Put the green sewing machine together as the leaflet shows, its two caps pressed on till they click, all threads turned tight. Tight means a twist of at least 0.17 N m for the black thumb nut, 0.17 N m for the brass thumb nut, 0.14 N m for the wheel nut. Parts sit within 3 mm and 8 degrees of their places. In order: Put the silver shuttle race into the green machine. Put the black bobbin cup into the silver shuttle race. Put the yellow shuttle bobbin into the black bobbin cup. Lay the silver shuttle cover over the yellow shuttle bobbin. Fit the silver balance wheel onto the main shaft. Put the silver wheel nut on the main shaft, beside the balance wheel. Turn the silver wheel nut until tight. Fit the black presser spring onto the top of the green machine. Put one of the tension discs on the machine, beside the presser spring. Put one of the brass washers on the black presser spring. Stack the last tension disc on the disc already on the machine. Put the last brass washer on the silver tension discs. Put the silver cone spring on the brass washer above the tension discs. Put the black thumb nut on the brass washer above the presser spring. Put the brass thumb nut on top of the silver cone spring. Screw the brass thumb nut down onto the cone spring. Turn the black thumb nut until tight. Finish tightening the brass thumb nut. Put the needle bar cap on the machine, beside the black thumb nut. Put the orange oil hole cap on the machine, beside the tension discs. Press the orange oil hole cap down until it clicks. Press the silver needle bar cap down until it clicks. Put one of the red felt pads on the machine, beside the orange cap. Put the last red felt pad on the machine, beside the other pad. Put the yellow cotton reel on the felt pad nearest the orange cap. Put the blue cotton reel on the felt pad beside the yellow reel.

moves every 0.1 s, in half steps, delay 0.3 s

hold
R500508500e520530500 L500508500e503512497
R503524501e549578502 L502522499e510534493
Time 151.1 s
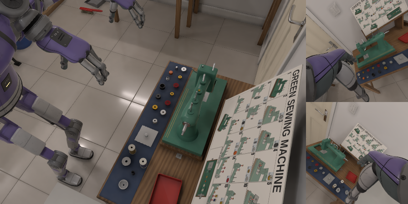C557 R448623358500600500596500473096t515488623i521606624m504606625r487607622e391595300 L467652441500600500404500527096t515512623i521394624m504394625r488393622e414644505

R504536500501500502500e565608508 L502536499501500502500e514552492
R502534499e559606515 L500534500e514552492
R497520499e539570513 L500520500e509536496
R496506500497500499500e517528508 L498506501499500498500e505520496
hold
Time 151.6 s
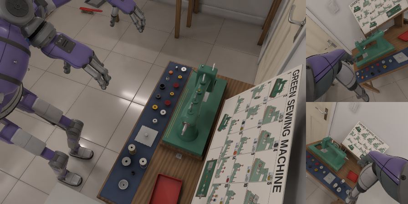C557 R448628358499600501596501473096t515488623i521606624m504606625r487607622e399609300 L467658441499600500404499527096t515512623i521394624m504394625r488393622e416650504

hold
hold
L500500500
B501501499
B507505495
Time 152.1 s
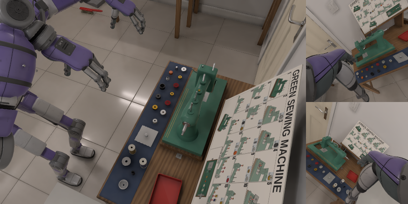C557 R448629358500600500596500473096t515488623i521606624m504606625r487607622e404618302 L467659441500600500404500527096t515512623i521394624m504394625r488393622e417655503

B517513488
B528520481
B536526476
B541529473
B543531472
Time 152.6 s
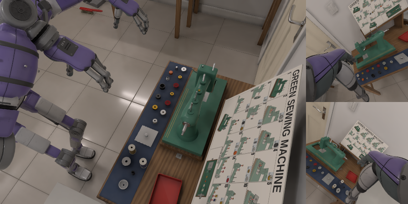C557 R451629358500600500596499470096t515488623i521606624m504606625r487607622e406618303 L472659440501600500404501529096t515512623i521394624m504394625r488393622e422655503

B542530472
B537526475
B529521480
B520515486
B509506494
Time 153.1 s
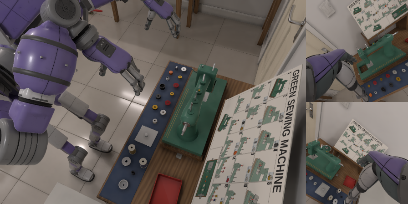C557 R474630356500600500592500461096t515488623i521606624m504606625r487607622e422618305 L503660436500600500408500539096t515512623i521394624m504394625r488393622e457655503

hold
hold
hold
hold
hold
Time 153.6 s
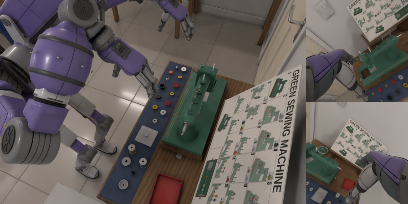C557 R480630354500600500591500458096t515488623i521606624m504606625r487607622e428618305 L512659433500600500409500542096t515512623i521394624m504394625r488393622e473655501

hold
hold
hold
Li499500500m500513500r500505501
Li497500500m500539491r500528499
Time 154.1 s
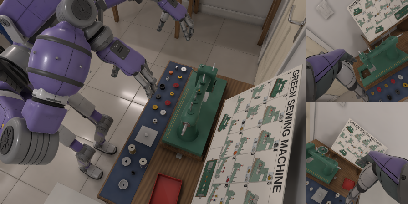C557 R480630354500600500591500458096t515488623i521606624m504606625r487607622e428618305 L512659433500600500409500542096t515512623i521394624m504394625r488393622e472655501

Li495500500m501557468r501560478
Li495500500m502547453r502560452
Lm502524459r504536447
Lr502508469
Lr500501490
Lr500500496
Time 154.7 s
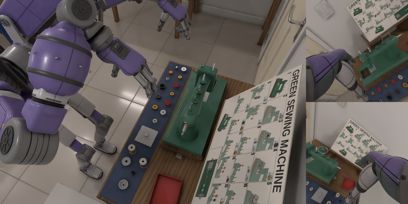C557 R480630354500600500591500458096t515488623i521606624m504606625r487607622e428618305 L512659433500600500409500542074t515512623i517395624m505450597r488451602e472655502

hold
hold
hold
hold
hold
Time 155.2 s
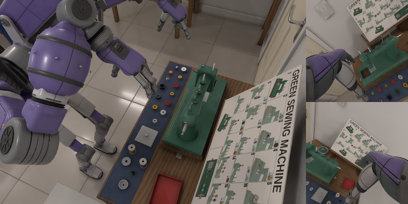C557 R480630354500600500591500458096t515488623i521606624m504606625r487607622e428618305 L512659433500600500409500542072t515512623i515395624m506456575r490460567e472655502

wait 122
L498516496t500497501i500503501
L494534492
L491556484i500502501
L489574481
L486592478
L484600474
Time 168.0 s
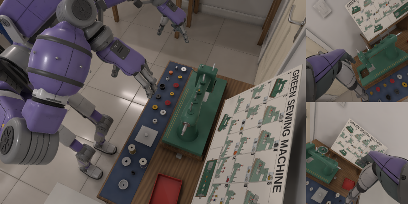C557 R480630354500600500591500458096t515488623i521606624m504606625r487607622e428618305 L511664432500600500409500542068t515510624i515397624m506456575r490460566e471656503

L481602469
L480600461
L476592452
L474584442500502500500t500498501i500503501
L469576431500512500500t500492501i500508501
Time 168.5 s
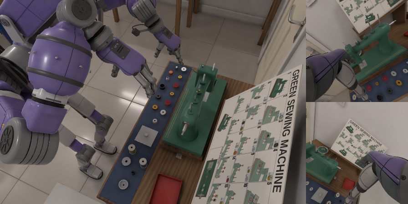C557 R480630354500600500591500458096t515488623i521606624m504606625r487607622e428618305 L507690424500600500409500542068t515509624i515397625m506456575r490460566e466663505

L464566422500520500500t500488500i500512500
L462550416500526500500i500511500
L460542408500530500500i500510500
L461532404499528498500t500495499i500511500
L459526400499528498500t500491500i500504500
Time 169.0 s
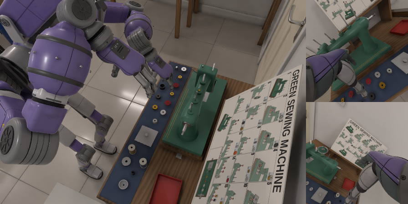C557 R480630354500600500591500458096t515488623i521606624m504606625r487607622e428618305 L498710407500600500414500551053t515500626i515408626m506456575r490460566e467681493

L458522403500526500500t500495500i500503500e516532418
L460522402500526500500t500496500i500502500
L461520404498526501500t500497500
L457522401498526501500t499500500i500500499
L459522400500526500500t500490499i500509499m500500498r500500498
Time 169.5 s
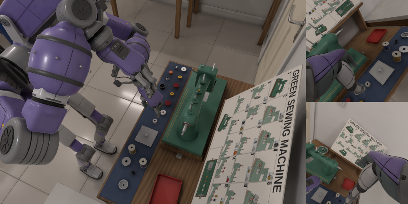C557 R480630354500600500591500458096t515488623i521606624m504606625r487607622e428618305 L487718381500600501430500571039t516490625i515417626m506456575r490460566e471694471

L460522402500526500500t500499500i500501500m500500499r500500499
L461520404498526501500t500494500i500507500
L460520402497526499500t500502500i500496500m500500501r500500501e497500420
L461522404497526499500i500497500
L461522404498526501500
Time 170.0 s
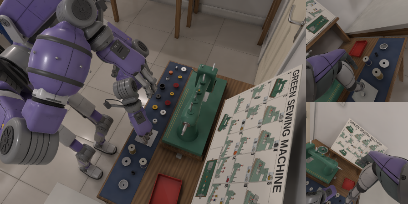C557 R480630354500600500591500458096t515488623i521606624m504606625r487607622e428618305 L476724354500600501449499586030t515485624i515423625m506456574r490460565e471700448

L461520404500526500500
L463520405500524500500t500501500
L468522420498520501500
L476524443498516501500e486488456
L487528466498510501500e500486476
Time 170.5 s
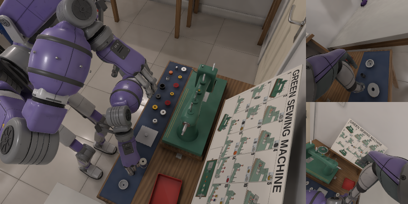C557 R480630354500600500591500458096t515488623i521606624m504606625r487607622e428618305 L465730328500600501472499596033t515486624i515420625m506456574r490460566e469699426

L496528486e507488492
L500518496e507494501
hold
hold
hold
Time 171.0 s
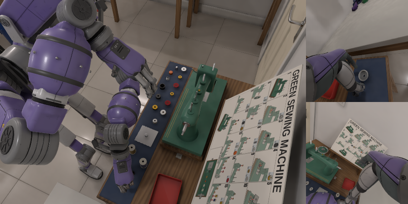C557 R480630354500600500591500458096t515488623i521606624m504606625r487607622e428618305 L461737317500600500482500598034t515487624i515420625m506456575r490460566e466695414

L495512498
L490524493e496500495
L490530493e500496496
L494526496e503494497
L497518499e502498499
hold
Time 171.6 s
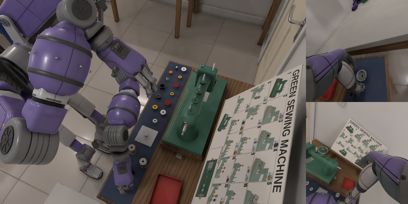C557 R480630354500600500591500458096t515488623i521606624m504606625r487607622e428618305 L460739316500600500481500598034t515487624i515420625m506456575r490460566e466695414

hold
Lt500497500i500503500
Lt500495500i500505500
Lt500495500
Lt500496500i500505500
Lt500496500i500505500
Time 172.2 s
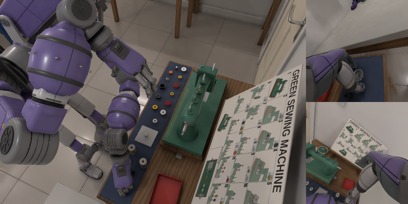C557 R480630354500600500591500458096t515488623i521606624m504606625r487607622e428618305 L459743315500600500481500598033t515486624i515421625m506456575r490460566e466694413

Lt500496500
Lt500496500i500504500
Lt500496500i500505500
Lt500499500i500501500
Lt500495499i500506499m500500499r500500499
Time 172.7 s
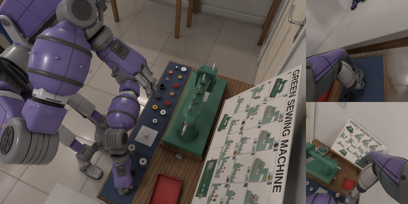C557 R480630354500600500591500458096t515488623i521606624m504606625r487607622e428618305 L459743315500600500481500598023t515480624i515428625m506456574r490460566e466694413

Lt500489498i501511498m500500497r500500497
Lt501486497i502514497
Lm500500497r500500497
Lt501485497i501515497m500500497r500500497
Li501515496m500500497
Lm500500497r500500497
hold
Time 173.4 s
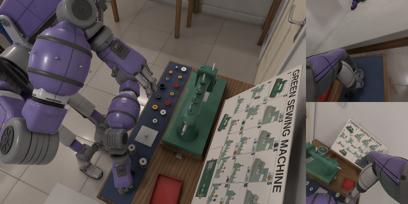C557 R480630354500600500591500458096t515488623i521606624m504606625r487607622e428618305 L459743315500600500481500598019t515477624i516430625m506456571r490460563e466694413

L500498500m500500497r500499497
L500484500
L502468504
L508456523i502514497m500500497r500499498
L514452546500498500500
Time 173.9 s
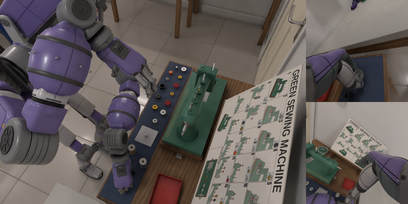C557 R480630354500600500591500458096t515488623i521606624m504606625r487607622e428618305 L459743315500600500481500598019t515478624i515431625m507456567r490459558e466694413

L522458573
L528466591500498500500i502514496m500499499r500499499
L529472599500496500500e535494592
L529474597
L529474597503498501500
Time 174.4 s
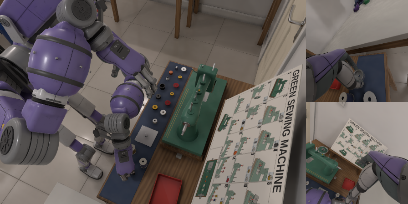C557 R480630354500600500591500458096t515488623i521606624m504606625r487607622e428618305 L463732327500600500480500598019t515478624i515431626m507456563r490458556e472693422

L530472600503498501500
L530472600501496502500
L532474600
L533478597500498500500e506464600
L535480596502498499500
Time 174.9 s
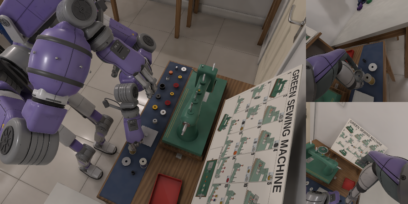C557 R480630354500600500591500458096t515488623i521606624m504606625r487607622e428618305 L471724353500600500478500597020t515478624i515431625m507455563r490457556e480691447

L542484597503496501500
L545490594
L552496595500498500500
L555500592500498500500
L557504591500496500500
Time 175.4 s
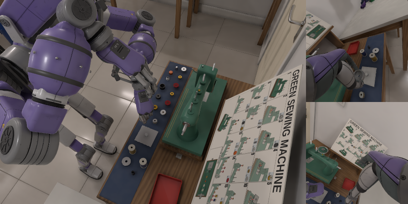C557 R480630354500600500591500458096t515488623i521606624m504606625r487607622e428618305 L481719379500600500475500597020t515478624i515431625m507455563r490457556e480681474

L558506588500496500500
L560508589
L559506587501496502500
L560506589
L558506588502496499500
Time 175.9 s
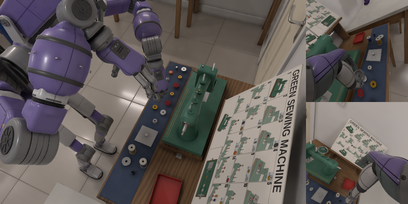C557 R480630354500600500591500458096t515488623i521606624m504606625r487607622e428618305 L496719404500600499472501596020t515478624i515431625m507455563r490457556e472668498

L559506587
L561508586500498500500
L569508579500496500500
L578510566
L590512534502496499500e529524472
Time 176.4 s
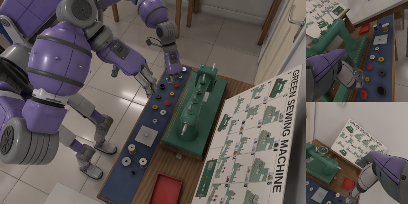C557 R480630354500600500591500458096t515488623i521606624m504606625r487607622e428618305 L512721427500600500470500595020t515478624i515431625m507455563r490457556e464657508

L597514502e548540450
L598514473500498500500e555546433
L590514457500498500500
L581512452502496499500
L566514457
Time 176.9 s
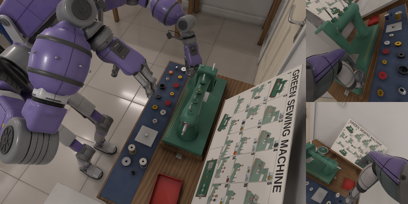C557 R480630354500600500591500458096t515488623i521606624m504606625r487607622e428618305 L535724437500600500466500594020t515478624i515431625m507455563r490457556e469660504

L544520471
L522524486
L506516495
hold
hold
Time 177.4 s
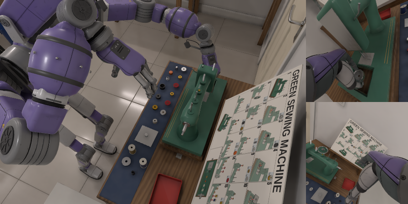C557 R480630354500600500591500458096t515488623i521606624m504606625r487607622e428618305 L552728428499600500465500594020t515478624i515431625m507455563r490457556e481669484

hold
L500502500
L501506502
L502510499
L502508499
L500506500
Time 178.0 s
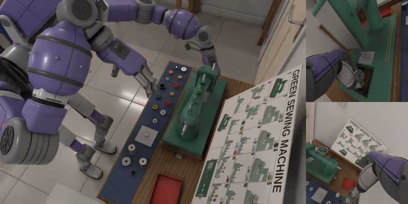C557 R480630354500600500591500458096t515488623i521606624m504606625r487607622e428618305 L553730427500600500465500594020t515478624i515431625m507455563r490457556e482670482

L500506500
L500506500
L500506500
L500508500
L500510500
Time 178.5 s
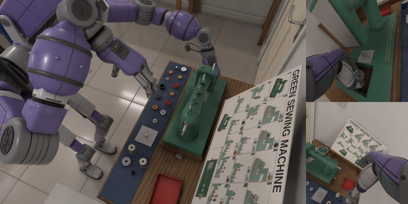C557 R480630354500600500591500458096t515488623i521606624m504606625r487607622e428618305 L553732427500600500465500594020t515478624i515431625m507455563r490457556e482671482

L500510500
L500510500
L500510500
L500510500
L500508500
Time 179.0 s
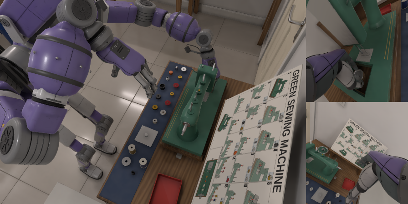C557 R480630354500600500591500458096t515488623i521606624m504606625r487607622e428618305 L553734427500600500465500594020t515478624i515431625m507455563r490457556e482672481

hold
hold
Lt500492499i501507499
Lt500501500i500501500
Li500499500
Lt500501500i500498500
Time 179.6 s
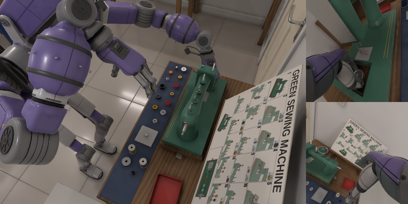C557 R480630354500600500591500458096t515488623i521606624m504606625r487607622e428618305 L553736427500600500465500594022t515479625i515430625m507455563r490457556e482673480

Lt500502500i500498500
Lt500502500i500497500
Lt500505500i500494500m500501504r500501504
Lt500503500i500493500m500500506r500502506
Li500493500m500500506r500502508
Lm500500506
L500492500m500501505r500501504
L500478500m500501504
L495460502t500498500m500500503r500500502
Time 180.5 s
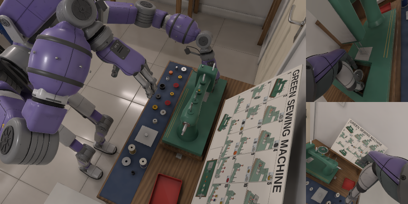C557 R480630354500600500591500458096t515488623i521606624m504606625r487607622e428618305 L553736427500600500465500594030t515483624i515422625m507455569r490459562e482673480

L484446507499498498500t501493499i501506500m500500501r500499500
L463452519499490498500t500498500i500502500r500500501
L436476533500478500500t500498500i500503500e453462585
L416496538499472503500t500502500i500501500
L405504539498468501500
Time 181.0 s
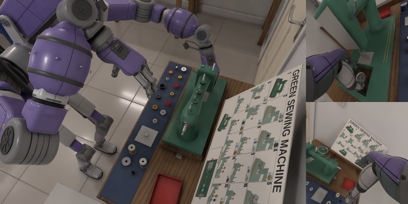C557 R480630354500600500591500458096t515488623i521606624m504606625r487607622e428618305 L550727429501600500463500593026t515480624i515423625m507456574r490460565e480670485

L403510524498470501500
L397516510499472503500
L397520496499472503500
L395520491501472502500
L408518491500474500500
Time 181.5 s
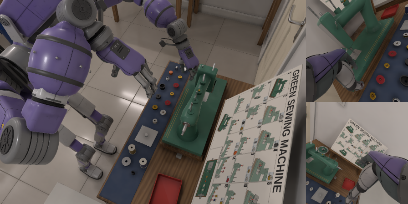C557 R480630354500600500591500458096t515488623i521606624m504606625r487607622e428618305 L527727437501600500440500580026t515481624i515425625m507456574r490460566e465658507

L424520493498476501500
L449522495498484501500
L477526497
L493524499
L500512500
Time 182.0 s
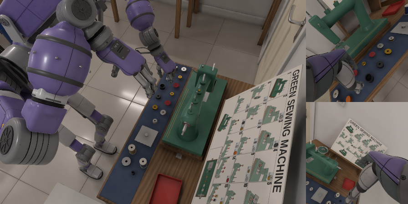C557 R480630354500600500591500458096t515488623i521606624m504606625r487607622e428618305 L503732436500600500424500564026t515481624i515425625m507456574r490460566e458651514

hold
hold
L497510493
L496522486
L497528488
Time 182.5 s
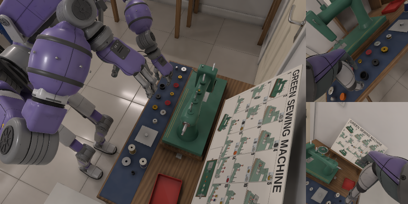C557 R480630354500600500591500458096t515488623i521606624m504606625r487607622e428618305 L501736436500600500423500563026t515481624i515425625m507456574r490460566e458653513

L498526495
L497516499
L499506498
hold
L500500500t500498500i500502500
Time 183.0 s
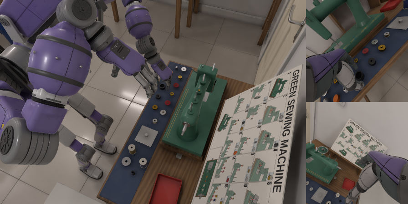C557 R480630354500600500591500458096t515488623i521606624m504606625r487607622e428618305 L500742433500600500423500563026t515481624i515425625m507456574r490460566e459658512

Lt500496500i500504500
Li500504500
Lt500496500i500504500
Lt500497500i500504500
Lt500497500i500504500
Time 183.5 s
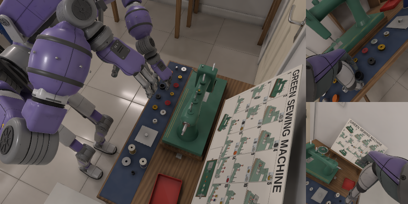C557 R480630354500600500591500458096t515488623i521606624m504606625r487607622e428618305 L500742433500600500423500563022t515479624i515427625m507456574r490460566e459658512

Lt500497500i500504500
Lt500497500i500504500
Lt500497500i500504500
Lt500496500i500505500
Lt500498499i500503499
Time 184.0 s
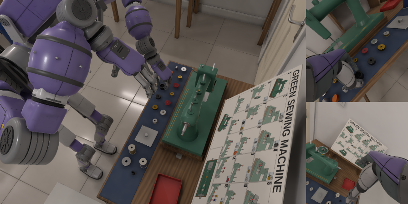C557 R480630354500600500591500458096t515488623i521606624m504606625r487607622e428618305 L500742433500600500423500563015t515475624i515433625m507456574r490460566e459658512

Lt500494498i501506498m500500498r500499498
Lt500490497i501510497m500500497r500500497
Lt500489497m500500497
Lt501489498i501510497m500500497r500500497
Lm500500497r500500497
Lm500500497
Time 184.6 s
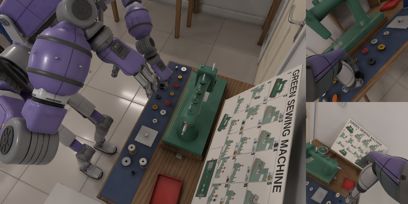C557 R480630354500600500591500458096t515488623i521606624m504606625r487607622e428618305 L500742433500600500423500563012t515473624i515435625m507456572r490460564e459658512

Lm500500497r500500497
hold
L500498500m500500497r500499497
L504486500
L510474502m500500497r500499498
L525466506500506500500
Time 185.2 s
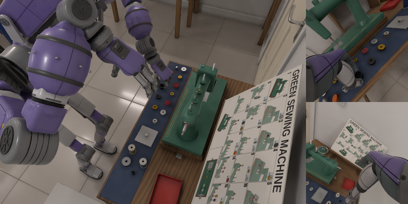C557 R480630354500600500591500458096t515488623i521606624m504606625r487607622e428618305 L500742433500600500423500563012t515473624i515435625m507456567r490460559e459658512

L544460511500512500500
L568456513500516500500m500499499r500499499
L580454512500518500500
L589456508500522500500
L591462503500522500500
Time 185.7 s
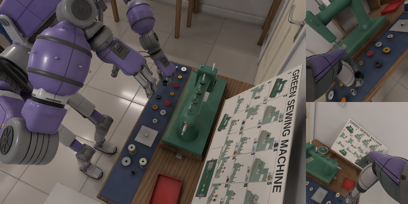C557 R480630354500600500591500458096t515488623i521606624m504606625r487607622e428618305 L506735434500600500426500567012t515473624i515435625m507456564r490459557e459654512

L593468497500522500500
L594476490500524500500e549528454
L594490479499524498500e559538436
L590502470501522497500e558540425
L571514468502518499500
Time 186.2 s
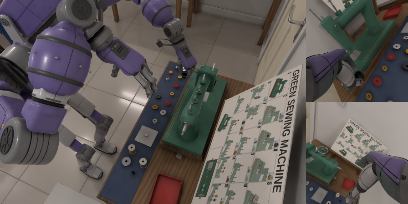C557 R480630354500600500591500458096t515488623i521606624m504606625r487607622e428618305 L530724436500600500439500579013t515473624i515435625m507455563r490458556e466658507

L555520471502514499500
L535526480499508498500
L517526490
L504516498502500499500
L500506500
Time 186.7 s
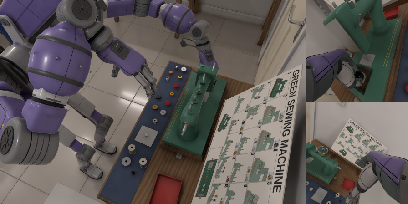C557 R480630354500600500591500458096t515488623i521606624m504606625r487607622e428618305 L550725429500600500455500589013t515473624i515435625m507455563r490458556e479667488

hold
hold
hold
L499504503
L499508503
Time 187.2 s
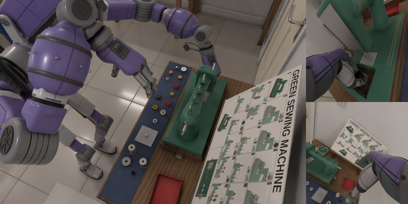C557 R480630354500600500591500458096t515488623i521606624m504606625r487607622e428618305 L553729427500600500456500590013t515473624i515435625m507455563r490458556e481669485

L501510502
L500508500
L500506500
L500506500
L500508500
L500510500
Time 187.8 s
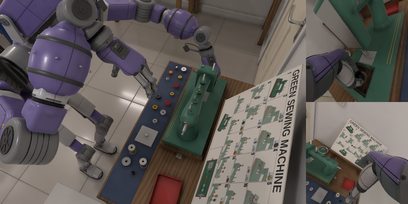C557 R480630354500600500591500458096t515488623i521606624m504606625r487607622e428618305 L553730428500600500456500590013t515473624i515435625m507455563r490458556e481670485

L500512500
L500510500
L500506500
hold
hold
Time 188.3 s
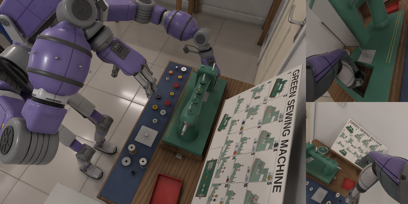C557 R480630354500600500591500458096t515488623i521606624m504606625r487607622e428618305 L553733428500600500456500590012t515473624i515435625m507455563r490458556e481671484

hold
Lt501495499i501505499
Lt501500500i500501500
Lt500501500i500499500
Lt500502500i500498500
Lt499502500i500498500
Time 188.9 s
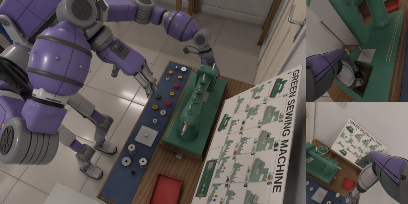C557 R480630354500600500591500458096t515488623i521606624m504606625r487607622e428618305 L553733428500600500456500590013t515473624i515435625m507455563r490458556e481671484

Lt500503500i500497500
Li500497500m500500502r500501501
Lt500502500i500497500m500501505r500501505
Lm500502507r500502506
Lt500501500m499501507r500502506
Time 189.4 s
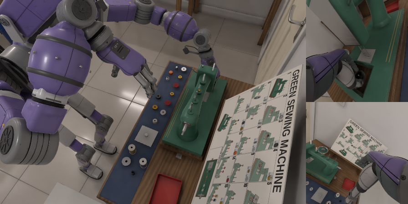C557 R480630354500600500591500458096t515488623i521606624m504606625r487607622e428618305 L553733428500600500456500590017t515476624i515432625m507455563r490458556e481671484

L500492500i500499500m499500506r500501505
L498476501r500500504
L486464508
L463458521500498500500m500500502
L438462533498496501500i500501500
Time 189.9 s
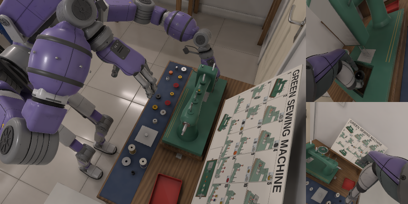C557 R480630354500600500591500458096t515488623i521606624m504606625r487607622e428618305 L553733428500600500456500590020t515478624i515429625m506457571r490460563e481671484

L414474539498496501500
L402492527498494501500
L397502501500494500500
L404512467501494502500
L421520437499494503500e497498503
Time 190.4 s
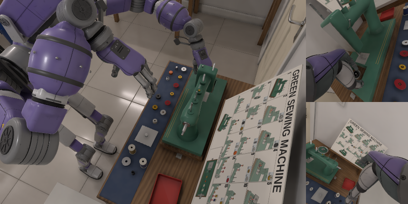C557 R480630354500600500591500458096t515488623i521606624m504606625r487607622e428618305 L540724434501600500454500589020t515478624i515428625m506457574r490460566e472664499

L431524421499492503500
L434524413498492501500
L436524413500494500500
L435524411500494500500
L437518410500492500500
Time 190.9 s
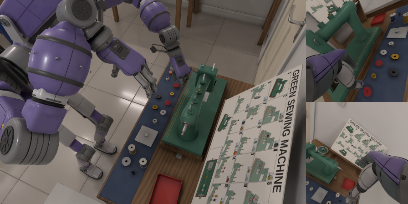C557 R480630354500600500591500458096t515488623i521606624m504606625r487607622e428618305 L517727424500600500449500586020t515478624i515428625m506457574r490460566e467660505

L442512412500494500500
L448506414500496500500
L453506420500496500500
L465512443500496500500
L482522471e503522472
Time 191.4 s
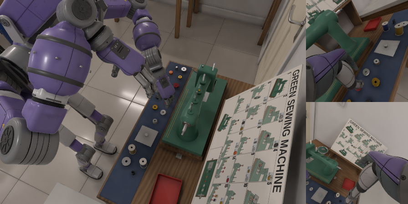C557 R480630354500600500591500458096t515488623i521606624m504606625r487607622e428618305 L500732400500600500444500583020t515478624i515428625m506457574r490460566e471675494

L493522490
hold
hold
hold
L498512495
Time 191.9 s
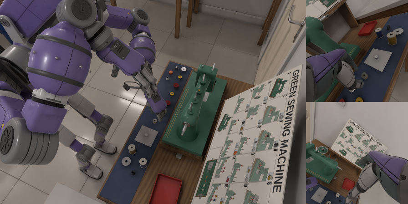C557 R480630354500600500591500458096t515488623i521606624m504606625r487607622e428618305 L492736387500600500442500581020t515478624i515428625m506457574r490460566e473685483

L493524490
L493530490
L498526495
L499516498
hold
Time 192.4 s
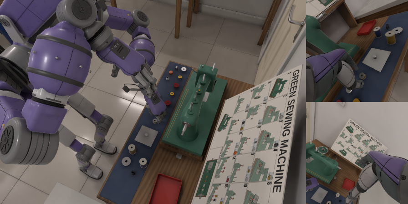C557 R480630354500600500591500458096t515488623i521606624m504606625r487607622e428618305 L491739386500600500442500581020t515478624i515428625m506457574r490460566e473687481

hold
Lt500498500i500502500
Lt500496500i500504500
Lt500496500i500505500
Lt500496500i500505500
Lt500496500i500505500
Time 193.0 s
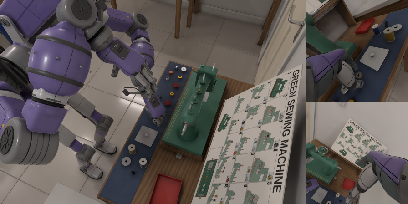C557 R480630354500600500591500458096t515488623i521606624m504606625r487607622e428618305 L491743385500600500442500581019t515477624i515429625m506457574r490460566e472688481

Li500505500
Lt500496500i500505500
Lt499496500i500505500
Li500505500
Lt500498499i500504499
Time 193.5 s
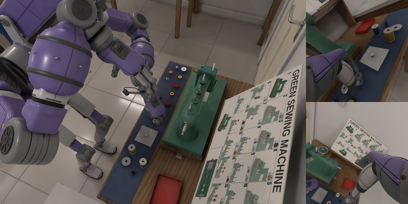C557 R480630354500600500591500458096t515488623i521606624m504606625r487607622e428618305 L491743385500600500442500581010t515471624i515436626m506457574r490460566e472688481

Lt501494498i501508497m500500498r500500498
Lt502489497i502511496m500500497r500500497
hold
Lt501487497m500500497r500500497
Lt500488497m500500497r500500497
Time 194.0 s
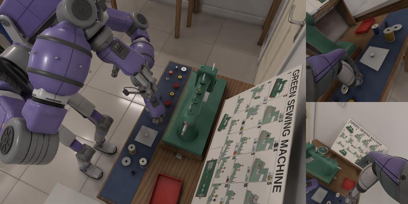C557 R480630354500600500591500458096t515488623i521606624m504606625r487607622e428618305 L491743385500600500442500581007t515471624i516440625m506457574r490460565e472688481

Lm500500497
Li501510497m500500497r500500497
L500498500
L501484502t501489497m500500497r500499497
L505468506
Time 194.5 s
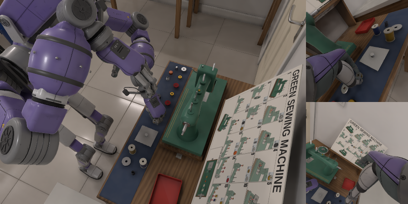C557 R480630354500600500591500458096t515488623i521606624m504606625r487607622e428618305 L491743386500600500442500581006t515469624i516439625m506456569r490460561e472688481

L520464528500502500500i502511497m500500497r500499498
L534466555
L546474578500504500500m500499497r500499499
L553480588500506500500
L557484593500506500500
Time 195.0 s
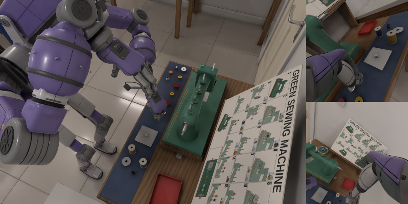C557 R480630354500600500591500458096t515488623i521606624m504606625r487607622e428618305 L494737390500600500442500582007t515469624i516439625m506456565r490459557e473685483

L560484594500506500500
L563482590500506500500
L566478588501506502500
L569474580501506502500
L576470575500506500500
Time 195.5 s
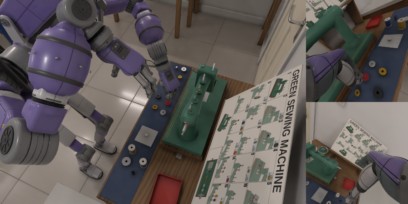C557 R480630354500600500591500458096t515488623i521606624m504606625r487607622e428618305 L508731413501600500447500585007t515469624i516439626m506455563r490458556e469668500

L583468566500506500500
L586472549500508500500e519496485
L596488518500508500500
L600504488500506500500
L590516466500506500500
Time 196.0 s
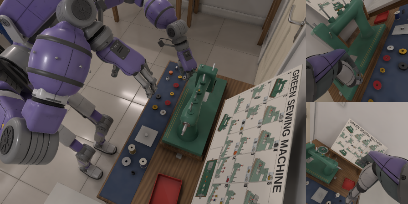C557 R480630354500600500591500458096t515488623i521606624m504606625r487607622e428618305 L529724433500600500451500587007t515469624i516439626m506455563r490458556e467659506

L571524459502506499500
L543528469
L519528485
L507518497
L502508499
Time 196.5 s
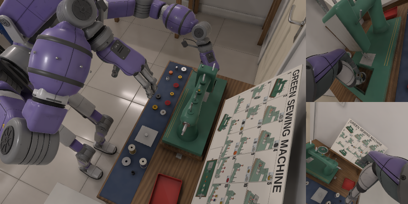C557 R480630354500600500591500458096t515488623i521606624m504606625r487607622e428618305 L551726428499600499457500590007t515469624i516439626m506455563r490458556e479667489

hold
hold
hold
L498504501
L498508501
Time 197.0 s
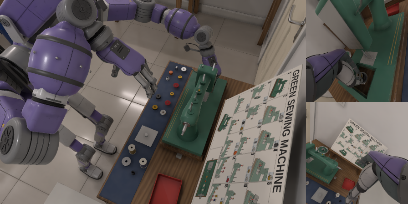C557 R480630354500600500591500458096t515488623i521606624m504606625r487607622e428618305 L553729427500600500456500590007t515469624i516439626m506455563r490458556e481669484

L500508500
L500506500
L500506500
L500506500
L500506500
L500506500
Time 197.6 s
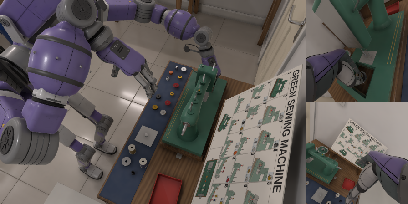C557 R480630354500600500591500458096t515488623i521606624m504606625r487607622e428618305 L553731427500600500456500590007t515469624i516439626m506455563r490458556e481670484

hold
hold
Lt502492498i501508498r500499500
Lt500497499i500503499r500499500
Lt500501500i500499500r500501500
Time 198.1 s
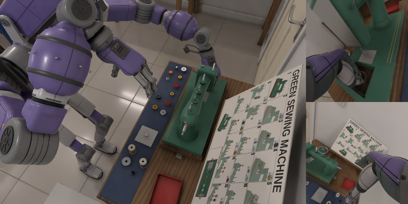C557 R480630354500600500591500458096t515488623i521606624m504606625r487607622e428618305 L553732427500600500456500590007t515469624i516439626m506455563r490458556e481670484

Lt500501500i500499500r500501500
Lt500502500i500498500
Lt500503500i500498500
Lt500505500i500494500m500500502r500500501
Lt500505500r500501505
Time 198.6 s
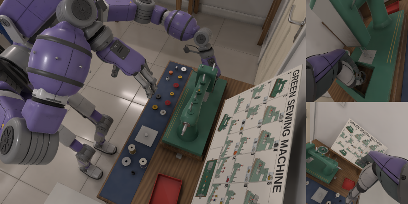C557 R480630354500600500591500458096t515488623i521606624m504606625r487607622e428618305 L553732427500600500456500590009t516471624i516438626m506455563r490458556e481670484

Lm500501507r500502506
Lt500499500i500499499m500500506r500502506
L500496500m500500506r500501505
L500482500i499501500m500500502
L501468502m500500502
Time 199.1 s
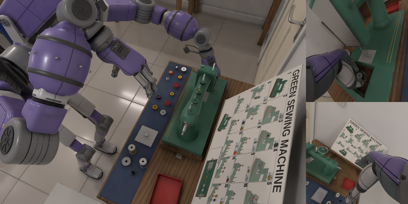C557 R480630354500600500591500458096t515488623i521606624m504606625r487607622e428618305 L553732427500600500456500590017t515476624i516432626m506456566r490459560e481671484

L507466506m500500502r500500501
L510472508
L510484507m500500502
L503494503m500500502
hold
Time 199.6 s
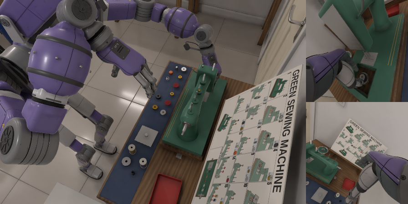C557 R480630354500600500591500458096t515488623i521606624m504606625r487607622e428618305 L553727428500600500456500590015t516474624i515432626m506456572r490460565e481669485

hold
L486500504
L470500511e483488534
L450500520
L433500526498498501500
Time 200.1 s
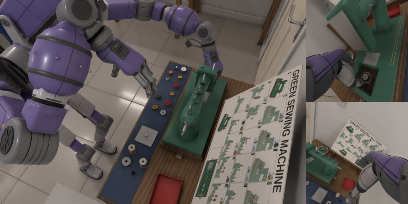C557 R480630354500600500591500458096t515488623i521606624m504606625r487607622e428618305 L554725429500600500456500590015t516474624i515432626m506456574r490460566e482668485

L416502527
L404502521500498500500
L401502499500498500500
L404504473
L416508446499498503500
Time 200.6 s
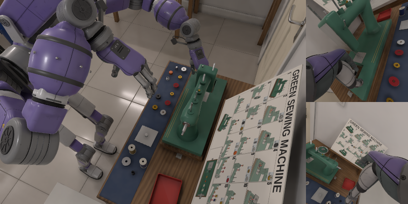C557 R480630354500600500591500458096t515488623i521606624m504606625r487607622e428618305 L537725435500600500455500589015t515474624i515432626m506456574r490460566e472663499

L430508428499496503500
L442510416
L444510411500498500500e525534467
L447508412500498500500
L450508413500496500500
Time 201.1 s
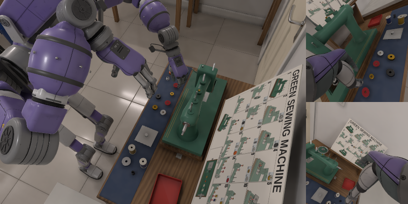C557 R480630354500600500591500458096t515488623i521606624m504606625r487607622e428618305 L515727423500600500453500588015t515474624i515432626m506456574r490460566e466659506

L447510412
L447508412500498500500
L447508412500498500500
L449508411e522554427
L449508411500498500500e519550421
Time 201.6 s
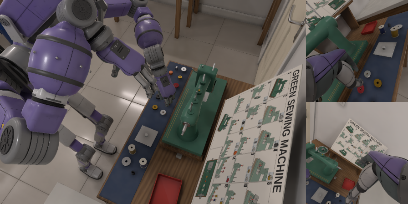C557 R480630354500600500591500458096t515488623i521606624m504606625r487607622e428618305 L500729399500600500451500587015t515474624i515432626m506456574r490460566e472671495

L450508415e511548418
L455510424500498500500e503544424
L464514440e500534436
L479522463
L494526487
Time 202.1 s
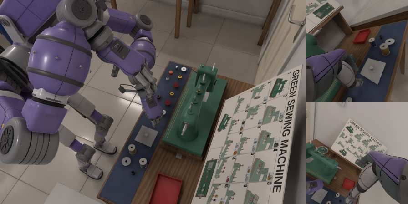C557 R480629354500600500591500458096t515488623i521606624m504606625r487607622e428618305 L486731376500600500450500586015t515474624i515432626m506456574r490460566e477686475

L500518500
L501506502
hold
L500500500
L499502498
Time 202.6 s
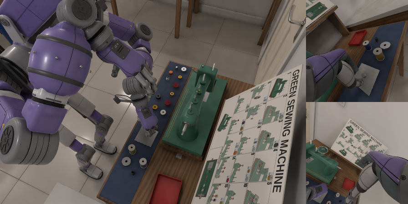C557 R480630354500600500591500458096t515488623i521606624m504606625r487607622e428618305 L483736370500600500449500586015t515474624i515432626m506456574r490460566e476691466

L497510493
L493522490
L494526492
L495526494
L497516497
L500506500
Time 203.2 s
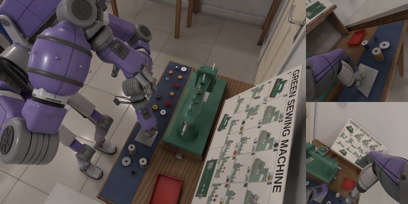C557 R480630354500600500591500458096t515488623i521606624m504606625r487607622e428618305 L482738368500600500449500586015t515474624i515432626m506456574r490460566e475693465

hold
Lt499498500i500504500
Lt499495500i500506500
Li501507500
Lt500496500i501507500
Lt500496500i501507500
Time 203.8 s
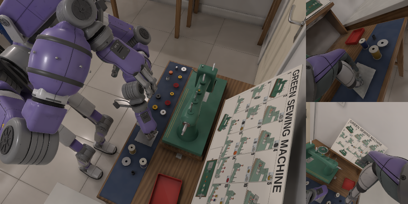C557 R480630354500600500591500458096t515488623i521606624m504606625r487607622e428618305 L481742368500600500449500586015t515474624i515432626m506456574r490460566e474694464

Lt500496500i500507500
Lt500501500i500507499
Lt500498500i500504499
Lt501492498i501508497m500500499r500499499
Lt502484495i502512495m500500497r500500497
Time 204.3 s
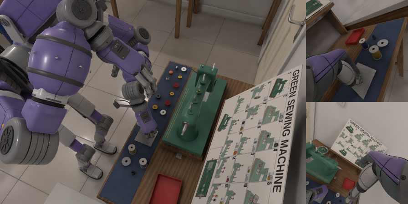C557 R480630354500600500591500458096t515488623i521606624m504606625r487607622e428618305 L481742368500600500449500586004t515468625i516442626m506456574r490460566e474694464

Lt502482494i503515494
Lm500500497r500500497
Li503516494m500500497r500500497
Lm500500497
Lm500500497r500500497
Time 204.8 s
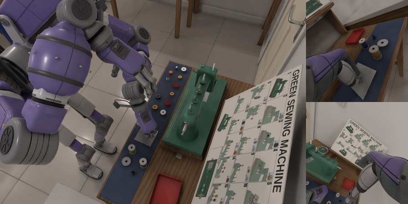C557 R480630354500600500591500458096t515488623i521606624m504606625r487607622e428618305 L481742368500600500449500586002t515467624i516444626m506456572r490460563e474694464

L500498500
L502484504m500500497r500499497
L503470512
L509464535
L516464559t503484495m500500497r500499499
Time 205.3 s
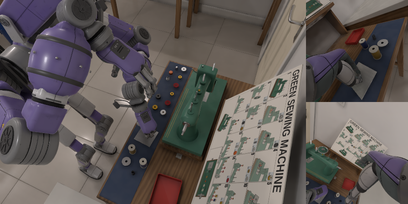C557 R480630354500600500591500458096t515488623i521606624m504606625r487607622e428618305 L481742368500600500449500586002t515467624i517444626m506456568r490460559e474694464

L522468578500498500500e502454578
L523472584e497446585
L524474586m500499499r500499499
L524476586
L526478587
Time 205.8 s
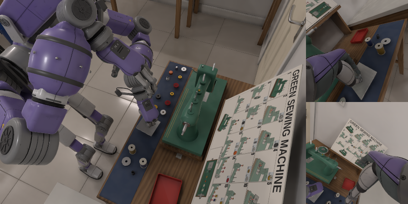C557 R480630354500600500591500458096t515488623i521606624m504606625r487607622e428618305 L484734379500600500449500586002t515467624i517444626m507456564r490458557e475687476

L528478586
L534480584
L543482579
L552486575
L557490568
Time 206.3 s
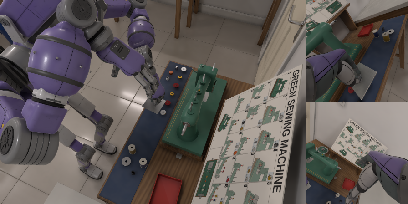C557 R480630354500600500591500458096t515488623i521606624m504606625r487607622e428618305 L491727402500600500448500586002t515467624i517444626m507455563r490457556e470671498

L564494563
L568496559500498500500t504484495
L570498558
L574498556
L576498556
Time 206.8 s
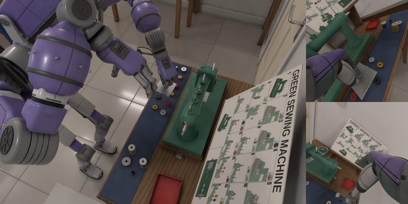C557 R480630354500600500591500458096t515488623i521606624m504606625r487607622e428618305 L506724422500600500449500586002t515467624i517444626m507455563r490457556e464657509

L576500551
L581500538
L582500516e535524466
L583502489
L577504463
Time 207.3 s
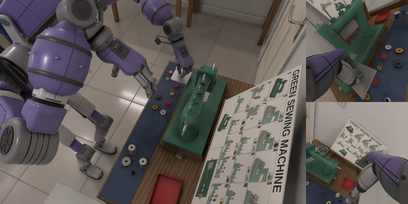C557 R480630354500600500591500458096t515488623i521606624m504606625r487607622e428618305 L526724437500600500448500585002t516467624i517444626m507455563r490457556e464656508

L571504448
L560506449
L542512461501498497500
L521518479
L508512494
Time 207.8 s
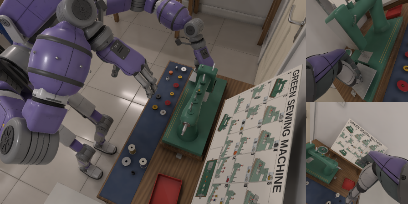C557 R480630354500600500591500458096t515488623i521606624m504606625r487607622e428618305 L547725432499600500448500585002t516467624i517444626m507455563r490457556e476665494

L502504499
hold
hold
hold
hold
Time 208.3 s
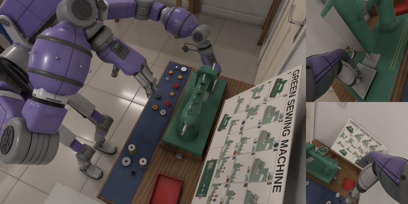C557 R480630354500600500591500458096t515488623i521606624m504606625r487607622e428618305 L553727427500600500447500585002t516467624i517444626m507455563r490457556e480668487

L501502502503498501500
L501504502507498501500
L501504502
L500504500503498501500
L501504502
L500504500
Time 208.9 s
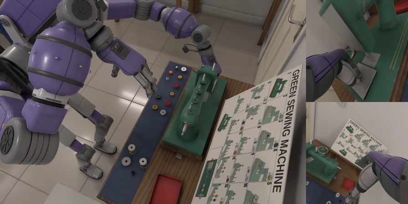C557 R480630354500600500591500458096t515488623i521606624m504606625r487607622e428618305 L553728427500600502446498584002t516467624i517444626m507455563r490457556e480668486

L501502497
L500500496
L502502495
hold
L500502500497500497500
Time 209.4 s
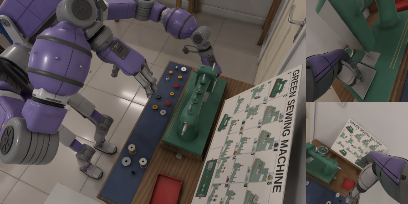C557 R480630354500600500591500458096t515488623i521606624m504606625r487607622e428618305 L553729427500600503446497584002t516467624i517444626m507455563r490457556e481668486

L500502500494500496500
L499502503492500497500
L499502503
L498502501497500499500
L500500500497500499500
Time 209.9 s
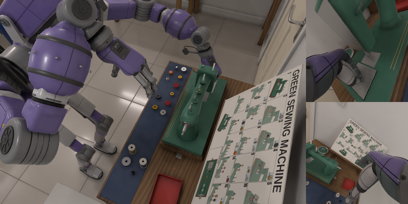C557 R480630354500600500591500458096t515488623i521606624m504606625r487607622e428618305 L553730427501600501446499584003t516467624i517445626m507455563r490457556e480669486

hold
hold
L500502500t502487496i501512496
Lt501496499i500504499
Lt500501500i500499500
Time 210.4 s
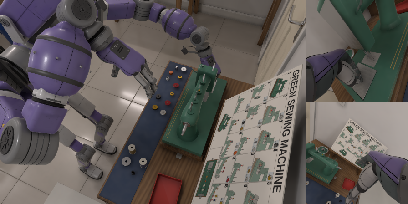C557 R480630354500600500591500458096t515488623i521606624m504606625r487607622e428618305 L553730427502600498446503584003t516467624i517444626m507455563r490457556e479669487

Lt500502500
Lt500502500i500498500
Lt500502500i500498500
Lt500506500i499493499m500500502r500501502
Lt499508500i498489499m500499504r500501505
Lt499509500i498491499m500500505r500503506
Lt499507500i499496500m500502508r500502506
L500498500t499505500m500502506r500501505
L501488502m500500503r500500504
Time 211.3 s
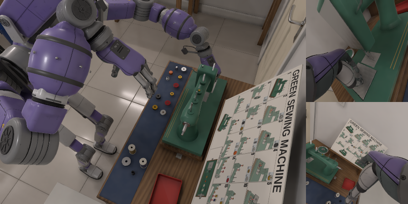C557 R480630354500600500591500458096t515488623i521606624m504606625r487607622e428618305 L553730427502600498446503584014t516474624i516435625m507455565r490459559e479670487

L504476509t499500500i500501500m500500502
L512472525t500495500m500500502
L518478540t500494500
L519486542
L514494531
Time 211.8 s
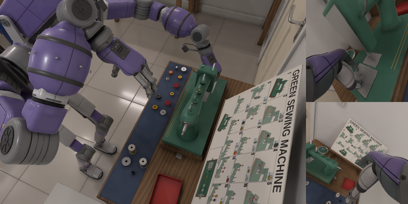C557 R480630354500600500591500458096t515488623i521606624m504606625r487607622e428618305 L554727428502600498446503584019t514479624i516433625m507456572r490460566e479669488

L507498516
Lm500500501
hold
hold
B500501500
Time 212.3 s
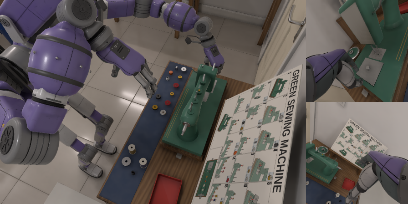C557 R480630354500600500591500458096t515488623i521606624m504606625r487607622e428618305 L557724436502600498446503584014t515473624i516433625m507457574r490460566e479667489

B502504500
B504509500
B506514500
B508519501
L501502502 B509524501
B511527501
B512530500
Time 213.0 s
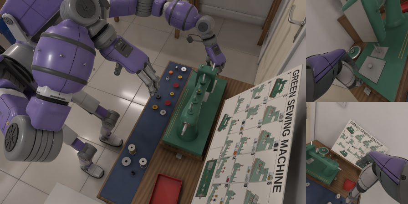C557 R482630356500600500591500458096t515488623i521606624m504606625r487607622e431618308 L560724438502600498446503584013t515473624i516433625m507457574r490460566e482667491

B514533501
B515535501
B515536501
B515537500
B515538501
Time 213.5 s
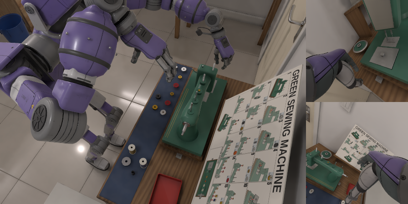C557 R494630368500600500591500458096t515488623i521606624m504606625r487607622e443618319 L572724450502600498445503584013t515473624i516433625m507457574r490460566e494667503

B515537501
B515536501
B514534501
B513532501
B512528500
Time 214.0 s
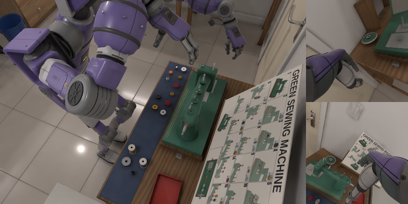C557 R511630383500600500591500458096t515488623i521606624m504606625r487607622e459618334 L587724466502600498445503583013t515473624i516433625m507457574r490460566e509667518

B510525500
B508521500
B507516501
B505511501
B503507500
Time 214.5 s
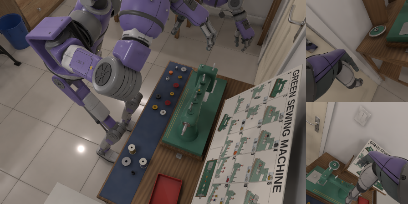C557 R524630395500600500591500459096t515488623i521606624m504606625r487607622e472618346 L600724478502600498445503583013t515473624i516433625m507457574r490460566e522667530

hold
hold
hold
hold
hold
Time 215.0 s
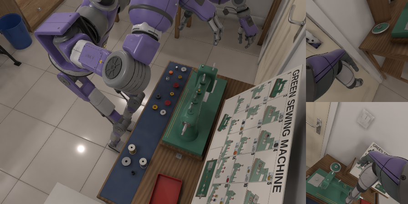C557 R528630400500600500591500459096t515488623i521606624m504606625r487607622e477618350 L605724482502600498445503583013t515473624i516433625m507457574r490460566e526667534

L498502486t500502500i499498500
L496502467t500508500i499492500
L493502446t500510500i499490500
L492502429500502500500i500492500
L488504411
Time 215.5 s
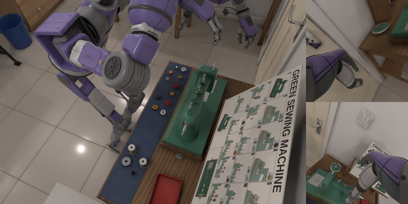C557 R528630399500600500591500459096t515488623i521606624m504606625r487607622e477618350 L604724481502600498445503583014t515474624i515433625m507457574r490460566e526667534

L488504402501502502500
L488506396
L488506396e523508444
L486506397502502499500e522504442
L486506397
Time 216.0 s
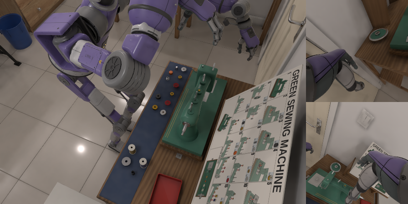C557 R528630399500600500591500459096t515488623i521606624m504606625r487607622e477618350 L602725461501600498446502584028t515483624i515423625m507457574r490460566e530670526

L486506397
L487504398500502500500
L488504400
L487504398500502500500
L486506397
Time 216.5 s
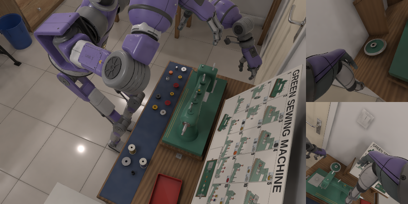C557 R528630399500600500591500459096t515488623i521606624m504606625r487607622e477618350 L598727433501600499447501585029t515483624i515423625m507457574r490460566e536672508

L487506398
L490510410500502500500
L492516429
L494520459
L497524484
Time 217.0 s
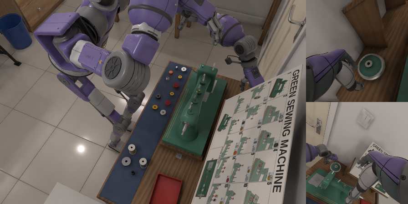C557 R528630399500600500591500459096t515488623i521606624m504606625r487607622e477618350 L594728406500600500448500586029t515483624i515423625m507457574r490460566e537673485

L500518496
hold
L500500500
hold
L500502500
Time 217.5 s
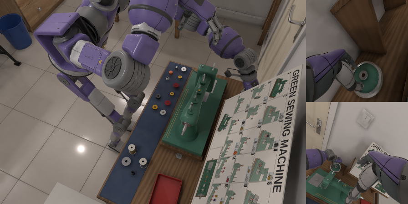C557 R528630399500600500591500459096t515488623i521606624m504606625r487607622e477618350 L593733396500600500449500586029t515483624i515423625m507457574r490460566e534674472

L496512495
L491524491
L492528493
L496526495
L497518499
hold
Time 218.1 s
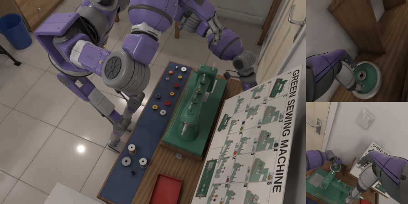C557 R528630399500600500591500459096t515488623i521606624m504606625r487607622e477618350 L592736395500600500449500586029t515483624i515423625m507457574r490460566e533675471

hold
Lt500496500i500503500
Lt500494500i500505500
hold
Lt500496500i500505500
Lt500496500i500505500
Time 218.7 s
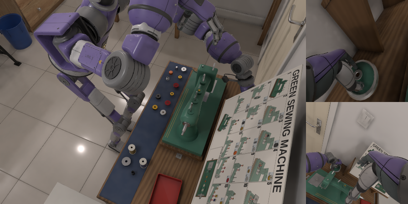C557 R528630399500600500591500459096t515488623i521606624m504606625r487607622e477618350 L591739394500600499449501586027t515482624i515424625m507457574r490460566e532676470

Li500505500
Lt500497500i500506500
Lt500496500i500506500
Li500506500
Lt501496499i501507498
Lt502484496i503518495m500500497r500499498
Lt503473491i505528489r500500497
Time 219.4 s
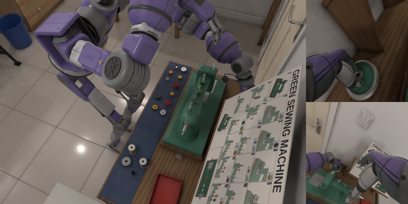C557 R528630399500600500591500459096t515488623i521606624m504606625r487607622e477618350 L591739394500600499449501586016t515475624i515431626m507457574r490460566e532676470

Lt502470489i505531488m500500497
Lt502470489i505531487m500500497r500500497
Lm500500497r500500497
Lt504470488m500500497
Lm500500497r500500497
L500498500
L502486499t506470489m500500497r500499497e506486504
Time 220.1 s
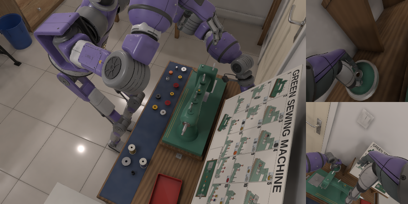C557 R528630399500600500591500459096t515488623i521606624m504606625r487607622e477618350 L591739394500600499449501586013t514473624i517434625m507456570r490460561e532676470

L502468499
L503438501m500500497r500499498
L503416507
L511398519
L515394533i504530488m500499499r500499499
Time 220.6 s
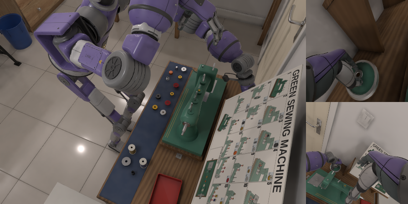C557 R528630399500600500591500459096t515488623i521606624m504606625r487607622e477618350 L592737394500600500449500586013t515473624i516434625m507456565r490459558e533675471

L518394540
L518396540
L518398540e517450532
L516400541e517448527
L517396543e512450525
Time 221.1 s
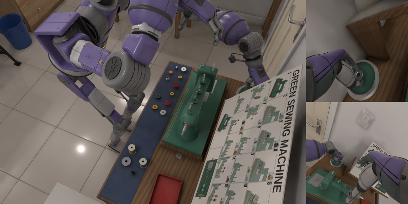C557 R528630399500600500591500459096t515488623i521606624m504606625r487607622e477618350 L595713400500600500449501586014t515473624i518434626m507456563r490458556e539666481

L516398541e508452518
L517398538t506469488i502530487r500499500e508450512
L518402540e506448508
L514412535
L512422532
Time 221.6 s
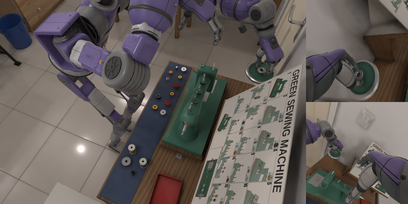C557 R528630399500600500591500459096t515488623i521606624m504606625r487607622e477618350 L599686411500600499449501586014t515473624i518434626m507455563r490458556e542653489

L511444524
L507460515
L502478505t501469488i505529488
hold
hold
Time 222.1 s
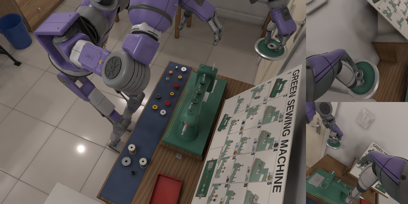C557 R528630399500600500591500459096t515488623i521606624m504606625r487607622e477618350 L603665420500600499449501586014t519473624i515434625m507455563r490457556e543642490

Li501530487
hold
L498496501t508470489 B498496500
B494491500
B489484500
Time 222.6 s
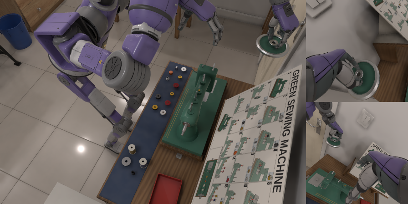C557 R528630399500600500591500459096t515488623i521606624m504606625r487607622e477618350 L604663421500600500449500586013t513473624i520434626m507455563r490457556e543641490

Lt501469488 B484478500
B481473501
B479469501
B478467500
B476465500
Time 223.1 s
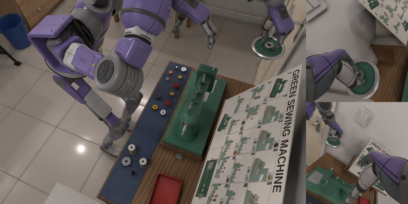C557 R522630396500600500591500459096t515488623i521606624m504606625r487607622e470618346 L598663417500600500449500586014t519473624i515434625m507455563r490457556e537641486

B476466500
B477467501
Lt500469488 B479469501
B482473500
B485477500
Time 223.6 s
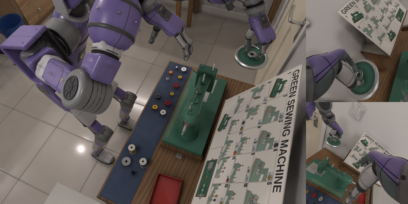C557 R503630384500600500591500459096t515488623i521606624m504606625r487607622e452618335 L579663406500600500449500586014t518473624i515434625m507455563r490457556e518641475

B489484500
B493491500
hold
hold
hold
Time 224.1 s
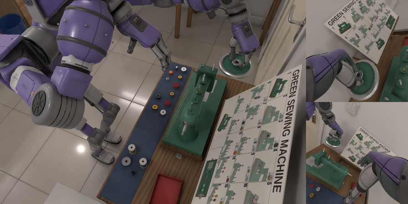C557 R489630375500600500591500459096t515488623i521606624m504606625r487607622e438618327 L565663397500600500449500586014t517473624i515434625m507455563r490457556e504641467

hold
hold
L482496499t501470488
L467498500500502500500
L445498499
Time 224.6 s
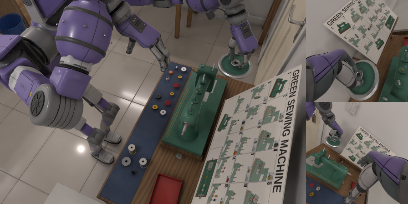C557 R489630376500600500591500459096t515488623i521606624m504606625r487607622e437618326 L565663398500600500449500586014t516473624i515434625m507455563r490457556e503641466

L424498497500504500500
L409500497
L404500497500504500500
L404500495500504500500
L404504495501504502500e494506531
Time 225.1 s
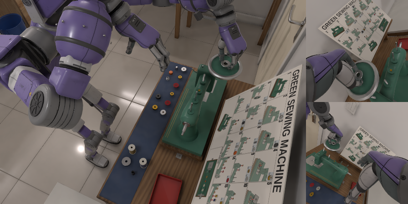C557 R489630375500600500591500459096t515488623i521606624m504606625r487607622e437618326 L553664397500600500450500587014t515473624i515434625m507455563r490457556e503645474

L404512493501506502500e495506527
L405522490499506503500
L415536486499504503500
L421550481501504502500
L432562476501504502500
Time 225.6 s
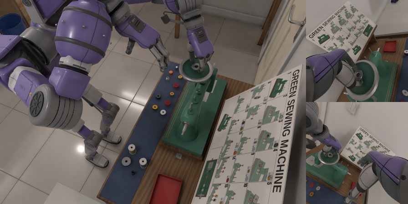C557 R489630375500600500591500459096t515488623i521606624m504606625r487607622e437618326 L527666396501600500453501588014t515473624i515434625m507455563r490457556e502649484

L440568474501504502500
L444574473500504500500
L447574471500504500500
L450574468500504500500e495538478
L454572466500506500500e493538475
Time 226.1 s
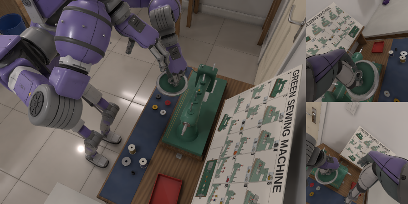C557 R489630375500600500591500459096t515488623i521606624m504606625r487607622e437618326 L507681391500600500457500590014t515473624i515434625m507455563r490457556e500657484

L456572465500506500500e490542469
L455574463500504500500e490546467
L454576462500504500500e486548465
L456574461500504500500e483546464
L459576464500504500500e481544467
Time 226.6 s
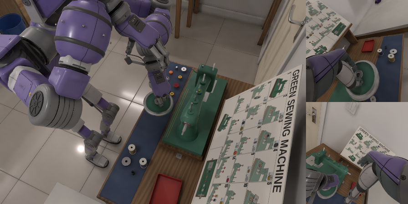C557 R489630375500600500591500459096t515488623i521606624m504606625r487607622e437618326 L494702382500600500461500592014t514473624i515434625m507455563r490457556e498668478

L461578467500504500500e478546471
L471576476e476542480
L482570484e478536490
L490554493e484526499
L496536500e490516502
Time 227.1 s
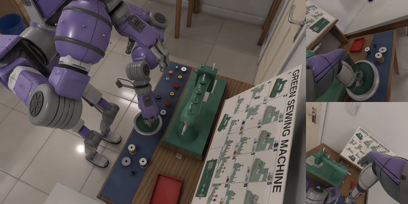C557 R489630375500600500591500459096t515488623i521606624m504606625r487607622e437618326 L483723373500600501464499593014t514473624i515434625m507455563r490457556e493681468

L500518500e495508504
L500510500e497504503
L500506500e499502503
L500502500
hold
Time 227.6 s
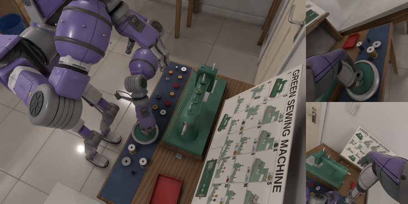C557 R489630375500600500591500459096t515488623i521606624m504606625r487607622e437618326 L480737370500600500464500593014t514473624i515434625m507455563r490457556e489688467

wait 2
Ri501500500r500492501
Ri502500500m501500500r500462496
Rm502500500r502437471
Ri502500500m502500500r502445450
Rr503471453
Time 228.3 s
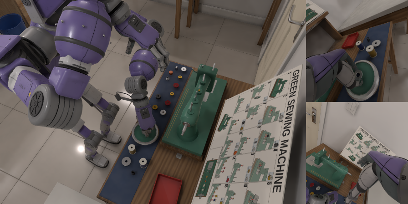C557 R489630375500600500591500459096t515488623i521606624m504606625r487605622e437618326 L480739370500600500464500593014t514473624i515434625m507455563r490457556e489688467

Rr501494471
Rr500500490
Rr500501495
Rt500505501i500492501m500494500 L500500500t502484496i503516496
Rt500511501i500486501m500489500 Lt500499500i500501500
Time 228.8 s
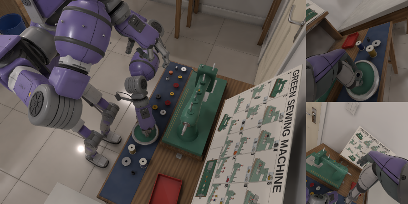C557 R489630375500600500591500459096t515488623i524605624m506606625r490540571e437618326 L480739370500600500464500593014t514473624i515434625m507455563r490457556e489688467

Rt500511501i500486501m500488500 Lt500501500i500499500
Rt500513500i500489500m500488500 Lt500501500i500499500
Rt500512500i500489500m500488500 Lt500501500i500498500
Rt500513500i500489500m500488500 Lt500502500i500498500
Rt500507500i500501500 Lt500508499i500492499m500501504r500502504
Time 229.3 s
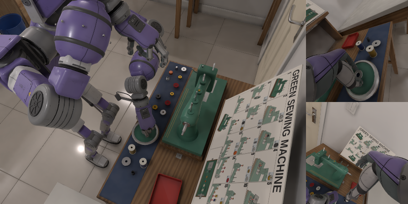C557 R488630376500600500591500459082t515497624i524592626m506597625r490541566e437618326 L480738370500600500464500593016t514475624i515432626m507455563r490457556e489688467

Rt500511500i500497500r500500499 Lt501509500i500492500m500502507r500501505
Rt500501500i500497500r500499500 Lt501506500m500501508r500501505
Rt500503500i500496500m500496500 Lm499500506r500501506
Rt500504500i500498500 Lm499499504
Rt501520497i499492499m500490498r500501498 Lm500500503r500501504
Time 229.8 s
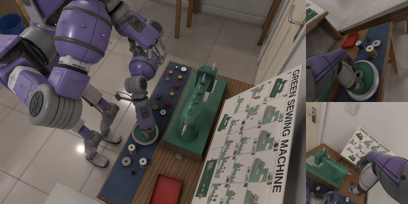C557 R489630376500600500591500459056t515512624i524584626m506582625r490541566e437618326 L480739370500600500464500593026t514482624i515425625m507457566r490458559e489688467

R500508500t500503500i500497500m500498500r500501500 L501492502m500500502
R497522499500498500500t500495500i500501500m500501500e485498487 L502476504
R496544495500496500500i500504500r500500501e475498478 L509460516
R493564494500496500500i500502500e467502471 L519452537500496500500
R491582495500494500500e465510467 L530452561500494500500
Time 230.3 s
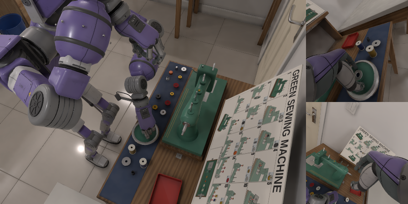C557 R488630376500600500591500459033t516526623i523575625m506574624r490540565e437618326 L480738371500600500464500593029t515484624i515423626m506457574r490459565e489688467

R490596493500492500500e472530467 L539452581500492500500
R490602493502492499500e479548468 L545454589500490500500
R490604493503492501500 L545456589501490502500
R488604492500492500500 L546454591500490500500
R488602492500492500500 L543456590500492500500
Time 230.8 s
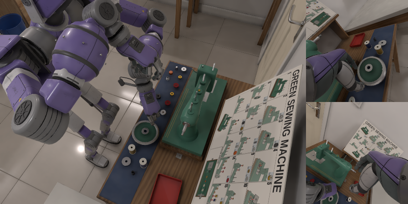C557 R487649374500600499593500464048t515515624i523578626m506578625r490541566e430621319 L486726383501600500460500592029t515484624i515423626m506457574r490459566e493681479

R489606494500492500500 L548456590501492502500e480440591
R490604493500492500500 L549458590501490502500e474440582
R490602492500492500500 L553462588502490499500e467446577
R490606492500492500500 L558466588502490499500e462450570
R490602493500492500500 L564470583500490500500
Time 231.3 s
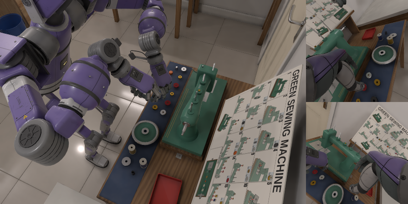C557 R484677372500600500596500471048t515515624i523578626m506578625r490541566e425637312 L499714407500600500453500588029t515484624i515423626m506457574r490459566e490668505

R489606494500492500500 L569474585501490502500
R490604492500494500500 L571476584500492500500
R490604492500492500500 L572478581500492500500
R490596493500492500500 L571480580500490500500
R491586495502494499500 L575478582500490500500
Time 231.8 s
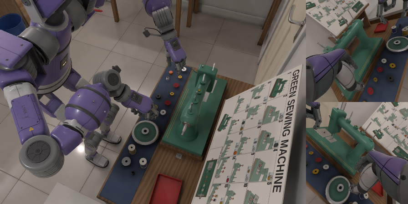C557 R481705371500600500598500478048t515515624i523578626m506578625r490541566e419653310 L515705431500600500445500583029t515484624i515423626m506457574r490459566e480655523

R496566495e488528503 L570480578500490500500
R498546496 L563482570502492499500
R500528500 L551484558502494499500
L535490539500494500500
L522494523
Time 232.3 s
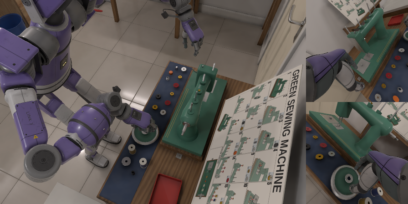C557 R479729369500600500599501484048t515515624i523578626m506578625r490541566e413666310 L534699452500600499438500578029t515484624i515423626m506457574r490459566e473650529

hold
hold
hold
R505512506
R508524512
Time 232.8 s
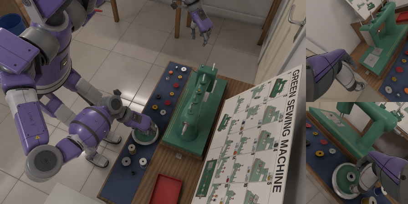C557 R479733369500600500599500484048t515515624i523578626m506578625r490541566e413667311 L543696462500600500435500576029t515484624i515423626m506457574r490459566e473649530

R505528511
R502524505
R501516502
L500500500
hold
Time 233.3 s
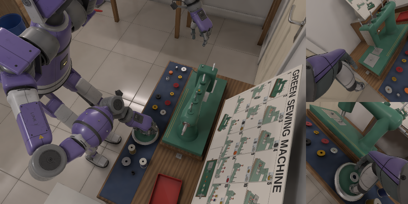C557 R480737371500600500599500484048t515515624i523578626m506578625r490541566e415670312 L543696461500600500435500576029t515484624i515423626m506457574r490459566e473649530

R500500500t500504500i500497500m500498500
Rt500506500i500495500m500495500
Ri500495500
Rt500504500i500495500m500495500
Rt500503500i500495500m500495500
Rt500503500i500495500
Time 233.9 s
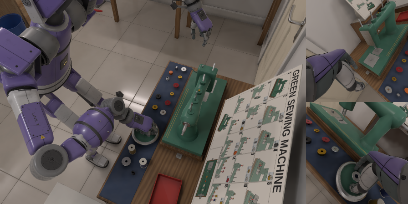C557 R480739371500600500599500484043t515518624i523576626m506576625r490541566e415671313 L543696461500600500435500576029t515484624i515423626m506457574r490459566e473649530

Rt500503500i500494500m500496500
Rt500504500i500494500m501500500
Ri500499500
Rt500504500m500501500
Rt500504500
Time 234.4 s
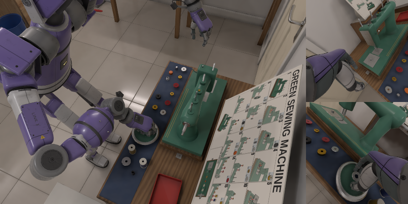C557 R480739371500600500599500484031t515523624i524569626m506570625r490541566e415671313 L543696461500600500435500576029t515484624i515423626m506457574r490459566e473649530

hold
Rt500505499i499494499m500497499
Rt501518495i499487497m500490497r500500498
Rt503530488i498481494m499484494r500500497
Rt504532486i498481493m499484493
Rt504533486i497481493m499484494r500500497
Rm500484494r500500497
hold
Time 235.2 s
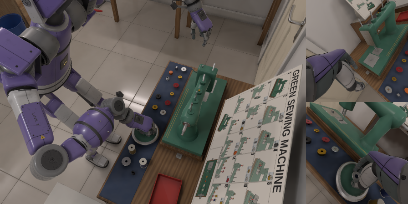C557 R480739371500600500599500484023t515529624i524566626m506568625r490541564e415671313 L543696461500600500435500576029t515484624i515423626m506457574r490459566e473649530

R500500500r500500497
hold
R500498500
R500484500r500501498
R500466500
R502438499e506464489
R501418497r500501498e505454487
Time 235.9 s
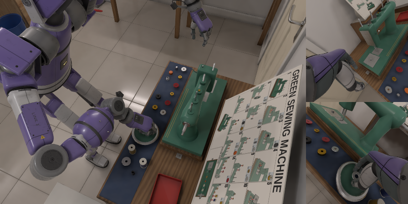C557 R480739371500600500599500484022t515529624i525566625m506568625r490541559e415671313 L543696461500600500435500576029t515484624i515423626m506457574r490459566e473649530

R501424488506502499500e487458482
R503442477515506500500e471464480
R503460468523512503500
R506468464529514502500
R504474461534514502500
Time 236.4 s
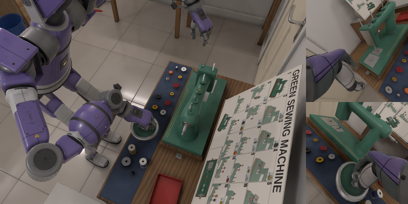C557 R480724370500600502599500483022t515529624i525566625m506568625r490542556e414663310 L543696462500600500435500576029t515484624i515423626m506457574r490459566e473649530

R503472459534516502500
R503472459534516502500
R503474459534516502500
R505476458531516501500
R508474459531516501500
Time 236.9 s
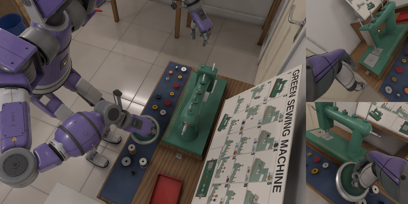C557 R481716361500596529596509472022t515529624i525566625m506568625r490542556e401657304 L543696461500600500435500576029t515484624i515423626m506457574r490459566e473649530

R509476461534514502500
R511476462534516502500
R515480465534516502500
R517480464534516502500
R518482468533516500500
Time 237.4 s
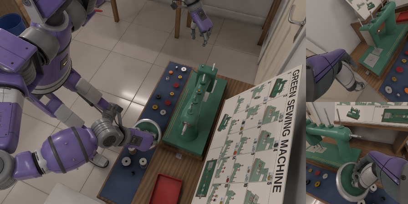C557 R483709351504582557591520463022t515529624i525565625m505568625r490542556e390654302 L543696461500600500435500576029t515484624i515423626m506457574r490459566e473649530

R521482469533516500500e500500500
R524484470534516502500t506533485i496481493r500501500e504502500
R526482471534516502500
R528486474534516502500
R530486475534516502500
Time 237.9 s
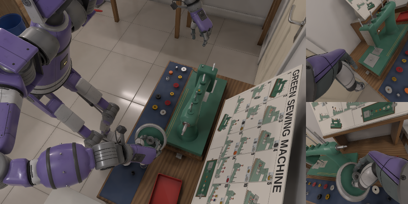C557 R488704343514561578584534459022t514529624i525565625m505568625r490542556e387654302 L543697461500600500435500576029t515484624i515423626m506457574r490459566e473649530

R533488476536516501500
R534488478534516502500
R536490477534516502500
R534490478534516502500
R524494485534516502500
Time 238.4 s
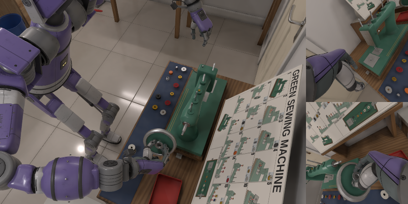C557 R496700336525535590578548460022t514530624i523566625m505568625r490543556e391658303 L543696461500600500435500576029t515484624i515423626m506457574r490459566e473649530

R520494491533516500500
R526492499525512502500
R535490508515506500500
R531490519509504500500
R520496524503502501500
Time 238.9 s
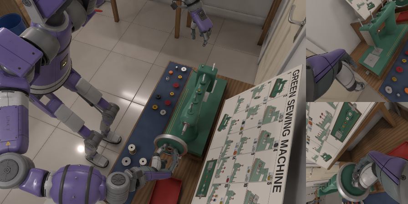C557 R505697332538506592571561466022t514530624i523566625m505569625r490543556e395665305 L543696461500600500435500576029t515484624i515423626m506457574r490459566e473649530

R510496517e511492500
R502496505
hold
hold
hold
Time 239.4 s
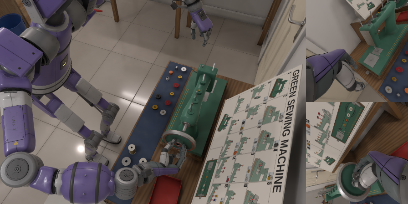C557 R511696335541500591570564469022t514530624i523566625m505569625r490543556e400666306 L543696461500600500435500576029t515484624i515423626m506457574r490459566e473649530

R500498504504504498500
R501498506507508497500
R501498506509508496500
R502498505507508497500
R502496505e495512504
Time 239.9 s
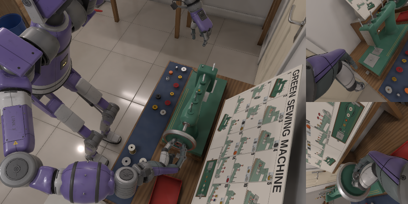C557 R511696336543499590570564468022t514530624i523566625m505569625r490543556e400666306 L543696461500600500435500576029t515484624i515423626m506457574r490459566e473649530

R501496506502502499500
R501498506
R502498505
R503498507
R504496509t507532486i498480493m501483493
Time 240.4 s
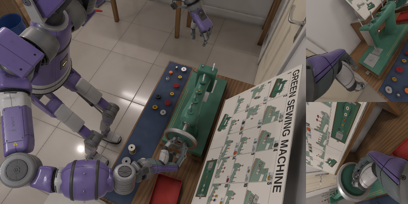C557 R512695337547494588569564467022t514530624i523566625m505569625r490543556e398668307 L543696461500600500435500576029t515484624i515423626m506457574r490459566e473649530

R504496509
R504496509
R503498512
R503498512
R503498512
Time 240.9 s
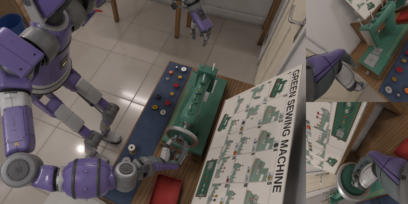C557 R513695339547494588569564467022t515530624i525566625m506569625r490543556e399669307 L543697461500600500435500576029t515484624i515423626m506457574r490459566e473649530

R505498511
R505496511
R505496511
R505496511
R505496511
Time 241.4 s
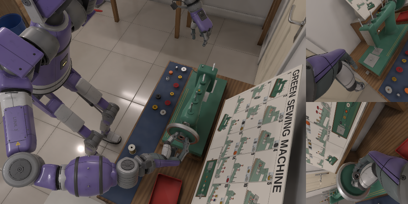C557 R514695342547494588569564467022t515530624i525566625m506569625r490543556e400669307 L543696461500600500435500576029t515484624i515423626m506457574r490459566e473649530

R504496509
R503496512
R505496511
R505496511
R505496511
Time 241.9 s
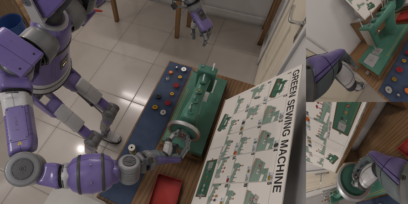C557 R515695344547494588569564467022t515530624i525566625m506569625r490543556e402669308 L543696461500600500435500576029t515484624i515423626m506457574r490459566e473649530

R505496511
hold
R502496504
hold
hold
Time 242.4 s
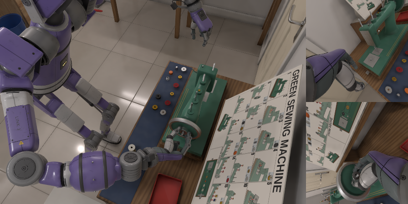C557 R516695347547494588569564467022t515530624i525566625m506569625r490543556e403669308 L543696461500600500435500576029t515484624i515423626m506457574r490459566e473649530

R500498500t504517495i498489497m500491497
Rt501500500i500499500m500499500
Rt500499500i500501500m500501500
Rt500499500i500502500m500501500
R499500503t500498500i500502500m500501500
Rt500497500i500503500m500501500
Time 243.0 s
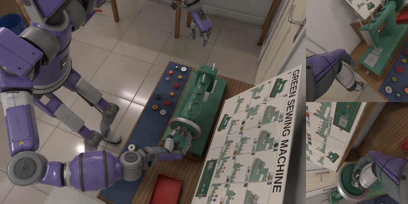C557 R517695347547494588569564467024t514529624i525566626m506570625r490543556e403669308 L543696461500600500435500576029t515484624i515423626m506457574r490459566e473649530

Rt500490500i500508500m500507500r500498504
Ri499507500m500508500r500497506
Rm500509500r500498507
Rr500499506
R497502493t501499500m500504500r500500504
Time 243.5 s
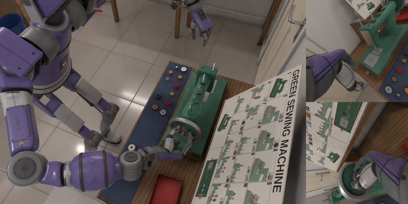C557 R517695347547494588570564467032t514525624i525570626m506574625r490543556e403669308 L543696461500600500435500576029t515484624i515423626m506457574r490459566e473649530

R491500480r500500503
R479504463m500498500
R462512451m500495500
R460516455493496499500t500495500i500505499m500499500
R471510474480492500500m500499500
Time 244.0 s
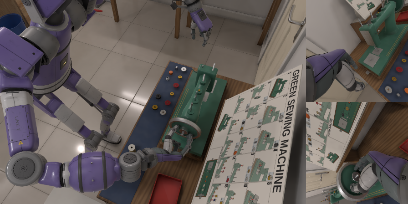C557 R516695345547494588569564467046t515518624i524576626m506583625r490540565e402669308 L543697462500600500435500576029t515484624i515423626m506457574r490459566e473649530

R481508493471488500500m500501500
R478512501467486500500i500501500
R471518500465484500500e489472490
R467518500465484500500e486470489
R464520499467486500500
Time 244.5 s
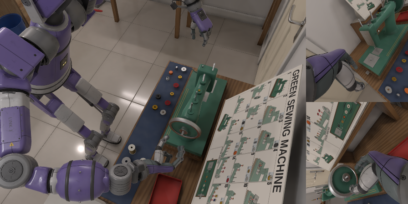C557 R507698337542505591571560463051t515514624i524580625m506580625r490541566e395668306 L543696461500600500435500576029t515484624i515423626m506457574r490459566e473649530

R465522500468486501500
R465522500466486502500
R465522500465486500500
R466520502465484500500
R466522502467484500500
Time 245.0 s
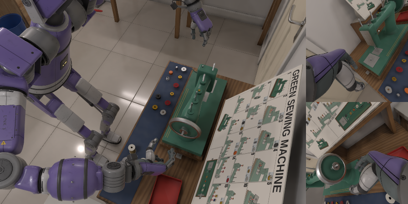C557 R498705337530534589576547456052t515514624i524580625m506581625r490541566e391661304 L543696461500600500435500576029t515484624i515423626m506457574r490459566e473649530

R466522502467486500500
R463522501465486500500
R464522503466484502500
R464524503466484502500
R465522505467486500500
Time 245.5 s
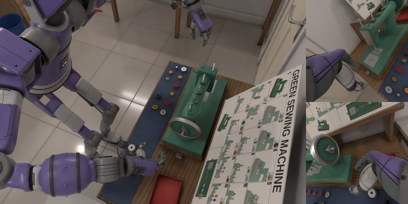C557 R488712337519561577582533454052t515514624i524580625m506581625r490541566e386657303 L543696461500600500435500576029t515484624i515423626m506457574r490459566e473649530

R464522503467486500500
R464524503466486502500
R465524505466486502500
R465524505467484500500
R465524505467484500500
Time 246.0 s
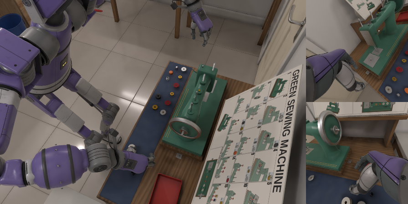C557 R478719337509583556588519457052t515514624i524580625m506581625r490541566e382655302 L543696461500600500435500576029t515484624i515423626m506457574r490459566e473649530

R462526504467486500500
R464526503467486500500e492500501
R467524504466486502500e497498499
R474518505465486500500e503506501
R478518505471488500500
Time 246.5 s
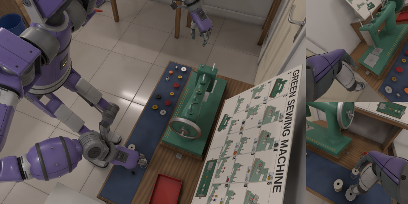C557 R468726337503596528593508465052t515514624i524580625m506581625r490541566e378655303 L543696461500600500435500576029t515484624i515423626m506457574r490459566e473649530

R477524504480490500500
R481530502489494500500
R488532499
R496524500
R500512500
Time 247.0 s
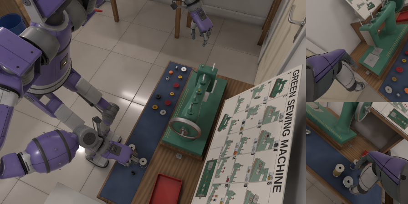C557 R461732337501600502597500475052t515514624i524580625m506581625r490541566e377657303 L543696461500600500435500576029t515484624i515423626m506457574r490459566e473649530

hold
R500500500
hold
R502504504
R506516508
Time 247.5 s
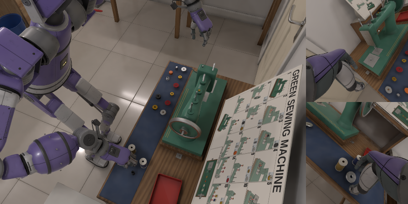C557 R459737337500600500597500476052t515514624i524580625m506581625r490541566e378659304 L543696461500600500435500576029t515484624i515423626m506457574r490459566e473649530

R507526510
R506528508
R502520505
R501510502
hold
hold
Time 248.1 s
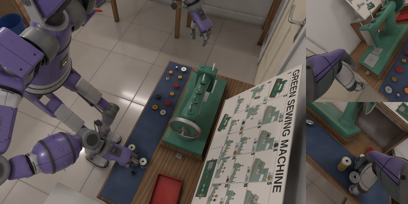C557 R460742339500600500597500476052t515514624i524580625m506581625r490541566e380662304 L543696461500600500435500576029t515484624i515423626m506457574r490459566e473649530

Rt500505500i500495500m500495500
hold
Ri500495500
Rt500504500i500496500m500495500
Ri500496500m500495500
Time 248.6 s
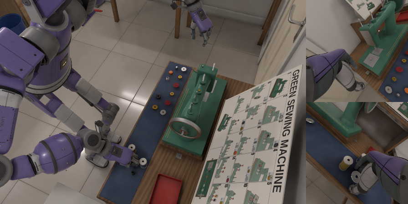C557 R461743339501600500597500476048t515515624i524578625m506578625r490541566e381663304 L543696461500600500435500576029t515484624i515423626m506457574r490459566e473649530

Rt500503500i500496500
Rt500503500i500496500m500500501
Rt500503500i500496500m500501500
Rt500503500i500496500
Rt500499500i499500500m500499499
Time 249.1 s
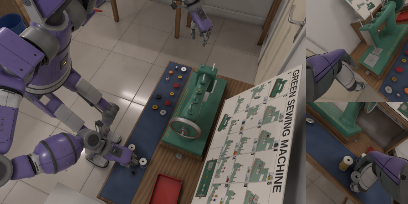C557 R461743339501600500597500476036t515521624i524571625m506572625r490541566e381663304 L543696461500600500435500576029t515484624i515423626m506457574r490459566e473649530

Rt500504499i499499499m500496499r500500499
Rt501507499i499498499m500495499r500500497
Ri500497499
Rt500505500i500497500r500500497
Rt500506499m500496499r500500497
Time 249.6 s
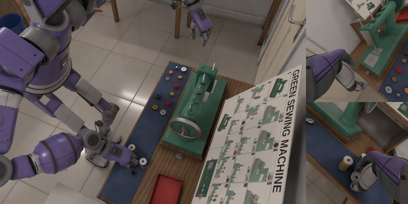C557 R461743339501600500597500476033t515522624i523570625m506571625r490541565e381663304 L543696461500600500435500576029t515484624i515423626m506457574r490459566e473649530

Rt500508499i499496500
Rr500500497
R500492500t500509498i500495499m500494499r500501497
R499476498t500509498
R502454499r500501497
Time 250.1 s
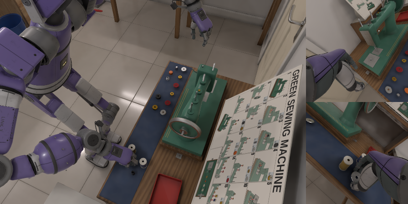C557 R461743339501600500597500476032t515523624i523569625m506571625r490541561e381663304 L543696461500600500435500576029t515484624i515423626m506457574r490459566e473649530

R505430498
R513430494507504501500t501511498i499495499m499494498r500501498
R517452490519508502500t501513497i499494499m499493498
R525466488529512502500t501514497m500492498
R528470485533514500500r500501500
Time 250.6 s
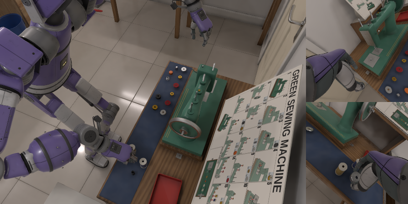C557 R461731339501600501597500476031t515523624i524568625m507570625r490542556e379659303 L543696461500600500435500576029t515484624i515423626m506457574r490459566e473649530

R532470483535516500500
R536470483533514500500m500492497
R539468484533514500500e516486497
R543466487533514500500
R545466488535516500500
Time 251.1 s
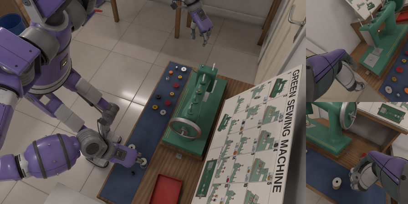C557 R468722336501596528593509465030t515524624i524567625m506570626r490543556e377654303 L543696461500600500435500576029t515484624i515423626m506457574r490459566e473649530

R542472490535516500500
R538476492535514500500
R532480494536514501500
R530484498534514502500
R528486498533514500500
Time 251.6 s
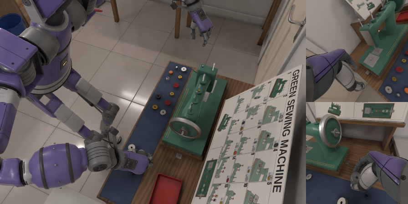C557 R480713334507582556588521458030t515523624i524567625m506570625r490543556e382652302 L543696461500600500435500576029t515484624i515423626m506457574r490459566e473649530

R530486499535516500500
R533484500533516500500
R536484501533514500500
R538482502536514501500
R538482501536514501500
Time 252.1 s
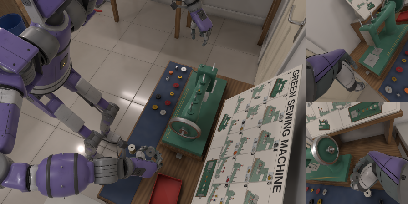C557 R489708334516560578582536455030t515524624i524567625m506570625r490543556e387655302 L543696461500600500435500576029t515484624i515423626m506457574r490459566e473649530

R538482502533516500500
R538484502533516500500
R538482502533514500500
R539484504536514501500e526516508
R537484505533514500500t502514497
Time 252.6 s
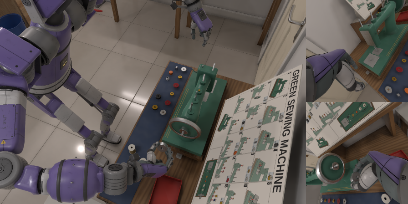C557 R500702335527533590576550459030t515524624i524567625m506570625r490543556e393660304 L543696461500600500435500576029t515484624i515423626m506457574r490459566e473649530

R533486505530514499500
R524490504527512501500
R517492508518508501500
R518494516
R515496518
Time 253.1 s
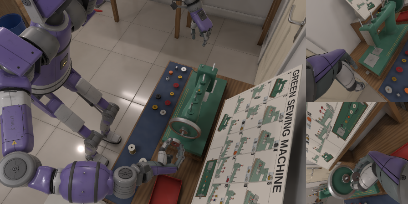C557 R510697336539505592571562467029t516524624i524567625m506570625r490543556e399665306 L543696461500600500435500576029t515484624i515423626m506457574r490459566e473649530

R509498511
hold
hold
hold
R501498502
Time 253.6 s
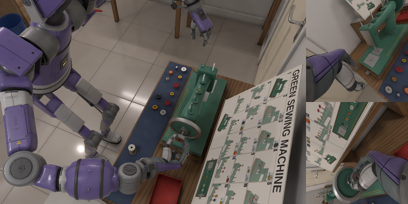C557 R513696339541500591570564469029t516524624i524567625m506570625r490543556e402667307 L543696461500600500435500576029t515484624i515423626m506457574r490459566e473649530

R504498505
R505498506
R505498506
R505498506
R503498507
R503500507
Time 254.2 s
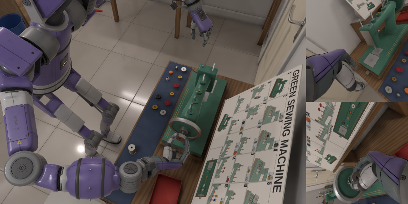C557 R514696340541500591570564468029t516524624i524567625m506570625r490543556e403667307 L543696461500600500435500576029t515484624i515423626m506457574r490459566e473649530

R503500507
R504500509
R504500509
R503500507
hold
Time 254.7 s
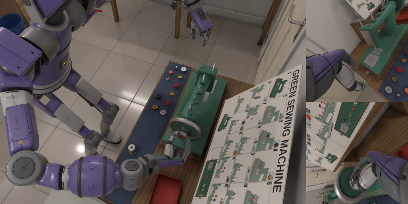C557 R515695342541500591570564468029t516524624i524567625m506570625r490543556e404667307 L543696461500600500435500576029t515484624i515423626m506457574r490459566e473649530

hold
R501500502505500511500
R501500502511500524500
R499500503520500544500t500513497
R499500503527500560500e539454500
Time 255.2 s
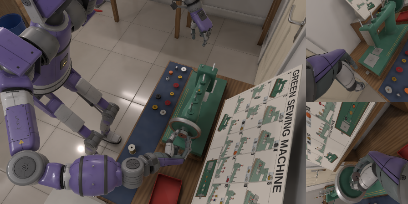C557 R516695343541500591570565469029t516524624i524567625m506570625r490543556e404667308 L543696461500600500435500576029t515484624i515423626m506457574r490459566e473649530

R499500503531498567500
R499498503530498570500
R499498503530498570500
R499498503528500566500t500509498i498495499m500492498
R499496503522500549500t500503499i499498499m500497499
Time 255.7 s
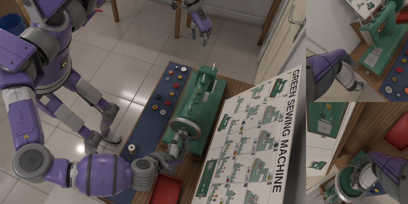C557 R516696343541499591530594487029t516525624i524567625m507571625r490543556e412658308 L543697461500600500435500576029t515484624i515423626m506457574r490459566e473649530

R497496503514498531500t500499500i500501500m500501500
R496498506504498505500t500498500
R495500509493500479500t499497500i500501500m500501500
R496502506476500443500t499497500i500501500m500501500
R499502503463500414500t499495500i499505500m500504500r500499501
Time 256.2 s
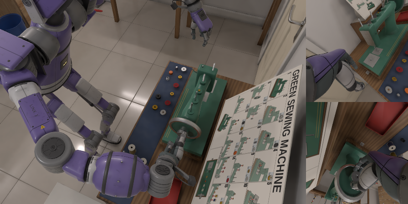C557 R516696343541501591486599506032t516524624i525570626m507573626r490543556e426655314 L543697461500600500435500576029t515484624i515423626m506457574r490459566e473649530

R500500500457500401500m500502500r500499505
R499500498455500395500r500499505
R497498499456500397500r500499505
R499498498457502401500r500499505
R502500499458502403500r500499504
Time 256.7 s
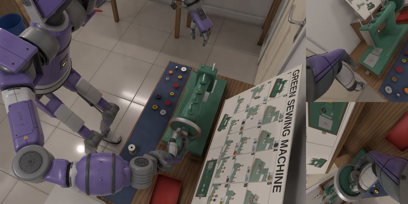C557 R515696344540500592549585479042t515519624i524575626m507576626r490542559e411661308 L543696461500600500435500576029t515484624i515423626m506457574r490459566e473649530

R501502497460502406500r500499504e485628573
R498504495460502402500r500499502
R499502492458504398500
R499506494458504398500e575578617
R498508496458502403500
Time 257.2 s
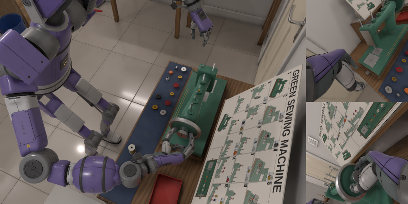C557 R515695345539501592592505461043t515518624i524576626m507575626r490541565e401687317 L543696461500600500435500576029t515484624i515423626m506457574r490459566e473649530

R498508501465502417500t500504501i500494500m500495500
R498502501478502442500
R498500501489500472500t500505500i500494500m500494500
R500500500500500500500t500506500i500494500m500494500
R502502499513500529500t500501500i500494500m500494500
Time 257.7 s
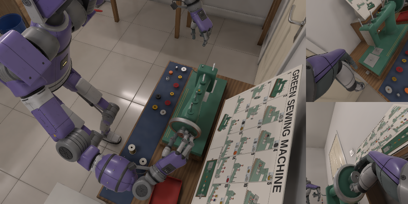C557 R515696344541500591560424473039t515519625i524573626m507573626r490540566e419701340 L543696461500600500435500576029t515484624i515423626m506457574r490459566e473649530

R500502500525500561500i500496500m500500499
R500502500536500585500t501507498i499497499m499497498
R498502501540500594500t501513497i499496498m499494497r500500497e406490433
R498502501540500594500t501516496i498493497m499491497
R498500501542500593500i499492498r500500497
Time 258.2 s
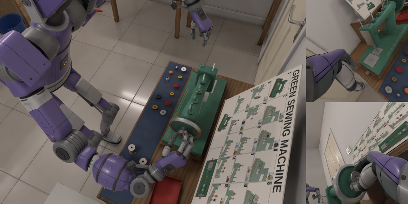C557 R515696344540500592576444467033t515521625i524567626m507570626r490540566e416703339 L543696461500600500435500576029t515484624i515423626m506457574r490459566e473649530

R498500501541502591500t501513497r500500497e477388401
R498502501540500594500
R497502499539500595500r500500497
R496502500539500596500m500490497r500500497
R496502500541500600500
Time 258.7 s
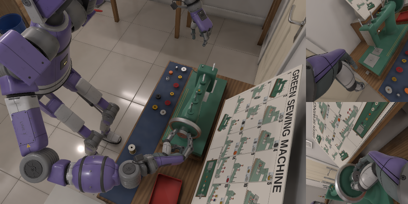C557 R516696344540499592587532462030t514524624i524568626m506570625r490540562e400688318 L543696461500600500435500576029t515484624i515423626m506457574r490459566e473649530

R497500499543498605500r500501497
R497500499544498607500
R496498500537498591500t499507499i499495499m500495499r500500499
R496498500525498559500t500501500i500499500m500499500r500499501e562476525
R496498500512500525500t500499500i500501500m500501500r500499502
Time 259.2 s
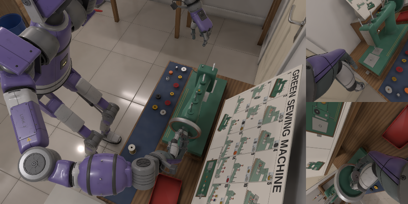C557 R516696344541499591523597490030t516524624i525568626m506570625r490541558e412666310 L543697461500600500435500576029t515484624i515423626m506457574r490459566e473649530

R498496501498500496500t500499500i500502500m500502500
R500498500484500465500t500499500i500502500m500503500
R500500500469500431500t500498500i500502500m500503500
R499500498460500406500t499496500i499506500m500504500r500500502
R499498498456500397500t499496500r500500505e417544483
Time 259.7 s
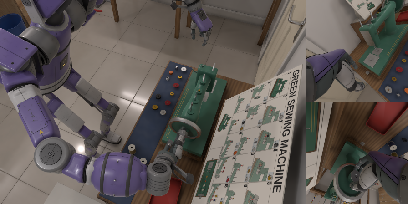C557 R515696344541500591492600503034t517522624i525571626m507572626r490540559e424661314 L543696461500600500435500576029t515484624i515423626m506457574r490459566e473649530

R500498500456500399500t499498500i499503500r500500505
R500500500457500401500r500500505
R500500500459500404500t499500500
R500500500462502407500
R501502497462502407500e499616586
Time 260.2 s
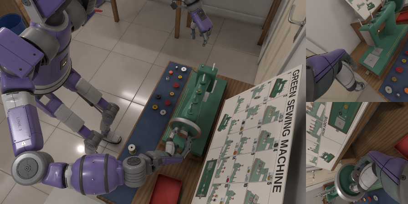C557 R515696344540500592569566470043t516518624i524576626m507576626r490540564e405671309 L543696461500600500435500576029t515484624i515423626m506457574r490459566e473649530

R500504496461502405500
R500504496461502404500
R498506501461502405500
R499504503460500408500
R501502502467500423500t500505500i500493500m500494500
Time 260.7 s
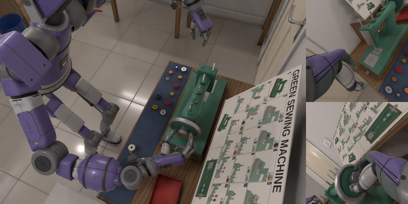C557 R515696344540501592590479461043t515518625i524576626m507576626r490540566e403698327 L543696461500600500435500576029t515484624i515423626m506457574r490459566e473649530

R501498502480500447500
R500498504493498479500t500505500i500492500m500494500
R499500503502498505500t500505500i500492500m500494500
R500500500514498535500t500499500i500492500m500499500e450524487
R500502500529498568500t500504499i499496499m500497499
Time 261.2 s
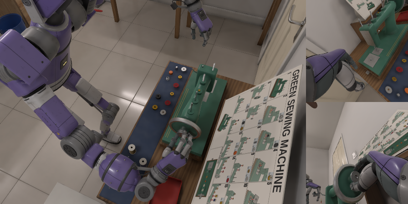C557 R515696344542499591554420475034t515521625i524570626m507571626r490540566e424700341 L543696461500600500435500576029t515484624i515423626m506457574r490459566e473649530

R498502501538500588500t501510498i499495498m499495498r500500498
R499502503541502596500t502516496i498493497m499492497r500500497e407482430
R501500502543500595500i498492497
R499500503541500591500r500500497
R499502503540500592500t502513497r500500497e484388402
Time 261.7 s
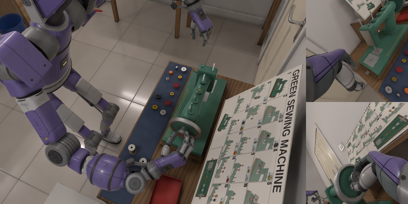C557 R515696344540501592585464463031t515523624i525567626m506570626r490540565e410704337 L543696461500600500435500576029t515484624i515423626m506457574r490459566e473649530

R499502503540500594500i499491498
R496502502540500594500r500500497
R496502502542500597500
R498500501542500602500r500501497e560424488
R498500501543500605500
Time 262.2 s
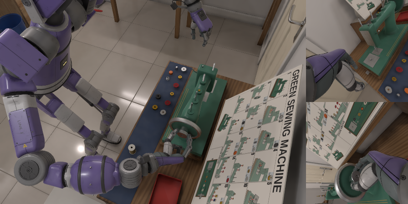C557 R516696344540499592578552466030t515524624i525568626m506570625r490540560e401681313 L543696461500600500435500576029t515484624i515423626m506457574r490459566e473649530

R498500501543498604500t500511498
R498498501534498585500t500505499i499495499m500496499
R498498501522498554500t500501500i500501500m500501500r500499501
R496496502511498524500t500499500i500502500m500502500
Rt500499500i500502500m500502500
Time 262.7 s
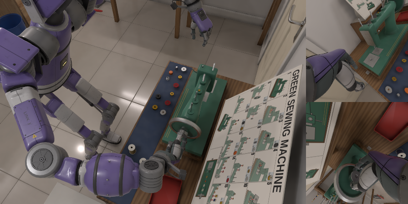C557 R516696344541500591501600500030t516523624i525567626m506569625r490541557e418664312 L543697461500600500435500576029t515484624i515423626m506457574r490459566e473649530

R500498500501500502500t500498500i500502500m500502500
R500500500t500497500i499502500m500503500
Rt499496500i499506499m500504500r500500503
Ri498506499r500500505
Ri499503499r500500506
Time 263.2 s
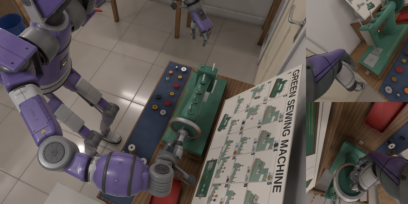C557 R515696344541500591484598508035t516522624i526572626m506572626r490540558e426662315 L543696461500600500435500576029t515484624i515423626m506457574r490459566e473649530

R500500500497500493500i499500500r500500505
R500500500492500482500
R500502500480500456500i500499500e454504475
R500502500466500425500
R499500498459500404500
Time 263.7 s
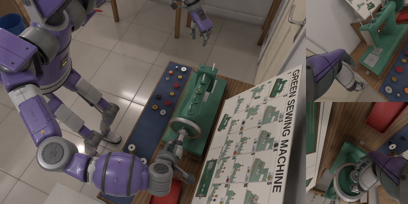C557 R515696344541500591488599506043t515518624i524577625m506576626r490540565e425662315 L543696461500600500435500576029t515484624i515423626m506457574r490459566e473649530

R499498498456500397500
R500500500456502397500e431558498
R501500502459500400500
R500500500460500406500
R499500498461502410500
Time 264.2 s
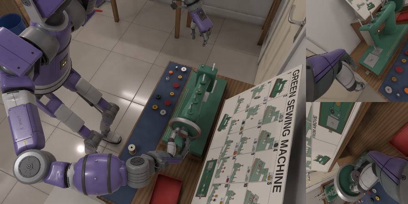C557 R515696344540500592558577474043t515518624i524576625m506576626r490540565e408669309 L543696461500600500435500576029t515484624i515423626m506457574r490459566e473649530

R499502498462502407500
R498504496461502405500
R498506496461502404500e558572603
R500504500462502407500
R501502502460500406500i500499500m501498499
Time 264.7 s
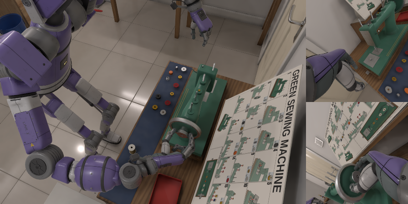C557 R515695344540501592592493460043t515518624i524576625m506576626r490540565e401694322 L543696461500600500435500576029t515484624i515423626m506457574r490459566e473649530

R502502504469500426500t500504500i500496500m501494499
R500498504482498455500
R499498503495498485500t500504500i500496500m500496500
R500500500505500511500t500504500i500496500m500501500
R499500498517500543500t500499500i500496500
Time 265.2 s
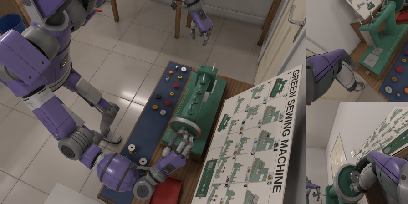C557 R515696344541500591557422474038t515519624i524574625m507572625r490540565e421701341 L543697461500600500435500576029t515484624i515423626m506457574r490459566e473649530

R499500498530498572500i500496500m500501500e407530470
R500500500541500589500t500503500i500499500m500499500
R501500502543500595500t501509498i499497499m500496499r500500499
R499498503540500592500t501514497i499495498m499493498r500500497e437434405
R501500502540500592500t502514497i499494498
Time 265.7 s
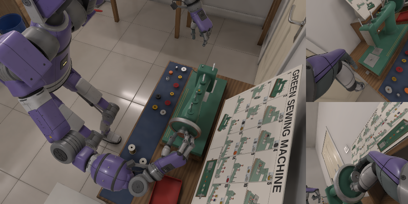C557 R515696344540500592580450465035t515520624i524569625m507572625r490540565e414703339 L543697461500600500435500576029t515484624i515423626m506457574r490459566e473649530

R500500500539500590500i499493499m500493499r500500497
R498502501540500594500r500500497
R497502499541502596500
R498502501542502597500t501511498m500493498r500500497e547410472
R500502500544500601500
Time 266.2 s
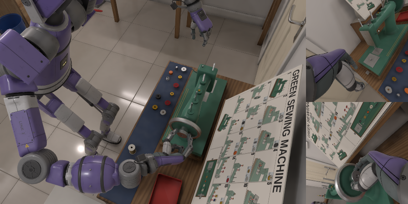C557 R515696344540500592584539464031t515524624i524569625m506571625r490540562e400686316 L543696461500600500435500576029t515484624i515423626m506457574r490459566e473649530

R500502500545498605500r500501497
R498500501544498603500t500510498i499493498m500494498
R498498501531500578500t500505499i500498499m500498499r500501500
R496498502519500546500t500501500i500501500m500501500r500499502
R496498502506498513500t500499500i500502500m500502500
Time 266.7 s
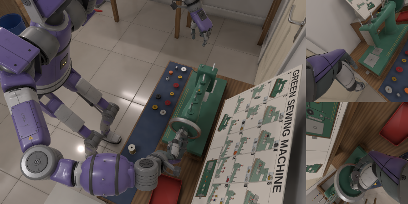C557 R516696344541499591516599494031t516524624i524569626m506570625r490541558e414665310 L543697462500600500435500576029t515484624i515423626m506457574r490459566e473649530

R498500501493498485500t500498500i500502500m500502500
R500500500478500451500t500498500i500502500m500503500e448506473
R500500500465500419500t500496500i500503500m500504500
R498500501457500401500t500497500i499504500
R498500501456500397500r500500503
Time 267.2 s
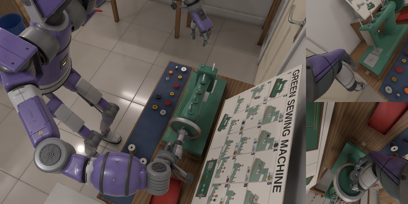C557 R515696344541500591496600502035t516522624i525572625m507573625r490540559e424662314 L543696461500600500435500576029t515484624i515423626m506457574r490459566e473649530

R500498500456500399500t499499500i499501500r500500505e435560503
R500500500457500401500r500500505
R500500500460502406500m500499500r500500504
R500502500462502407500t500499500
R500500496462502407500
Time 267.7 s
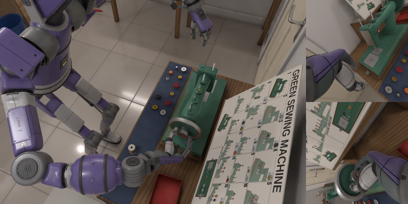C557 R515696345540500592573560468042t516519624i524576625m507576625r490540563e404672310 L543697461500600500435500576029t515484624i515423626m506457574r490459566e473649530

R500504496461502404500
R498504496461502404500e562564597
R497506499461502404500
R500502500460502408500t500503500i500497500m500497500
R502500504472500434500t500505500i500495500m500495500
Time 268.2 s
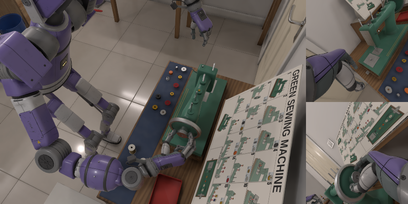C557 R515696344540501592588472462042t515518624i524576625m507575625r490540566e404700330 L543696461500600500435500576029t515484624i515423626m506457574r490459566e473649530

R500498504484498461500i500495500m500495500
R498498501499498492500t500504500i500495500m500495500
R500500500509500520500t500499500i500495500m500498500
R499500498521500552500i500495500m499500500e429530484
R500500500534500579500t501504499i500499499m500498499
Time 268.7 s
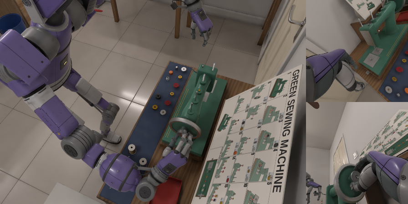C557 R515696344541500591554420476034t515522624i524571625m507571625r490540566e424699341 L543696461500600500435500576029t515484624i515423626m506457574r490459566e473649530

R500500500541500591500t501510499i499497499m500496499r500501498
R500502500543500595500t501515497i499495498m500493498r500500497e418462416
R501500502540500594500t501514497i499493498m500492497
R499500503540500592500t501514497i499492498m500491497r500500497
R499500503539500590500t502513497r500500497
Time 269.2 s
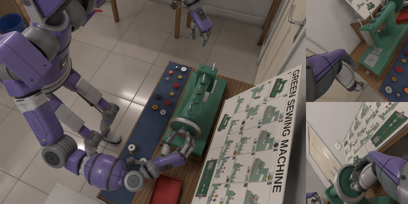C557 R515696344540500592588473461032t515523624i524569625m506570625r490540565e408703335 L543696461500600500435500576029t515484624i515423626m506457574r490459566e473649530

R498500501540500592500
R498502501540500594500r500500497
R498500501542500602500e554412478
R498500501543500605500
R498500501543500605500r500501498
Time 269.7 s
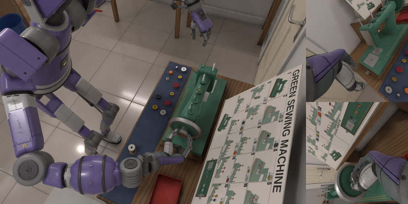C557 R516696344540499591574560468030t515524624i524568625m507570625r490540561e402678312 L543697461500600500435500576029t515484624i515423626m506457574r490459566e473649530

R498498501542498597500t500509498i499494499m499494498
R498498501529498568500t500503500i500499500m500499500r500500501
R498498501514498535500t499500500i500501500m500501500r500499501
R498498501502498504500t500499500i500502500m501502500
R498498501489500476500t500499500i500502500m500503500e473498484
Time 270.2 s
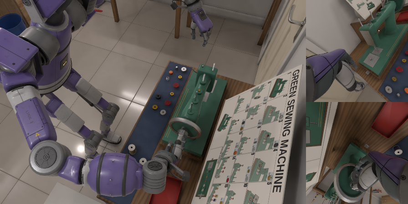C557 R516696344541500591495600503031t517523624i524569625m506570625r490541557e421663313 L543697462500600500435500576029t515484624i515423626m506457574r490459566e473649530

R498500501473500440500t500498500i500502500m500503500
R500500500462500412500t500496500i500503500m500504500
R500500500456500397500t500497500i500503500r500500501
R500498500456500397500r500500502e426550492
R500498500457500401500t499499500i499502500r500500504
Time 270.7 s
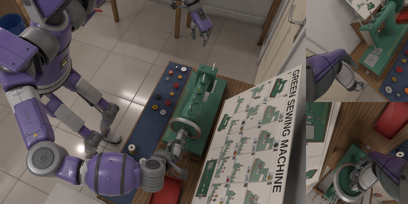C557 R515696344540500591516598493037t516521624i525572625m507573625r490540559e419662312 L543696461500600500435500576029t515484624i515423626m506457574r490459566e473649530

R500498500461500404500r500500505
R500500500462502407500r500500505
R501502497460502408500
R500502496460502408500
R498506496460502402500m499500500r500500501e544592607
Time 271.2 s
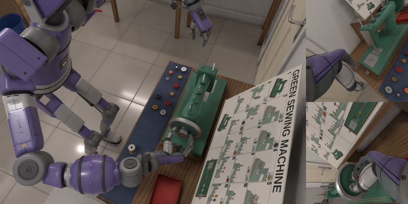C557 R515695345539500592585539464042t516518624i524575625m507576625r490540563e402678312 L543696461500600500435500576029t515484624i515423626m506457574r490459566e473649530

R498506496461502404500
R499504498461502404500
R501502502466500415500t500505500i500495500m500495500
R500500504477500440500
R499498503488500468500i500495500m500495500
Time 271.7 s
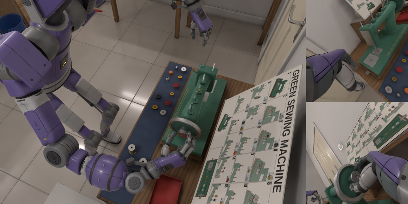C557 R515696344541501591579449466043t515518624i524576625m506576625r490540566e409703335 L543696461500600500435500576029t515484624i515423626m506457574r490459566e473649530

Rt499499500i500495500m500495500
Ri500495500m500499500
R500500500500498500500i500495500
Rt500502500i500499500m500499500
Rt501507499i500497499m500496499r500500499
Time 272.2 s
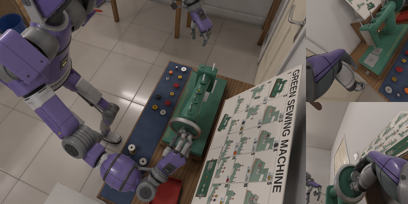C557 R515696344541500591552418476034t515521625i524569626m506570626r490540566e425698341 L543696461500600500435500576029t515484624i515423626m506457574r490459566e473649530

R501502502502500504500t501508499m500495499r500500497
R500502500506500513500t500508499i499496499
R500502500513500534500t500509498i499495498m500495498r500500497
R500500500526500563500t501510498i499494499m500494498r500500497e413534478
R500500500536500585500t501511498m500493498
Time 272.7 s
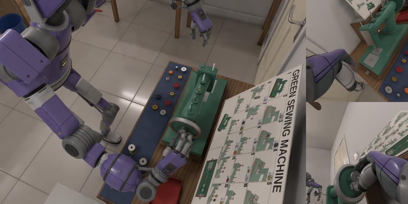C557 R515696344541499591554419476032t515522624i524567625m506569626r490540564e426698341 L543696461500600500435500576029t515484624i515423626m506457574r490459566e473649530

R500502500542500593500t501513498i499493499m500493498r500500497
R500500500542500593500t501513497r500501497
R499500503540500594500i498493498e450414395
R499500503540500592500t502513497m500492497r500501498
R497500503540500592500r500501498
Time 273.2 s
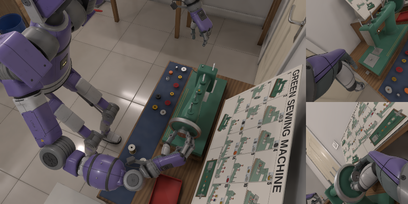C557 R516696344540500592589478461030t515523624i524567626m506569625r490540560e406702333 L543696461500600500435500576029t515484624i515423626m506457574r490459566e473649530

R497500503540500594500
R498500501540500598500
R498500501542500602500t501511498i499491498r500501499e559418484
R498500501543498604500
R498500501543498605500
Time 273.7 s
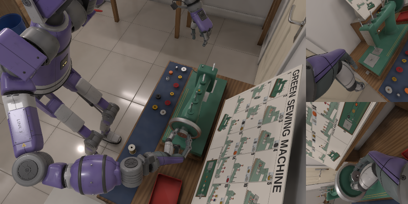C557 R516696344541499591570565470030t515524624i524569626m506570625r490542557e402676311 L543696461500600500435500576029t515484624i515423626m506457574r490459566e473649530

R498498501536498589500t500507499i499495499m500496499
R498496501524498557500t500501500i499500500m500501500
R498496501512500525500t500500499i500502500m500502500
R498496501498500496500t500499500i500502500m500502500
R498498501484500465500t500498500i500502500m500502500e466500478
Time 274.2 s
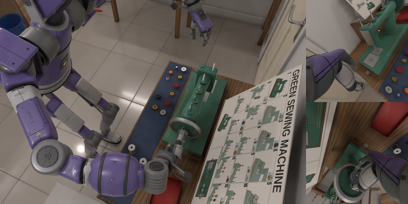C557 R516696344541500591493600503031t516523624i524568626m506569625r490543556e422662313 L543697461500600500435500576029t515484624i515423626m506457574r490459566e473649530

R500500500469500431500t500497500i499502500m500502500
R500500500460500406500t500497500i499506500m500504500r500498504
R497500499456500397500t499497500i499505500m500503500r500498506
R497500499456500397500i500503499r500498508
R500500500457500401500e445572514
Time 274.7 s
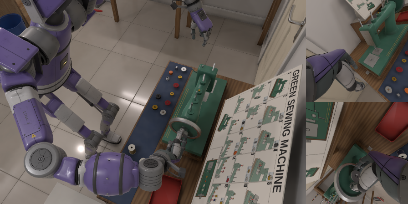C557 R516696344541500591521597490037t516520624i524572626m506573625r490543556e418663311 L543696461500600500435500576029t515484624i515423626m506457574r490459566e473649530

R500500500459500404500i500499500r500500504
R502500499460502406500
R501502497462502407500
R500504496462502407500r500500501
R498506496461502404500
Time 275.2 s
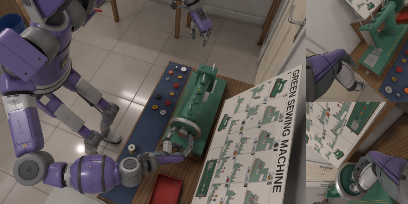C557 R515695345539501592587534463043t515518624i524576625m506576625r490540565e401680312 L543696461500600500435500576029t515484624i515423626m506457574r490459566e473649530

R499506498461502404500e576540586
R500506500461502404500i500499500m500499500
R500500500468500420500t500505500i500494500m500495500
R500500504480500450500
R499500503492500482500i500494500m500495500
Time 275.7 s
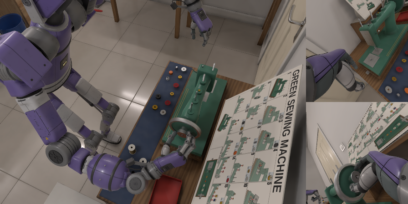C557 R515696344541501591575443467043t515518624i524575626m506576625r490540566e410704337 L543696461500600500435500576029t515484624i515423626m506457574r490459566e473649530

R498500501503498507500t500499500i500494500m500495500
R500500500517498538500i500494500m500495500
R500502500530500572500t500504499i500498499m500498499e411530474
R498502501538500588500t501510498i499496498m500497498r500500498
R498502501542500593500t501516497i499494497m500494497r500500497
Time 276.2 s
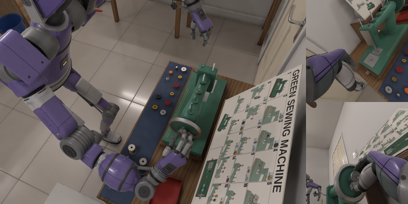C557 R515696344541500591560424473034t515520624i524568626m506570626r490540566e423700341 L543696461500600500435500576029t515484624i515423626m506457574r490459566e473649530

R500500500543500595500t501513498i499492498e434440403
R501500502540500594500m499492498r500500497
R499500503540502592500t502512498r500500497
R498502501540502592500
R498502501540500594500i498492498r500500497
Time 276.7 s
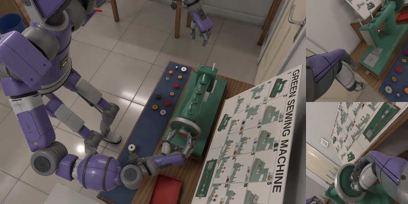C557 R516696344540500592592502460031t514523624i524568625m507570625r490540563e402698326 L543697461500600500435500576029t515484624i515423626m506457574r490459566e473649530

R498502501541500596500e546408470
R498500501542500602500
R496500500534500585500r500501498
R498498501523498560500
R498498501516498541500
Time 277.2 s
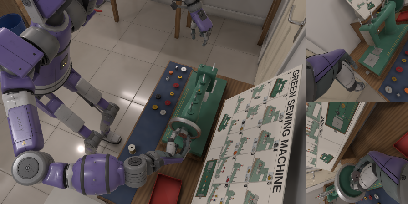C557 R516696344541499591553582477031t516523624i524569625m506570625r490540559e406670309 L543697461500600500435500576029t515484624i515423626m506457574r490459566e473649530

R496498502516498535500t498511498r500501498
R496498502515500533500
R498498501515500533500t498510498i499492498m501494498r500501499
R498498501514498531500t499505499i499496499m500497499
R498498501512498527500t501500500i500501500m500501500r500499501
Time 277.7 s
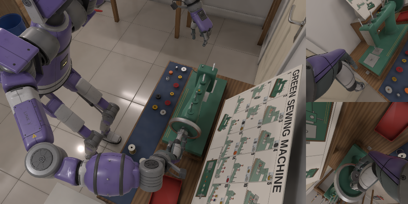C557 R516696344541500591507600497031t517523624i524569625m505569625r490542557e418663311 L543697461500600500435500576029t515484624i515423626m506457574r490459566e473649530

R498498501505498511500t501499500
R498498501495500489500t500498500i500502500m500502500
R498500501479500454500t500498500i500502500m500502500e451504474
R500500500465500419500t500496500i500504500m500504500
R500500500457500401500t499497500i499505500m500504500r500499504
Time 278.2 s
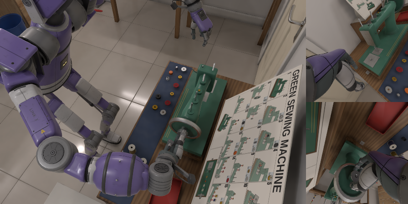C557 R516696344541500591488599505034t517522624i525571626m506571626r490541557e425661315 L543696461500600500435500576029t515484624i515423626m506457574r490459566e473649530

R500498500455500395500i499503500r500499506
R500498500456500397500r500500507e433560502
R500498500457500401500r500500505
R500498500459502404500t499500500r500500503
R502502499462502407500r500500502
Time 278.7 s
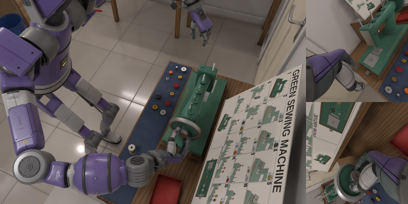C557 R515696345540500592560576474042t516518624i524576626m506575626r490540561e408668309 L543696461500600500435500576029t515484624i515423626m506457574r490459566e473649530

R500504496462502407500t499500500r500500501
R499504494461502405500e532602604
R498504496461502404500
R499504498460502402500
R500504500461500410500t500502500i500497500m501497500
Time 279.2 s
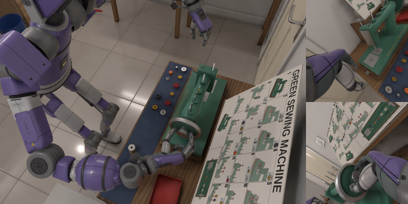C557 R515696345540501592592492461042t515518624i524576626m506576626r490540566e401695323 L543696461500600500435500576029t515484624i515423626m506457574r490459566e473649530

R502502504471500432500t500505500i500494500m501494500
R502498504485500456500
R498498501493500479500t500505500i500494500m500494500
Rt500499500i500494500m500494500
R500500500i500494500m500499500
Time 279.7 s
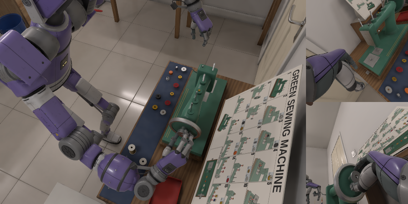C557 R515696344541500591556421475036t515521624i524572626m507572626r490540566e422701341 L543696461500600500435500576029t515484624i515423626m506457574r490459566e473649530

Rt500505499i500498499m500497498
Rt501513498i499497499m500495498r500500498
R498502501501500502500t501518496i499495498m499492497r500500497
R500500500504500509500t501511498i499495499m500494498
R500500500510500522500r500500497
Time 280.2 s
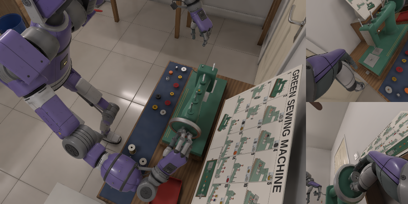C557 R515696344541500591552418476032t515521624i524568626m507569626r490540566e426698341 L543696461500600500435500576029t515484624i515423626m506457574r490459566e473649530

R502500499520500550500m500494498r500500497
R500500500534500579500
R500500500541500589500t501512497i499494498m499493498r500500497
R500500500542500593500t501513497i499493498
R501500502541500591500t501514497m500492497r500501497
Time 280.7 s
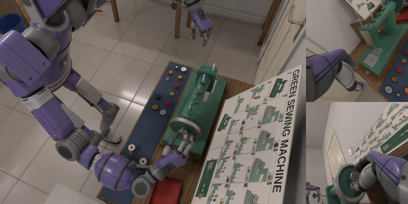C557 R516696344541501591572438468031t515523624i524568626m506569625r490540561e418703341 L543696461500600500435500576029t515484624i515423626m506457574r490459566e473649530

R499500503540500592500
R499500503540500592500t502514497r500501498
R498500501540500594500r500501499e514384425
R498500501540500594500
R498500501543500599500
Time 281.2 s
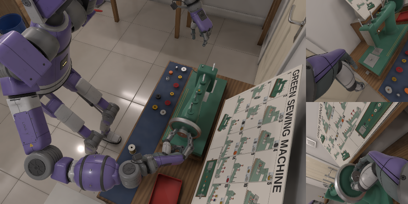C557 R516696345540500591589525461030t514524624i524568625m506570625r490541557e400693322 L543696461500600500435500576029t515484624i515423626m506457574r490459566e473649530

R498500501543498604500t501512497i498491498r500501499
R500500500543498605500
R498498501540498598500t500510498i499493498m500494498e593456526
R498496501530498572500t500504500i500498500m500499500
R498496501517498536500t500501500i500501500m500501500r500499501
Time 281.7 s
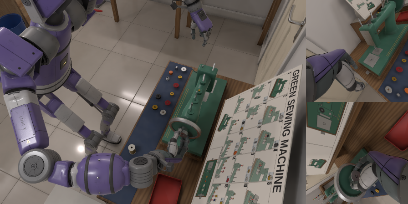C557 R516696344541499591530595487030t516524624i524569625m506569625r490543556e410670311 L543697461500600500435500576029t515484624i515423626m506457574r490459566e473649530

R498498501502500505500t500499500i500502500m500502500
R498498501491500480500t500498500i500502500m500502500
R500500500474500444500t500498500i500502500m500503500
R501500497463500414500t500496500i500504500m500504500e415528468
R499498498456500399500t500497500
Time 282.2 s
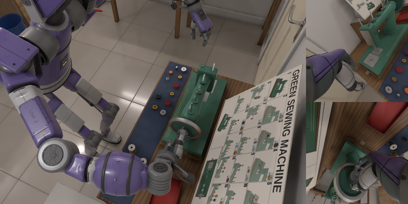C557 R515696345541500591490599505034t516522624i525571626m506571625r490542556e425664315 L543696461500600500435500576029t515484624i515423626m506457574r490459566e473649530

R500498500456500397500i500503500r500500501
R500498500456500397500t499499500i499502500r500499505
R500498500458502403500i499501500r500498506
R500500500460502406500r500498506
R499502498460502408500r500499505
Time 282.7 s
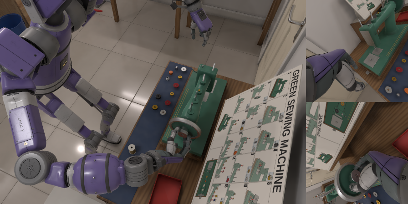C557 R515696345540500592564572472042t516518624i525575626m506575625r490542557e406673310 L543696461500600500435500576029t515484624i515423626m506457574r490459566e473649530

R500502496462502407500
R500504496461502405500
R501504497461502405500
R500504500461500405500
R501502502462500412500t500504500i500496500m500497500r500500501
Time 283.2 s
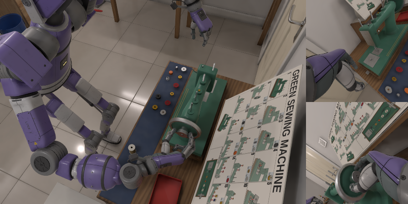C557 R515695345540501592591487460042t515518624i524576626m506575625r490540565e402699327 L543696461500600500435500576029t515484624i515423626m506457574r490459566e473649530

R501500502474500437500t500505500i500494500m500495500
R499498503487500466500m500495500
R498498501498498495500t500504500i500494500m500495500
R500500500510498522500t500499500i500494500m500498500
R500500500524500557500t500499500i500494500m500500499
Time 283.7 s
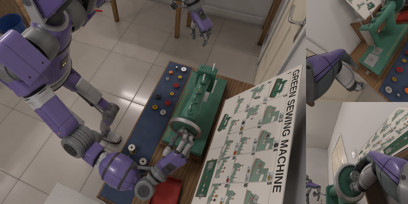C557 R516696344541500591556421474035t516521624i524571626m506572625r490540566e423701343 L543696461500600500435500576029t515484624i515423626m506457574r490459566e473649530

R500500500534500579500t500505499i499498499m500498499r500500499e406532477
R498500501531500569500t501512498i499496499m500496499r500500498
R500502500521502547500t501516496i498493497m500492498r500500497
R500504500516502535500t501514497r500500497
R500504500514500531500i499491498m500491498r500500497
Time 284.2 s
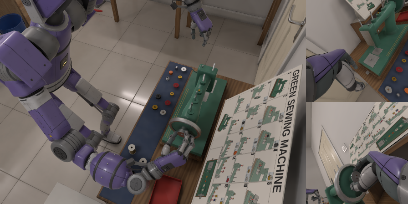C557 R515696344540500591581454464033t515522624i524568626m506571625r490540566e413705341 L543696461500600500435500576029t515484624i515423626m506457574r490459566e473649530

R500504500514500531500m499491497r500500497
R500504500512500532500r500500497
R500504500512500532500i498492498r500500497
R500500500498500496500
Rt503513497r500501497
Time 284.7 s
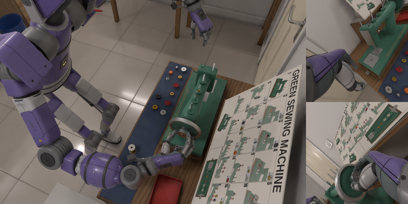C557 R515696344541499591590487459030t514524624i525567626m506570625r490540561e404703334 L543696461500600500435500576029t515484624i515423626m506457574r490459566e473649530

hold
hold
Rr500501499
Rt500511498i499494498m500493498
Rt500504499i499498499m500497499
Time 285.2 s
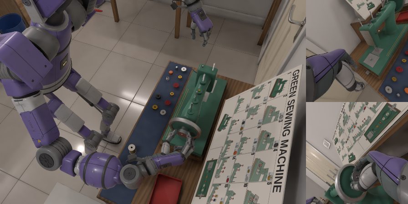C557 R515695344541500591590488459029t515524624i525567626m505570625r490541557e403703332 L543696461500600500435500576029t515484624i515423626m506457574r490459566e473649530

Rt500499500i500501500m500501500r500499501
Rt500499500i500501500m500501500
Rt500498500i500502500m500502500
Rt500498500i500502500m500502500
Rt500495500i500506500m500505500
Rt500495500i499508500m500505500r500500504
Rm501503500r500499506
Ri499503500m501501500r500499506
R500500500499500498500r500500505
R500500500496500491500
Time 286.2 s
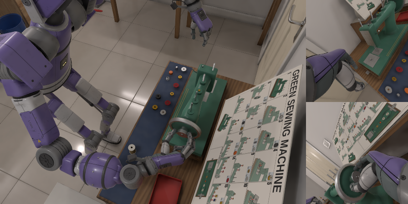C557 R515696345541500591591488459042t515518624i525574626m505576625r490540558e403703332 L543696461500600500435500576029t515484624i515423626m506457574r490459566e473649530

R500500500491500480500
R500500500486500469500
R500500500484500461500
R500500500485500463500
R500500500487500471500
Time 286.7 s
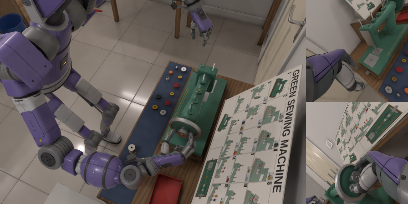C557 R515695344541500591589480460046t515517624i524577626m506577625r490540566e405704335 L543696461500600500435500576029t515484624i515423626m506457574r490459566e473649530

R500500500493500484500
hold
hold
R503502501499500503500t500501500i500498500m500499500
R503504501t500505500i500497500m500498500
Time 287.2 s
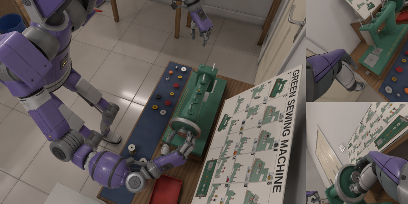C557 R515696344541499591580452464046t515517624i524577626m506577625r490540566e412706342 L543696461500600500435500576029t515484624i515423626m506457574r490459566e473649530

R502504499t500502500
Rt500504500i500495500m500495500
Rt500504500i500495500m500495500
Ri500494500m500495500
Rt499500500i500494500m500495500
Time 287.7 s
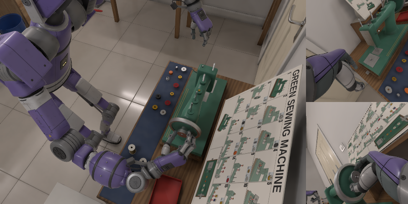C557 R516696344541500591580452464041t515519624i524575626m506575625r490540566e412706342 L543696461500600500435500576029t515484624i515423626m506457574r490459566e473649530

Rt500498500i500494500m500495500
Rt500505499i500497499m500497499
Rt501517497i499494498m500494498r500500498
Rt502525493i498489496m499490495r500500497
R498500501501500502500t502525493i498487496m499488495
R500500500505500511500t502525493i498486496m499487495r500500497
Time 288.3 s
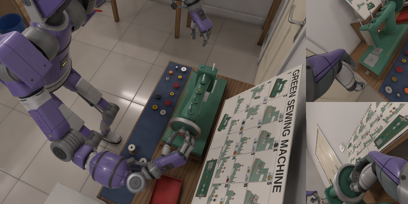C557 R516696344541500591580452464033t515520624i524568626m506569626r490540566e412706342 L543696461500600500435500576029t515484624i515423626m506457574r490459566e473649530

R500500500508500518500r500500497
R500500500511500524500
R500502500511500524500r500500497e475492474
R500502500512500525500
R499502498509500525500
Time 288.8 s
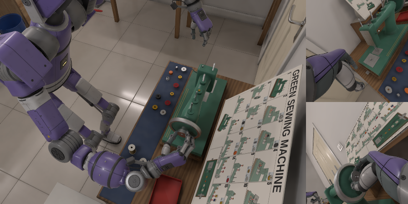C557 R516696345541500591583459463029t514523624i524567625m505568625r490540561e410706340 L543696461500600500435500576029t515484624i515423626m506457574r490459566e473649530

R500502500505500515500t508525493r500501498
hold
R500504500501500502500
Rt509525493r500501499
R500502500501500502500
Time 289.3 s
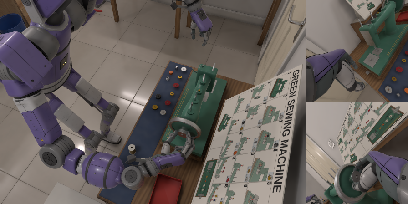C557 R516696345541500591589479460029t511524624i524567625m505569625r490540558e405704335 L543696462500600500435500576029t515484624i515423626m506457574r490459566e473649530

R500502500504500509500
R500502500507500515500t509525493r500501499
hold
hold
hold
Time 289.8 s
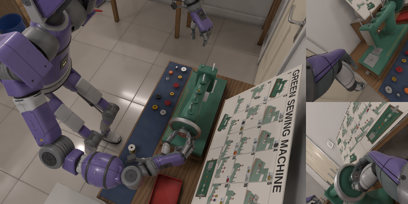C557 R516696345541500591590482460029t512524624i525567625m505569625r490542556e404703334 L543696461500600500435500576029t515484624i515423626m506457574r490459566e473649530

Rt505513497i498493498m500493498
Rt499500500i500499500m500499500
Rt500499500i500501500m500501500
Rt500499500i500502500m500502500
Rt501498500i500502500m500502500
Rt500498500i500502500m500503500
Rt501493500i499508500m500506500r500499504
Rt502495500i499508500m501505500r500499505
Ri499505500r500499506
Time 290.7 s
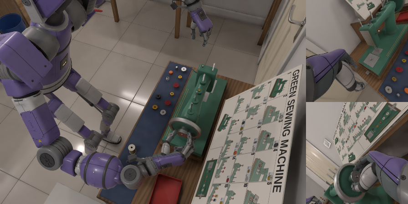C557 R516696345541500591590486459035t512521624i525570626m505571625r490543556e404703333 L543696461500600500435500576029t515484624i515423626m506457574r490459566e473649530

Rt502499500r500499506
Rt501500500r500499505
Rr500499504
hold
hold
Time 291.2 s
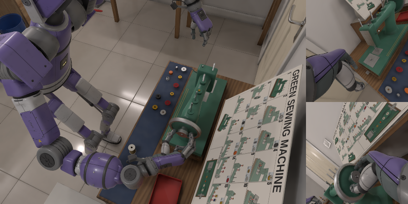C557 R516696345541500591590487459046t514516624i524577626m506577625r490541563e404703333 L543696461500600500435500576029t515484624i515423626m506457574r490459566e473649530

R493500485
R486500469
R483500464t501500500
R486500469
R493500484
R499500494
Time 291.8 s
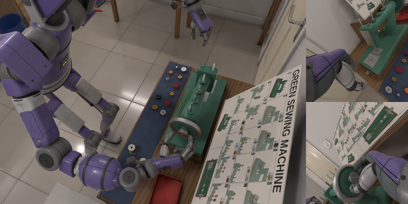C557 R514696341541500591590487459046t514516624i524577626m506577625r490540566e403702332 L543696461500600500435500576029t515484624i515423626m506457574r490459566e473649530

hold
R500500500
hold
Rt500497501i499504501m500496498
Rt500489502i497514502m499482488
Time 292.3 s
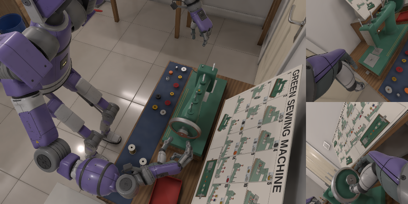C557 R512696337541500591590486459046t515516624i524577626m506577625r490540566e403701331 L543696461500600500435500576029t515484624i515423626m506457574r490459566e473649530

Rt500479501i495522500m499469469
Rt500476498i494521498m500472460
Rt500482497i494515496m501485466
Rm501498481
Rm500499490
Rm500500495
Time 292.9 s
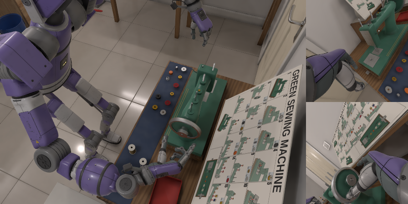C557 R512696337541500591590486459064t515494625i518601626m505545590r490540566e402702331 L543696461500600500435500576029t515484624i515423626m506457574r490459566e473649530

hold
hold
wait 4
R495504498495500502500t500503501i499491502
R488508497490500507500t500508502i499485502
R480512494483500510500t500511501i500483501
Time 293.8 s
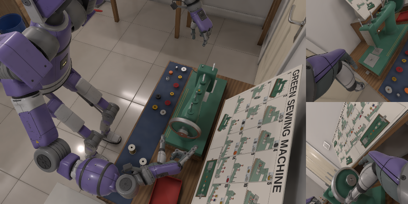C557 R512696337541500591590486459072t515488623i515606623m506544575r490540566e402702331 L543696461500600500435500576029t515484624i515423626m506457574r490459566e473649530

R473516493476500511500t500511501i500488500
R468518493471500513500t500511500i500489500
R465522492467500515500t500511500i500487500
R463522491467500515500t500511500i500488500
R463522491467500515500t500510500i500488500
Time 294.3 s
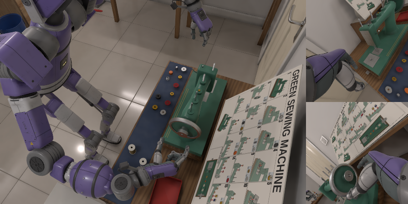C557 R508699336541513590591487461052t515498625i515588625m506544575r490540566e397699327 L543696461500600500435500576029t515484624i515423626m506457574r490459566e473649530

R464522492467500515500t500510500i500495500
R465522492467502515500t500509500i500495500
R465522492467502515500t500509500i500496500e465450467
R464524492468500517500t500502500i500499500
R464522492468500517500t501506499i501491499m500500499r500500499
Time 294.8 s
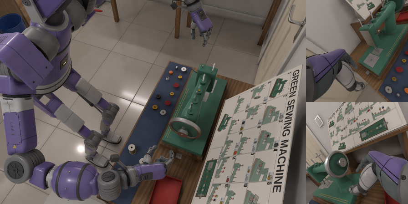C557 R498706334537546581593489464029t515514625i515572625m506543575r490540566e385690317 L543696461500600500435500576029t515484624i515423626m506457574r490459566e473649530

R464522494467500515500t500502500i500498500r500499500
R464524494467500515500t500504499i500496499r500499500
R464524494468500517500t500513497i501490497m500500498r500500498
R466524493468500517500t500501500i500501500m500500501r500501500
R466526493465500516500t500506499i500496499m500500499r500501499
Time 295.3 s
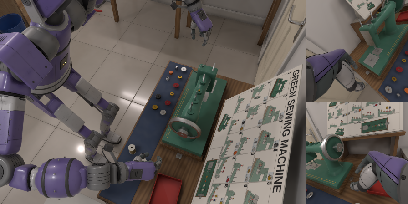C557 R488714331529573562594492466017t515523624i516565625m506543574r490540566e377678310 L543696461500600500435500576029t515484624i515423626m506457574r490459566e473649530

R464526494465500516500t500496502i499508502m500500501r500500502
R464526494465500516500i499505501m500500501r500500501
R464526494468500517500m500500501
R465526496468500517500
R472522495467500515500
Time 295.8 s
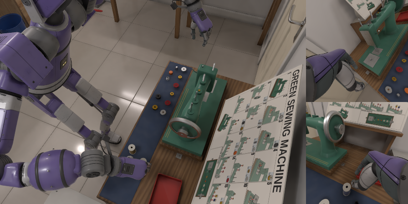C557 R478721328517591537594496467009t515529624i516562624m506543573r490540565e373672308 L543696461500600500435500576029t515484624i515423626m506457574r490459566e473649530

R477520497467500515500
R479524497475500512500
R480526496484500507500
R486530498
R493530499
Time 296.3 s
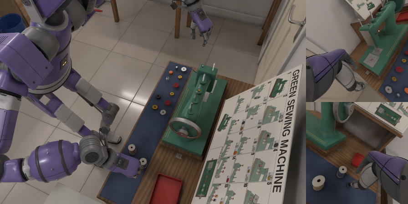C557 R470728326503600508595499468014t515526625i515567625m506543574r490540566e372673309 L543696461500600500435500576029t515484624i515423626m506457574r490459566e473649530

R496518500498500501500
R500506500
hold
R500500500
R500500500
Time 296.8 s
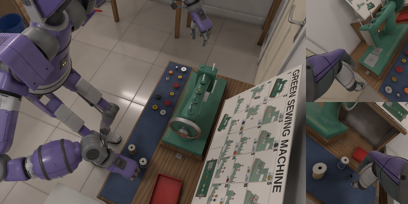C557 R466735325500600500595500468014t515526625i515567625m506543574r490540566e372675310 L543696461500600500435500576029t515484624i515423626m506457574r490459566e473649530

R503508503
R507516506
R510524507
R510528507
R504526505
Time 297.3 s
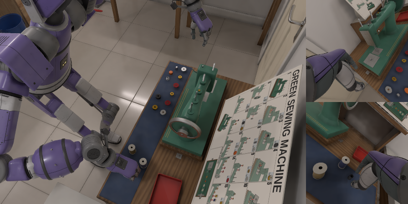C557 R467736325500600500595500468014t515526625i515567625m506543574r490540566e372676310 L543696461500600500435500576029t515484624i515423626m506457574r490459566e473649530

R502520504
R500512500
Re503496497
hold
Rt500505500i500498500
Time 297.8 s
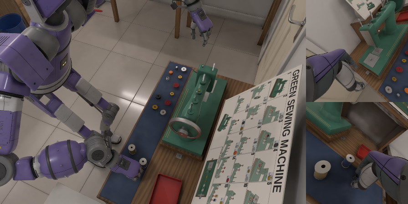C557 R468742327500600500595500468014t515526625i515567625m506543574r490540566e374681313 L543696461500600500435500576029t515484624i515423626m506457574r490459566e473649530

Rt500507499i500495500
Rt500507499
Rt500506500i500495500
Ri501495500
Rt500503500i501495500
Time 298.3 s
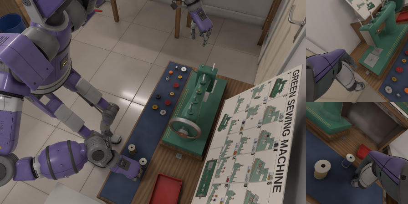C557 R468742327500600500595500468008t515531624i515565625m506543574r490540566e374680312 L543696461500600500435500576029t515484624i515423626m506457574r490459566e473649530

Rt500505500i501495500
Rt500504499i500497499
Rt501508497i501493497m500500497r500500497
R500500500t501509497i501492497
Rt501510497i501491497m500500497r500500497
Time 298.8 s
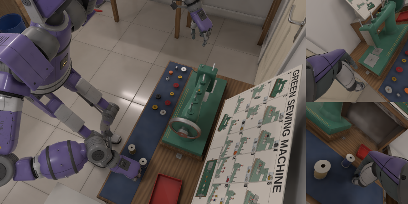C557 R468742326500600500595500468002t515535625i516560626m506543574r490540566e374680312 L543696461500600500435500576029t515484624i515423626m506457574r490459566e473649530

Rm500500497r500500497
Rm500500497r500500497
Rm500500497
Rm500500497r500500497
R500498500
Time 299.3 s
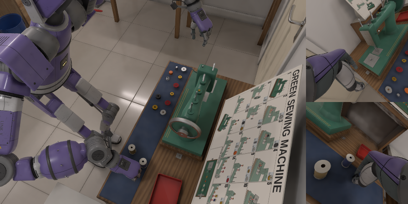C557 R468742326500600500595500468000t515536624i516559625m506544570r490540562e374680312 L543696461500600500435500576029t515484624i515423626m506457574r490459566e473649530

R500484500m500500497r500501497
R501466502
R504444505m500500497r500501498
R510428513
R523420531500496500500
R536422550501490502500t502509497m500501498r500502499
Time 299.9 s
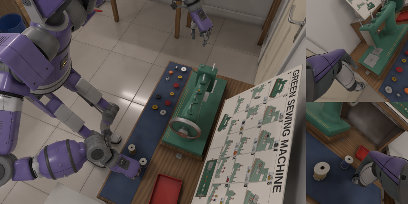C557 R468739327500600499595500468000t515536624i516559625m507544566r490541557e374679311 L543696461500600500435500576029t515484624i515423626m506457574r490459566e473649530

R544426559501486502500
R549426564500486500500
R547428564500488500500
R546428563500490500500e590502514
R547426564502488499500
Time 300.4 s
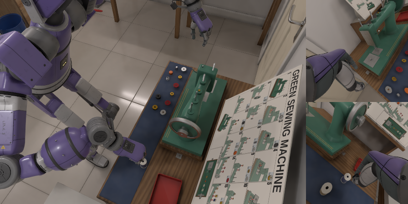C557 R475718336499600500596501473001t515536624i516559625m507545563r490543556e384679310 L543696461500600500435500576029t515484624i515423626m506457574r490459566e473649530

R547426564502488499500
R546430563500488500500
R549426565500488500500
R550432563500488500500
R554434566500486500500
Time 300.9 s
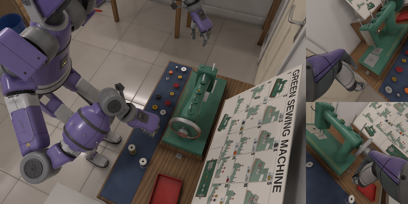C557 R488699353500600500599500484001t515536624i516559625m507545562r490544555e408680315 L543696461500600500435500576029t515484624i515423626m506457574r490459566e473649530

R561442567500488500500
R568450568502488499500
R574458567502488499500
R577466564499490498500
R580472565499490498500e559446552
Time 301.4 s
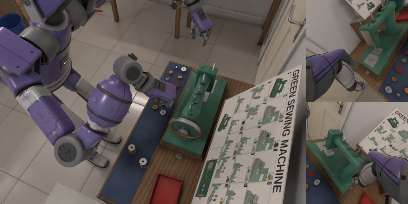C557 R503681371499600500600501496001t515536624i516559625m507545562r490544555e434672326 L543696461500600500435500576029t515484624i515423626m506457574r490459566e473649530

R582474564501488497500e551438549
R581474562501488497500e547446560
R582474564501488497500e544454572
R582476564501488497500e541450580
R582478564501488497500e535434581
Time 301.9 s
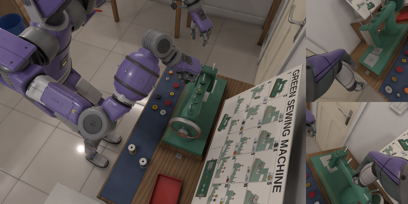C557 R524672388499600500600501506001t515536624i516559625m507545562r490544555e452659341 L543697461500600500435500576029t515484624i515423626m506457574r490459566e473649530

R571490555501490497500e524434573
R558506540501492497500e513450558
R534520522e505478531
R516526506e500496504
R506520499e500500496
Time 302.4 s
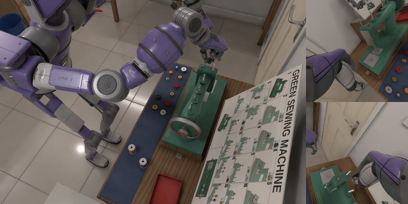C557 R545666405499600500598501517001t515536624i516559625m507545562r490544555e462643362 L543696462500600500435500576029t515484624i515423626m506457574r490459566e473649530

R501508497
hold
hold
R500502500
R501504502
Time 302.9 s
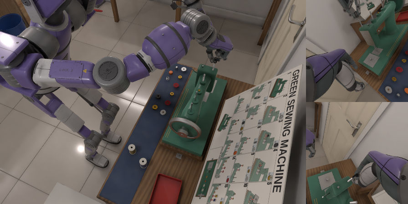C557 R549670408500600500598500519001t515536624i516559625m507545562r490544555e463640366 L543697461500600500435500576029t515484624i515423626m506457574r490459566e473649530

R501508502
R501508502e498494496
R500508500e500492496
R500506500e501490497
R500506500e502494499
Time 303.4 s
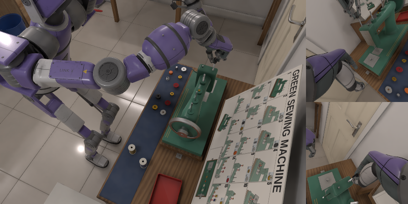C557 R549671409500600500598500519001t515536624i516559625m507545562r490544555e463640366 L543696461500600500435500576029t515484624i515423626m506457574r490459566e473649530

R502506499e498492496
R500510500
R499510498
R500510500e498498496
R500510500e498496496
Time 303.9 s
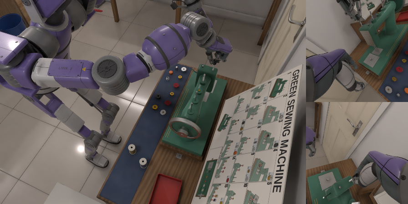C557 R550673409500600500598500519001t515536624i516559625m507545562r490544555e463638365 L543697461500600500435500576029t515484624i515423626m506457574r490459566e473649530

R500510500e502494499
R500512500e498496496
R500510500e502494499
R500510500e498496496
R500510500e498498496
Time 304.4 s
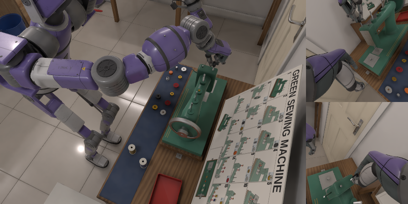C557 R549676409500600500598500519001t515536624i516559625m507545562r490544555e462638364 L543696461500600500435500576029t515484624i515423626m506457574r490459566e473649530

R500512500
R500510500
R500512500
R500510500
R500510500
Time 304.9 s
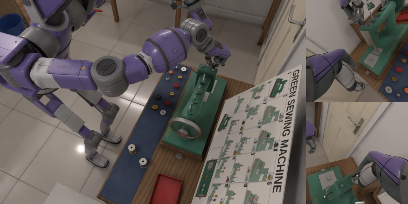C557 R549679408500600500598500519001t515536624i516559625m507545562r490544555e462637364 L543696461500600500435500576029t515484624i515423626m506457574r490459566e473649530

R500510500
R500506500
R500502500
hold
hold
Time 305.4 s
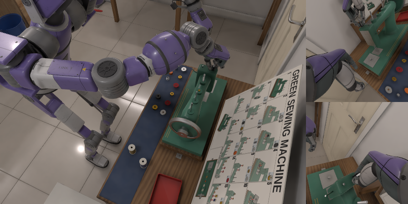C557 R549682409500600500598500519001t515536624i516559625m507545562r490544555e462639363 L543696461500600500435500576029t515484624i515423626m506457574r490459566e473649530

Li500499500
Lt500506501i500492501
Lt500516501i500482500
Lt500524500i500478499
Lt500522498i500480497
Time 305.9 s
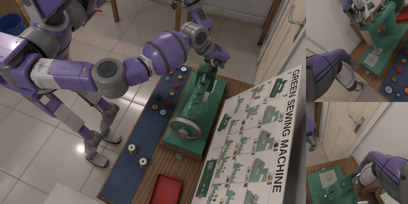C557 R549682409500600500598500519001t515536624i516559625m507545562r490544555e462639363 L543696461500600500435500576030t515484624i515422626m506457574r490459566e473649530

hold
hold
hold
hold
Rt501505499i501495499 L496512500500502500500t500496501i500505502
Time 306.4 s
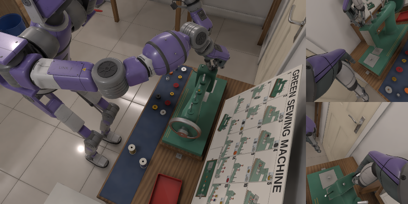C557 R549682409500600500598500519001t515536624i516559625m507545562r490544555e462639363 L543696461500600500435500576071t515511623i515395624m506457574r490459566e473649530

Rt500501500i500499500 L489528500500504500500t500490501i500511502
Rt500499500i500501500 L481544502500506500500t500487501i500511501
Rt500498500i500502500 L477554504500510500500t500488499i500512498
Rt500498500 L470566507500516500500t500490494i500510492
Rt500497500i499503500 L465572509500522500500t500489487i501512485
Rt500494500i499504500m500499504r500498504 L457580511500522500500t501489484i502511485
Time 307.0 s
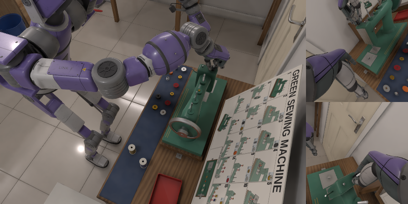C557 R549682409500600500598500519003t515535625i516561626m507545562r490544555e462639363 L541702462500600500437500577057t515503625i515405626m506457574r490459566e472649530

Rr500497506 L458580510500520500500t501491487i502510489
Rm500499508r500498507 L463582506500522500500i500503496
Rm500500504r500499506 L476578500500522500500t500497498i500503499
Rm500500503r500499504 L498568490500518500500t500497500i500501500
R500498500m500500502r500499503 L518556481500512500500t500495499i501505499m500500499
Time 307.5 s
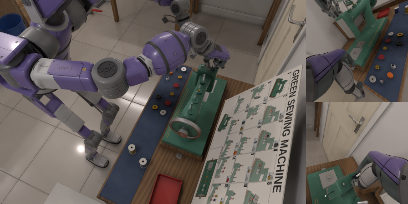C557 R549682409500600500598500519010t515530625i515565626m507544565r490542559e462639363 L531721464500600500452500587030t516485609i517423609m506457574r490459566e468651533

R500484500 L519542483500506500500t500498500i500501500m500500501
R500468500m500500502r500500501 L508530494t500497499i500504499m500500499
R497444497m499500502 L502514499t500501500i499499500m500500501
R487432491t500498500i500502500m499500502 L500504500i500499500
R463448466500504500500t500494500i500505500m500500502e481466443 Lt500501500
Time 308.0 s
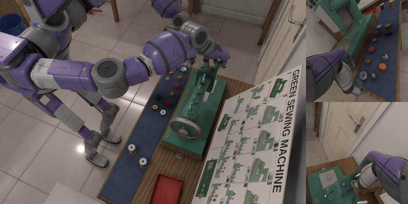C557 R549681408500600500598500519011t515528625i515566626m507543570r490540565e462638363 L531738461500600500464500593022t516479606i517428607m506457574r490459566e473660528

R435478444500508500500m500500502
R420498431500508500500
R418506430501508502500
R417508432501508502500e447498408
R417508432499508503500
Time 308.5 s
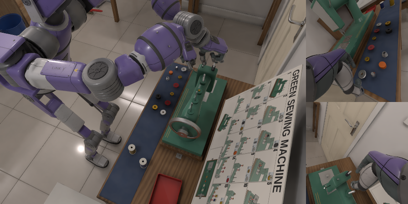C557 R542668402500600500599500516018t515524625i515570626m506543573r490540566e458631353 L531740461500600500464500593023t516480606i517427607m506457575r490459566e473661527

R415508429499508503500
R415508429501510502500
R421510428501510502500e427506430
R423514423501508502500e420504435
R432520417499508503500
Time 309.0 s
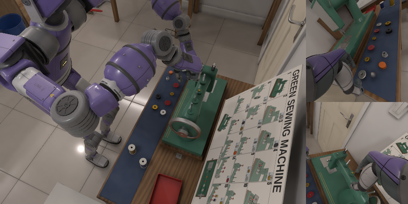C557 R520669384501600500600499509020t515522624i515571626m506543574r490540566e443631327 L531740461500600500464500593023t516480606i517427607m506457575r490459566e473661527

R442526412499508503500
R458534407501508502500
R469538407501508502500
R476542403499510503500
R480542402498510501500e435516479
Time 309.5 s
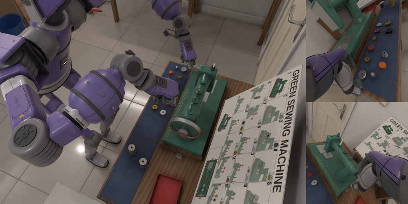C557 R500674363500600500600500501020t515522624i515571626m506543574r490540566e421635310 L531740461500600500464500593023t516480606i517427607m506457575r490459566e473660527

R483542404500508500500
R483542404500508500500
R481544405500508500500
R481542405500508500500
R483536415500508500500
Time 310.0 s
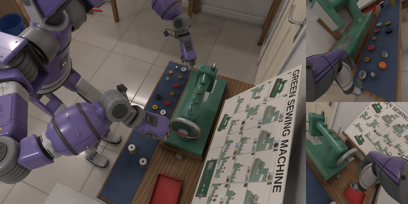C557 R494684337500600500600500493020t515522624i515571626m506543574r490540566e403641303 L531740461500600500464500593023t516480606i517427607m506457575r490459566e473661527

R486532425500506500500
R490524445498504501500
R495516465500504500500
R497508484
hold
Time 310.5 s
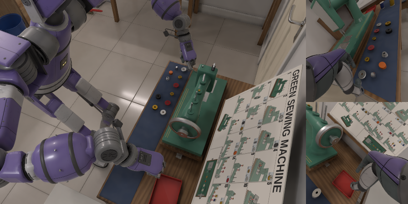C557 R489695313500600501599500486020t515522624i515571626m506543574r490540566e391645302 L531740461500600500464500593023t516480606i517427607m506457575r490459566e473661527

hold
hold
hold
L494512496
L490522492
L490528493
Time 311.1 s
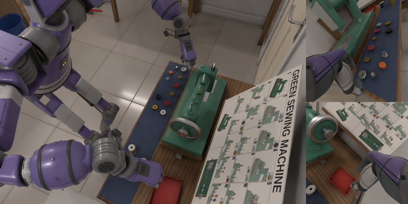C557 R488697309500600501599500484020t515522624i515571626m506543574r490540566e390646302 L531740461500600500464500593023t516480606i517427607m506457575r490459566e473661527

L494526496
L497516499
hold
hold
L500500500t500497500i500502500
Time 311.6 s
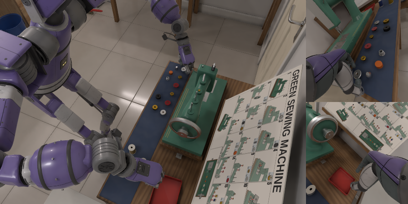C557 R488697309500600501599500484020t515522624i515571626m506543574r490540566e390646302 L529745460500600500464500593023t516480606i517427607m506457575r490459566e473663526

Lt501495500i501505500
hold
Lt501497500i501504500
Lt500498500i500504500
Li500504500
Lt500498500i500504500
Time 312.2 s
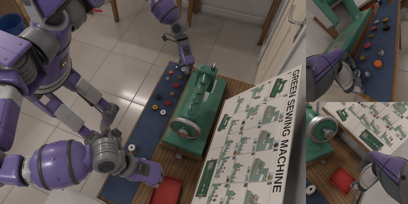C557 R488697309500600501599500484020t515522624i515571626m506543574r490540566e390646302 L529746460500600500464500593016t517475606i518431607m506457575r490459566e473663526

Lt500497500i500504500
Lt500499500i500500501
Lt500499499i500502499m500500499
Lt501498499i501503498m500500497r500500498
Lr500500497
Lt501496499i501505499m500500497
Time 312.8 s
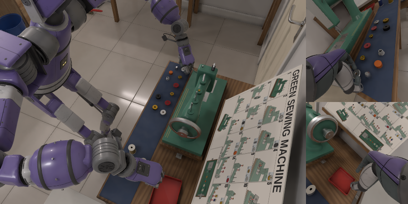C557 R488697309500600501599500484020t515522624i515571626m506543574r490540566e390646302 L529746460500600500464500593012t517473606i517435608m506457575r490459566e473663526

Lt500496498i501506498m500500497r500500497
Lt500495498m500500497r500500497
L500500500m500500497
L501488497m500500497r500500497e504490500
Re497492499 L500472496
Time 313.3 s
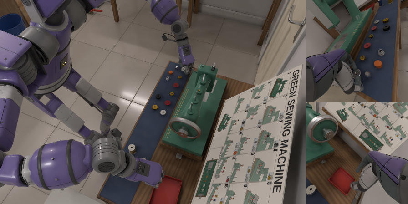C557 R488697309500600501599500484020t515522624i515571626m506543574r490540566e390646302 L529746460500600500464500593011t518472606i518435608m506457570r490459562e473663526

L501450487500498500500m500500497r500499497
L499436478501496502500
L500418467498494501500m500500497
L500410461498494501500m500499498r500499499
L500406461499494503500
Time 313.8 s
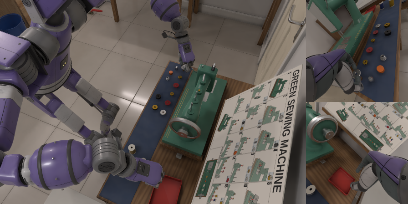C557 R488697309500600501599500484020t515522624i515571626m506543574r490540566e390645302 L529738458500600500463500593011t518472607i518435608m506457566r490459558e474660527

L500406461499492503500
L499406459499492503500
L499408459501494502500e518482487
L499406459500494500500
L499408459498494501500
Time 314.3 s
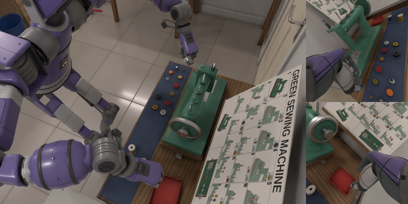C557 R488697309500600501599500484020t515522624i515571626m506543574r490540566e390645302 L529714448499600499457500590012t518472607i518435608m506456563r490458556e474655528

L500408456499492503500
L503410453499490503500
L507422442499490503500
L513432428498492501500
L519452417498494501500
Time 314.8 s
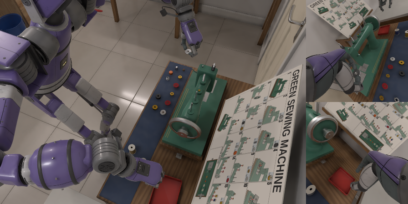C557 R488697309500600501599500484020t515522624i515571626m506543574r490540566e390645302 L528689436498600499451500587012t518472607i518435608m506456563r490458556e480651523

L526468407498494501500e555492413
L529486404501494502500e549492410
L530496405500494500500e541494411
L526502416500494500500
L521504431499494498500
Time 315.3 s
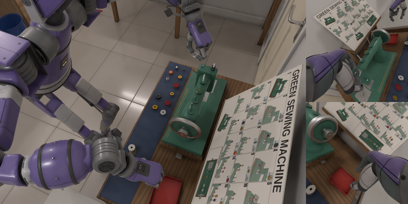C557 R488697309500600501599500484020t515522624i515571626m506543574r490540566e390645302 L533675415496600498445500584012t518472607i518435608m506456563r490458556e494650505

L515510456497496499500
R500500500 L507518477
L504516494
hold
hold
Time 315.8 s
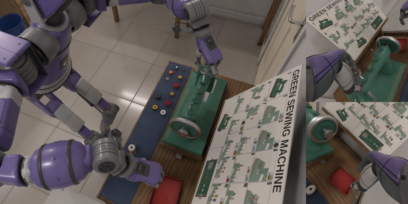C557 R488697308500600501599500484020t515522624i515571626m506543574r490540566e390645302 L539676397495600497441500581012t518472607i518435608m506456563r490458556e501649485

hold
L500502500
L500506500
L500508500
L501508502
L501506502
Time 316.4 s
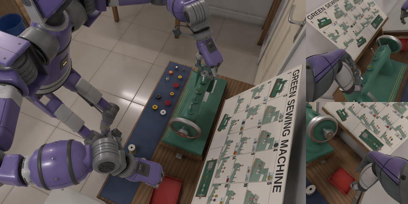C557 R488697309500600501599500484020t515522624i515571626m506543574r490540566e390645302 L539678396496600497441500581012t518472607i518435608m506456563r490458556e501650485

L500506500
L499506498
L500508500
L500510500
L500512500
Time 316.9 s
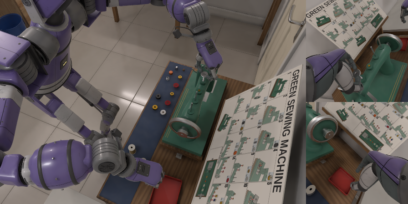C557 R488697309500600501599500484020t515522624i515571626m506543574r490540566e390645302 L539680397496600497441500581012t518472607i518435608m506456563r490458556e501651485

L500510500
L500510500t499496498m500499499r499499499
L500510500
L500510500
L500512500
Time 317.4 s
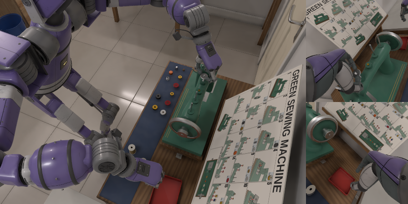C557 R488697309500600501599500484020t515522624i515571626m506543574r490540566e390645302 L539682397496600497442500581012t518472607i518435608m506456563r490458556e501653486

L500512500
L500510500
L500510500
L500510500
L500510500
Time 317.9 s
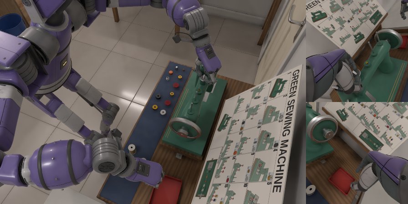C557 R488697309500600501599500484020t515522624i515571626m506543574r490540566e390645302 L539685397496600497441500581012t517472607i518435608m506455562r489457555e501654486

L500510500
L500512500
L500508500
L500504500
hold
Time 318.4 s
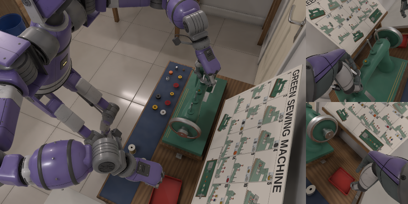C557 R488697309500600501599500484020t515522624i515571626m506543574r490540566e390645302 L539688397496600497441500581012t517472607i518435608m506455562r489457555e500655486

hold
Lt500498499i501503499
Lt500501500i500501500
Li500499500
Lt500502500i500498500
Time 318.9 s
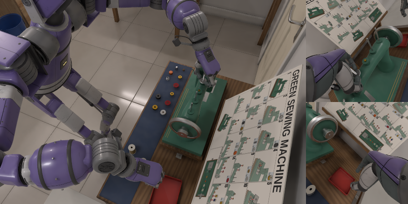C557 R488697309500600501599500484020t515522624i515571626m506543574r490540566e390645302 L539689397496600497441500581012t517472607i518435608m506455562r489457555e500656486

Lt500503500i500497500
Lt499503500i499496500
Lt499506500i498493500m500501504r500502504
Li499495500m500502507r501503506
Lt500503500m500501508r501502507
Lm500501506r500501506
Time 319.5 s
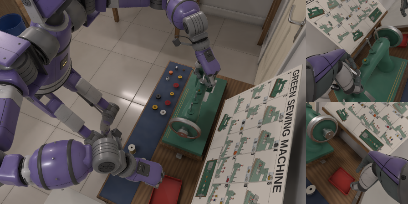C557 R488697309500600501599500484020t515522624i515571626m506543574r490540566e390645302 L539689397496600497441500581017t517475607i518432608m506455562r489457555e500656486

L500492500m500499505r500500505
L500478500m500500504
L493462503t500498500i500501500
L483456510502502499500t500497499i500503499m500501500r500500499
L466474522502508499500t500494499i500506498m500500497r500500497
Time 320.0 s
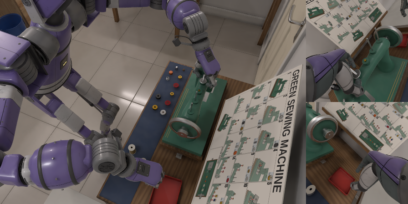C557 R488697309500600501599500484020t515522624i515571626m506543574r490540566e390645302 L539689397496600497441500581023t516479607i517427608m506457572r490460564e500656486

L449516534500518500500t501494499i501506498m500500497e484502551
L436548542500524500500t500500501i500501500m500500501r500500502
L431560547502524499500t500502501i500500501r500500502
L428568546502524499500t500499500i500502500m500500501r500500501
L428562546501524497500t501500500i500499501m500500501r500500501
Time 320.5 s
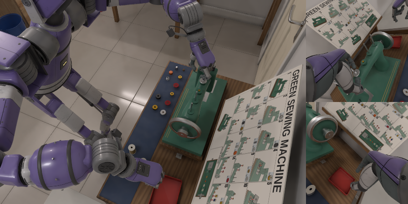C557 R488697308500600501599500484020t515522624i515571626m506543574r490540566e390645302 L532683401497600497447501585015t517474606i517433606m506456572r490459563e499653492

L433568546502526499500
L443574543500530500500t500501500
L462584537500528500500
L485594531502524499500
L506600524502522499500e489522505
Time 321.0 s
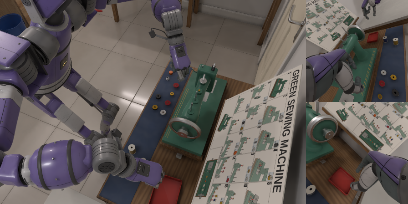C557 R488697309500600501599500484020t515522624i515571626m506543574r490540566e390645302 L513700414498600499468500595015t517475606i517432608m506457574r490460566e490659509

L520600515499522498500e498526490
L525592511499520498500
L520576506501516497500
L513560505501510497500
L506542504
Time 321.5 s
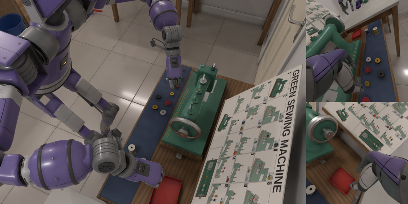C557 R488697309500600501599500484020t515522624i515571626m506543574r490540566e390645302 L511725421499600500490500600016t517475606i517431608m506457574r490460566e485665513

L503526501
L500512500500500500500
L500502500
hold
hold
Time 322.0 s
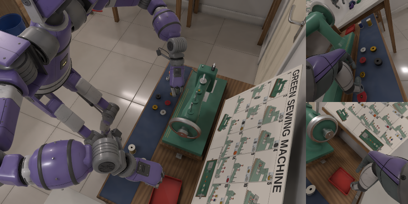C557 R488697309500600501599500484020t515522624i515571626m506543574r490540566e390645302 L514740422500600500498500600016t517475606i517431608m506457574r490460566e485671510

hold
L495510498
L488522497
L488528499
L495524498
L497516499
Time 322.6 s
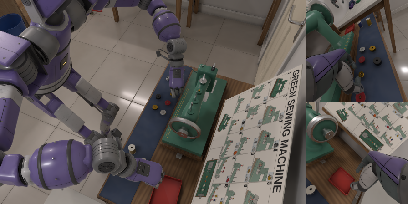C557 R488697309500600501599500484020t515522624i515571626m506543574r490540566e390645302 L513741422500600500498500600016t517475606i517431608m506457574r490460566e485671510

hold
hold
Lt500497500i500503500
Lt500495500i500505500
Li500505500
Li501505500
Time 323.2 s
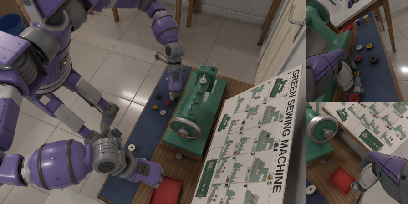C557 R488697309500600501599500484020t515522624i515571626m506543574r490540566e390645302 L512746422500600500498500600016t517475606i517431608m506457574r490460566e484674509

Li501505500
Lt501499500i501505500
Lt500498500i500505500
Lt500497500i500505500
Lt500499500i500501499
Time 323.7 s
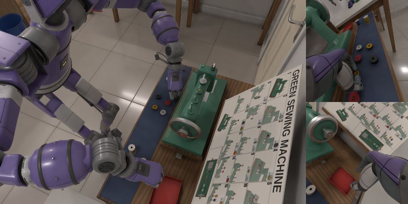C557 R488697309500600501599500484020t515522624i515571626m506543574r490540566e390645302 L512746422500600500498500600007t517470606i518439608m506457574r490460566e484674509

Lt501498499i501503498m500500499r500500499
Lt500496497i501505496m500500497r500500497
Lt500495497i501506497
Lm500500497r500500497
Lm500500497r500500497
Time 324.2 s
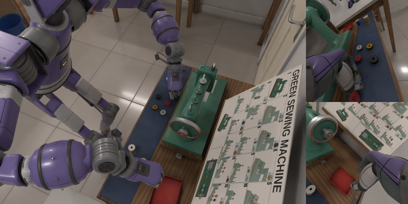C557 R488697309500600501599500484020t515522624i515571626m506543574r490540566e390645302 L512746422500600500498500600005t518469607i518440608m506457574r490460566e484674509

Lm500500497
Lm500500497r500500497
hold
L500498500m500500497r500499497
L500486500
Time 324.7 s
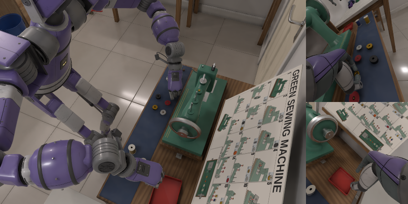C557 R488697309500600501599500484020t515522624i515571626m506543574r490540566e390645302 L512746422500600500498500600005t518468607i518440608m506457568r490459561e484674509

L500468500
L496446502500494500500m500499497r500499498
L495430502500488500500
L493414503500484500500e500458524
L493400503500480500500
L491394504501480502500
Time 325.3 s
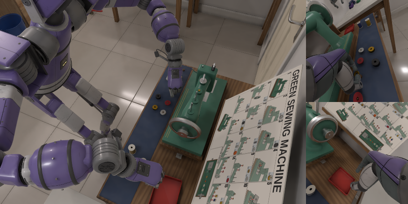C557 R488697309500600501599500484020t515522624i515571626m506543574r490540566e390645302 L511739422500600500497500600005t518468607i518440608m506456565r490458558e484671511

L491392504501480502500
L494392505500478500500
L495392504500478500500
L506396499501476502500
L523398492501474502500e519470485
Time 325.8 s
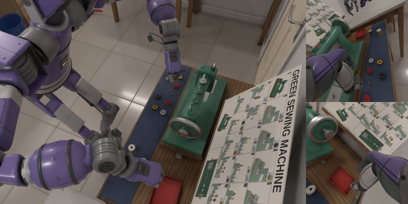C557 R488697309500600501599500484020t515522624i515571626m506543574r490540566e390645302 L509713423500600500479500598005t518468607i518440608m506456563r490458556e483660517

L546414481500476500500e531474466
L569432473500478500500e538482454
L586452467500478500500
L596464465500478500500
L600472463500480500500
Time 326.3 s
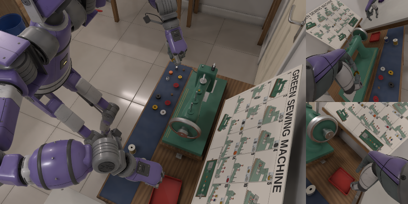C557 R488697309500600501599500484020t515522624i515571626m506543574r490540566e390645302 L514685422501600500458500591005t518468607i518440608m506456563r490458556e487652515

L597476462499480498500
L584480468499480498500
L570486475501482497500
L547500483
L526514490
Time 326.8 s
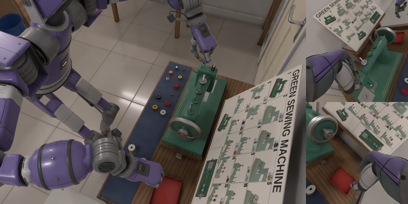C557 R488697309500600501599500484020t515522624i515571626m506543574r490540566e390645302 L538675412499600500441500581005t518468607i518440608m506456563r490458556e497650498

L512514497
hold
hold
hold
L500502500
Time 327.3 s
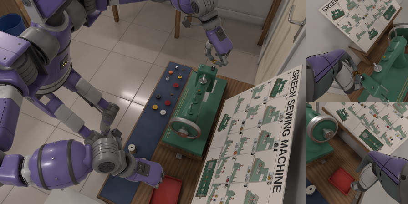C557 R488697309500600501599500484020t515522624i515571626m506543574r490540566e390645302 L550675408500600500435500576005t518468607i518440608m506456563r490458556e500649489

L500506500e499496503
L501508502
L503508501
L500510500
L499506498
L500504500
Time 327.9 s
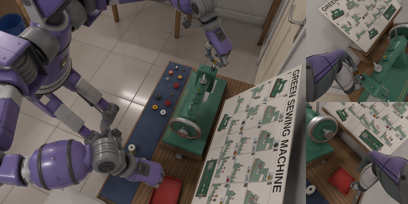C557 R488697308500600501599500484020t515522624i515571626m506543574r490540566e390645302 L550676408500600500435500576005t518468607i518440608m506456563r490458556e500649490

L500506500
L500508500
L500508500
L500510500
L500510500
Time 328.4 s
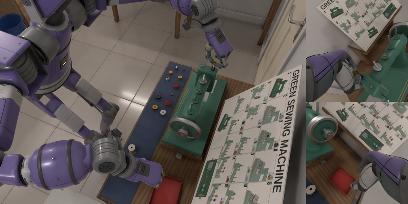C557 R488697309500600501599500484020t515522624i515571626m506543574r490540566e390645302 L550678408500600500435500576005t518468607i518440608m506456563r490458556e500650490

L500510500
L500510500
L500508500
hold
hold
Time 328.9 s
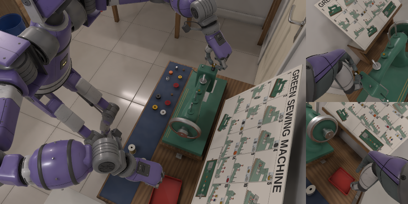C557 R488697309500600501599500484020t515522624i515571626m506543574r490540566e390645302 L550681408500600500435500576005t518468607i518440608m506456563r490458556e500651490

Lt499497498i501505497r500499500
Lt500499499i501502499r500499500
Lt500501500i500499500r500501500
Lt500502500r500501500
Lt500503501i499497500
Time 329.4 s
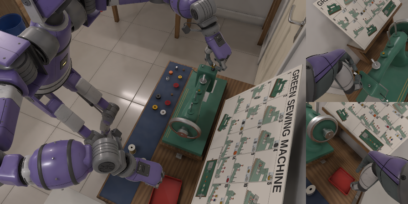C557 R488697309500600501599500484020t515522624i515571626m506543574r490540566e390645302 L550682408500600500435500576005t518468607i518440608m506456563r490458556e500652490

Lt500505500i499494500m500501503r500501502
Lt500506501i499492500m500500506r500501505
Lt499504499i499494499m500502507r500501507
Lm500500506
Lm500500505r500501505
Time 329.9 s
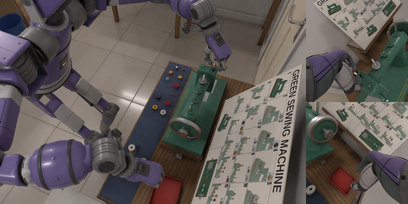C557 R488697309500600501599500484020t515522624i515571626m506543574r490540566e390645302 L550682408500600500435500576010t518471607i518437608m506456563r490458557e500652490

L500498500m500499504
L498486501
L492472501500498500500t500503500i500497500
L478470505500492500500t500505500i500495500
L466478511500484500500
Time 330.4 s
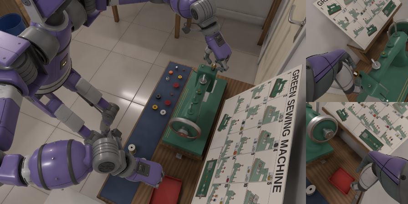C557 R488697309500600501599500484020t515522624i515571626m506543574r490540566e390645302 L550681408500600500435500576016t517475606i517431608m506457573r490460565e500652490

L449488514500474500500
L433496517500468500500
L419506519500464500500e488494532
L410516519501464502500
L416530509499464503500
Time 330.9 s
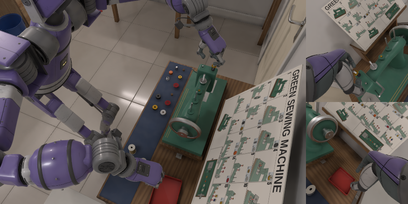C557 R488697309500600501599500484020t515522624i515571626m506543574r490540566e390645302 L543675410501600500427500568024t517480606i517426608m506456574r490460566e499649494

L432542500501464502500
L451546494501464502500
L467542491500462500500
L474548486501462502500
L477554482501464502500
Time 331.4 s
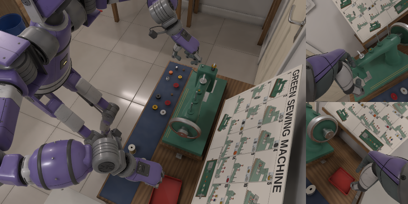C557 R488697309500600501599500484020t515522624i515571626m506543574r490540566e390645302 L521681414501600500408501540024t517480606i517426608m506456574r490460566e497651498

L475566478500464500500e509534448
L472572477500462500500e508528446
L472574477500462500500e508516441
L471576476500464500500e507508438
L471574476500464500500e504508437
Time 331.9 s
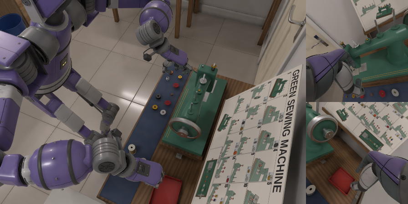C557 R488697309500600501599500484020t515522624i515571626m506543574r490540566e390645302 L514695410500600500400500507024t517480606i517426608m506456574r490460566e500659486

L472572477500462500500e501510434
L472574477500462500500e498514433
L472574477500464500500e494516434
L472572477500464500500e492512433
L476564480500466500500e490508439
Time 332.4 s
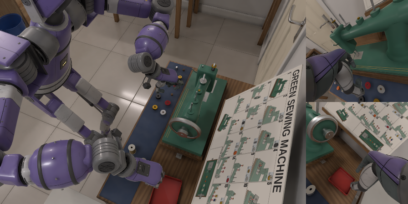C557 R488697309500600501599500484020t515522624i515571626m506543574r490540566e390645302 L506715404500600500404500472024t517480606i517426608m506456574r490460566e501662469

L480554485500474500500e489508452
L487544491498484501500e490514469
L493538494498492501500e491516484
L497532497
L499518498500500500500
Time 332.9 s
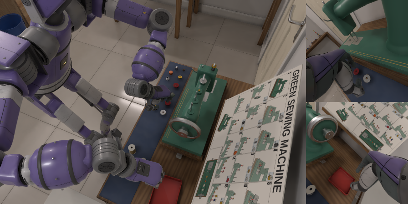C557 R488697308500600501599500484020t515522624i515571626m506543574r490540566e390645302 L499733398501600500417501444024t517480606i517426608m506456574r490460566e498666453

hold
hold
hold
L507510497
L513522494
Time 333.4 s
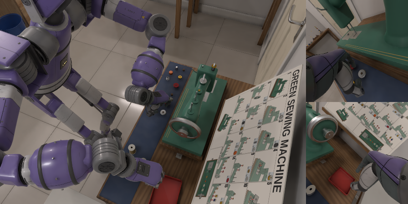C557 R488697308500600501599500484020t515522624i515571626m506543574r490540566e390645302 L498740398500600500419500441024t517480606i517426608m506456574r490460566e497669450

L511528495
L505524498
L502516499
hold
hold
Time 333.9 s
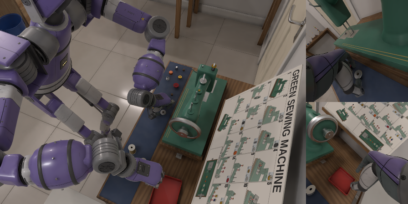C557 R488697309500600501599500484020t515522624i515571626m506543574r490540566e390645302 L500745397500600500419500441024t517480606i517426608m506456574r490460566e496671450

Lt500498500i500503500
Lt500496500i500505500
Lt500495500i500505500
Li500505500
Lt500497500i500505500
Li500505500
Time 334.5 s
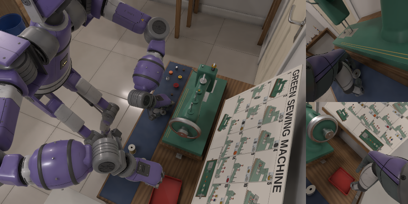C557 R488697309500600501599500484020t515522624i515571626m506543574r490540566e390645302 L500746397500600500419500441020t517478606i517430608m506456574r490460566e495672449

Lt501498500i501505500
Lt501497500i501505500
Lt500501500i500501500
Lt500498499i500503498m500500499r500499499
Lt500497498m500500497r500500497
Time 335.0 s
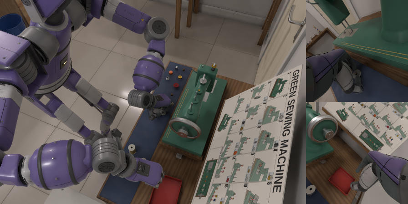C557 R488697309500600501599500484020t515522624i515571626m506543574r490540566e390645302 L500746397500600500419500441013t517474606i518436608m506456574r490460566e495672449

Lt500495498i501504498
Lt500495498i501506498m500500497r500500497
Lm500500497r500500497
Lm500500497
L500498500m500500497r500500497
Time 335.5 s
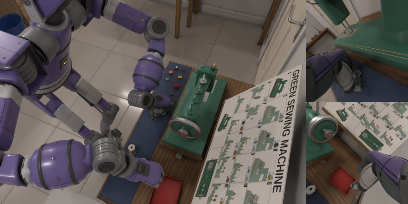C557 R488697309500600501599500484020t515522624i515571626m506543574r490540566e390645302 L500746397500600500419500441012t518473606i518435608m506456571r490460563e495672449

L500486500
L503470501i501507497m500500497r500499497
L505450502e514470507
L507438501500504500500e517462508
L509444500500516500500m500499497r500499499e516462517
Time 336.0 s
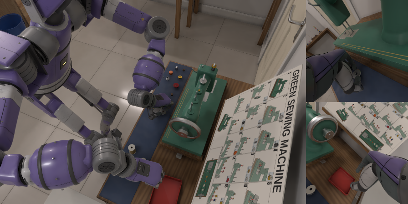C557 R488697309500600501599500484020t515522624i515571626m506543574r490540566e390645302 L500744397500600500419500441012t518473607i517435608m506456567r490460559e496671450

L507460501500530500500e513468525
L510458502498536501500e515458528
L515446504498536501500r500499499e516452535
L517438503500534500500e515452542
L517436503500536500500e511450539
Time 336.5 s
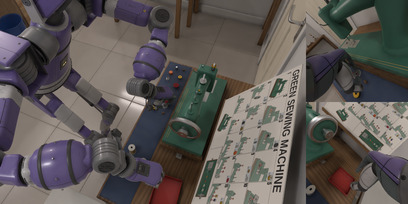C557 R488697308500600501599500484020t515522624i515571626m506543574r490540566e390645302 L502731397500600500411500454012t518473607i517435608m506455563r490458557e499662453

L517438503498536501500
L515438504499536503500
L515438504498534501500
L516436501498536501500
L516440501498536501500e496456546
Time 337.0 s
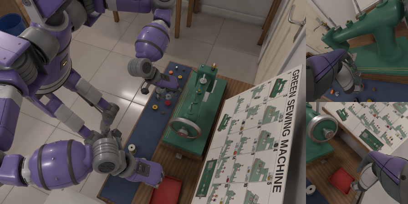C557 R488697309500600501599500484020t515522624i515571626m506543574r490540566e390645302 L507714398500600498401499486012t518473607i517435608m506455563r490457556e503649464

L515444504500536500500
L515450504500536500500
L516456501498534501500
L521460502498534501500
L527458501498536501500
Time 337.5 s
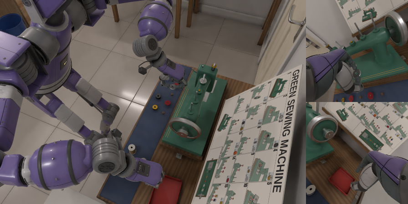C557 R488697309500600501599500484020t515522624i515571626m506543574r490540566e390645302 L511698399499600498402499520012t518473607i517435608m506455563r490457556e503638477

L537454499498534501500
L549448497498536501500e490478531
L559454495498536501500
L566460494497536499500
L564468495498536501500
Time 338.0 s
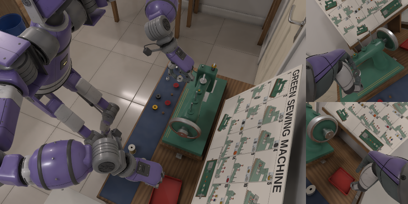C557 R488697309500600501599500484020t515522624i515571626m506543574r490540566e390645302 L518686398497600497413499550012t518473607i517435608m506455563r490457556e500634487

L557474496500534500500
L545482497499532498500
L531490497499526498500
L523502498499516498500t498496498
L517510499
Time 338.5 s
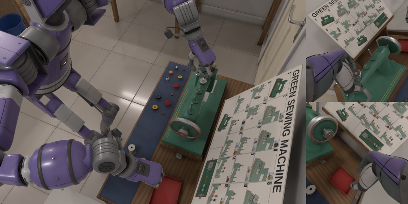C557 R488697309500600501599500484020t515522624i515571626m506543574r490540566e390645302 L534677397496600497434499575012t518473607i517435608m506455563r490457556e500632489

L508510499500500500500
hold
Lt500498498i501506497
Lt500499499i501504498m500500502r500500501
L501500502m500501503r500501502
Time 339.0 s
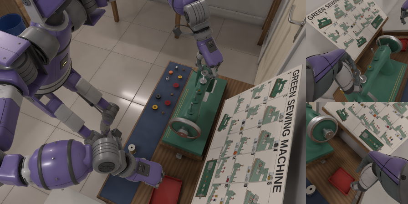C557 R488697309500600501599500484020t515522624i515571626m506543574r490540566e390645302 L539677396496600497441500581012t516472607i517435608m506455563r490457556e500634488

L501504502m500501503r500501503
L500508500m500501503r500501503
L500510500
L500508500
L500506500
L500506500
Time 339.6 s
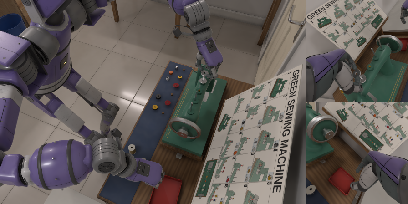C557 R488697309500600501599500484020t515522624i515571626m506543574r490540566e390645302 L539678397496600497441500581012t516473607i518435608m506456566r490458559e500634488

L500508500
L500510500e500498500
L500510500e500498500
L500508500
L500510500
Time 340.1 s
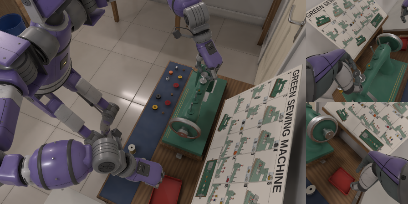C557 R488697309500600501599500484020t515522624i515571626m506543574r490540566e390645302 L539680397496600497441500581012t516473607i518435608m506456567r490458560e500635488

L500512500
L500512500
L500510500
L500510500
L500510500
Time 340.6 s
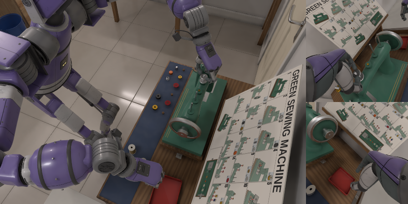C557 R488697309500600501599500484020t515522624i515571626m506543574r490540566e390645302 L539683396496600497441500581012t516473607i518435608m506456567r490458560e500636488

L500510500
L500510500
L500512500
L500512500t501498498i501505498
Lm500500499
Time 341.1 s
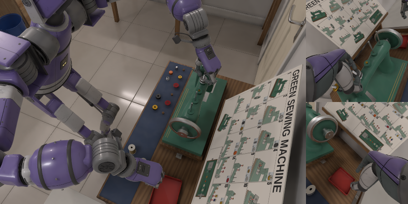C557 R488697309500600501599500484020t515522624i515571626m506543574r490540566e390645302 L539686397496600497441500581012t516473607i518435608m506456567r490458560e501637488

Lt501497498m500499499r500500499
Lm500499498r500499498
Lt500499499i500504499m500500499r500500499
Li500503499
Li500501500m500500501
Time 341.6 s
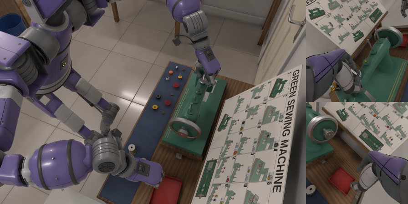C557 R488697309500600501599500484020t515522624i515571626m506543574r490540566e390645302 L539688397496600497441500581012t517473607i518435608m506456567r490458560e501638488

Lt500501500i500499500r500500501
Li500498500
Lt500503500i500498500
Lt500503500i500497500
Lt499506500i499494499m500501501r500501501
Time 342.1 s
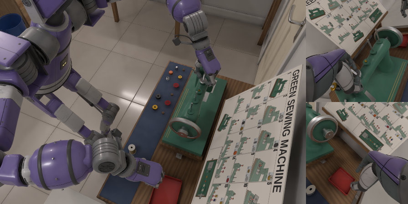C557 R488697309500600501599500484020t515522624i515571626m506543574r490540566e390645302 L539688397496600497441500581012t517473607i518435608m506456566r490458559e501638488

Lt499504500i499494499m500501504r500501504
Lm500502505r500501505
Lm500501506r500501505
L500498500m500500505
L500484500m500499504
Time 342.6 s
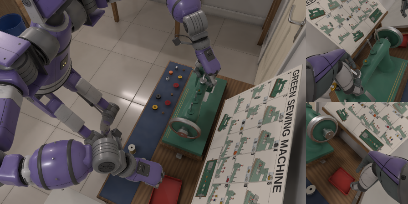C557 R488697309500600501599500484020t515522624i515571626m506543574r490540566e390645302 L539688397496600497441500581021t517479607i517429608m506456568r490459561e501638488

L498468501t500497500i500503500m500499502r500500501
L492454512500498500500t500498500i500502500m500499500
L486450528500492500500t501495499i501504499m500500497r500499498e489468529
L480464542500480500500t501500500i500501500m500500499r500499500e484472542
L474488554502468499500t500499499i500502499m500500499
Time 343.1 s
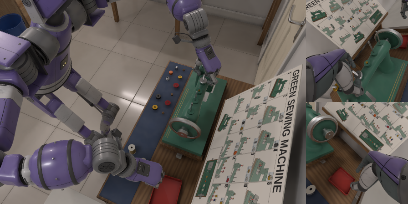C557 R488697309500600501599500484020t515522624i515571626m506543574r490540566e390645302 L539685397496600497441500581022t516479607i517428607m506457575r490460566e501637488

L467500568503464501500t500501500i500500501m500500501r500500501
L461506579503462501500i500501500
L462516581502462499500t500497499i500504499m500500499r500500498
L467530577502462499500t500499500i500501500m500500501r500501500
L473540563503464501500i500499501
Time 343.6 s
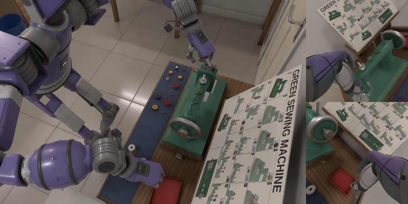C557 R488697308500600501599500484020t515522624i515571626m506543574r490540566e390645302 L533678409497600497426500567017t517476606i517431607m506456573r490459566e496632500

L482544548503464501500m500500501
L489546534503462501500r500500501
L495546527503462501500
L495558527503462501500e507512490
L494568529502464499500e506516493
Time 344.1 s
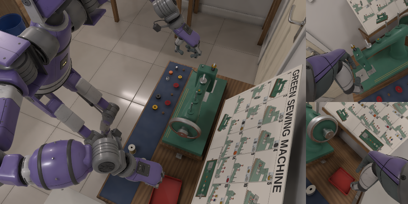C557 R488697309500600501599500484020t515522624i515571626m506543574r490540566e390645302 L525686427499600497407500537016t517475606i517431608m506457574r490460565e489636513

L494574531500462500500
L494578531502462499500
L495576528502464499500
L494578531502462499500
L495576533502462499500e509532481
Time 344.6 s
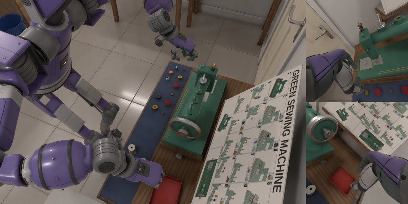C557 R488697309499600501599501484020t515522624i515571626m506543574r490540566e390645302 L523702435499600498400499503016t517475606i517431608m506457574r490460566e490641512

L494574531502464499500e509528481
L494574529502462499500e509532481
L495570527502464499500e508534479
L497558521500472500500e505528482
L498546514500482500500
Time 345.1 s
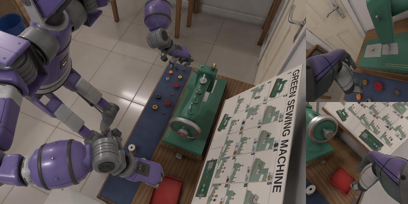C557 R488697309500600501599500484020t515522624i515571626m506543574r490540566e390645302 L522722444500600499405500469016t517475606i517431608m506457574r490460566e492650507

L500538509
L499532503
L500518500
hold
hold
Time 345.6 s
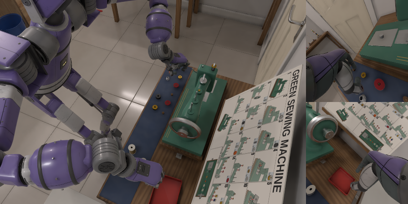C557 R488697309500600501599500484020t515522624i515571626m506543574r490540566e390645302 L521737449500600500414500449016t517475606i517431608m506457574r490460566e493657503

hold
L507510497
L512522492
L510528493
L505526496
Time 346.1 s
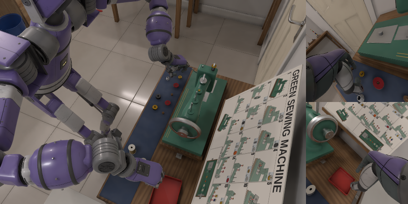C557 R488697309500600501599500484020t515522624i515571626m506543574r490540566e390645302 L521740449500600500414500449016t517475606i517431608m506457574r490460566e493658503

L502516499
hold
hold
Lt500498501i500503500
Lt501495501i501505500
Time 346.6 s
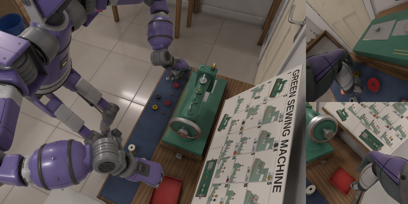C557 R488697309500600501599500484020t515522624i515571626m506543574r490540566e390645302 L523746448500600500414500449016t517475606i517431608m506457574r490460566e494661500

Lt501496500i501505500
Lt501497500i501505500
Lt500498500i500505500
Li500505500
Lt500498500i501505500
Lt500497500i501505500
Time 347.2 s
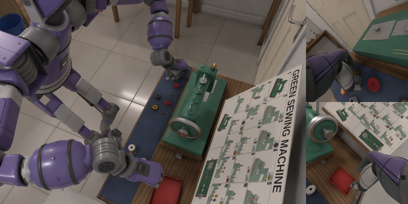C557 R488697309500600501599500484020t515522624i515571626m506543574r490540566e390645302 L523746448500600500414500449009t518471607i518437608m506457574r490460566e494661500

Lt500500499i500501499
Lt500497498i500503498m500500499r500500499
Lt501495497i501505497m500500497r500500497
Lt501496498i501504498
Lt500498498i500503498m500500497r500500497
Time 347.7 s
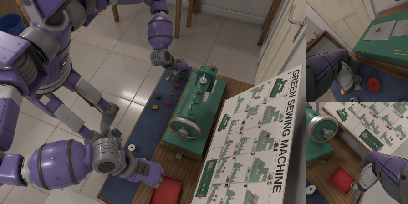C557 R488697309500600501599500484020t515522624i515571626m506543574r490540566e390645302 L523745448500600500414500449006t517470607i518441608m506457574r490460566e494661500

Lt500499498m500500497r500500497
Lm500500497
Lm500500497r500499498
hold
L500496500
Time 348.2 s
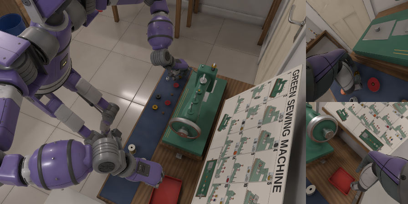C557 R488697309500600501599500484020t515522624i515571626m506543574r490540566e390645302 L523746448500600500414500449006t518469607i518440608m507456570r490460562e494661500

L500484500
L499468498e502480505
L499450494
L498438490500504500500
L496440486500518500500
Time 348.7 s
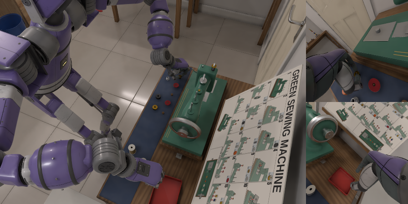C557 R488697309500600501599500484020t515522624i515571626m506543574r490540566e390645302 L523743448500600500414500449006t518469606i518440608m507456567r490459560e494661501

L496448482500530500500
L496442477499536503500
L495430474498536501500e494458520
L494424472498536501500
L491426471498536501500
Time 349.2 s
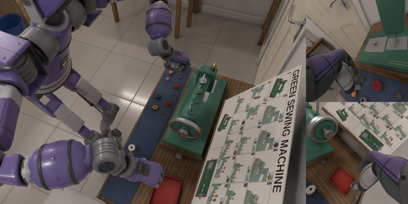C557 R488697309500600501599500484020t515522624i515571626m506543574r490540566e390645302 L522728444500600500407500463006t518469606i518440608m507456567r490459560e493654504

L491424471498538501500
L494426472498536501500
L496428471500536500500
L497434473500536500500
L500442471498536501500e492472512
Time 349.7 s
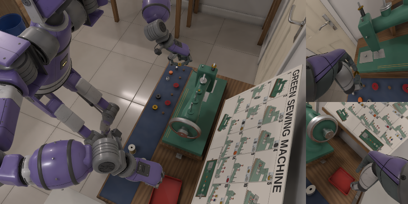C557 R488697309500600501599500484020t515522624i515571626m506543574r490540566e390645302 L520708436499600498400499496006t518469606i518440608m507456567r490459560e491644510

L506446469498536501500
L511446462498538501500
L518446452498538501500
L528450441498536501500
L535458436498536501500
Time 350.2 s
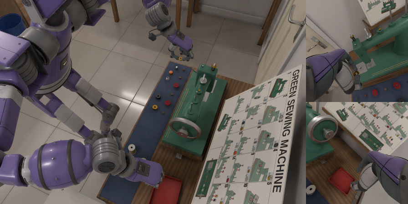C557 R488697309500600501599500484020t515522624i515571626m506543574r490540566e390645302 L520692428499600498405499530006t518469606i518440608m507456567r490459560e489637512

L542466433498538501500
L545474434498536501500t499499499e524486447
L545476434498536501500t500498499e525488443
L542478437497534499500i501504498m500499499r500499499e521490444
L534484449497532499500t500497498i501505498m500499498r500499498e518500452
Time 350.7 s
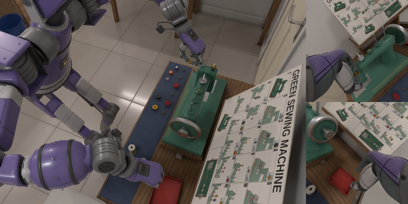C557 R488697309500600501599500484020t515522624i515571626m506543574r490540566e390645302 L529680412496600497421499561006t518469606i518440608m507456567r490459560e494633503

L524488465497526499500t500496498m500500497r500499497
L516502477499516498500t500496497i501506497m500500497
L510512484t500497498i501505498r500499498
L506512493t499499498i500504498
Li500503499m500500501r500500501
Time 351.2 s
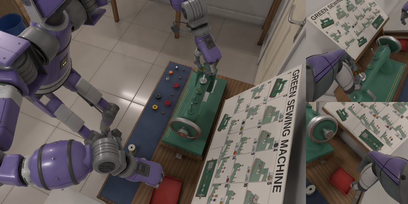C557 R488697308500600501599500484020t515522624i515571626m506543574r490540566e390645302 L538675398495600497441500580005t518469607i518440608m507456565r490458558e499631490

L500500500m500500503r500501502
Lt500499499r500501503
L500502500i501503498
L500506500
L501508502
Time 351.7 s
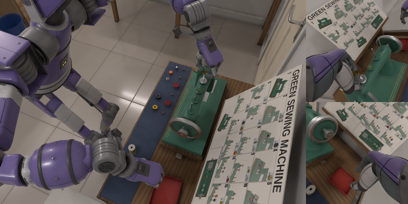C557 R488697309500600501599500484020t515522624i515571626m506543574r490540566e390645302 L539677396496600497442500581006t517469606i518440608m507456566r490458558e500633488

L501508502
L500508500
L500506500
L500506500
L500508500
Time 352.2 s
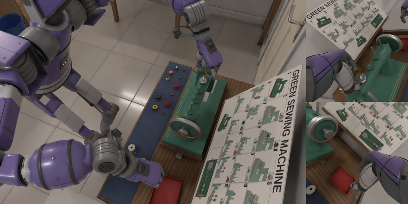C557 R488697309500600501599500484020t515522624i515571626m506543574r490540566e390645302 L539679397496600497442500581006t517469606i519440608m507456567r490458560e500633488

L500510500
L500510500
L500510500
L500510500
L500510500
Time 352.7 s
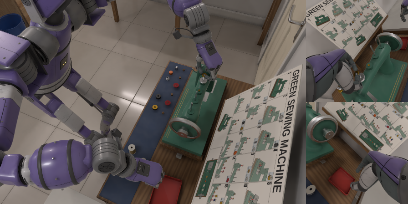C557 R488697309500600501599500484020t515522624i515571626m506543574r490540566e390645302 L539681397496600497442500581006t517469606i519440608m507456567r490458560e500634488

L500512500
L500512500
L500512500
L500510500
L501510502
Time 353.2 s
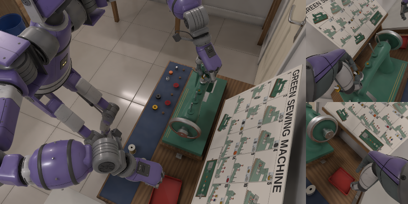C557 R488697309500600501599500484020t515522624i515571626m506543574r490540566e390645302 L539684397496600497442500581006t517469606i519440608m507456567r490458560e500636488

L501510502
L500508500
hold
hold
hold
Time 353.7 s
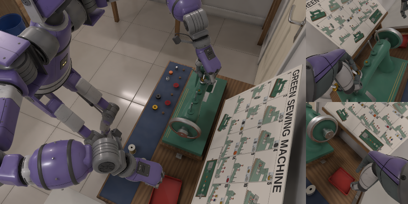C557 R488697309500600501599500484020t515522624i515571626m506543574r490540566e390645302 L539687397496600497442500581006t517469606i519440608m507456567r490458560e500637488

Li500502500
Lt500501500i500501500
Li500499500
Lt500502500i500498500
Lt500503500i500497500
Lt500503500i500496500
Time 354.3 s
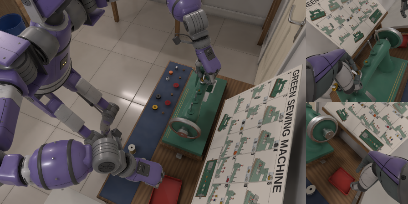C557 R488697309500600501599500484020t515522624i515571626m506543574r490540566e390645302 L539687397496600497442500581006t517469606i518440608m507456567r490458560e501637488

Lt500505500i499493499m500500503r500501502
Lt500503500i499494500m500501505r500501504
Li499496500m500500505r500501505
Lm500500504r500501504
L500492500m500500503
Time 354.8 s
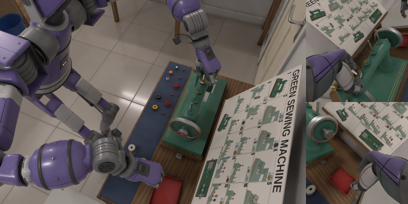C557 R488697309500600501599500484020t515522624i515571626m506543574r490540566e390645302 L539687397496600497442500581014t517474606i518434607m507456568r490459561e501637488

L500476500e499482498
L494462511500498500500i500499500r500500501
L483454530500494500500
L469460553500490500500
L456480577502486499500
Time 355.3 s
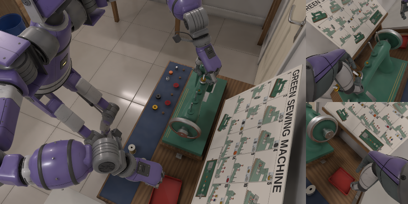C557 R488697309500600501599500484020t515522624i515571626m506543574r490540566e390645302 L539684397496600497441500581016t518475606i517432608m507456574r490460565e500636488

L448504589502486499500
L448522589502486499500
L450542584503484501500
L458562572503480501500e458522563
L464582560502480499500e462524548
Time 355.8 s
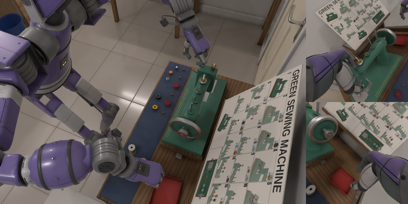C557 R488697309500600501599500484020t515522624i515571626m506543574r490540566e390645302 L529679415497600497433500574016t518475606i517431608m507456574r490460566e494633504

L470590549502480499500
L472596546502482499500
L475594542502484499500
L473598543502484499500
L473596543502482499500
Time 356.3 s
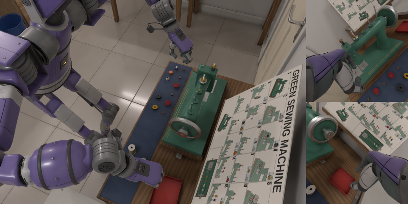C557 R488697309500600501599500484020t515522624i515571626m506543574r490540566e390645302 L519698432499600498421500561016t518475606i517431608m507456574r490460566e483640520

L473596543502482499500
L475594542502484499500
L478588539502486499500e495522502
L483574530502488499500e501518497
L488556517e506514493
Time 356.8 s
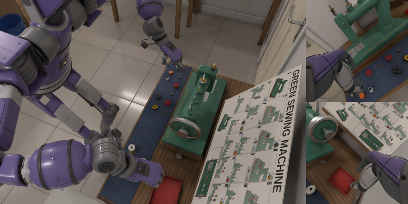C557 R488697309500600501599500484020t515522624i515571626m506543574r490540566e390645302 L512724444499600499412500548016t518475606i517431608m507456574r490460566e478649526

L495544509500496500500e507516490
L499528503
hold
hold
hold
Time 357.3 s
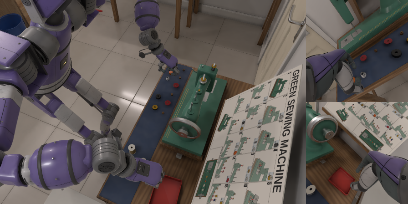C557 R488697309500600501599501484020t515522624i515571626m506543574r490540566e390645302 L508741449500600500409499541016t518475606i517431608m507456574r490460566e478654525

hold
L499512492
L497526484
L498532486
L500528491
L501516497
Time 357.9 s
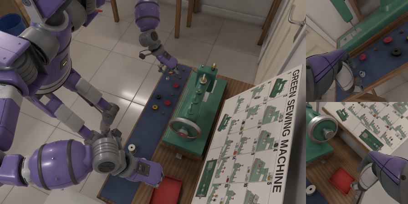C557 R488697309500600501599500484020t515522624i515571626m506543574r490540566e390645302 L508742449500600500409500541016t518475606i517431608m507456574r490460566e478655524

L500506500
hold
Lt500497500i500503500
Lt500495500i500505500
hold
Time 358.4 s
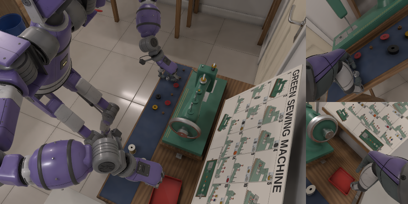C557 R488697309500600501599500484020t515522624i515571626m506543574r490540566e390645302 L508748447500600500409500541016t518475606i517431608m507456574r490460566e481659520

Li500505500
Li501505500
Lt500499500
Lt500498500i501505500
Lt500497500i500504500
Lt500496500i500502500
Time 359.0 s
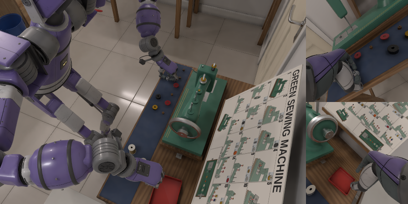C557 R488697309500600501599500484020t515522624i515571626m506543574r490540566e390645302 L508748447500600500409500541008t518470606i518437607m507456574r490460566e481659521

Lt500499499r500500499
L500502500t500498498i500502498m500500497r500500497
hold
Lt501497499i501504499m500500497r500500497
Lm500500497r500500497
Lt500498499m500500497
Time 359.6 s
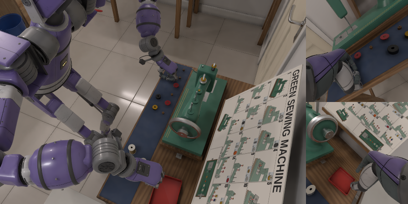C557 R488697309500600501599500484020t515522624i515571626m506543574r490540566e390645302 L508748447500600500409500541006t517469607i518439608m507456572r490460564e481659521

Lm500500497r500499498
hold
L500500500
hold
L500498500
hold
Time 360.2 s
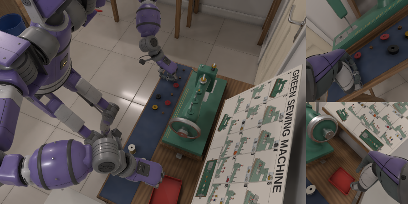C557 R488697309500600501599500484020t515522624i515571626m506543574r490540566e390645302 L508748447500600500409500541006t518469607i519440608m507456568r490459560e481659521

L500498500
hold
L500498500
hold
hold
hold
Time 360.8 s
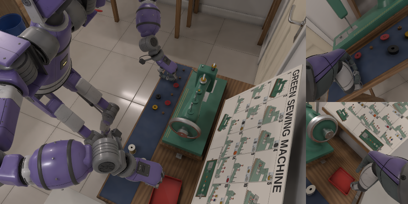C557 R488697309500600501599500484020t515522624i515571626m506543574r490540566e390645302 L508747447500600500409500541006t518469607i519440609m507456567r490459560e481658521

L500494500
L501488497
L500480496
L501470493
L502454481500506500500
L505444472500510500500
L505434463500512500500e512474492
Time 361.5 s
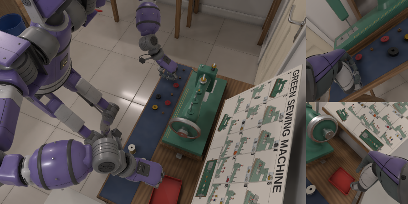C557 R488697309500600501599500484020t515522624i515571626m506543574r490540566e390645302 L508745446500600500409500541006t518469607i519440609m507456567r490459560e480657521

L506430460500514500500e515472489
L506430460500514500500e516472486
L506430460500512500500
L506430460500512500500
L505430458500512500500
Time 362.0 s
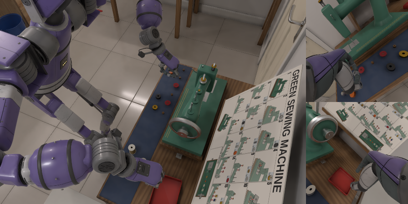C557 R488697309500600501599500484020t515522624i515571626m506543574r490540566e390645302 L509729439500600500413500549006t518469607i519440609m507456567r490459560e482652521

L505430458500512500500
L505430458500512500500
L506430460500514500500
L508430459500514500500e518466477
L514430458500516500500e518460472
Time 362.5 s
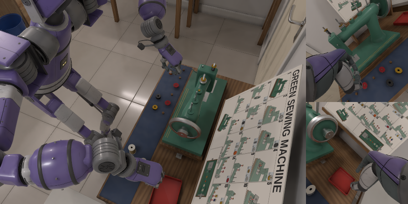C557 R488697309500600501599500484020t515522624i515571626m506543574r490540566e390645302 L510710428500600500419500558006t518469607i519440609m507456567r490459560e487645516

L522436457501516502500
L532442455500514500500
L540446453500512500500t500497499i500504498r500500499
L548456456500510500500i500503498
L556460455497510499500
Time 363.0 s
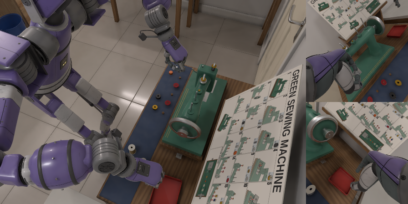C557 R488697309500600501599501484020t515522624i515571626m506543574r490540566e390645302 L513692417500600501428500569005t518468607i519440608m507456567r490459560e491636509

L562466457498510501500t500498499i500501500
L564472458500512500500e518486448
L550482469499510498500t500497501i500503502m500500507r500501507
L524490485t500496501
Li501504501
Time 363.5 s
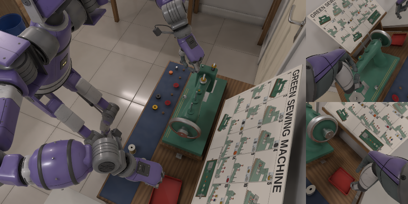C557 R488697309500600501599500484020t515522624i515571626m506543574r490540566e390645302 L527680404499600500435500576000t518465606i519444606m507456567r490459559e497632497

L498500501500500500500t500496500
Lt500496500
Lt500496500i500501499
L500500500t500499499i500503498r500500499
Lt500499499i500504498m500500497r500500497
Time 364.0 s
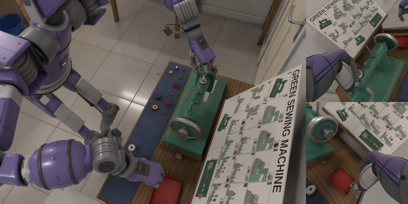C557 R488697309500600501599500484020t515522624i515571626m506543574r490540566e390645302 L533677400500600500439500579000t518461606i519448608m507457574r490460566e499630492

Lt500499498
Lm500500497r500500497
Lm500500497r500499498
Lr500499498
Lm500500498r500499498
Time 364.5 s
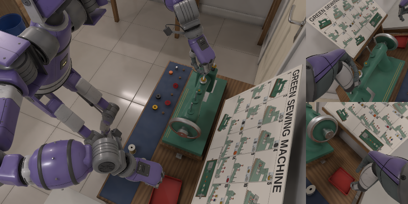C557 R488697309500600501599500484020t515522624i515571626m506543574r490540566e390645302 L533677400500600500439500579000t517460606i519449608m507456572r490460564e499630492

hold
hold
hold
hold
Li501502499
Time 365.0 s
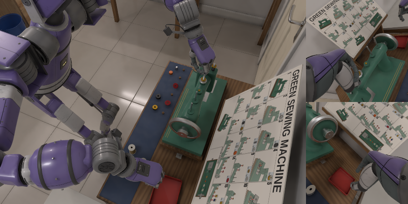C557 R488697309500600501599500484020t515522624i515571626m506543574r490540566e390645302 L533677400500600500439500579000t517460606i519449608m507456569r490459561e499630492

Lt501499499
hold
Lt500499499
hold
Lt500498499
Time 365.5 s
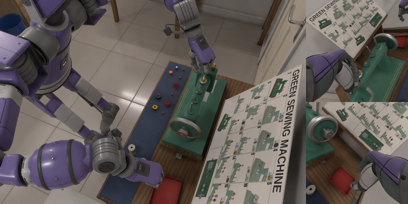C557 R488697309500600501599500484020t515522624i515571626m506543574r490540566e390645302 L533677400500600500439500579000t517460606i520449608m507456569r490459561e499630492

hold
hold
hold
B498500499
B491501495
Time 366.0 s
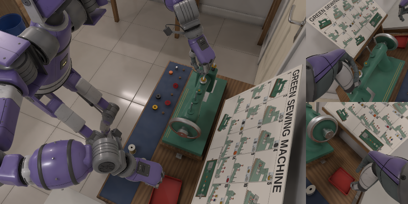C557 R488697309500600501599500484020t515522624i515571626m506543574r490540566e390645302 L533677400500600500439500579000t518461606i520449608m507456569r490459561e499630492

B480503488
B467505480
B455506473
B446508469
B440509466
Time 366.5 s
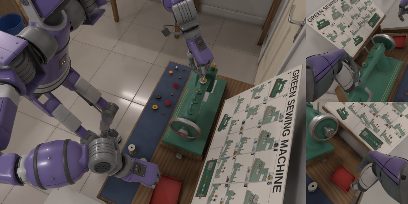C557 R483698309499600501598501482020t515522624i515571626m506543574r490540566e385645304 L530678399499600500440499580000t518461606i520449608m507456569r490459561e496630492

B438509463
B437509462
B440509464
B445509468
B455507473
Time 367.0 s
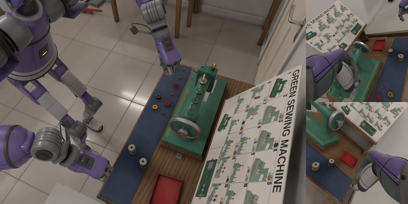C557 R443697315500600501596500471020t515522624i515571626m506543574r490540566e345645322 L501677400500600500450500586000t518461606i520449608m507456569r490459561e478630495

B465505479
B477503486
hold
hold
hold
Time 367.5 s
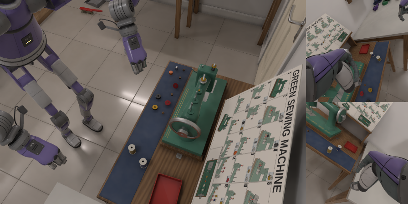C557 R407697326500600501592500460020t515522624i515571626m506543574r490540566e310645343 L473677403500600500460500592000t518461606i520449608m507456569r490459561e462630500

hold
hold
hold
hold
hold
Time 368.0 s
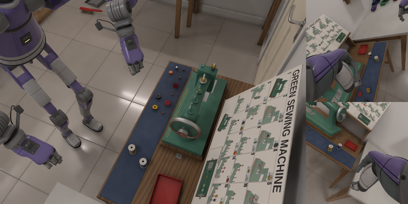C557 R405697326500600501591501459020t515522624i515571626m506543574r490540566e308645344 L472677403500600500461500592000t518461606i520449608m507456569r490459561e461631501

Lt500499500i499500500
Lt500505507i497491510
Lt500523517i495470518m499500502r500501501
Lt499542518i495455516m499501503r500501503
Lt499541511i497459506m500501504r500501505
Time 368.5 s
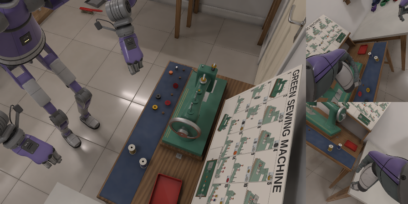C557 R404697326500600501591500459020t515522624i515571626m506543574r490540566e308645344 L471677403500600500461500592000t517461606i520449608m507456569r490459561e461630501

Lt499527502i501477499m500500504
Lt498513498i501488497r500500503
Lt499507498
hold
hold
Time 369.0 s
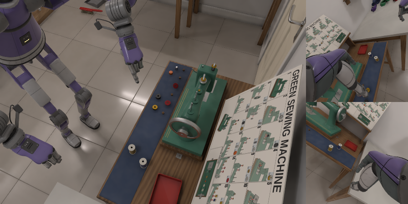C557 R404697326500600501591500459020t515522624i515571626m506543574r490540566e308645344 L471677403500600500461500592062t516505625i514400625m506457573r490460565e461630501

R495500513 L497504512t500494501i500505502
R488500527500498500500 L495512528t500489502i500511502
R481500546500496500500 L491520548500498500500t500488501i500511501
R475500562500494500500 L489524562t500488500i500512500
R469498578500494500500 L486530576500498500500t499490500i500510500
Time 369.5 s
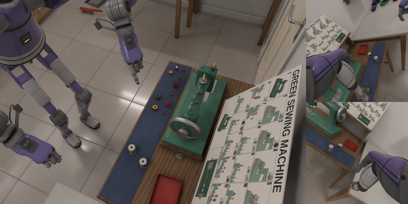C557 R404697327500600501591500459020t515522624i515571626m506543574r490540566e307645345 L471677404500600500461500592070t515511623i515395624m506457574r490460566e461631502

R466498586500492500500 L484534586500498500500t499489500i500512500
R468500578500492500500 L481536590500496500500t500488500i500512500
R471500568500494500500 L480538592t500489500i500511500
R478500549 L482538592501498502500t500492500i500505500
R488500532501498502500 L483536589501498502500t500499500i500504500
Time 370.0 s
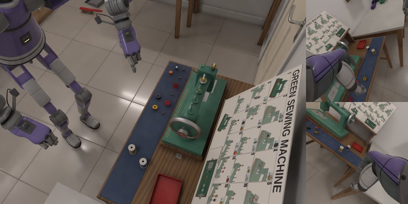C557 R397697344500600500593500464020t515522624i515571626m506543574r490540566e299645347 L468684421500600500459501591042t515493625i515414626m506457574r490460566e458635519

R494502516 L485532579t500498500
R498500505 L488526565502498499500t500499499i500504499r500500499
R500500500 L490520546t500496499i500506499m500500497r500500497
L493514532t500499500i500501500m500499500r500501500
L497506517i500498500m500500501r500500501
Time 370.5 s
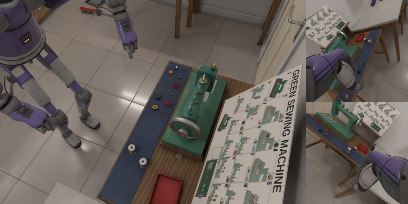C557 R392697356500600500594500467020t515522624i515571626m506543574r490540566e295645348 L463694445500600499457501590027t515483625i515425626m506457574r490460566e447642542

Lm500500502
Li500499500
hold
hold
hold
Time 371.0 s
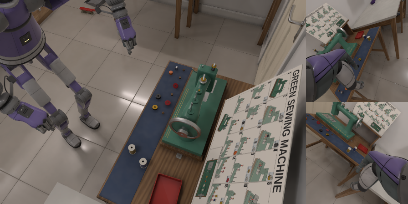C557 R392697357500600500594500467020t515522624i515571626m506543574r490540566e295645348 L462697453500600500456500590025t515481625i515426625m506457574r490460566e442643549

R500502500 L500502500
R500508500e500506500 L500508500e502506499
R500516500e500518500 L500516500501498502500e502516499
R500522500e500530500 L500522500e502524499
R500528500e499536498 L500528500e500530500
R500534500e499542498 L500534500e500538500
R500540500e499550498 L500540500e500544500
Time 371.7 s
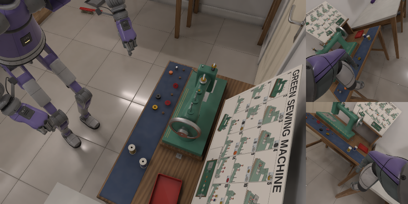C557 R392699356500600500594500467020t515522624i515571626m506543574r490540566e295647348 L462699453500600500456499590025t515481625i515426625m506457574r490460566e442645549

R500544500e499554498 L500544500e500546500
R500552500e499556498 L500552500e500548500
R500556500e500554500 L502556499e502548499
R500558500e500554500 L500556500e502548499
R500550500e499550498 L500550500e500544500
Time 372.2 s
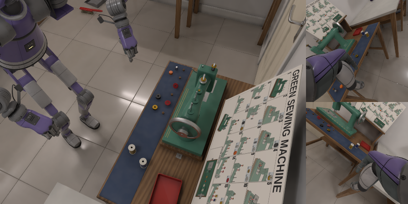C557 R392710356500600500594500467020t515522624i515571626m506543574r490540566e295659348 L462710453500600501456499590025t515481625i515426625m506457574r490460566e442655549

R500542500e501546497 L500544500e500540500
R500546500e501546497 L500546500e502542499
R500546500e501546497 L502546499e502542499
R500546500e501548497 L500548500e502542499
R500542500e501544497 L500542500e502540499
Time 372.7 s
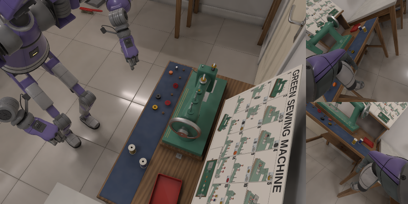C557 R392724356500600500594500467020t515522624i515571626m506543574r490540566e296673347 L462724453500600501456499590025t515481625i515426625m506457574r490460566e443667549

R500544500e501542497 L500542500e502540499
R502542499e503544497 L500542500e502540499
R502540499e503544497 L500542500e502538499
R500540500e501540497 L500540500e502536499
R500542500501500502500e501540497 L500540500e502536499
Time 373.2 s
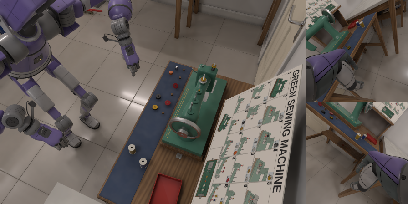C557 R392737356500600500594500467020t515522624i515571626m506543574r490540566e296685347 L462736453500600501456499590025t515481625i515426625m506457574r490460566e443678549

R500538500e501538497 L500536500e502534499
R500532500e499534498 L502532499e501532502
R500532500e499532498 L500532500e502532499
R500534500e500532496 L500534500e502532499
R500532500e498532496 L500534500e502530499
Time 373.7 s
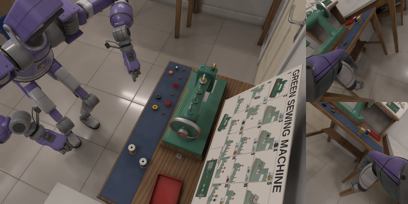C557 R392747356499600501594501467020t515522624i515571626m506543574r490540566e296696346 L462747453500600501456499590025t515481625i515426625m506457574r490460566e444688548

R500530500e498532496 L500532500e502526499
R500532500e500532496 L500530500e502522499
R500532500e500530496 L500530500e502522499
R502534499e500534496 L500536500501500502500e504528498
R502538499e503536497 L502538499e503532497
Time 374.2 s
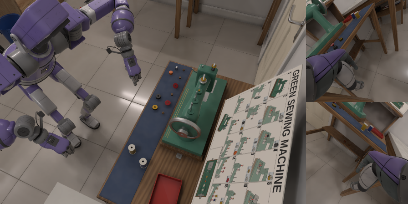C557 R392755356499600501594501467020t515522624i515571626m506543574r490540566e296705345 L462755453500600500456499590025t515481625i515426625m506457574r490460566e444696548

R502544499503500501500e505538496 L504542498501500502500e506534495
R503548497503500503500e506540493 L503548497502500504500e508538494
R505554496e509546491 L503554497503500503500e511544491
R505560496502500504500e509550491 L505560496503500503500e511548491
R504564498502500505500e511552491 L505562496503500503500e511550491
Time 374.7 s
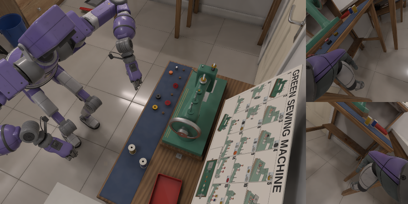C557 R393766356498600502594502467020t515522624i515571626m506543574r490540566e297714344 L462766452498600501456498590025t515481625i515426625m506457574r490460566e445704548

R505556496e510548493 L505554498502500504500e509548491
R505544496503500501500e506540495 L504544498502500504500e508538494
R504544498503500503500e507536492 L503542497e507536492
R504548498e507542492 L503550497503500503500e509540491
R505548496501500502500e508544494 L505548496e509542491
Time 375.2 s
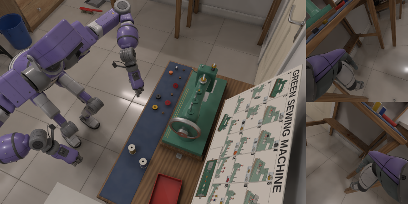C557 R394781355495600503594506467020t515522624i515571626m506543574r490540566e300727342 L463781452495600504456495589025t515481625i515426625m506457574r490460566e448716545

R503546497e506542495 L505544496e508540494
R503538497501500502500e506538495 L504536498501500502500e505536496
R503528497e505532496 L504528498e503532497
R504520498e505522496 L504520498e504524498
R502514499e503514497 L502514499e502514499
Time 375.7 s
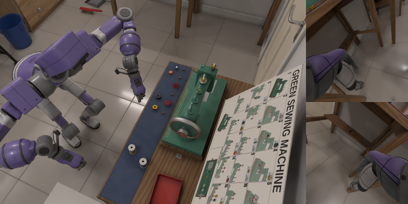C557 R395793355493600505594508467020t515522624i515571626m506543574r490540566e302738340 L464793451493600505456492589025t515481625i515426625m506457574r490460566e450727543

R502508499 L500508500
L500504500
hold
hold
L497516499
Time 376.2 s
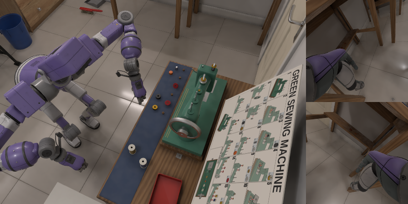C557 R395797354493600505594509467020t515522624i515571626m506543574r490540566e303743339 L465797450493600506456492589025t515481625i515426625m506457574r490460566e451732543

L496534500
L492554501
L488572503
L486588504
L486598504
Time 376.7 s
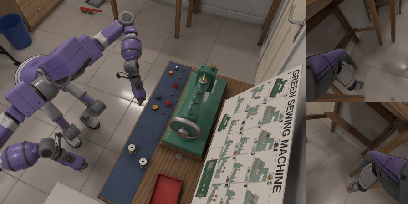C557 R395797354493600505594508467020t515522624i515571626m506543574r490540566e303743339 L464802450493600506456492589025t515481625i515426625m506457574r490460566e451733542

L484604503
L484604503
L485602507
L484602509
L484602509e505556478
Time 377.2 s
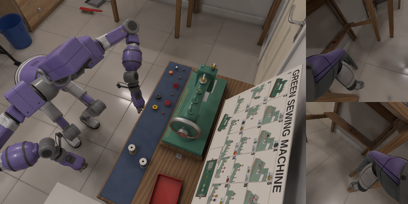C557 R395797354493600505594508467020t515522624i515571626m506543574r490540566e303743339 L460826451492600506456491589025t515481625i515426625m506457574r490460566e455742539

L485600511
L485602516498498496500
L484600518498496495500
L484598518498496495500
L485598520497496497500
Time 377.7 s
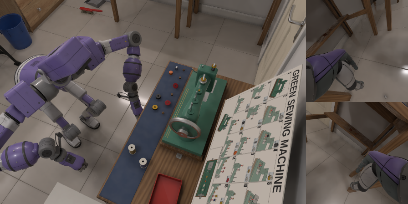C557 R395797354493600505594508467020t515522624i515571626m506543574r490540566e303743339 L456854454493600506456492589025t515481625i515426625m506457574r490460566e457757533

L486600522496496495500
L485600524498496495500e455568488
L485596524498496495500e449564488
L487594524498496495500
L488582521498496495500
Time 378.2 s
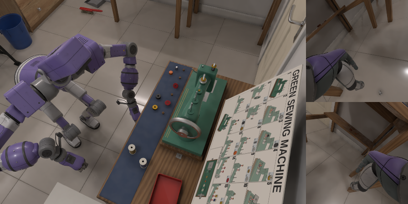C557 R395797354493600505594508468020t515522624i515571626m506543574r490540566e303743339 L452881459496600502452496588025t515481625i515426625m506457574r490460566e449775531

L490568518498496495500
L492562512
L496556506
L498552501
L503546501
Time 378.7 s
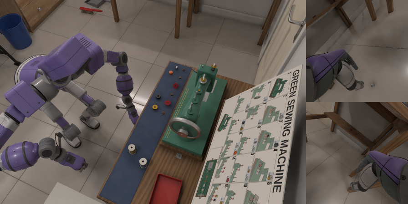C557 R395797354493600505594508467020t515522624i515571626m506543574r490540566e303743339 L449904465500600500449500586025t515481625i515426625m506457574r490460566e432792527

L500542504
L497536508502500499500
L499526503
hold
hold
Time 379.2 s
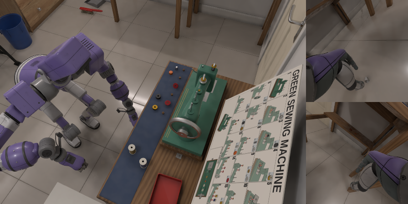C557 R395797354493600505594508467020t515522624i515571626m506543574r490540566e303743339 L448917466499600500449500586025t515481625i515426625m506457574r490460566e409806517

hold
hold
hold
L502498499
hold
L502500499
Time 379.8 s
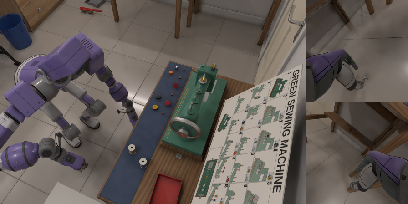C557 R395797354493600505594508467020t515522624i515571626m506543574r490540566e303743339 L448919466500600500449500586025t515481625i515426625m506457574r490460566e406809511

hold
hold
L497514499t500496500i500502500
L495528498
L492536497t500492499i500506500m500500498r500500498
L495534498t500498500i500503500m500499500r500500499
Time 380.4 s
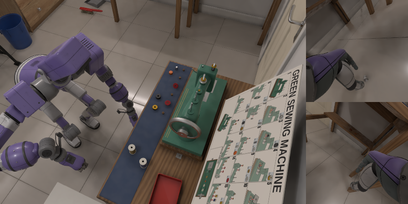C557 R395797354493600505594508467020t515522624i515571626m506543574r490540566e303743339 L449919466500600500449500586025t515481625i515426625m506457574r490460566e406809511

L497532499t500496499i500503500m500500499
L497526499t500502500i499500500m500500501r500500501
L497514497
hold
hold
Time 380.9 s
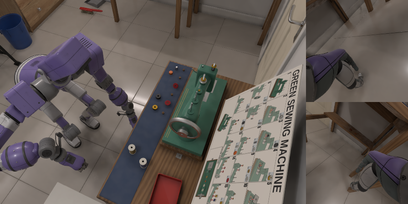C557 R395797354493600505594508467020t515522624i515571626m506543574r490540566e303743339 L448927466500600500449500586017t515475624i515430625m506456573r490460565e408813497

Lt500498500i500502500
Lt500496500i500504500
Li500505500
Lt500496500i500505500
Lt500497500i500505500
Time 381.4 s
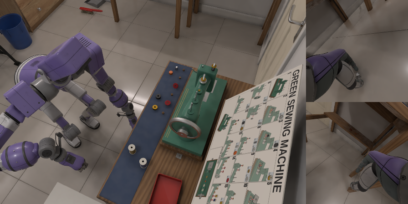C557 R395797354493600505594508467020t515522624i515571626m506543574r490540566e303743339 L447929465500600500449500586017t515476624i515430625m506457574r490460566e409813494

Lt500497500i501505500
Lt500497500i501506500
Lt500497500i501506500
Lt500497500i501506500
Lt500497500i501507499
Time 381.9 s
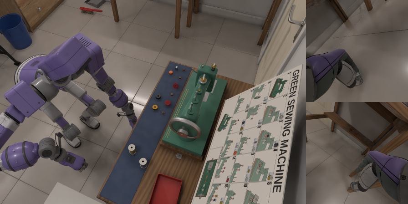C557 R395797354493600505594508467020t515522624i515571626m506543574r490540566e303743339 L447929465500600500449500586009t515470624i515436626m506457574r490460566e409813494

Lt500497500i501508499
Lt500499500i500505499
Lt500497499i500505498
Lt500492498i501509497m500500497r500500498
Lt501488496i502511496r500500497
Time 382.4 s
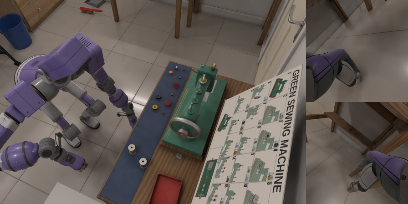C557 R395797354493600505594508467020t515522624i515571626m506543574r490540566e303743339 L447929465500600500449500586003t515467624i516442626m506457574r490460566e409813494

Lm500500497
Lt501488496i502511496m500500497r500500497
Lt501489497m500500497r500500497
Lm500500497
Lm500500497r500500497
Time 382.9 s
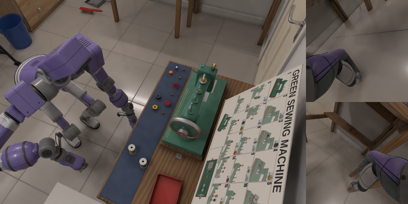C557 R395797354493600505594508467020t515522624i515571626m506543574r490540566e303743339 L447929465500600500449500586001t515466624i516444625m506456571r490460563e409813494

hold
Lm500500497r500499497
L497502499
Lm500500497r500499498
hold
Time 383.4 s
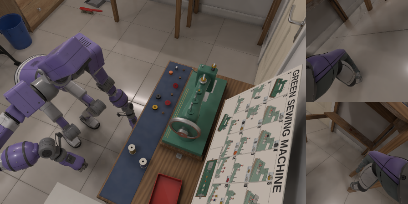C557 R395797354493600505594508467020t515522624i515571626m506543574r490540566e303743339 L447929465500600500449500586001t515466624i516444625m506456567r490460559e409813494

hold
L499494503m500499499r500499499
L498488501
L500484500
L499482498
L502476499
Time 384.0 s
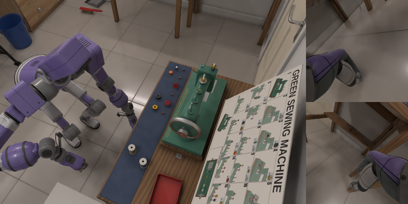C557 R395797354493600505594509467020t515522624i515571626m506543574r490540566e303743339 L447928465500600500449500586001t515466624i516444625m506456564r490458556e409813495

L503468501
L503456501
L504444498
L503444488497500499500
L498452495
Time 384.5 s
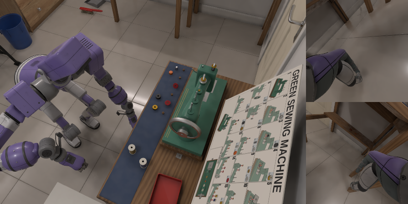C557 R395797354493600505594508467020t515522624i515571626m506543574r490540566e303743339 L447922465500600501449500586002t515466624i516444625m506455563r490457556e405811506

L493462503
L494464505
L498454496499500503500
L506438493
L508426490
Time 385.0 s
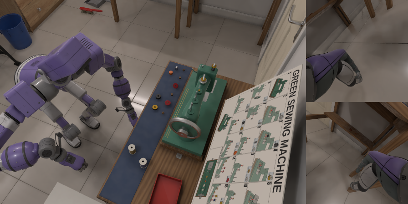C557 R395797354493600505594509467020t515522624i515571626m506543574r490540566e303743339 L448909465501600500449501586002t515466624i516444625m506455563r490457556e423799524

L512418483e567440518
L517412479
L516410477501500502500t502489497i501510497r500499500
L516410477
L518410477
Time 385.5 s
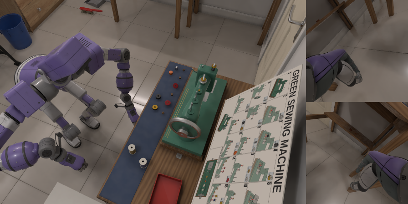C557 R395797354493600505594508467020t515522624i515571626m506543574r490540566e303743339 L449892463500600500449501586002t515466624i516444625m506455563r490457556e438786530

L520408476
L519410478
L518410481500502500500
L519412483
L521410484500504500500
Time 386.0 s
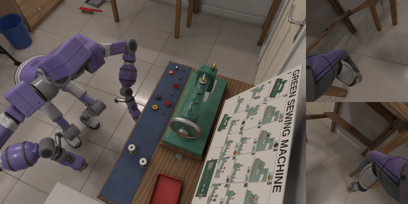C557 R395797354493600505594508467020t515522624i515571626m506543574r490540566e303743339 L453867457500600500449500586001t516466624i516443626m506455563r490457556e450770534

L519408485498506501500
L520406486500506500500
L520410491500504500500
L520412491500504500500
L516420493498506501500
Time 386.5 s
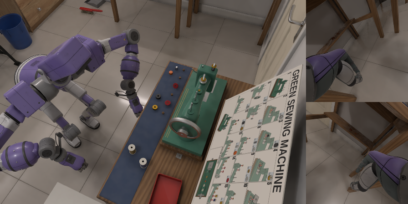C557 R395797354493600505594509467020t515522624i515571626m506543574r490540566e303743339 L459842452500600500451500587001t516466624i516443626m506455563r490457556e455754537

L513434494
L511454495500502500500
L507474497
hold
hold
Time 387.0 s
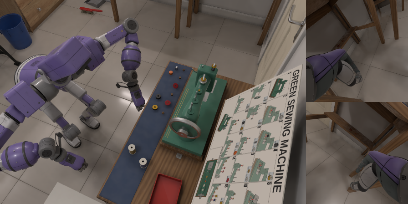C557 R395797354493600505594508467020t515522624i515571626m506543574r490540566e303743339 L463820450500600500455500589001t516466624i516443626m506455563r490457556e454740540

hold
L500500500
R500494500e498498501 L500494500e498496501
R498486501e499494503 L500488500e499490503
R498480501e499490503 L500480500500502500500e496482502
R500474500e499484503 L498474501e497476503
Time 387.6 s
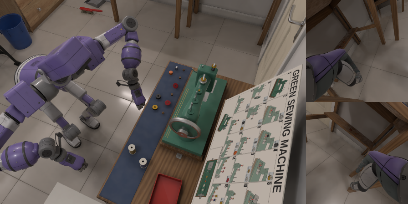C557 R395797354493600505594508467020t515522624i515571626m506543574r490540566e303743339 L464817449500600500455500590001t516466624i516443626m506455563r490457556e454738540

R500466500e499480503 L500466500e495472504
R500458500e499474503 L500458500e495468504
R500452500e499472503 L500452500e494464505
R500448500e500470504 L500450500e492460506
R500448500e498468505 L500448500e492460506
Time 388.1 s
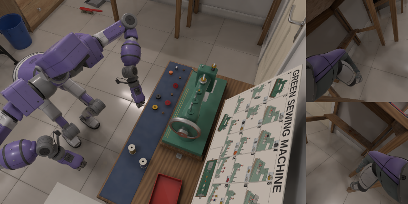C557 R395791354493600505594508467020t515522624i515571626m506543574r490540566e302740340 L464811449500600500456500590001t516466624i516443626m506455563r490457556e453733541

R500452500e498466505 L500452500e494464505
R500454500e498464505 L502452499e494464505
R500454500e498464505 L500454500e494464505
R500454500e499464507 L500454500499500498500e493466503
R500454500499500498500e497464508 L500454500e493464503
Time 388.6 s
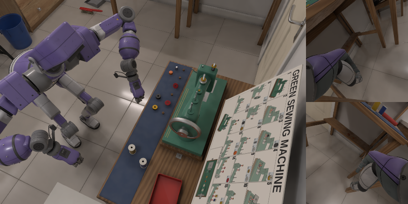C557 R395777354493600505594508468020t515522624i515571626m506543574r490540566e302731341 L464797449500600500456500590001t516466624i516443626m506455563r490457556e451723542

R500456500e499464507 L500456500e493466503
R500460500e501466506 L502458499e493470503
R500460500e501466506 L500462500e493470503
R500462500e501466506 L500462500e495470502
R500462500e501468506 L500460500t501488496e495470502
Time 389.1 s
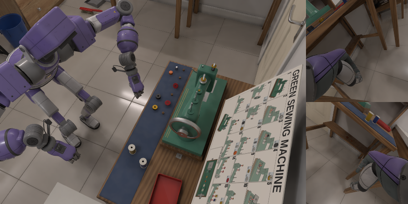C557 R395765354494600505594508467020t515522624i515571626m506543574r490540566e301721343 L464785449501600499456501590001t516466624i516443626m506455563r490457556e449713543

R500462500e501468506 L500462500e493470503
R500460500e501466506 L500462500e494470501
R502462499e501466506 L502462499e494470501
R502458499e501464506 L500458500e494468501
R500454500e501462506 L500454500e493466503
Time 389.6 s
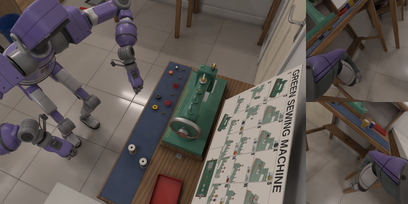C557 R395754354494600505594508467020t515522624i515571626m506543574r490540566e301712344 L464774449501600500456501590001t515465624i516443626m506455563r490457556e448705544

R500458500e501464506 L500458500e495466502
R500460500e501466506 L500458500e494466501
R500456500e501462506 L500454500e494464501
R500456500e502462504 L500456500e494466501
R500460500e502466504 L502462499e496468500
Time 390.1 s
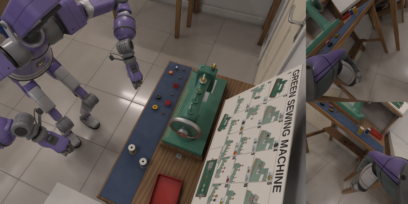C557 R395743354494600505594508467020t515522624i515571626m506543574r490540566e302703346 L464763449501600500456501590001t515465624i516443626m506455563r490457556e446697544

R500462500e502468504 L500464500e496468500
R500462500e502468504 L500462500e496468500
R500462500e502468504 L500462500e496470500
R500462500e502468504 L500462500e496470500
R500462500e502468504 L500462500e496470500
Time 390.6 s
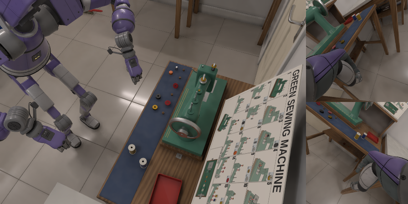C557 R395732354494600505594508467020t515522624i515571626m506543574r490540566e302693347 L464751449501600500456501590001t515465624i516443626m506455563r490457556e445687544

R500458500e503466503 L500458500e496468500
R500462500e502468504 L500460500e496468500
R500460500e502468504 L500460500501500502500e497468499
R500462500e502468504 L500462500e497468499
R502460499e503466503 L500460500e496468500
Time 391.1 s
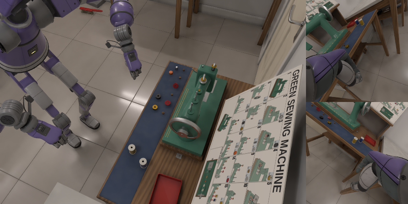C557 R395721354494600505594508467020t515522624i515571626m506543574r490540566e302684348 L464741449501600500456501590001t515465624i516443626m506455563r490457556e444679545

R500460500501500502500e503466503 L500460500e496468500
R500464500e502468504 L500464500e496470500
R500468500e499468507 L500468500e496470500
R500474500e499474507 L500474500e496476500
R500484500e498486505 L498484501e496486500
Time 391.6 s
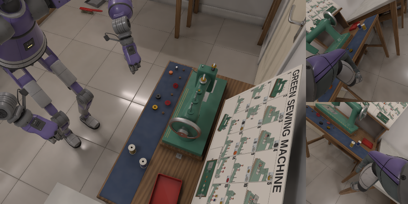C557 R395710354493600505594508467020t515522624i515571626m506543574r490540566e302676349 L464730449500600500456500590001t515465624i516443626m506455563r490457556e443670545

R500492500
hold
hold
hold
hold
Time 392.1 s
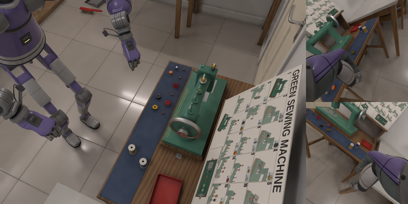C557 R395705354493600506594509468020t515522624i515571626m506543574r490540566e303670351 L464725449500600500456500590001t515465624i516443626m506455563r490457556e441665545

hold
B505500503
B515499509
B528498516
B540497523
L503502497501500502500 B550496530
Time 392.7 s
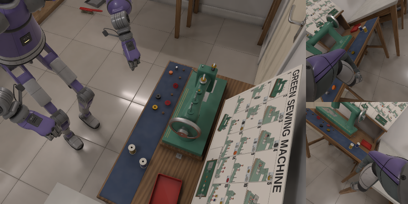C557 R396705354493600505594508468020t515522624i515571626m506543574r490540566e303670350 L464724450500600500456500590001t515465624i516443626m506455563r490457556e442665545

L504500498 B557496534
B562496537
B563496537
B562496537
B556497534
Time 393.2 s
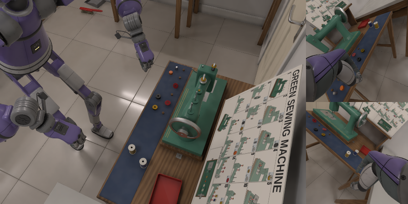C557 R423705345493600505597508477020t515522624i515571626m506543574r490540566e331670332 L482724446500600500448500585001t515465624i516443626m506455563r490457556e451665539

R496498502 Lt500489497i502511496 B550497530
B540497525
B529498518
B516499509
hold
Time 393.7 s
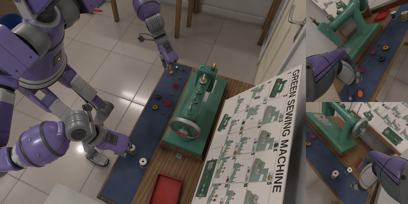C557 R463705336492600504599509490020t515522624i515571626m506543574r490540566e373670312 L509724444499600500437500578001t515465624i516443626m506455563r490457556e465665532

hold
hold
hold
hold
hold
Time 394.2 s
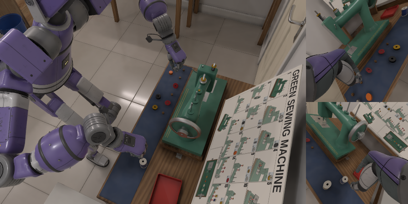C557 R473705335492600503599509493020t515522624i515571626m506543574r490540566e385670308 L515724445500600500434500576001t514465624i516444626m506455563r490457556e469665531

hold
Lt502489496
hold
Le504490500
Le507482501
R504498494 L498500496500498500500
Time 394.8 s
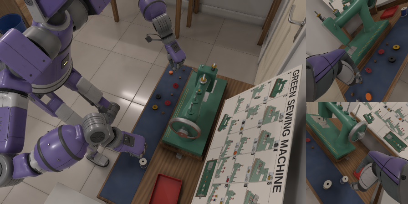C557 R473705335492600503599508493020t515522624i515571626m506543574r490540566e385670308 L515724445500600500434500576001t515465624i516444626m506455563r490457556e469665531

R510496484499502498500 L494502487500492500500
R518490472498504496500 L489504476500484500500
R528486459498504496500 L485506467500478500500
R536482444498504495500 L481508458500472500500e516550467
R543478434497506493500 L479508453500466500500e519560454
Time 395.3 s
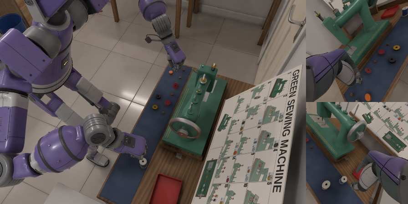C557 R474704333492600503599508492020t515522624i515571626m506543574r490540566e385670308 L515725443500600500433500574001t515465624i516444626m506455563r490457556e470664530

R545478434497508493500 L478508446500462500500
R539480441498506495500 L476508447500462500500
R531484453498504495500 L475508445502462499500
R520488467498504495500 L476508447502464499500
R511494482 L475510445500464500500
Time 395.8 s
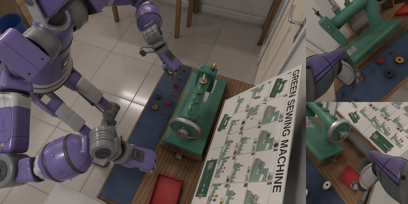C557 R484700318497600502599503487020t515522624i515571626m506543574r490540566e390670307 L510727432499600500415500553001t515465624i516444626m506455563r490457556e474679520

L476510447500464500500
L476510447502464499500
R500500500 L477508449502464499500
L477508453500466500500e494530415
L483506462500474500500
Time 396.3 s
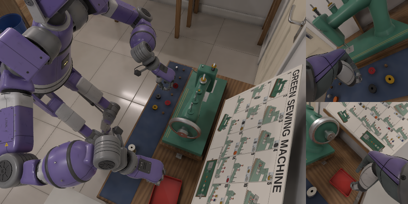C557 R489697311500600500599500484020t515522624i515571626m506543574r490540566e394670308 L503729418499600499402499521001t515465624i516444626m506455563r490457556e476697497

L483506464500480500500e508500446
L483506464500482500500e565446455
L483506464500476500500e608392447
L488508468501472502500e595388433
L485508463501468502500e560408415
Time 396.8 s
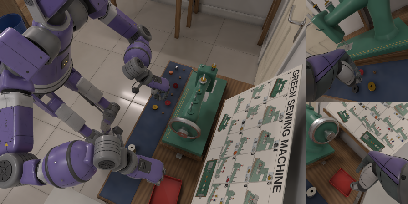C557 R489697311500600500599500484020t515522624i515571626m506543574r490540566e394670308 L498731406500600500400500493001t515465624i516444626m506455563r490457556e475704477

L480508456501466502500e530432407
L477506449500462500500e510446401
L476508447500462500500e495464406
L476508447500464500500e484474413
L477508449501464502500e477484420
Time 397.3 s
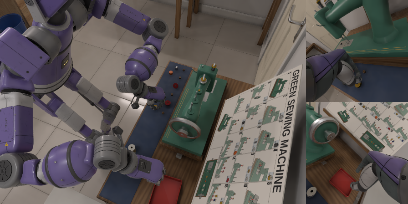C557 R489697311500600500599500484020t515522624i515571626m506543574r490540566e394670308 L493733395500600500405500467001t515465624i516444626m506455563r490457556e494680457

L477508449499464503500e471488425
L478508451498464501500e466492434
L481508458500468500500e465498443
L482516466500474500500e466508454
L487522475500482500500t503489497i502510497
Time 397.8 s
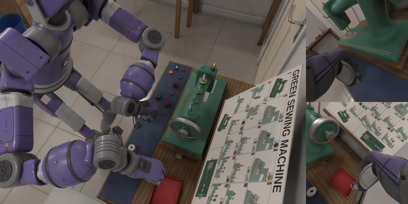C557 R489697311500600500599500484020t515522624i515571626m506543574r490540566e394670308 L487736382500600500422500437001t515465624i516444626m506455563r490457556e489673434

L493526484
L497526493e483522497
L499516498e489522505
L500508500e495514504
L503504501
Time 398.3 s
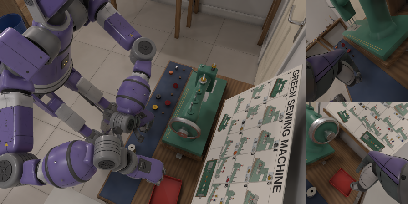C557 R489697311500600500599500484020t515522624i515571626m506543574r490540566e394670308 L483740373500600501437500422001t516465624i517443626m506455563r490457556e481675423

hold
hold
hold
hold
Lt501491497i501509497
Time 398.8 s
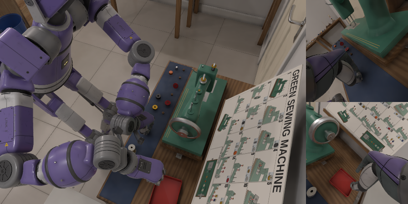C557 R489697311500600500599500484020t515522624i515571626m506543574r490540566e394670308 L483743373500600500437500422001t517465624i517443626m506455563r490457556e479678424

Lt500497499i500503499
Lt500501500i500499500
Lt500501500
Lt500502500i500498500
Lt500502500i500498500
Lt500505500i499494500m500500501r500501501
Lt500510500i499488499m500502504r500502505
Lt499509500m500501504r500503506
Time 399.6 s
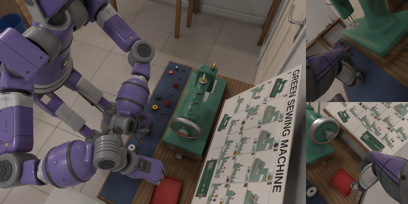C557 R489697311500600500599500484020t515522624i515571626m506543574r490540566e394670308 L483743373500600500437500422004t516467624i517441626m506455563r490457556e479678424

Lt499505500i499494499m500501507r500502507
Li499498500m500500506r500501505
Lm500500506r500500504
Lm500500502
Lm500500502
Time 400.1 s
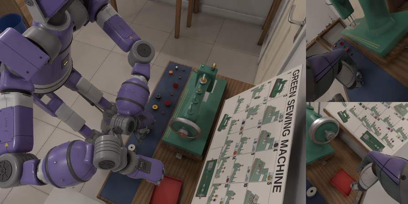C557 R489697311500600500599500484020t515522624i515571626m506543574r490540566e394670308 L483743373500600500437500422019t516477624i516430625m506456568r490460562e479678424

hold
hold
L500484500
L502470504t500498500i500503500e516476506
L506466508496504500500e526472514
L510468513493512499500t500493499i501507499m500500498r500500498e532476527
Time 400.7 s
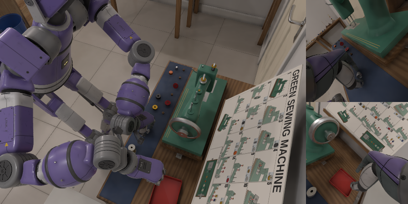C557 R489697311500600500599500484020t515522624i515571626m506543574r490540566e394670308 L483742373500600500437500422019t515477624i515429625m507457574r490460566e479678424

R500500500 L510480513487520499500t499500500i500501500m500500501r500500501e535486539
L507492510482528499500t500496499i500505499m499500500r500501500e534490546
L506498508479532498500t500501501i499499501m500500502r500500501e533492549
L505498506479532498500t500498500i500503500m500499500e530490548
L504498509479530498500t500501501i500498501m500499501
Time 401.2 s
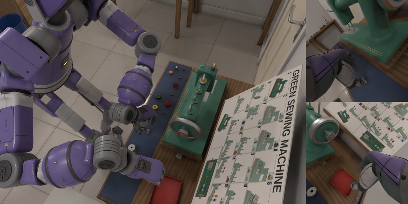C557 R489697310500600500599500484020t515522624i515571626m506543574r490540566e394670308 L485735375500600492429495430013t515473624i516434625m507457573r490460565e486673429

L504496509479532498500t500501500i500499500
L506498508479532498500
L506498508479532498500
L507498510479530498500
L509498511479530498500e518486560
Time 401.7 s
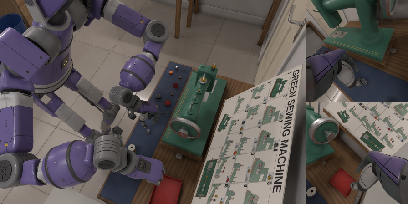C557 R489697310500600500599500484020t515522624i515571626m506543574r490540566e394670308 L485734377497596474411485456013t515473624i515433626m506456574r490460566e494671442

L509498511479532498500e516484563
L509498511479532498500e513488567
L509498511479532497500e507492569
L510500513479532497500e504494571
L509500511479530498500e501492565
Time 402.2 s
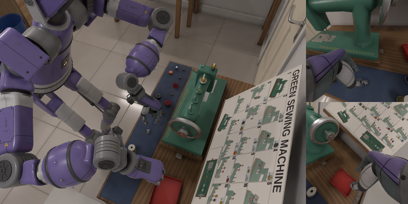C557 R489697310500600500599500484020t515522624i515571626m506543574r490540566e394670308 L487733379489590458403482487014t515474624i515433626m506456575r490460566e500668459

L511500510479530498500
L511498510479532498500
L509498511479532498500
L509498511479532498500
L511498510478532499500
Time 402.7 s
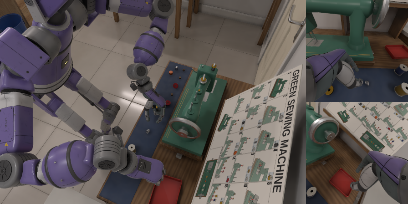C557 R489697310500600500599500484020t515522624i515571626m506543574r490540566e394670308 L489733381477581447403485519014t515474624i515433626m506456575r490460566e501666476

L510500508478532499500
L510500508479530498500
L510498507482528499500
L507500506485524500500
L498508496491514500500
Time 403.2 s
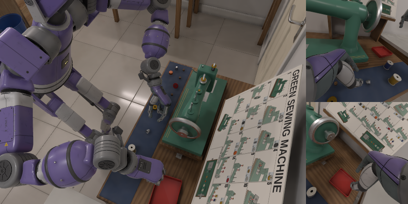C557 R489697310500600500599500484020t515522624i515571626m506543574r490540566e394670308 L492732383461571441413493549014t515474624i515433626m506456575r490460566e498666490

L490520487496504500500
L482530480
L480534476
L482530480
L486524484
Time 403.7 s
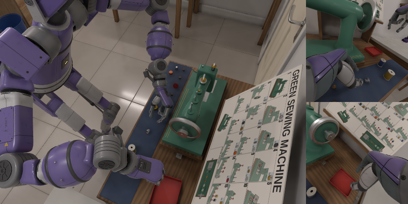C557 R489697310500600500599500484020t515522624i515571626m506543574r490540566e394670308 L491735383453565441421499562014t515474624i515433626m506456575r490460566e496669493

L494512492
hold
hold
hold
hold
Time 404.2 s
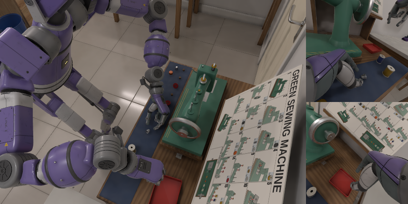C557 R489697310500600500599500484020t515522624i515571626m506543574r490540566e394670308 L488741379453565441421499561014t515474624i515433626m506456575r490460566e494677489

hold
L498500501
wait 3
L495502494e504498489
L490506487
L487508482
L487508482
L489510485
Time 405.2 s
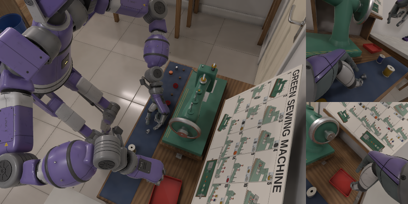C557 R489697310500600500599500484020t515522624i515571626m506543574r490540566e394670308 L487741378453565441421499561014t515474624i515433626m506456575r490460566e494677488

L491510489
L495506494
hold
hold
Lt500495500i500506500
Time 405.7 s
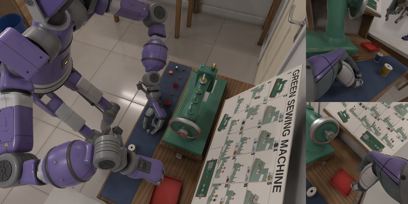C557 R489697310500600500599500484020t515522624i515571626m506543574r490540566e394670308 L484743374453565441421499561014t515474624i515433626m506456575r490460566e493680484

hold
Li500506500
Lt500496500i501507499
Li501506500
Lt500496500i501506500
Lt500497499i500504499m500500499
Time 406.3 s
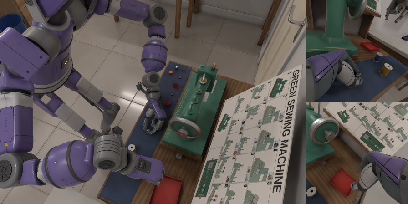C557 R489697310500600500599500484020t515522624i515571626m506543574r490540566e394670308 L484743374453565441421499561007t515469624i515438626m506456575r490460566e493680484

Li500504498m500500497r500500498
Lt500496499r500500497
Lt500496499m500500497
Lm500500497r500500497
hold
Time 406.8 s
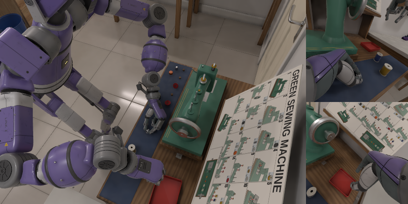C557 R489697310500600500599500484020t515522624i515571626m506543574r490540566e394670308 L484743374453565441421499561005t515468624i516442626m506456574r490460565e493680484

hold
L500498500
L500496500
L500494500
L500492500502500499500
L499492498511500491500
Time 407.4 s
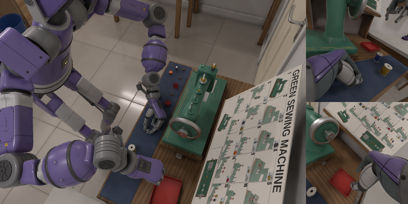C557 R489697310500600500599500484020t515522624i515571626m506543574r490540566e394670308 L484743374453565441421499561005t515468624i516442626m506456570r490460561e493680484

L498492496523500483500
L498492496528500479500
L498494496529500478500e530438440
L498494496531500477500
L500494496529500478500
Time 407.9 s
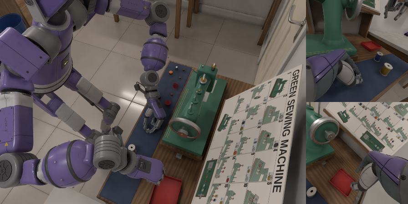C557 R489697311500600500599500484020t515522624i515571626m506543574r490540566e394670308 L484742374457573447421499561005t515468624i516442626m506456570r490460561e497674481

L498496495529502478500
L498496495529502478500
L498496495529500478500e500460428
L498496495529500478500
L498498495529500478500
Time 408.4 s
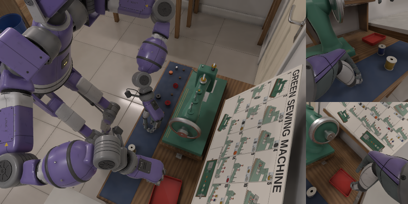C557 R489697310500600500599500484020t515522624i515571626m506543574r490540566e394670308 L484741374475592469421499561005t515468624i516442626m506456570r490460561e502661465

L498500495529500478500e485488439
L498500495529500478500e482504447
L498500495529500478500e480516452
L498502495528500479500e479520453
L498502495529500478500e477524453
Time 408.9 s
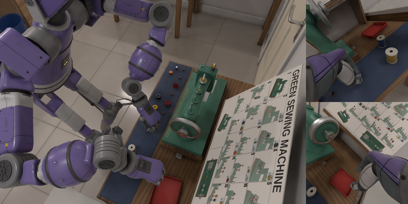C557 R489697310500600500599500484020t515522624i515571626m506543574r490540566e394670308 L484741374495600495420499561005t515468624i516442626m506456570r490460561e500653447

L498502495529500478500e472530453
L496504495529500478500e471530456
L498504495529500478500e467532456
L498504496529500478500e466534458
L498504496527500477500e463534462
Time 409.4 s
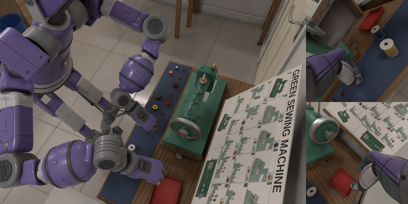C557 R489697310500600500599500484020t515522624i515571626m506543574r490540566e394670308 L485741373515596522420499560005t515468624i516442626m506456570r490460561e494659434

L498506496526500479500e463534466
L498506496516500486500
L499506498e489522496
L500504500e497520508
L501504502500500500500e500516509
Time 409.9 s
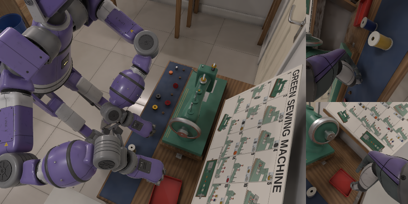C557 R489697310500600500599500484020t515522624i515571626m506543574r490540566e394670308 L485742373533583545420499560005t515468624i516442626m506456570r490460561e485668424

hold
L500502500
hold
hold
L500490500
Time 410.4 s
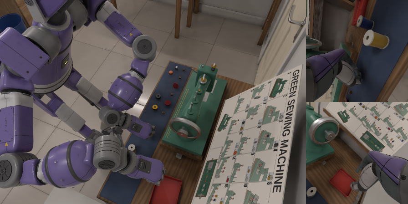C557 R489697310500600500599500484020t515522624i515571626m506543574r490540566e394670308 L485743373535581548420500560005t515468624i516442626m506456570r490460561e484672424

L501480502e506502508
L504478505500502500500e508504514
L505482506502504499500e509504516
L508484507503510497500e510506517
L507488510504518494500e513508525
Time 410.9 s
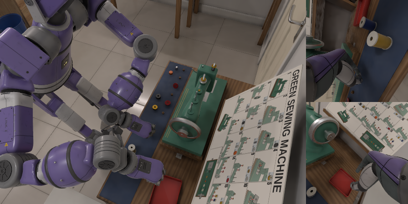C557 R489697310500600500599500484020t515522624i515571626m506543574r490540566e394670308 L485740373535581547420500560005t515468624i516442626m506456570r490460561e484672425

L511482515505526491500e519504533
L518476520507530490500e525494541
L524470524507532490500e533478544
L530466528507534490500e538462544
L533468529507534490500
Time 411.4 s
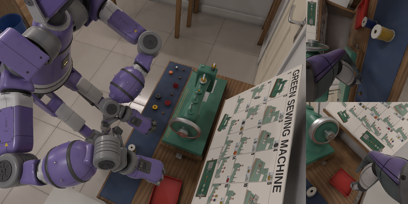C557 R489697310500600500599500484020t515522624i515571626m506543574r490540566e394670308 L488735376546577543431501572005t515468624i516442626m506456570r490460561e488673431

L539468528506534489500
L546472529507532490500
L552474531507528490500
L556472532505526491500e524446564
L558468531506524493500e521442565
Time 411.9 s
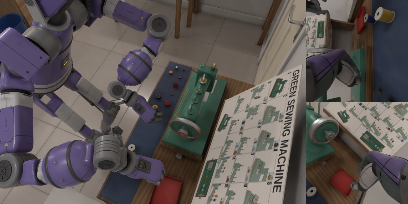C557 R489697310500600500599500484020t515522624i515571626m506543574r490540566e394670308 L498726383565570530457502590005t515468624i516442626m506456570r490460561e497663444

L554460528506524493500e515442566
L549452526504522494500e510444570
L540444521503516497500e504444562
L535436519503508497500e500444548
L524432513e498448538
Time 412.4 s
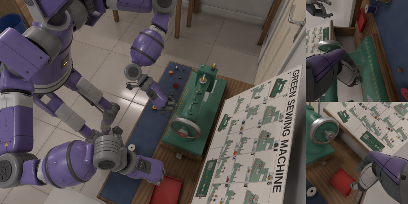C557 R489697310500600500599500484020t515522624i515571626m506543574r490540566e394670308 L513717390576563516480500598005t515468624i516442626m506456570r490460561e504649461

L518430510500500500500e495446533
Re500502500 L515426509e492446530
L513426509e489448529
L512424508e487448530
L512430508e486454528
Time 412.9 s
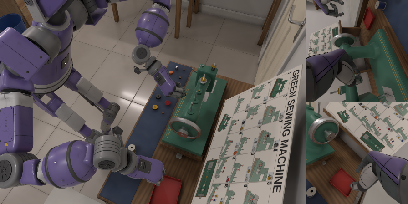C557 R489697310500600500599500484020t515522624i515571626m506543574r490540566e394670308 L520699394578561512486499599005t515468624i516442626m506456570r490460561e504634474

L514432507e486460526
L516440506e486464522
L523454503
L533464500
L541476499
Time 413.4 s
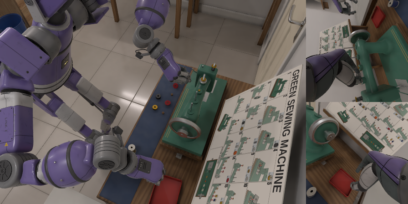C557 R489697310500600500599500484020t515522624i515571626m506543574r490540566e394670308 L524680396578561512485499599005t515468624i516442626m506456570r490460561e500622482

L544484500
L541490499
L532496499
L522506499
L511514500
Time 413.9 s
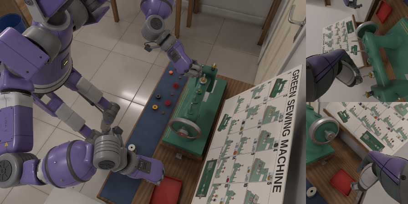C557 R489697310500600500599500484020t515522624i515571626m506543574r490540566e394670308 L533672396578561512485499599005t515468624i516442626m506456570r490460561e498618485

Le501502497
L500504500
hold
hold
L500502500
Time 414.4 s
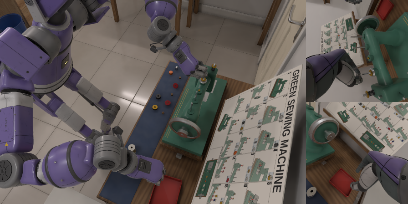C557 R489697310500600500599500484020t515522624i515571626m506543574r490540566e394670308 L537674396578561512485499599005t515468624i516442626m506456570r490460561e499619485

L502506499
L502508499
L502508499
L500508500
L500506500
L500506500
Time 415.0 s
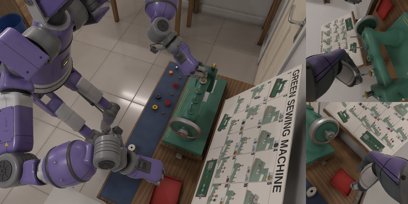C557 R489697310500600500599500484020t515522624i515571626m506543574r490540566e394670308 L537675396578561512485499599005t515468624i516442626m506456570r490460561e499619485

L500508500
L500510500
L500510500
L500512500
L500512500
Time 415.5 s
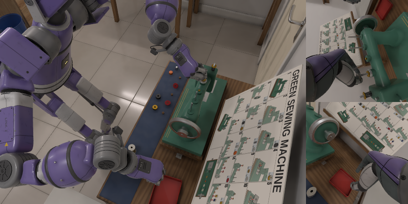C557 R489697310500600500599500484020t515522624i515571626m506543574r490540566e394670308 L537677396578561512485499599005t515468624i516442625m506456570r490460561e499621485

L500512500
L500510500
L500512500
L500512500
L501510502
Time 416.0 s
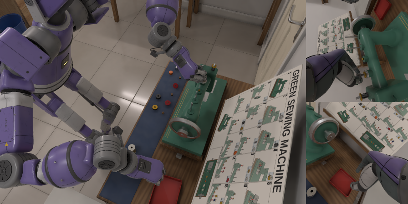C557 R489697310500600500599500484020t515522624i515571626m506543574r490540566e394670308 L537680396578561512485499599005t515468624i516442625m506456570r490460561e500623484

L500506500
hold
hold
hold
hold
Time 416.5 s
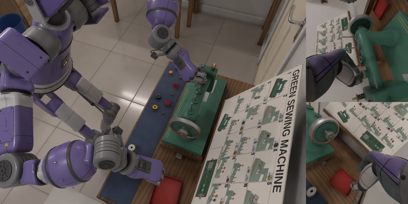C557 R489697310500600500599500484020t515522624i515571626m506543574r490540566e394670308 L537682396578561512485499599005t515468624i516442625m506456570r490460561e500624484

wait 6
Li500502499m500500499r500499499
Lt500499500i500501500
Lt500501500i500499500m500500501r500501500
Lm500500501r500501501
Lt500502500i500498500
Lt500503500i500497500
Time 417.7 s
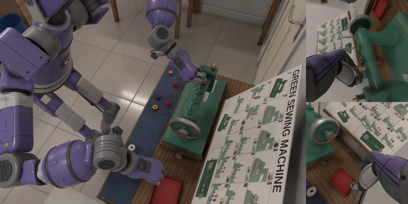C557 R489697310500600500599500484020t515522624i515571626m506543574r490540566e394670308 L537682396578561512485499599005t515469624i516441626m506456569r490459560e500624484

Lt500505500i499495500
Lt500505500i499492500m500500502r500500502
Lt500503500r500500503
Lm500500502r500500504
Lm500500502
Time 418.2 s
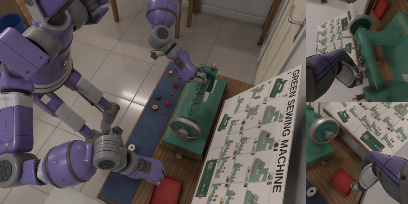C557 R489697310500600500599500484020t515522624i515571626m506543574r490540566e394670308 L537683396578561512485499599012t515473625i515437626m506455570r490460561e500624484

hold
Lm500501501
L500486500m500501501e496486502
L501472502t500501500i500499500e493476503
L492470506498500505500t500505500i500495500
L477482513497498512500
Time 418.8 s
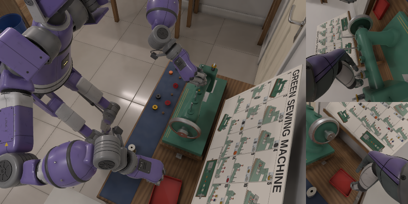C557 R489697310500600500599500484020t515522624i515571626m506543574r490540566e394670308 L537683396578561512485499599016t515475625i515432626m506456573r490460566e500624484

L462510522494494520500
L448544530491490528500
L441564535489488534500
L440568536490488535500e498532534
L443568535489488534500e496530530
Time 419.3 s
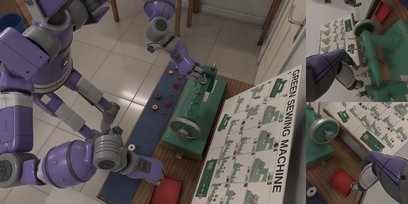C557 R489697310500600500599500484020t515522624i515571626m506543574r490540566e394670308 L533679399572568512483500599023t515479625i515427626m507456574r490460566e499621488

L445568534490488535500
L449570532490488535500
L449580534490488535500
L454586534489490534500
L456588533488490532500e486552533
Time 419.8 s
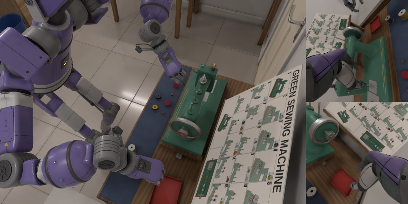C557 R489697310500600500599500484020t515522624i515571626m506543574r490540566e394670308 L516697408546588511472503596023t515480625i515427626m507456574r490460566e498630497

L458592532489488534500e485550531
L460590529489488534500e486546526
L470576525491492528500
L480560518494494520500
L489544509496496511500
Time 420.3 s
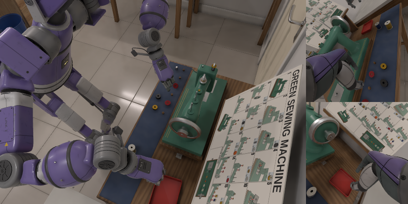C557 R489697310500600500599500484020t515522624i515571626m506543574r490540566e394670308 L503720417516599505461502592023t515480625i515427626m507457574r490460566e495644506

L495536502
L498524501
hold
hold
hold
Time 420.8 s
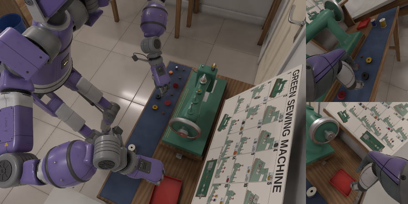C557 R489697310500600500599500484020t515522624i515571626m506543574r490540566e394670308 L497736421500600500456500590023t515480625i515427626m507457574r490460566e493652509

L495510494
L491522489
L491528491
L493526494
L497516497
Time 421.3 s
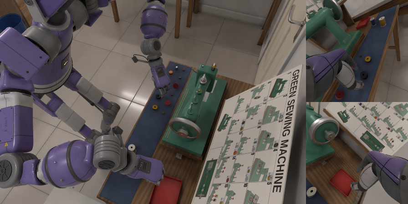C557 R489697310500600500599500484020t515522624i515571626m506543574r490540566e394670308 L496738420500600500456500590023t515480625i515427626m507457574r490460566e493654508

hold
L500500500
Lt500496500i500504500
Lt500493500i500506500
Li500506500
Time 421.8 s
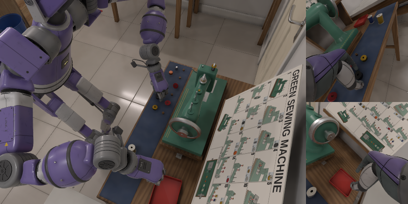C557 R489697310500600500599500484020t515522624i515571626m506543574r490540566e394670308 L495743419500600500456500590023t515480625i515427626m507457574r490460566e493658506

Lt500495500i500506500
Lt500495500i500506500
Li500507500
Lt500495500i501507500
Lt501496499i501507498
Lt501491497i502510496m500500497r500500498
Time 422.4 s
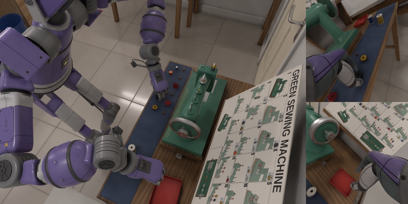C557 R489697310500600500599500484020t515522624i515571626m506543574r490540566e394670308 L495743419500600500456500590012t515472625i515434626m507457574r490460566e493658506

Lt501486496i502514495r500500497
Li502512496m500500497
Li502513496m500500497r500500497
Lt502486496m500500497r500500497
Lm500500497
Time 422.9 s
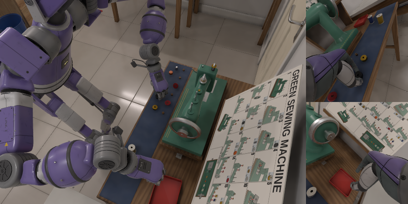C557 R489697310500600500599500484020t515522624i515571626m506543574r490540566e394670308 L495743419500600500456500590010t515472624i516437625m507456572r490460564e493658506

Lm500500497r500500497
L500496500
L502486499m500500497r500499497
L504470500
L513452499500498500500m500500497r500499498e504462505
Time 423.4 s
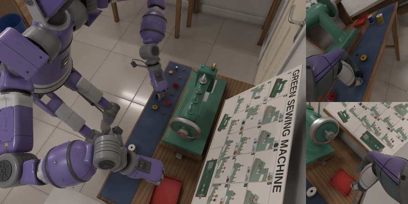C557 R489697310500600500599500484020t515522624i515571626m506543574r490540566e394670308 L495743419500600500456500590009t515471624i516437625m507456568r490460560e493658506

L524436496500494500500
L532420494500494500500
L537410494500492500500m500499499r500498499
L539408493501492502500
L541408493503492501500e498442501
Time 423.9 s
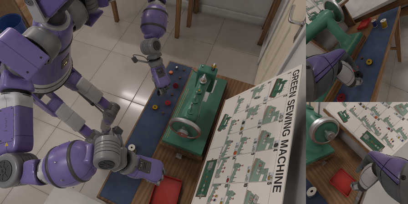C557 R489697310500600500599500484020t515522624i515571626m506543574r490540566e394670308 L498733418500600500454500589009t515471624i516437625m507456564r490459557e494651507

L541406493502492499500e497442499
Re502498499 L541406493500492500500e494446501
L541408493500492500500e494454496
L542406492500492500500e494456496
L546412490500490500500
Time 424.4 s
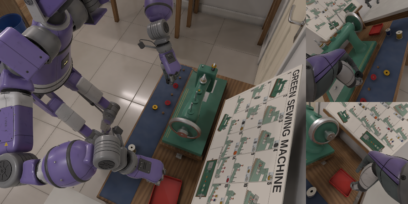C557 R489697310500600500599500484020t515522624i515571626m506543574r490540566e394670308 L508708417500600500448500585010t515471624i516437625m507455563r490457556e493636509

L557414490500490500500t503487496i501512496
L567430487500492500500
L578436484500492500500
L587448483500492500500e514478458
L588458482500492500500e516482453
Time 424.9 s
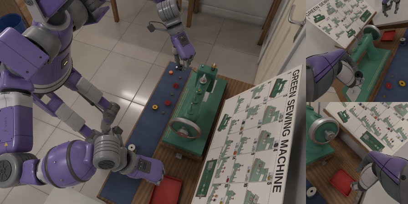C557 R489697310500600500599500484020t515522624i515571626m506543574r490540566e394670308 L521684414500600500441500581010t515471624i516437625m507455563r490457556e492625507

L582466483499494498500e517492455
L569476486499494498500e516496458
L547494492
L524510496
L510512498
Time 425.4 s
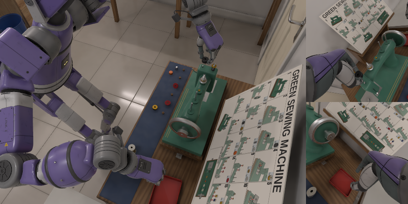C557 R489697310500600500599500484020t515522624i515571626m506543574r490540566e394670308 L543671410499600500436500577010t516471624i515437625m507455563r490457556e496620496

hold
hold
hold
L501502502
L499506503t500487496
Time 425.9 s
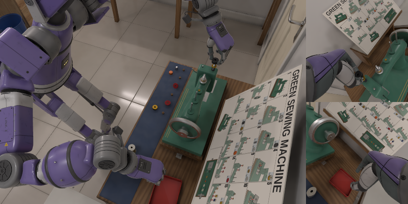C557 R489697310500600500599500484020t515522624i515571626m506543574r490540566e394670308 L549671408500600500435500576010t516471624i515437625m507455563r490457556e497621492

L499508503
L499506503
L500506500
L500506500
L500508500
L500508500
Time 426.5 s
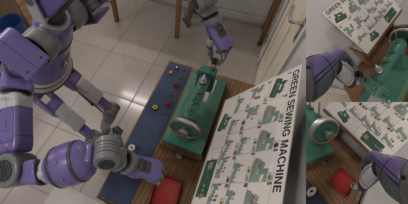C557 R489697310500600500599500484020t515522624i515571626m506543574r490540566e394670308 L549672409500600500435500576010t515471624i515437625m507455563r490457556e497622493

L500510500
L500514500
L500510500
hold
hold
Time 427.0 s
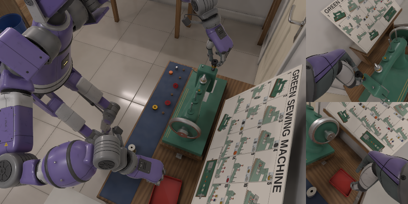C557 R489697310500600500599500484020t515522624i515571626m506543574r490540566e394670308 L549674409500600500435500576010t515470624i515436625m507455563r490457556e498623493

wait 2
Lt501491498i501510498
Lt500497499i500504499
Lt500501500i500499500
Lt500501500
Lt500502500i500498500
Lt500502500i500498500
Lt500505500i500495500m500500502r500501502
Lm500501506r500501505
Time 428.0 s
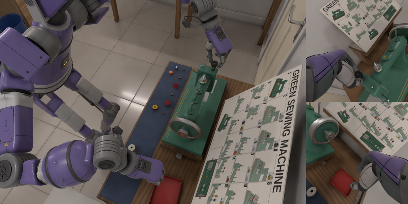C557 R489697310500600500599500484020t515522624i515571626m506543574r490540566e394670308 L549675409500600500435500576013t515472624i515433626m507455563r490457556e498623493

Lr500501505
Lm499500506r500501505
L500498500t500501501m499500506r500501505
L500486500m500500502r500501504
L496472500t500503501i500498500m500500502r500501503
L472472502500502500500t500502500m500500502r500501502
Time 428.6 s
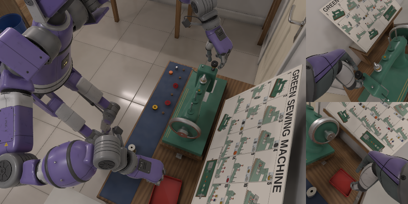C557 R489697310500600500599500484020t515522624i515571626m506543574r490540566e394670308 L549675409500600500435500576019t515477624i515428626m506456570r490458562e498623493

L447484504502504499500i500499500e487484524
L424508506502506499500e483488534
L408528506501508502500e484500538
L404540506499508503500e486508537
L406542505500508500500e488510532
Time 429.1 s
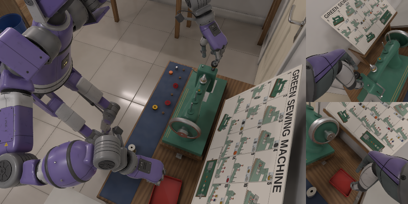C557 R489697310500600500599500484020t515522624i515571626m506543574r490540566e394670308 L542670409501600500436500577023t514479625i515426626m506457574r490460566e496621495

L411550503500508500500e493514523
L417562500501508502500e499518513
L428574497501510502500e506524504
L440584494501510502500e513532494
L449592490501510502500e519540483
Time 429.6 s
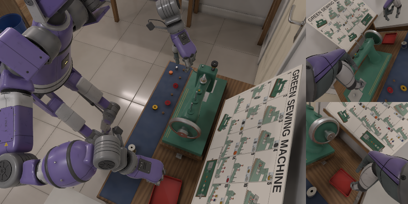C557 R489697310500600500599500484020t515522624i515571626m506543574r490540566e394670308 L517682411501600500442501581023t514479625i515426626m506457574r490460566e493622504

L457594489500510500500e521548478
Re500500500 L461598487500508500500e520554476
L464598488498508501500e518558472
L464598488498508501500
L466596489500508500500
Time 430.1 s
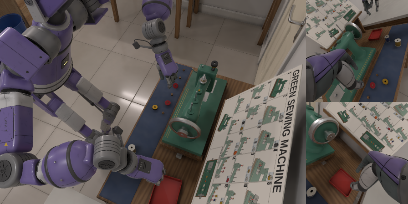C557 R489697310500600500599500484020t515522624i515571626m506543574r490540566e394670308 L502706409500600501449500586023t514479625i515426626m506457574r490460566e496631502

L472588491500508500500
L479572492
L489552496499502498500
L495536498e500522491
L500518500
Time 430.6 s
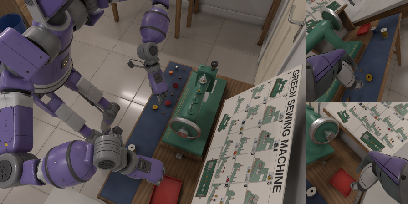C557 R489697310500600500599500484020t515522624i515571626m506543574r490540566e394670308 L494731406500600500456499590023t514479625i515426626m506457574r490460566e500649494

hold
hold
L500500500
L500502500
L496512495
L491522491
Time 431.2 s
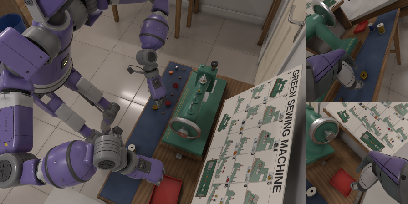C557 R489697310500600500599500484020t515522624i515571626m506543574r490540566e394670308 L492737405500600500456500590023t514479625i515426626m506457574r490460566e500655492

L491526491
L494526496
L497516499
hold
hold
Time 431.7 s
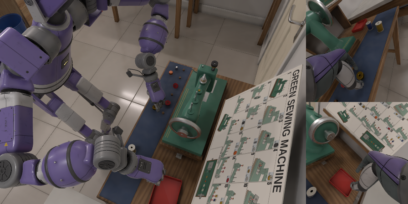C557 R489697310500600500599500484020t515522624i515571626m506543574r490540566e394670308 L491742404500600500456500590023t514479625i515426626m506457574r490460566e500658490

Lt501496500i500504500
Lt501494500i500506500
hold
Lt500495500i500507500
Lt500495500i500507500
Lt499495500i500507500
Lt500495500i501508500
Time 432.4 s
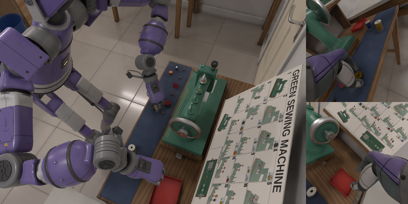C557 R489697310500600500599500484020t515522624i515571626m506543574r490540566e394670308 L491743404500600500456500590016t515474625i515431626m506457574r490460566e500660490

Lt500497499i501507498
Lt501492497i502511496m500500498r500500498
Lt501487496i502515495m500500497r500500497
Lt501489497i501510497
Lt501493498i500506498m500500497r500500497
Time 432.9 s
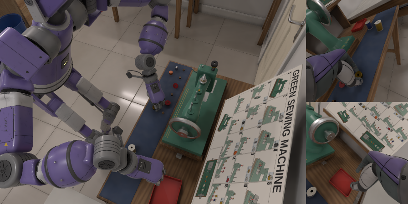C557 R489697310500600500599500484020t515522624i515571626m506543574r490540566e394670308 L491743404501600500456500590011t515471625i515435627m506456574r490460566e500660490

Lm500500497r500500497
L500502500m500500497
Li501506499m500500497r500499498
L500498500
L502486499m500500498r500499498
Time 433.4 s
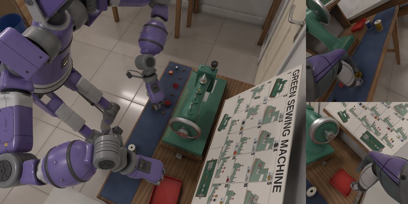C557 R489697310500600500599500484020t515522624i515571626m506543574r490540566e394670308 L491743404500600500456500590011t515472624i515436625m506456569r490460561e500660490

L505468498
L514446498500498500500e506458504
L523428498500496500500e507440506
L533414496501496502500
L539404493501494502500
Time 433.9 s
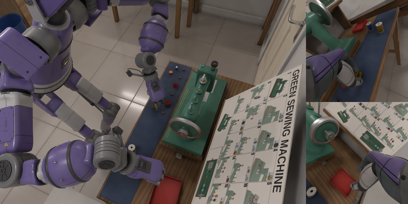C557 R489697310500600500599500484020t515522624i515571626m506543574r490540566e394670308 L492738404500600500456500590010t515471624i515436626m506456566r490459559e500658490

L541400493500494500500
L540402495500494500500t502494499e493426510
L540402495500494500500
L540402495500494500500
L541402494500494500500
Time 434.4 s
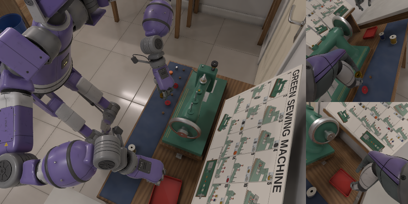C557 R489697310500600500599500484020t515522624i515571626m506543574r490540566e394670308 L501714402500600500452500588010t515471624i515436626m506456566r490459558e500641493

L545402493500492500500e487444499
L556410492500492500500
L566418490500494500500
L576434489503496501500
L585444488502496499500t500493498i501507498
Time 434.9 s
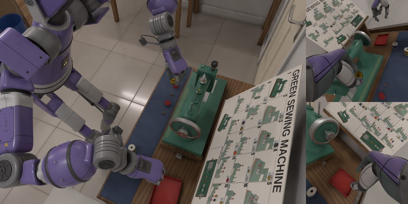C557 R489697310500600500599500484020t515522624i515571626m506543574r490540566e394670308 L512688401500600500446500584011t516472624i515436626m506456566r490459558e497624495

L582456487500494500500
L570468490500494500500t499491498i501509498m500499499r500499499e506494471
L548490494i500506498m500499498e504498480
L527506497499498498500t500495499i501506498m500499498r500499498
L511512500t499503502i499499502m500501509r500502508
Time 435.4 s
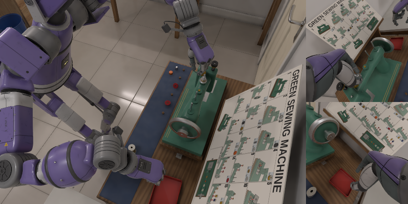C557 R489697310500600500599500484020t515522624i515571626m506543574r490540566e394670308 L533673398499600500442499582002t516466623i516442624m506456566r490459558e497619490

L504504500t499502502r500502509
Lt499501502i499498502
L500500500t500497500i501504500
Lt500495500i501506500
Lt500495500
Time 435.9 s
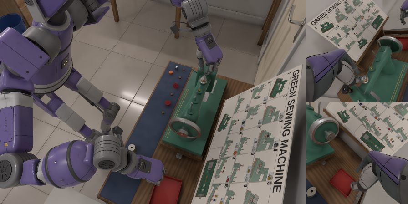C557 R489697310500600500599500484020t515522624i515571626m506543574r490540566e394670308 L539673397500600500441500581000t515465624i516443626m506457573r490460565e498619487

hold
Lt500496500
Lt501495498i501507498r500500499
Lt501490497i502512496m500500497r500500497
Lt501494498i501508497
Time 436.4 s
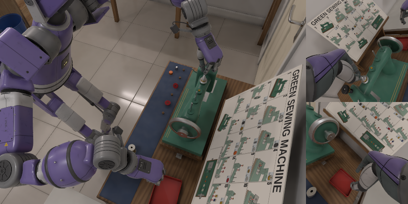C557 R489697310500600500599500484020t515522624i515571626m506543574r490540566e394670308 L538673397500600500441500581000t515460625i517448626m506456574r490460566e498619487

R492498506 L500492500t500497499i500503499
R479498512 L500480500t500506500i498491501m500500501r500500501
R462496522 L497470503t500514499i499485500m500500503r500500502
R446494531 L493468510t500515499i498479501r500500503
R430490540 L488470521t500512500i498482500
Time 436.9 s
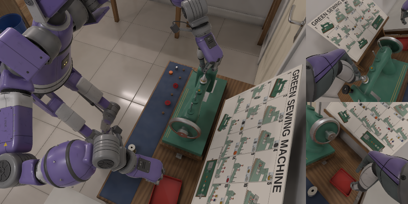C557 R488697311500600500599500484020t515522624i515571626m506543574r490540566e393670307 L539672397500600500441500581000t515461625i517450625m506456571r490460563e498619487

R420488547 L484472532i499491499r500500501
R422490546 L482478532i500498499
R430492540 L486484526
R450494529 L491492515
R465496520
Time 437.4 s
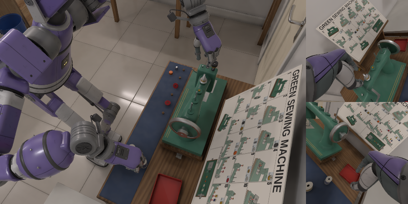C557 R471694321501600500599499484020t515522624i515571626m506543574r490540566e378663306 L536664402500600500441500581019t515477624i515429626m506456574r490460566e496617491

R481498511
R493500503
hold
hold
hold
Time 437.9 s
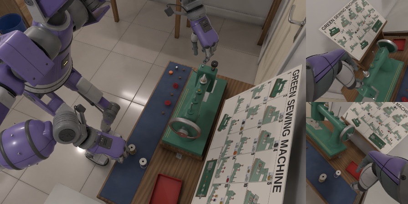C557 R461693327500600500599500484020t515522624i515571626m506543574r490540566e365650306 L534662405500600500441500581019t515477625i515430625m506456574r490460566e495617495

B500502499
B501505496
B502510493
B502516489
B503521486
B504525483
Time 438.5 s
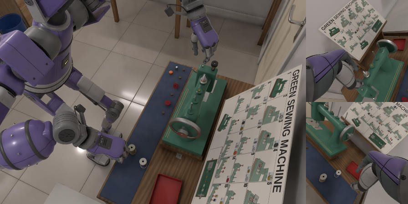C557 R461693327500600500599500484020t515522624i515571626m506543574r490540566e365650307 L534662405500600500442500581019t515477625i515430625m506456574r490460566e496617495

B504528481
B505531479
B505534477
B506536475
B506537474
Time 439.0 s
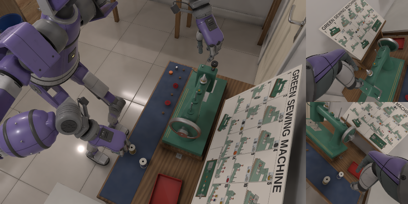C557 R461693333500600500598500479020t515522624i515571626m506543574r490540566e365650318 L539662406500600500446500584019t515477625i515430625m506456574r490460566e505617499

B506537474
B506537475
B506536476
B505534477
B505531478
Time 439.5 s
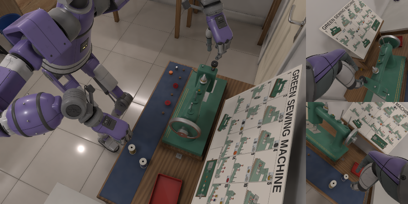C557 R463693343500600500595500470020t515522624i515571626m506543574r490540566e365650337 L547662409500600500454500589019t515477625i515430625m506456574r490460566e522617504

B505528480
L499500498 B504526482
B503522485
B502517488
B502512492
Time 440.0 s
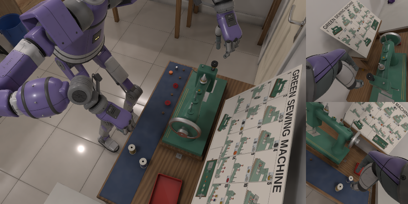C557 R465693352500600500592500462020t515522624i515571626m506543574r490540566e367650354 L555662411500600500462500592019t515477625i515430625m506456574r490460566e538617507

B501507495
hold
B500501499
B500501499
B500503499
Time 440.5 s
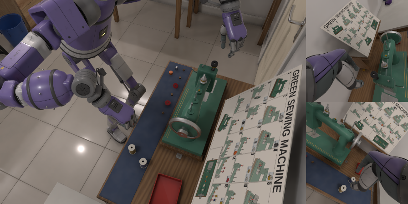C557 R467693357500600500591500458020t515522624i515571626m506543574r490540566e369650362 L559662411500600500465500594019t515477625i515430625m506456574r490460566e545617509

B501504498
B501505497
B501505496
B501506496
B501507496
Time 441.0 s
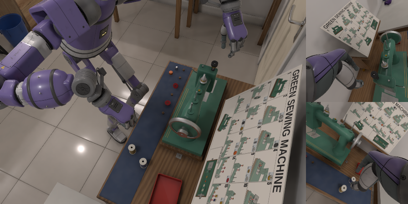C557 R467693357500600500591500458020t515522624i515571626m506543574r490540566e369650363 L559662411500600500466500594019t515477625i515430625m506456574r490460566e546617509

B501507495
B501508494
B501509494
B501509494
B501510493
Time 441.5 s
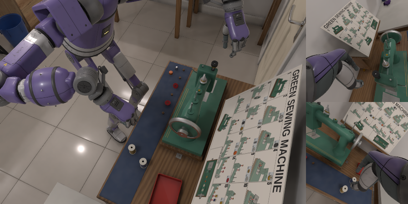C557 R467693359500600500590500456020t515522624i515571626m506543574r490540566e370650366 L560662412500600500467500595019t515477625i515430625m506456574r490460566e549617509

B502510493
B502510493
B502511493
B501511492
B501511493
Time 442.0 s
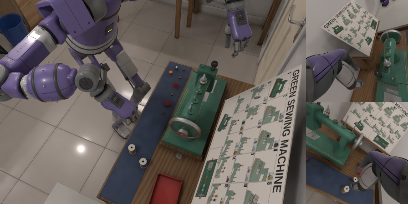C557 R468693361500600500589500454020t515522624i515571626m506543574r490540566e371650371 L562662412500600500470500595019t515477625i515430625m506456574r490460566e554617510

B501511493
B502510493
B502510492
B502510493
B501510493
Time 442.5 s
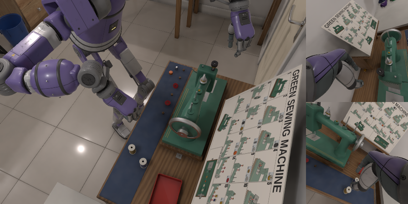C557 R469693364500600500588500452020t515522624i515571626m506543574r490540566e372650377 L565662412500600500472500596019t515477625i515430625m506456574r490460566e559617510

B501510494
B501509494
B501508494
B501508495
B501507495
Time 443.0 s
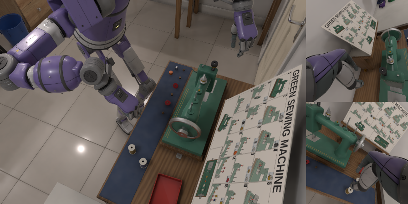C557 R470693367500600500586500449020t515522624i515571626m506543574r490540566e374650382 L567662412500600500475500597019t515477625i515430625m506456574r490460566e564617510

B501506496
B501505496
B501505497
B501504497
B500503498
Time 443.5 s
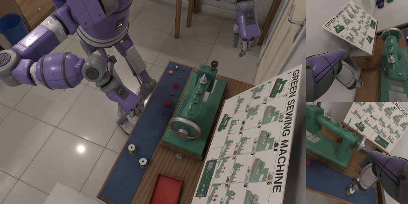C557 R471693369500600500585500448020t515522624i515571626m506543574r490540566e375650386 L569662412500600500477500597019t515477625i515430625m506456574r490460566e567617510

hold
hold
hold
hold
hold
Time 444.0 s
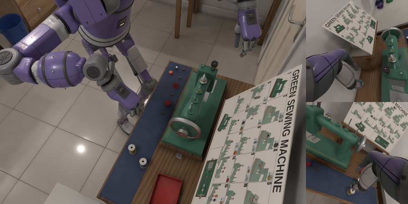C557 R472693369500600500585500447020t515522624i515571626m506543574r490540566e376650387 L570662412500600500478500597019t515477625i515430625m506456574r490460566e569617510

hold
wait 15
L504506498497496503500
L510512498494490507500
L518522496492484510500
L524528494488478512500
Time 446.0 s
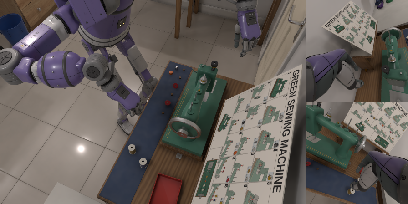C557 R472693369500600500585500447020t515522624i515571626m506543574r490540566e376650387 L570662412500600500478500597019t515477625i515430625m506456574r490460566e569617510

L527534492487474515500
L529538491486472517500
L531538490484470518500
L529538491483470516500
L530540493484470518500e505522506
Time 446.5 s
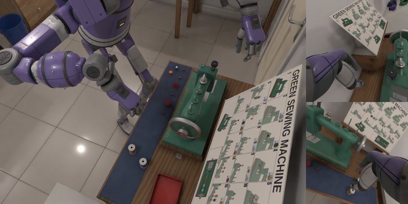C557 R472693369500600500585500447020t515522624i515571626m506543574r490540566e376650387 L574668410491599491462505592019t515477625i515430625m506456574r490460566e570621512

L529542491484470518500e504520505
L528540489483472516500
L525542488483472516500
L525544487484470518500
L522544486484470518500
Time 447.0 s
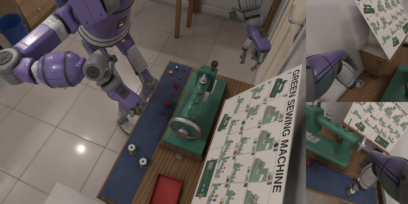C557 R472693369500600500585500447020t515522624i515571626m506543574r490540566e376650387 L582679407479594473437508577019t515477625i515430625m506456574r490460566e572628514

L521546484487474515500
L520552480488478512500
L521564473490482511500
L519572469493486508500e499542463
L516572467494488505500
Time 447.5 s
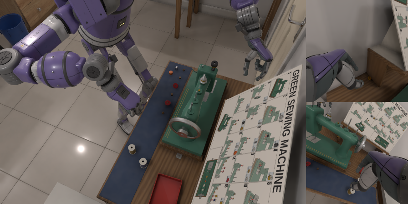C557 R472693369500600500585500447020t515522624i515571626m506543574r490540566e376650387 L588690403474585454418506557019t515477625i515430625m506456574r490460566e573636512

L512572464494488505500
L512572464493488508500
L509570463493486508500
L507562466494488505500
L504552470495492504500
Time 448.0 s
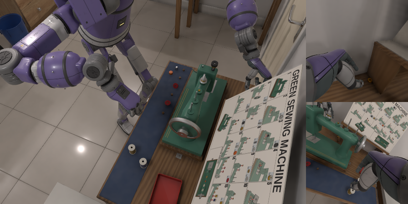C557 R472693369500600500585500447020t515522624i515571626m506543574r490540566e376650387 L593709394474579445411503545019t515477625i515430625m506456574r490460566e573649502

L503544472e484526461
L500540471
L499540470
L499540468
L498538466
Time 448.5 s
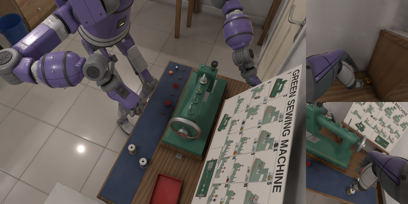C557 R472693369500600500585500447020t515522624i515571626m506543574r490540566e376650387 L594724385475575439407500538019t515477625i515430625m506456574r490460566e568662492

L497536469
L496532471
L496526477
L501514487
hold
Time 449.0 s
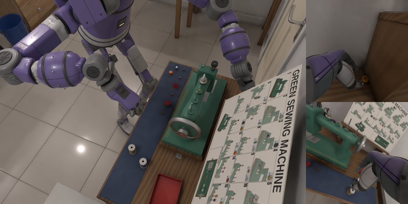C557 R472693369500600500585500447020t515522624i515571626m506543574r490540566e376650387 L593735376475575439407500538019t515477625i515430625m506456574r490460566e561668479

L502500499
hold
L499502498
L497510493
L494520487
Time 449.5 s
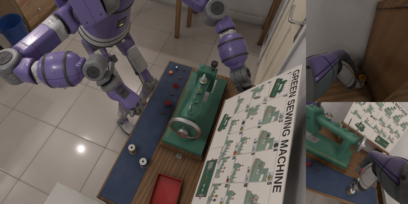C557 R472693369500600500585500447020t515522624i515571626m506543574r490540566e376650387 L593738373475575439407500538019t515477625i515430625m506456574r490460566e557670474

L495522485
L496520486
L497516488
L497514488
Re500500500 L499508492e478510481
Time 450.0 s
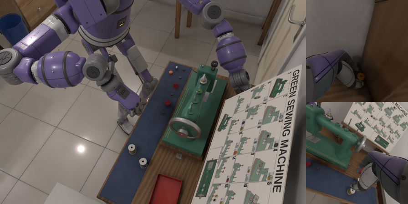C557 R472693369500600500585500447020t515522624i515571626m506543574r490540566e376650387 L592742371475575439407500538019t515477625i515430625m506456574r490460566e554672469

hold
hold
Lt500496500i500502500
Lt499495500i500504500
Lt499494500
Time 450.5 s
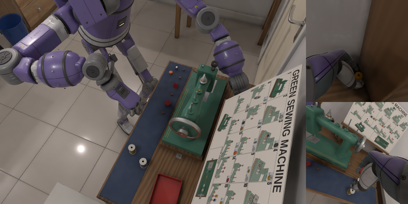C557 R472693369501600500585499447020t515522624i515571626m506543574r490540566e376650387 L592744369475575439407500538019t515477624i515430625m506456574r490460566e548673464

Lt499494500i500505500
Lt499495500i500505500
Lt499495500i500505500
Lt499497499i500503499
Lt499492498i501508498m500500499r500500498
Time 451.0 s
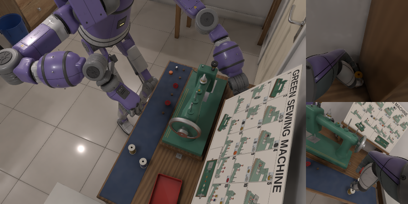C557 R472693369500600500585500447020t515522624i515571626m506543574r490540566e376650387 L592744369475575439407500538013t517472625i516433625m506456574r490460566e548674464

Lt499487496i501513496m500500497r500500497
Lt500485495i502514496
Lt500484495i502514496m500500497r500500497
Lm500500497r500500497
Lm500500497
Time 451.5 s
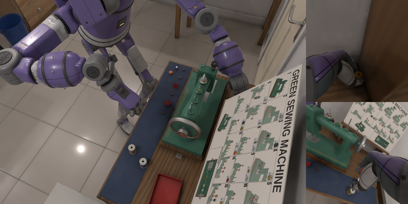C557 R472693369500600500585500447020t515522624i515571626m506543574r490540566e376650387 L592744369475575439407500538010t517471625i516435625m506456573r490460565e548674464

Lm500500497r500500497
hold
Lm500500497r500499497
L500500500
L501498502
L501494502t500486496m500500497r500499498
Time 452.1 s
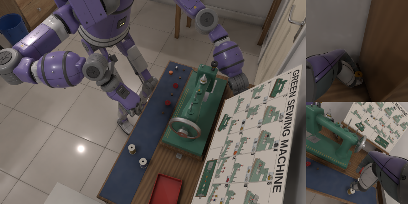C557 R472693369500600500585500447020t515522624i515571626m506543574r490540566e376650387 L592744369475575439407500538009t517470624i516436625m507456568r490459559e548674464

L502492504t500490497i501510497
L501494506t500494498i500507498m500499498e516492515
L500494511m500499500r500499500e524496524
L505494520r500500501e535498539
L507486525m500500502
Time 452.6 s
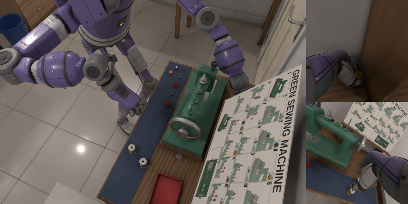C557 R472693369500600500585500447020t515522624i515571626m506543574r490540566e376649387 L592743369475575439407500538009t516470624i515435625m507456563r490458556e549672465

L500492533t500492498
L496492535t500493499
L491496539r500500501
L489498543
L490496540
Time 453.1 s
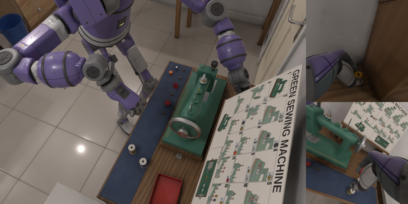C557 R472693369500600500585500447020t515522624i515571626m506543574r490540566e376650387 L592741376475575439407500537010t516470624i515435625m507456565r490458557e557672475

L490498531
L495498518
hold
hold
hold
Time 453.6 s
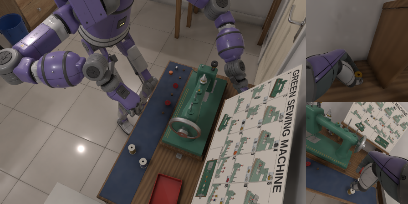C557 R472693369500600500585500447020t515522624i515571626m506543574r490540566e376650387 L590740385475575439407500537010t516471625i515435625m507456565r490458558e563674490

hold
L493488503500504500500
L485474507500506500500
L482462508500508500500t501493498i501506499m500500501
L479458507500508500500
L482460508500508500500r500500501
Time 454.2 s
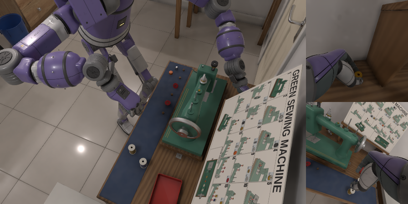C557 R472693369500600500585500447020t515522624i515571626m506543574r490540566e376650387 L589739386474575439408500539010t516471625i515435625m507456565r490458558e564674491

L482462508500512500500t501495499e516462515
L483464506500520500500
L483462506501528502500
L477452508501534502500
L473438508498534501500
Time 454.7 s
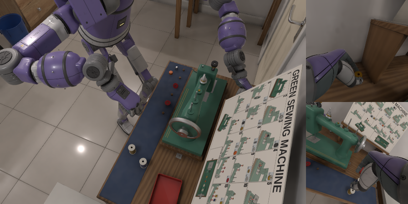C557 R472693369500600500585500447020t515522624i515571626m506543574r490540566e376650387 L583728388469575442412500547010t516470624i515435626m507456566r490458559e568666497

L473438508498530501500t500492498i501507498
Re500500500 L477444508500526500500t500491498i501509498m500500499r500500499e481372449
L482442508499526498500t500489497i501510497r500500498e478400462
L473440508500528500500t500491498i501509498m500499498e485434487
L468436506501530502500t500492498i501508498r500499498e489450500
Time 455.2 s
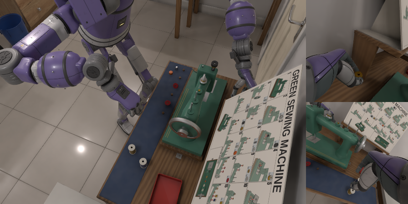C557 R472693369500600500585500447020t515522624i515571626m506543574r490540566e376650387 L577714390454575452429501570010t516470625i515435625m507456566r490458559e571642493

L465436505503528501500t501493498i501506498e490456502
L466434502502526499500t501492498i501508498e490458507
L463436501500526500500t501495499i501505499m500501501r500501501e489462505
L462430499499526503500t500495499m500501502r500501502e490466507
L464432499501524502500i501506499e491472504
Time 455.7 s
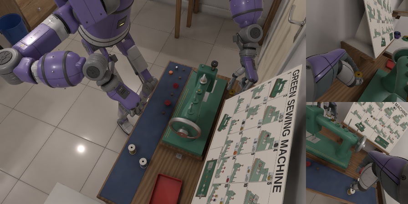C557 R472693369500600500585500447020t515522624i515571626m506543574r490540566e376650387 L568697392443575465449501586010t516470624i515435625m507455564r490457556e567623489

L466434498500522500500m500500502r500501502e491474504
L469444499498524501500e495486502
L468452501498522501500e498492505
L469462503500512500500e498488510
L463470506500504500500
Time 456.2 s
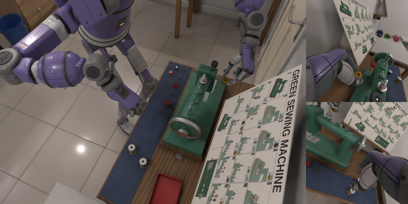C557 R472693369500600500585500447020t515522624i515571626m506543574r490540566e376650387 L558680393437575479469501595010t516470625i515435626m507456566r490458559e564615491

L458478508
L456484509
L457490511
L461496511
L470502507
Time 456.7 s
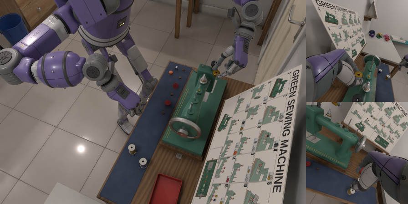C557 R472693369500600500585500447020t515522624i515571626m506543574r490540566e376650387 L548671395435575484477501597010t516470625i515435626m507456566r490459559e563610493

L480508505501502502500
L488514503
L493516503
hold
hold
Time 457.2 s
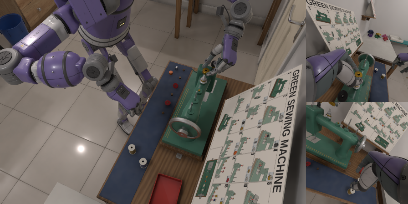C557 R472693369500600500585500447020t515522624i515571626m506543574r490540566e376650387 L540671397435574484477501597010t516470625i515435626m507456566r490459559e562607496

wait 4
L501500497
hold
hold
hold
L501502502
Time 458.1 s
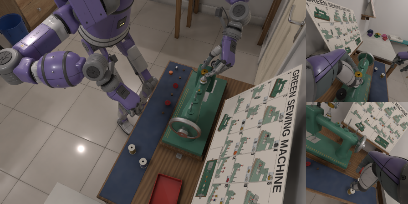C557 R472693369500600500585500447020t515522624i515571626m506543574r490540566e376650387 L540673397435574484477501597010t516470625i515435626m507456566r490459559e563608495

L501506502498500501500
L501508502497500503500
L501508502
L503506501499500503500
L501506502
L500504500
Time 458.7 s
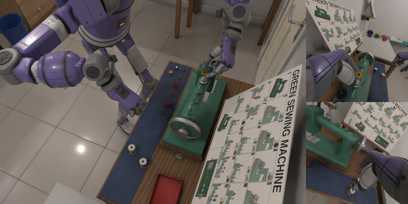C557 R472693369500600500585500447020t515522624i515571626m506543574r490540566e376650387 L540674397434573484477501597010t516470625i515435626m507456566r490459559e563609496

L500504500
L500506500
L500508500
L500510500
L500510500
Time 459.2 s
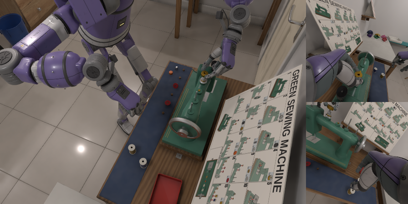C557 R472693369500600500585500447020t515522624i515571626m506543574r490540566e376650387 L540676397433572483477501597010t516470625i515435626m507456566r490459559e564611496

L500508500
hold
Lt501493498i500507498
L500500500t501492498i501508498r500499499
Lm500500499
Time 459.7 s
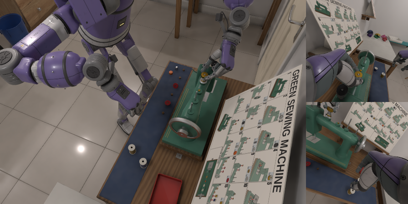C557 R472693369500600500585500447020t515522624i515571626m506543574r490540566e376650387 L540678397433572483477502597010t516470624i515436625m507456566r490458559e565612496

hold
Lm500500498r500500499
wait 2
Lt500496499i500504499
Lt499500500i500501500m500500501
Lt500501500i500499500r500500501
Lt500502500i500498500
Lt500502500i500498500
Lt500503500i500497500
Lt500505500i500495500m500501503r500501503
Lm499500506r500501505
Lt499503500m499500506r500501505
Lm499500505r500501504
Lm500501503r500501503
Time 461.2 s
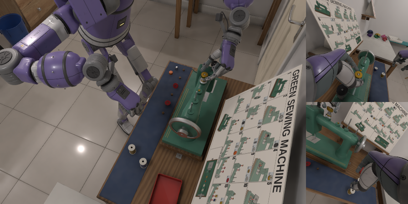C557 R472693369500600500585500447020t515522624i515571626m506543574r490540566e376650387 L540678397433572483477501597018t516476625i515430626m507456567r490458560e565612496

Lm500500502
L500492500m500500502
L500478500
L498456490495496498500
L497436469482490495500
L497430455474486492500
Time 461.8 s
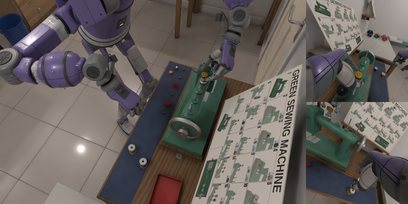C557 R472693369500600500585500447020t515522624i515571626m506543574r490540566e376650387 L540677397433572483477501597020t515478625i515428626m506457573r490460566e565612496

L500442456474482490500
L504454461475480489500
L508458464479476488500
L508462470484474485500
L509464476488474483500
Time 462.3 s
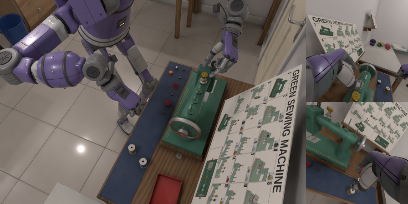C557 R472693369500600500585500447020t515522624i515571626m506543574r490540566e376650387 L540662389439572466469518593020t515478625i515428626m506457574r490460566e563608497

L511472486494474483500e475462494
L512480497503474483500e464450492
L510490508510474482500e452438491
L507496516516478482500e451442494
L505502526520480482500e471466504
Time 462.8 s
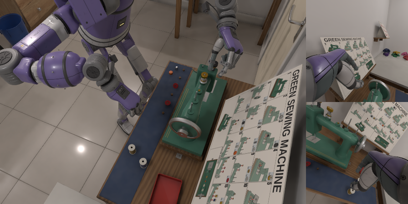C557 R472693369500600500585500447020t515522624i515571626m506543574r490540566e376650387 L543653381460573445453535581020t515478625i515428626m506457574r490460566e559602496

L501510532526484484500e494490511
L496514539529490487500e502496514
L490516546532494488500e502498514
L487516548532498488500e502500514
L485516549533500490500e503500512
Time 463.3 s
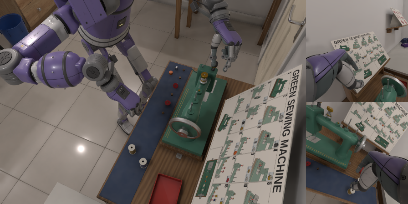C557 R472693369500600500585500447020t515522624i515571626m506543574r490540566e376650387 L546652386484586451443532575020t515478625i515428626m506457574r490460566e551592497

L486514550531502490500e505502511
L484514551531504490500e511510510
L484514551532506492500e517518508
L483510554532508492500e519520507
L487506543525506493500e515516504
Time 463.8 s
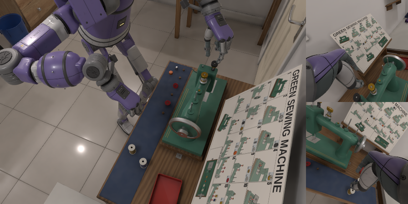C557 R472693369500600500585500447020t515522624i515571626m506543574r490540566e376650387 L543657400494597477443516581020t515478625i515428626m506457574r490460566e553592501

Le507508501
L499502503504502500500
hold
hold
hold
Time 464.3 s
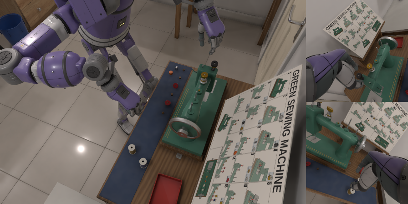C557 R472693369500600500585500447020t515522624i515571626m506543574r490540566e376650387 L540659413501600500448500585020t515478625i515428626m506457574r490460566e556596502

hold
B500497502
B499493505
B498488508
B498485509
B498482512
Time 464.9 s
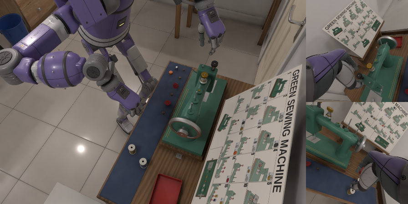C557 R472693369500600500585500447020t515522624i515571626m506543574r490540566e376650387 L540660413500600501448499585020t515478625i515428626m506457574r490460566e556596502

B498479514
L500500500 B498475516
B497472518
B497469520
B496467521
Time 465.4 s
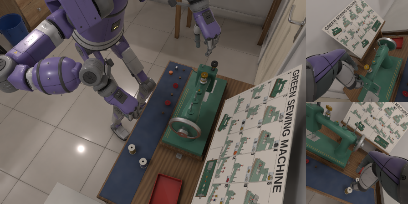C557 R470693365500600500587500451020t515522624i515571626m506543574r490540566e373650379 L536659411500600501444500583020t515478625i515428626m506457574r490460566e549596501

B496466522
B496465523
B497463524
B497461525
B496461525
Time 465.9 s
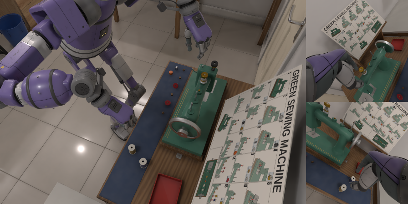C557 R466693356500600500591500458020t515522624i515571626m506543574r490540566e368650363 L528659407500600501438500579020t515478625i515428626m506457574r490460566e535596498

B496461525
B496461526
B496462525
B496463524
B497464523
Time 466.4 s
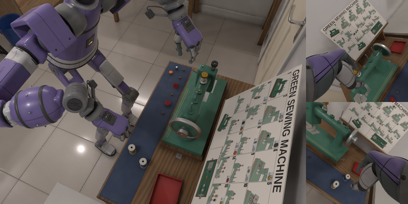C557 R462693345500600500594500467020t515522624i515571626m506543574r490540566e365650344 L520659402500600501431500572020t515478625i515428626m506457574r490460566e518596493

B497465523
B496467522
B496470519
B497472518
B498475516
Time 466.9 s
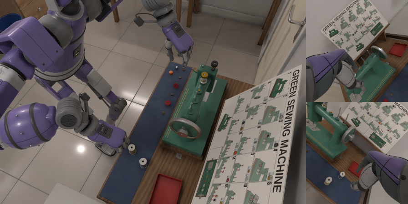C557 R460693334500600500597500475020t515522624i515571626m506543574r490540566e363650324 L512659396500600501425500566020t515478625i515428626m506457574r490460566e502596487

B498479514
B498482512
B498485510
B499489507
B499493505
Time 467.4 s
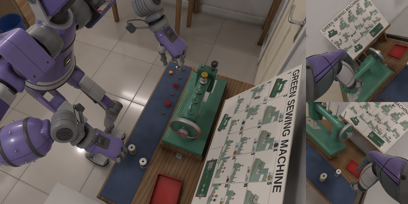C557 R459693327500600500598500481020t515522624i515571626m506543574r490540566e363650310 L507659392500600501421499561020t515478625i515428626m506457574r490460566e491596482

B499497502
hold
hold
hold
hold
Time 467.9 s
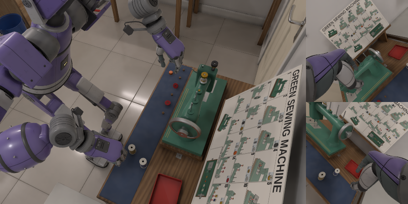C557 R459693325500600500599500483020t515522624i515571626m506543574r490540566e363650305 L506659391500600501420499560020t515478625i515428626m506457574r490460566e487596480

hold
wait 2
Lt500505501i501494501m500500507
Lt500517502i500482502m499495525
Lt500528500i503474500m498470545
Lt500529497i507475497m499449542
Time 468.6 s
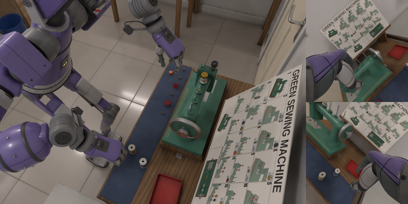C557 R459693325500600500599500483020t515522624i515571626m506543574r490540566e363650305 L506659391500600501420500560020t515478625i515428626m506457574r490460566e487596480

Li506483496m501443525
Li506491498m502466507
Lm502482500
hold
hold
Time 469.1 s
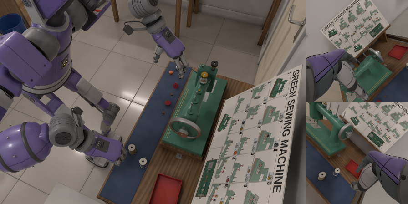C557 R459693325500600500599500483020t515522624i515571626m506543574r490540566e363650305 L506659391500600501420500560095t515510623i522396624m505404625r490460566e487596480

hold
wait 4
L504502500500494500500t500491501i500503501m500504500
L510504502500488500500t500486501i500509501m500510500e508508494
L517506503500480500500t500484501i500511501m500513500e514516492
L524506504500472500500t500486500i500512500m500513500e517520488
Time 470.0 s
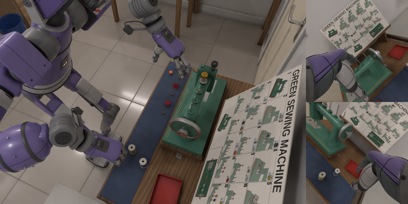C557 R459693325500600500599500483020t515522624i515571626m506543574r490540566e363650305 L506659391500600501420500560096t515512623i524394624m507394625r490460566e487596480

L527510505500468500500t500486500i500511499m500513500e521528484
L528510505500464500500t500486500i500511500m500512500e525534482
L531512506500462500500t500486500i500512500m500512500e525536478
L531512506499464498500t500490500i500513500m500512500e525538478
L531510506499464498500t500498500i500512500m500512500e520532476
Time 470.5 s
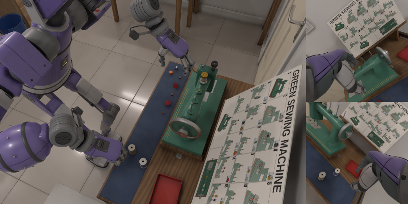C557 R459693325500600500599500483020t515522624i515571626m506543574r490540566e363650305 L510661392500600501409499542066t515491624i524410625m507411625r490460566e490600477

L531510506500462500500t500499500i500505500m500505500
L528512505500462500500t500499500i500505500m500504500
L528510505502462499500
L528510505502464499500i500502500
L531512506500464500500t501494499i499504499m500504499r500500498
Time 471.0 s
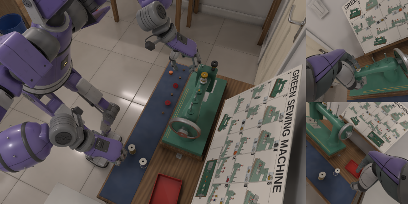C557 R459693325500600500599500483020t515522624i515571626m506543574r490540566e363650305 L519664393499600500400499508037t515479624i524427625m506428625r490460566e496608471

L532512507499462498500t500499500i500501500m500500501r500500501
L531510506499462498500t500496500i500502500m500502500r500499500
L528510505500464500500t500502501i500498501m500498501r500500501e498500466
L529512506500462500500m500499500e496498462
L531510506499462498500t500502500e497502464
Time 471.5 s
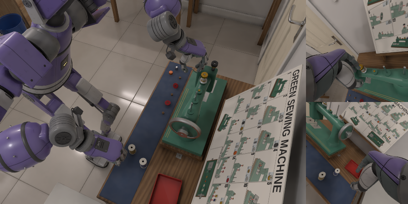C557 R459693325500600500599500483020t515522624i515571626m506543574r490540566e363650305 L527667395500600500404500473029t516475624i523431625m506431625r490460565e497610463

L529512506500462500500
L524508504500466500500
L516508501500472500500
L512512501502484499500
L511518504502492499500
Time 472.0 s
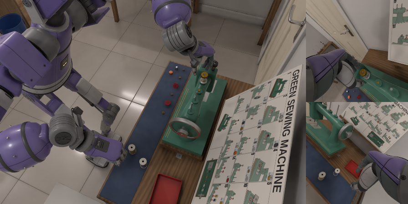C557 R459693325500600500599500483020t515522624i515571626m506543574r490540566e363650305 L535670396500600500419499442032t515476624i523430626m507430625r490460566e496611454

L508514503
hold
hold
hold
hold
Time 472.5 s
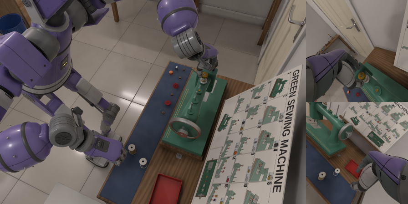C557 R459693325500600500599500483020t515522624i515571626m506543574r490540566e363650305 L539673397500600500428500430032t515477624i523430626m507430625r490460566e497615450

L502508499t500499500i500502500m500501500
L504518498i500501500
L504524498
L503520501
L501512502
L500504500
hold
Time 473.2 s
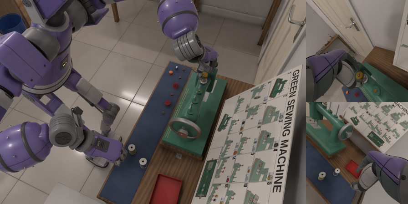C557 R459693325500600500599500483020t515522624i515571626m506543574r490540566e363650305 L539676397500600500428500431030t515476624i523431626m506430625r490460566e497616450

hold
Lt500496500i500506500m500505500
L500500500498502501500
L500500500498512501500t500496500i500506500m500505500
L500500500500528500500t500496500i500507500m500505500e500488529
L501500502499562498500i500506500m500505500
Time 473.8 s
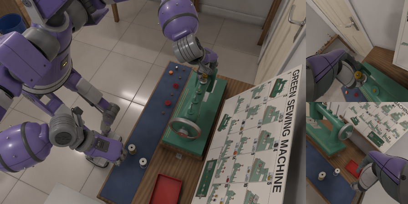C557 R459693325500600500599500483020t515522624i515571626m506543574r490540566e363650305 L539678397500600500428500431029t515475624i523432626m506431625r490460566e498617450

L501498502499594498500t499500500i500502499m500501500e506486590
L500500500500608500500t500493498i499504498m500503498r500500499
L500500500500614500500t500485496i499506497m500505497r500500497e503510604
L500500500500614500500t501480494i499509497m499508496
L500500500500470500500r500500497
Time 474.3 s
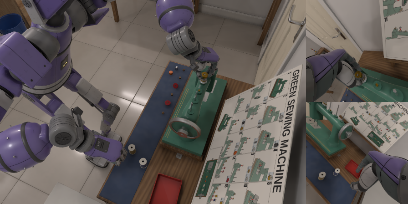C557 R459693325500600500599500483020t515522624i515571626m506543574r490540566e363650305 L539678397500600499405500467019t516472625i524439626m506437626r490460566e498615461

Li498510497m499509497r500500497
Lm500507498
Lr500500497
hold
L502500499500504500500t504485495i498508497m500507497r500499497
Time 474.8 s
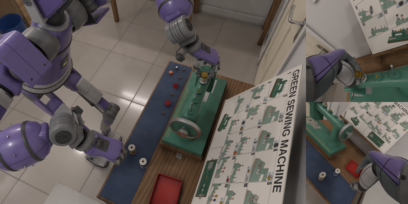C557 R459693325500600500599500483020t515522624i515571626m506543574r490540566e363650305 L539678397500600500400500499016t514470624i524439625m505438625r490460562e499616470

L503502501500514500500t503483495i498509497e498496514
L502502504500532500500r500499498
L502502504500560500500t503481494r500499499
L501502502500584500500i498510497
L501502502500594500500r499499499e497524565
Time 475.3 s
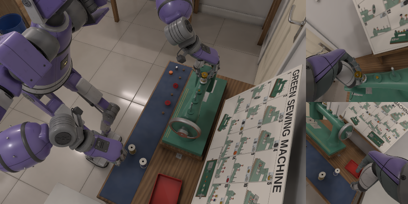C557 R459693325500600500599500483020t515522624i515571626m506543574r490540566e363650305 L539678397500600500400500501016t515471624i524440625m506439625r490459558e499616470

L501502502500598500500r499499499
L503502501500592500500
L503502501498590501500
L503502501498590501500e513558501
L503502501500588500500
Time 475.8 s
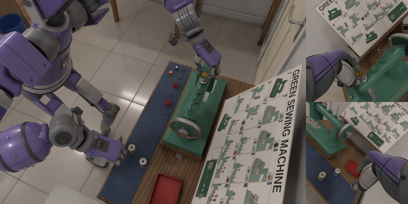C557 R459693325500600500599500483020t515522624i515571626m506543574r490540566e363650305 L539678397500600501426500567016t517470624i524439626m506439625r490458556e499621485

L503502501501590502500t499482494i498512496
L503502501501594502500t499485495i498510496m500505498
L502502499498574501500t499494498i499504498m500502499
L500502500498546501500t500501500i499500500m500499500
L501500502500514500500t500501500i500499500
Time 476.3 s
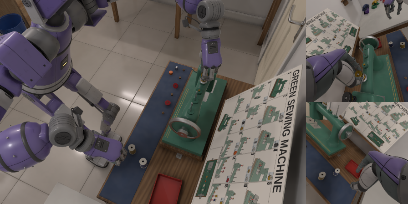C557 R459693325500600500599500483020t515522624i515571626m506543574r490540566e363650305 L539678397500600501499499600016t517470624i524438626m506439625r489457556e502634483

L500500500501486502500t500502500i500499500m500498500
L500500500500448500500t500502500i500498500m500498500
L501500502502414499500t500504500i500496500m500496500e486464570
L501500502500402500500i500496500
L498498501498408501500t500501500e483448536
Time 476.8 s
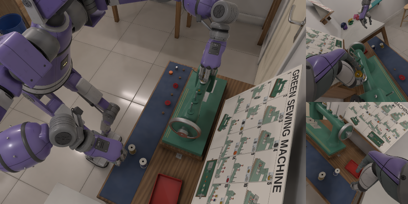C557 R459693325500600500599500483020t515522624i515571626m506543574r490540566e363650305 L539678397500600500531500595020t518472624i524436626m506437625r489457556e504637475

L499500498498412501500t499500500i500498500m500498500r500502504
L499500498498412501500t498499500r501503506
L499500498498414501500t498500500m501499500r501502508
L499498498500408500500i500501499
L502500499500394500500r500500504
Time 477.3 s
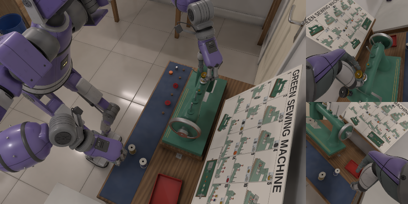C557 R459693325500600500599500483020t515522624i515571626m506543574r490540566e363650305 L539678397500600501452500588027t517475624i524431626m506433625r489458556e500626487

L502498499499388498500
L502500499500388500500e500476403
L500500500500388500500r500500501
L499498498502386499500
L497500499503402501500t500501500i500504500m500504500
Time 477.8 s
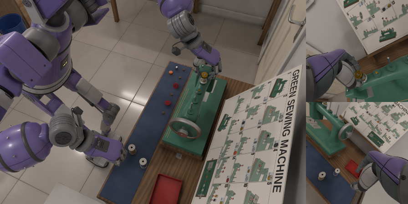C557 R459693325500600500599500483020t515522624i515571626m506543574r490540566e363650305 L539678397500600499401500516027t516475624i524432625m506432625r490460565e500618475

L497502499501438502500e492508440
hold
L498500501500506500500i500504500m500504500
L500500500500542500500i500504500m500504500
L500500500501580502500i500504500
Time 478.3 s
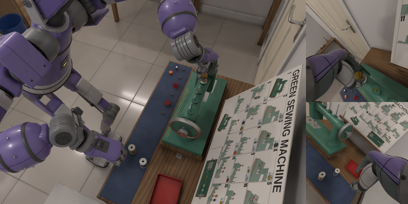C557 R459693325500600500599500483020t515522624i515571626m506543574r490540566e363650305 L539678397500600500425500434026t515476624i524435625m506435625r490460566e498618452

L500500500501604502500i500504500m500499500e506494596
L500500500500612500500t500499500i499500500m499500500
L497500499500612500500t500494499i499501499m500502499r500500499e500514601
L497502499498614501500t501488498i499505498m500506498r500500497
L500500500498606501500t501483496i499509497m500508497e496528574
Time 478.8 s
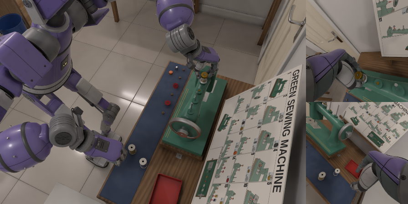C557 R459693325500600500599500483020t515522624i515571626m506543574r490540566e363650305 L540678397500600500402500478022t515476624i524439625m506439625r490460566e499617465

L501500502498594501500t501484495i499509497r500500497
L500500500498588501500t500484496i498511497m499509497r500500497
L500500500498586501500
L500500500500588500500r500500497e515562495
L501500502500590500500t501484495r500499497e520578471
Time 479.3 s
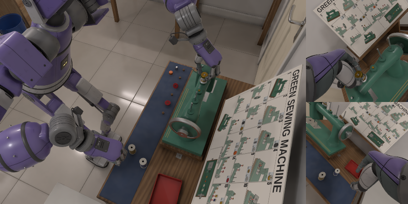C557 R459693325500600500599500483020t515522624i515571626m506543574r490540566e363650305 L539678397500600500429500570017t516471624i524439625m506439625r490460563e499623486

L501500502501596502500
L501500502500594500500t500490497i499507498m500506498r500500499
L501500502500568500500t500498499i500502499m500501499r500501501
L501502502500536500500t499501500i500499500m500499500r500501502
L501502502502502499500t499502500m500499500
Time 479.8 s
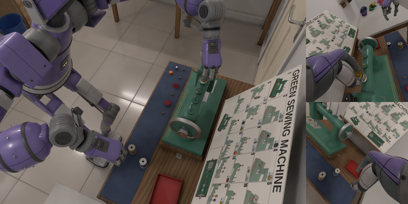C557 R459693325500600500599500483020t515522624i515571626m506543574r490540566e363650305 L539678397500600500504500600016t516471624i524439626m505440625r490459558e503638481

L501502502502472499500t499502500i499499500m500498500
L501502502502436499500t500503500i500498500m500498500
L501500502500410500500t500503500i500496499m500496499
L500498500498404501500t500501500
L499500498498404501500m500498500e488466536
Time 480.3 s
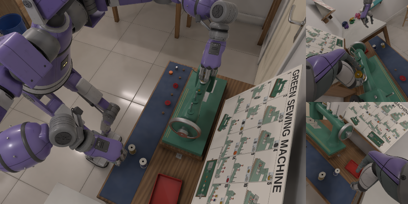C557 R459693325500600500599500483020t515522624i515571626m506543574r490540566e363650305 L539678397500600500526500596021t516473624i524436626m505438626r490460560e504640476

L497500499498406501500i500498500m500497500r500500502
L497498499500404500500r500500504e500482496
L500500500500404500500t499500500m501498500r500500504
L502500499500394500500r500500503
L501498497500390500500r500500502
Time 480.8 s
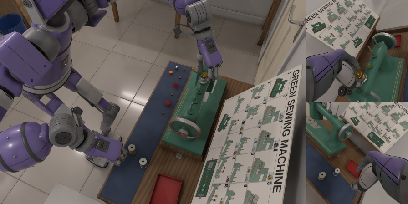C557 R459693325500600500599500483020t515522624i515571626m506543574r490540566e363650305 L539678397500600500445500583027t516475624i524432625m505434625r490460561e501634488

L501498497500386500500e507476409
L500500500500384500500e501472396
L500500500502384499500
L497502499503394501500t500497500i500503500m500503500r500500501e490488395
L497500499503430501500t500496500i500504500m500504500e487484429
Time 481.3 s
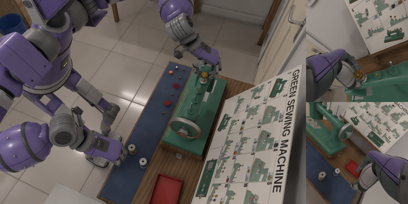C557 R459693325500600500599500483020t515522624i515571626m506543574r490540566e363650305 L539678397500600499400500502028t515475624i524431625m506432625r490460565e503630473

L498498501502462499500i500504500m500504500e489480461
L498502501500498500500t500499500i500504500m500504500
L500500500500530500500t500502500i500504500m500504500
L503500501501570502500i500504500m500505500
L500500500501600502500i500505500m500499500
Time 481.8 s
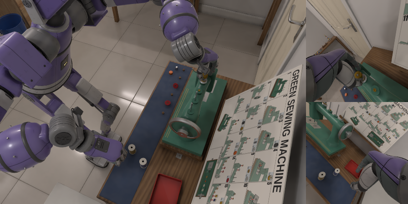C557 R459693325500600500599500483020t515522624i515571626m506543574r490540566e363650305 L539678397501600500426500433023t515473624i524435625m506435625r490460566e501625453

L498500501500610500500i500505500
L498500501498612501500t500499500i499500500m500501500
L500502500498614501500t500491498i499504498m500506498r500499499e494520593
L500502500500610500500t501485496i498507497m499509497r500500497
L498500501500606500500t501482495i498510496m499509496
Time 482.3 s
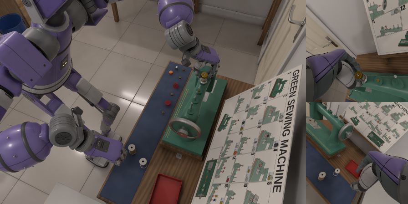C557 R459693325500600500599500483020t515522624i515571626m506543574r490540566e363649305 L539678397500600500400500492022t515475624i524439626m506437625r490460566e502625470

L500498500498598501500i498510497r500500497
L501498502499594503500r500500497
L501498502499590503500r500500497
L500498500498592501500i498511496r500500497
L501498502500598500500r500500497e515546445
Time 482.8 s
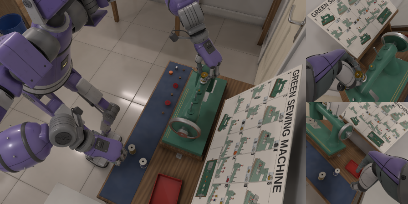C557 R459693325500600500599500483020t515522624i515571626m506543574r490540566e363650305 L539678397501600501439500579017t516471624i523439625m506440625r490460563e501632487

L501500502501596502500t500490498i499507498m500505498r500500499
L501500502499568503500t500498500i500502500m500501500r500500501
L501498502499540503500t500501500i500499500m500499500r500500502
L499500503501516502500t499502500m500498500
L498500501i500499499m500498499
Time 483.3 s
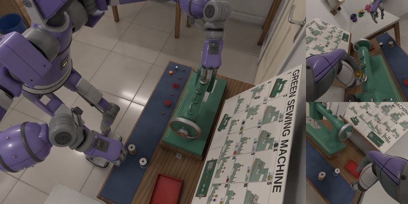C557 R459693325500600500599500483020t515522624i515571626m506543574r490540566e363650305 L539678397501600500520500598017t516471624i524438626m506440625r490460559e504642477

Lt499503500i500499500m500498500
Li500498500m500497500
Lt500500499
Lt500499500
L500500500500492500500t500499500i500497500m500498500r500500502
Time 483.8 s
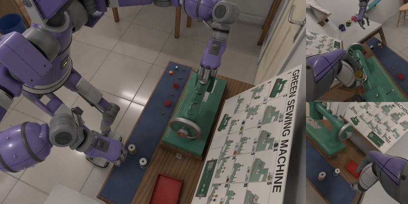C557 R459693325500600500599500483020t515522624i515571626m506543574r490540566e363650305 L539678397501600499538500593024t516474624i524434626m506436625r490460561e504642472

L500502500500480500500t499501500i500498499m500498500r500500503
L500502500500452500500t499501500m501498500r500500504e494492549
L500500500500420500500r500500503
L500498500500404500500t500500501r500500502
L498500501498406501500m500499500
L499500498498406501500e490466526
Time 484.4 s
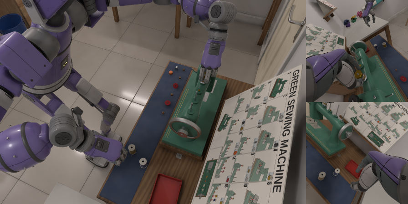C557 R459693325500600500599500483020t515522624i515571626m506543574r490540566e363650305 L539678397500600500520500598027t515474624i524432625m506433625r490460564e504642477

L499500498498404501500e497478503
L500498500498402501500
L500502500500396500500
L501494497500390500500
L501500497500386500500
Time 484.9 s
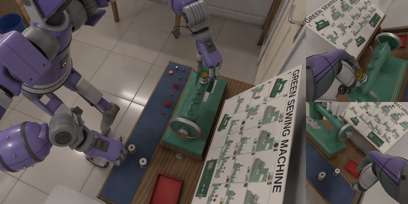C557 R459693325500600500599500483020t515522624i515571626m506543574r490540566e363649305 L539678397500600500437500578028t515474625i524431625m506432625r490460566e501635487

L502500499500386500500e506482403
L500500500500384500500e501480392
Re500498500 L500500500503390501500t500497499m500501500e489468393
L498500501503414501500t500494499i500504500m500505500e484466413
L498496501502448499500t500497500e486470445
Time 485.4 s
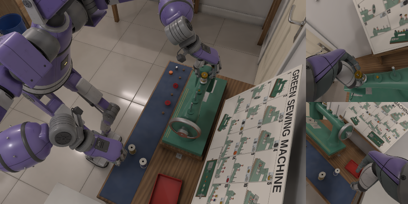C557 R459693325500600500599500483020t515522624i515571626m506543574r490540566e363650305 L539678397500600499401500489028t515474625i524431625m506431625r490460566e503632470

L500498500500484500500t500501500i500504500m500505500
L501500502500514500500t500501500i500504500m500505500
L501502502501554502500i500504500m500505500
L500500500501590502500i500504500m500502500e507492583
L500500500500608500500i500504500m500499500
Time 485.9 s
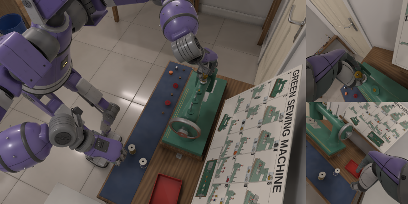C557 R459693325500600500599500483020t515522624i515571626m506543574r490540566e363650305 L539678397501600500426500433022t515473625i524435625m506436625r490460566e501625453

L498500501500612500500i500504500
L500500500498614501500t500493499i499502500m500504499
L500500500498612501500t501487497i498505498m500508497r500499498
L500500500498608501500t501481494i498509496m499510496r500500497e491526568
L500500500498598501500
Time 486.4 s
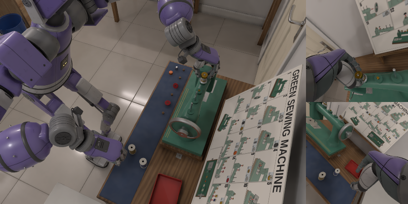C557 R459693325500600500599500483020t515522624i515571626m506543574r490540566e363649305 L539678397500600501400500505021t515474624i524439626m506438626r490460566e502625473

L500500500498592501500t500482494i499511496m499510496r500500497
L501500502498592501500t500483495m500510496r500500497
L503498501500590500500
L502498499500598500500r500500497e515548451
L501500502501600502500t500485496i498509497m500508497
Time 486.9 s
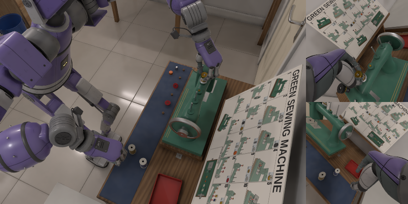C557 R459693325500600500599500483020t515522624i515571626m506543574r490540566e363650305 L539678397500600500447500585017t516471624i524439625m505440625r490460562e501633488

L501500502499580503500t500494499i499504499m500503499r500500499
L500500500499550503500t500501500i499500500m500499500r500500502
L499500503501516502500i500499500
L499500503503486501500t499502500i500499500m500498500
L501502502502450499500t499502500i500498500m500498500
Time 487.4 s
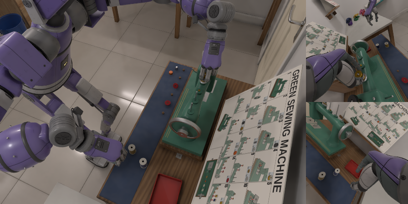C557 R459693325500600500599500483020t515522624i515571626m506543574r490540566e363650305 L539678397501600499527500596017t517471624i525438625m506440625r490459559e504642476

L501502502500416500500t499504499i500497499m500497499e487486574
L498500501498402501500t500502499i500497499
L497498499498402501500i500498499
L499500498498406501500t500499500i500498500m500497500r500500501
L499500498500404500500r500500503
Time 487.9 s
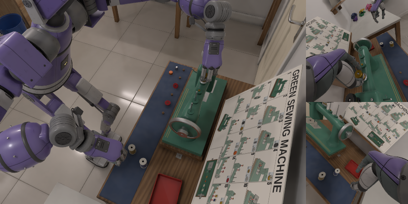C557 R459693325500600500599500483020t515522624i515571626m506543574r490540566e363650305 L540678397501600500502499600024t516474624i525434626m506436626r490459561e503641482

L500500500500402500500t499500501i499499501m500497501r500500504e504490476
L500498500498396501500
L501498497498388501500i499500500m500499500r500500502
L501502497500386500500e510478412
L499500498502386499500r500500501e506472401
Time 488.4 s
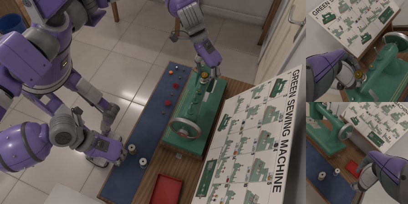C557 R459693325500600500599500483020t515522624i515571626m506543574r490540566e363649305 L539678397500600501424500564027t516474624i525432625m506433625r490460563e502635486

L500498500503386501500e499478395
Re500498500 L500500500503390501500t500498500i500502500m500502500e490470395
L498502501503418501500t500495500i500504500m500505500e483464420
L498498501502454499500i500504500e486472456
L498498501500488500500t500495500i500504500m500505500
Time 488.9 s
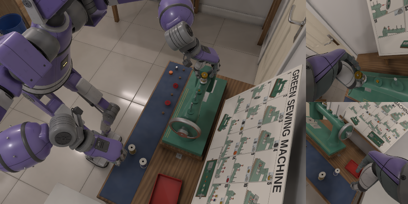C557 R459693325500600500599500483020t515522624i515571626m506543574r490540566e363650305 L540678397500600499406500467028t515475624i524432625m506432625r490460566e503630464

L500500500500518500500t500501500i500504500m500505500
L503500501500558500500i500504500e505490550
L501500502500592500500i500505500m500499500
L498500501501610502500i500505500
L500500500500614500500t499497500i499500500m500501500
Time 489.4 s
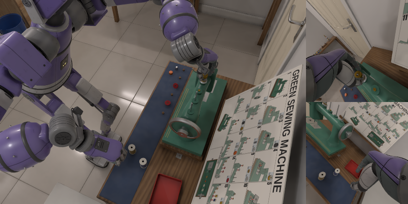C557 R459693325500600500599500483020t515522624i515571626m506543574r490540566e363649305 L539678397500600500422500437020t516472625i524437625m506437626r490460566e501625454

L500500500498612501500t500490498i499504498m500506498r500500499
L498500501498612501500t501483496i498507497m500509497r500500497
L500500500500606500500t501480494i499510496m500509496e492524561
L500500500500600500500t501482494i498511496r500500497
L500498500498596501500t500482494i498512496m500510496r500500497
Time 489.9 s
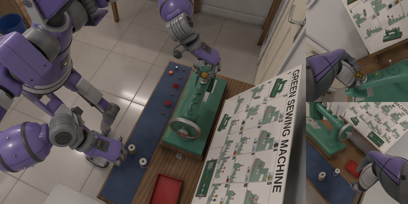C557 R459693325500600500599500483020t515522624i515571626m506543574r490540566e363650305 L539678397500600500404500527019t516473625i524439626m506439625r490460566e502627478

L501498502498592501500
L501498502498592501500r500500497
L500498500501598502500e513548452
L501500502501600502500t500486496i499510497m499508497
L501500502499578503500t500495499i499504499m500503499r500500501
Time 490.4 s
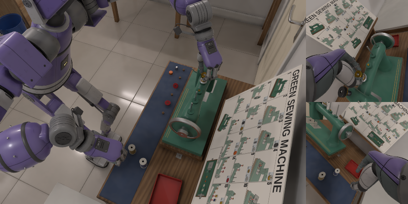C557 R459693325500600500599500483020t515522624i515571626m506543574r490540566e363650305 L539678397501600501463500593016t516470624i524438625m506440625r490459561e501635487

L501498502498548501500t500501500i500499500m500499500
L501500502500512500500t500501500i499499500
L500500500501482502500t499502500i500498500m500498500
L500500500501446502500t499502500m500498500
L501502502502416499500t500504500i500496500m500496500e489484569
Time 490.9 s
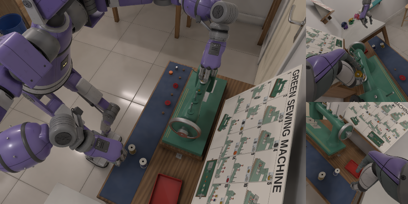C557 R459693325500600500599500483020t515522624i515571626m506543574r490540566e363650305 L539678397501600499535501594018t517471624i524437626m506439626r490459560e504642473

L499500503500402500500t500503500
L498498501498402501500t500501500
L499498498498402501500m500497500r500500503
L499500498498404501500t499499500i500499499r500500504
L499500498498400501500i500500499r500500504e503490479
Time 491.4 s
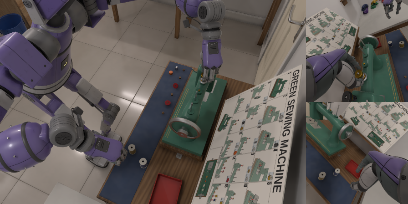C557 R459693325500600500599500483020t515522624i515571626m506543574r490540566e363650305 L540679397500600501482499598027t516475624i524433626m506434626r490459560e502640485

L499500498500396500500t499500500r500500503
L501500497500388500500
L501500497500386500500e510478410
L502498499502386499500r500500501e505472399
L500500500502388499500e499480395
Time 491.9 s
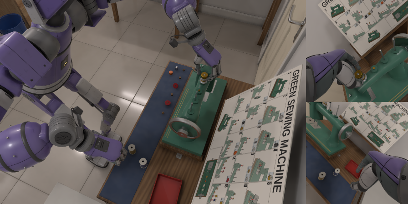C557 R459693325500600500599500483020t515522624i515571626m506543574r490540566e363650305 L539678397499600500411500546028t515475624i524432625m506431626r490460565e502635483

Re500500500 L498500501502392499500t500497500i500502500m500504499e489470398
L498500501501422502500t500495500i500504500m500506499e485466423
L500498500500456500500t500495500e488476455
L500500500500480500500t500501500i500504500m500505500
Li500504500m500504500
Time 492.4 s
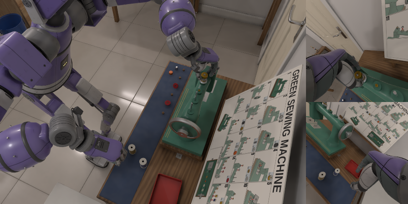C557 R459693325500600500599500483020t515522624i515571626m506543574r490540566e363650305 L539679397500600499415500447028t515474624i524432625m506432626r490460566e502629458

L500500500i500504500m500499500
Li500504500m500499500
Li500504500
Lt500495499i499501499m500502499
Lt501490498i499503499m500505499r500500498
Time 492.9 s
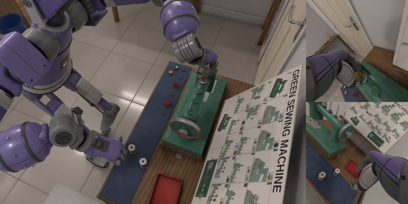C557 R459693325500600500599500483020t515522624i515571626m506543574r490540566e363650305 L539678397500600499428500431021t515474625i524438625m506438625r490460566e501626452

L497500499r500500497
Lt501491498i499504499m500504499
Lt500490498i499506498m499505498r500500497
Lt500489497i499507498m499506497r500500497
hold
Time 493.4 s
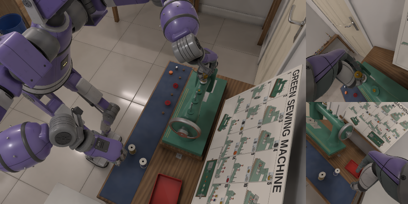C557 R459693325500600500599500483020t515522624i515571626m506543574r490540566e363650305 L539678397500600499428500431018t515471624i524439625m507438626r490460564e501626452

L500500500500506500500t501488497i499508498m500507498r500500497
L500500500500516500500m500507498
L500500500500544500500e503486536
L500500500500580500500r500499497
L500500500500604500500
L500500500500610500500t500486496m500507497e502506600
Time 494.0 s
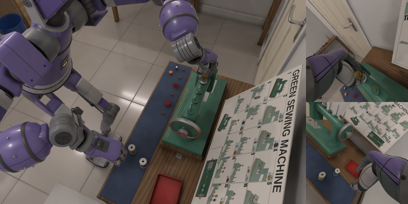C557 R459693325500600500599500483020t515522624i515571626m506543574r490540566e363650305 L539678397500600500424500435017t515471624i524439626m506438625r490459559e501626453

L498500501500614500500t500484496i498508497r500499499
L498500501500612500500t500482495i498509497m500508497
L501502502501610502500i498510496m499509496r500498499e493528571
L501500502498600501500
L501500502498592501500
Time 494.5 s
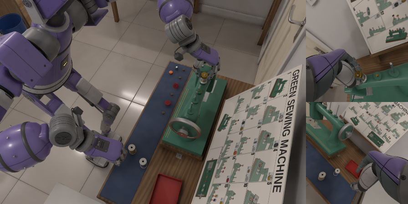C557 R459693325500600500599500483020t515522624i515571626m506543574r490540566e363650305 L539678397500600500402500519017t515471624i524440626m506439625r490458556e502626476

L501500502498590501500
L503500501500592500500
L503500501501596502500e513554461
L503500501501600502500
L503502501499588503500t500491497i499505498m500505498
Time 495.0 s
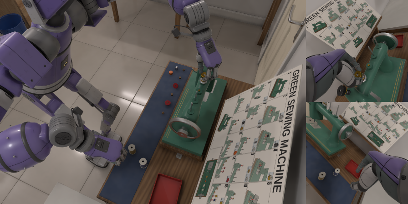C557 R459693325500600500599500483020t515522624i515571626m506543574r490540566e363650305 L539678397501600500457500590016t515470624i524440625m505439625r490456555e501633488

L501500502499560503500t499500500i500501500m500500501
Lt499501500i500499500m500499500
L501500502501494502500t499502500i500499500m500498500
L501502502500460500500t499502500i500498500m500498500
L501502502502424499500t500503500i500498500m500497500
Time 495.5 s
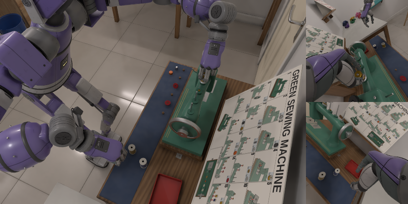C557 R459693325500600500599500483020t515522624i515571626m506543574r490540566e363650305 L539678397501600499533500595017t516471624i525439625m505439625r490456555e504642474

L500500500500402500500t500503500i499494500m500495500r500502504
L500498500498402501500t500501500i499495499r500501505e486470552
L499500498498402501500i499496500m501497500r500501505
L499500498498402501500i499499500r500501506
L499500498498402501500e504496485
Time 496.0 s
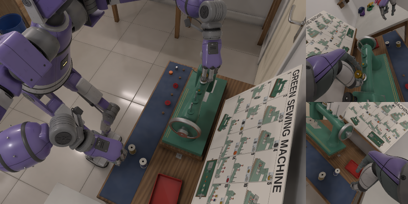C557 R459693325500600500599500483020t515522624i515571626m506543574r490540566e363649305 L539679397501600501488499599025t515475625i525435626m505434626r490457556e502641484

L500498500498396501500i500501500r500502504
L500500500500388500500
L501496497500388500500r500501502e509476419
L501500497500386500500r500500501e506470401
L502500499502386499500
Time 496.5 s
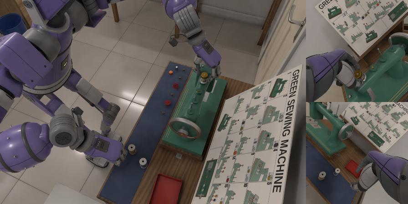C557 R459694325500600501599500483020t515522624i515571626m506543574r490540566e363651305 L539679397499600500414499551028t515475625i523431625m506432626r490459564e502636484

Re500498500 L500502500503388501500t500498500i500501500m500502500e490476390
L498502501503412501500t500495500i500505500m500506500e484466413
L498496501502444499500t500495500
L498498501500482500500t500495500i500505500m500506500
L500500500501510502500t500501500i500505500
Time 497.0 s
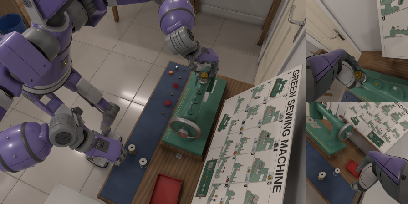C557 R459693325500600500599500483020t515522624i515571626m506543574r490540566e363650305 L539679397500600499412500453028t515474624i524432625m506432626r490460566e503630459

L501502502501548502500i500505500m500501499e504488547
L500500500500586500500t500497499i500501500m500502499
L500500500500610500500t500488497i499503499m500505498r500500499
L498502501500616500500t501481495i499505498m500508497r500500497e500510607
L500500500498616501500t501478493i498509496m499510496
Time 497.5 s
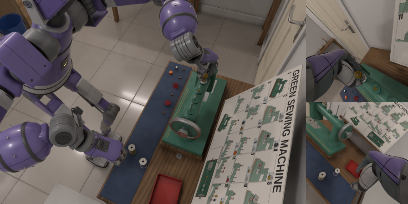C557 R459693325500600500599500483020t515522624i515571626m506543574r490540566e363650305 L539678397500600500417500445020t515473625i524438626m506438626r490460566e502627457

L500500500498614501500t501480494i498509497r500500497e491520587
L500500500500608500500r500500497
L501500502500600500500t500481494
L503500501498596501500r500500497
L503500501498592501500
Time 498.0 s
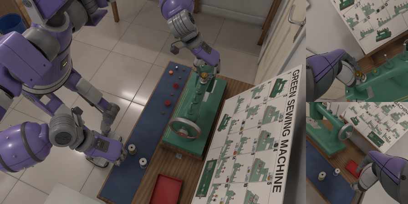C557 R459693325500600500599500483020t515522624i515571626m506543574r490540566e363650305 L539679397500600500410500543016t516470624i524439625m506439625r490460563e502629482

L502500499498590501500t499481494r500499497
L502500499500596500500e513546457
L502500499501602502500t499483495i499509497m500508497r500499498
L502500499499584503500t499492498i500504499m500504499r500501500
L500500500498552501500t500501500i499500500m500499500r500501501
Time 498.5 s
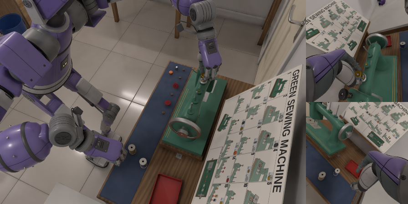C557 R459693325500600500599500483020t515522624i515571626m506543574r490540566e363650305 L539678397501600500476500597016t516470624i523438626m505439625r490460559e502637486

L500500500500518500500t500501500i499499500
L500500500501490502500t500502500i499498500m500498500r500500501
L500502500501454502500t499502500i500498500m500498500
L501502502500420500500t499503500i500496500m500496500
L500500500500404500500t499503500i500496500m500495500r500500503e488476565
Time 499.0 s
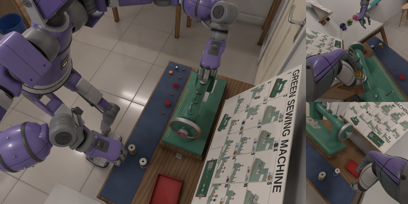C557 R459693325500600500599500483020t515522624i515571626m506543574r490540566e363649305 L539678397501600499535500594019t517471625i523437626m505437626r490460558e504643474

L498498501498404501500t499502500m501496500r500500505
L499498498498404501500r500500505
L499500498498402501500i501500500r500500504
Re500498500 L499500498500402500500e504492480
L500500500500396500500r500500502
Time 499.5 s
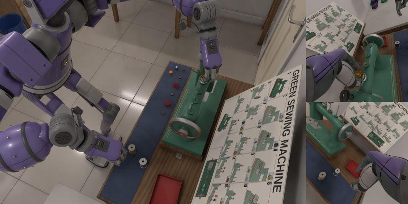C557 R459693325500600500599500483020t515522624i515571626m506543574r490540566e363650305 L539679397500600501469500595028t516475625i523432626m506432626r490460561e502639487

L502500499500388500500
L502500499500386500500e509480419
L499500498500384500500e506474401
L500498500500386500500
Re500500500 L500502500503390501500t499497500i500504500m500503500e489472393
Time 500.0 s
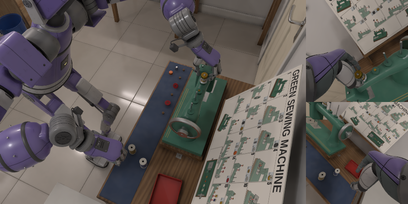C557 R459693325500600500599500483020t515522624i515571626m506543574r490540566e363649305 L539679397500600500405500531029t516475625i524432626m506432626r490460566e503635480

L499500498503416501500t499494500i500507500m500506500e483462415
L497496499502446499500e486470445
L498500501500476500500t500494500i500507500m500506500
L501500502500492500500t500497499i499503499m500502499
Lt501490497i499506498m500505498r500500499
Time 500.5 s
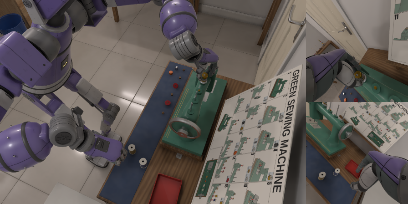C557 R459693325500600500599500483020t515522624i515571626m506543574r490540566e363649305 L539679397500600499421500439024t515473625i524435626m506434626r490460566e502628455

Lt502482494i498507497m500507496r500500497
Lt502479493i498510497m499509496
L500500500500510500500r500500497e497484508
L500500500500524500500r500500497e496470515
L501500502500556500500
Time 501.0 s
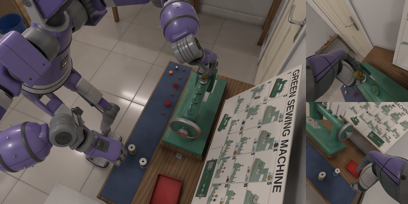C557 R459693325500600500599500483020t515522624i515571626m506543574r490540566e363649305 L539679397500600500428500430017t515470625i524439626m506437625r490460565e501627452

L501500502501590502500i498511496r500500497
L501500502500608500500
L501500502500614500500r500499497
L501500502500614500500
L501500502498614501500e492522589
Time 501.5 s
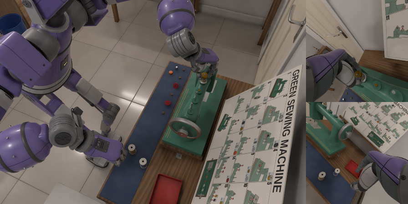C557 R459693325500600500599500483020t515522624i515571626m506543574r490540566e363649305 L539679397500600500407500463016t515470624i524439626m505438625r490460561e501623461

L501500502498604501500t500481494r500499498
L503500501500598500500
L503500501500592500500
L503500501498592501500r500499499
L503500501498592501500
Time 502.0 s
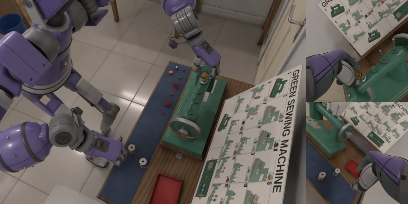C557 R459693325500600500599500483020t515522624i515571626m506543574r490540566e363649305 L539679397500600500421500561016t515470624i524439626m505438625r490459557e501628485

L503500501500596500500e513552461
L503500501500602500500t500483495i499510497m500507498
L503500501498584501500t500492498i499504499m500503499
L502500499498552501500t500501500i499500500m500500499
L502500499501518502500t500501500i499499500m500499500
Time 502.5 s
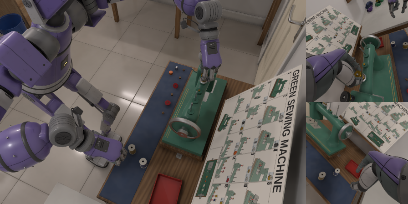C557 R459693325500600500599500483020t515522624i515571626m506543574r490540566e363649305 L539679397501600501494499600016t515470624i524439626m505438625r490457556e502638483

L502500499501488502500t499502500i500499500m500498500
L500500500500454500500t499502500i500498500m500498500
L501500502500420500500t499503500i500496500m500496500e489484569
L501500502500404500500t500503500i500494499m500496500r500502505
L498500501498402501500t500502500m501497500r500501505
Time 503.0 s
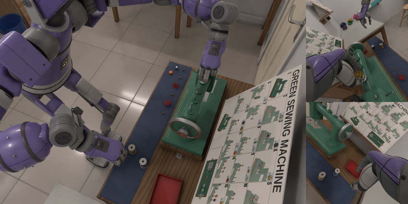C557 R459693325500600500599500483020t515522624i515571626m506543574r490540566e363649305 L539679397500600500531500595020t516472625i524437626m505437625r490457556e504642474

L497500499498404501500i500498500r500500506
L499498498498406501500r500501506
Re500502500 L501498497500406500500i500501500e502486481
L501500497500400500500
L502500499500392500500r500500502
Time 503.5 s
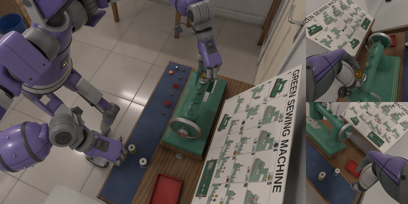C557 R459693325500600500599500483020t515522624i515571626m506543574r490540566e363649305 L539679397500600500452500588029t515475625i524430625m506432625r490458561e501636488

L502498499500388500500r500500501e508480417
L499500498500384500500e505474399
L500500500502384499500
L500500500503386501500t500498500i500501500m500501500e491482392
L497502499503412501500t500494500i500505500m500505500e484472413
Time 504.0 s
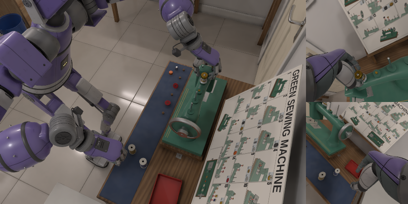C557 R459693325500600500599500483020t515522624i515571626m506543574r490540566e363649305 L539679397499600499401500513028t515475625i524432625m506432625r490460566e503631476

L497498499502446499500e485472443
L498498501500482500500t500495500i500505500m500505500
L501500502500510500500t500500499i500505500m500500499
L501500502500550500500i500505500e505488544
L500500500500588500500t500495499i500501500m500502500
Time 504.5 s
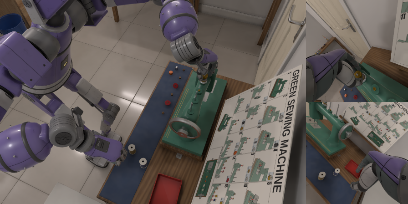C557 R459693325500600500599500483020t515522624i515571626m506543574r490540566e363650305 L539679397500600500425500434021t515472625i524435625m506435625r490460566e501625453

L498500501501608502500t500487497i499503498m500506499r500500498
L499502503501614502500t501480495i499505498m500509498r500500497
L501500502500614500500t501479494i498508497m499509497
L501500502498614501500m499509496r500500497
L503500501498610501500t500481494r500500497e491526572
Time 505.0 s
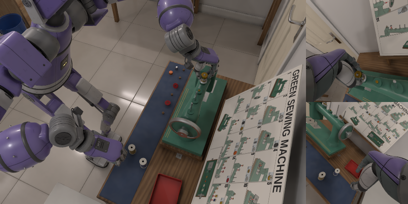C557 R459693325500600500599500483020t515522624i515571626m506543574r490540566e363649305 L539679397500600500402500481018t516471624i524438626m506437625r490460566e502624467

L503500501497600499500i499509497
L503500501497596499500t499482494r500500497
L503500501500592500500
L504500498500592500500
L504500498498596501500t498482494r500499498e515550456
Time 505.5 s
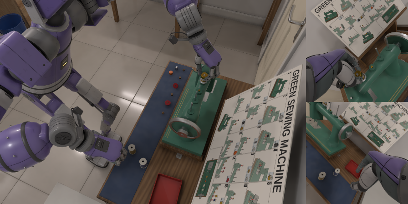C557 R459693325500600500599500483020t515522624i515571626m506543574r490540566e363649305 L539679397500600501432500573016t517469624i523438625m506438625r490460561e501630487

L502500499498602501500t498483495i499508498m500507497
L502500499498586501500t499492498i499503499m500503499r500500499
L502500499498552501500t500501500i500499500m500499500r500501501
L500500500498518501500t500501500
L500500500500490500500t499502500i500499500m500498500
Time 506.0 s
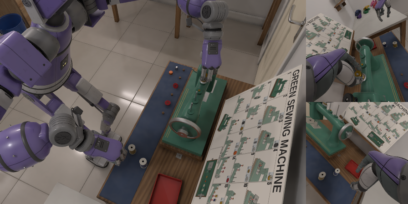C557 R459693325500600500599500483020t515522624i515571626m506543574r490540566e363649305 L539679397500600501513499599016t517469624i524438625m506438625r490459558e503641479

L502500499500454500500t499502500i500498500m500498500
L502500499500420500500t499503500i500496500m500496500
L500500500500404500500t500503500m500497500e485476568
L498498501498406501500r500500501
L497500499498406501500t499501500r500500504
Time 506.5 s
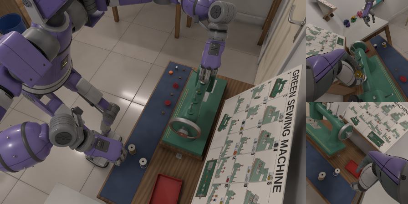C557 R459693325500600500599500483020t515522624i515571626m506543574r490540566e363649305 L539679397500600500520500598022t517472625i524436625m506436625r490460559e504642477

L499500498498406501500m500499500r500500505
L500500500498406501500m501499500r500500505e503494483
L500500500500400500500r500500504
L502500499500390500500
L501498497500386500500e510476416
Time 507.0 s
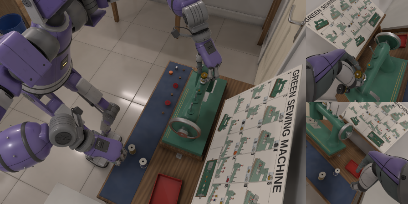C557 R459693325500600500599500483020t515522624i515571626m506543574r490540566e363649305 L539679397500600500438500578028t516475625i524432625m506432625r490460562e501635487

L501500497500386500500e506472403
L500498500502386499500
Re500500500 L500500500503386501500t499497500i500501500m500501500e492480391
L497502499501412502500t499493500i500505500m500505500e486472412
L497498499502446499500e486472445
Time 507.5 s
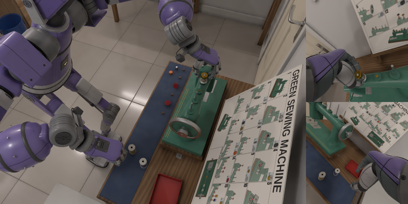C557 R459693325500600500599500483020t515522624i515571626m506543574r490540566e363649305 L539679397500600499400500492028t516475625i524432625m507432625r490460566e503631471

L499498503500474500500t500494500i500505500m500505500
Lt500500499i500506500m499500500
L500500500501498502500m500499500
Lt501491498i499502499m500502499
L499502498500500500500t501484496i498504498m500506498r500500498
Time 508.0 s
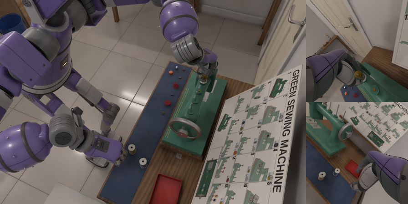C557 R459693325500600500599500483020t515522624i515571626m506543574r490540566e363649305 L539678397501600500427500431020t515471625i524437626m507436625r490460566e501626452

Lt501485497r500500497
L501500502i499506498
L501500502500508500500t502482494i499509497m500508497r500500497e498486505
L501500502500520500500t502477492i499511496m500509496r500500497e498476514
L501500502500534500500t503474491i498512496m499511496
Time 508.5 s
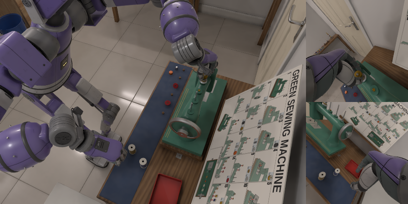C557 R459693325500600500599500483020t515522624i515571626m506543574r490540566e363649305 L539679397500600500428500431018t515470625i524437626m506437625r490460564e501626452

L503500501500548500500t503472489i497513495m499512495r500500497
L503500501500556500500t503471488i497514495e503492551
L501500502500558500500r500499497
L501500502500556500500
L503500501500556500500t502471489
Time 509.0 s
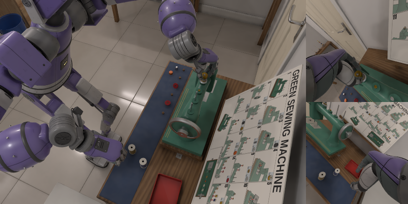C557 R459693325500600500599500483020t515522624i515571626m506543574r490540566e363649305 L539679397500600500414500449016t515469625i524438625m506438625r490460560e501623458

L503500501500558500500t501471489r500499499
L503500501500558500500
L503500501500556500500
L503500501499556498500r499499499
L503500501497558499500
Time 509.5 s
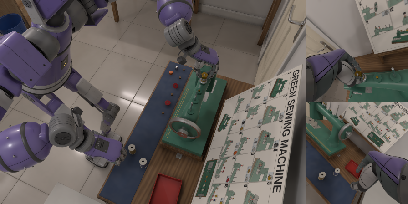C557 R459693325500600500599500483020t515522624i515571626m506543574r490540566e363649305 L539679397500600500400500500016t516469625i524438625m506438625r490459557e502624471

L503500501498558501500
L503500501500546500500e496508526
L504500500500530500500t498471489
L502500499500522500500
L500500500500494500500
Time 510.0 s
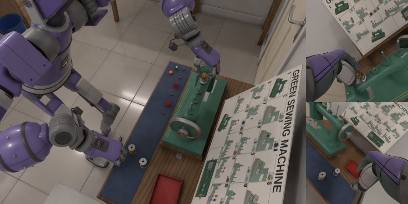C557 R459693325500600500599500483020t515522624i515571626m506543574r490540566e363649305 L539679397500600500413500550016t517469625i524438625m505438625r489457556e501628483

hold
Lt496472488
hold
hold
L502500499500512500500t497468486i497516494m500513494
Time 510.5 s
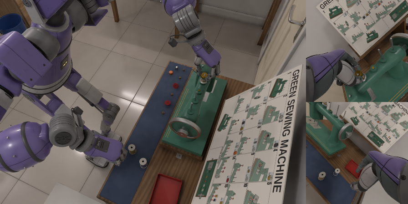C557 R459693325500600500599500483020t515522624i515571626m506543574r490540566e363649305 L539679397500600500418500557015t517469625i524438625m505438625r489457556e501628485

L502500499500522500500t498466484i497518493m500514493
L503500501500528500500t498465484m500515493
L503500501500528500500
L502500499500528500500t497466484
L502500499499528498500
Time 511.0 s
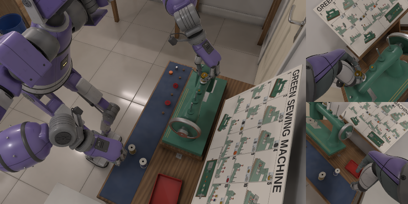C557 R459693325500600500599500483020t515522624i515571626m506543574r490540566e363649305 L539679397500600500424500565015t517468625i524438625m505438625r489457556e501629486

L502500499499528498500
L502500499500526500500
L502500499500518500500
Le499494498
Lt496466484
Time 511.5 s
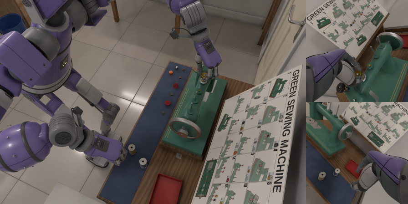C557 R459693325500600500599500483020t515522624i515571626m506543574r490540566e363649305 L539679397501600500442500581014t517468625i525439625m504438625r489457556e501631488

hold
L502500499500504500500
L502500499500510500500
L502500499500514500500t495466484
L502500499500518500500
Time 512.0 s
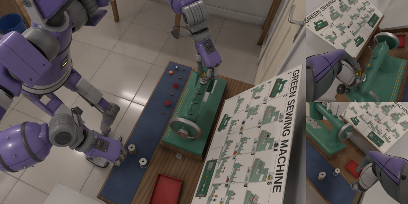C557 R459693325500600500599500483020t515522624i515571626m506543574r490540566e363649305 L539679397500600500446500584014t517468625i525439625m504438625r489457556e500631488

L502500499500518500500
L502500499500512500500
hold
Lt494466484m501516492
Lt501468486i496519493
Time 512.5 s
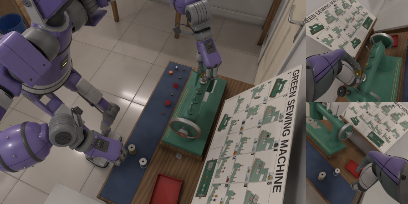C557 R459693325500600500599500483020t515522624i515571626m506543574r490540566e363649305 L539679397500600500457500590015t517468625i525438625m504438625r489457556e501632488

L501500497500504500500
L501500497500514500500
L499500498500522500500t504468486i495519492m500514493
L493500499501518502500t517475488i495516493
Lt515485494i496515494m500512495
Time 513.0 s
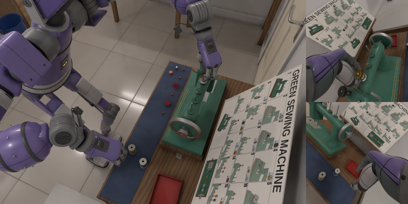C557 R459693325500600500599500483020t515522624i515571626m506543574r490540566e363649305 L539679397501600500459500591009t504464622i526438625m505440624r489457556e501633488

hold
L494498505
L498498501500500500500t514485493i497518493m498515493
hold
hold
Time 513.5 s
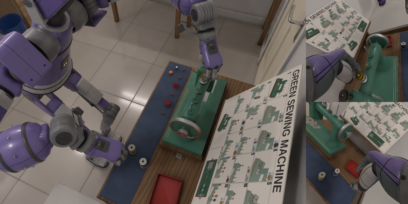C557 R459693325500600500599500483020t515522624i515571626m506543574r490540566e363649305 L540679396500600500468500595000t503446616i524441625m507442624r489457556e501634487

Lt515484492i496517493m500516491
L498500501500500500500
hold
hold
Lm501516492
Lt513486491
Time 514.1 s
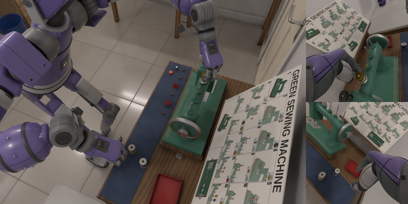C557 R459693325500600500599500483020t515522624i515571626m506543574r490540566e363649305 L540678395500600499468501595000t504446616i523444625m504442625r489457556e501634486

Lt512491494i499512495m501513494r501500501
Lt508508502i500500499m501502498r501501505
Lt507526506i501488501m501490501
L499500507t506532507i500486501m501486502r500503507
Lt507536508i501485501m501488502r500502507
Lt511535507i500493500m501495500r500501505
Lt514534507i500498500
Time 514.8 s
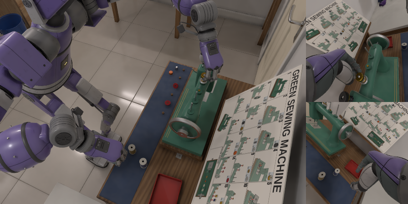C557 R459693325500600500599500483020t515522624i515571626m506543574r490540566e363649305 L540678395501600499468501595000t506448615i523442624m505440625r490458560e501634486

Lt513517503
Lt501497501
Lt496489500
Lt495487499m500501499
Lt497492500
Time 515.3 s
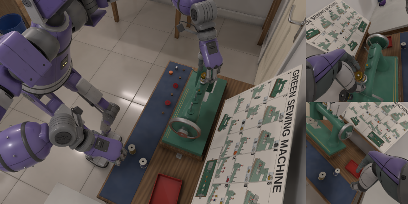C557 R459693325500600500599500483020t515522624i515571626m506543574r490540566e363649305 L540678396500600499468501595045t519490624i524430625m506429626r490460566e501634486

hold
L499492503
L497478508t500501500
L501468513502496499500t500500501
L509470516503488501500t500500501
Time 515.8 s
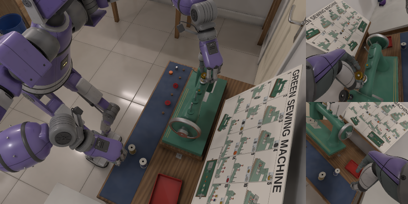C557 R459693325500600500599500483020t515522624i515571626m506543574r490540566e363649305 L540678396500600499468501595032t515477624i524430625m506430625r490460566e501634486

L512480512500478500500t500499500
L508492507500470500500
L503496503500466500500
L501498502500464500500
L501498502500464500500e496478500
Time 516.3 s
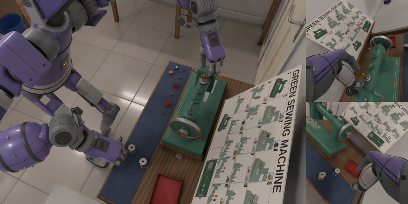C557 R459693325500600500599500483020t515522624i515571626m506543574r490540566e363649305 L541672399500600500460500591032t515477625i524430625m506430625r490460566e500631488

L503498503500464500500
L503496503500462500500
L503498503500462500500
L505498506500464500500
L505498506500464500500
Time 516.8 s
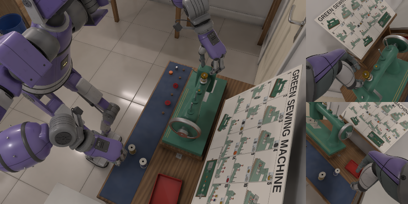C557 R459693325500600500599500483020t515522624i515571626m506543574r490540566e363649305 L542671400500600500432500574031t515476624i524430625m506430625r490460566e500627488

L507496506500464500500
L507496506500464500500
L508496507500464500500e500486485
L506496508500464500500e499482483
L506496508500464500500
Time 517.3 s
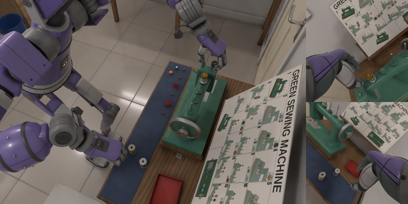C557 R459693325500600500599500483020t515522624i515571626m506543574r490540566e363649305 L543671401500600500411500546031t515476624i524430625m506430625r490460566e500624486

L505496506502464499500
R500500500 L504498505502464499500
L504498505500464500500
L504498505500464500500
L504498505500464500500
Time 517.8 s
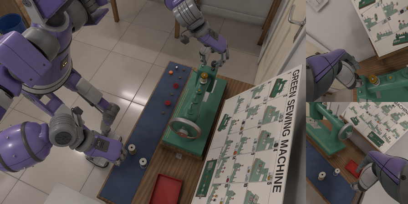C557 R459693325500600500599500483020t515522624i515571626m506543574r490540566e363649305 L545670403500600500401500514031t515476624i524430625m506430625r490460566e500621480

L504500505500464500500
L503500503500464500500e499492470
L503498503500464500500
L503498503502464499500
L503500503502464499500
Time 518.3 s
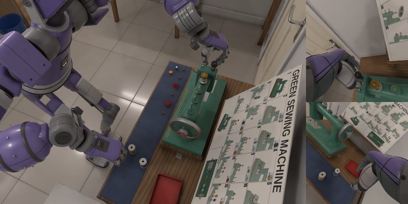C557 R459693325500600500599500483020t515522624i515571626m506543574r490540566e363649305 L546669405500600499402500480031t515476624i524430625m506430625r490460566e500620473

L503502503500464500500
L504500505500464500500
L504500505500466500500e497496469
L508508507500472500500
L513520514500480500500
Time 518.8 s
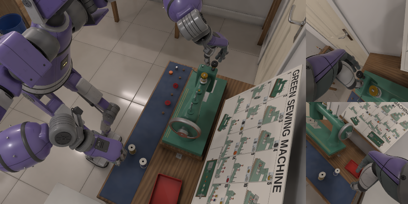C557 R459693325500600500599500483020t515522624i515571626m506543574r490540566e363649305 L547669406500600500414500448031t515476624i524430625m506430625r490460566e500620464

L514530516
L509532509
L503522503500500500500
L500510500
hold
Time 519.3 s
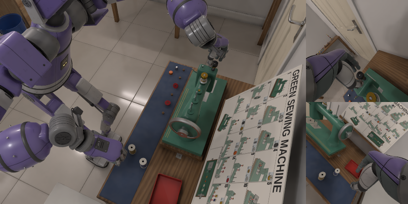C557 R459693325500600500599500483020t515522624i515571626m506543574r490540566e363649305 L550673408500600500428500431031t515476624i524430625m506430625r490460566e501621460

hold
Lm500501500
Lt500495500i500505500m500505500
hold
L500500500500510500500t500495500i500505500m500505500
L500500500500528500500t500496500i500505500m500505500
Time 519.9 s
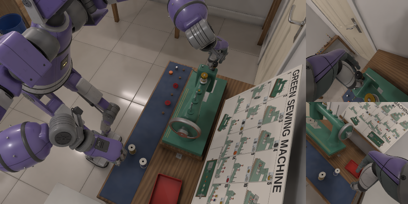C557 R459693325500600500599500483020t515522624i515571626m506543574r490540566e363649305 L550676409500600500428500431031t515476624i524430625m506430625r490460566e501623460

L500500500500562500500t500501500i500505500m500505500
L501500502500594500500t500501500i500505500m500501500e498498589
L501500502500608500500i500506500
L500500500500612500500t500491498i500502499m500503499r500500499e488512600
L498502501501610502500t501484496i499504498m500507497r500500497
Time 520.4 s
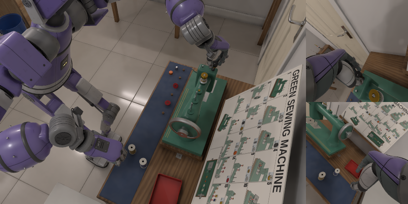C557 R459693325500600500599500483020t515522624i515571626m506543574r490540566e363649305 L550676408500600500409500458020t516473625i524438626m506437626r490460566e501623467

L498500501501610502500t501479494i498507497m500509497
L501500502498602501500t500482495i498509497r500500497
L503500501496596502500m499509496r500500497e496524526
L503500501498592501500
Re500502500 L502500499498590501500r500500497e511542486
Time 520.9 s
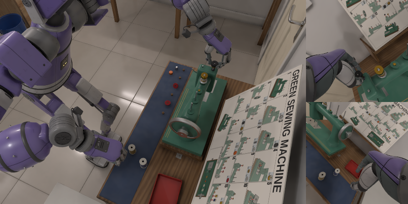C557 R459693325500600500599500483020t515522624i515571626m506543574r490540566e363649305 L550676408500600502416499554017t517470624i524438626m507438625r490460563e499627489

L502500499498592501500e518558463
L503500501499600503500m500508497r500499497
L503500501501604502500t499486496i499507498m500506498
L502500499498582501500t500495499i499503499m500502499r500500501
L500500500498548501500t500501500i499500500m500500499
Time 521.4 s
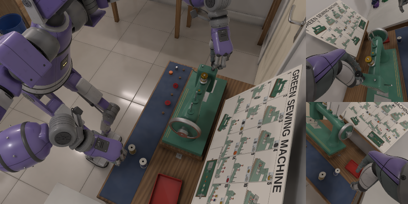C557 R459693325500600500599500483020t515522624i515571626m506543574r490540566e363649305 L550676409500600501486500599017t517470624i524438626m506438625r490460559e501637489

L500500500500512500500t499502500i500499500m500499500
L500500500501482502500t499502500i500499500m500498500
L500500500501442502500t499502500i500498500m500498500
L500502500500408500500t500504500i500497500m500496500e483492593
L498500501500398500500t500503500
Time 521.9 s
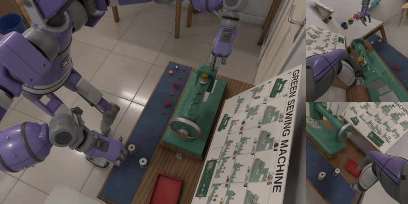C557 R459693325500600500599500483020t515522624i515571626m506543574r490540566e363649305 L550676408501600500532500595021t517472625i524436626m506437625r490459560e504640473

L496498500498400501500t499501500i500497500m500497500r500500502
L497500499498404501500r500500504
L499500498498406501500r500500504
L502500499500404500500t499499500i500500499r500500504e500472489
L501500497500396500500t499500500
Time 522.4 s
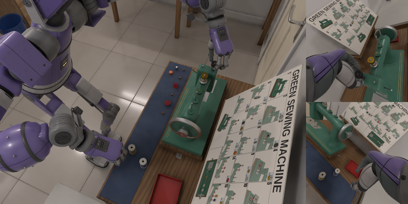C557 R459693325500600500599500483020t515522624i515571626m506543574r490540566e363649305 L550676409500600501454499589028t517475625i524432626m506433625r490460561e500637491

L502498499499388498500e511468442
L500498500499388498500
L500498500500384500500
L500502500500384500500e510488392
L499502498502396499500t500496500i500502500m501503500
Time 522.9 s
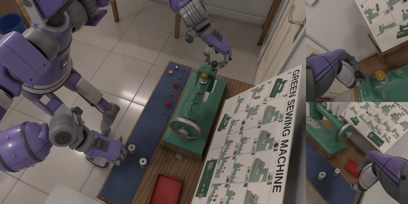C557 R459693325500600500599500483020t515522624i515571626m506543574r490540566e363649305 L550676409500600500401500515028t515475625i524432625m506432625r490460566e501630486

L497500499503432501500t500494500i500504500m501505500
L497500499501470502500
L501500502500488500500t500499500i500504500m500505500
L501500502500490500500i500504500m499500500
L500502500501490502500i500504500
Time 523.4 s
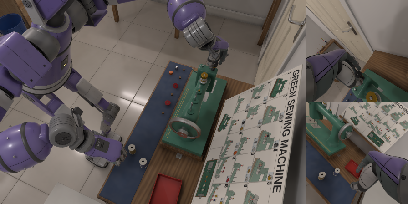C557 R459693325500600500599500483020t515522624i515571626m506543574r490540566e363650305 L550676408500600500422500437022t515472625i524434625m507435625r490460566e503628464

Li500504500
L500500500500508500500t500494498i499501499m500503499
L500500500500530500500t501488497i499503499m500506498r500500498
L500500500500566500500t501483495i498506498m500508497r500500497
L501500502500596500500t501487497i499506499m500506498e497494589
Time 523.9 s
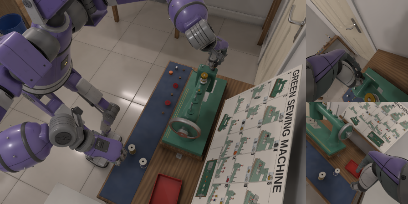C557 R459693325500600500599500483020t515522624i515571626m506543574r490540566e363650305 L550676408500600500427500432021t515473625i524438626m506436625r490460566e502628461

L501500502500610500500t500487496i499506498r500500497
L501500502500612500500t500485496i499506498m500506498r500500497
L501500502498612501500t499483495i499507497m500507497
L501500502498612501500i499508497r500500497e485522564
L503500501498606501500
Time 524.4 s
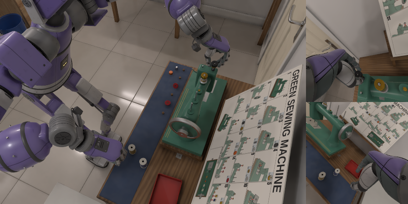C557 R459693325500600500599500483020t515522624i515571626m506543574r490540566e363649305 L550676408500600501400500500017t516470624i524438625m506438625r490460562e502628478

L503500501498598501500r500499497
L503500501498596501500
L502498499500596500500
L502498499500596500500r500499499
L503500501498604501500
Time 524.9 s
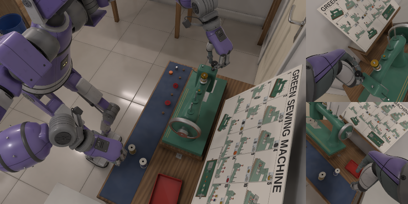C557 R459693325500600500599500483020t515522624i515571626m506543574r490540566e363649305 L550676409500600501444499583017t517470624i524438625m506438625r490459558e500634493

L502500499498598501500t499490497i499505498m500504498
L502498499498570501500t500499500i500501500m500501500r500501500
L499500498499534503500t500501500i500499500m500499500
L500500500501500502500t499502500i500499500m500498500
L500500500500468500500t499502500i500498500m500498500
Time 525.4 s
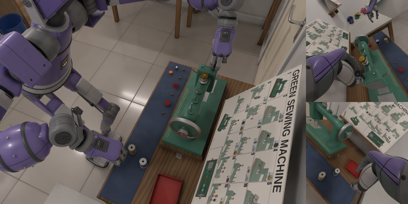C557 R459693325500600500599500483020t515522624i515571626m506543574r490540566e363649305 L550676409501600500527500596017t517470624i524438625m506438625r490458556e503640478

L500500500502426499500t499502500i500498500m500497500
L500500500500400500500t499503500i500497500m500497500
L500498500497398499500t500502500e478480578
L498500501498400501500t499501500m500498500r500501504
L497500499498402501500i499499500r500501505
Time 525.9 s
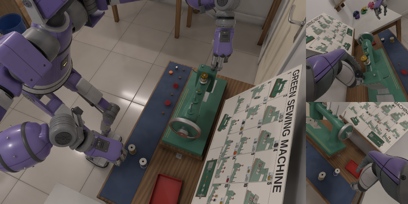C557 R459693325500600500599500483020t515522624i515571626m506543574r490540566e363649305 L550676409500600501499499600023t517473625i525435625m506435625r490459557e503641481

L499500498498402501500i499499500m500499500r500501506e499486498
L501498497500398500500t499500500r500500505
L502500499500392500500r500500504
L502500499499386498500r500500503
L500500500499386498500
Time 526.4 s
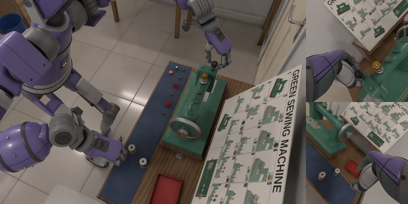C557 R459693325500600500599500483020t515522624i515571626m506543574r490540566e363649305 L550676409499600500419499559027t516475625i524433625m506432625r490460562e500636492

L500500500502384499500e514480399
L500500500503386501500t500498500m500501500
L499498498503418501500t500494500i500504500m500505500e501490416
L497502499501458502500
L498500501500482500500t500494500i500504500m500505500
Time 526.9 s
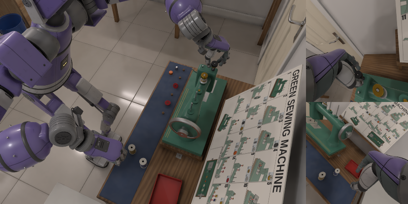C557 R459693325500600500599500483020t515522624i515571626m506543574r490540566e363649305 L550676409500600499408500461028t515475625i524432625m506432625r490460566e503632474

Re500498500 L501500502500490500500t500500499i500504500m500505500e497490488
L500500500501490502500i500504500m501500500e497488488
L500500500501490502500t500500499i500504500m500499500
L500500500500494500500t500497499i499500500m500502499
Lt501491498i499503499m500506498r500500499
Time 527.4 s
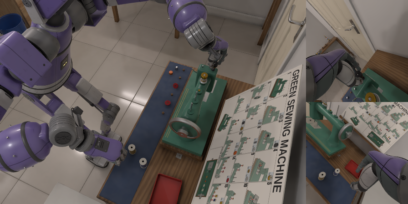C557 R459693325500600500599500483020t515522624i515571626m506543574r490540566e363649305 L550676409500600500425500433020t515472625i524437625m506438626r490460566e503630462

Lt501488497i499504498m500507497r500500497
Lt501488497i499505498m500506498
L500500500t501487497i499506498m499506498r500500497
L500500500500508500500r500500497
L500500500500520500500m499507498
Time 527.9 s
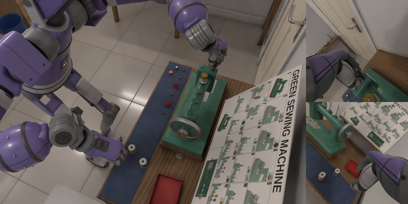C557 R459693325500600500599500483020t515522624i515571626m506543574r490540566e363649305 L550676409500600500428500431018t515471624i524439625m507438625r490460564e503629461

L500500500500552500500t501487496r500500497e500490548
L500500500500586500500t501486496r500499497
L500500500500608500500i499506498m500507497
L500500500500612500500t500484496i499507498r500499498e489510597
L500500500500614500500t500483495i499508497m500508496r500499498
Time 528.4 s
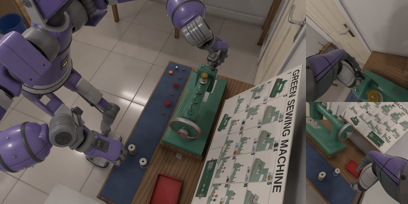C557 R459693325500600500599500483020t515522624i515571626m506543574r490540566e363649305 L550676408500600500412500453017t515471624i523439625m505438625r490460560e503629466

L501500502499612503500
L501500502499608503500r500499499
L501500502498598501500r499499499
L503500501498596501500e501522506
L503500501498594501500
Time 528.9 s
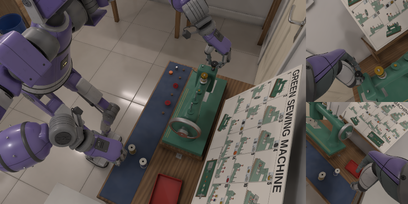C557 R459693325500600500599500483020t515522624i515571626m506543574r490540566e363649305 L550676408499600501414499552017t516470624i524438625m505439625r490458556e500632489

L502500499498596501500
L502500499498602501500t498484495r500499500
L502500499498606501500t498487496i499507498m500506498
L500500500498580501500t499495499i500503499m500502499r501500500
L500500500501546502500t500501500i500499500m500499500r500501500
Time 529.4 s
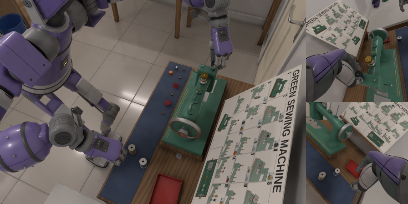C557 R459693325500600500599500483020t515522624i515571626m506543574r490540566e363649305 L550676409500600501486499599016t517470624i524438625m506439625r489457556e501638489

L500500500501512502500t500501500m500499500
L500500500501482502500t500502500i500498500m500498500
L501502502502442499500t499502500i500498500m500498500
L500502500502408499500t499503500i500497500m500497500
L498500501498398501500t500502500i499497500
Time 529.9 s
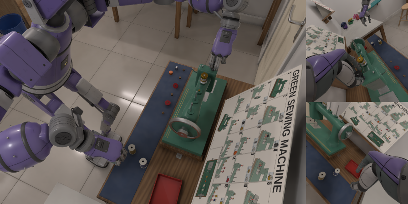C557 R459693325500600500599500483020t515522624i515571626m506543574r490540566e363649305 L550676409500600500532500595020t517472624i524436625m506437625r489458556e504640473

L499498498497398499500t500501500m500498500r500500501
L499500498497402499500t499500500i500499500m500498500r500501505e487470534
L499500498498402501500r501502506
L500500500498398501500t499500500r501502507
L499500498500392500500m501499500r500501505
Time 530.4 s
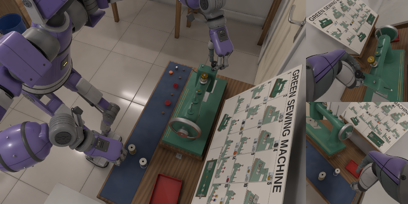C557 R459693325500600500599500483020t515522624i515571626m506543574r490540566e363649305 L550676409500600501452499588026t516474624i523432625m506434625r489458556e501639491

L502498499500390500500r500500504
L502498499500386500500
L502500499500384500500i500499500
L499500498502384499500r500500501
L497502499502400499500t500495500i500504500m500505500e502482403
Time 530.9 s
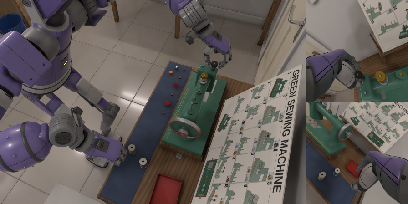C557 R459693325500600500599500483020t515522624i515571626m506543574r490540566e363649305 L550676409499600500401499511027t515474624i524432625m506432625r490460565e501633486

Re500500500 L497502499503430501500i500504500e495474430
L498498501503466501500t500495500i500504500m500505500
L499500503501500502500t499500500i500504500m500506500e498490496
L501500502500532500500t500501500i500504501m500501500
L501500502500572500500i500504500
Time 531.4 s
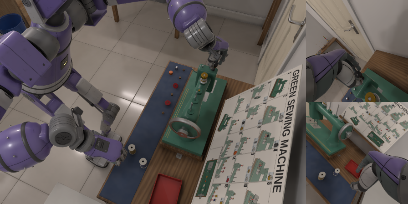C557 R459693325500600500599500483020t515522624i515571626m506543574r490540566e363649305 L550676408500600500425500434021t515472625i524435625m507435626r490460566e503629463

L500500500500602500500i500506500m500499499
L500500500500612500500t500492498i499503498m500505498
L500500500499612503500t500486496i499505498m499508497r500500497
L498500501499616503500t501480494i498508497m499510497
L498500501498610501500i498509497r500500497e488518560
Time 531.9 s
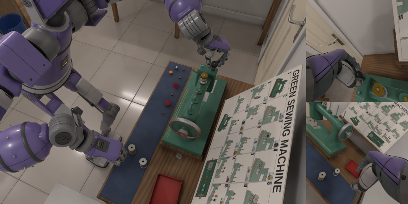C557 R459693325500600500599500483020t515522624i515571626m506543574r490540566e363649305 L550676409500600501401500483020t516473625i525439626m507437625r490460566e503629474

L500500500497602499500r500500497
L501498502498600501500t500483495r500500497
L501498502498596501500
L503500501498594501500m500509496r500500497
L503500501500598500500
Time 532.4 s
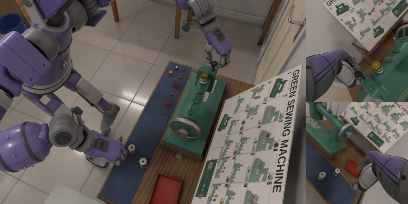C557 R459693325500600500599500483020t515522624i515571626m506543574r490540566e363649305 L550676408500600501433499574017t516470624i524439625m506439625r490460562e500634492

L503500501500608500500
L500498500499592503500t499492498i499505499m500504499
L500498500499562503500t499500500i500501500m499500500r500500501
Lt499501500i500499500m500499500
L500500500500494500500t499501500i500499500m500498500
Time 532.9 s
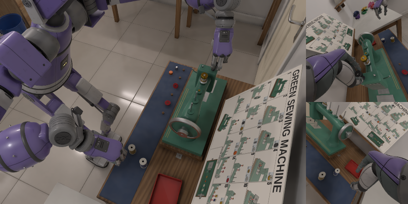C557 R459693325500600500599500483020t515522624i515571626m506543574r490540566e363649305 L550676408501600500517500599017t517470624i524438626m506439625r490460559e503641482

L501500502500458500500t499502500i500498500m500498500r500500501
L501500502502420499500t499502500i500497500m500497500e486496585
L500500500500400500500t500504500i500496500m500496500
L497500499498398501500t500502500i499497499
L497502499498398501500m500497500r500500501
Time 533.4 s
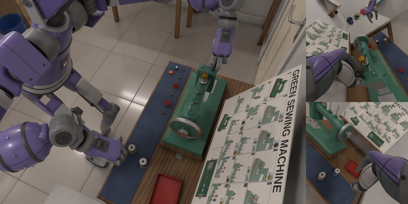C557 R459693325500600500599500483020t515522624i515571626m506543574r490540566e363649305 L550676409500600500514499599022t516473625i524435626m506436626r490460560e504641477

L500500500498402501500t499499500i500499500r500500504e493472519
L500500500498402501500r500500504e498484496
L499498498500394500500r500500504
L501498497499390498500
L502504499500386500500r500500502
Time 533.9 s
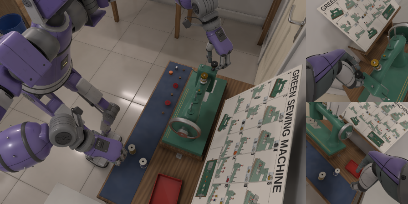C557 R459693325500600500599500483020t515522624i515571626m506543574r490540566e363649305 L550677409500600501429499571028t516475625i523432625m506432626r490460562e500636493

L502500499500384500500e516476409
L500500500502388499500
L498498501502392499500t500497500i500504500m501503500e506486396
L497500499503418501500t500494500i500506500m501506500e501488416
L499500498503450501500i500507500e496484447
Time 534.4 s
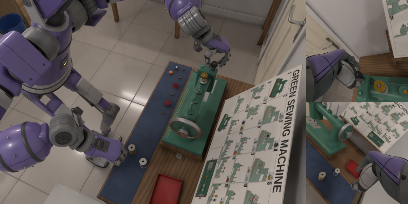C557 R459693325500600500599500483020t515522624i515571626m506543574r490540566e363649305 L550676409500600499403500476028t515475625i524432626m506432626r490460566e503633478

L498500501501478502500t500500499i500507500m500506500
Lt500501499i500507499m500501499
Lt500494499i499503499m499503499
L499500498500500500500t501486497i499504498m499505498r500500498
Lt501480495i498507497m499507497r500500497
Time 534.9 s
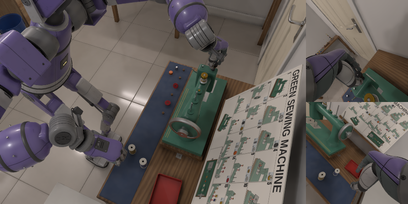C557 R459693325500600500599500483020t515522624i515571626m506543574r490540566e363648305 L550676409500600500428500431020t515473625i524438626m507437626r490460566e503629461

Lt501485496i499507497m500506497
L500500500500510500500i499507498r500500497
L501502502500526500500r500500497
L501500502500558500500
Re502500499 L501500502501592502500t501485496i498508498m500507498r500500497e498496587
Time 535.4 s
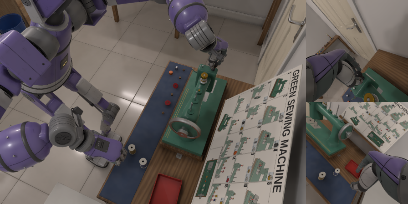C557 R459693325500600500599500483020t515522624i515571626m506543574r490540566e363649305 L550676408500600500427500431017t515470624i524439625m506437625r490460563e503629460

L501502502501610502500t501483495i498508497
L501500502500614500500t501481494i498509497m500508497r500499497e487508598
L501502502498612501500
L501502502498612501500r500499498
L501500502498606501500r500499498
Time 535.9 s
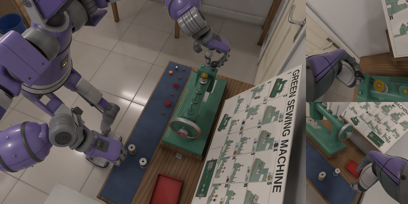C557 R459693325500600500599500483020t515522624i515571626m506543574r490540566e363649305 L550676408500600501400500496017t515470625i524439626m506438625r490460559e502629477

L501500502498600501500
L503502501498598501500e503520501
L503500501500594500500
L503500501499598498500
L503500501498604501500e520534427
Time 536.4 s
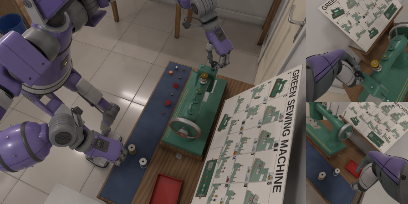C557 R459693325500600500599500483020t515522624i515571626m506543574r490540566e363649305 L550676408500600501440499580017t515470624i524439626m506438625r490458556e500635492

L503500501498602501500t500487497i499507498m500506498r500499500
L502502499498574501500t499497499i500503499m500502499r500499500
L500500500500540500500t499501500i499500500m500499500r500501500
L500500500501506502500t499501500i499499500m500498500r500501500
L502502499501476502500t499502500i499498500m500498500
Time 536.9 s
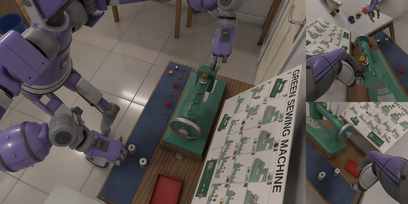C557 R459693325500600500599500483020t515522624i515571626m506543574r490540566e363648305 L550676409500600500525500597017t516470625i524438626m507438625r490457556e503641479

L503502501502436499500t500502500i500497500m500498500e489502573
L501500502502404499500t500504500i500494500m500496500r500500502
L498498501497394499500t500503500i500495500r500501505e481482583
Re503508501 L497498499497398499500t499501500i500497499r500501505
L499500498498400501500r500501506
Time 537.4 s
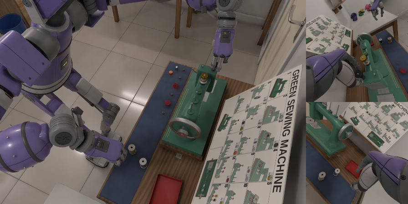C557 R459693325500600500599500483020t515522624i515571626m506543574r490540566e363648305 L550677409500600501503499600024t516473625i524434626m507435626r490458556e503642480

L499500498498402501500i500501500r500501505
L499498498499400498500i500501500r500500504
L499500498499392498500r500500503
L502500499500386500500
L502498499500384500500
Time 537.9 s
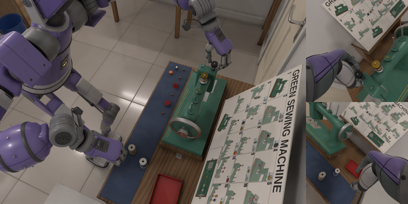C557 R459693325500600500599500483020t515522624i515571626m506543574r490540566e363649305 L550676409500600501422499563029t515475625i524431625m507432626r490460564e500636492

L502500499500384500500e513484404
L500502500500386500500
L497500499502402499500t500494500i500505500m500506500e501484405
Re500494500 L497500499503438501500e494478434
Lt500494500m500506500
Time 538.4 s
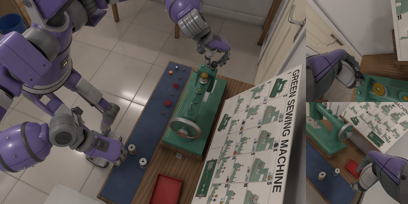C557 R459693325500600500599500483020t515522624i515571626m506543574r490540566e363649305 L550676409500600499406500465028t515475625i524432625m507432626r490460566e503632475

L499502503501506502500t500499499i500505500m500501499
L500500500500540500500i500505500e499490538
L500500500500580500500t500497499i500501500m500502499
L500500500501604502500t500490498i499501499m499505499r500500499
L499502503501612502500t500483496i499503498m499508498r500500497
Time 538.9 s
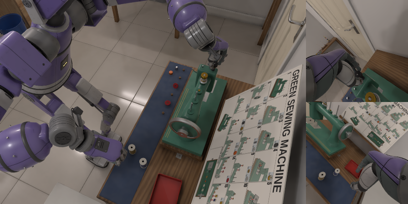C557 R459693325500600500599500483020t515522624i515571626m506543574r490540566e363649305 L550676408500600500422500438020t515472625i524437626m507436626r490460566e503629462

L501500502498612501500t500480494i499507497m499509497
L501500502498614501500r500500497
L501500502498612501500i499508498r500500497
L503500501498602501500
L503500501498596501500r500500497e500518509
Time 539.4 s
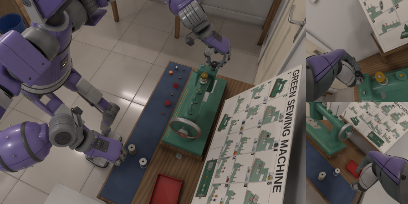C557 R459693325500600500599500483020t515522624i515571626m506543574r490540566e363648305 L550676408500600501404499528017t516470624i524438625m506438625r490460563e501631485

L503500501497596499500r500499497
L503500501497596499500
L504500500500600500500t498482495r500499497
L504500498501608502500t498484495i498507497m500507497
L502500499498590501500t499493498i499503499m500503499r500500499
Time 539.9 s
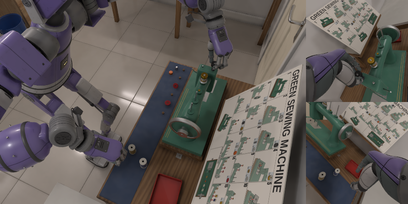C557 R459693325500600500599500483020t515522624i515571626m506543574r490540566e363649305 L549676409500600501465500594016t517469624i524438625m506438625r490459559e500637492

L502500499498554501500t500501500i501500500m500499500r500500502
L502500499500518500500i500499500
L502500499500490500500t499502500i500499500m500498500
L500502500500450500500t499502500i500498500m500498500
L500502500500412500500t499503500i500496500m500496500e485498593
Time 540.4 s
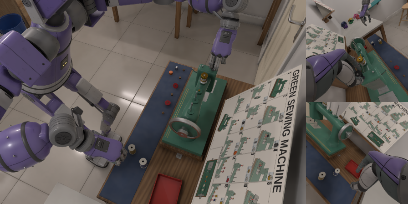C557 R459693325500600500599500483020t515522624i515571626m506543574r490540566e363649305 L550676409500600500535500594019t518471625i525437625m506437626r490458558e504641473

L498500501500398500500t500503499
L498498501497398499500m500497500r500501501
L499500498497400499500t499501500r500501503
L499500498498402501500r500501505
L499500498498402501500r500501505
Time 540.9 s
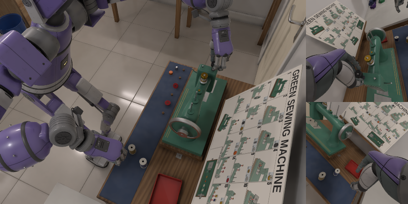C557 R459693325500600500599500483020t515522624i515571626m506543574r490540566e363649305 L550676409500600501472499596027t517474624i524433625m506433625r490458559e502640488

L500500500500394500500r500500504
L502498499499388498500t499500500
L502498499499388498500i499500500
L502500499500386500500m501500500e515480407
L500500500501384502500
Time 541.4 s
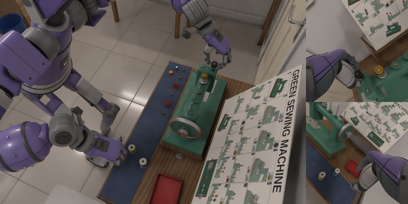C557 R459693325500600500599500483020t515522624i515571626m506543574r490540566e363649305 L550677409500600500406499534028t516475625i524432625m506432626r490460565e501635490

L499498498502392499500t500496500i500503500m500504500e504488397
L497500499503422501500t500494500i500505500m500505500e499490421
L498500501503458501500i500505500m500506500e497486455
L498502501500482500500t500497500i500505500m500506500
L500502500500494500500t500500499i500505500m500501500
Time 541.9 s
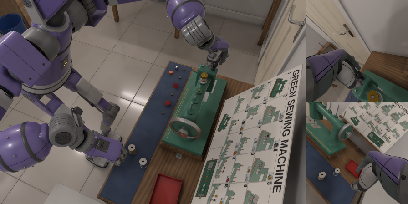C557 R459693325500600500599500483020t515522624i515571626m506543574r490540566e363649305 L550676408501600500420500440025t515473625i523433625m506433626r490459566e503631466

Lt500498499i500501500m500502499
Lt501490498i500503499m500504498
L500500500500504500500t501484496i499505498m500507497r500500497
L500500500500514500500
L500500500500530500500i499506498r500500497
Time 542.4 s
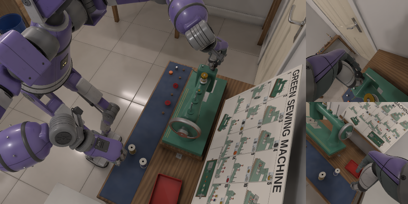C557 R459693325500600500599500483020t515522624i515571626m506543574r490540566e363648305 L550676409500600500428500430020t515472624i524438626m506437626r490459566e503630460

L500500500500566500500r500500497e499492562
L501500502501598502500
L501500502501612502500m499507497r500500497
L503500501498614501500t501484496i499507498m499508497r500499497e486514601
L500502500498616501500t501482495i498508498
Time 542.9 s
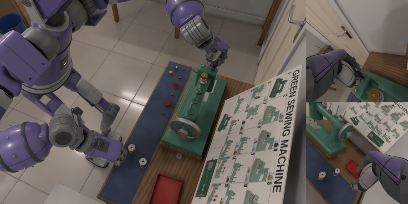C557 R459693325500600501599500483020t515522624i515571626m506543574r490540566e363649305 L550676408500600500409500459017t515470624i524438625m507438625r490459561e503629467

L500500500498612501500t501481494i498508497m500508497r500499497
L503500501498604501500r500499498
L503502501498598501500i499509497e495520522
L503500501498596501500
L503500501500594500500
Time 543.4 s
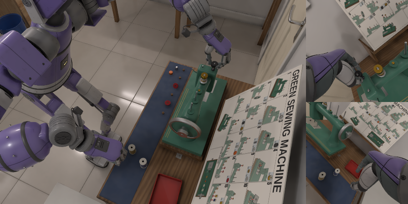C557 R459693325500600500599500483020t515522624i515571626m506543574r490540566e363649305 L550676408500600501418499557017t516470625i523438625m506438625r490458557e500633490

L502500499500598500500
L502500499498604501500t499483495r500499499
L502500499498596501500t499490497i499506498m500505498
L499500498498570501500t500498500i500501500m500501500r500501500
L499500498501534502500t500501500i500499500m500499500r500501501
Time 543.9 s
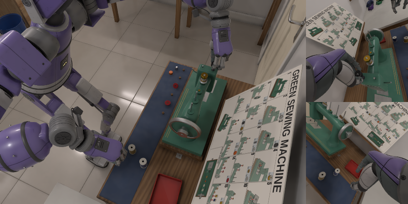C557 R459693325500600500599500483020t515522624i515571626m506543574r490540566e363649305 L550676409501600501494499600017t517469624i524438625m506438625r490458556e502639487

L500500500501500502500t500501500i500498500m500498500
L500500500500466500500t499501500i500498500m500498500
L501502502500428500500t499502500i500497500m500497500
L501502502500402500500t499504500i500496500m500496500r500501503
L498500501500398500500t499503500i499497500r500501505
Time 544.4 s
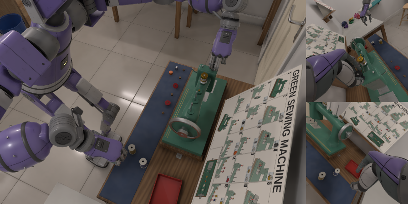C557 R459693325500600500599500483020t515522624i515571626m506543574r490540566e363649305 L550676408500600500529500596021t517472625i524436626m506436626r490458557e504640473

L499498498498400501500r500501505
L498498496498402501500r500501506e492472521
L499500498497402499500
L500500500499396498500
L502498499500390500500r500500502
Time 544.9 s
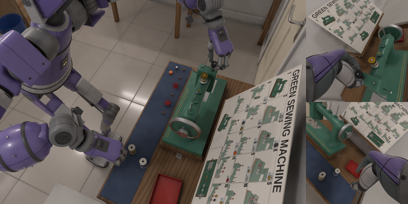C557 R459693325500600500599500483020t515522624i515571626m506543574r490540566e363648305 L550677409500600501446499584028t516475625i524432626m506432626r490459562e500639492

L501498497500386500500
L501500497500388500500
L500500500500386500500
L500502500500386500500t500497500i500502500m500502500e506488396
L497502499502412499500t500493500i500506500m500506500e499480415
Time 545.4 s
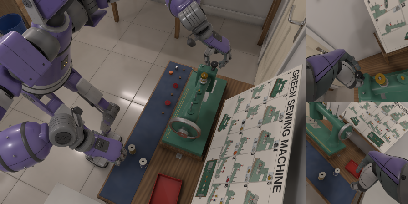C557 R459693325500600500599500483020t515522624i515571626m506543574r490540566e363649305 L550676408500600500400500502028t515475625i524432626m506432626r490460566e502633484

Re500498500 L497500499503446501500e494476443
L498500501501482502500t499494500i500506500m500506500
L501500502501510502500t500499499i500506499m500501499
L501500502500550500500t500493498i500503499m500503498
L500502500500588500500t501486496i499505498m500506497r500500498
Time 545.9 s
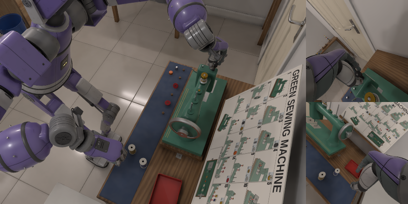C557 R459693325500600500599500483020t515522624i515571626m506543574r490540566e363649305 L550677408500600500426500433020t515471625i524437626m506436626r490460566e503630462

L500500500500606500500t501479494i499507498m500508497r500500497
L501500502501612502500t501479493i498508497m499509497
L501500502501614502500r500500497e488518589
L501500502498612501500t500481494r500500497
L501500502498606501500
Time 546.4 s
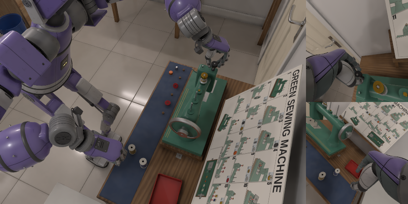C557 R459693325500600500599500483020t515522624i515571626m506543574r490540566e363649305 L550677408500600501400500492017t516470625i524439626m507437625r490460564e503630476

L503500501498600501500r500500497e495518527
L503500501498596501500
L503498503498594501500
L504498500498594501500t498481494r500499497
L504500500498600501500
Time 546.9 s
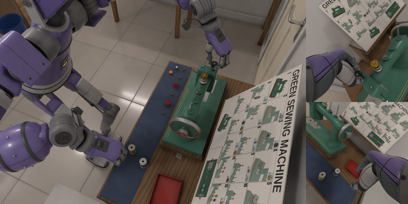C557 R459693325500600500599500483020t515522624i515571626m506543574r490540566e363649305 L549677408500600501438499579017t517469625i523438625m505438625r490460560e500635492

L503500501498606501500t498485496i499507498m500506498r500499499
L502500499498582501500t499494498i500503499m500503499r500501501
L501500497498550501500t500501500i499500500m500500499r500501502
L502498499500512500500t500501500i500499500m500499500
L502498499500482500500t499502500i500498500m500498500
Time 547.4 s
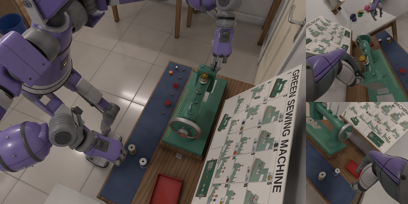C557 R459693325500600500599500483020t515522624i515571626m506543574r490540566e363649305 L550677409500600500523500597017t517469625i524437625m505437626r490459557e503641480

L503500501500442500500t499502500i500498500m500497500
L500500500500408500500t498504500i500496500m500495500r500500501e483494593
L498500501500396500500t498503499r500500504
L497500499498400501500m501498500r500500505
L499502498498400501500t498500500r500500505
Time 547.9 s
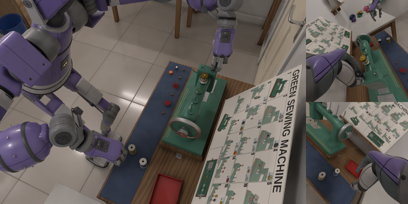C557 R459693325500600500599500483020t515522624i515571626m506543574r490540566e363649305 L550677409500600501506499600023t518473625i524435626m505435625r490460559e503642479

L499500498498402501500r500500504
L500498500499398498500
L500498500499392498500
L502500499500388500500
L501500497500386500500
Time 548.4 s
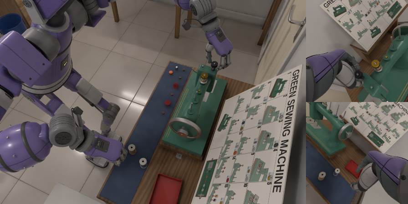C557 R459693325500600500599500483020t515522624i515571626m506543574r490540566e363649305 L550677409500600501424499565028t515475625i524432626m506432625r490460565e500637492

L502500499500384500500e514480401
L500500500500384500500
L500500500502400499500t500494500i500505500m500505500e503488404
L497502499503432501500i500506500e498490428
L498498501503462501500t500494500i500506500m500505500e497486460
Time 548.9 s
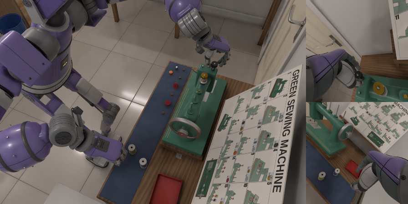C557 R459693325500600500599500483020t515522624i515571626m506543574r490540566e363649305 L550676409500600499405500468028t515475625i524432626m506432625r490460566e503632476

Re503504501 Lt500500499i500506500m500505500
Li500506500m500501500
Lt501491498i499503499m500502499
Lt501483496i499504498m500504498r500500497
L499500498500504500500
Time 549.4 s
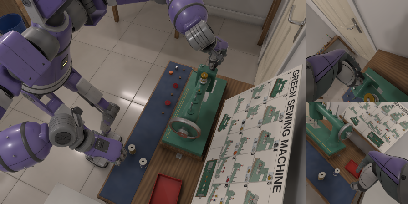C557 R459693325500600500599500483020t515522624i515571626m506543574r490540566e363649305 L550677409500600500428501431020t515473625i524438626m506437626r490460566e503630461

L500500500500514500500i499505498m499505498r500500497
L501500502498536501500i499507498m499506497r500500497e500494539
L503500501498572501500t502485496m499507497r500500497
L501500502500600500500t501483495i499508497m500507497e495498596
L501500502500612500500t501481494r500499497
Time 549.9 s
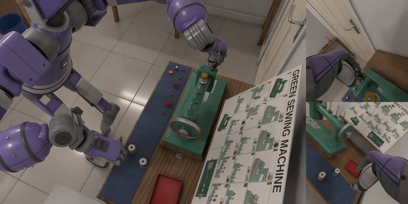C557 R459693325500600500599500483020t515522624i515571626m506543574r490540566e363649305 L550677408500600500423500437018t515470625i524438626m506437625r490460563e503630462

L501500502500616500500i498508497
L500500500500616500500t499481494r500499497e485520584
L502500499500602500500i498509497
L502498499497570499500
L502498499497546499500t497482494r500499499
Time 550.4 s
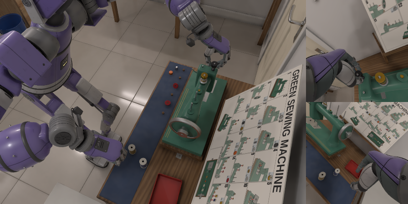C557 R459693325500600500599500483020t515522624i515571626m506543574r490540566e363649305 L550677409500600501403500525016t517469624i524438625m506438625r490459558e501631484

L500500500500490500500
Lt495482494r500499499
hold
hold
hold
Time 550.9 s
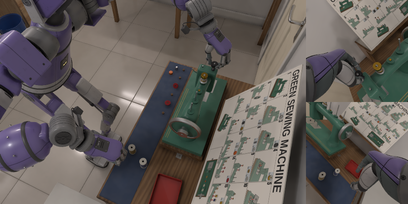C557 R459693325500600500599500483020t515522624i515571626m506543574r490540566e363649305 L549677409500600501418500557016t517469624i524438625m506438625r490458556e500634492

L502500499500512500500t497479493i498511497m500509497
L502500499500522500500t499468487i497517494m500514494
L502500499500526500500t499466485i497518493m500515493
L502500499501528502500t499465485i497518493
L500500500500528500500t499465484
L500500500500528500500
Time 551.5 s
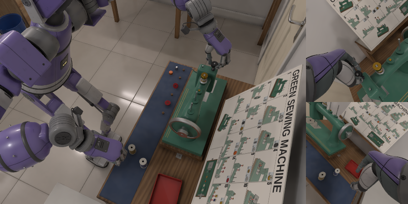C557 R459693325500600500599500483020t515522624i515571626m506543574r490540566e363649305 L550677409500600501421500562016t517469624i524438625m506439625r490457556e500634492

L500500500500528500500
L500500500500526500500e500500500
L500500500500516500500t497466484r500499500
hold
L499500498t495466484i497519492
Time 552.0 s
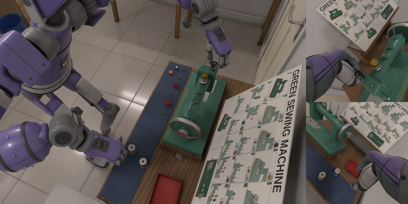C557 R459693325500600500599500483020t515522624i515571626m506543574r490540566e363649305 L550677409500600501439499579015t518469625i523438625m506439625r490457556e500636493

L499500498500502500500
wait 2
L500500500500510500500
L500500500500516500500t494466484
hold
L501500497500504500500
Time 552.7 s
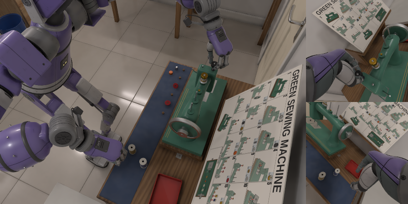C557 R459693325500600500599500483020t515522624i515571626m506543574r490540566e363649305 L550677409500600501445499584015t518468624i523438625m506439625r490456556e500636493

Lt493466484
hold
Lt497474490i499514495m500510495
L500500500t498491498i500505499m500504499
Lt500501500i500499500m500499500
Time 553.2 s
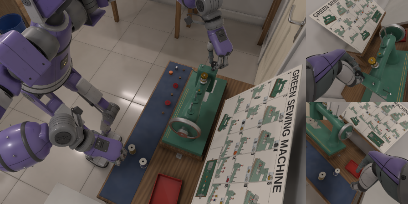C557 R459693325500600500599500483020t515522624i515571626m506543574r490540566e363649305 L550677409500600501451499587015t518469624i523438625m506439625r490456556e500637492

Li499498500
Lt499501500i499498500m500498500
Lt499501500i499498500m500498500
Lt499506500i500495500m500494500r500501501
Lt497507499i501494500m500492500r500502505
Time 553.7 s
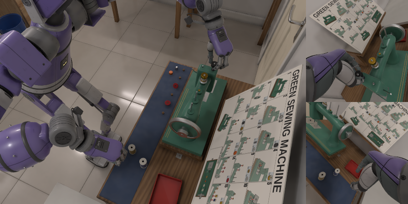C557 R459693325500600500599500483020t515522624i515571626m506543574r490540566e363649305 L550677409501600501451499587020t519471625i523436626m506438625r490456556e500637492

Lt497505499i501496500r500501505
Lt498501500i501499500m500498501r500501505
Lt499499500r500501505
Lm500501500r500501504
Lr500501504
hold
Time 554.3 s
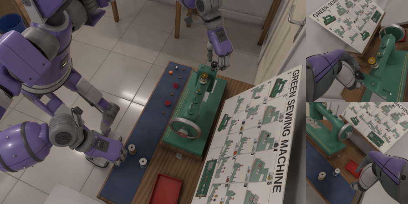C557 R459693325500600500599500483020t515522624i515571626m506543574r490540566e363649305 L550677409500600501451499587033t516478624i523430626m506429625r490458561e500637492

hold
L498486496
L495472494i500499500
L487472486500492500500
L478480475500482500500
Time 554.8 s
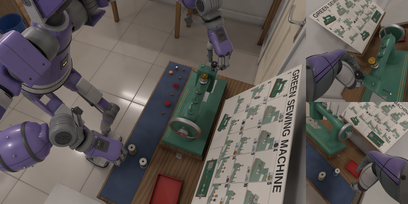C557 R459693325500600500599500483020t515522624i515571626m506543574r490540566e363649305 L550676409500600501451499587031t515477624i524430626m506430625r490460566e500637492

L469492466500474500500
L464500459498470501500
L465516461498474501500e506488480
L471528469500484500500
L483534481500492500500
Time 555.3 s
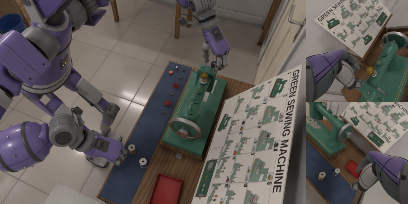C557 R459693325500600500599500483020t515522624i515571626m506543574r490540566e363649305 L544671402500600501439499579032t515477624i524429626m506430625r490460566e500633490

L492532493
L499520498
hold
hold
hold
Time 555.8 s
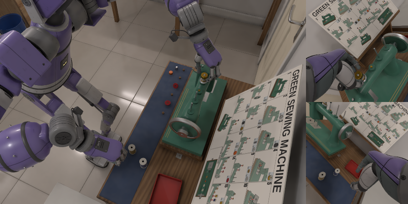C557 R459693325500600500599500483020t515522624i515571626m506543574r490540566e363649305 L539678397500600500431500572032t515477624i524429626m506430625r490460566e501633487

hold
hold
L501498502
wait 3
Lt500495500i500506500m500505500
L499500498500502500500
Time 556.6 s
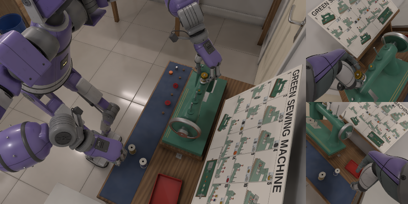C557 R459693325500600500599500483020t515522624i515571626m506543574r490540566e363649305 L539678397500600500431500572032t515477624i524429626m506430625r490460566e501634487

L499500498500510500500i500506500m500505500
L500500500498520501500t500496500i500506500m500505500
L501500502498526501500t500496500i500506500m500505500
L501502502500528500500t499501500i500506500m500502500
L500502500500526500500t500493498i499505498m500504498
L498502501500524500500t501478492i498511495m500510495r500500497
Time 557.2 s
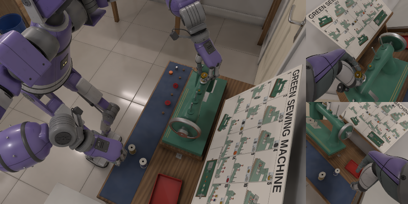C557 R459693325500600500599500483020t515522624i515571626m506543574r490540566e363649305 L539678397500600500438500579020t516472625i524437626m506436626r490460566e501635487

L499500503500516500500t503464485i497516493m499516492
Lt502470488i498514495m500513494r500500497
Lt500473489r500500497
Lt500470487i497516494m500515493r500500497
L502500499500502500500t500472488i497515494m499515493
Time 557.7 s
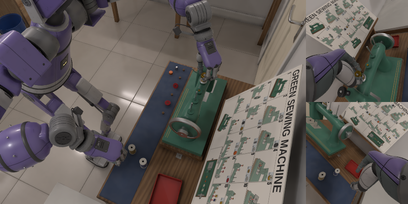C557 R459693325500600500599500483020t515522624i515571626m506543574r490540566e363649305 L539679397500600500455500589015t518469624i524439625m505438625r490460564e501637488

L500500500500512500500t500469486i496517493m499516492r500500497
L500500500500520500500t501465483i496518492m499518491e501500497
L502500499500516500500r500499497
Lt499466483
Lm501516492r500499498
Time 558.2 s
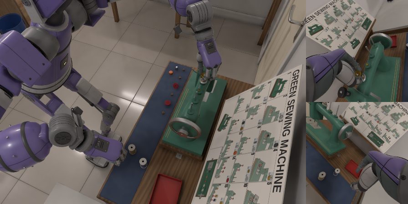C557 R459693325500600500599500483020t515522624i515571626m506543574r490540566e363649305 L539679397500600500460500592015t518468624i524439625m506438625r490460560e501637488

hold
Lt498474489i499514494m501513494r500499499
Lt499490497i500505498m500505498r500500501
Lt499500500i500499500m499500500
Lt500501500i499498500m499499500
Lt499501500i499498500m499498500
Lt500501500i499498500m499497500
Lt499505500i500495500m500494500r500501501
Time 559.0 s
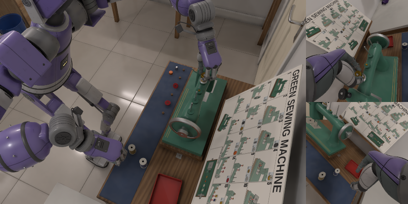C557 R459693325500600500599500483020t515522624i515571626m506543574r490540566e363649305 L539679397500600500464500593017t519470624i523438625m505438625r490458557e501637487

Lt497507500i500493500m501493500r500501504
Lt496506500i501494500m502495500r500501506
Lt497502500i501497500r500501506
Lr500500504
Lm501499500r500500503
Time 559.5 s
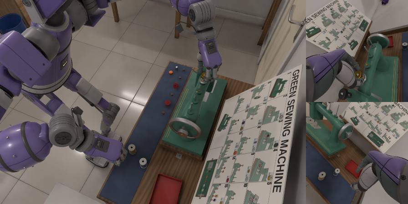C557 R459693325500600500599500483020t515522624i515571626m506543574r490540566e363649305 L539679397500600500464500593028t518475624i523432625m504432625r490459559e501637487

hold
hold
L500500500500488500500t500498500m500501500
L500500500500472500500t500489498i500504499m500505499r500500498
L500500500500444500500t500498500i500501500m500501500r499500500
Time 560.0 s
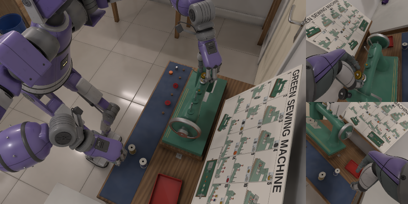C557 R459693325500600500599500483020t515522624i515571626m506543574r490540566e363649305 L539679397500600500464500593033t515477624i524429625m506429625r490460566e501637487

L500500500502418499500t500490498i499505499m500505499r500500498e501488488
L499498498502402499500t500504501i500499501m500499501r500500501
L501498497500400500500
L501498497499420498500t500506501
L501500497499450498500
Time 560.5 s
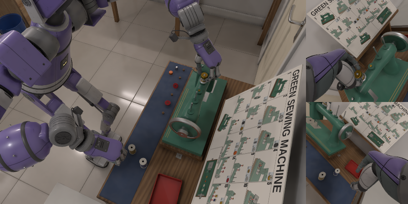C557 R459693325500600500599500483020t515522624i515571626m506543574r490540566e363649305 L539679397500600501425499566023t515471623i523433625m506433624r490460565e501635487

L500500500500478500500t500501500
hold
hold
Lt500498500i500502500m500502500
Lt500495500i500506500m500505500
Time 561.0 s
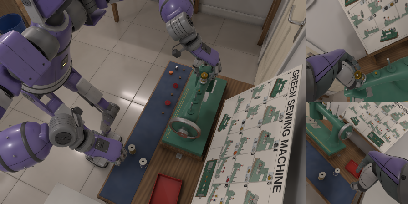C557 R459693325500600500599500483020t515522624i515571626m506543574r490540566e363649305 L539679397500600500402500521030t515476624i523431626m506431625r490460566e503633477

Lm500505500
L500500500500498500500t500496500i500506500m500505500
Lt500496500i500506500m500505500
Lt500501500i500506500m500505500
Lt500496499i500503499m500502499
Lt502481494i498508496m500508496r500500498
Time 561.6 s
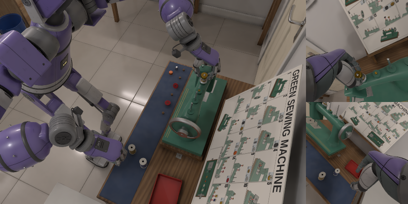C557 R459693325500600500599500483020t515522624i515571626m506543574r490540566e363649305 L539678397500600500402500521020t515472624i524437626m506436626r490460566e503633477

Lt504468487i497514494m499513493r500500497
Lt504464484i497517493m499516492
L500500500500502500500i497518493m499517492r500500497
L500500500500508500500r500500497
L500500500500516500500
L500500500500522500500r500500497
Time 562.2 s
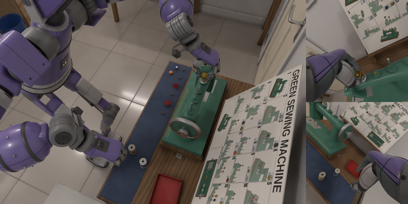C557 R459693325500600500599500483020t515522624i515571626m506543574r490540566e363649305 L539679397500600500402500521016t515469624i523439625m506438625r490460563e503633477

L500500500500524500500
L500500500500524500500
L499500498500524500500t501466485r500499498
L499500498500524500500
L499500498500524500500e497496512
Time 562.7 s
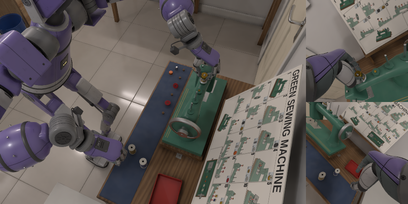C557 R459693325500600500599500483020t515522624i515571626m506543574r490540566e363649305 L539679397500600500406500535015t517469624i523439625m506439625r490460559e503634480

L499500498500516500500t498466485i498519492m500514493r500499499
hold
Lt496466484i498520492r500499499
hold
L499500498500502500500t495467485i497518493r500499499
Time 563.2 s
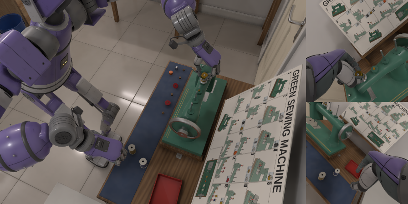C557 R459693325500600500599500483020t515522624i515571626m506543574r490540566e363648305 L539679397500600500415500552015t520469624i523438626m505441625r490459557e502634484

L499500498500508500500
L499500498500518500500
L499500498498522501500
L499500498498522501500t494467485i495516493
L499500498500522500500
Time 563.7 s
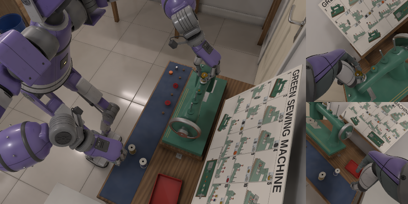C557 R459693325500600500599500483020t515522624i515571626m506543574r490540566e363648305 L539679397500600500416500554014t520469624i526440625m505440625r490457556e502634484

L499500498500524500500
L501500502500516500500t493467485m500516492
hold
hold
L501500502500508500500
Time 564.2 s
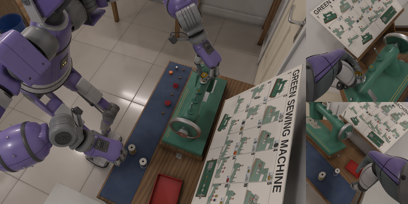C557 R459693325500600500599500483020t515522624i515571626m506543574r490540566e363648305 L539679396500600500429500570014t519469624i524441625m505439625r490457556e501636486

L501500502500516500500t492467485i497515494
L502500504500518500500
L502500504500518500500t491468485
hold
Lt490468485
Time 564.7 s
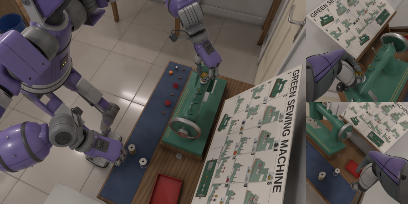C557 R459693325500600500599500483020t515522624i515571626m506543574r490540566e363648305 L539679396500600500434500576013t519468624i524441625m505439625r490457556e501636487

L503500503
hold
L500500500500500500500t489468484
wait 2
Lt491469485i499509496m500520490
L510500507i499506498
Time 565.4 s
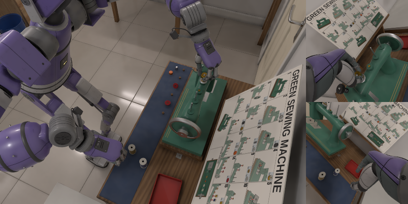C557 R459693325500600500599500483020t515522624i515571626m506543574r490540566e363648305 L538679396500600499440501580013t519468624i523441625m505438625r490457556e501637488

Li500502500
hold
Lm496519491
Lt496480492i500500499m497513495
Lt499495499i500499500m499503499
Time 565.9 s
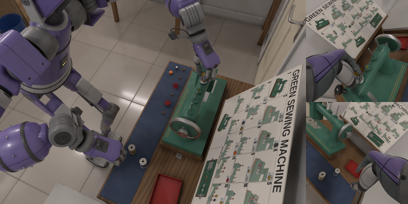C557 R458693325500600500599500483020t515522624i515571626m506543574r490540566e363648305 L537679395499600499441501581008t513466623i522450622m510437625r490457556e501637487

Lt500501500m501500500
Lt499501500i500498501m500499500
Lt498501499i500498500m500499499
Lt498502499i500497500m500498499
Lt498506499i501488501m499494499r500501502
Lt499508501i502481503m498493500r500502506
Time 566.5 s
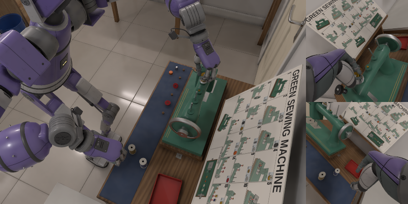C557 R459693325500600500599500483020t515522624i515571626m506543574r490540566e363648305 L537679396500600499441501581012t515469624i522449622m510434626r490457556e501637487

Lt501507501i501479503m497496500r500503507
Lt502503501i500486502m497500500r500502506
Li499497501r500501505
Li500503500
hold
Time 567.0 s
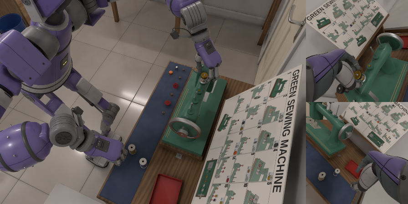C557 R459693325500600500599500483020t515522624i515571626m506543574r490540566e363648305 L539679397500600499440501580034t514477624i524429625m508428625r490460562e501637488

hold
L501488502
L501472502502502499500
L503454501
L500448504501500502500
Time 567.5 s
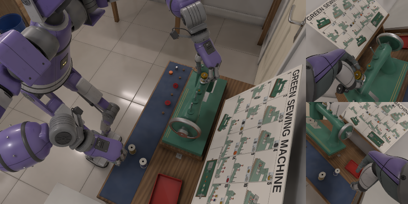C557 R459693325500600500599500483020t515522624i515571626m506543574r490540566e363648305 L538679397500600499440500580033t515477624i524430625m506429625r490460566e501637488

L493464527
L487488550
L484510558
L486524550
L491524537
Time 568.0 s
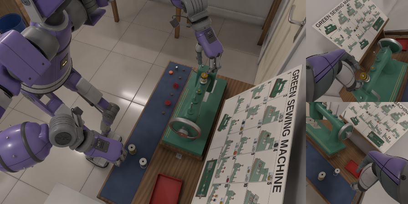C557 R459693325500600500599500483020t515522624i515571626m506543574r490540566e363648305 L538668401500600500441500581033t515477624i524430625m506429625r490460566e501633489

L494516525
L497508512
hold
hold
hold
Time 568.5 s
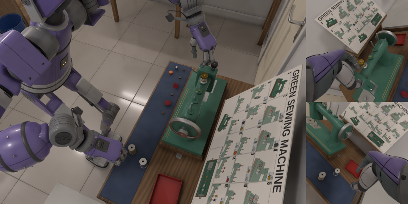C557 R459693325500600500599500483020t515522624i515571626m506543574r490540566e363648305 L535673411500600500441500581033t515477624i524430625m506429625r490460566e497636500

Lt500503501i499495502m499504498
Lt500514502i497483502m499517487
Lt500526501i494473501m499526469
Lt501530499i494473498m500523460
Lt500523497i494481496m501510468
Lm501502480
Lt500505499m501500490
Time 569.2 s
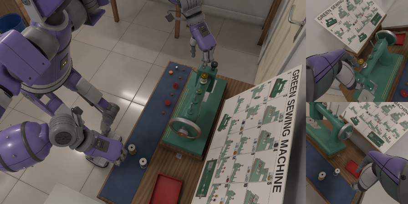C557 R459693325500600500599500483020t515522624i515571626m506543574r490540566e363648305 L535673411499600500441500581045t515490626i521413628m505446611r490460566e496637501

Lm500500495
L499500503t500497501i499503501e496492506
L492502512t500492502i500508501
L482506523t500489501i500512500
L470514540500498500500t500488501i500510500
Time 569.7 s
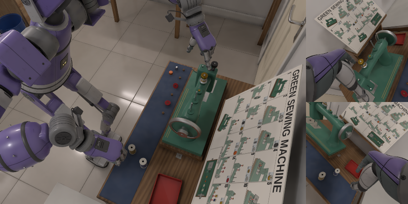C557 R459693325500600500599500483020t515522624i515571626m506543574r490540566e363648305 L535673411500600500441500581071t515512623i515397625m506457575r490460566e496637501

L464518556t500490500i500510500
L461530568t500490500i500512500
L461544573500498500500t500490500i500511500
L468560574t500490500i500510500
L479570569501496502500t500490500i500511500
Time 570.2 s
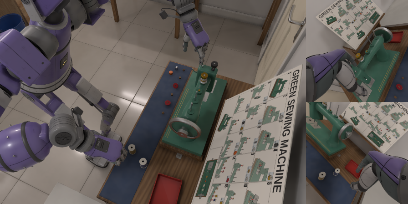C557 R459693325500600500599500483020t515522624i515571626m506543574r490540566e363648305 L529676420500600500440500580050t515498625i515411626m506457575r490460566e491637510

L489576562501496502500t500491500i500511500
L493582556t500491500i500506500
L496584554500498500500t500490500i500504500
L497584556500496500500t500493499i501510498m500500499
L498584558500496500500t500499500i500501500
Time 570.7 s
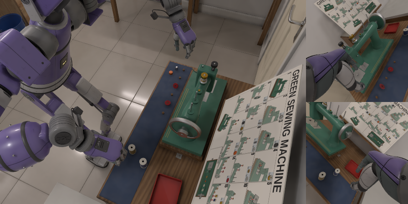C557 R459693325500600500599500483020t515522624i515571626m506543574r490540566e363648305 L522692438500600500438500578026t515484625i515429626m506457575r490460566e478643526

L497584556500496500500t500496499i500503499
L499586555t500499500i499496501
L500582553500498500500m500500501
L498574545
L498564534502498499500
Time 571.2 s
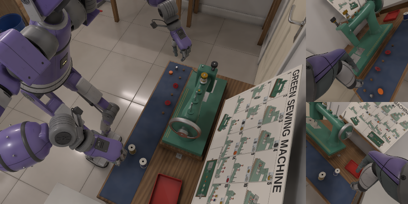C557 R459693325500600500599500483020t515522624i515571626m506543574r490540566e363648305 L521715453500600500436500577015t515476624i516435625m506457574r490460566e468645533

L499548518
L501534506
L501518502
L500506500
hold
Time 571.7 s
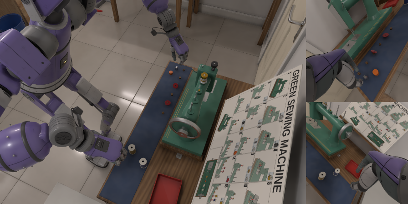C557 R459693325500600500599500483020t515522624i515571626m506543574r490540566e363648305 L521733464500600500435500576014t515474624i515433626m506457575r490460566e467647534

hold
Re500510500 L497512493e504516498
L494526487
L493532490
L498528495
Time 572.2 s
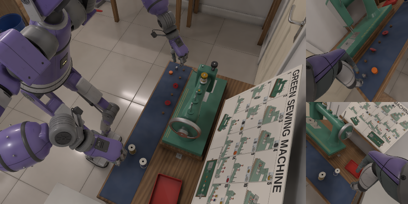C557 R459693325500600500599500483020t515522624i515571626m506543574r490540566e363648305 L521736464500600500435500576014t515474624i515433626m506457575r490460566e468648533

L497522499
L500508500
hold
Lt500497500i500504500
Lt500495500i500506500
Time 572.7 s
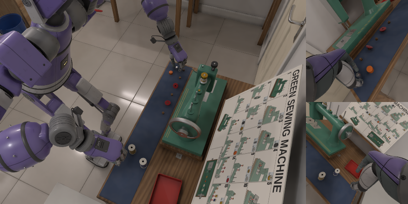C557 R459693325500600500599500483020t515522624i515571626m506543574r490540566e363649305 L520743462500600500435500576014t515474624i515433626m506457575r490460566e470652531

Li501507500
Lt500496500i501507500
Lt500496500i501507500
Lt499496500i500507500
Lt499500500i500504499
Lt500495498i501506497m500500499
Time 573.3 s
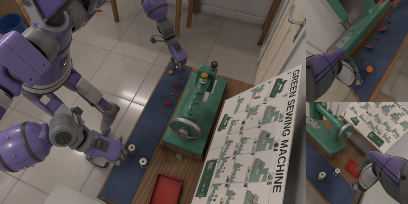C557 R459693325500600500599500483020t515522624i515571626m506543574r490540566e363649305 L520742462500600500435500576006t515469624i516440626m506457575r490460566e470652531

Lt501490497i502510496m500500497r500500497
Lt502488496
Lt502489497m500500497r500500497
Lm500500497r500500497
Li501511496m500500497
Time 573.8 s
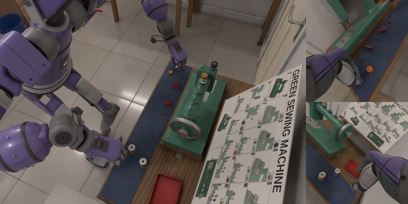C557 R459693325500600500599500483020t515522624i515571626m506543574r490540566e363649305 L520742462500600500435500576003t515469624i516444625m506457574r490460565e470652531

Lm500500497r500500497
hold
L500498500m500500497r500499497
L499484498
L500470496500498500500
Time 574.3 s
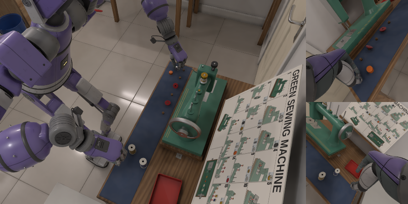C557 R459693325500600500599500483020t515522624i515571626m506543574r490540566e363649305 L520743462500600500435500576003t515468624i516444626m506456569r490460560e470652531

L503462492500490500500m500500497r500499498
L504456485500482500500
L505442478500472500500
L505432473500466500500m500499498r500498499
L506428471500464500500
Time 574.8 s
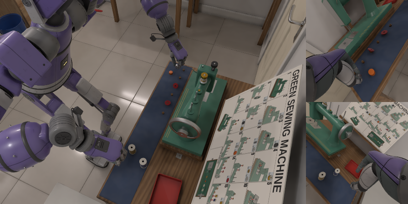C557 R459693325500600500599500483020t515522624i515571626m506543574r490540566e363649305 L520737461500600500432500574003t515468624i516444626m506456566r490459557e469651533

L507426468500464500500
L506426469500466500500
L505426467500464500500
L506426469500464500500
L506430469500466500500e542496466
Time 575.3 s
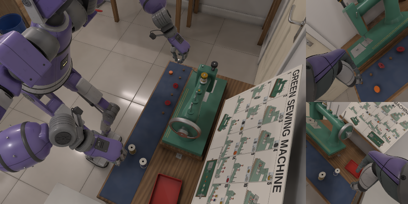C557 R459693325500600500599500483020t515522624i515571626m506543574r490540566e363649305 L521719454500600500414500550003t515468624i516444626m506455563r490457555e470649532

L506436471500464500500e546490461
L507444473500464500500e547494454
L511450471501464502500e549498449
L515450465501464502500e554494436
L521450453502464499500
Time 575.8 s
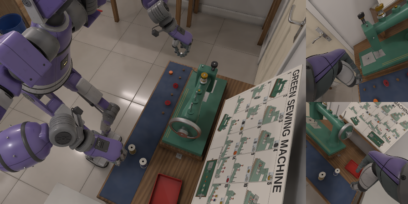C557 R459693325500600500599500483020t515522624i515571626m506543574r490540566e363649305 L523700446500600499402500519003t515468624i516444626m506455563r490456555e480648524

L530444440502464499500
L537450431500464500500
L539458427500464500500e549474394
L539468432502466499500e537458398
L538472434502466499500e526448403
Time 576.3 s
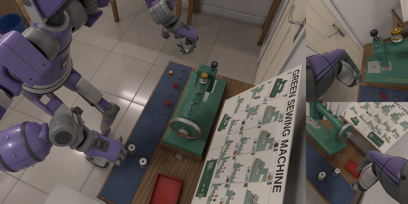C557 R459693325500600500599500483020t515522624i515571626m506543574r490540566e363649305 L528686435500600500401500485003t515468624i516444626m506455563r490456555e494646506

L530480449500468500500e514454424
L523486463499474498500e507466442
L515500476499486498500e502480466
L510512484e502494479
Le500494491
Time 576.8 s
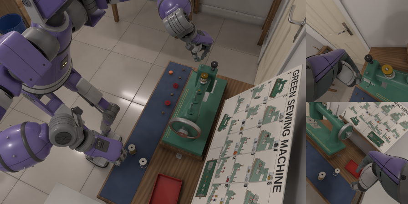C557 R459693325500600500599500483020t515522624i515571626m506543574r490540566e363649305 L538677417499600500411499454003t515468624i516444626m506455563r490456555e503636479

L501506497
hold
hold
hold
L501504502
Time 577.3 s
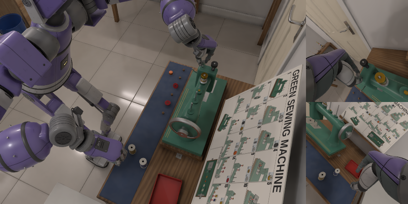C557 R459693325500600500599500483020t515522624i515571626m506543574r490540566e363649305 L540678413500600500414500449003t515468624i516444626m506455563r490456555e503633474

L503508501e499494503
L502508499e499490498
L500506500e499488498
L500506500
L500504500
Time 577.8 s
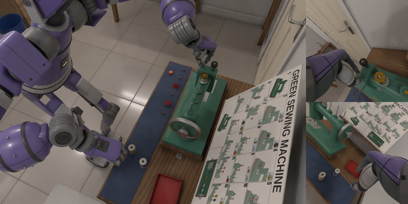C557 R459693325500600500599500483020t515522624i515571626m506543574r490540566e363649305 L541679413500600500414500449003t515468624i516444626m506455563r490456555e503633474

L500508500
L500508500
hold
hold
hold
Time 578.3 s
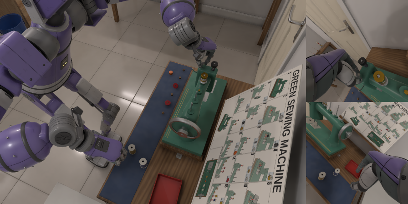C557 R459693325500600500599500483020t515522624i515571626m506543574r490540566e363649305 L540681413500600500414500449003t515468624i516444626m506455563r490456555e503632474

Lt501495499i501505499
Lt500501500i500501500
Li500499500
Lt500502500i500499500
Lt500502500i500498500
Lt500503500i499497500
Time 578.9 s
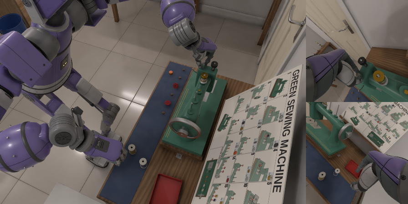C557 R459693325500600500599500483020t515522624i515571626m506543574r490540566e363649305 L540682413500600500414500449005t515469624i516443626m506455563r490456555e503632474

Lt500505500i499492499m500501504r500502504
Lt500503500i499493499r500501505
Lt500501500m500501508r500501505
Lt500498500m500500505r500501506
L499492503m500499504r500501505
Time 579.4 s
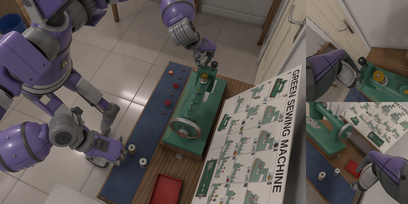C557 R459693325500600500599500483020t515522624i515571626m506543574r490540566e363649305 L540681413500600500414500449012t515473624i515437626m506456565r490458557e503632474

L498480505t500499500m500500502r500501504e499486503
L493480510500504500500t500505500i500496500m500500502r500501502e494478511
L490498516500512500500m500500502
L486522526500522500500m500500502
L481540535500530500500r500500501
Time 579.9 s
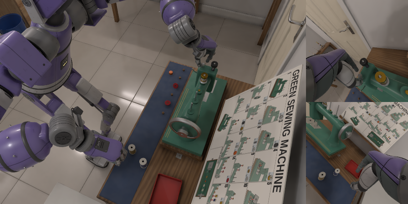C557 R459693325500600500599500483020t515522624i515571626m506543574r490540566e363649305 L540679414500600500414500449012t515472624i515433625m507456571r490459565e503631475

L474554545501534502500m500500501
L472558546500536500500
L471558546500536500500
L471560546500536500500
L471560546500536500500e466522575
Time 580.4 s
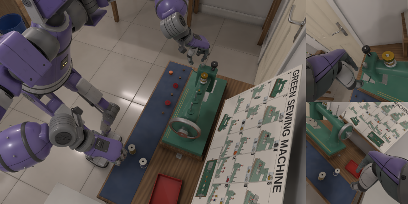C557 R459693325500600500599500483020t515522624i515571626m506543574r490540566e363649305 L535687422500600500404500471019t515477624i515430625m507456574r490460566e501633488

L471558546501536502500
L471558548501536502500
L471560548498536501500
L471560548498536501500
L471558546500536500500
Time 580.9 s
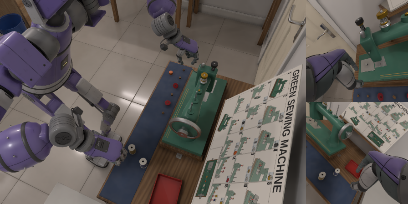C557 R459693325500600500599500483020t515522624i515571626m506543574r490540566e363649305 L527703435500600501400500505019t515477624i515429625m507456574r490460566e493640508

L471558546500536500500
L471560546500536500500
L473558547500536500500
L473558547498536501500
L476552539498532501500
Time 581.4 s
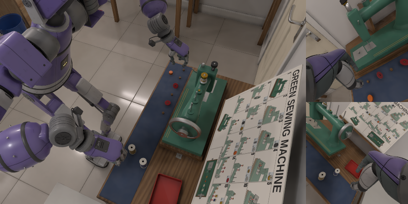C557 R459693325500600500599500483020t515522624i515571626m506543574r490540566e363649305 L519719447500600500408500538019t515477624i515429625m507456574r490460566e479647525

L484542527500524500500
L490536516500514500500
L495534509
L497526503
L500512500
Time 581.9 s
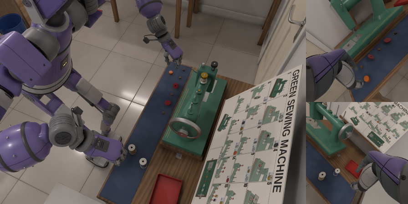C557 R459693325500600500599500483020t515522624i515571626m506543574r490540566e363649305 L513733457500600500422500562019t515477624i515429625m507456574r490460566e468648533

hold
L500500500
hold
L498506496
L495516489
L494524487
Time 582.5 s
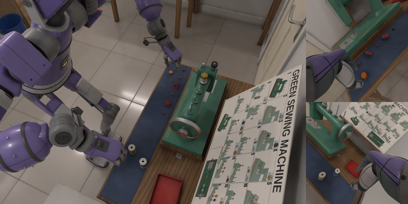C557 R459693325500600500599500483020t515522624i515571626m506543574r490540566e363649305 L513737458500600500422500563019t515477624i515429625m507456574r490460566e469649533

L496528491e523504483
L500522496e517500488
L501510497
hold
hold
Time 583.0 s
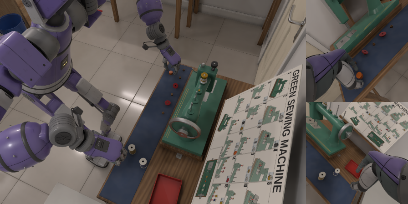C557 R459693325500600500599500483020t515522624i515571626m506543574r490540566e363649305 L512742456500600500422500563019t515477624i515429625m507456574r490460566e473651530

Lt500495500i500504500
hold
Li500505500
Lt500496500i500505500
Lt500496500i500505500
Lt500496500i500506500
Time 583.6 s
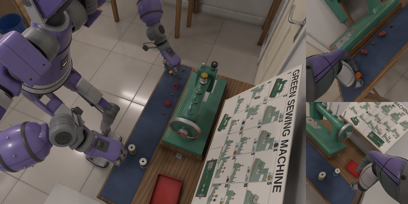C557 R459693325500600500599500483020t515522624i515571626m506543574r490540566e363649305 L512743456500600500422500563015t515474624i515432625m507456574r490460566e474651529

Lt500496500i501506500
Lt500496500i501507500
Lt500496500i501508499
Lt501499500i501506499
Lt501495498i502509497m500500499r500500499
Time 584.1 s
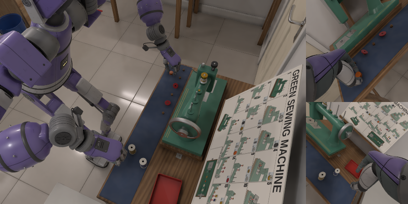C557 R459693325500600500599500483020t515522624i515571626m506543574r490540566e363649305 L512743456500600500422501563008t515469624i515435626m507456574r490460566e474651529

Lt501490497i502513496m500500497r500500497
Lt501488496i502513496
Lt501487496m500500497r500500497
Lm500500497r500500497
Li502513496m500500497
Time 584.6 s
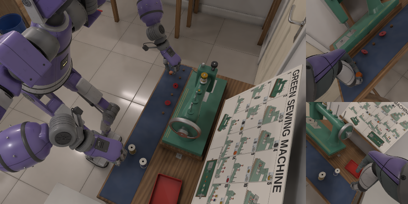C557 R459693325500600500599500483020t515522624i515571626m506543574r490540566e363649305 L512743456500600500422501563006t515468624i516439626m507456572r490460564e473651529

Lt501489497m500500497r500500497
hold
L500500500m500500497r500499497
L500498500
L500496500
L500492500m500500497r500499498
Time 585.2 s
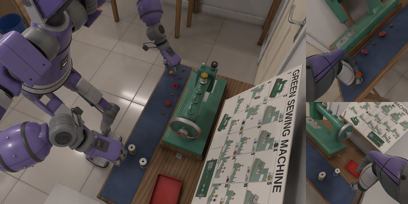C557 R459693325500600500599500483020t515522624i515571626m506543574r490540566e363649305 L512743456500600500422500563006t515468624i516438626m507456567r490460560e473651529

L500490500
L500490500
L500492500
L502494499
hold
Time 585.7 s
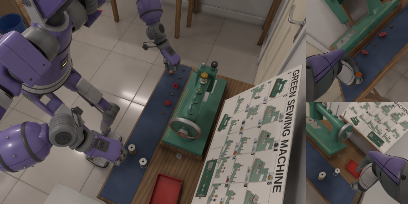C557 R459693325500600500599500483020t515522624i515571626m506543574r490540566e363649305 L512742456500600500422500563006t515468624i516439626m507456563r490458557e473650530

L500500500
hold
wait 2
L500486500
L501468497
L501450487500502500500
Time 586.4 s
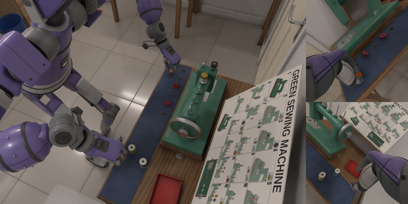C557 R459693325500600500599500483020t515522624i515571626m506543574r490540566e363649305 L512740456500600500422500563006t515468624i516439626m507456563r490458556e472650530

L500440471
L504436456500506500500
L504438446500510500500
L504440441501510502500
L505438438501508502500
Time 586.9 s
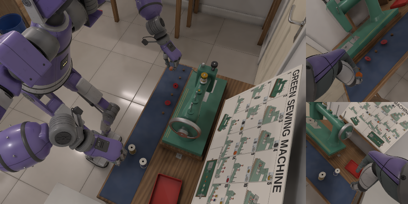C557 R459693325500600500599500483020t515522624i515571626m506543574r490540566e363649305 L512731453500600500423500564006t515468624i516439626m507456563r490458556e470648532

L505438438500508500500
L505438438499508498500e541474464
L505438438500510500500e541470459
L505436438500510500500
L503438439500508500500
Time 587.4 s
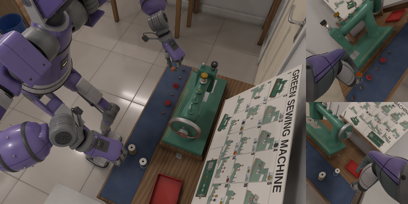C557 R459693325500600500599500483020t515522624i515571626m506543574r490540566e363649305 L513714437500600500428500570006t515468624i516439626m507456563r490458556e479645525

L503438439500508500500
L506438440500508500500
L505438438500508500500
L507440438500512500500
L513442437498514501500e524464445
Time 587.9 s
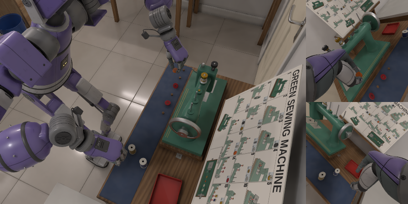C557 R459693325500600500599500483020t515522624i515571626m506543574r490540566e363649305 L514697421500600500434500575006t515468624i516439626m507456563r490458556e489638514

L524454436498510501500e523466439
L536464433499508498500
L547478435499508498500
L557488437500506500500
L559496442500506500500
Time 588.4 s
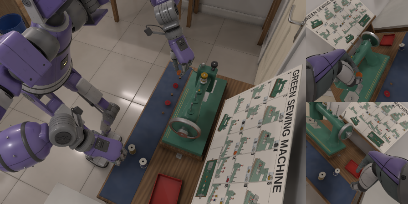C557 R459693325500600500599500483020t515522624i515571626m506543574r490540566e363649305 L517682404499600500442500582006t515468624i516439626m507456563r490458556e496629499

L550504451499508498500
L535512466
L519518485e505506478
L509514496e501500493
hold
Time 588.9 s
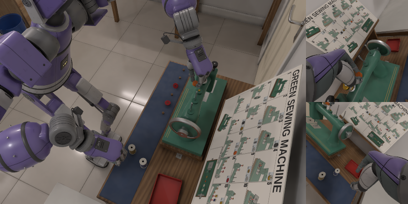C557 R459693325500600500599500483020t515522624i515571626m506543574r490540566e363649305 L531679388500600500448499585006t515468624i516439626m507456563r490458556e502629481

hold
hold
hold
L500504500
L501508502
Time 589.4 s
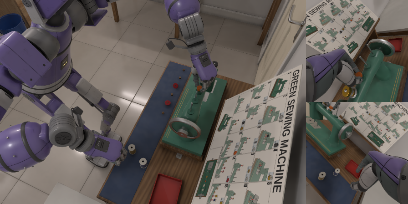C557 R459693325500600500599500483020t515522624i515571626m506543574r490540566e363649305 L534681385500600500448500586006t515468624i516439626m507456563r490458556e502629479

L501510502
L500508500
L500506500
L500506500
hold
hold
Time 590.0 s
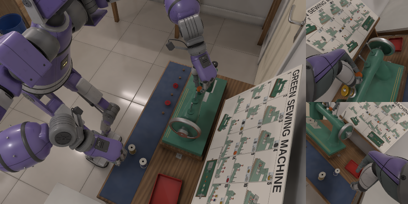C557 R459693325500600500599500483020t515522624i515571626m506543574r490540566e363649305 L534683386500600500448500586006t515468624i516439626m507456563r490458556e502630479

hold
Lt501494498i501506498
Lt500501500i500501500
Li500499500
Lt500501500i500498500
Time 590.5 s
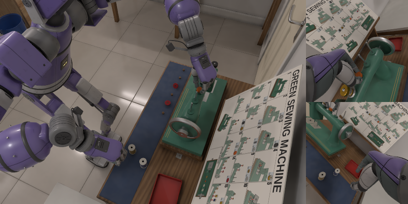C557 R459693325500600500599500483020t515522624i515571626m506543574r490540566e363649305 L534684386500600500448500586006t515468624i516439626m507456563r490458556e502631479

Lt500502500i500498500
Lt500503500i500497500
Lt500506500i500494499m500500503r500501504
Lt500504500m500501506r500501505
Li500497499m499499507r500501505
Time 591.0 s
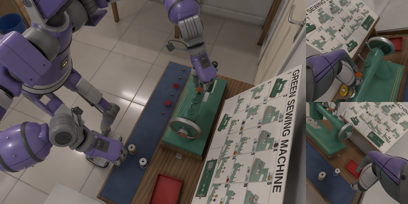C557 R459693325500600500599500483020t515522624i515571626m506543574r490540566e363649305 L534684386500600500448500586010t515470624i516436626m507456563r490458556e502631479

Lm499500506r500501505
L500496500m500500506r500501505
L500488500m500501504
L500482500i499501500m500500502
L500482500m500500501
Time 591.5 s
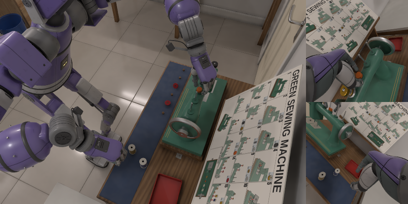C557 R459693325500600500599500483020t515522624i515571626m506543574r490540566e363649305 L534684386500600500448500586017t515475624i516431625m506456570r490460563e502631479

L500486500
hold
hold
hold
Lt504498500i500496501m500500501
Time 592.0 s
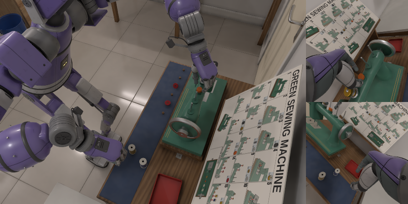C557 R459693325500600500599500483020t515522624i515571626m506543574r490540566e363649305 L534680386500600500448500586016t515475624i515431625m506457574r490460566e502629479

Lt527487498i499479500m499500514r500501507
Lt547467486i501453492m497472545r498492533
Lt548449469i506438477m496419545r495451553
Lt523439457i509451476m497398517r492407533
Lt497449460i509473482m501420488r493408503
Lt485470477i507491492r499443482
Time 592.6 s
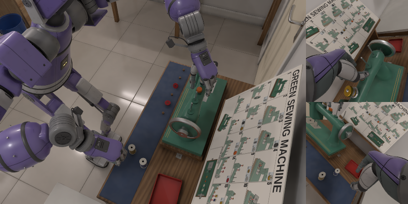C557 R459693325500600500599500483020t515522624i515571626m506543574r490540566e363649305 L534680386500600500448500586018t551456619i515399623m505448606r490459586e502629479

Lt491490493i503501501m502492494
Lt496505505i495522517m500520512r501505504
Lt495520512i491555527m499568515r502545517
Lt484534512i492579521m501597482r505588497
Lt472544503i498572506m502579455r507587460
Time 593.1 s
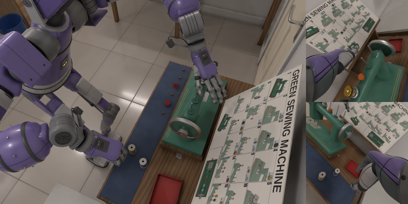C557 R459693325500600500599500483020t515522624i515571626m506543574r490540566e363649305 L534680386500600500448500586026t559398575i525362603m505353608r483361603e502629479

Lt471538495i501542497m503538454r505553451
Lt480526494i501515497
Lt489513497i500501500m500501492r500502490
Lt491508497i499497500m500500497r500500494
L500500500498502501500t492506497i499495500r500499495
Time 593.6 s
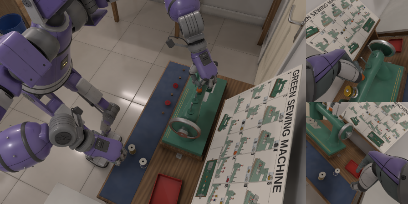C557 R459693325500600500599500483020t515522624i515571626m506543574r490540566e363649305 L534680386500600500448500586000t531446585i518455624m506456579r490460575e502629479

L501498502496506500500t493506497
L502498504491510500500t494507497i498492502
L500498504487514499500t496504497i498491503
L501498506481518498500t498503498
L501498506477522497500t498501498i499496502
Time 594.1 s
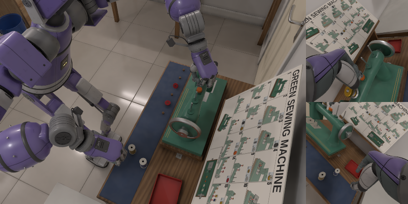C557 R459693325500600500599500483020t515522624i515571626m506543574r490540566e363649305 L534679386500600498451502587000t525453584i518457621m506456574r490460566e502630480

L501498506476524500500i499496502
L501500506476524500500t499500499i500501500
L501500506477522497500i499500500
L502500505479518497500i500501500
L502506505486514498500t499499500i500501500
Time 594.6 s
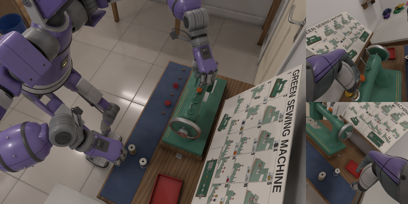C557 R459693325500600500599500483020t515522624i515571626m506543574r490540566e363649305 L534679386499598479468520593000t522457581i517448625m506456574r490460566e501637488

L502516504493508499500
L499516503i500503499
L498510501
hold
hold
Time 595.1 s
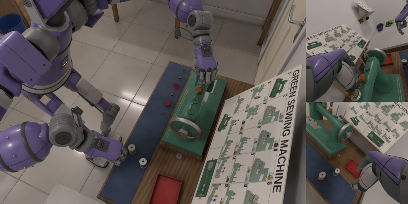C557 R459693325500600500599500483020t515522624i515571626m506543574r490540566e363649305 L534681387498594466481533592000t521456581i517450625m506456574r490460566e500645492

hold
hold
L499500498
Le500494500
hold
L500500500498500501500
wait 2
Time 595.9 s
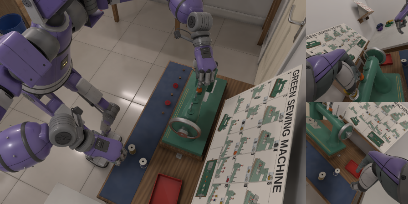C557 R459693325500600500599500483020t515522624i515571626m506543574r490540566e363649305 L534681387498594466480533592000t521456581i517452624m506456574r490460566e500646492

L500506500
L500512500
L500514500
L501518502i500497501
L501524502
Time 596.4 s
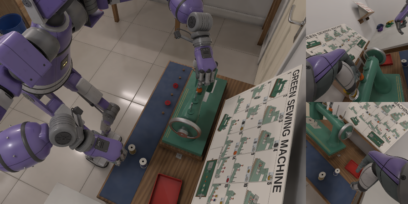C557 R459693325500600500599500483020t515522624i515571626m506543574r490540566e363649305 L534682387497594466480533592000t521456581i517452624m506456574r490460566e500646492

L501530502
L500534500i499498501
L500538500
L500540500i499499500
Li500501499
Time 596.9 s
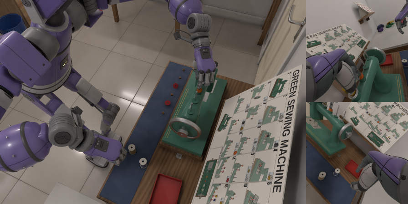C557 R458693325500600500599500483020t515522624i515571626m506543574r490540566e363649305 L534683387498593464480535592000t521456581i517451625m506456574r490460566e500647493

hold
hold
L501518502i499496501
L501500502i500502500
L502484499e501480497
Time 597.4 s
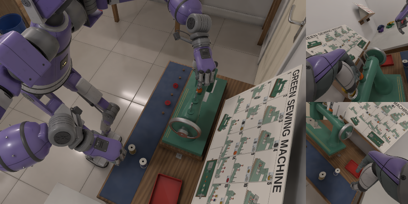C557 R458693325500600500599500483020t515522624i515571626m506543574r490540566e363649305 L534683387498593463480536591000t521456581i517452624m506456574r490460566e500648493

L502468499
L501452506i500501500
L505444520i500499500
L512458550
L518478578
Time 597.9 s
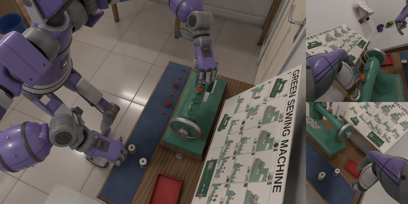C557 R459693325500600500599500483020t515522624i515571626m506543574r490540566e363649305 L534679387497594465480533592000t521456581i517453624m506456574r490460566e500644493

L520494592
L519500590i500498501e475502551
L517514576
L511530554
L507534530
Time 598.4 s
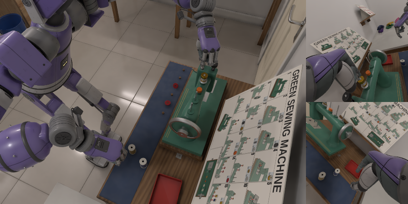C557 R459693325500600500599500483020t515522624i515571626m506543574r490540566e363649305 L538670402498594465480533592000t521456581i518455624m506456574r490460566e496643502

L502528510
L501518502
hold
hold
hold
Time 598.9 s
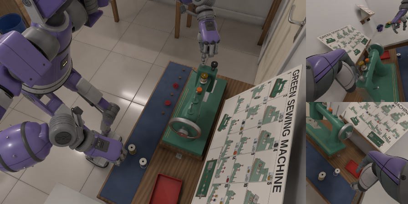C557 R459693325500600500599500483020t515522624i515571626m506543574r490540566e363649305 L540676415497594465480533592000t521456581i518453624m506456574r490460566e492646510

L499506498
L499512498
L500514500
L500518500i499499500
L500524500
L500528500
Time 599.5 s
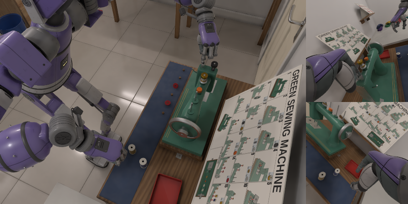C557 R459693325500600500599500483020t515522624i515571626m506543574r490540566e363649305 L540678414497594465480533592000t521456581i518453624m506456574r490460566e492646510

L501534502
L501538502i500499500
hold
L503538501
hold
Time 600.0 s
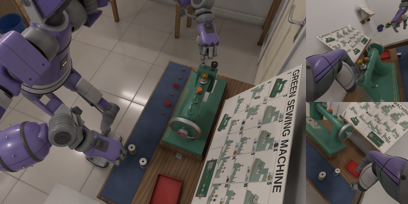C557 R458693325500600500599500483020t515522624i515571626m506543574r490540566e363649305 L540679414498593464480535592000t521456581i517453624m506456574r490460566e492647510

hold
L503516501
L503498501
L502486499i499498500
L500478500i499498501
L498482501i500499500e502484499
Li500498501e502486499
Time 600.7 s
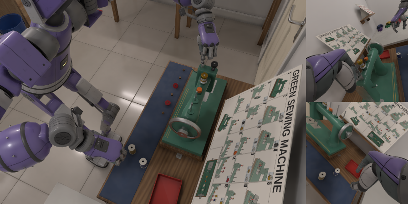C557 R459693325500600500599500483020t515522624i515571626m506543574r490540566e363649305 L540679415497594465480534592000t521456581i518454624m506456574r490460566e492647510

hold
Li500499500
L500500500
Lt500500507i499491502
Lt498508529i497473505
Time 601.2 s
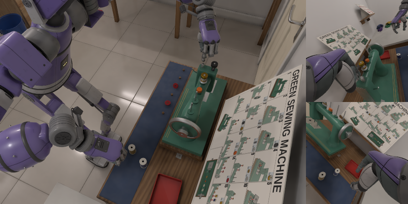C557 R459693325500600500599500483020t515522624i515571626m506543574r490540566e363649305 L540675415497594466480533592000t521456581i517452625m506456574r490460566e492645510

Lt496532542i498460503
Lt495551535i499455498
Lt496546516i500470496
Lt498529501
Lt499512497i500490497
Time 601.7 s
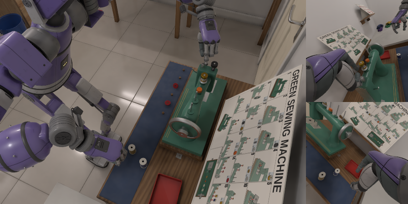C557 R459693325500600500599500483020t515522624i515571626m506543574r490540566e363649305 L540675415497594466480533592017t518471616i515422629m506456574r490460566e492645510

hold
hold
hold
Lt500501500
hold
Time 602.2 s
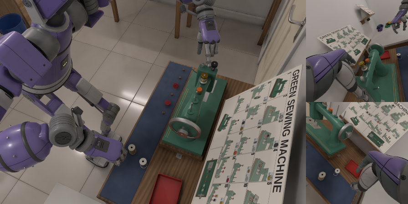C557 R459693325500600500599500483020t515522624i515571626m506543574r490540566e363649305 L540675415497594466480533592070t515511623i515396624m506456574r490460566e492645510

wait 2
L488506499502502499500t500492502i500502501
L472514497504504500500t500487502i500508501
L454524495508506499500t500485500i500512501
L440534494510506498500t500488496i500513497
L431550494510508498500t500490491i500511491
L430562492511510500500t501488484i500512485
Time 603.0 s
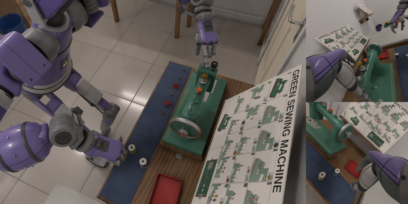C557 R459693325500600500599500483020t515522624i515571626m506543574r490540566e363649305 L537677414497594467482532593064t515506624i515399625m506456574r490460566e491645510

L439574492514510498500t501490486i501511485
L448586493516512497500t501491491i501508492
L456592491516512497500t499498499i500501500m500500499r500500499
L465594492514512498500t500500499i500499499m500500499r501500500e512518479
L472596491514512498500t500498499i499497500m499500500e516516473
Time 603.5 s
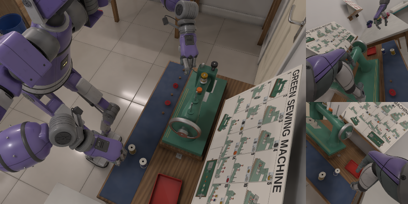C557 R459693325500600500599500483020t515522624i515571626m506543574r490540566e363649305 L521691413497597478490522597032t516486610i516421611m506456574r490460566e489647513

L476598491514510496500t500496498i500501499m500500499r500500499
L482596489514510496500t500494498i500504499m500500497r500500497
L482596489512510497500t501498500i501504499m501500501r499500500
L486586489510508498500r500500501
L492568493508504499500t500502500i500502499m500500502
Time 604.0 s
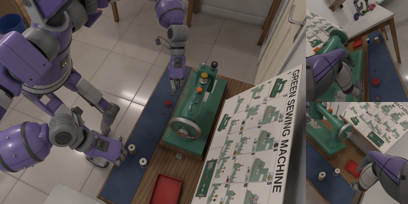C557 R459693325500600500599500483020t515522624i515571626m506543574r490540566e363649305 L511717411498600491501509600027t516481607i516422609m506456574r490460566e493653507

L494550496t500499499i501504498m500500499r500500499
L497534499502502499500t499501500i500501500m499500500r500500501
L500516500
Lt500501501m500500501r500500501
L500500500
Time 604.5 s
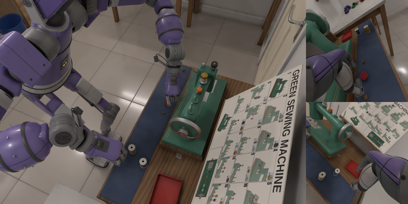C557 R459693325500600500599500483020t515522624i515571626m506543574r490540566e363649305 L508738409499600500507500600023t516480606i517427607m506456574r490460566e495661499

hold
L500502500
L493512499e501498497
L488522497
L490526498
L493526499
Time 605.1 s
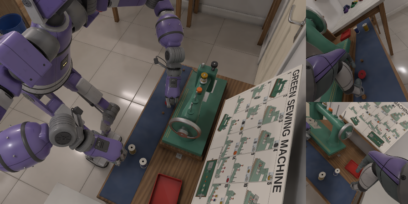C557 R459693325500600500599500483020t515522624i515571626m506543574r490540566e363649305 L508740409500600500507500600023t516480607i517427608m506457574r490460566e495662499

L497516499
hold
hold
Lt500497500i500503500
Lt501494500i501505500
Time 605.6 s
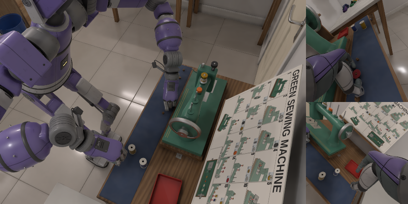C557 R459693325500600500599500483020t515522624i515571626m506543574r490540566e363649305 L506746409500600500507500600023t516480607i517427608m506457574r490460566e495665497

Li501505500
Li501505500
Li500505500
Li500505500
Lt500498500i500505500
Lt500501499i500501499
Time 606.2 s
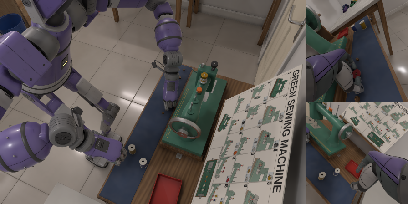C557 R459693325500600500599500483020t515522624i515571626m506543574r490540566e363649305 L506746409500600500507500600014t517474607i518433608m506457574r490460566e495665497

Lt500498498i501503498m500500498r500500498
Lt500497498m500500497r500500497
Lt500495499i500504499m500500497
Li500505498m500500497r500500497
Li501506498m500500497r500500497
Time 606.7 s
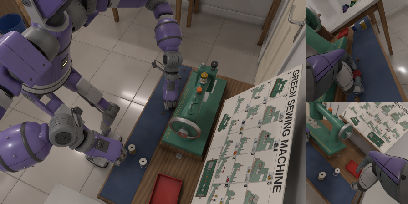C557 R459693325500600500599500483020t515522624i515571626m506543574r490540566e363649305 L506746409500600500507500600013t517474606i518436608m506457573r490460565e495665497

Lt500496498m500500497
Lm500500497r500500497
L500498500
L500488500m500500497r500499497
L500472496500498500500
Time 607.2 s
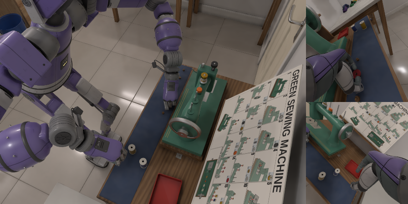C557 R459693325500600500599500483020t515522624i515571626m506543574r490540566e363649305 L506746409500600500507500600012t517473607i518435608m506456569r490460561e495665497

L502454490500494500500m500500497r500499498
L503440483498490501500
L504424474498486501500m500499498r500499498
L503412468501482502500e512460492
L504406465501480502500e514456487
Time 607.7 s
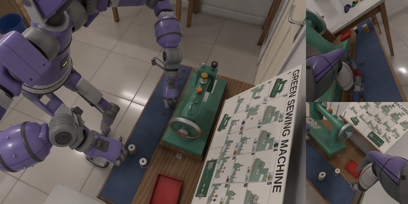C557 R459693325500600500599500483020t515522624i515571626m506543574r490540566e363649305 L506738407500600500505500600012t518473607i518435608m506456565r490458557e496662498

L504402465499480503500
L504404465499480503500
L504404465501480502500
L506404464501480502500
L506404464499480503500e512454468
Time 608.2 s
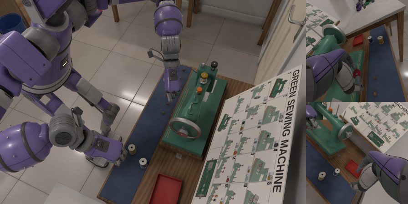C557 R459693325500600500599500483020t515522624i515571626m506543574r490540566e363649305 L507714399498600499487501599012t518473607i518435608m506455563r490458556e498653496

L511406462499478503500e511448466
L520412462501476502500
L536418459500478500500
L550422455498482501500
L561436455498484501500
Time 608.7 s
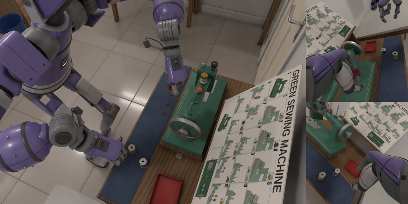C557 R459693325500600500599500483020t515522624i515571626m506543574r490540566e363649305 L509689389496600499468500595012t518473607i518435608m506455563r490458556e501641489

L568446456500484500500
L560466462500484500500
L547488472500488500500e501486464
L528512485500494500500e500496480
L513522494e501508493
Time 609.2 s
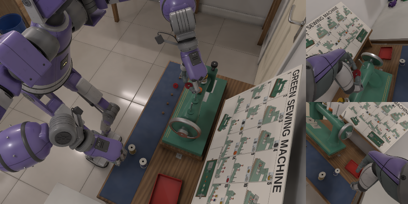C557 R459693325500600500599500483020t515522624i515571626m506543574r490540566e363649305 L524671377495600498453500588012t518473607i518435608m506455563r490458556e503633475

L504518498
hold
hold
hold
L500502500
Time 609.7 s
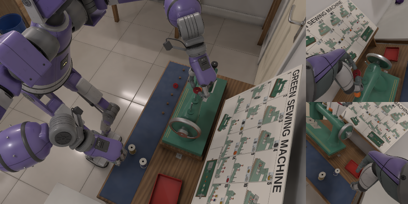C557 R459693325500600500599500483020t515522624i515571626m506543574r490540566e363649305 L529673374495600498449499586012t518473607i518435608m506455563r490458556e503633469

L501506502
L501510502
L501508502
L500506500
L500506500
L500508500
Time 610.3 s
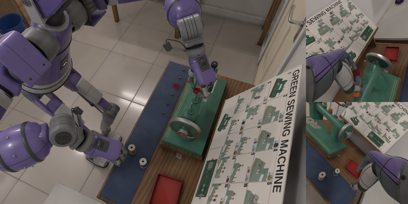C557 R459693325500600500599500483020t515522624i515571626m506543574r490540566e363649305 L529675374495600498449500586012t518473607i518435608m506455563r490458556e504633470

L500508500
L500510500
L500510500
L500512500
L500512500
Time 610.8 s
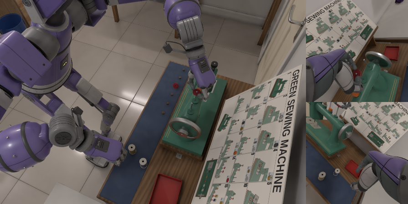C557 R459693325500600500599500483020t515522624i515571626m506543574r490540566e363649305 L529677374495600498449499586012t518473607i518435608m506455563r490458556e504634470

L500510500
L500510500
L500512500
L500512500
L500512500
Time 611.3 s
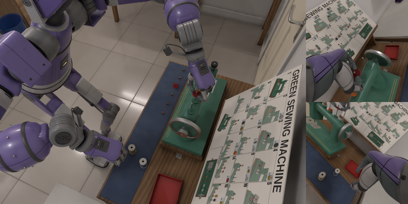C557 R459693325500600500599500483020t515522624i515571626m506543574r490540566e363649305 L529680374495600498449500586012t518473607i518435608m506455563r490458556e504636470

L500512500
L500510500
L500510500
L501512502
L501512502
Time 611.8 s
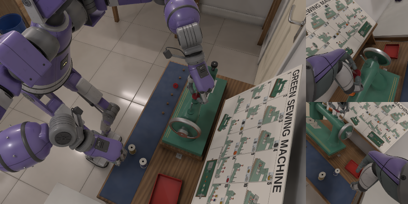C557 R459693325500600500599500483020t515522624i515571626m506543574r490540566e363649305 L529683374495600498449499586012t518473607i518435608m506455563r490458556e504638470

L500512500
L500510500
L500510500
L500510500
L500512500
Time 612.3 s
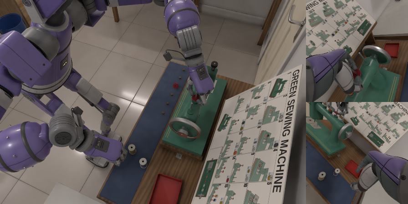C557 R459693325500600500599500483020t515522624i515571626m506543574r490540566e363649305 L529686375495600498449499586012t518473607i518435608m506455563r490458556e504639470

L500512500
L500508500
L500504500
hold
hold
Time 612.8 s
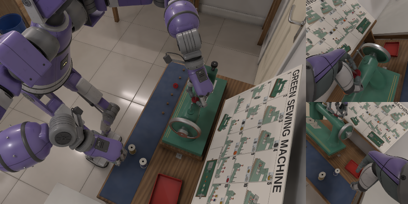C557 R459693325500600500599500483020t515522624i515571626m506543574r490540566e363649305 L529689375495600498449499586012t518473607i518435608m506455563r490458556e504641470

Lt500498499i500503498
Lt500501500i500501500
Li500499500
Lt500502500i500498500
Lt500503500i500497500
Lt499504500i499495500m500500502r500501502
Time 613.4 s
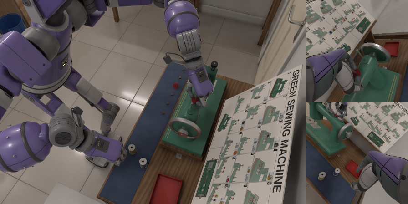C557 R459693325500600500599500483020t515522624i515571626m506543574r490540566e363649305 L529689375495600498449499586013t518473607i518435608m506455563r490458556e504641470

Lt499505500i499493500m500501506r500501505
Lm500502507r500502506
Li500497499m500501507r500502506
Lm500500505r500501505
L500492500m500499504r500500504
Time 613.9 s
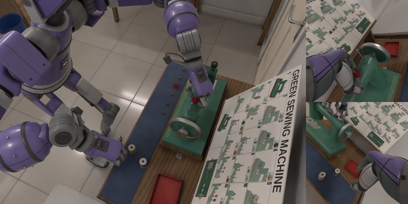C557 R459693325500600500599500483020t515522624i515571626m506543574r490540566e363649305 L529689375495600498449499586021t517478607i517429608m506456567r490459559e504641470

L500478500
L500456500e499474498
L498436501e497462499
L481442511503500497500t500498499i500501500
L455468527508500490500t500495498i500504499m500500498r500500498
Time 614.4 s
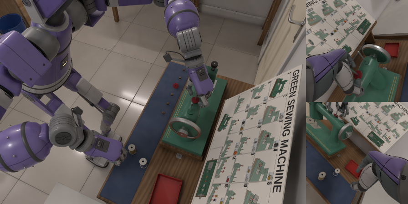C557 R459693325500600500599500483020t515522624i515571626m506543574r490540566e363649305 L529686375495600498449500586023t517480607i517427607m506456574r490460565e504640470

L434504543515500484500t500498499i500501500m500501500r500500501
L422522551517498484500m500500501r500500501
L421536553517500484500t500502501m500500501e497490528
L427550557517500484500e496496526
L442560561519500483500e499502516
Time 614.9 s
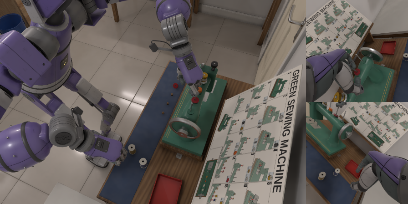C557 R459693325500600500599500483020t515522624i515571626m506543574r490540566e363649305 L519678382504600505449498586019t517477606i517429607m506457573r490460565e503632475

L461568559522500481500
L480574557523500478500
L493580556523500478500
L501584556521500479500
L506586557520500482500e503538501
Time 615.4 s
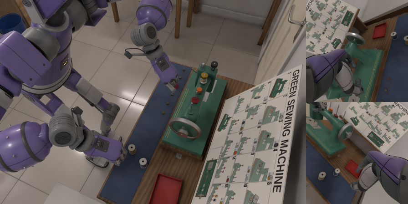C557 R459693325500600500599500483020t515522624i515571626m506543574r490540566e363649305 L505693398521595522447493585021t517478606i517428607m506456574r490460566e502632481

L509586558519500483500e500538500
L509586558519500483500
L507580554519500483500
L506572548517500484500
L508554536510500489500
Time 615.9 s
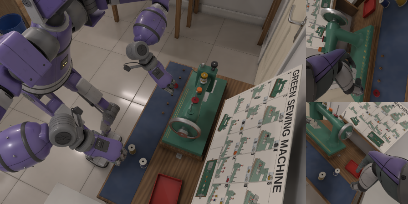C557 R459693325500600500599500483020t515522624i515571626m506543574r490540566e363649305 L506715414538584538445487583021t517478606i517428607m506456574r490460566e503642481

L510536526e496514506
L514526520
L520526520
L522530523500500500500e489524534
L522530525e487526534
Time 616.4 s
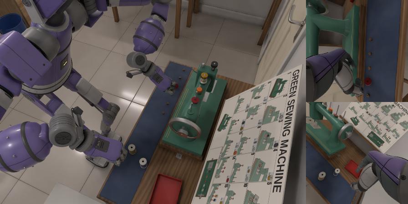C557 R459693325500600500599500483020t515522624i515571626m506543574r490540566e363649305 L509730425546576546444484581021t517478606i517428607m506456574r490460566e502652482

L519526522e490518526
L515522518
L508516512
L504506505
hold
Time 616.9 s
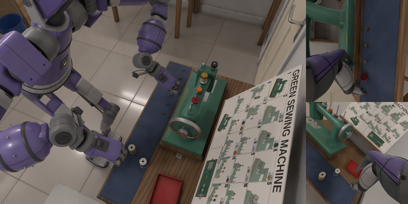C557 R459693325500600500599500483020t515522624i515571626m506543574r490540566e363649305 L514737431546576546444484581021t517478606i517428607m506456574r490460566e500656489

hold
hold
L501508502
L502518505
L506522508
L507522510
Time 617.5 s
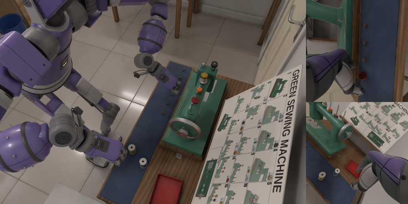C557 R459693325500600500599500483020t515522624i515571626m506543574r490540566e363649305 L515739432546576546444484581021t517478606i517428607m506456574r490460566e500657490

L507520510e491518513
L506514508e490518516
L504508505e495510509
Le499504503
hold
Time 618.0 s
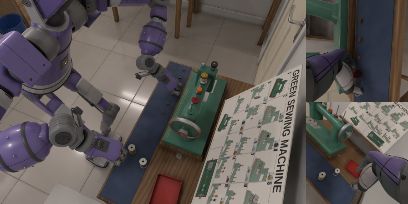C557 R459693325500600500599500483020t515522624i515571626m506543574r490540566e363649305 L517744434546576546444484581021t517478606i517428607m506456574r490460566e498660492

Lt500497500i500502500
Lt500495500i500505500
hold
Lt501497500i501505501
Lt501498500i501505500
Li501505500
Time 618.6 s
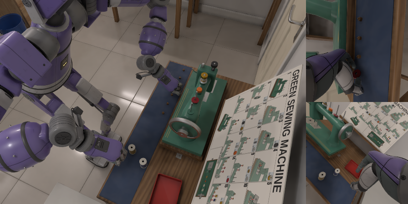C557 R459693325500600500599500483020t515522624i515571626m506543574r490540566e363649305 L517745434546576546444484581018t517476606i517430607m506456574r490460566e498662493

Lt500501500i500501500
Lt500499499i500502499m500500499r500500499
Lt500497498i500504498m500500497r500500497
hold
Lt500495499i501506498m500500497r500500497
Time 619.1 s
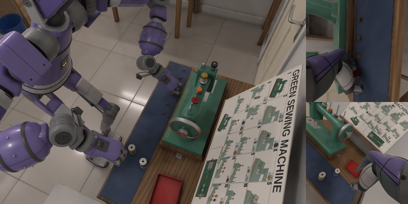C557 R459693325500600500599500483020t515522624i515571626m506543574r490540566e363649305 L517745434546576546444484581013t517474607i518435608m506456574r490460566e498662493

Lt500496498m500500497r500500497
Lm500500497
Lm500500497r500500497
hold
L500498500m500500497r500499497
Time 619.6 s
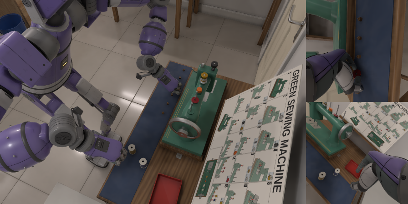C557 R459693325500600500599500483020t515522624i515571626m506543574r490540566e363649305 L517745434546576546444484581012t518473607i517435608m506456570r490460562e498662493

L500486500
L500470500
L499448498t499496498i501507497m500499497r500499498
L498430490
L495426474495500504500e506460499
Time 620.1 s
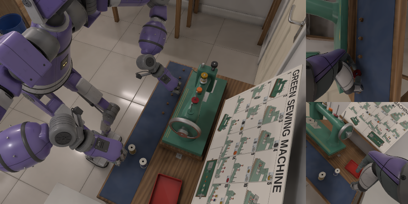C557 R459693325500600500599500483020t515522624i515571626m506543574r490540566e363649305 L517743434546576546444484581012t518473607i517435609m506456566r490459558e498661493

L494428459490498511500e509458491
L492424444486498513500e510462484
L487424438484498514500e512462477
L488422435485498516500
L488422435485498516500
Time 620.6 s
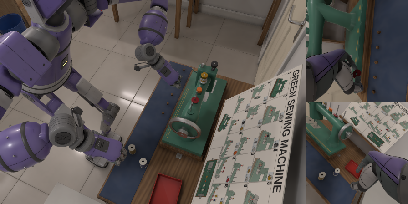C557 R459693325500600500599500483020t515522624i515571626m506543574r490540566e363649305 L516725428542581542444486582013t517473607i517435609m506455563r490458556e499652495

L489422437484496514500
L488420435484496514500
L488422435486498513500e508462464
L487420433484498514500e506460464
L488422435485498516500e504464465
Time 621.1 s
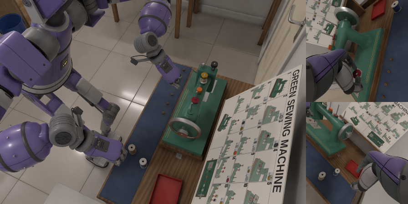C557 R459693325500600500599500483020t515522624i515571626m506543574r490540566e363649305 L512704410529590531444490582013t517473607i517435609m506455563r490458556e501643488

L489422437483498516500e502468466
L491428441481498517500
L497434440480498518500
L512444435482498515500
L529452428484498514500
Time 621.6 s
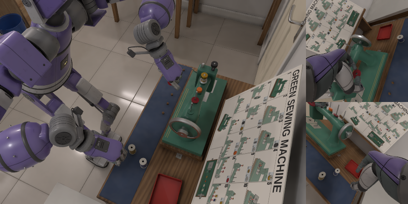C557 R459693325500600500599500483020t515522624i515571626m506543574r490540566e363649305 L508683392516597518443494582013t517473607i517435609m506455563r490458556e503633478

L548470426486498513500
L561486426487498510500e501506445
L560498440487498510500e501512453
L551504453489498509500e499516470
L535514471492498506500
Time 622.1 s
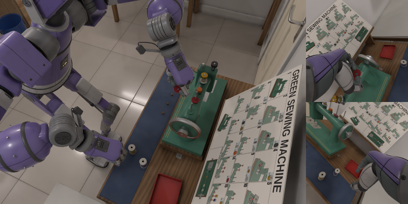C557 R459693325500600500599500483020t515522624i515571626m506543574r490540566e363649305 L514671373501600504442498582013t517473607i517435609m506455563r490458556e503631468

L518518485
L505516496
hold
L500500500
hold
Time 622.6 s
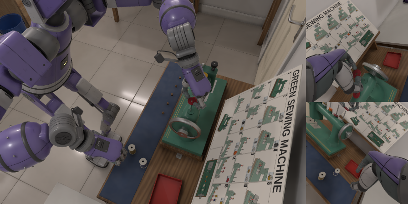C557 R459693325500600500599500483020t515522624i515571626m506543574r490540566e363649305 L524673363495600497441499581013t517473607i517435609m506455563r490458556e503634459

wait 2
L502504499
L503508501
L503508501
L503508501
L500506500
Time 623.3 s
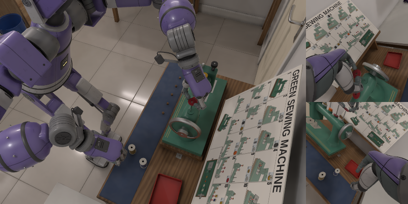C557 R459693325500600500599500483020t515522624i515571626m506543574r490540566e363649305 L524674363496600497441500581013t517473607i517435609m506455563r490458556e503635459

L500506500
L500508500
L500508500
L500510500
L500510500
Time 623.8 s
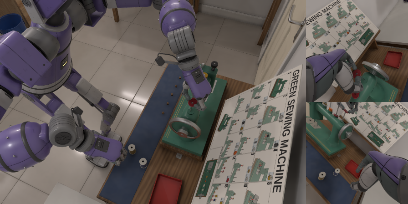C557 R459693325500600500599500483020t515522624i515571626m506543574r490540566e363649305 L524676363496600497441500581013t517473607i517435609m506455563r490458556e503636459

L500510500
L500510500
L500512500
L500512500
L500512500
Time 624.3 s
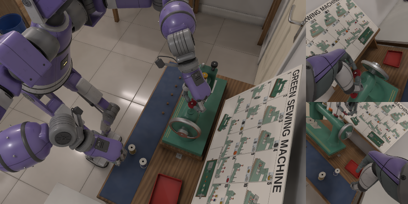C557 R459693325500600500599500483020t515522624i515571626m506543574r490540566e363649305 L524678363496600497441500581013t517473607i517435609m506455563r490458556e504637459

L500512500
L500512500
L500510500
L500510500
L500512500
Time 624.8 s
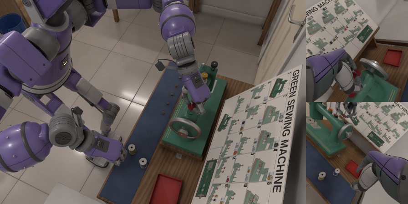C557 R459693325500600500599500483020t515522624i515571626m506543574r490540566e363649305 L524682363495600497441500581013t517473607i517435609m506455563r490458556e504639459

L500512500
L500512500
L500512500
L501510502
L500510500
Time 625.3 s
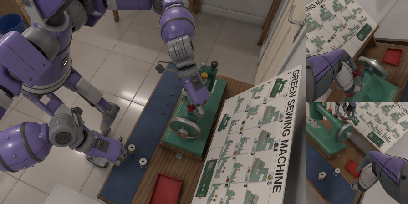C557 R459693325500600500599500483020t515522624i515571626m506543574r490540566e363649305 L524684363496600497441500581013t517473607i517435609m506455563r490458556e504641459

L500510500
L502512499
L500512500
L500508500
hold
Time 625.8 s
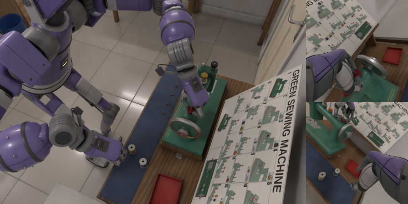C557 R459693325500600500599500483020t515522624i515571626m506543574r490540566e363649305 L524687363496600497441500581013t517473607i517435609m506455563r490458556e504642459

hold
L500502500
hold
hold
R501512508t500499500i500501500 Lt499498499i501505498r500499500
R506524517500502500500t500495500i500505500 Lt500499499i501502499
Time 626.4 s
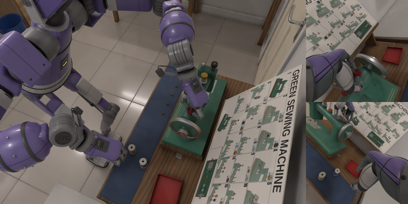C557 R459693325500600500599500483020t515522624i515571626m506543574r490540566e363649305 L524689363496600497441500581013t517473607i517435608m506455563r490458556e504643460

R510542531 Lt500501500i500499500r500501500
R512556541500504500500 Lt500502500r500501500
R512568551500506500500 Li499497500
R515574557 Lt499503500i499497500
R517582561500504500500 Lt499506500i499493500m500501504r500501503
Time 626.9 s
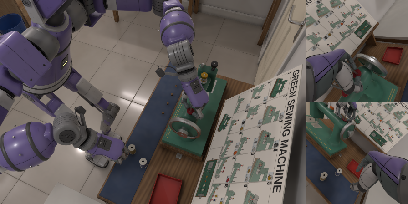C557 R460698329500600500598500482025t515519624i515575626m506543574r490540566e365654305 L524689363496600497441500581013t517473607i518435608m506455563r490457556e504643460

R515580557498506501500 Lt499504500m500500506r500501505
R513572549 Lm500500506r500500507
R510562537500504500500e520550524 Li500499499m500500506r500501506
R505550522 Lt500500499m500501505r500501505
R502536510 L500498500m500501504
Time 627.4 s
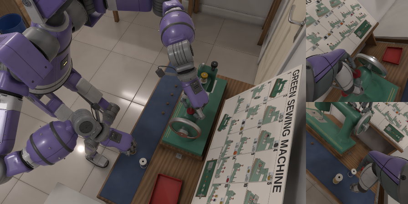C557 R464718343500600500597500477027t515518624i515576626m506543574r490540566e375676310 L524689363496600497441500581022t516479607i517428608m506456566r490459559e504643459

R499518503 L500484500e500484500
L500466500m500500501
L500444500
L501424502
L500412511
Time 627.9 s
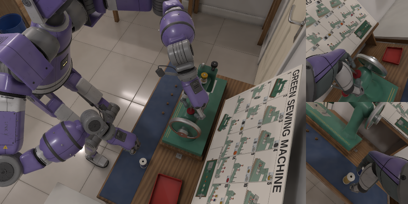C557 R465730349500600500597500476027t515518624i515576626m506543574r490540566e377684314 L524687363496600497441500581022t516479606i517427607m506457573r490460566e504642459

L503418527
L509452559500498500500e500474553
L512498589502498499500
L515522605502498499500
L514524603502498499500
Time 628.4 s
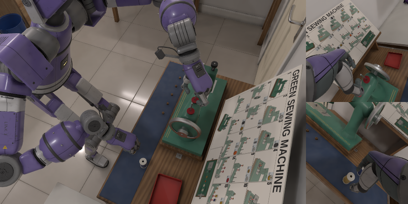C557 R465730349500600500597500476027t515518624i515576626m506543574r490540566e377684314 L525668366496600497441500581022t516479606i517427607m506457574r490460566e503633461

L513524602502498499500
L513524602502498499500e478514591
L514524603502496499500e471508590
L513526602
L513526602
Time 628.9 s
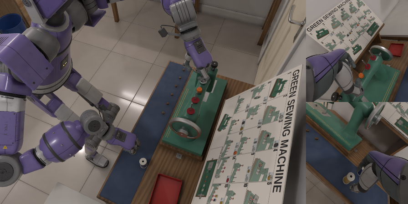C557 R465730349500600500597500476027t515518624i515576626m506543574r490540566e377684314 L528671392497600497440500580022t516479606i517427607m506457574r490460566e502636486

L513522602502498499500
L514524603
L513526602502496499500
L515528601502496499500
L519532601502496499500
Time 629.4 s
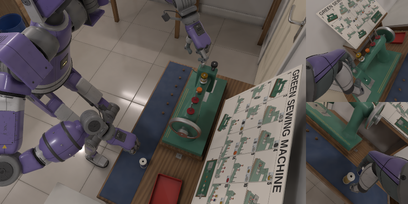C557 R465730349500600500597500476027t515518624i515576626m506543574r490540566e377684314 L532678420499600498438500578022t516479606i517427607m506457574r490460566e492640509

L524540597
L527546589502498499500
L528548575
L527546565
L521536546500498500500
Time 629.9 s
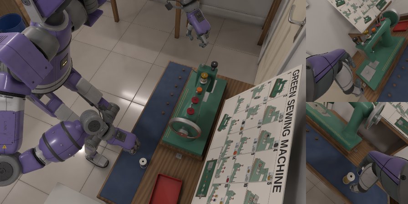C557 R465730349500600500597500476027t515518624i515576626m506543574r490540566e377684314 L537686447500600499435500576022t516479606i517427607m506457574r490460566e478643526

L512524527
L508512512
L503504503
hold
hold
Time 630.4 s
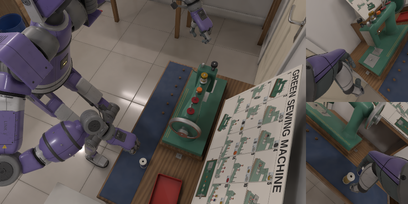C557 R465730349500600500597500476027t515518624i515576626m506543574r490540566e377684314 L543696462500600500434500576022t516479606i517427607m506457574r490460566e473645530

R504510505
R506522508
R506532508
R505536506
R504532505
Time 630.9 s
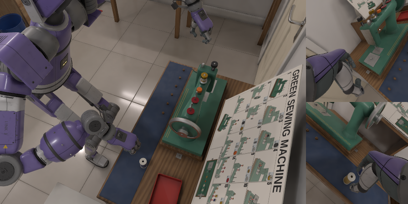C557 R466731349500600500597500476027t515518624i515576626m506543574r490540566e377684314 L544697462500600500434500575022t516479606i517427607m506457574r490460566e473645530

R502528504
R500516500
hold
hold
Rt500505500i500496500
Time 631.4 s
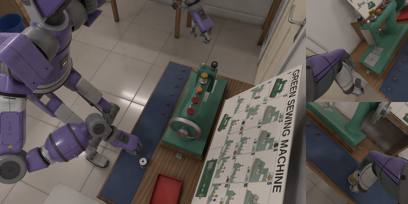C557 R467739351500600500597500476027t515518624i515576626m506543574r490540566e378689317 L544697462500600500434500575022t516479606i517427607m506457574r490460566e473645530

Rt500507500i500494500
Ri500494500
Rt500505500i500493500
Rt500504500i500493500
Rt500504500i500493500
Rt500505500
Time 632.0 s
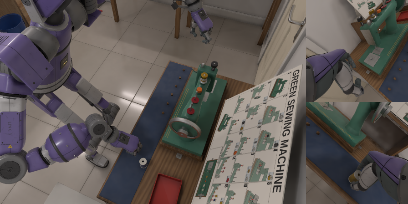C557 R467740350500600500597500476018t515524624i515571626m506543574r490540566e378689317 L544697462500600500434500575022t516479606i517427607m506457574r490460566e473645530

Rt500504499i500495498
Rt501508498i501491497m500500498r500501498
Rt501512497i502487496m500500497r500500497
Rt501512497i502488497
Rt501513497i502488497m500500497r500500497
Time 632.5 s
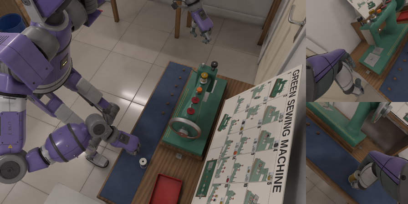C557 R467740350500600500597500476013t515526625i515566626m506543574r490540566e378689317 L544697462500600500434500575022t516479606i517427607m506457574r490460566e473645530

Rm500500497r500500497
Rm500500497
Rm500500497r500500497
R501496502
R502484504m500500497r500501497
R505468506
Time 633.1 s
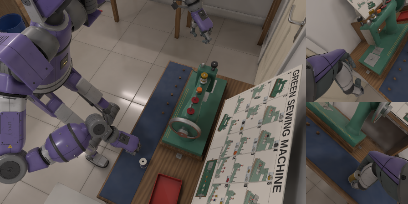C557 R467740350500600500597500476013t515527625i515565626m506543569r490540561e378689317 L544697462500600500434500575022t516479606i517427607m506457574r490460566e473645530

R514450516500496500500m500500497r500501498
R524434529500494500500
R533420540500494500500
R538412544500492500500m500501499r500501499e586508505
R540410545500492500500e596502507
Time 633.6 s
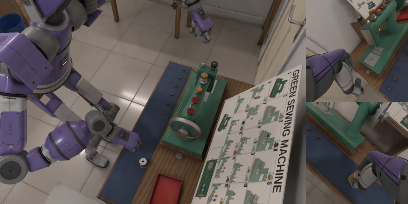C557 R468733352500600500597500477013t515527625i515565626m506543565r490541557e380688317 L544697462500600500434500575022t516479606i517427607m506457574r490460566e473645530

R542412545500492500500
R549412539500492500500
R556416536500492500500
R563420528500492500500
R570424523500492500500
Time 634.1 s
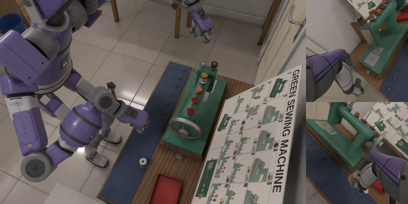C557 R478710364500600500599500483013t515527625i515565626m506544563r490542556e402690319 L544697462500600500434500575022t516479606i517427607m506457574r490460566e473645530

R576426518500492500500
R580432512500492500500
R586430509499492498500
R586432509499492498500
R585432512501492497500
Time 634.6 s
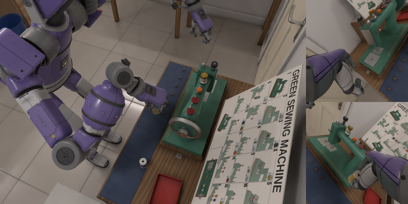C557 R496689371500600500600500491013t515527625i515565626m506544563r490542556e428681326 L544697462500600500434500575022t516479606i517427607m506457574r490460566e473645530

R581436509501492497500
R574442508499492498500e543434527
R565452508499494498500e532428518
R544476504e518454510
R525500502
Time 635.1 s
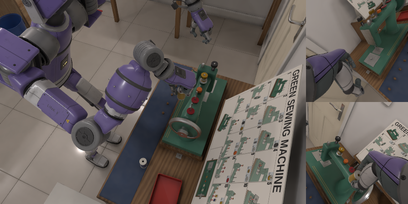C557 R518671374500600500600500499013t515527625i515565626m506544563r490542556e446666336 L544697462500600500434500575022t516479606i517427607m506457574r490460566e473645530

hold
R504504498
hold
hold
hold
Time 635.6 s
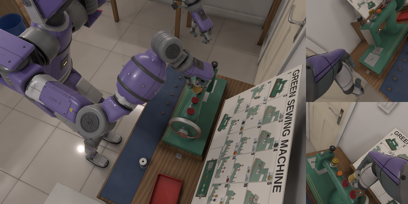C557 R529665375500600500600500501013t515527625i515565626m506544563r490542556e451656339 L544697462500600500434500576022t516479606i517427607m506457574r490460566e473645530

R502504499
R502508499
R502510499
R502508499
R500506500
R500506500
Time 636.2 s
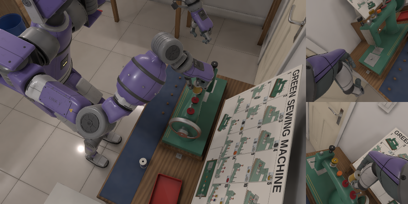C557 R529666375501600500600499501013t515527625i515565626m506544563r490542556e451657339 L544697462500600500434500575022t516479606i517427607m506457574r490460566e473645530

R500508500
R500510500
R500510500
R500510500
R500512500
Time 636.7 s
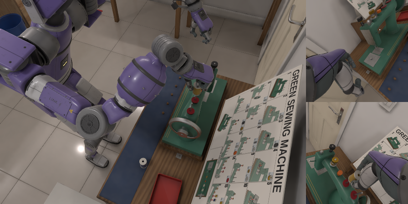C557 R529668375501600500600499501013t515527625i515565626m506544563r490542556e450658339 L544697462500600500434500575022t516479606i517427607m506457574r490460566e473645530

R500512500
R500510500
R500512500
R501512502
R501512502
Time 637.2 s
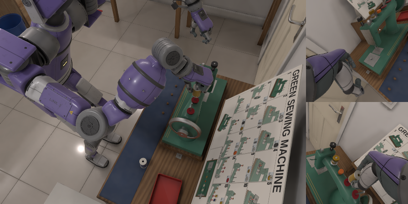C557 R529671375501600500600499501013t515527625i515565626m506544563r490542556e450660338 L544697462500600500434500575022t516479606i517427607m506457574r490460566e473645530

R500510500
R500512500
R500510500
R500510500
R500512500
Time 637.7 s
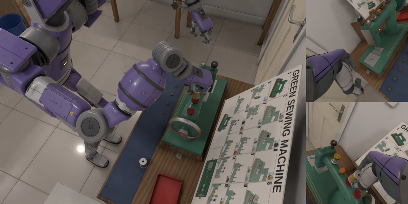C557 R529674375501600500600499501013t515527625i515565626m506544563r490542556e449662338 L544697462500600500434500575022t516479606i517427607m506457574r490460566e473645530

R500512500
R500512500
R500510500
R500510500
R500510500
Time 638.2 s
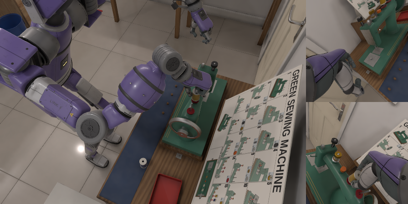C557 R529677375501600500600499501013t515527625i515565626m506544563r490542556e449664338 L544697462500600500434500575022t516479606i517427607m506457574r490460566e473645530

hold
hold
hold
R500502500t501507499i501494499
Rt500501500i500499500
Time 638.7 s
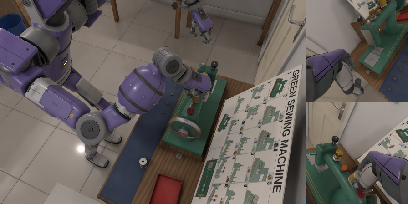C557 R529680375501600500600499501013t515527625i515565626m506544563r490542556e448665338 L544697462500600500434500575022t516479606i517427607m506457574r490460566e473645530

Rt500499500i500501500
Rt500498500i500501500
Rt500498500i500502500
Rt500497500i500502500
Rt500494500i500506500m500499504r500499504
Rt500496500m500499507r500499505
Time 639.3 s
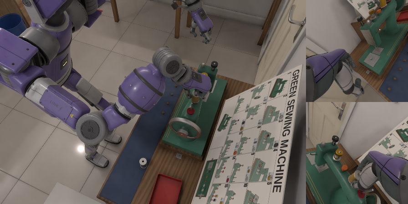C557 R529680375501600500600499501016t515525625i515567626m506544563r490542556e448665338 L544697462500600500434500575022t516479606i517427607m506457574r490460566e473645530

Rm500498507r500499506
Rm500500506r500499506
Rm500501504r500499505
Rm500501503
hold
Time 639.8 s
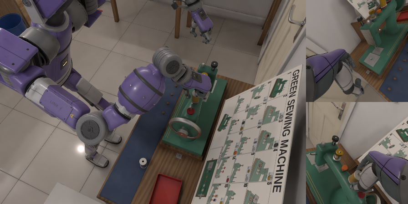C557 R529680375501600500600499501023t515520625i515573626m506543570r490541561e448665338 L544697462500600500434500575022t516479606i517427607m506457574r490460566e473645530

Rm500500501r500500501
R500492500
R500476500
R497456499
R495434498
R475438487t500498500i500502500
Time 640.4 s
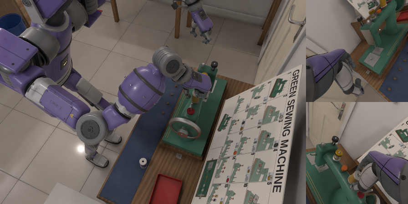C557 R529679375501600500600499501024t515520625i515573626m506543574r490540566e448665338 L544697462500600500434500575022t516479606i517427607m506457574r490460566e473645530

R440466470500504500500
R416490455501508502500i500502499e450514439
R408504452501508502500
R407516450501508502500
R411528448501506502500
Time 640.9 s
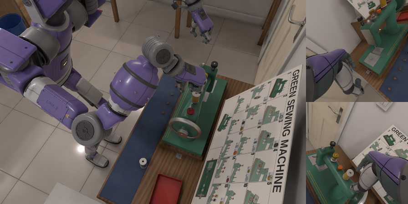C557 R521666371501600500600499499026t515518625i515575626m506544574r490540566e447660335 L544697462500600500434500576022t516479606i517427607m506457574r490460566e473645530

R418544449499506503500
R427560450499508503500
R444574453501510502500
R456586456501510502500
R466590458500510500500
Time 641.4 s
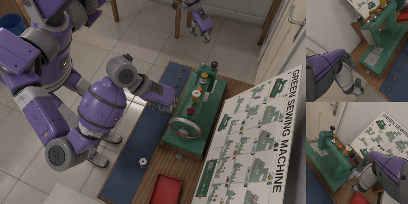C557 R497673357501600500600499493027t515518625i515576625m506544574r490540566e429668319 L544697462500600500434500576022t516479606i517427607m506457574r490460566e473645530

R468594459500508500500
R468596459500508500500
R471592460500508500500e423516491
R471592460500508500500e429508493
R470594459500508500500
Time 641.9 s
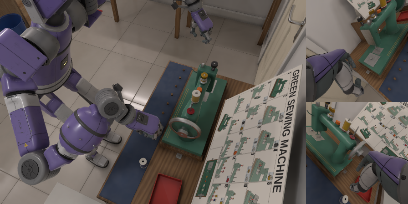C557 R486697346501600500599499484027t515518625i515576625m506544574r490540566e406679313 L544697462500600500434500575022t516479606i517427607m506457574r490460566e473645530

R473588464500506500500
R478578471500506500500
R485562481
R493546490
R498528496
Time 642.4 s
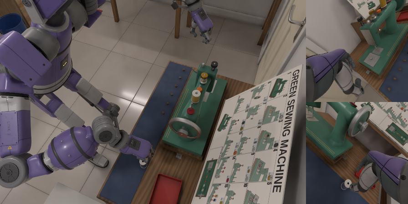C557 R479721336500600500597500478027t515518625i515576625m506544574r490540566e386682312 L544697462500600500434500575022t516479606i517427607m506457574r490460566e473645530

R500512500
hold
hold
R502510505
R506522508
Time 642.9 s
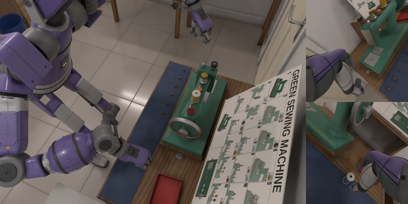C557 R477730334500600500597500476027t515518625i515576625m506544574r490540566e382684313 L544697462500600500434500575022t516479606i517427607m506457574r490460566e473645530

R506532508
R505534506
R504532505
R502526504
R501514502
hold
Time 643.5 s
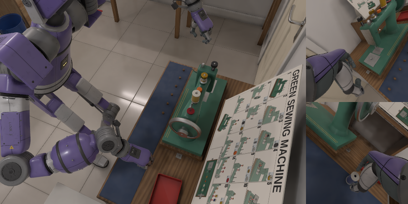C557 R478736335500600500597500476027t515518625i515576625m506544574r490540566e383687315 L544697462500600500434500575022t516479606i517427607m506457574r490460566e473645530

hold
Rt500505499i499498500
Rt500507499i499496500
Rt500506500
Ri500496500
Rt500503500i500496500
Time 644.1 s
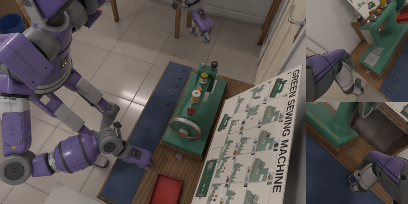C557 R479739336500600500597500476024t515520624i515575625m506544574r490540566e383689316 L544697462500600500434500575022t516479606i517427607m506457574r490460566e473645530

Rt500504500i500496500
Rt500504500i500496500
Rt500504500i500496500
Rt500501500i500498500
Rt501504499i501496499
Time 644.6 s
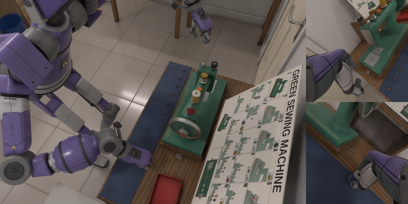C557 R479739336500600500597500476015t515527624i515569625m507543574r490540566e383689316 L544697462500600500434500575022t516479606i517427607m506457574r490460566e473645530

Rt501508498i502492498m500500498r500500497
Rt501511497i502489497m500500497
Rm500500497r500500497
Rt501511497m500500497r500500497
Rm500500497r500500497
Rm500500497
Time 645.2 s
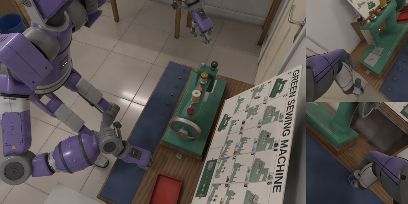C557 R479739336500600500597500476012t515529624i516567625m507544572r490540564e383689316 L544697462500600500434500575022t516479606i517427607m506457574r490460566e473645530

Rm500500497r500500497
R500498500
R500486500m500500497r500501497
R503468501
R509448509
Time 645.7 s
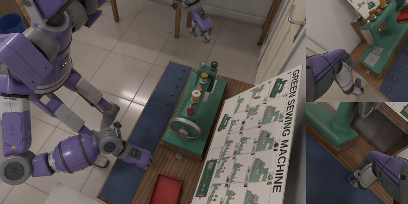C557 R479739336500600500597500476011t515529624i516567625m507544568r490540560e383689316 L544697462500600500434500575022t516479606i517427607m506457574r490460566e473645530

R513432518500498500500m500501498r500501499
R519416522500496500500e539480489
R522408525501494502500
R523404527501494502500r499501499
R521402528500494500500
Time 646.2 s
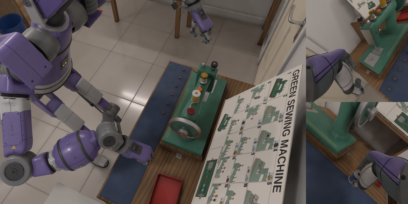C557 R480729338501600500597499477012t515529624i516567625m507544564r490542557e386687315 L544697462500600500434500575022t516479606i517427607m506457574r490460566e473645530

R521402528500494500500
R524400529500494500500
R526402528500494500500
R528404527500494500500
R536408530501494502500
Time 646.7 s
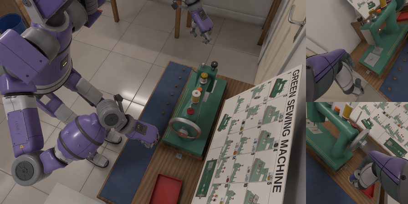C557 R486703345500600500598500482012t515529624i516567625m507545563r489543556e401682313 L544697462500600500434500575022t516479606i517427607m506457574r490460566e473645530

R545416532499494503500
R561426534500494500500
R572438533
R583450533499496498500
R587462531499494498500
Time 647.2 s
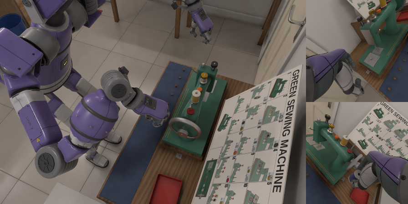C557 R495678353500600500599500487012t515529624i516567625m507545563r489543556e423672317 L544697462500600500434500575022t516479606i517427607m506457574r490460566e473645530

R583468528
R570476523499496498500
R547494516
R526510508
R512512501
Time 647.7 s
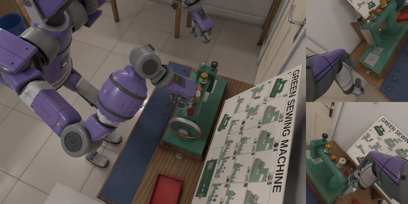C557 R516665361499600500600501492012t515529624i516567625m507545563r489543556e442660328 L544697462500600500434500575022t516479606i517427607m506457574r490460566e473645530

R504506500
hold
hold
hold
R499504498
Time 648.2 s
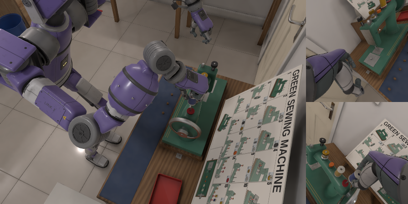C557 R524665363500600500600500493012t515529624i516567625m507545563r489543556e446659333 L544697462500600500434500576022t516479606i517427607m506457574r490460566e473645530

R500508500
R500510500
R500508500
R500506500t502510498
R500506500
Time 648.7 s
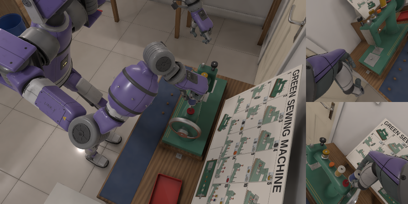C557 R524666363500600500600500493012t515529624i516567625m507545563r489543556e446659332 L544697462500600500434500575022t516479606i517427607m506457574r490460566e473645530

R500508500
R500510500
R500512500
R502512499e496500495
R500512500
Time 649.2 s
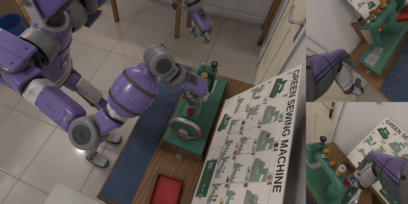C557 R524668363500600500600500493012t516529624i516567625m507545563r489543556e445661332 L544697462500600500434500575022t516479606i517427607m506457574r490460566e473645530

R500510500
R500512500
R500510500
R500510500
R500512500
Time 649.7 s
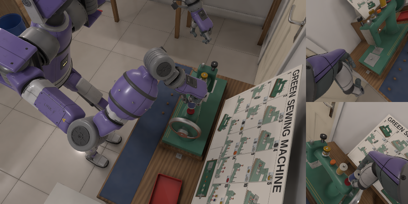C557 R524671363500600500600500493012t516529624i516567625m507545563r489543556e444662332 L544697462500600500434500575022t516479606i517427607m506457574r490460566e473645530

R500512500
R500510500
R500510500
R500512500
R500512500
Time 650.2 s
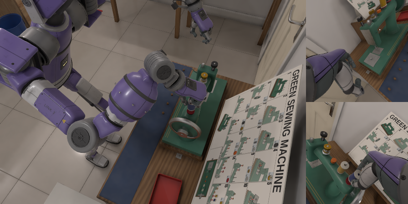C557 R524674363500600500600500493012t516529624i516567625m507545563r489543556e443664331 L544697462500600500434500575022t516479606i517427607m506457574r490460566e473645530

R500512500
R500512500
R500510500
R500510500
R500510500
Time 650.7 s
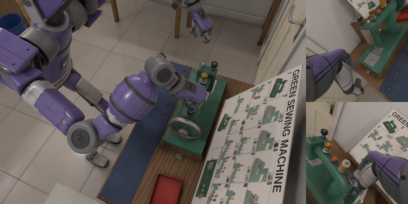C557 R524677363500600500600500493012t516529624i516567625m507545563r489543556e443665331 L544697462500600500434500575022t516479606i517427607m506457574r490460566e473645530

R500508500
hold
hold
hold
Rt500505499i500495499
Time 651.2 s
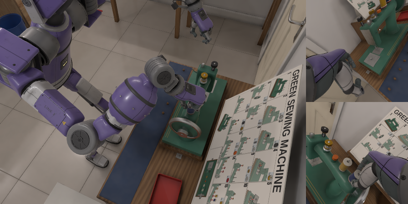C557 R524680363500600500600500493012t516529624i516567625m507545563r489543556e442667331 L544697462500600500434500575022t516479606i517427607m506457574r490460566e473645530

Rt500501500i500499500
Rt500499500i500501500
Rt500498500i500502500
Rt500498500i500502500
Rt500497500i500503500
Rt500494500i500504500m500499504r500499504
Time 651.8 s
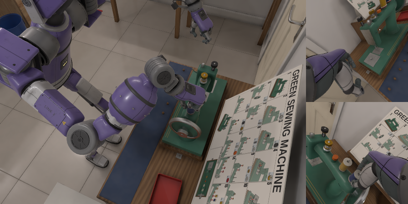C557 R524680363500600500600500493014t516527625i515569625m507545563r489543556e442667331 L544697462500600500434500575022t516479606i517427607m506457574r490460566e473645530

Ri500503500m500500506r500499505
Rt499496500i500501500m500500506r501499505
Rm500500506r501499505
R500492500m500499505r500499505
R500478500r500499504
R499460498m500500502r500499503
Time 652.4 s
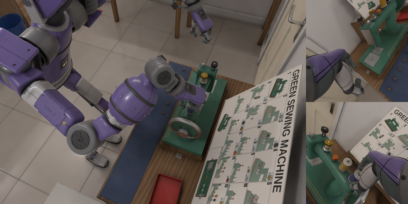C557 R524680363500600500600500493023t516521625i515573625m507544568r489542560e442667331 L544697462500600500434500575022t516479606i517427607m506457574r490460566e473645530

R497440499
R477434497500498500500
R445446494500496500500
R416464490501494502500
R405478488501492502500e449494446
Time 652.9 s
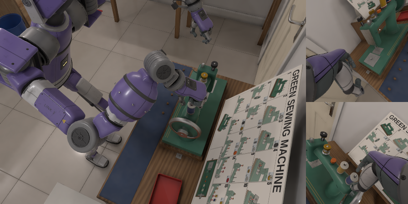C557 R523672363500600500600500493023t515521625i515573625m507544574r490540566e444662332 L544697462500600500434500575022t516479606i517427607m506457574r490460566e473645530

R407486489500492500500e439478438
R419490491501494502500e439472442
R433490493501494502500
R454496496
R472498497 L500500500
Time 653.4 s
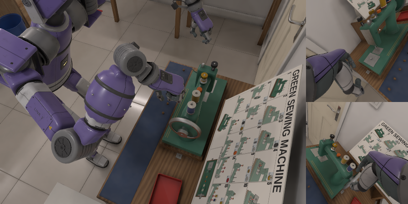C557 R503662361501600500600499498023t515521625i515573625m507544574r490540566e434659321 L544697462500600500434500576022t516479606i517427607m506457574r490460566e473645530

hold
hold
hold
hold
hold
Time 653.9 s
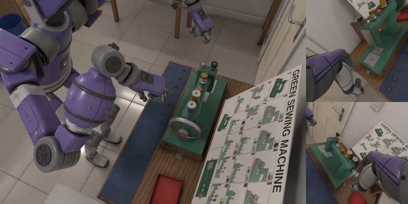C557 R492661360501600500600499501023t515521625i515573625m507544574r490540566e427657315 L543697462500600500434500575022t516479606i517427607m506457574r490460566e473645530

hold
hold
hold
hold
hold
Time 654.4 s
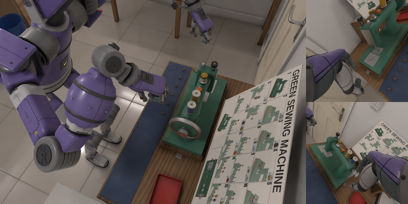C557 R492661360500600500600500501023t515521625i515573625m507544574r490540566e427657315 L543697462500600500434500575022t516479606i517427607m506457574r490460566e473645530

hold
hold
hold
hold
hold
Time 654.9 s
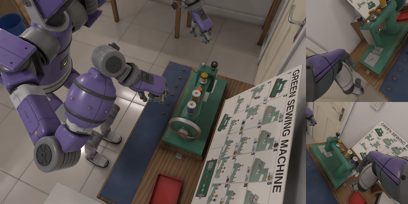C557 R492661360500600500600500501023t515521625i515573625m507544574r490540566e427657315 L543697462500600500434500575022t516479606i517427607m506457574r490460566e473645530

done
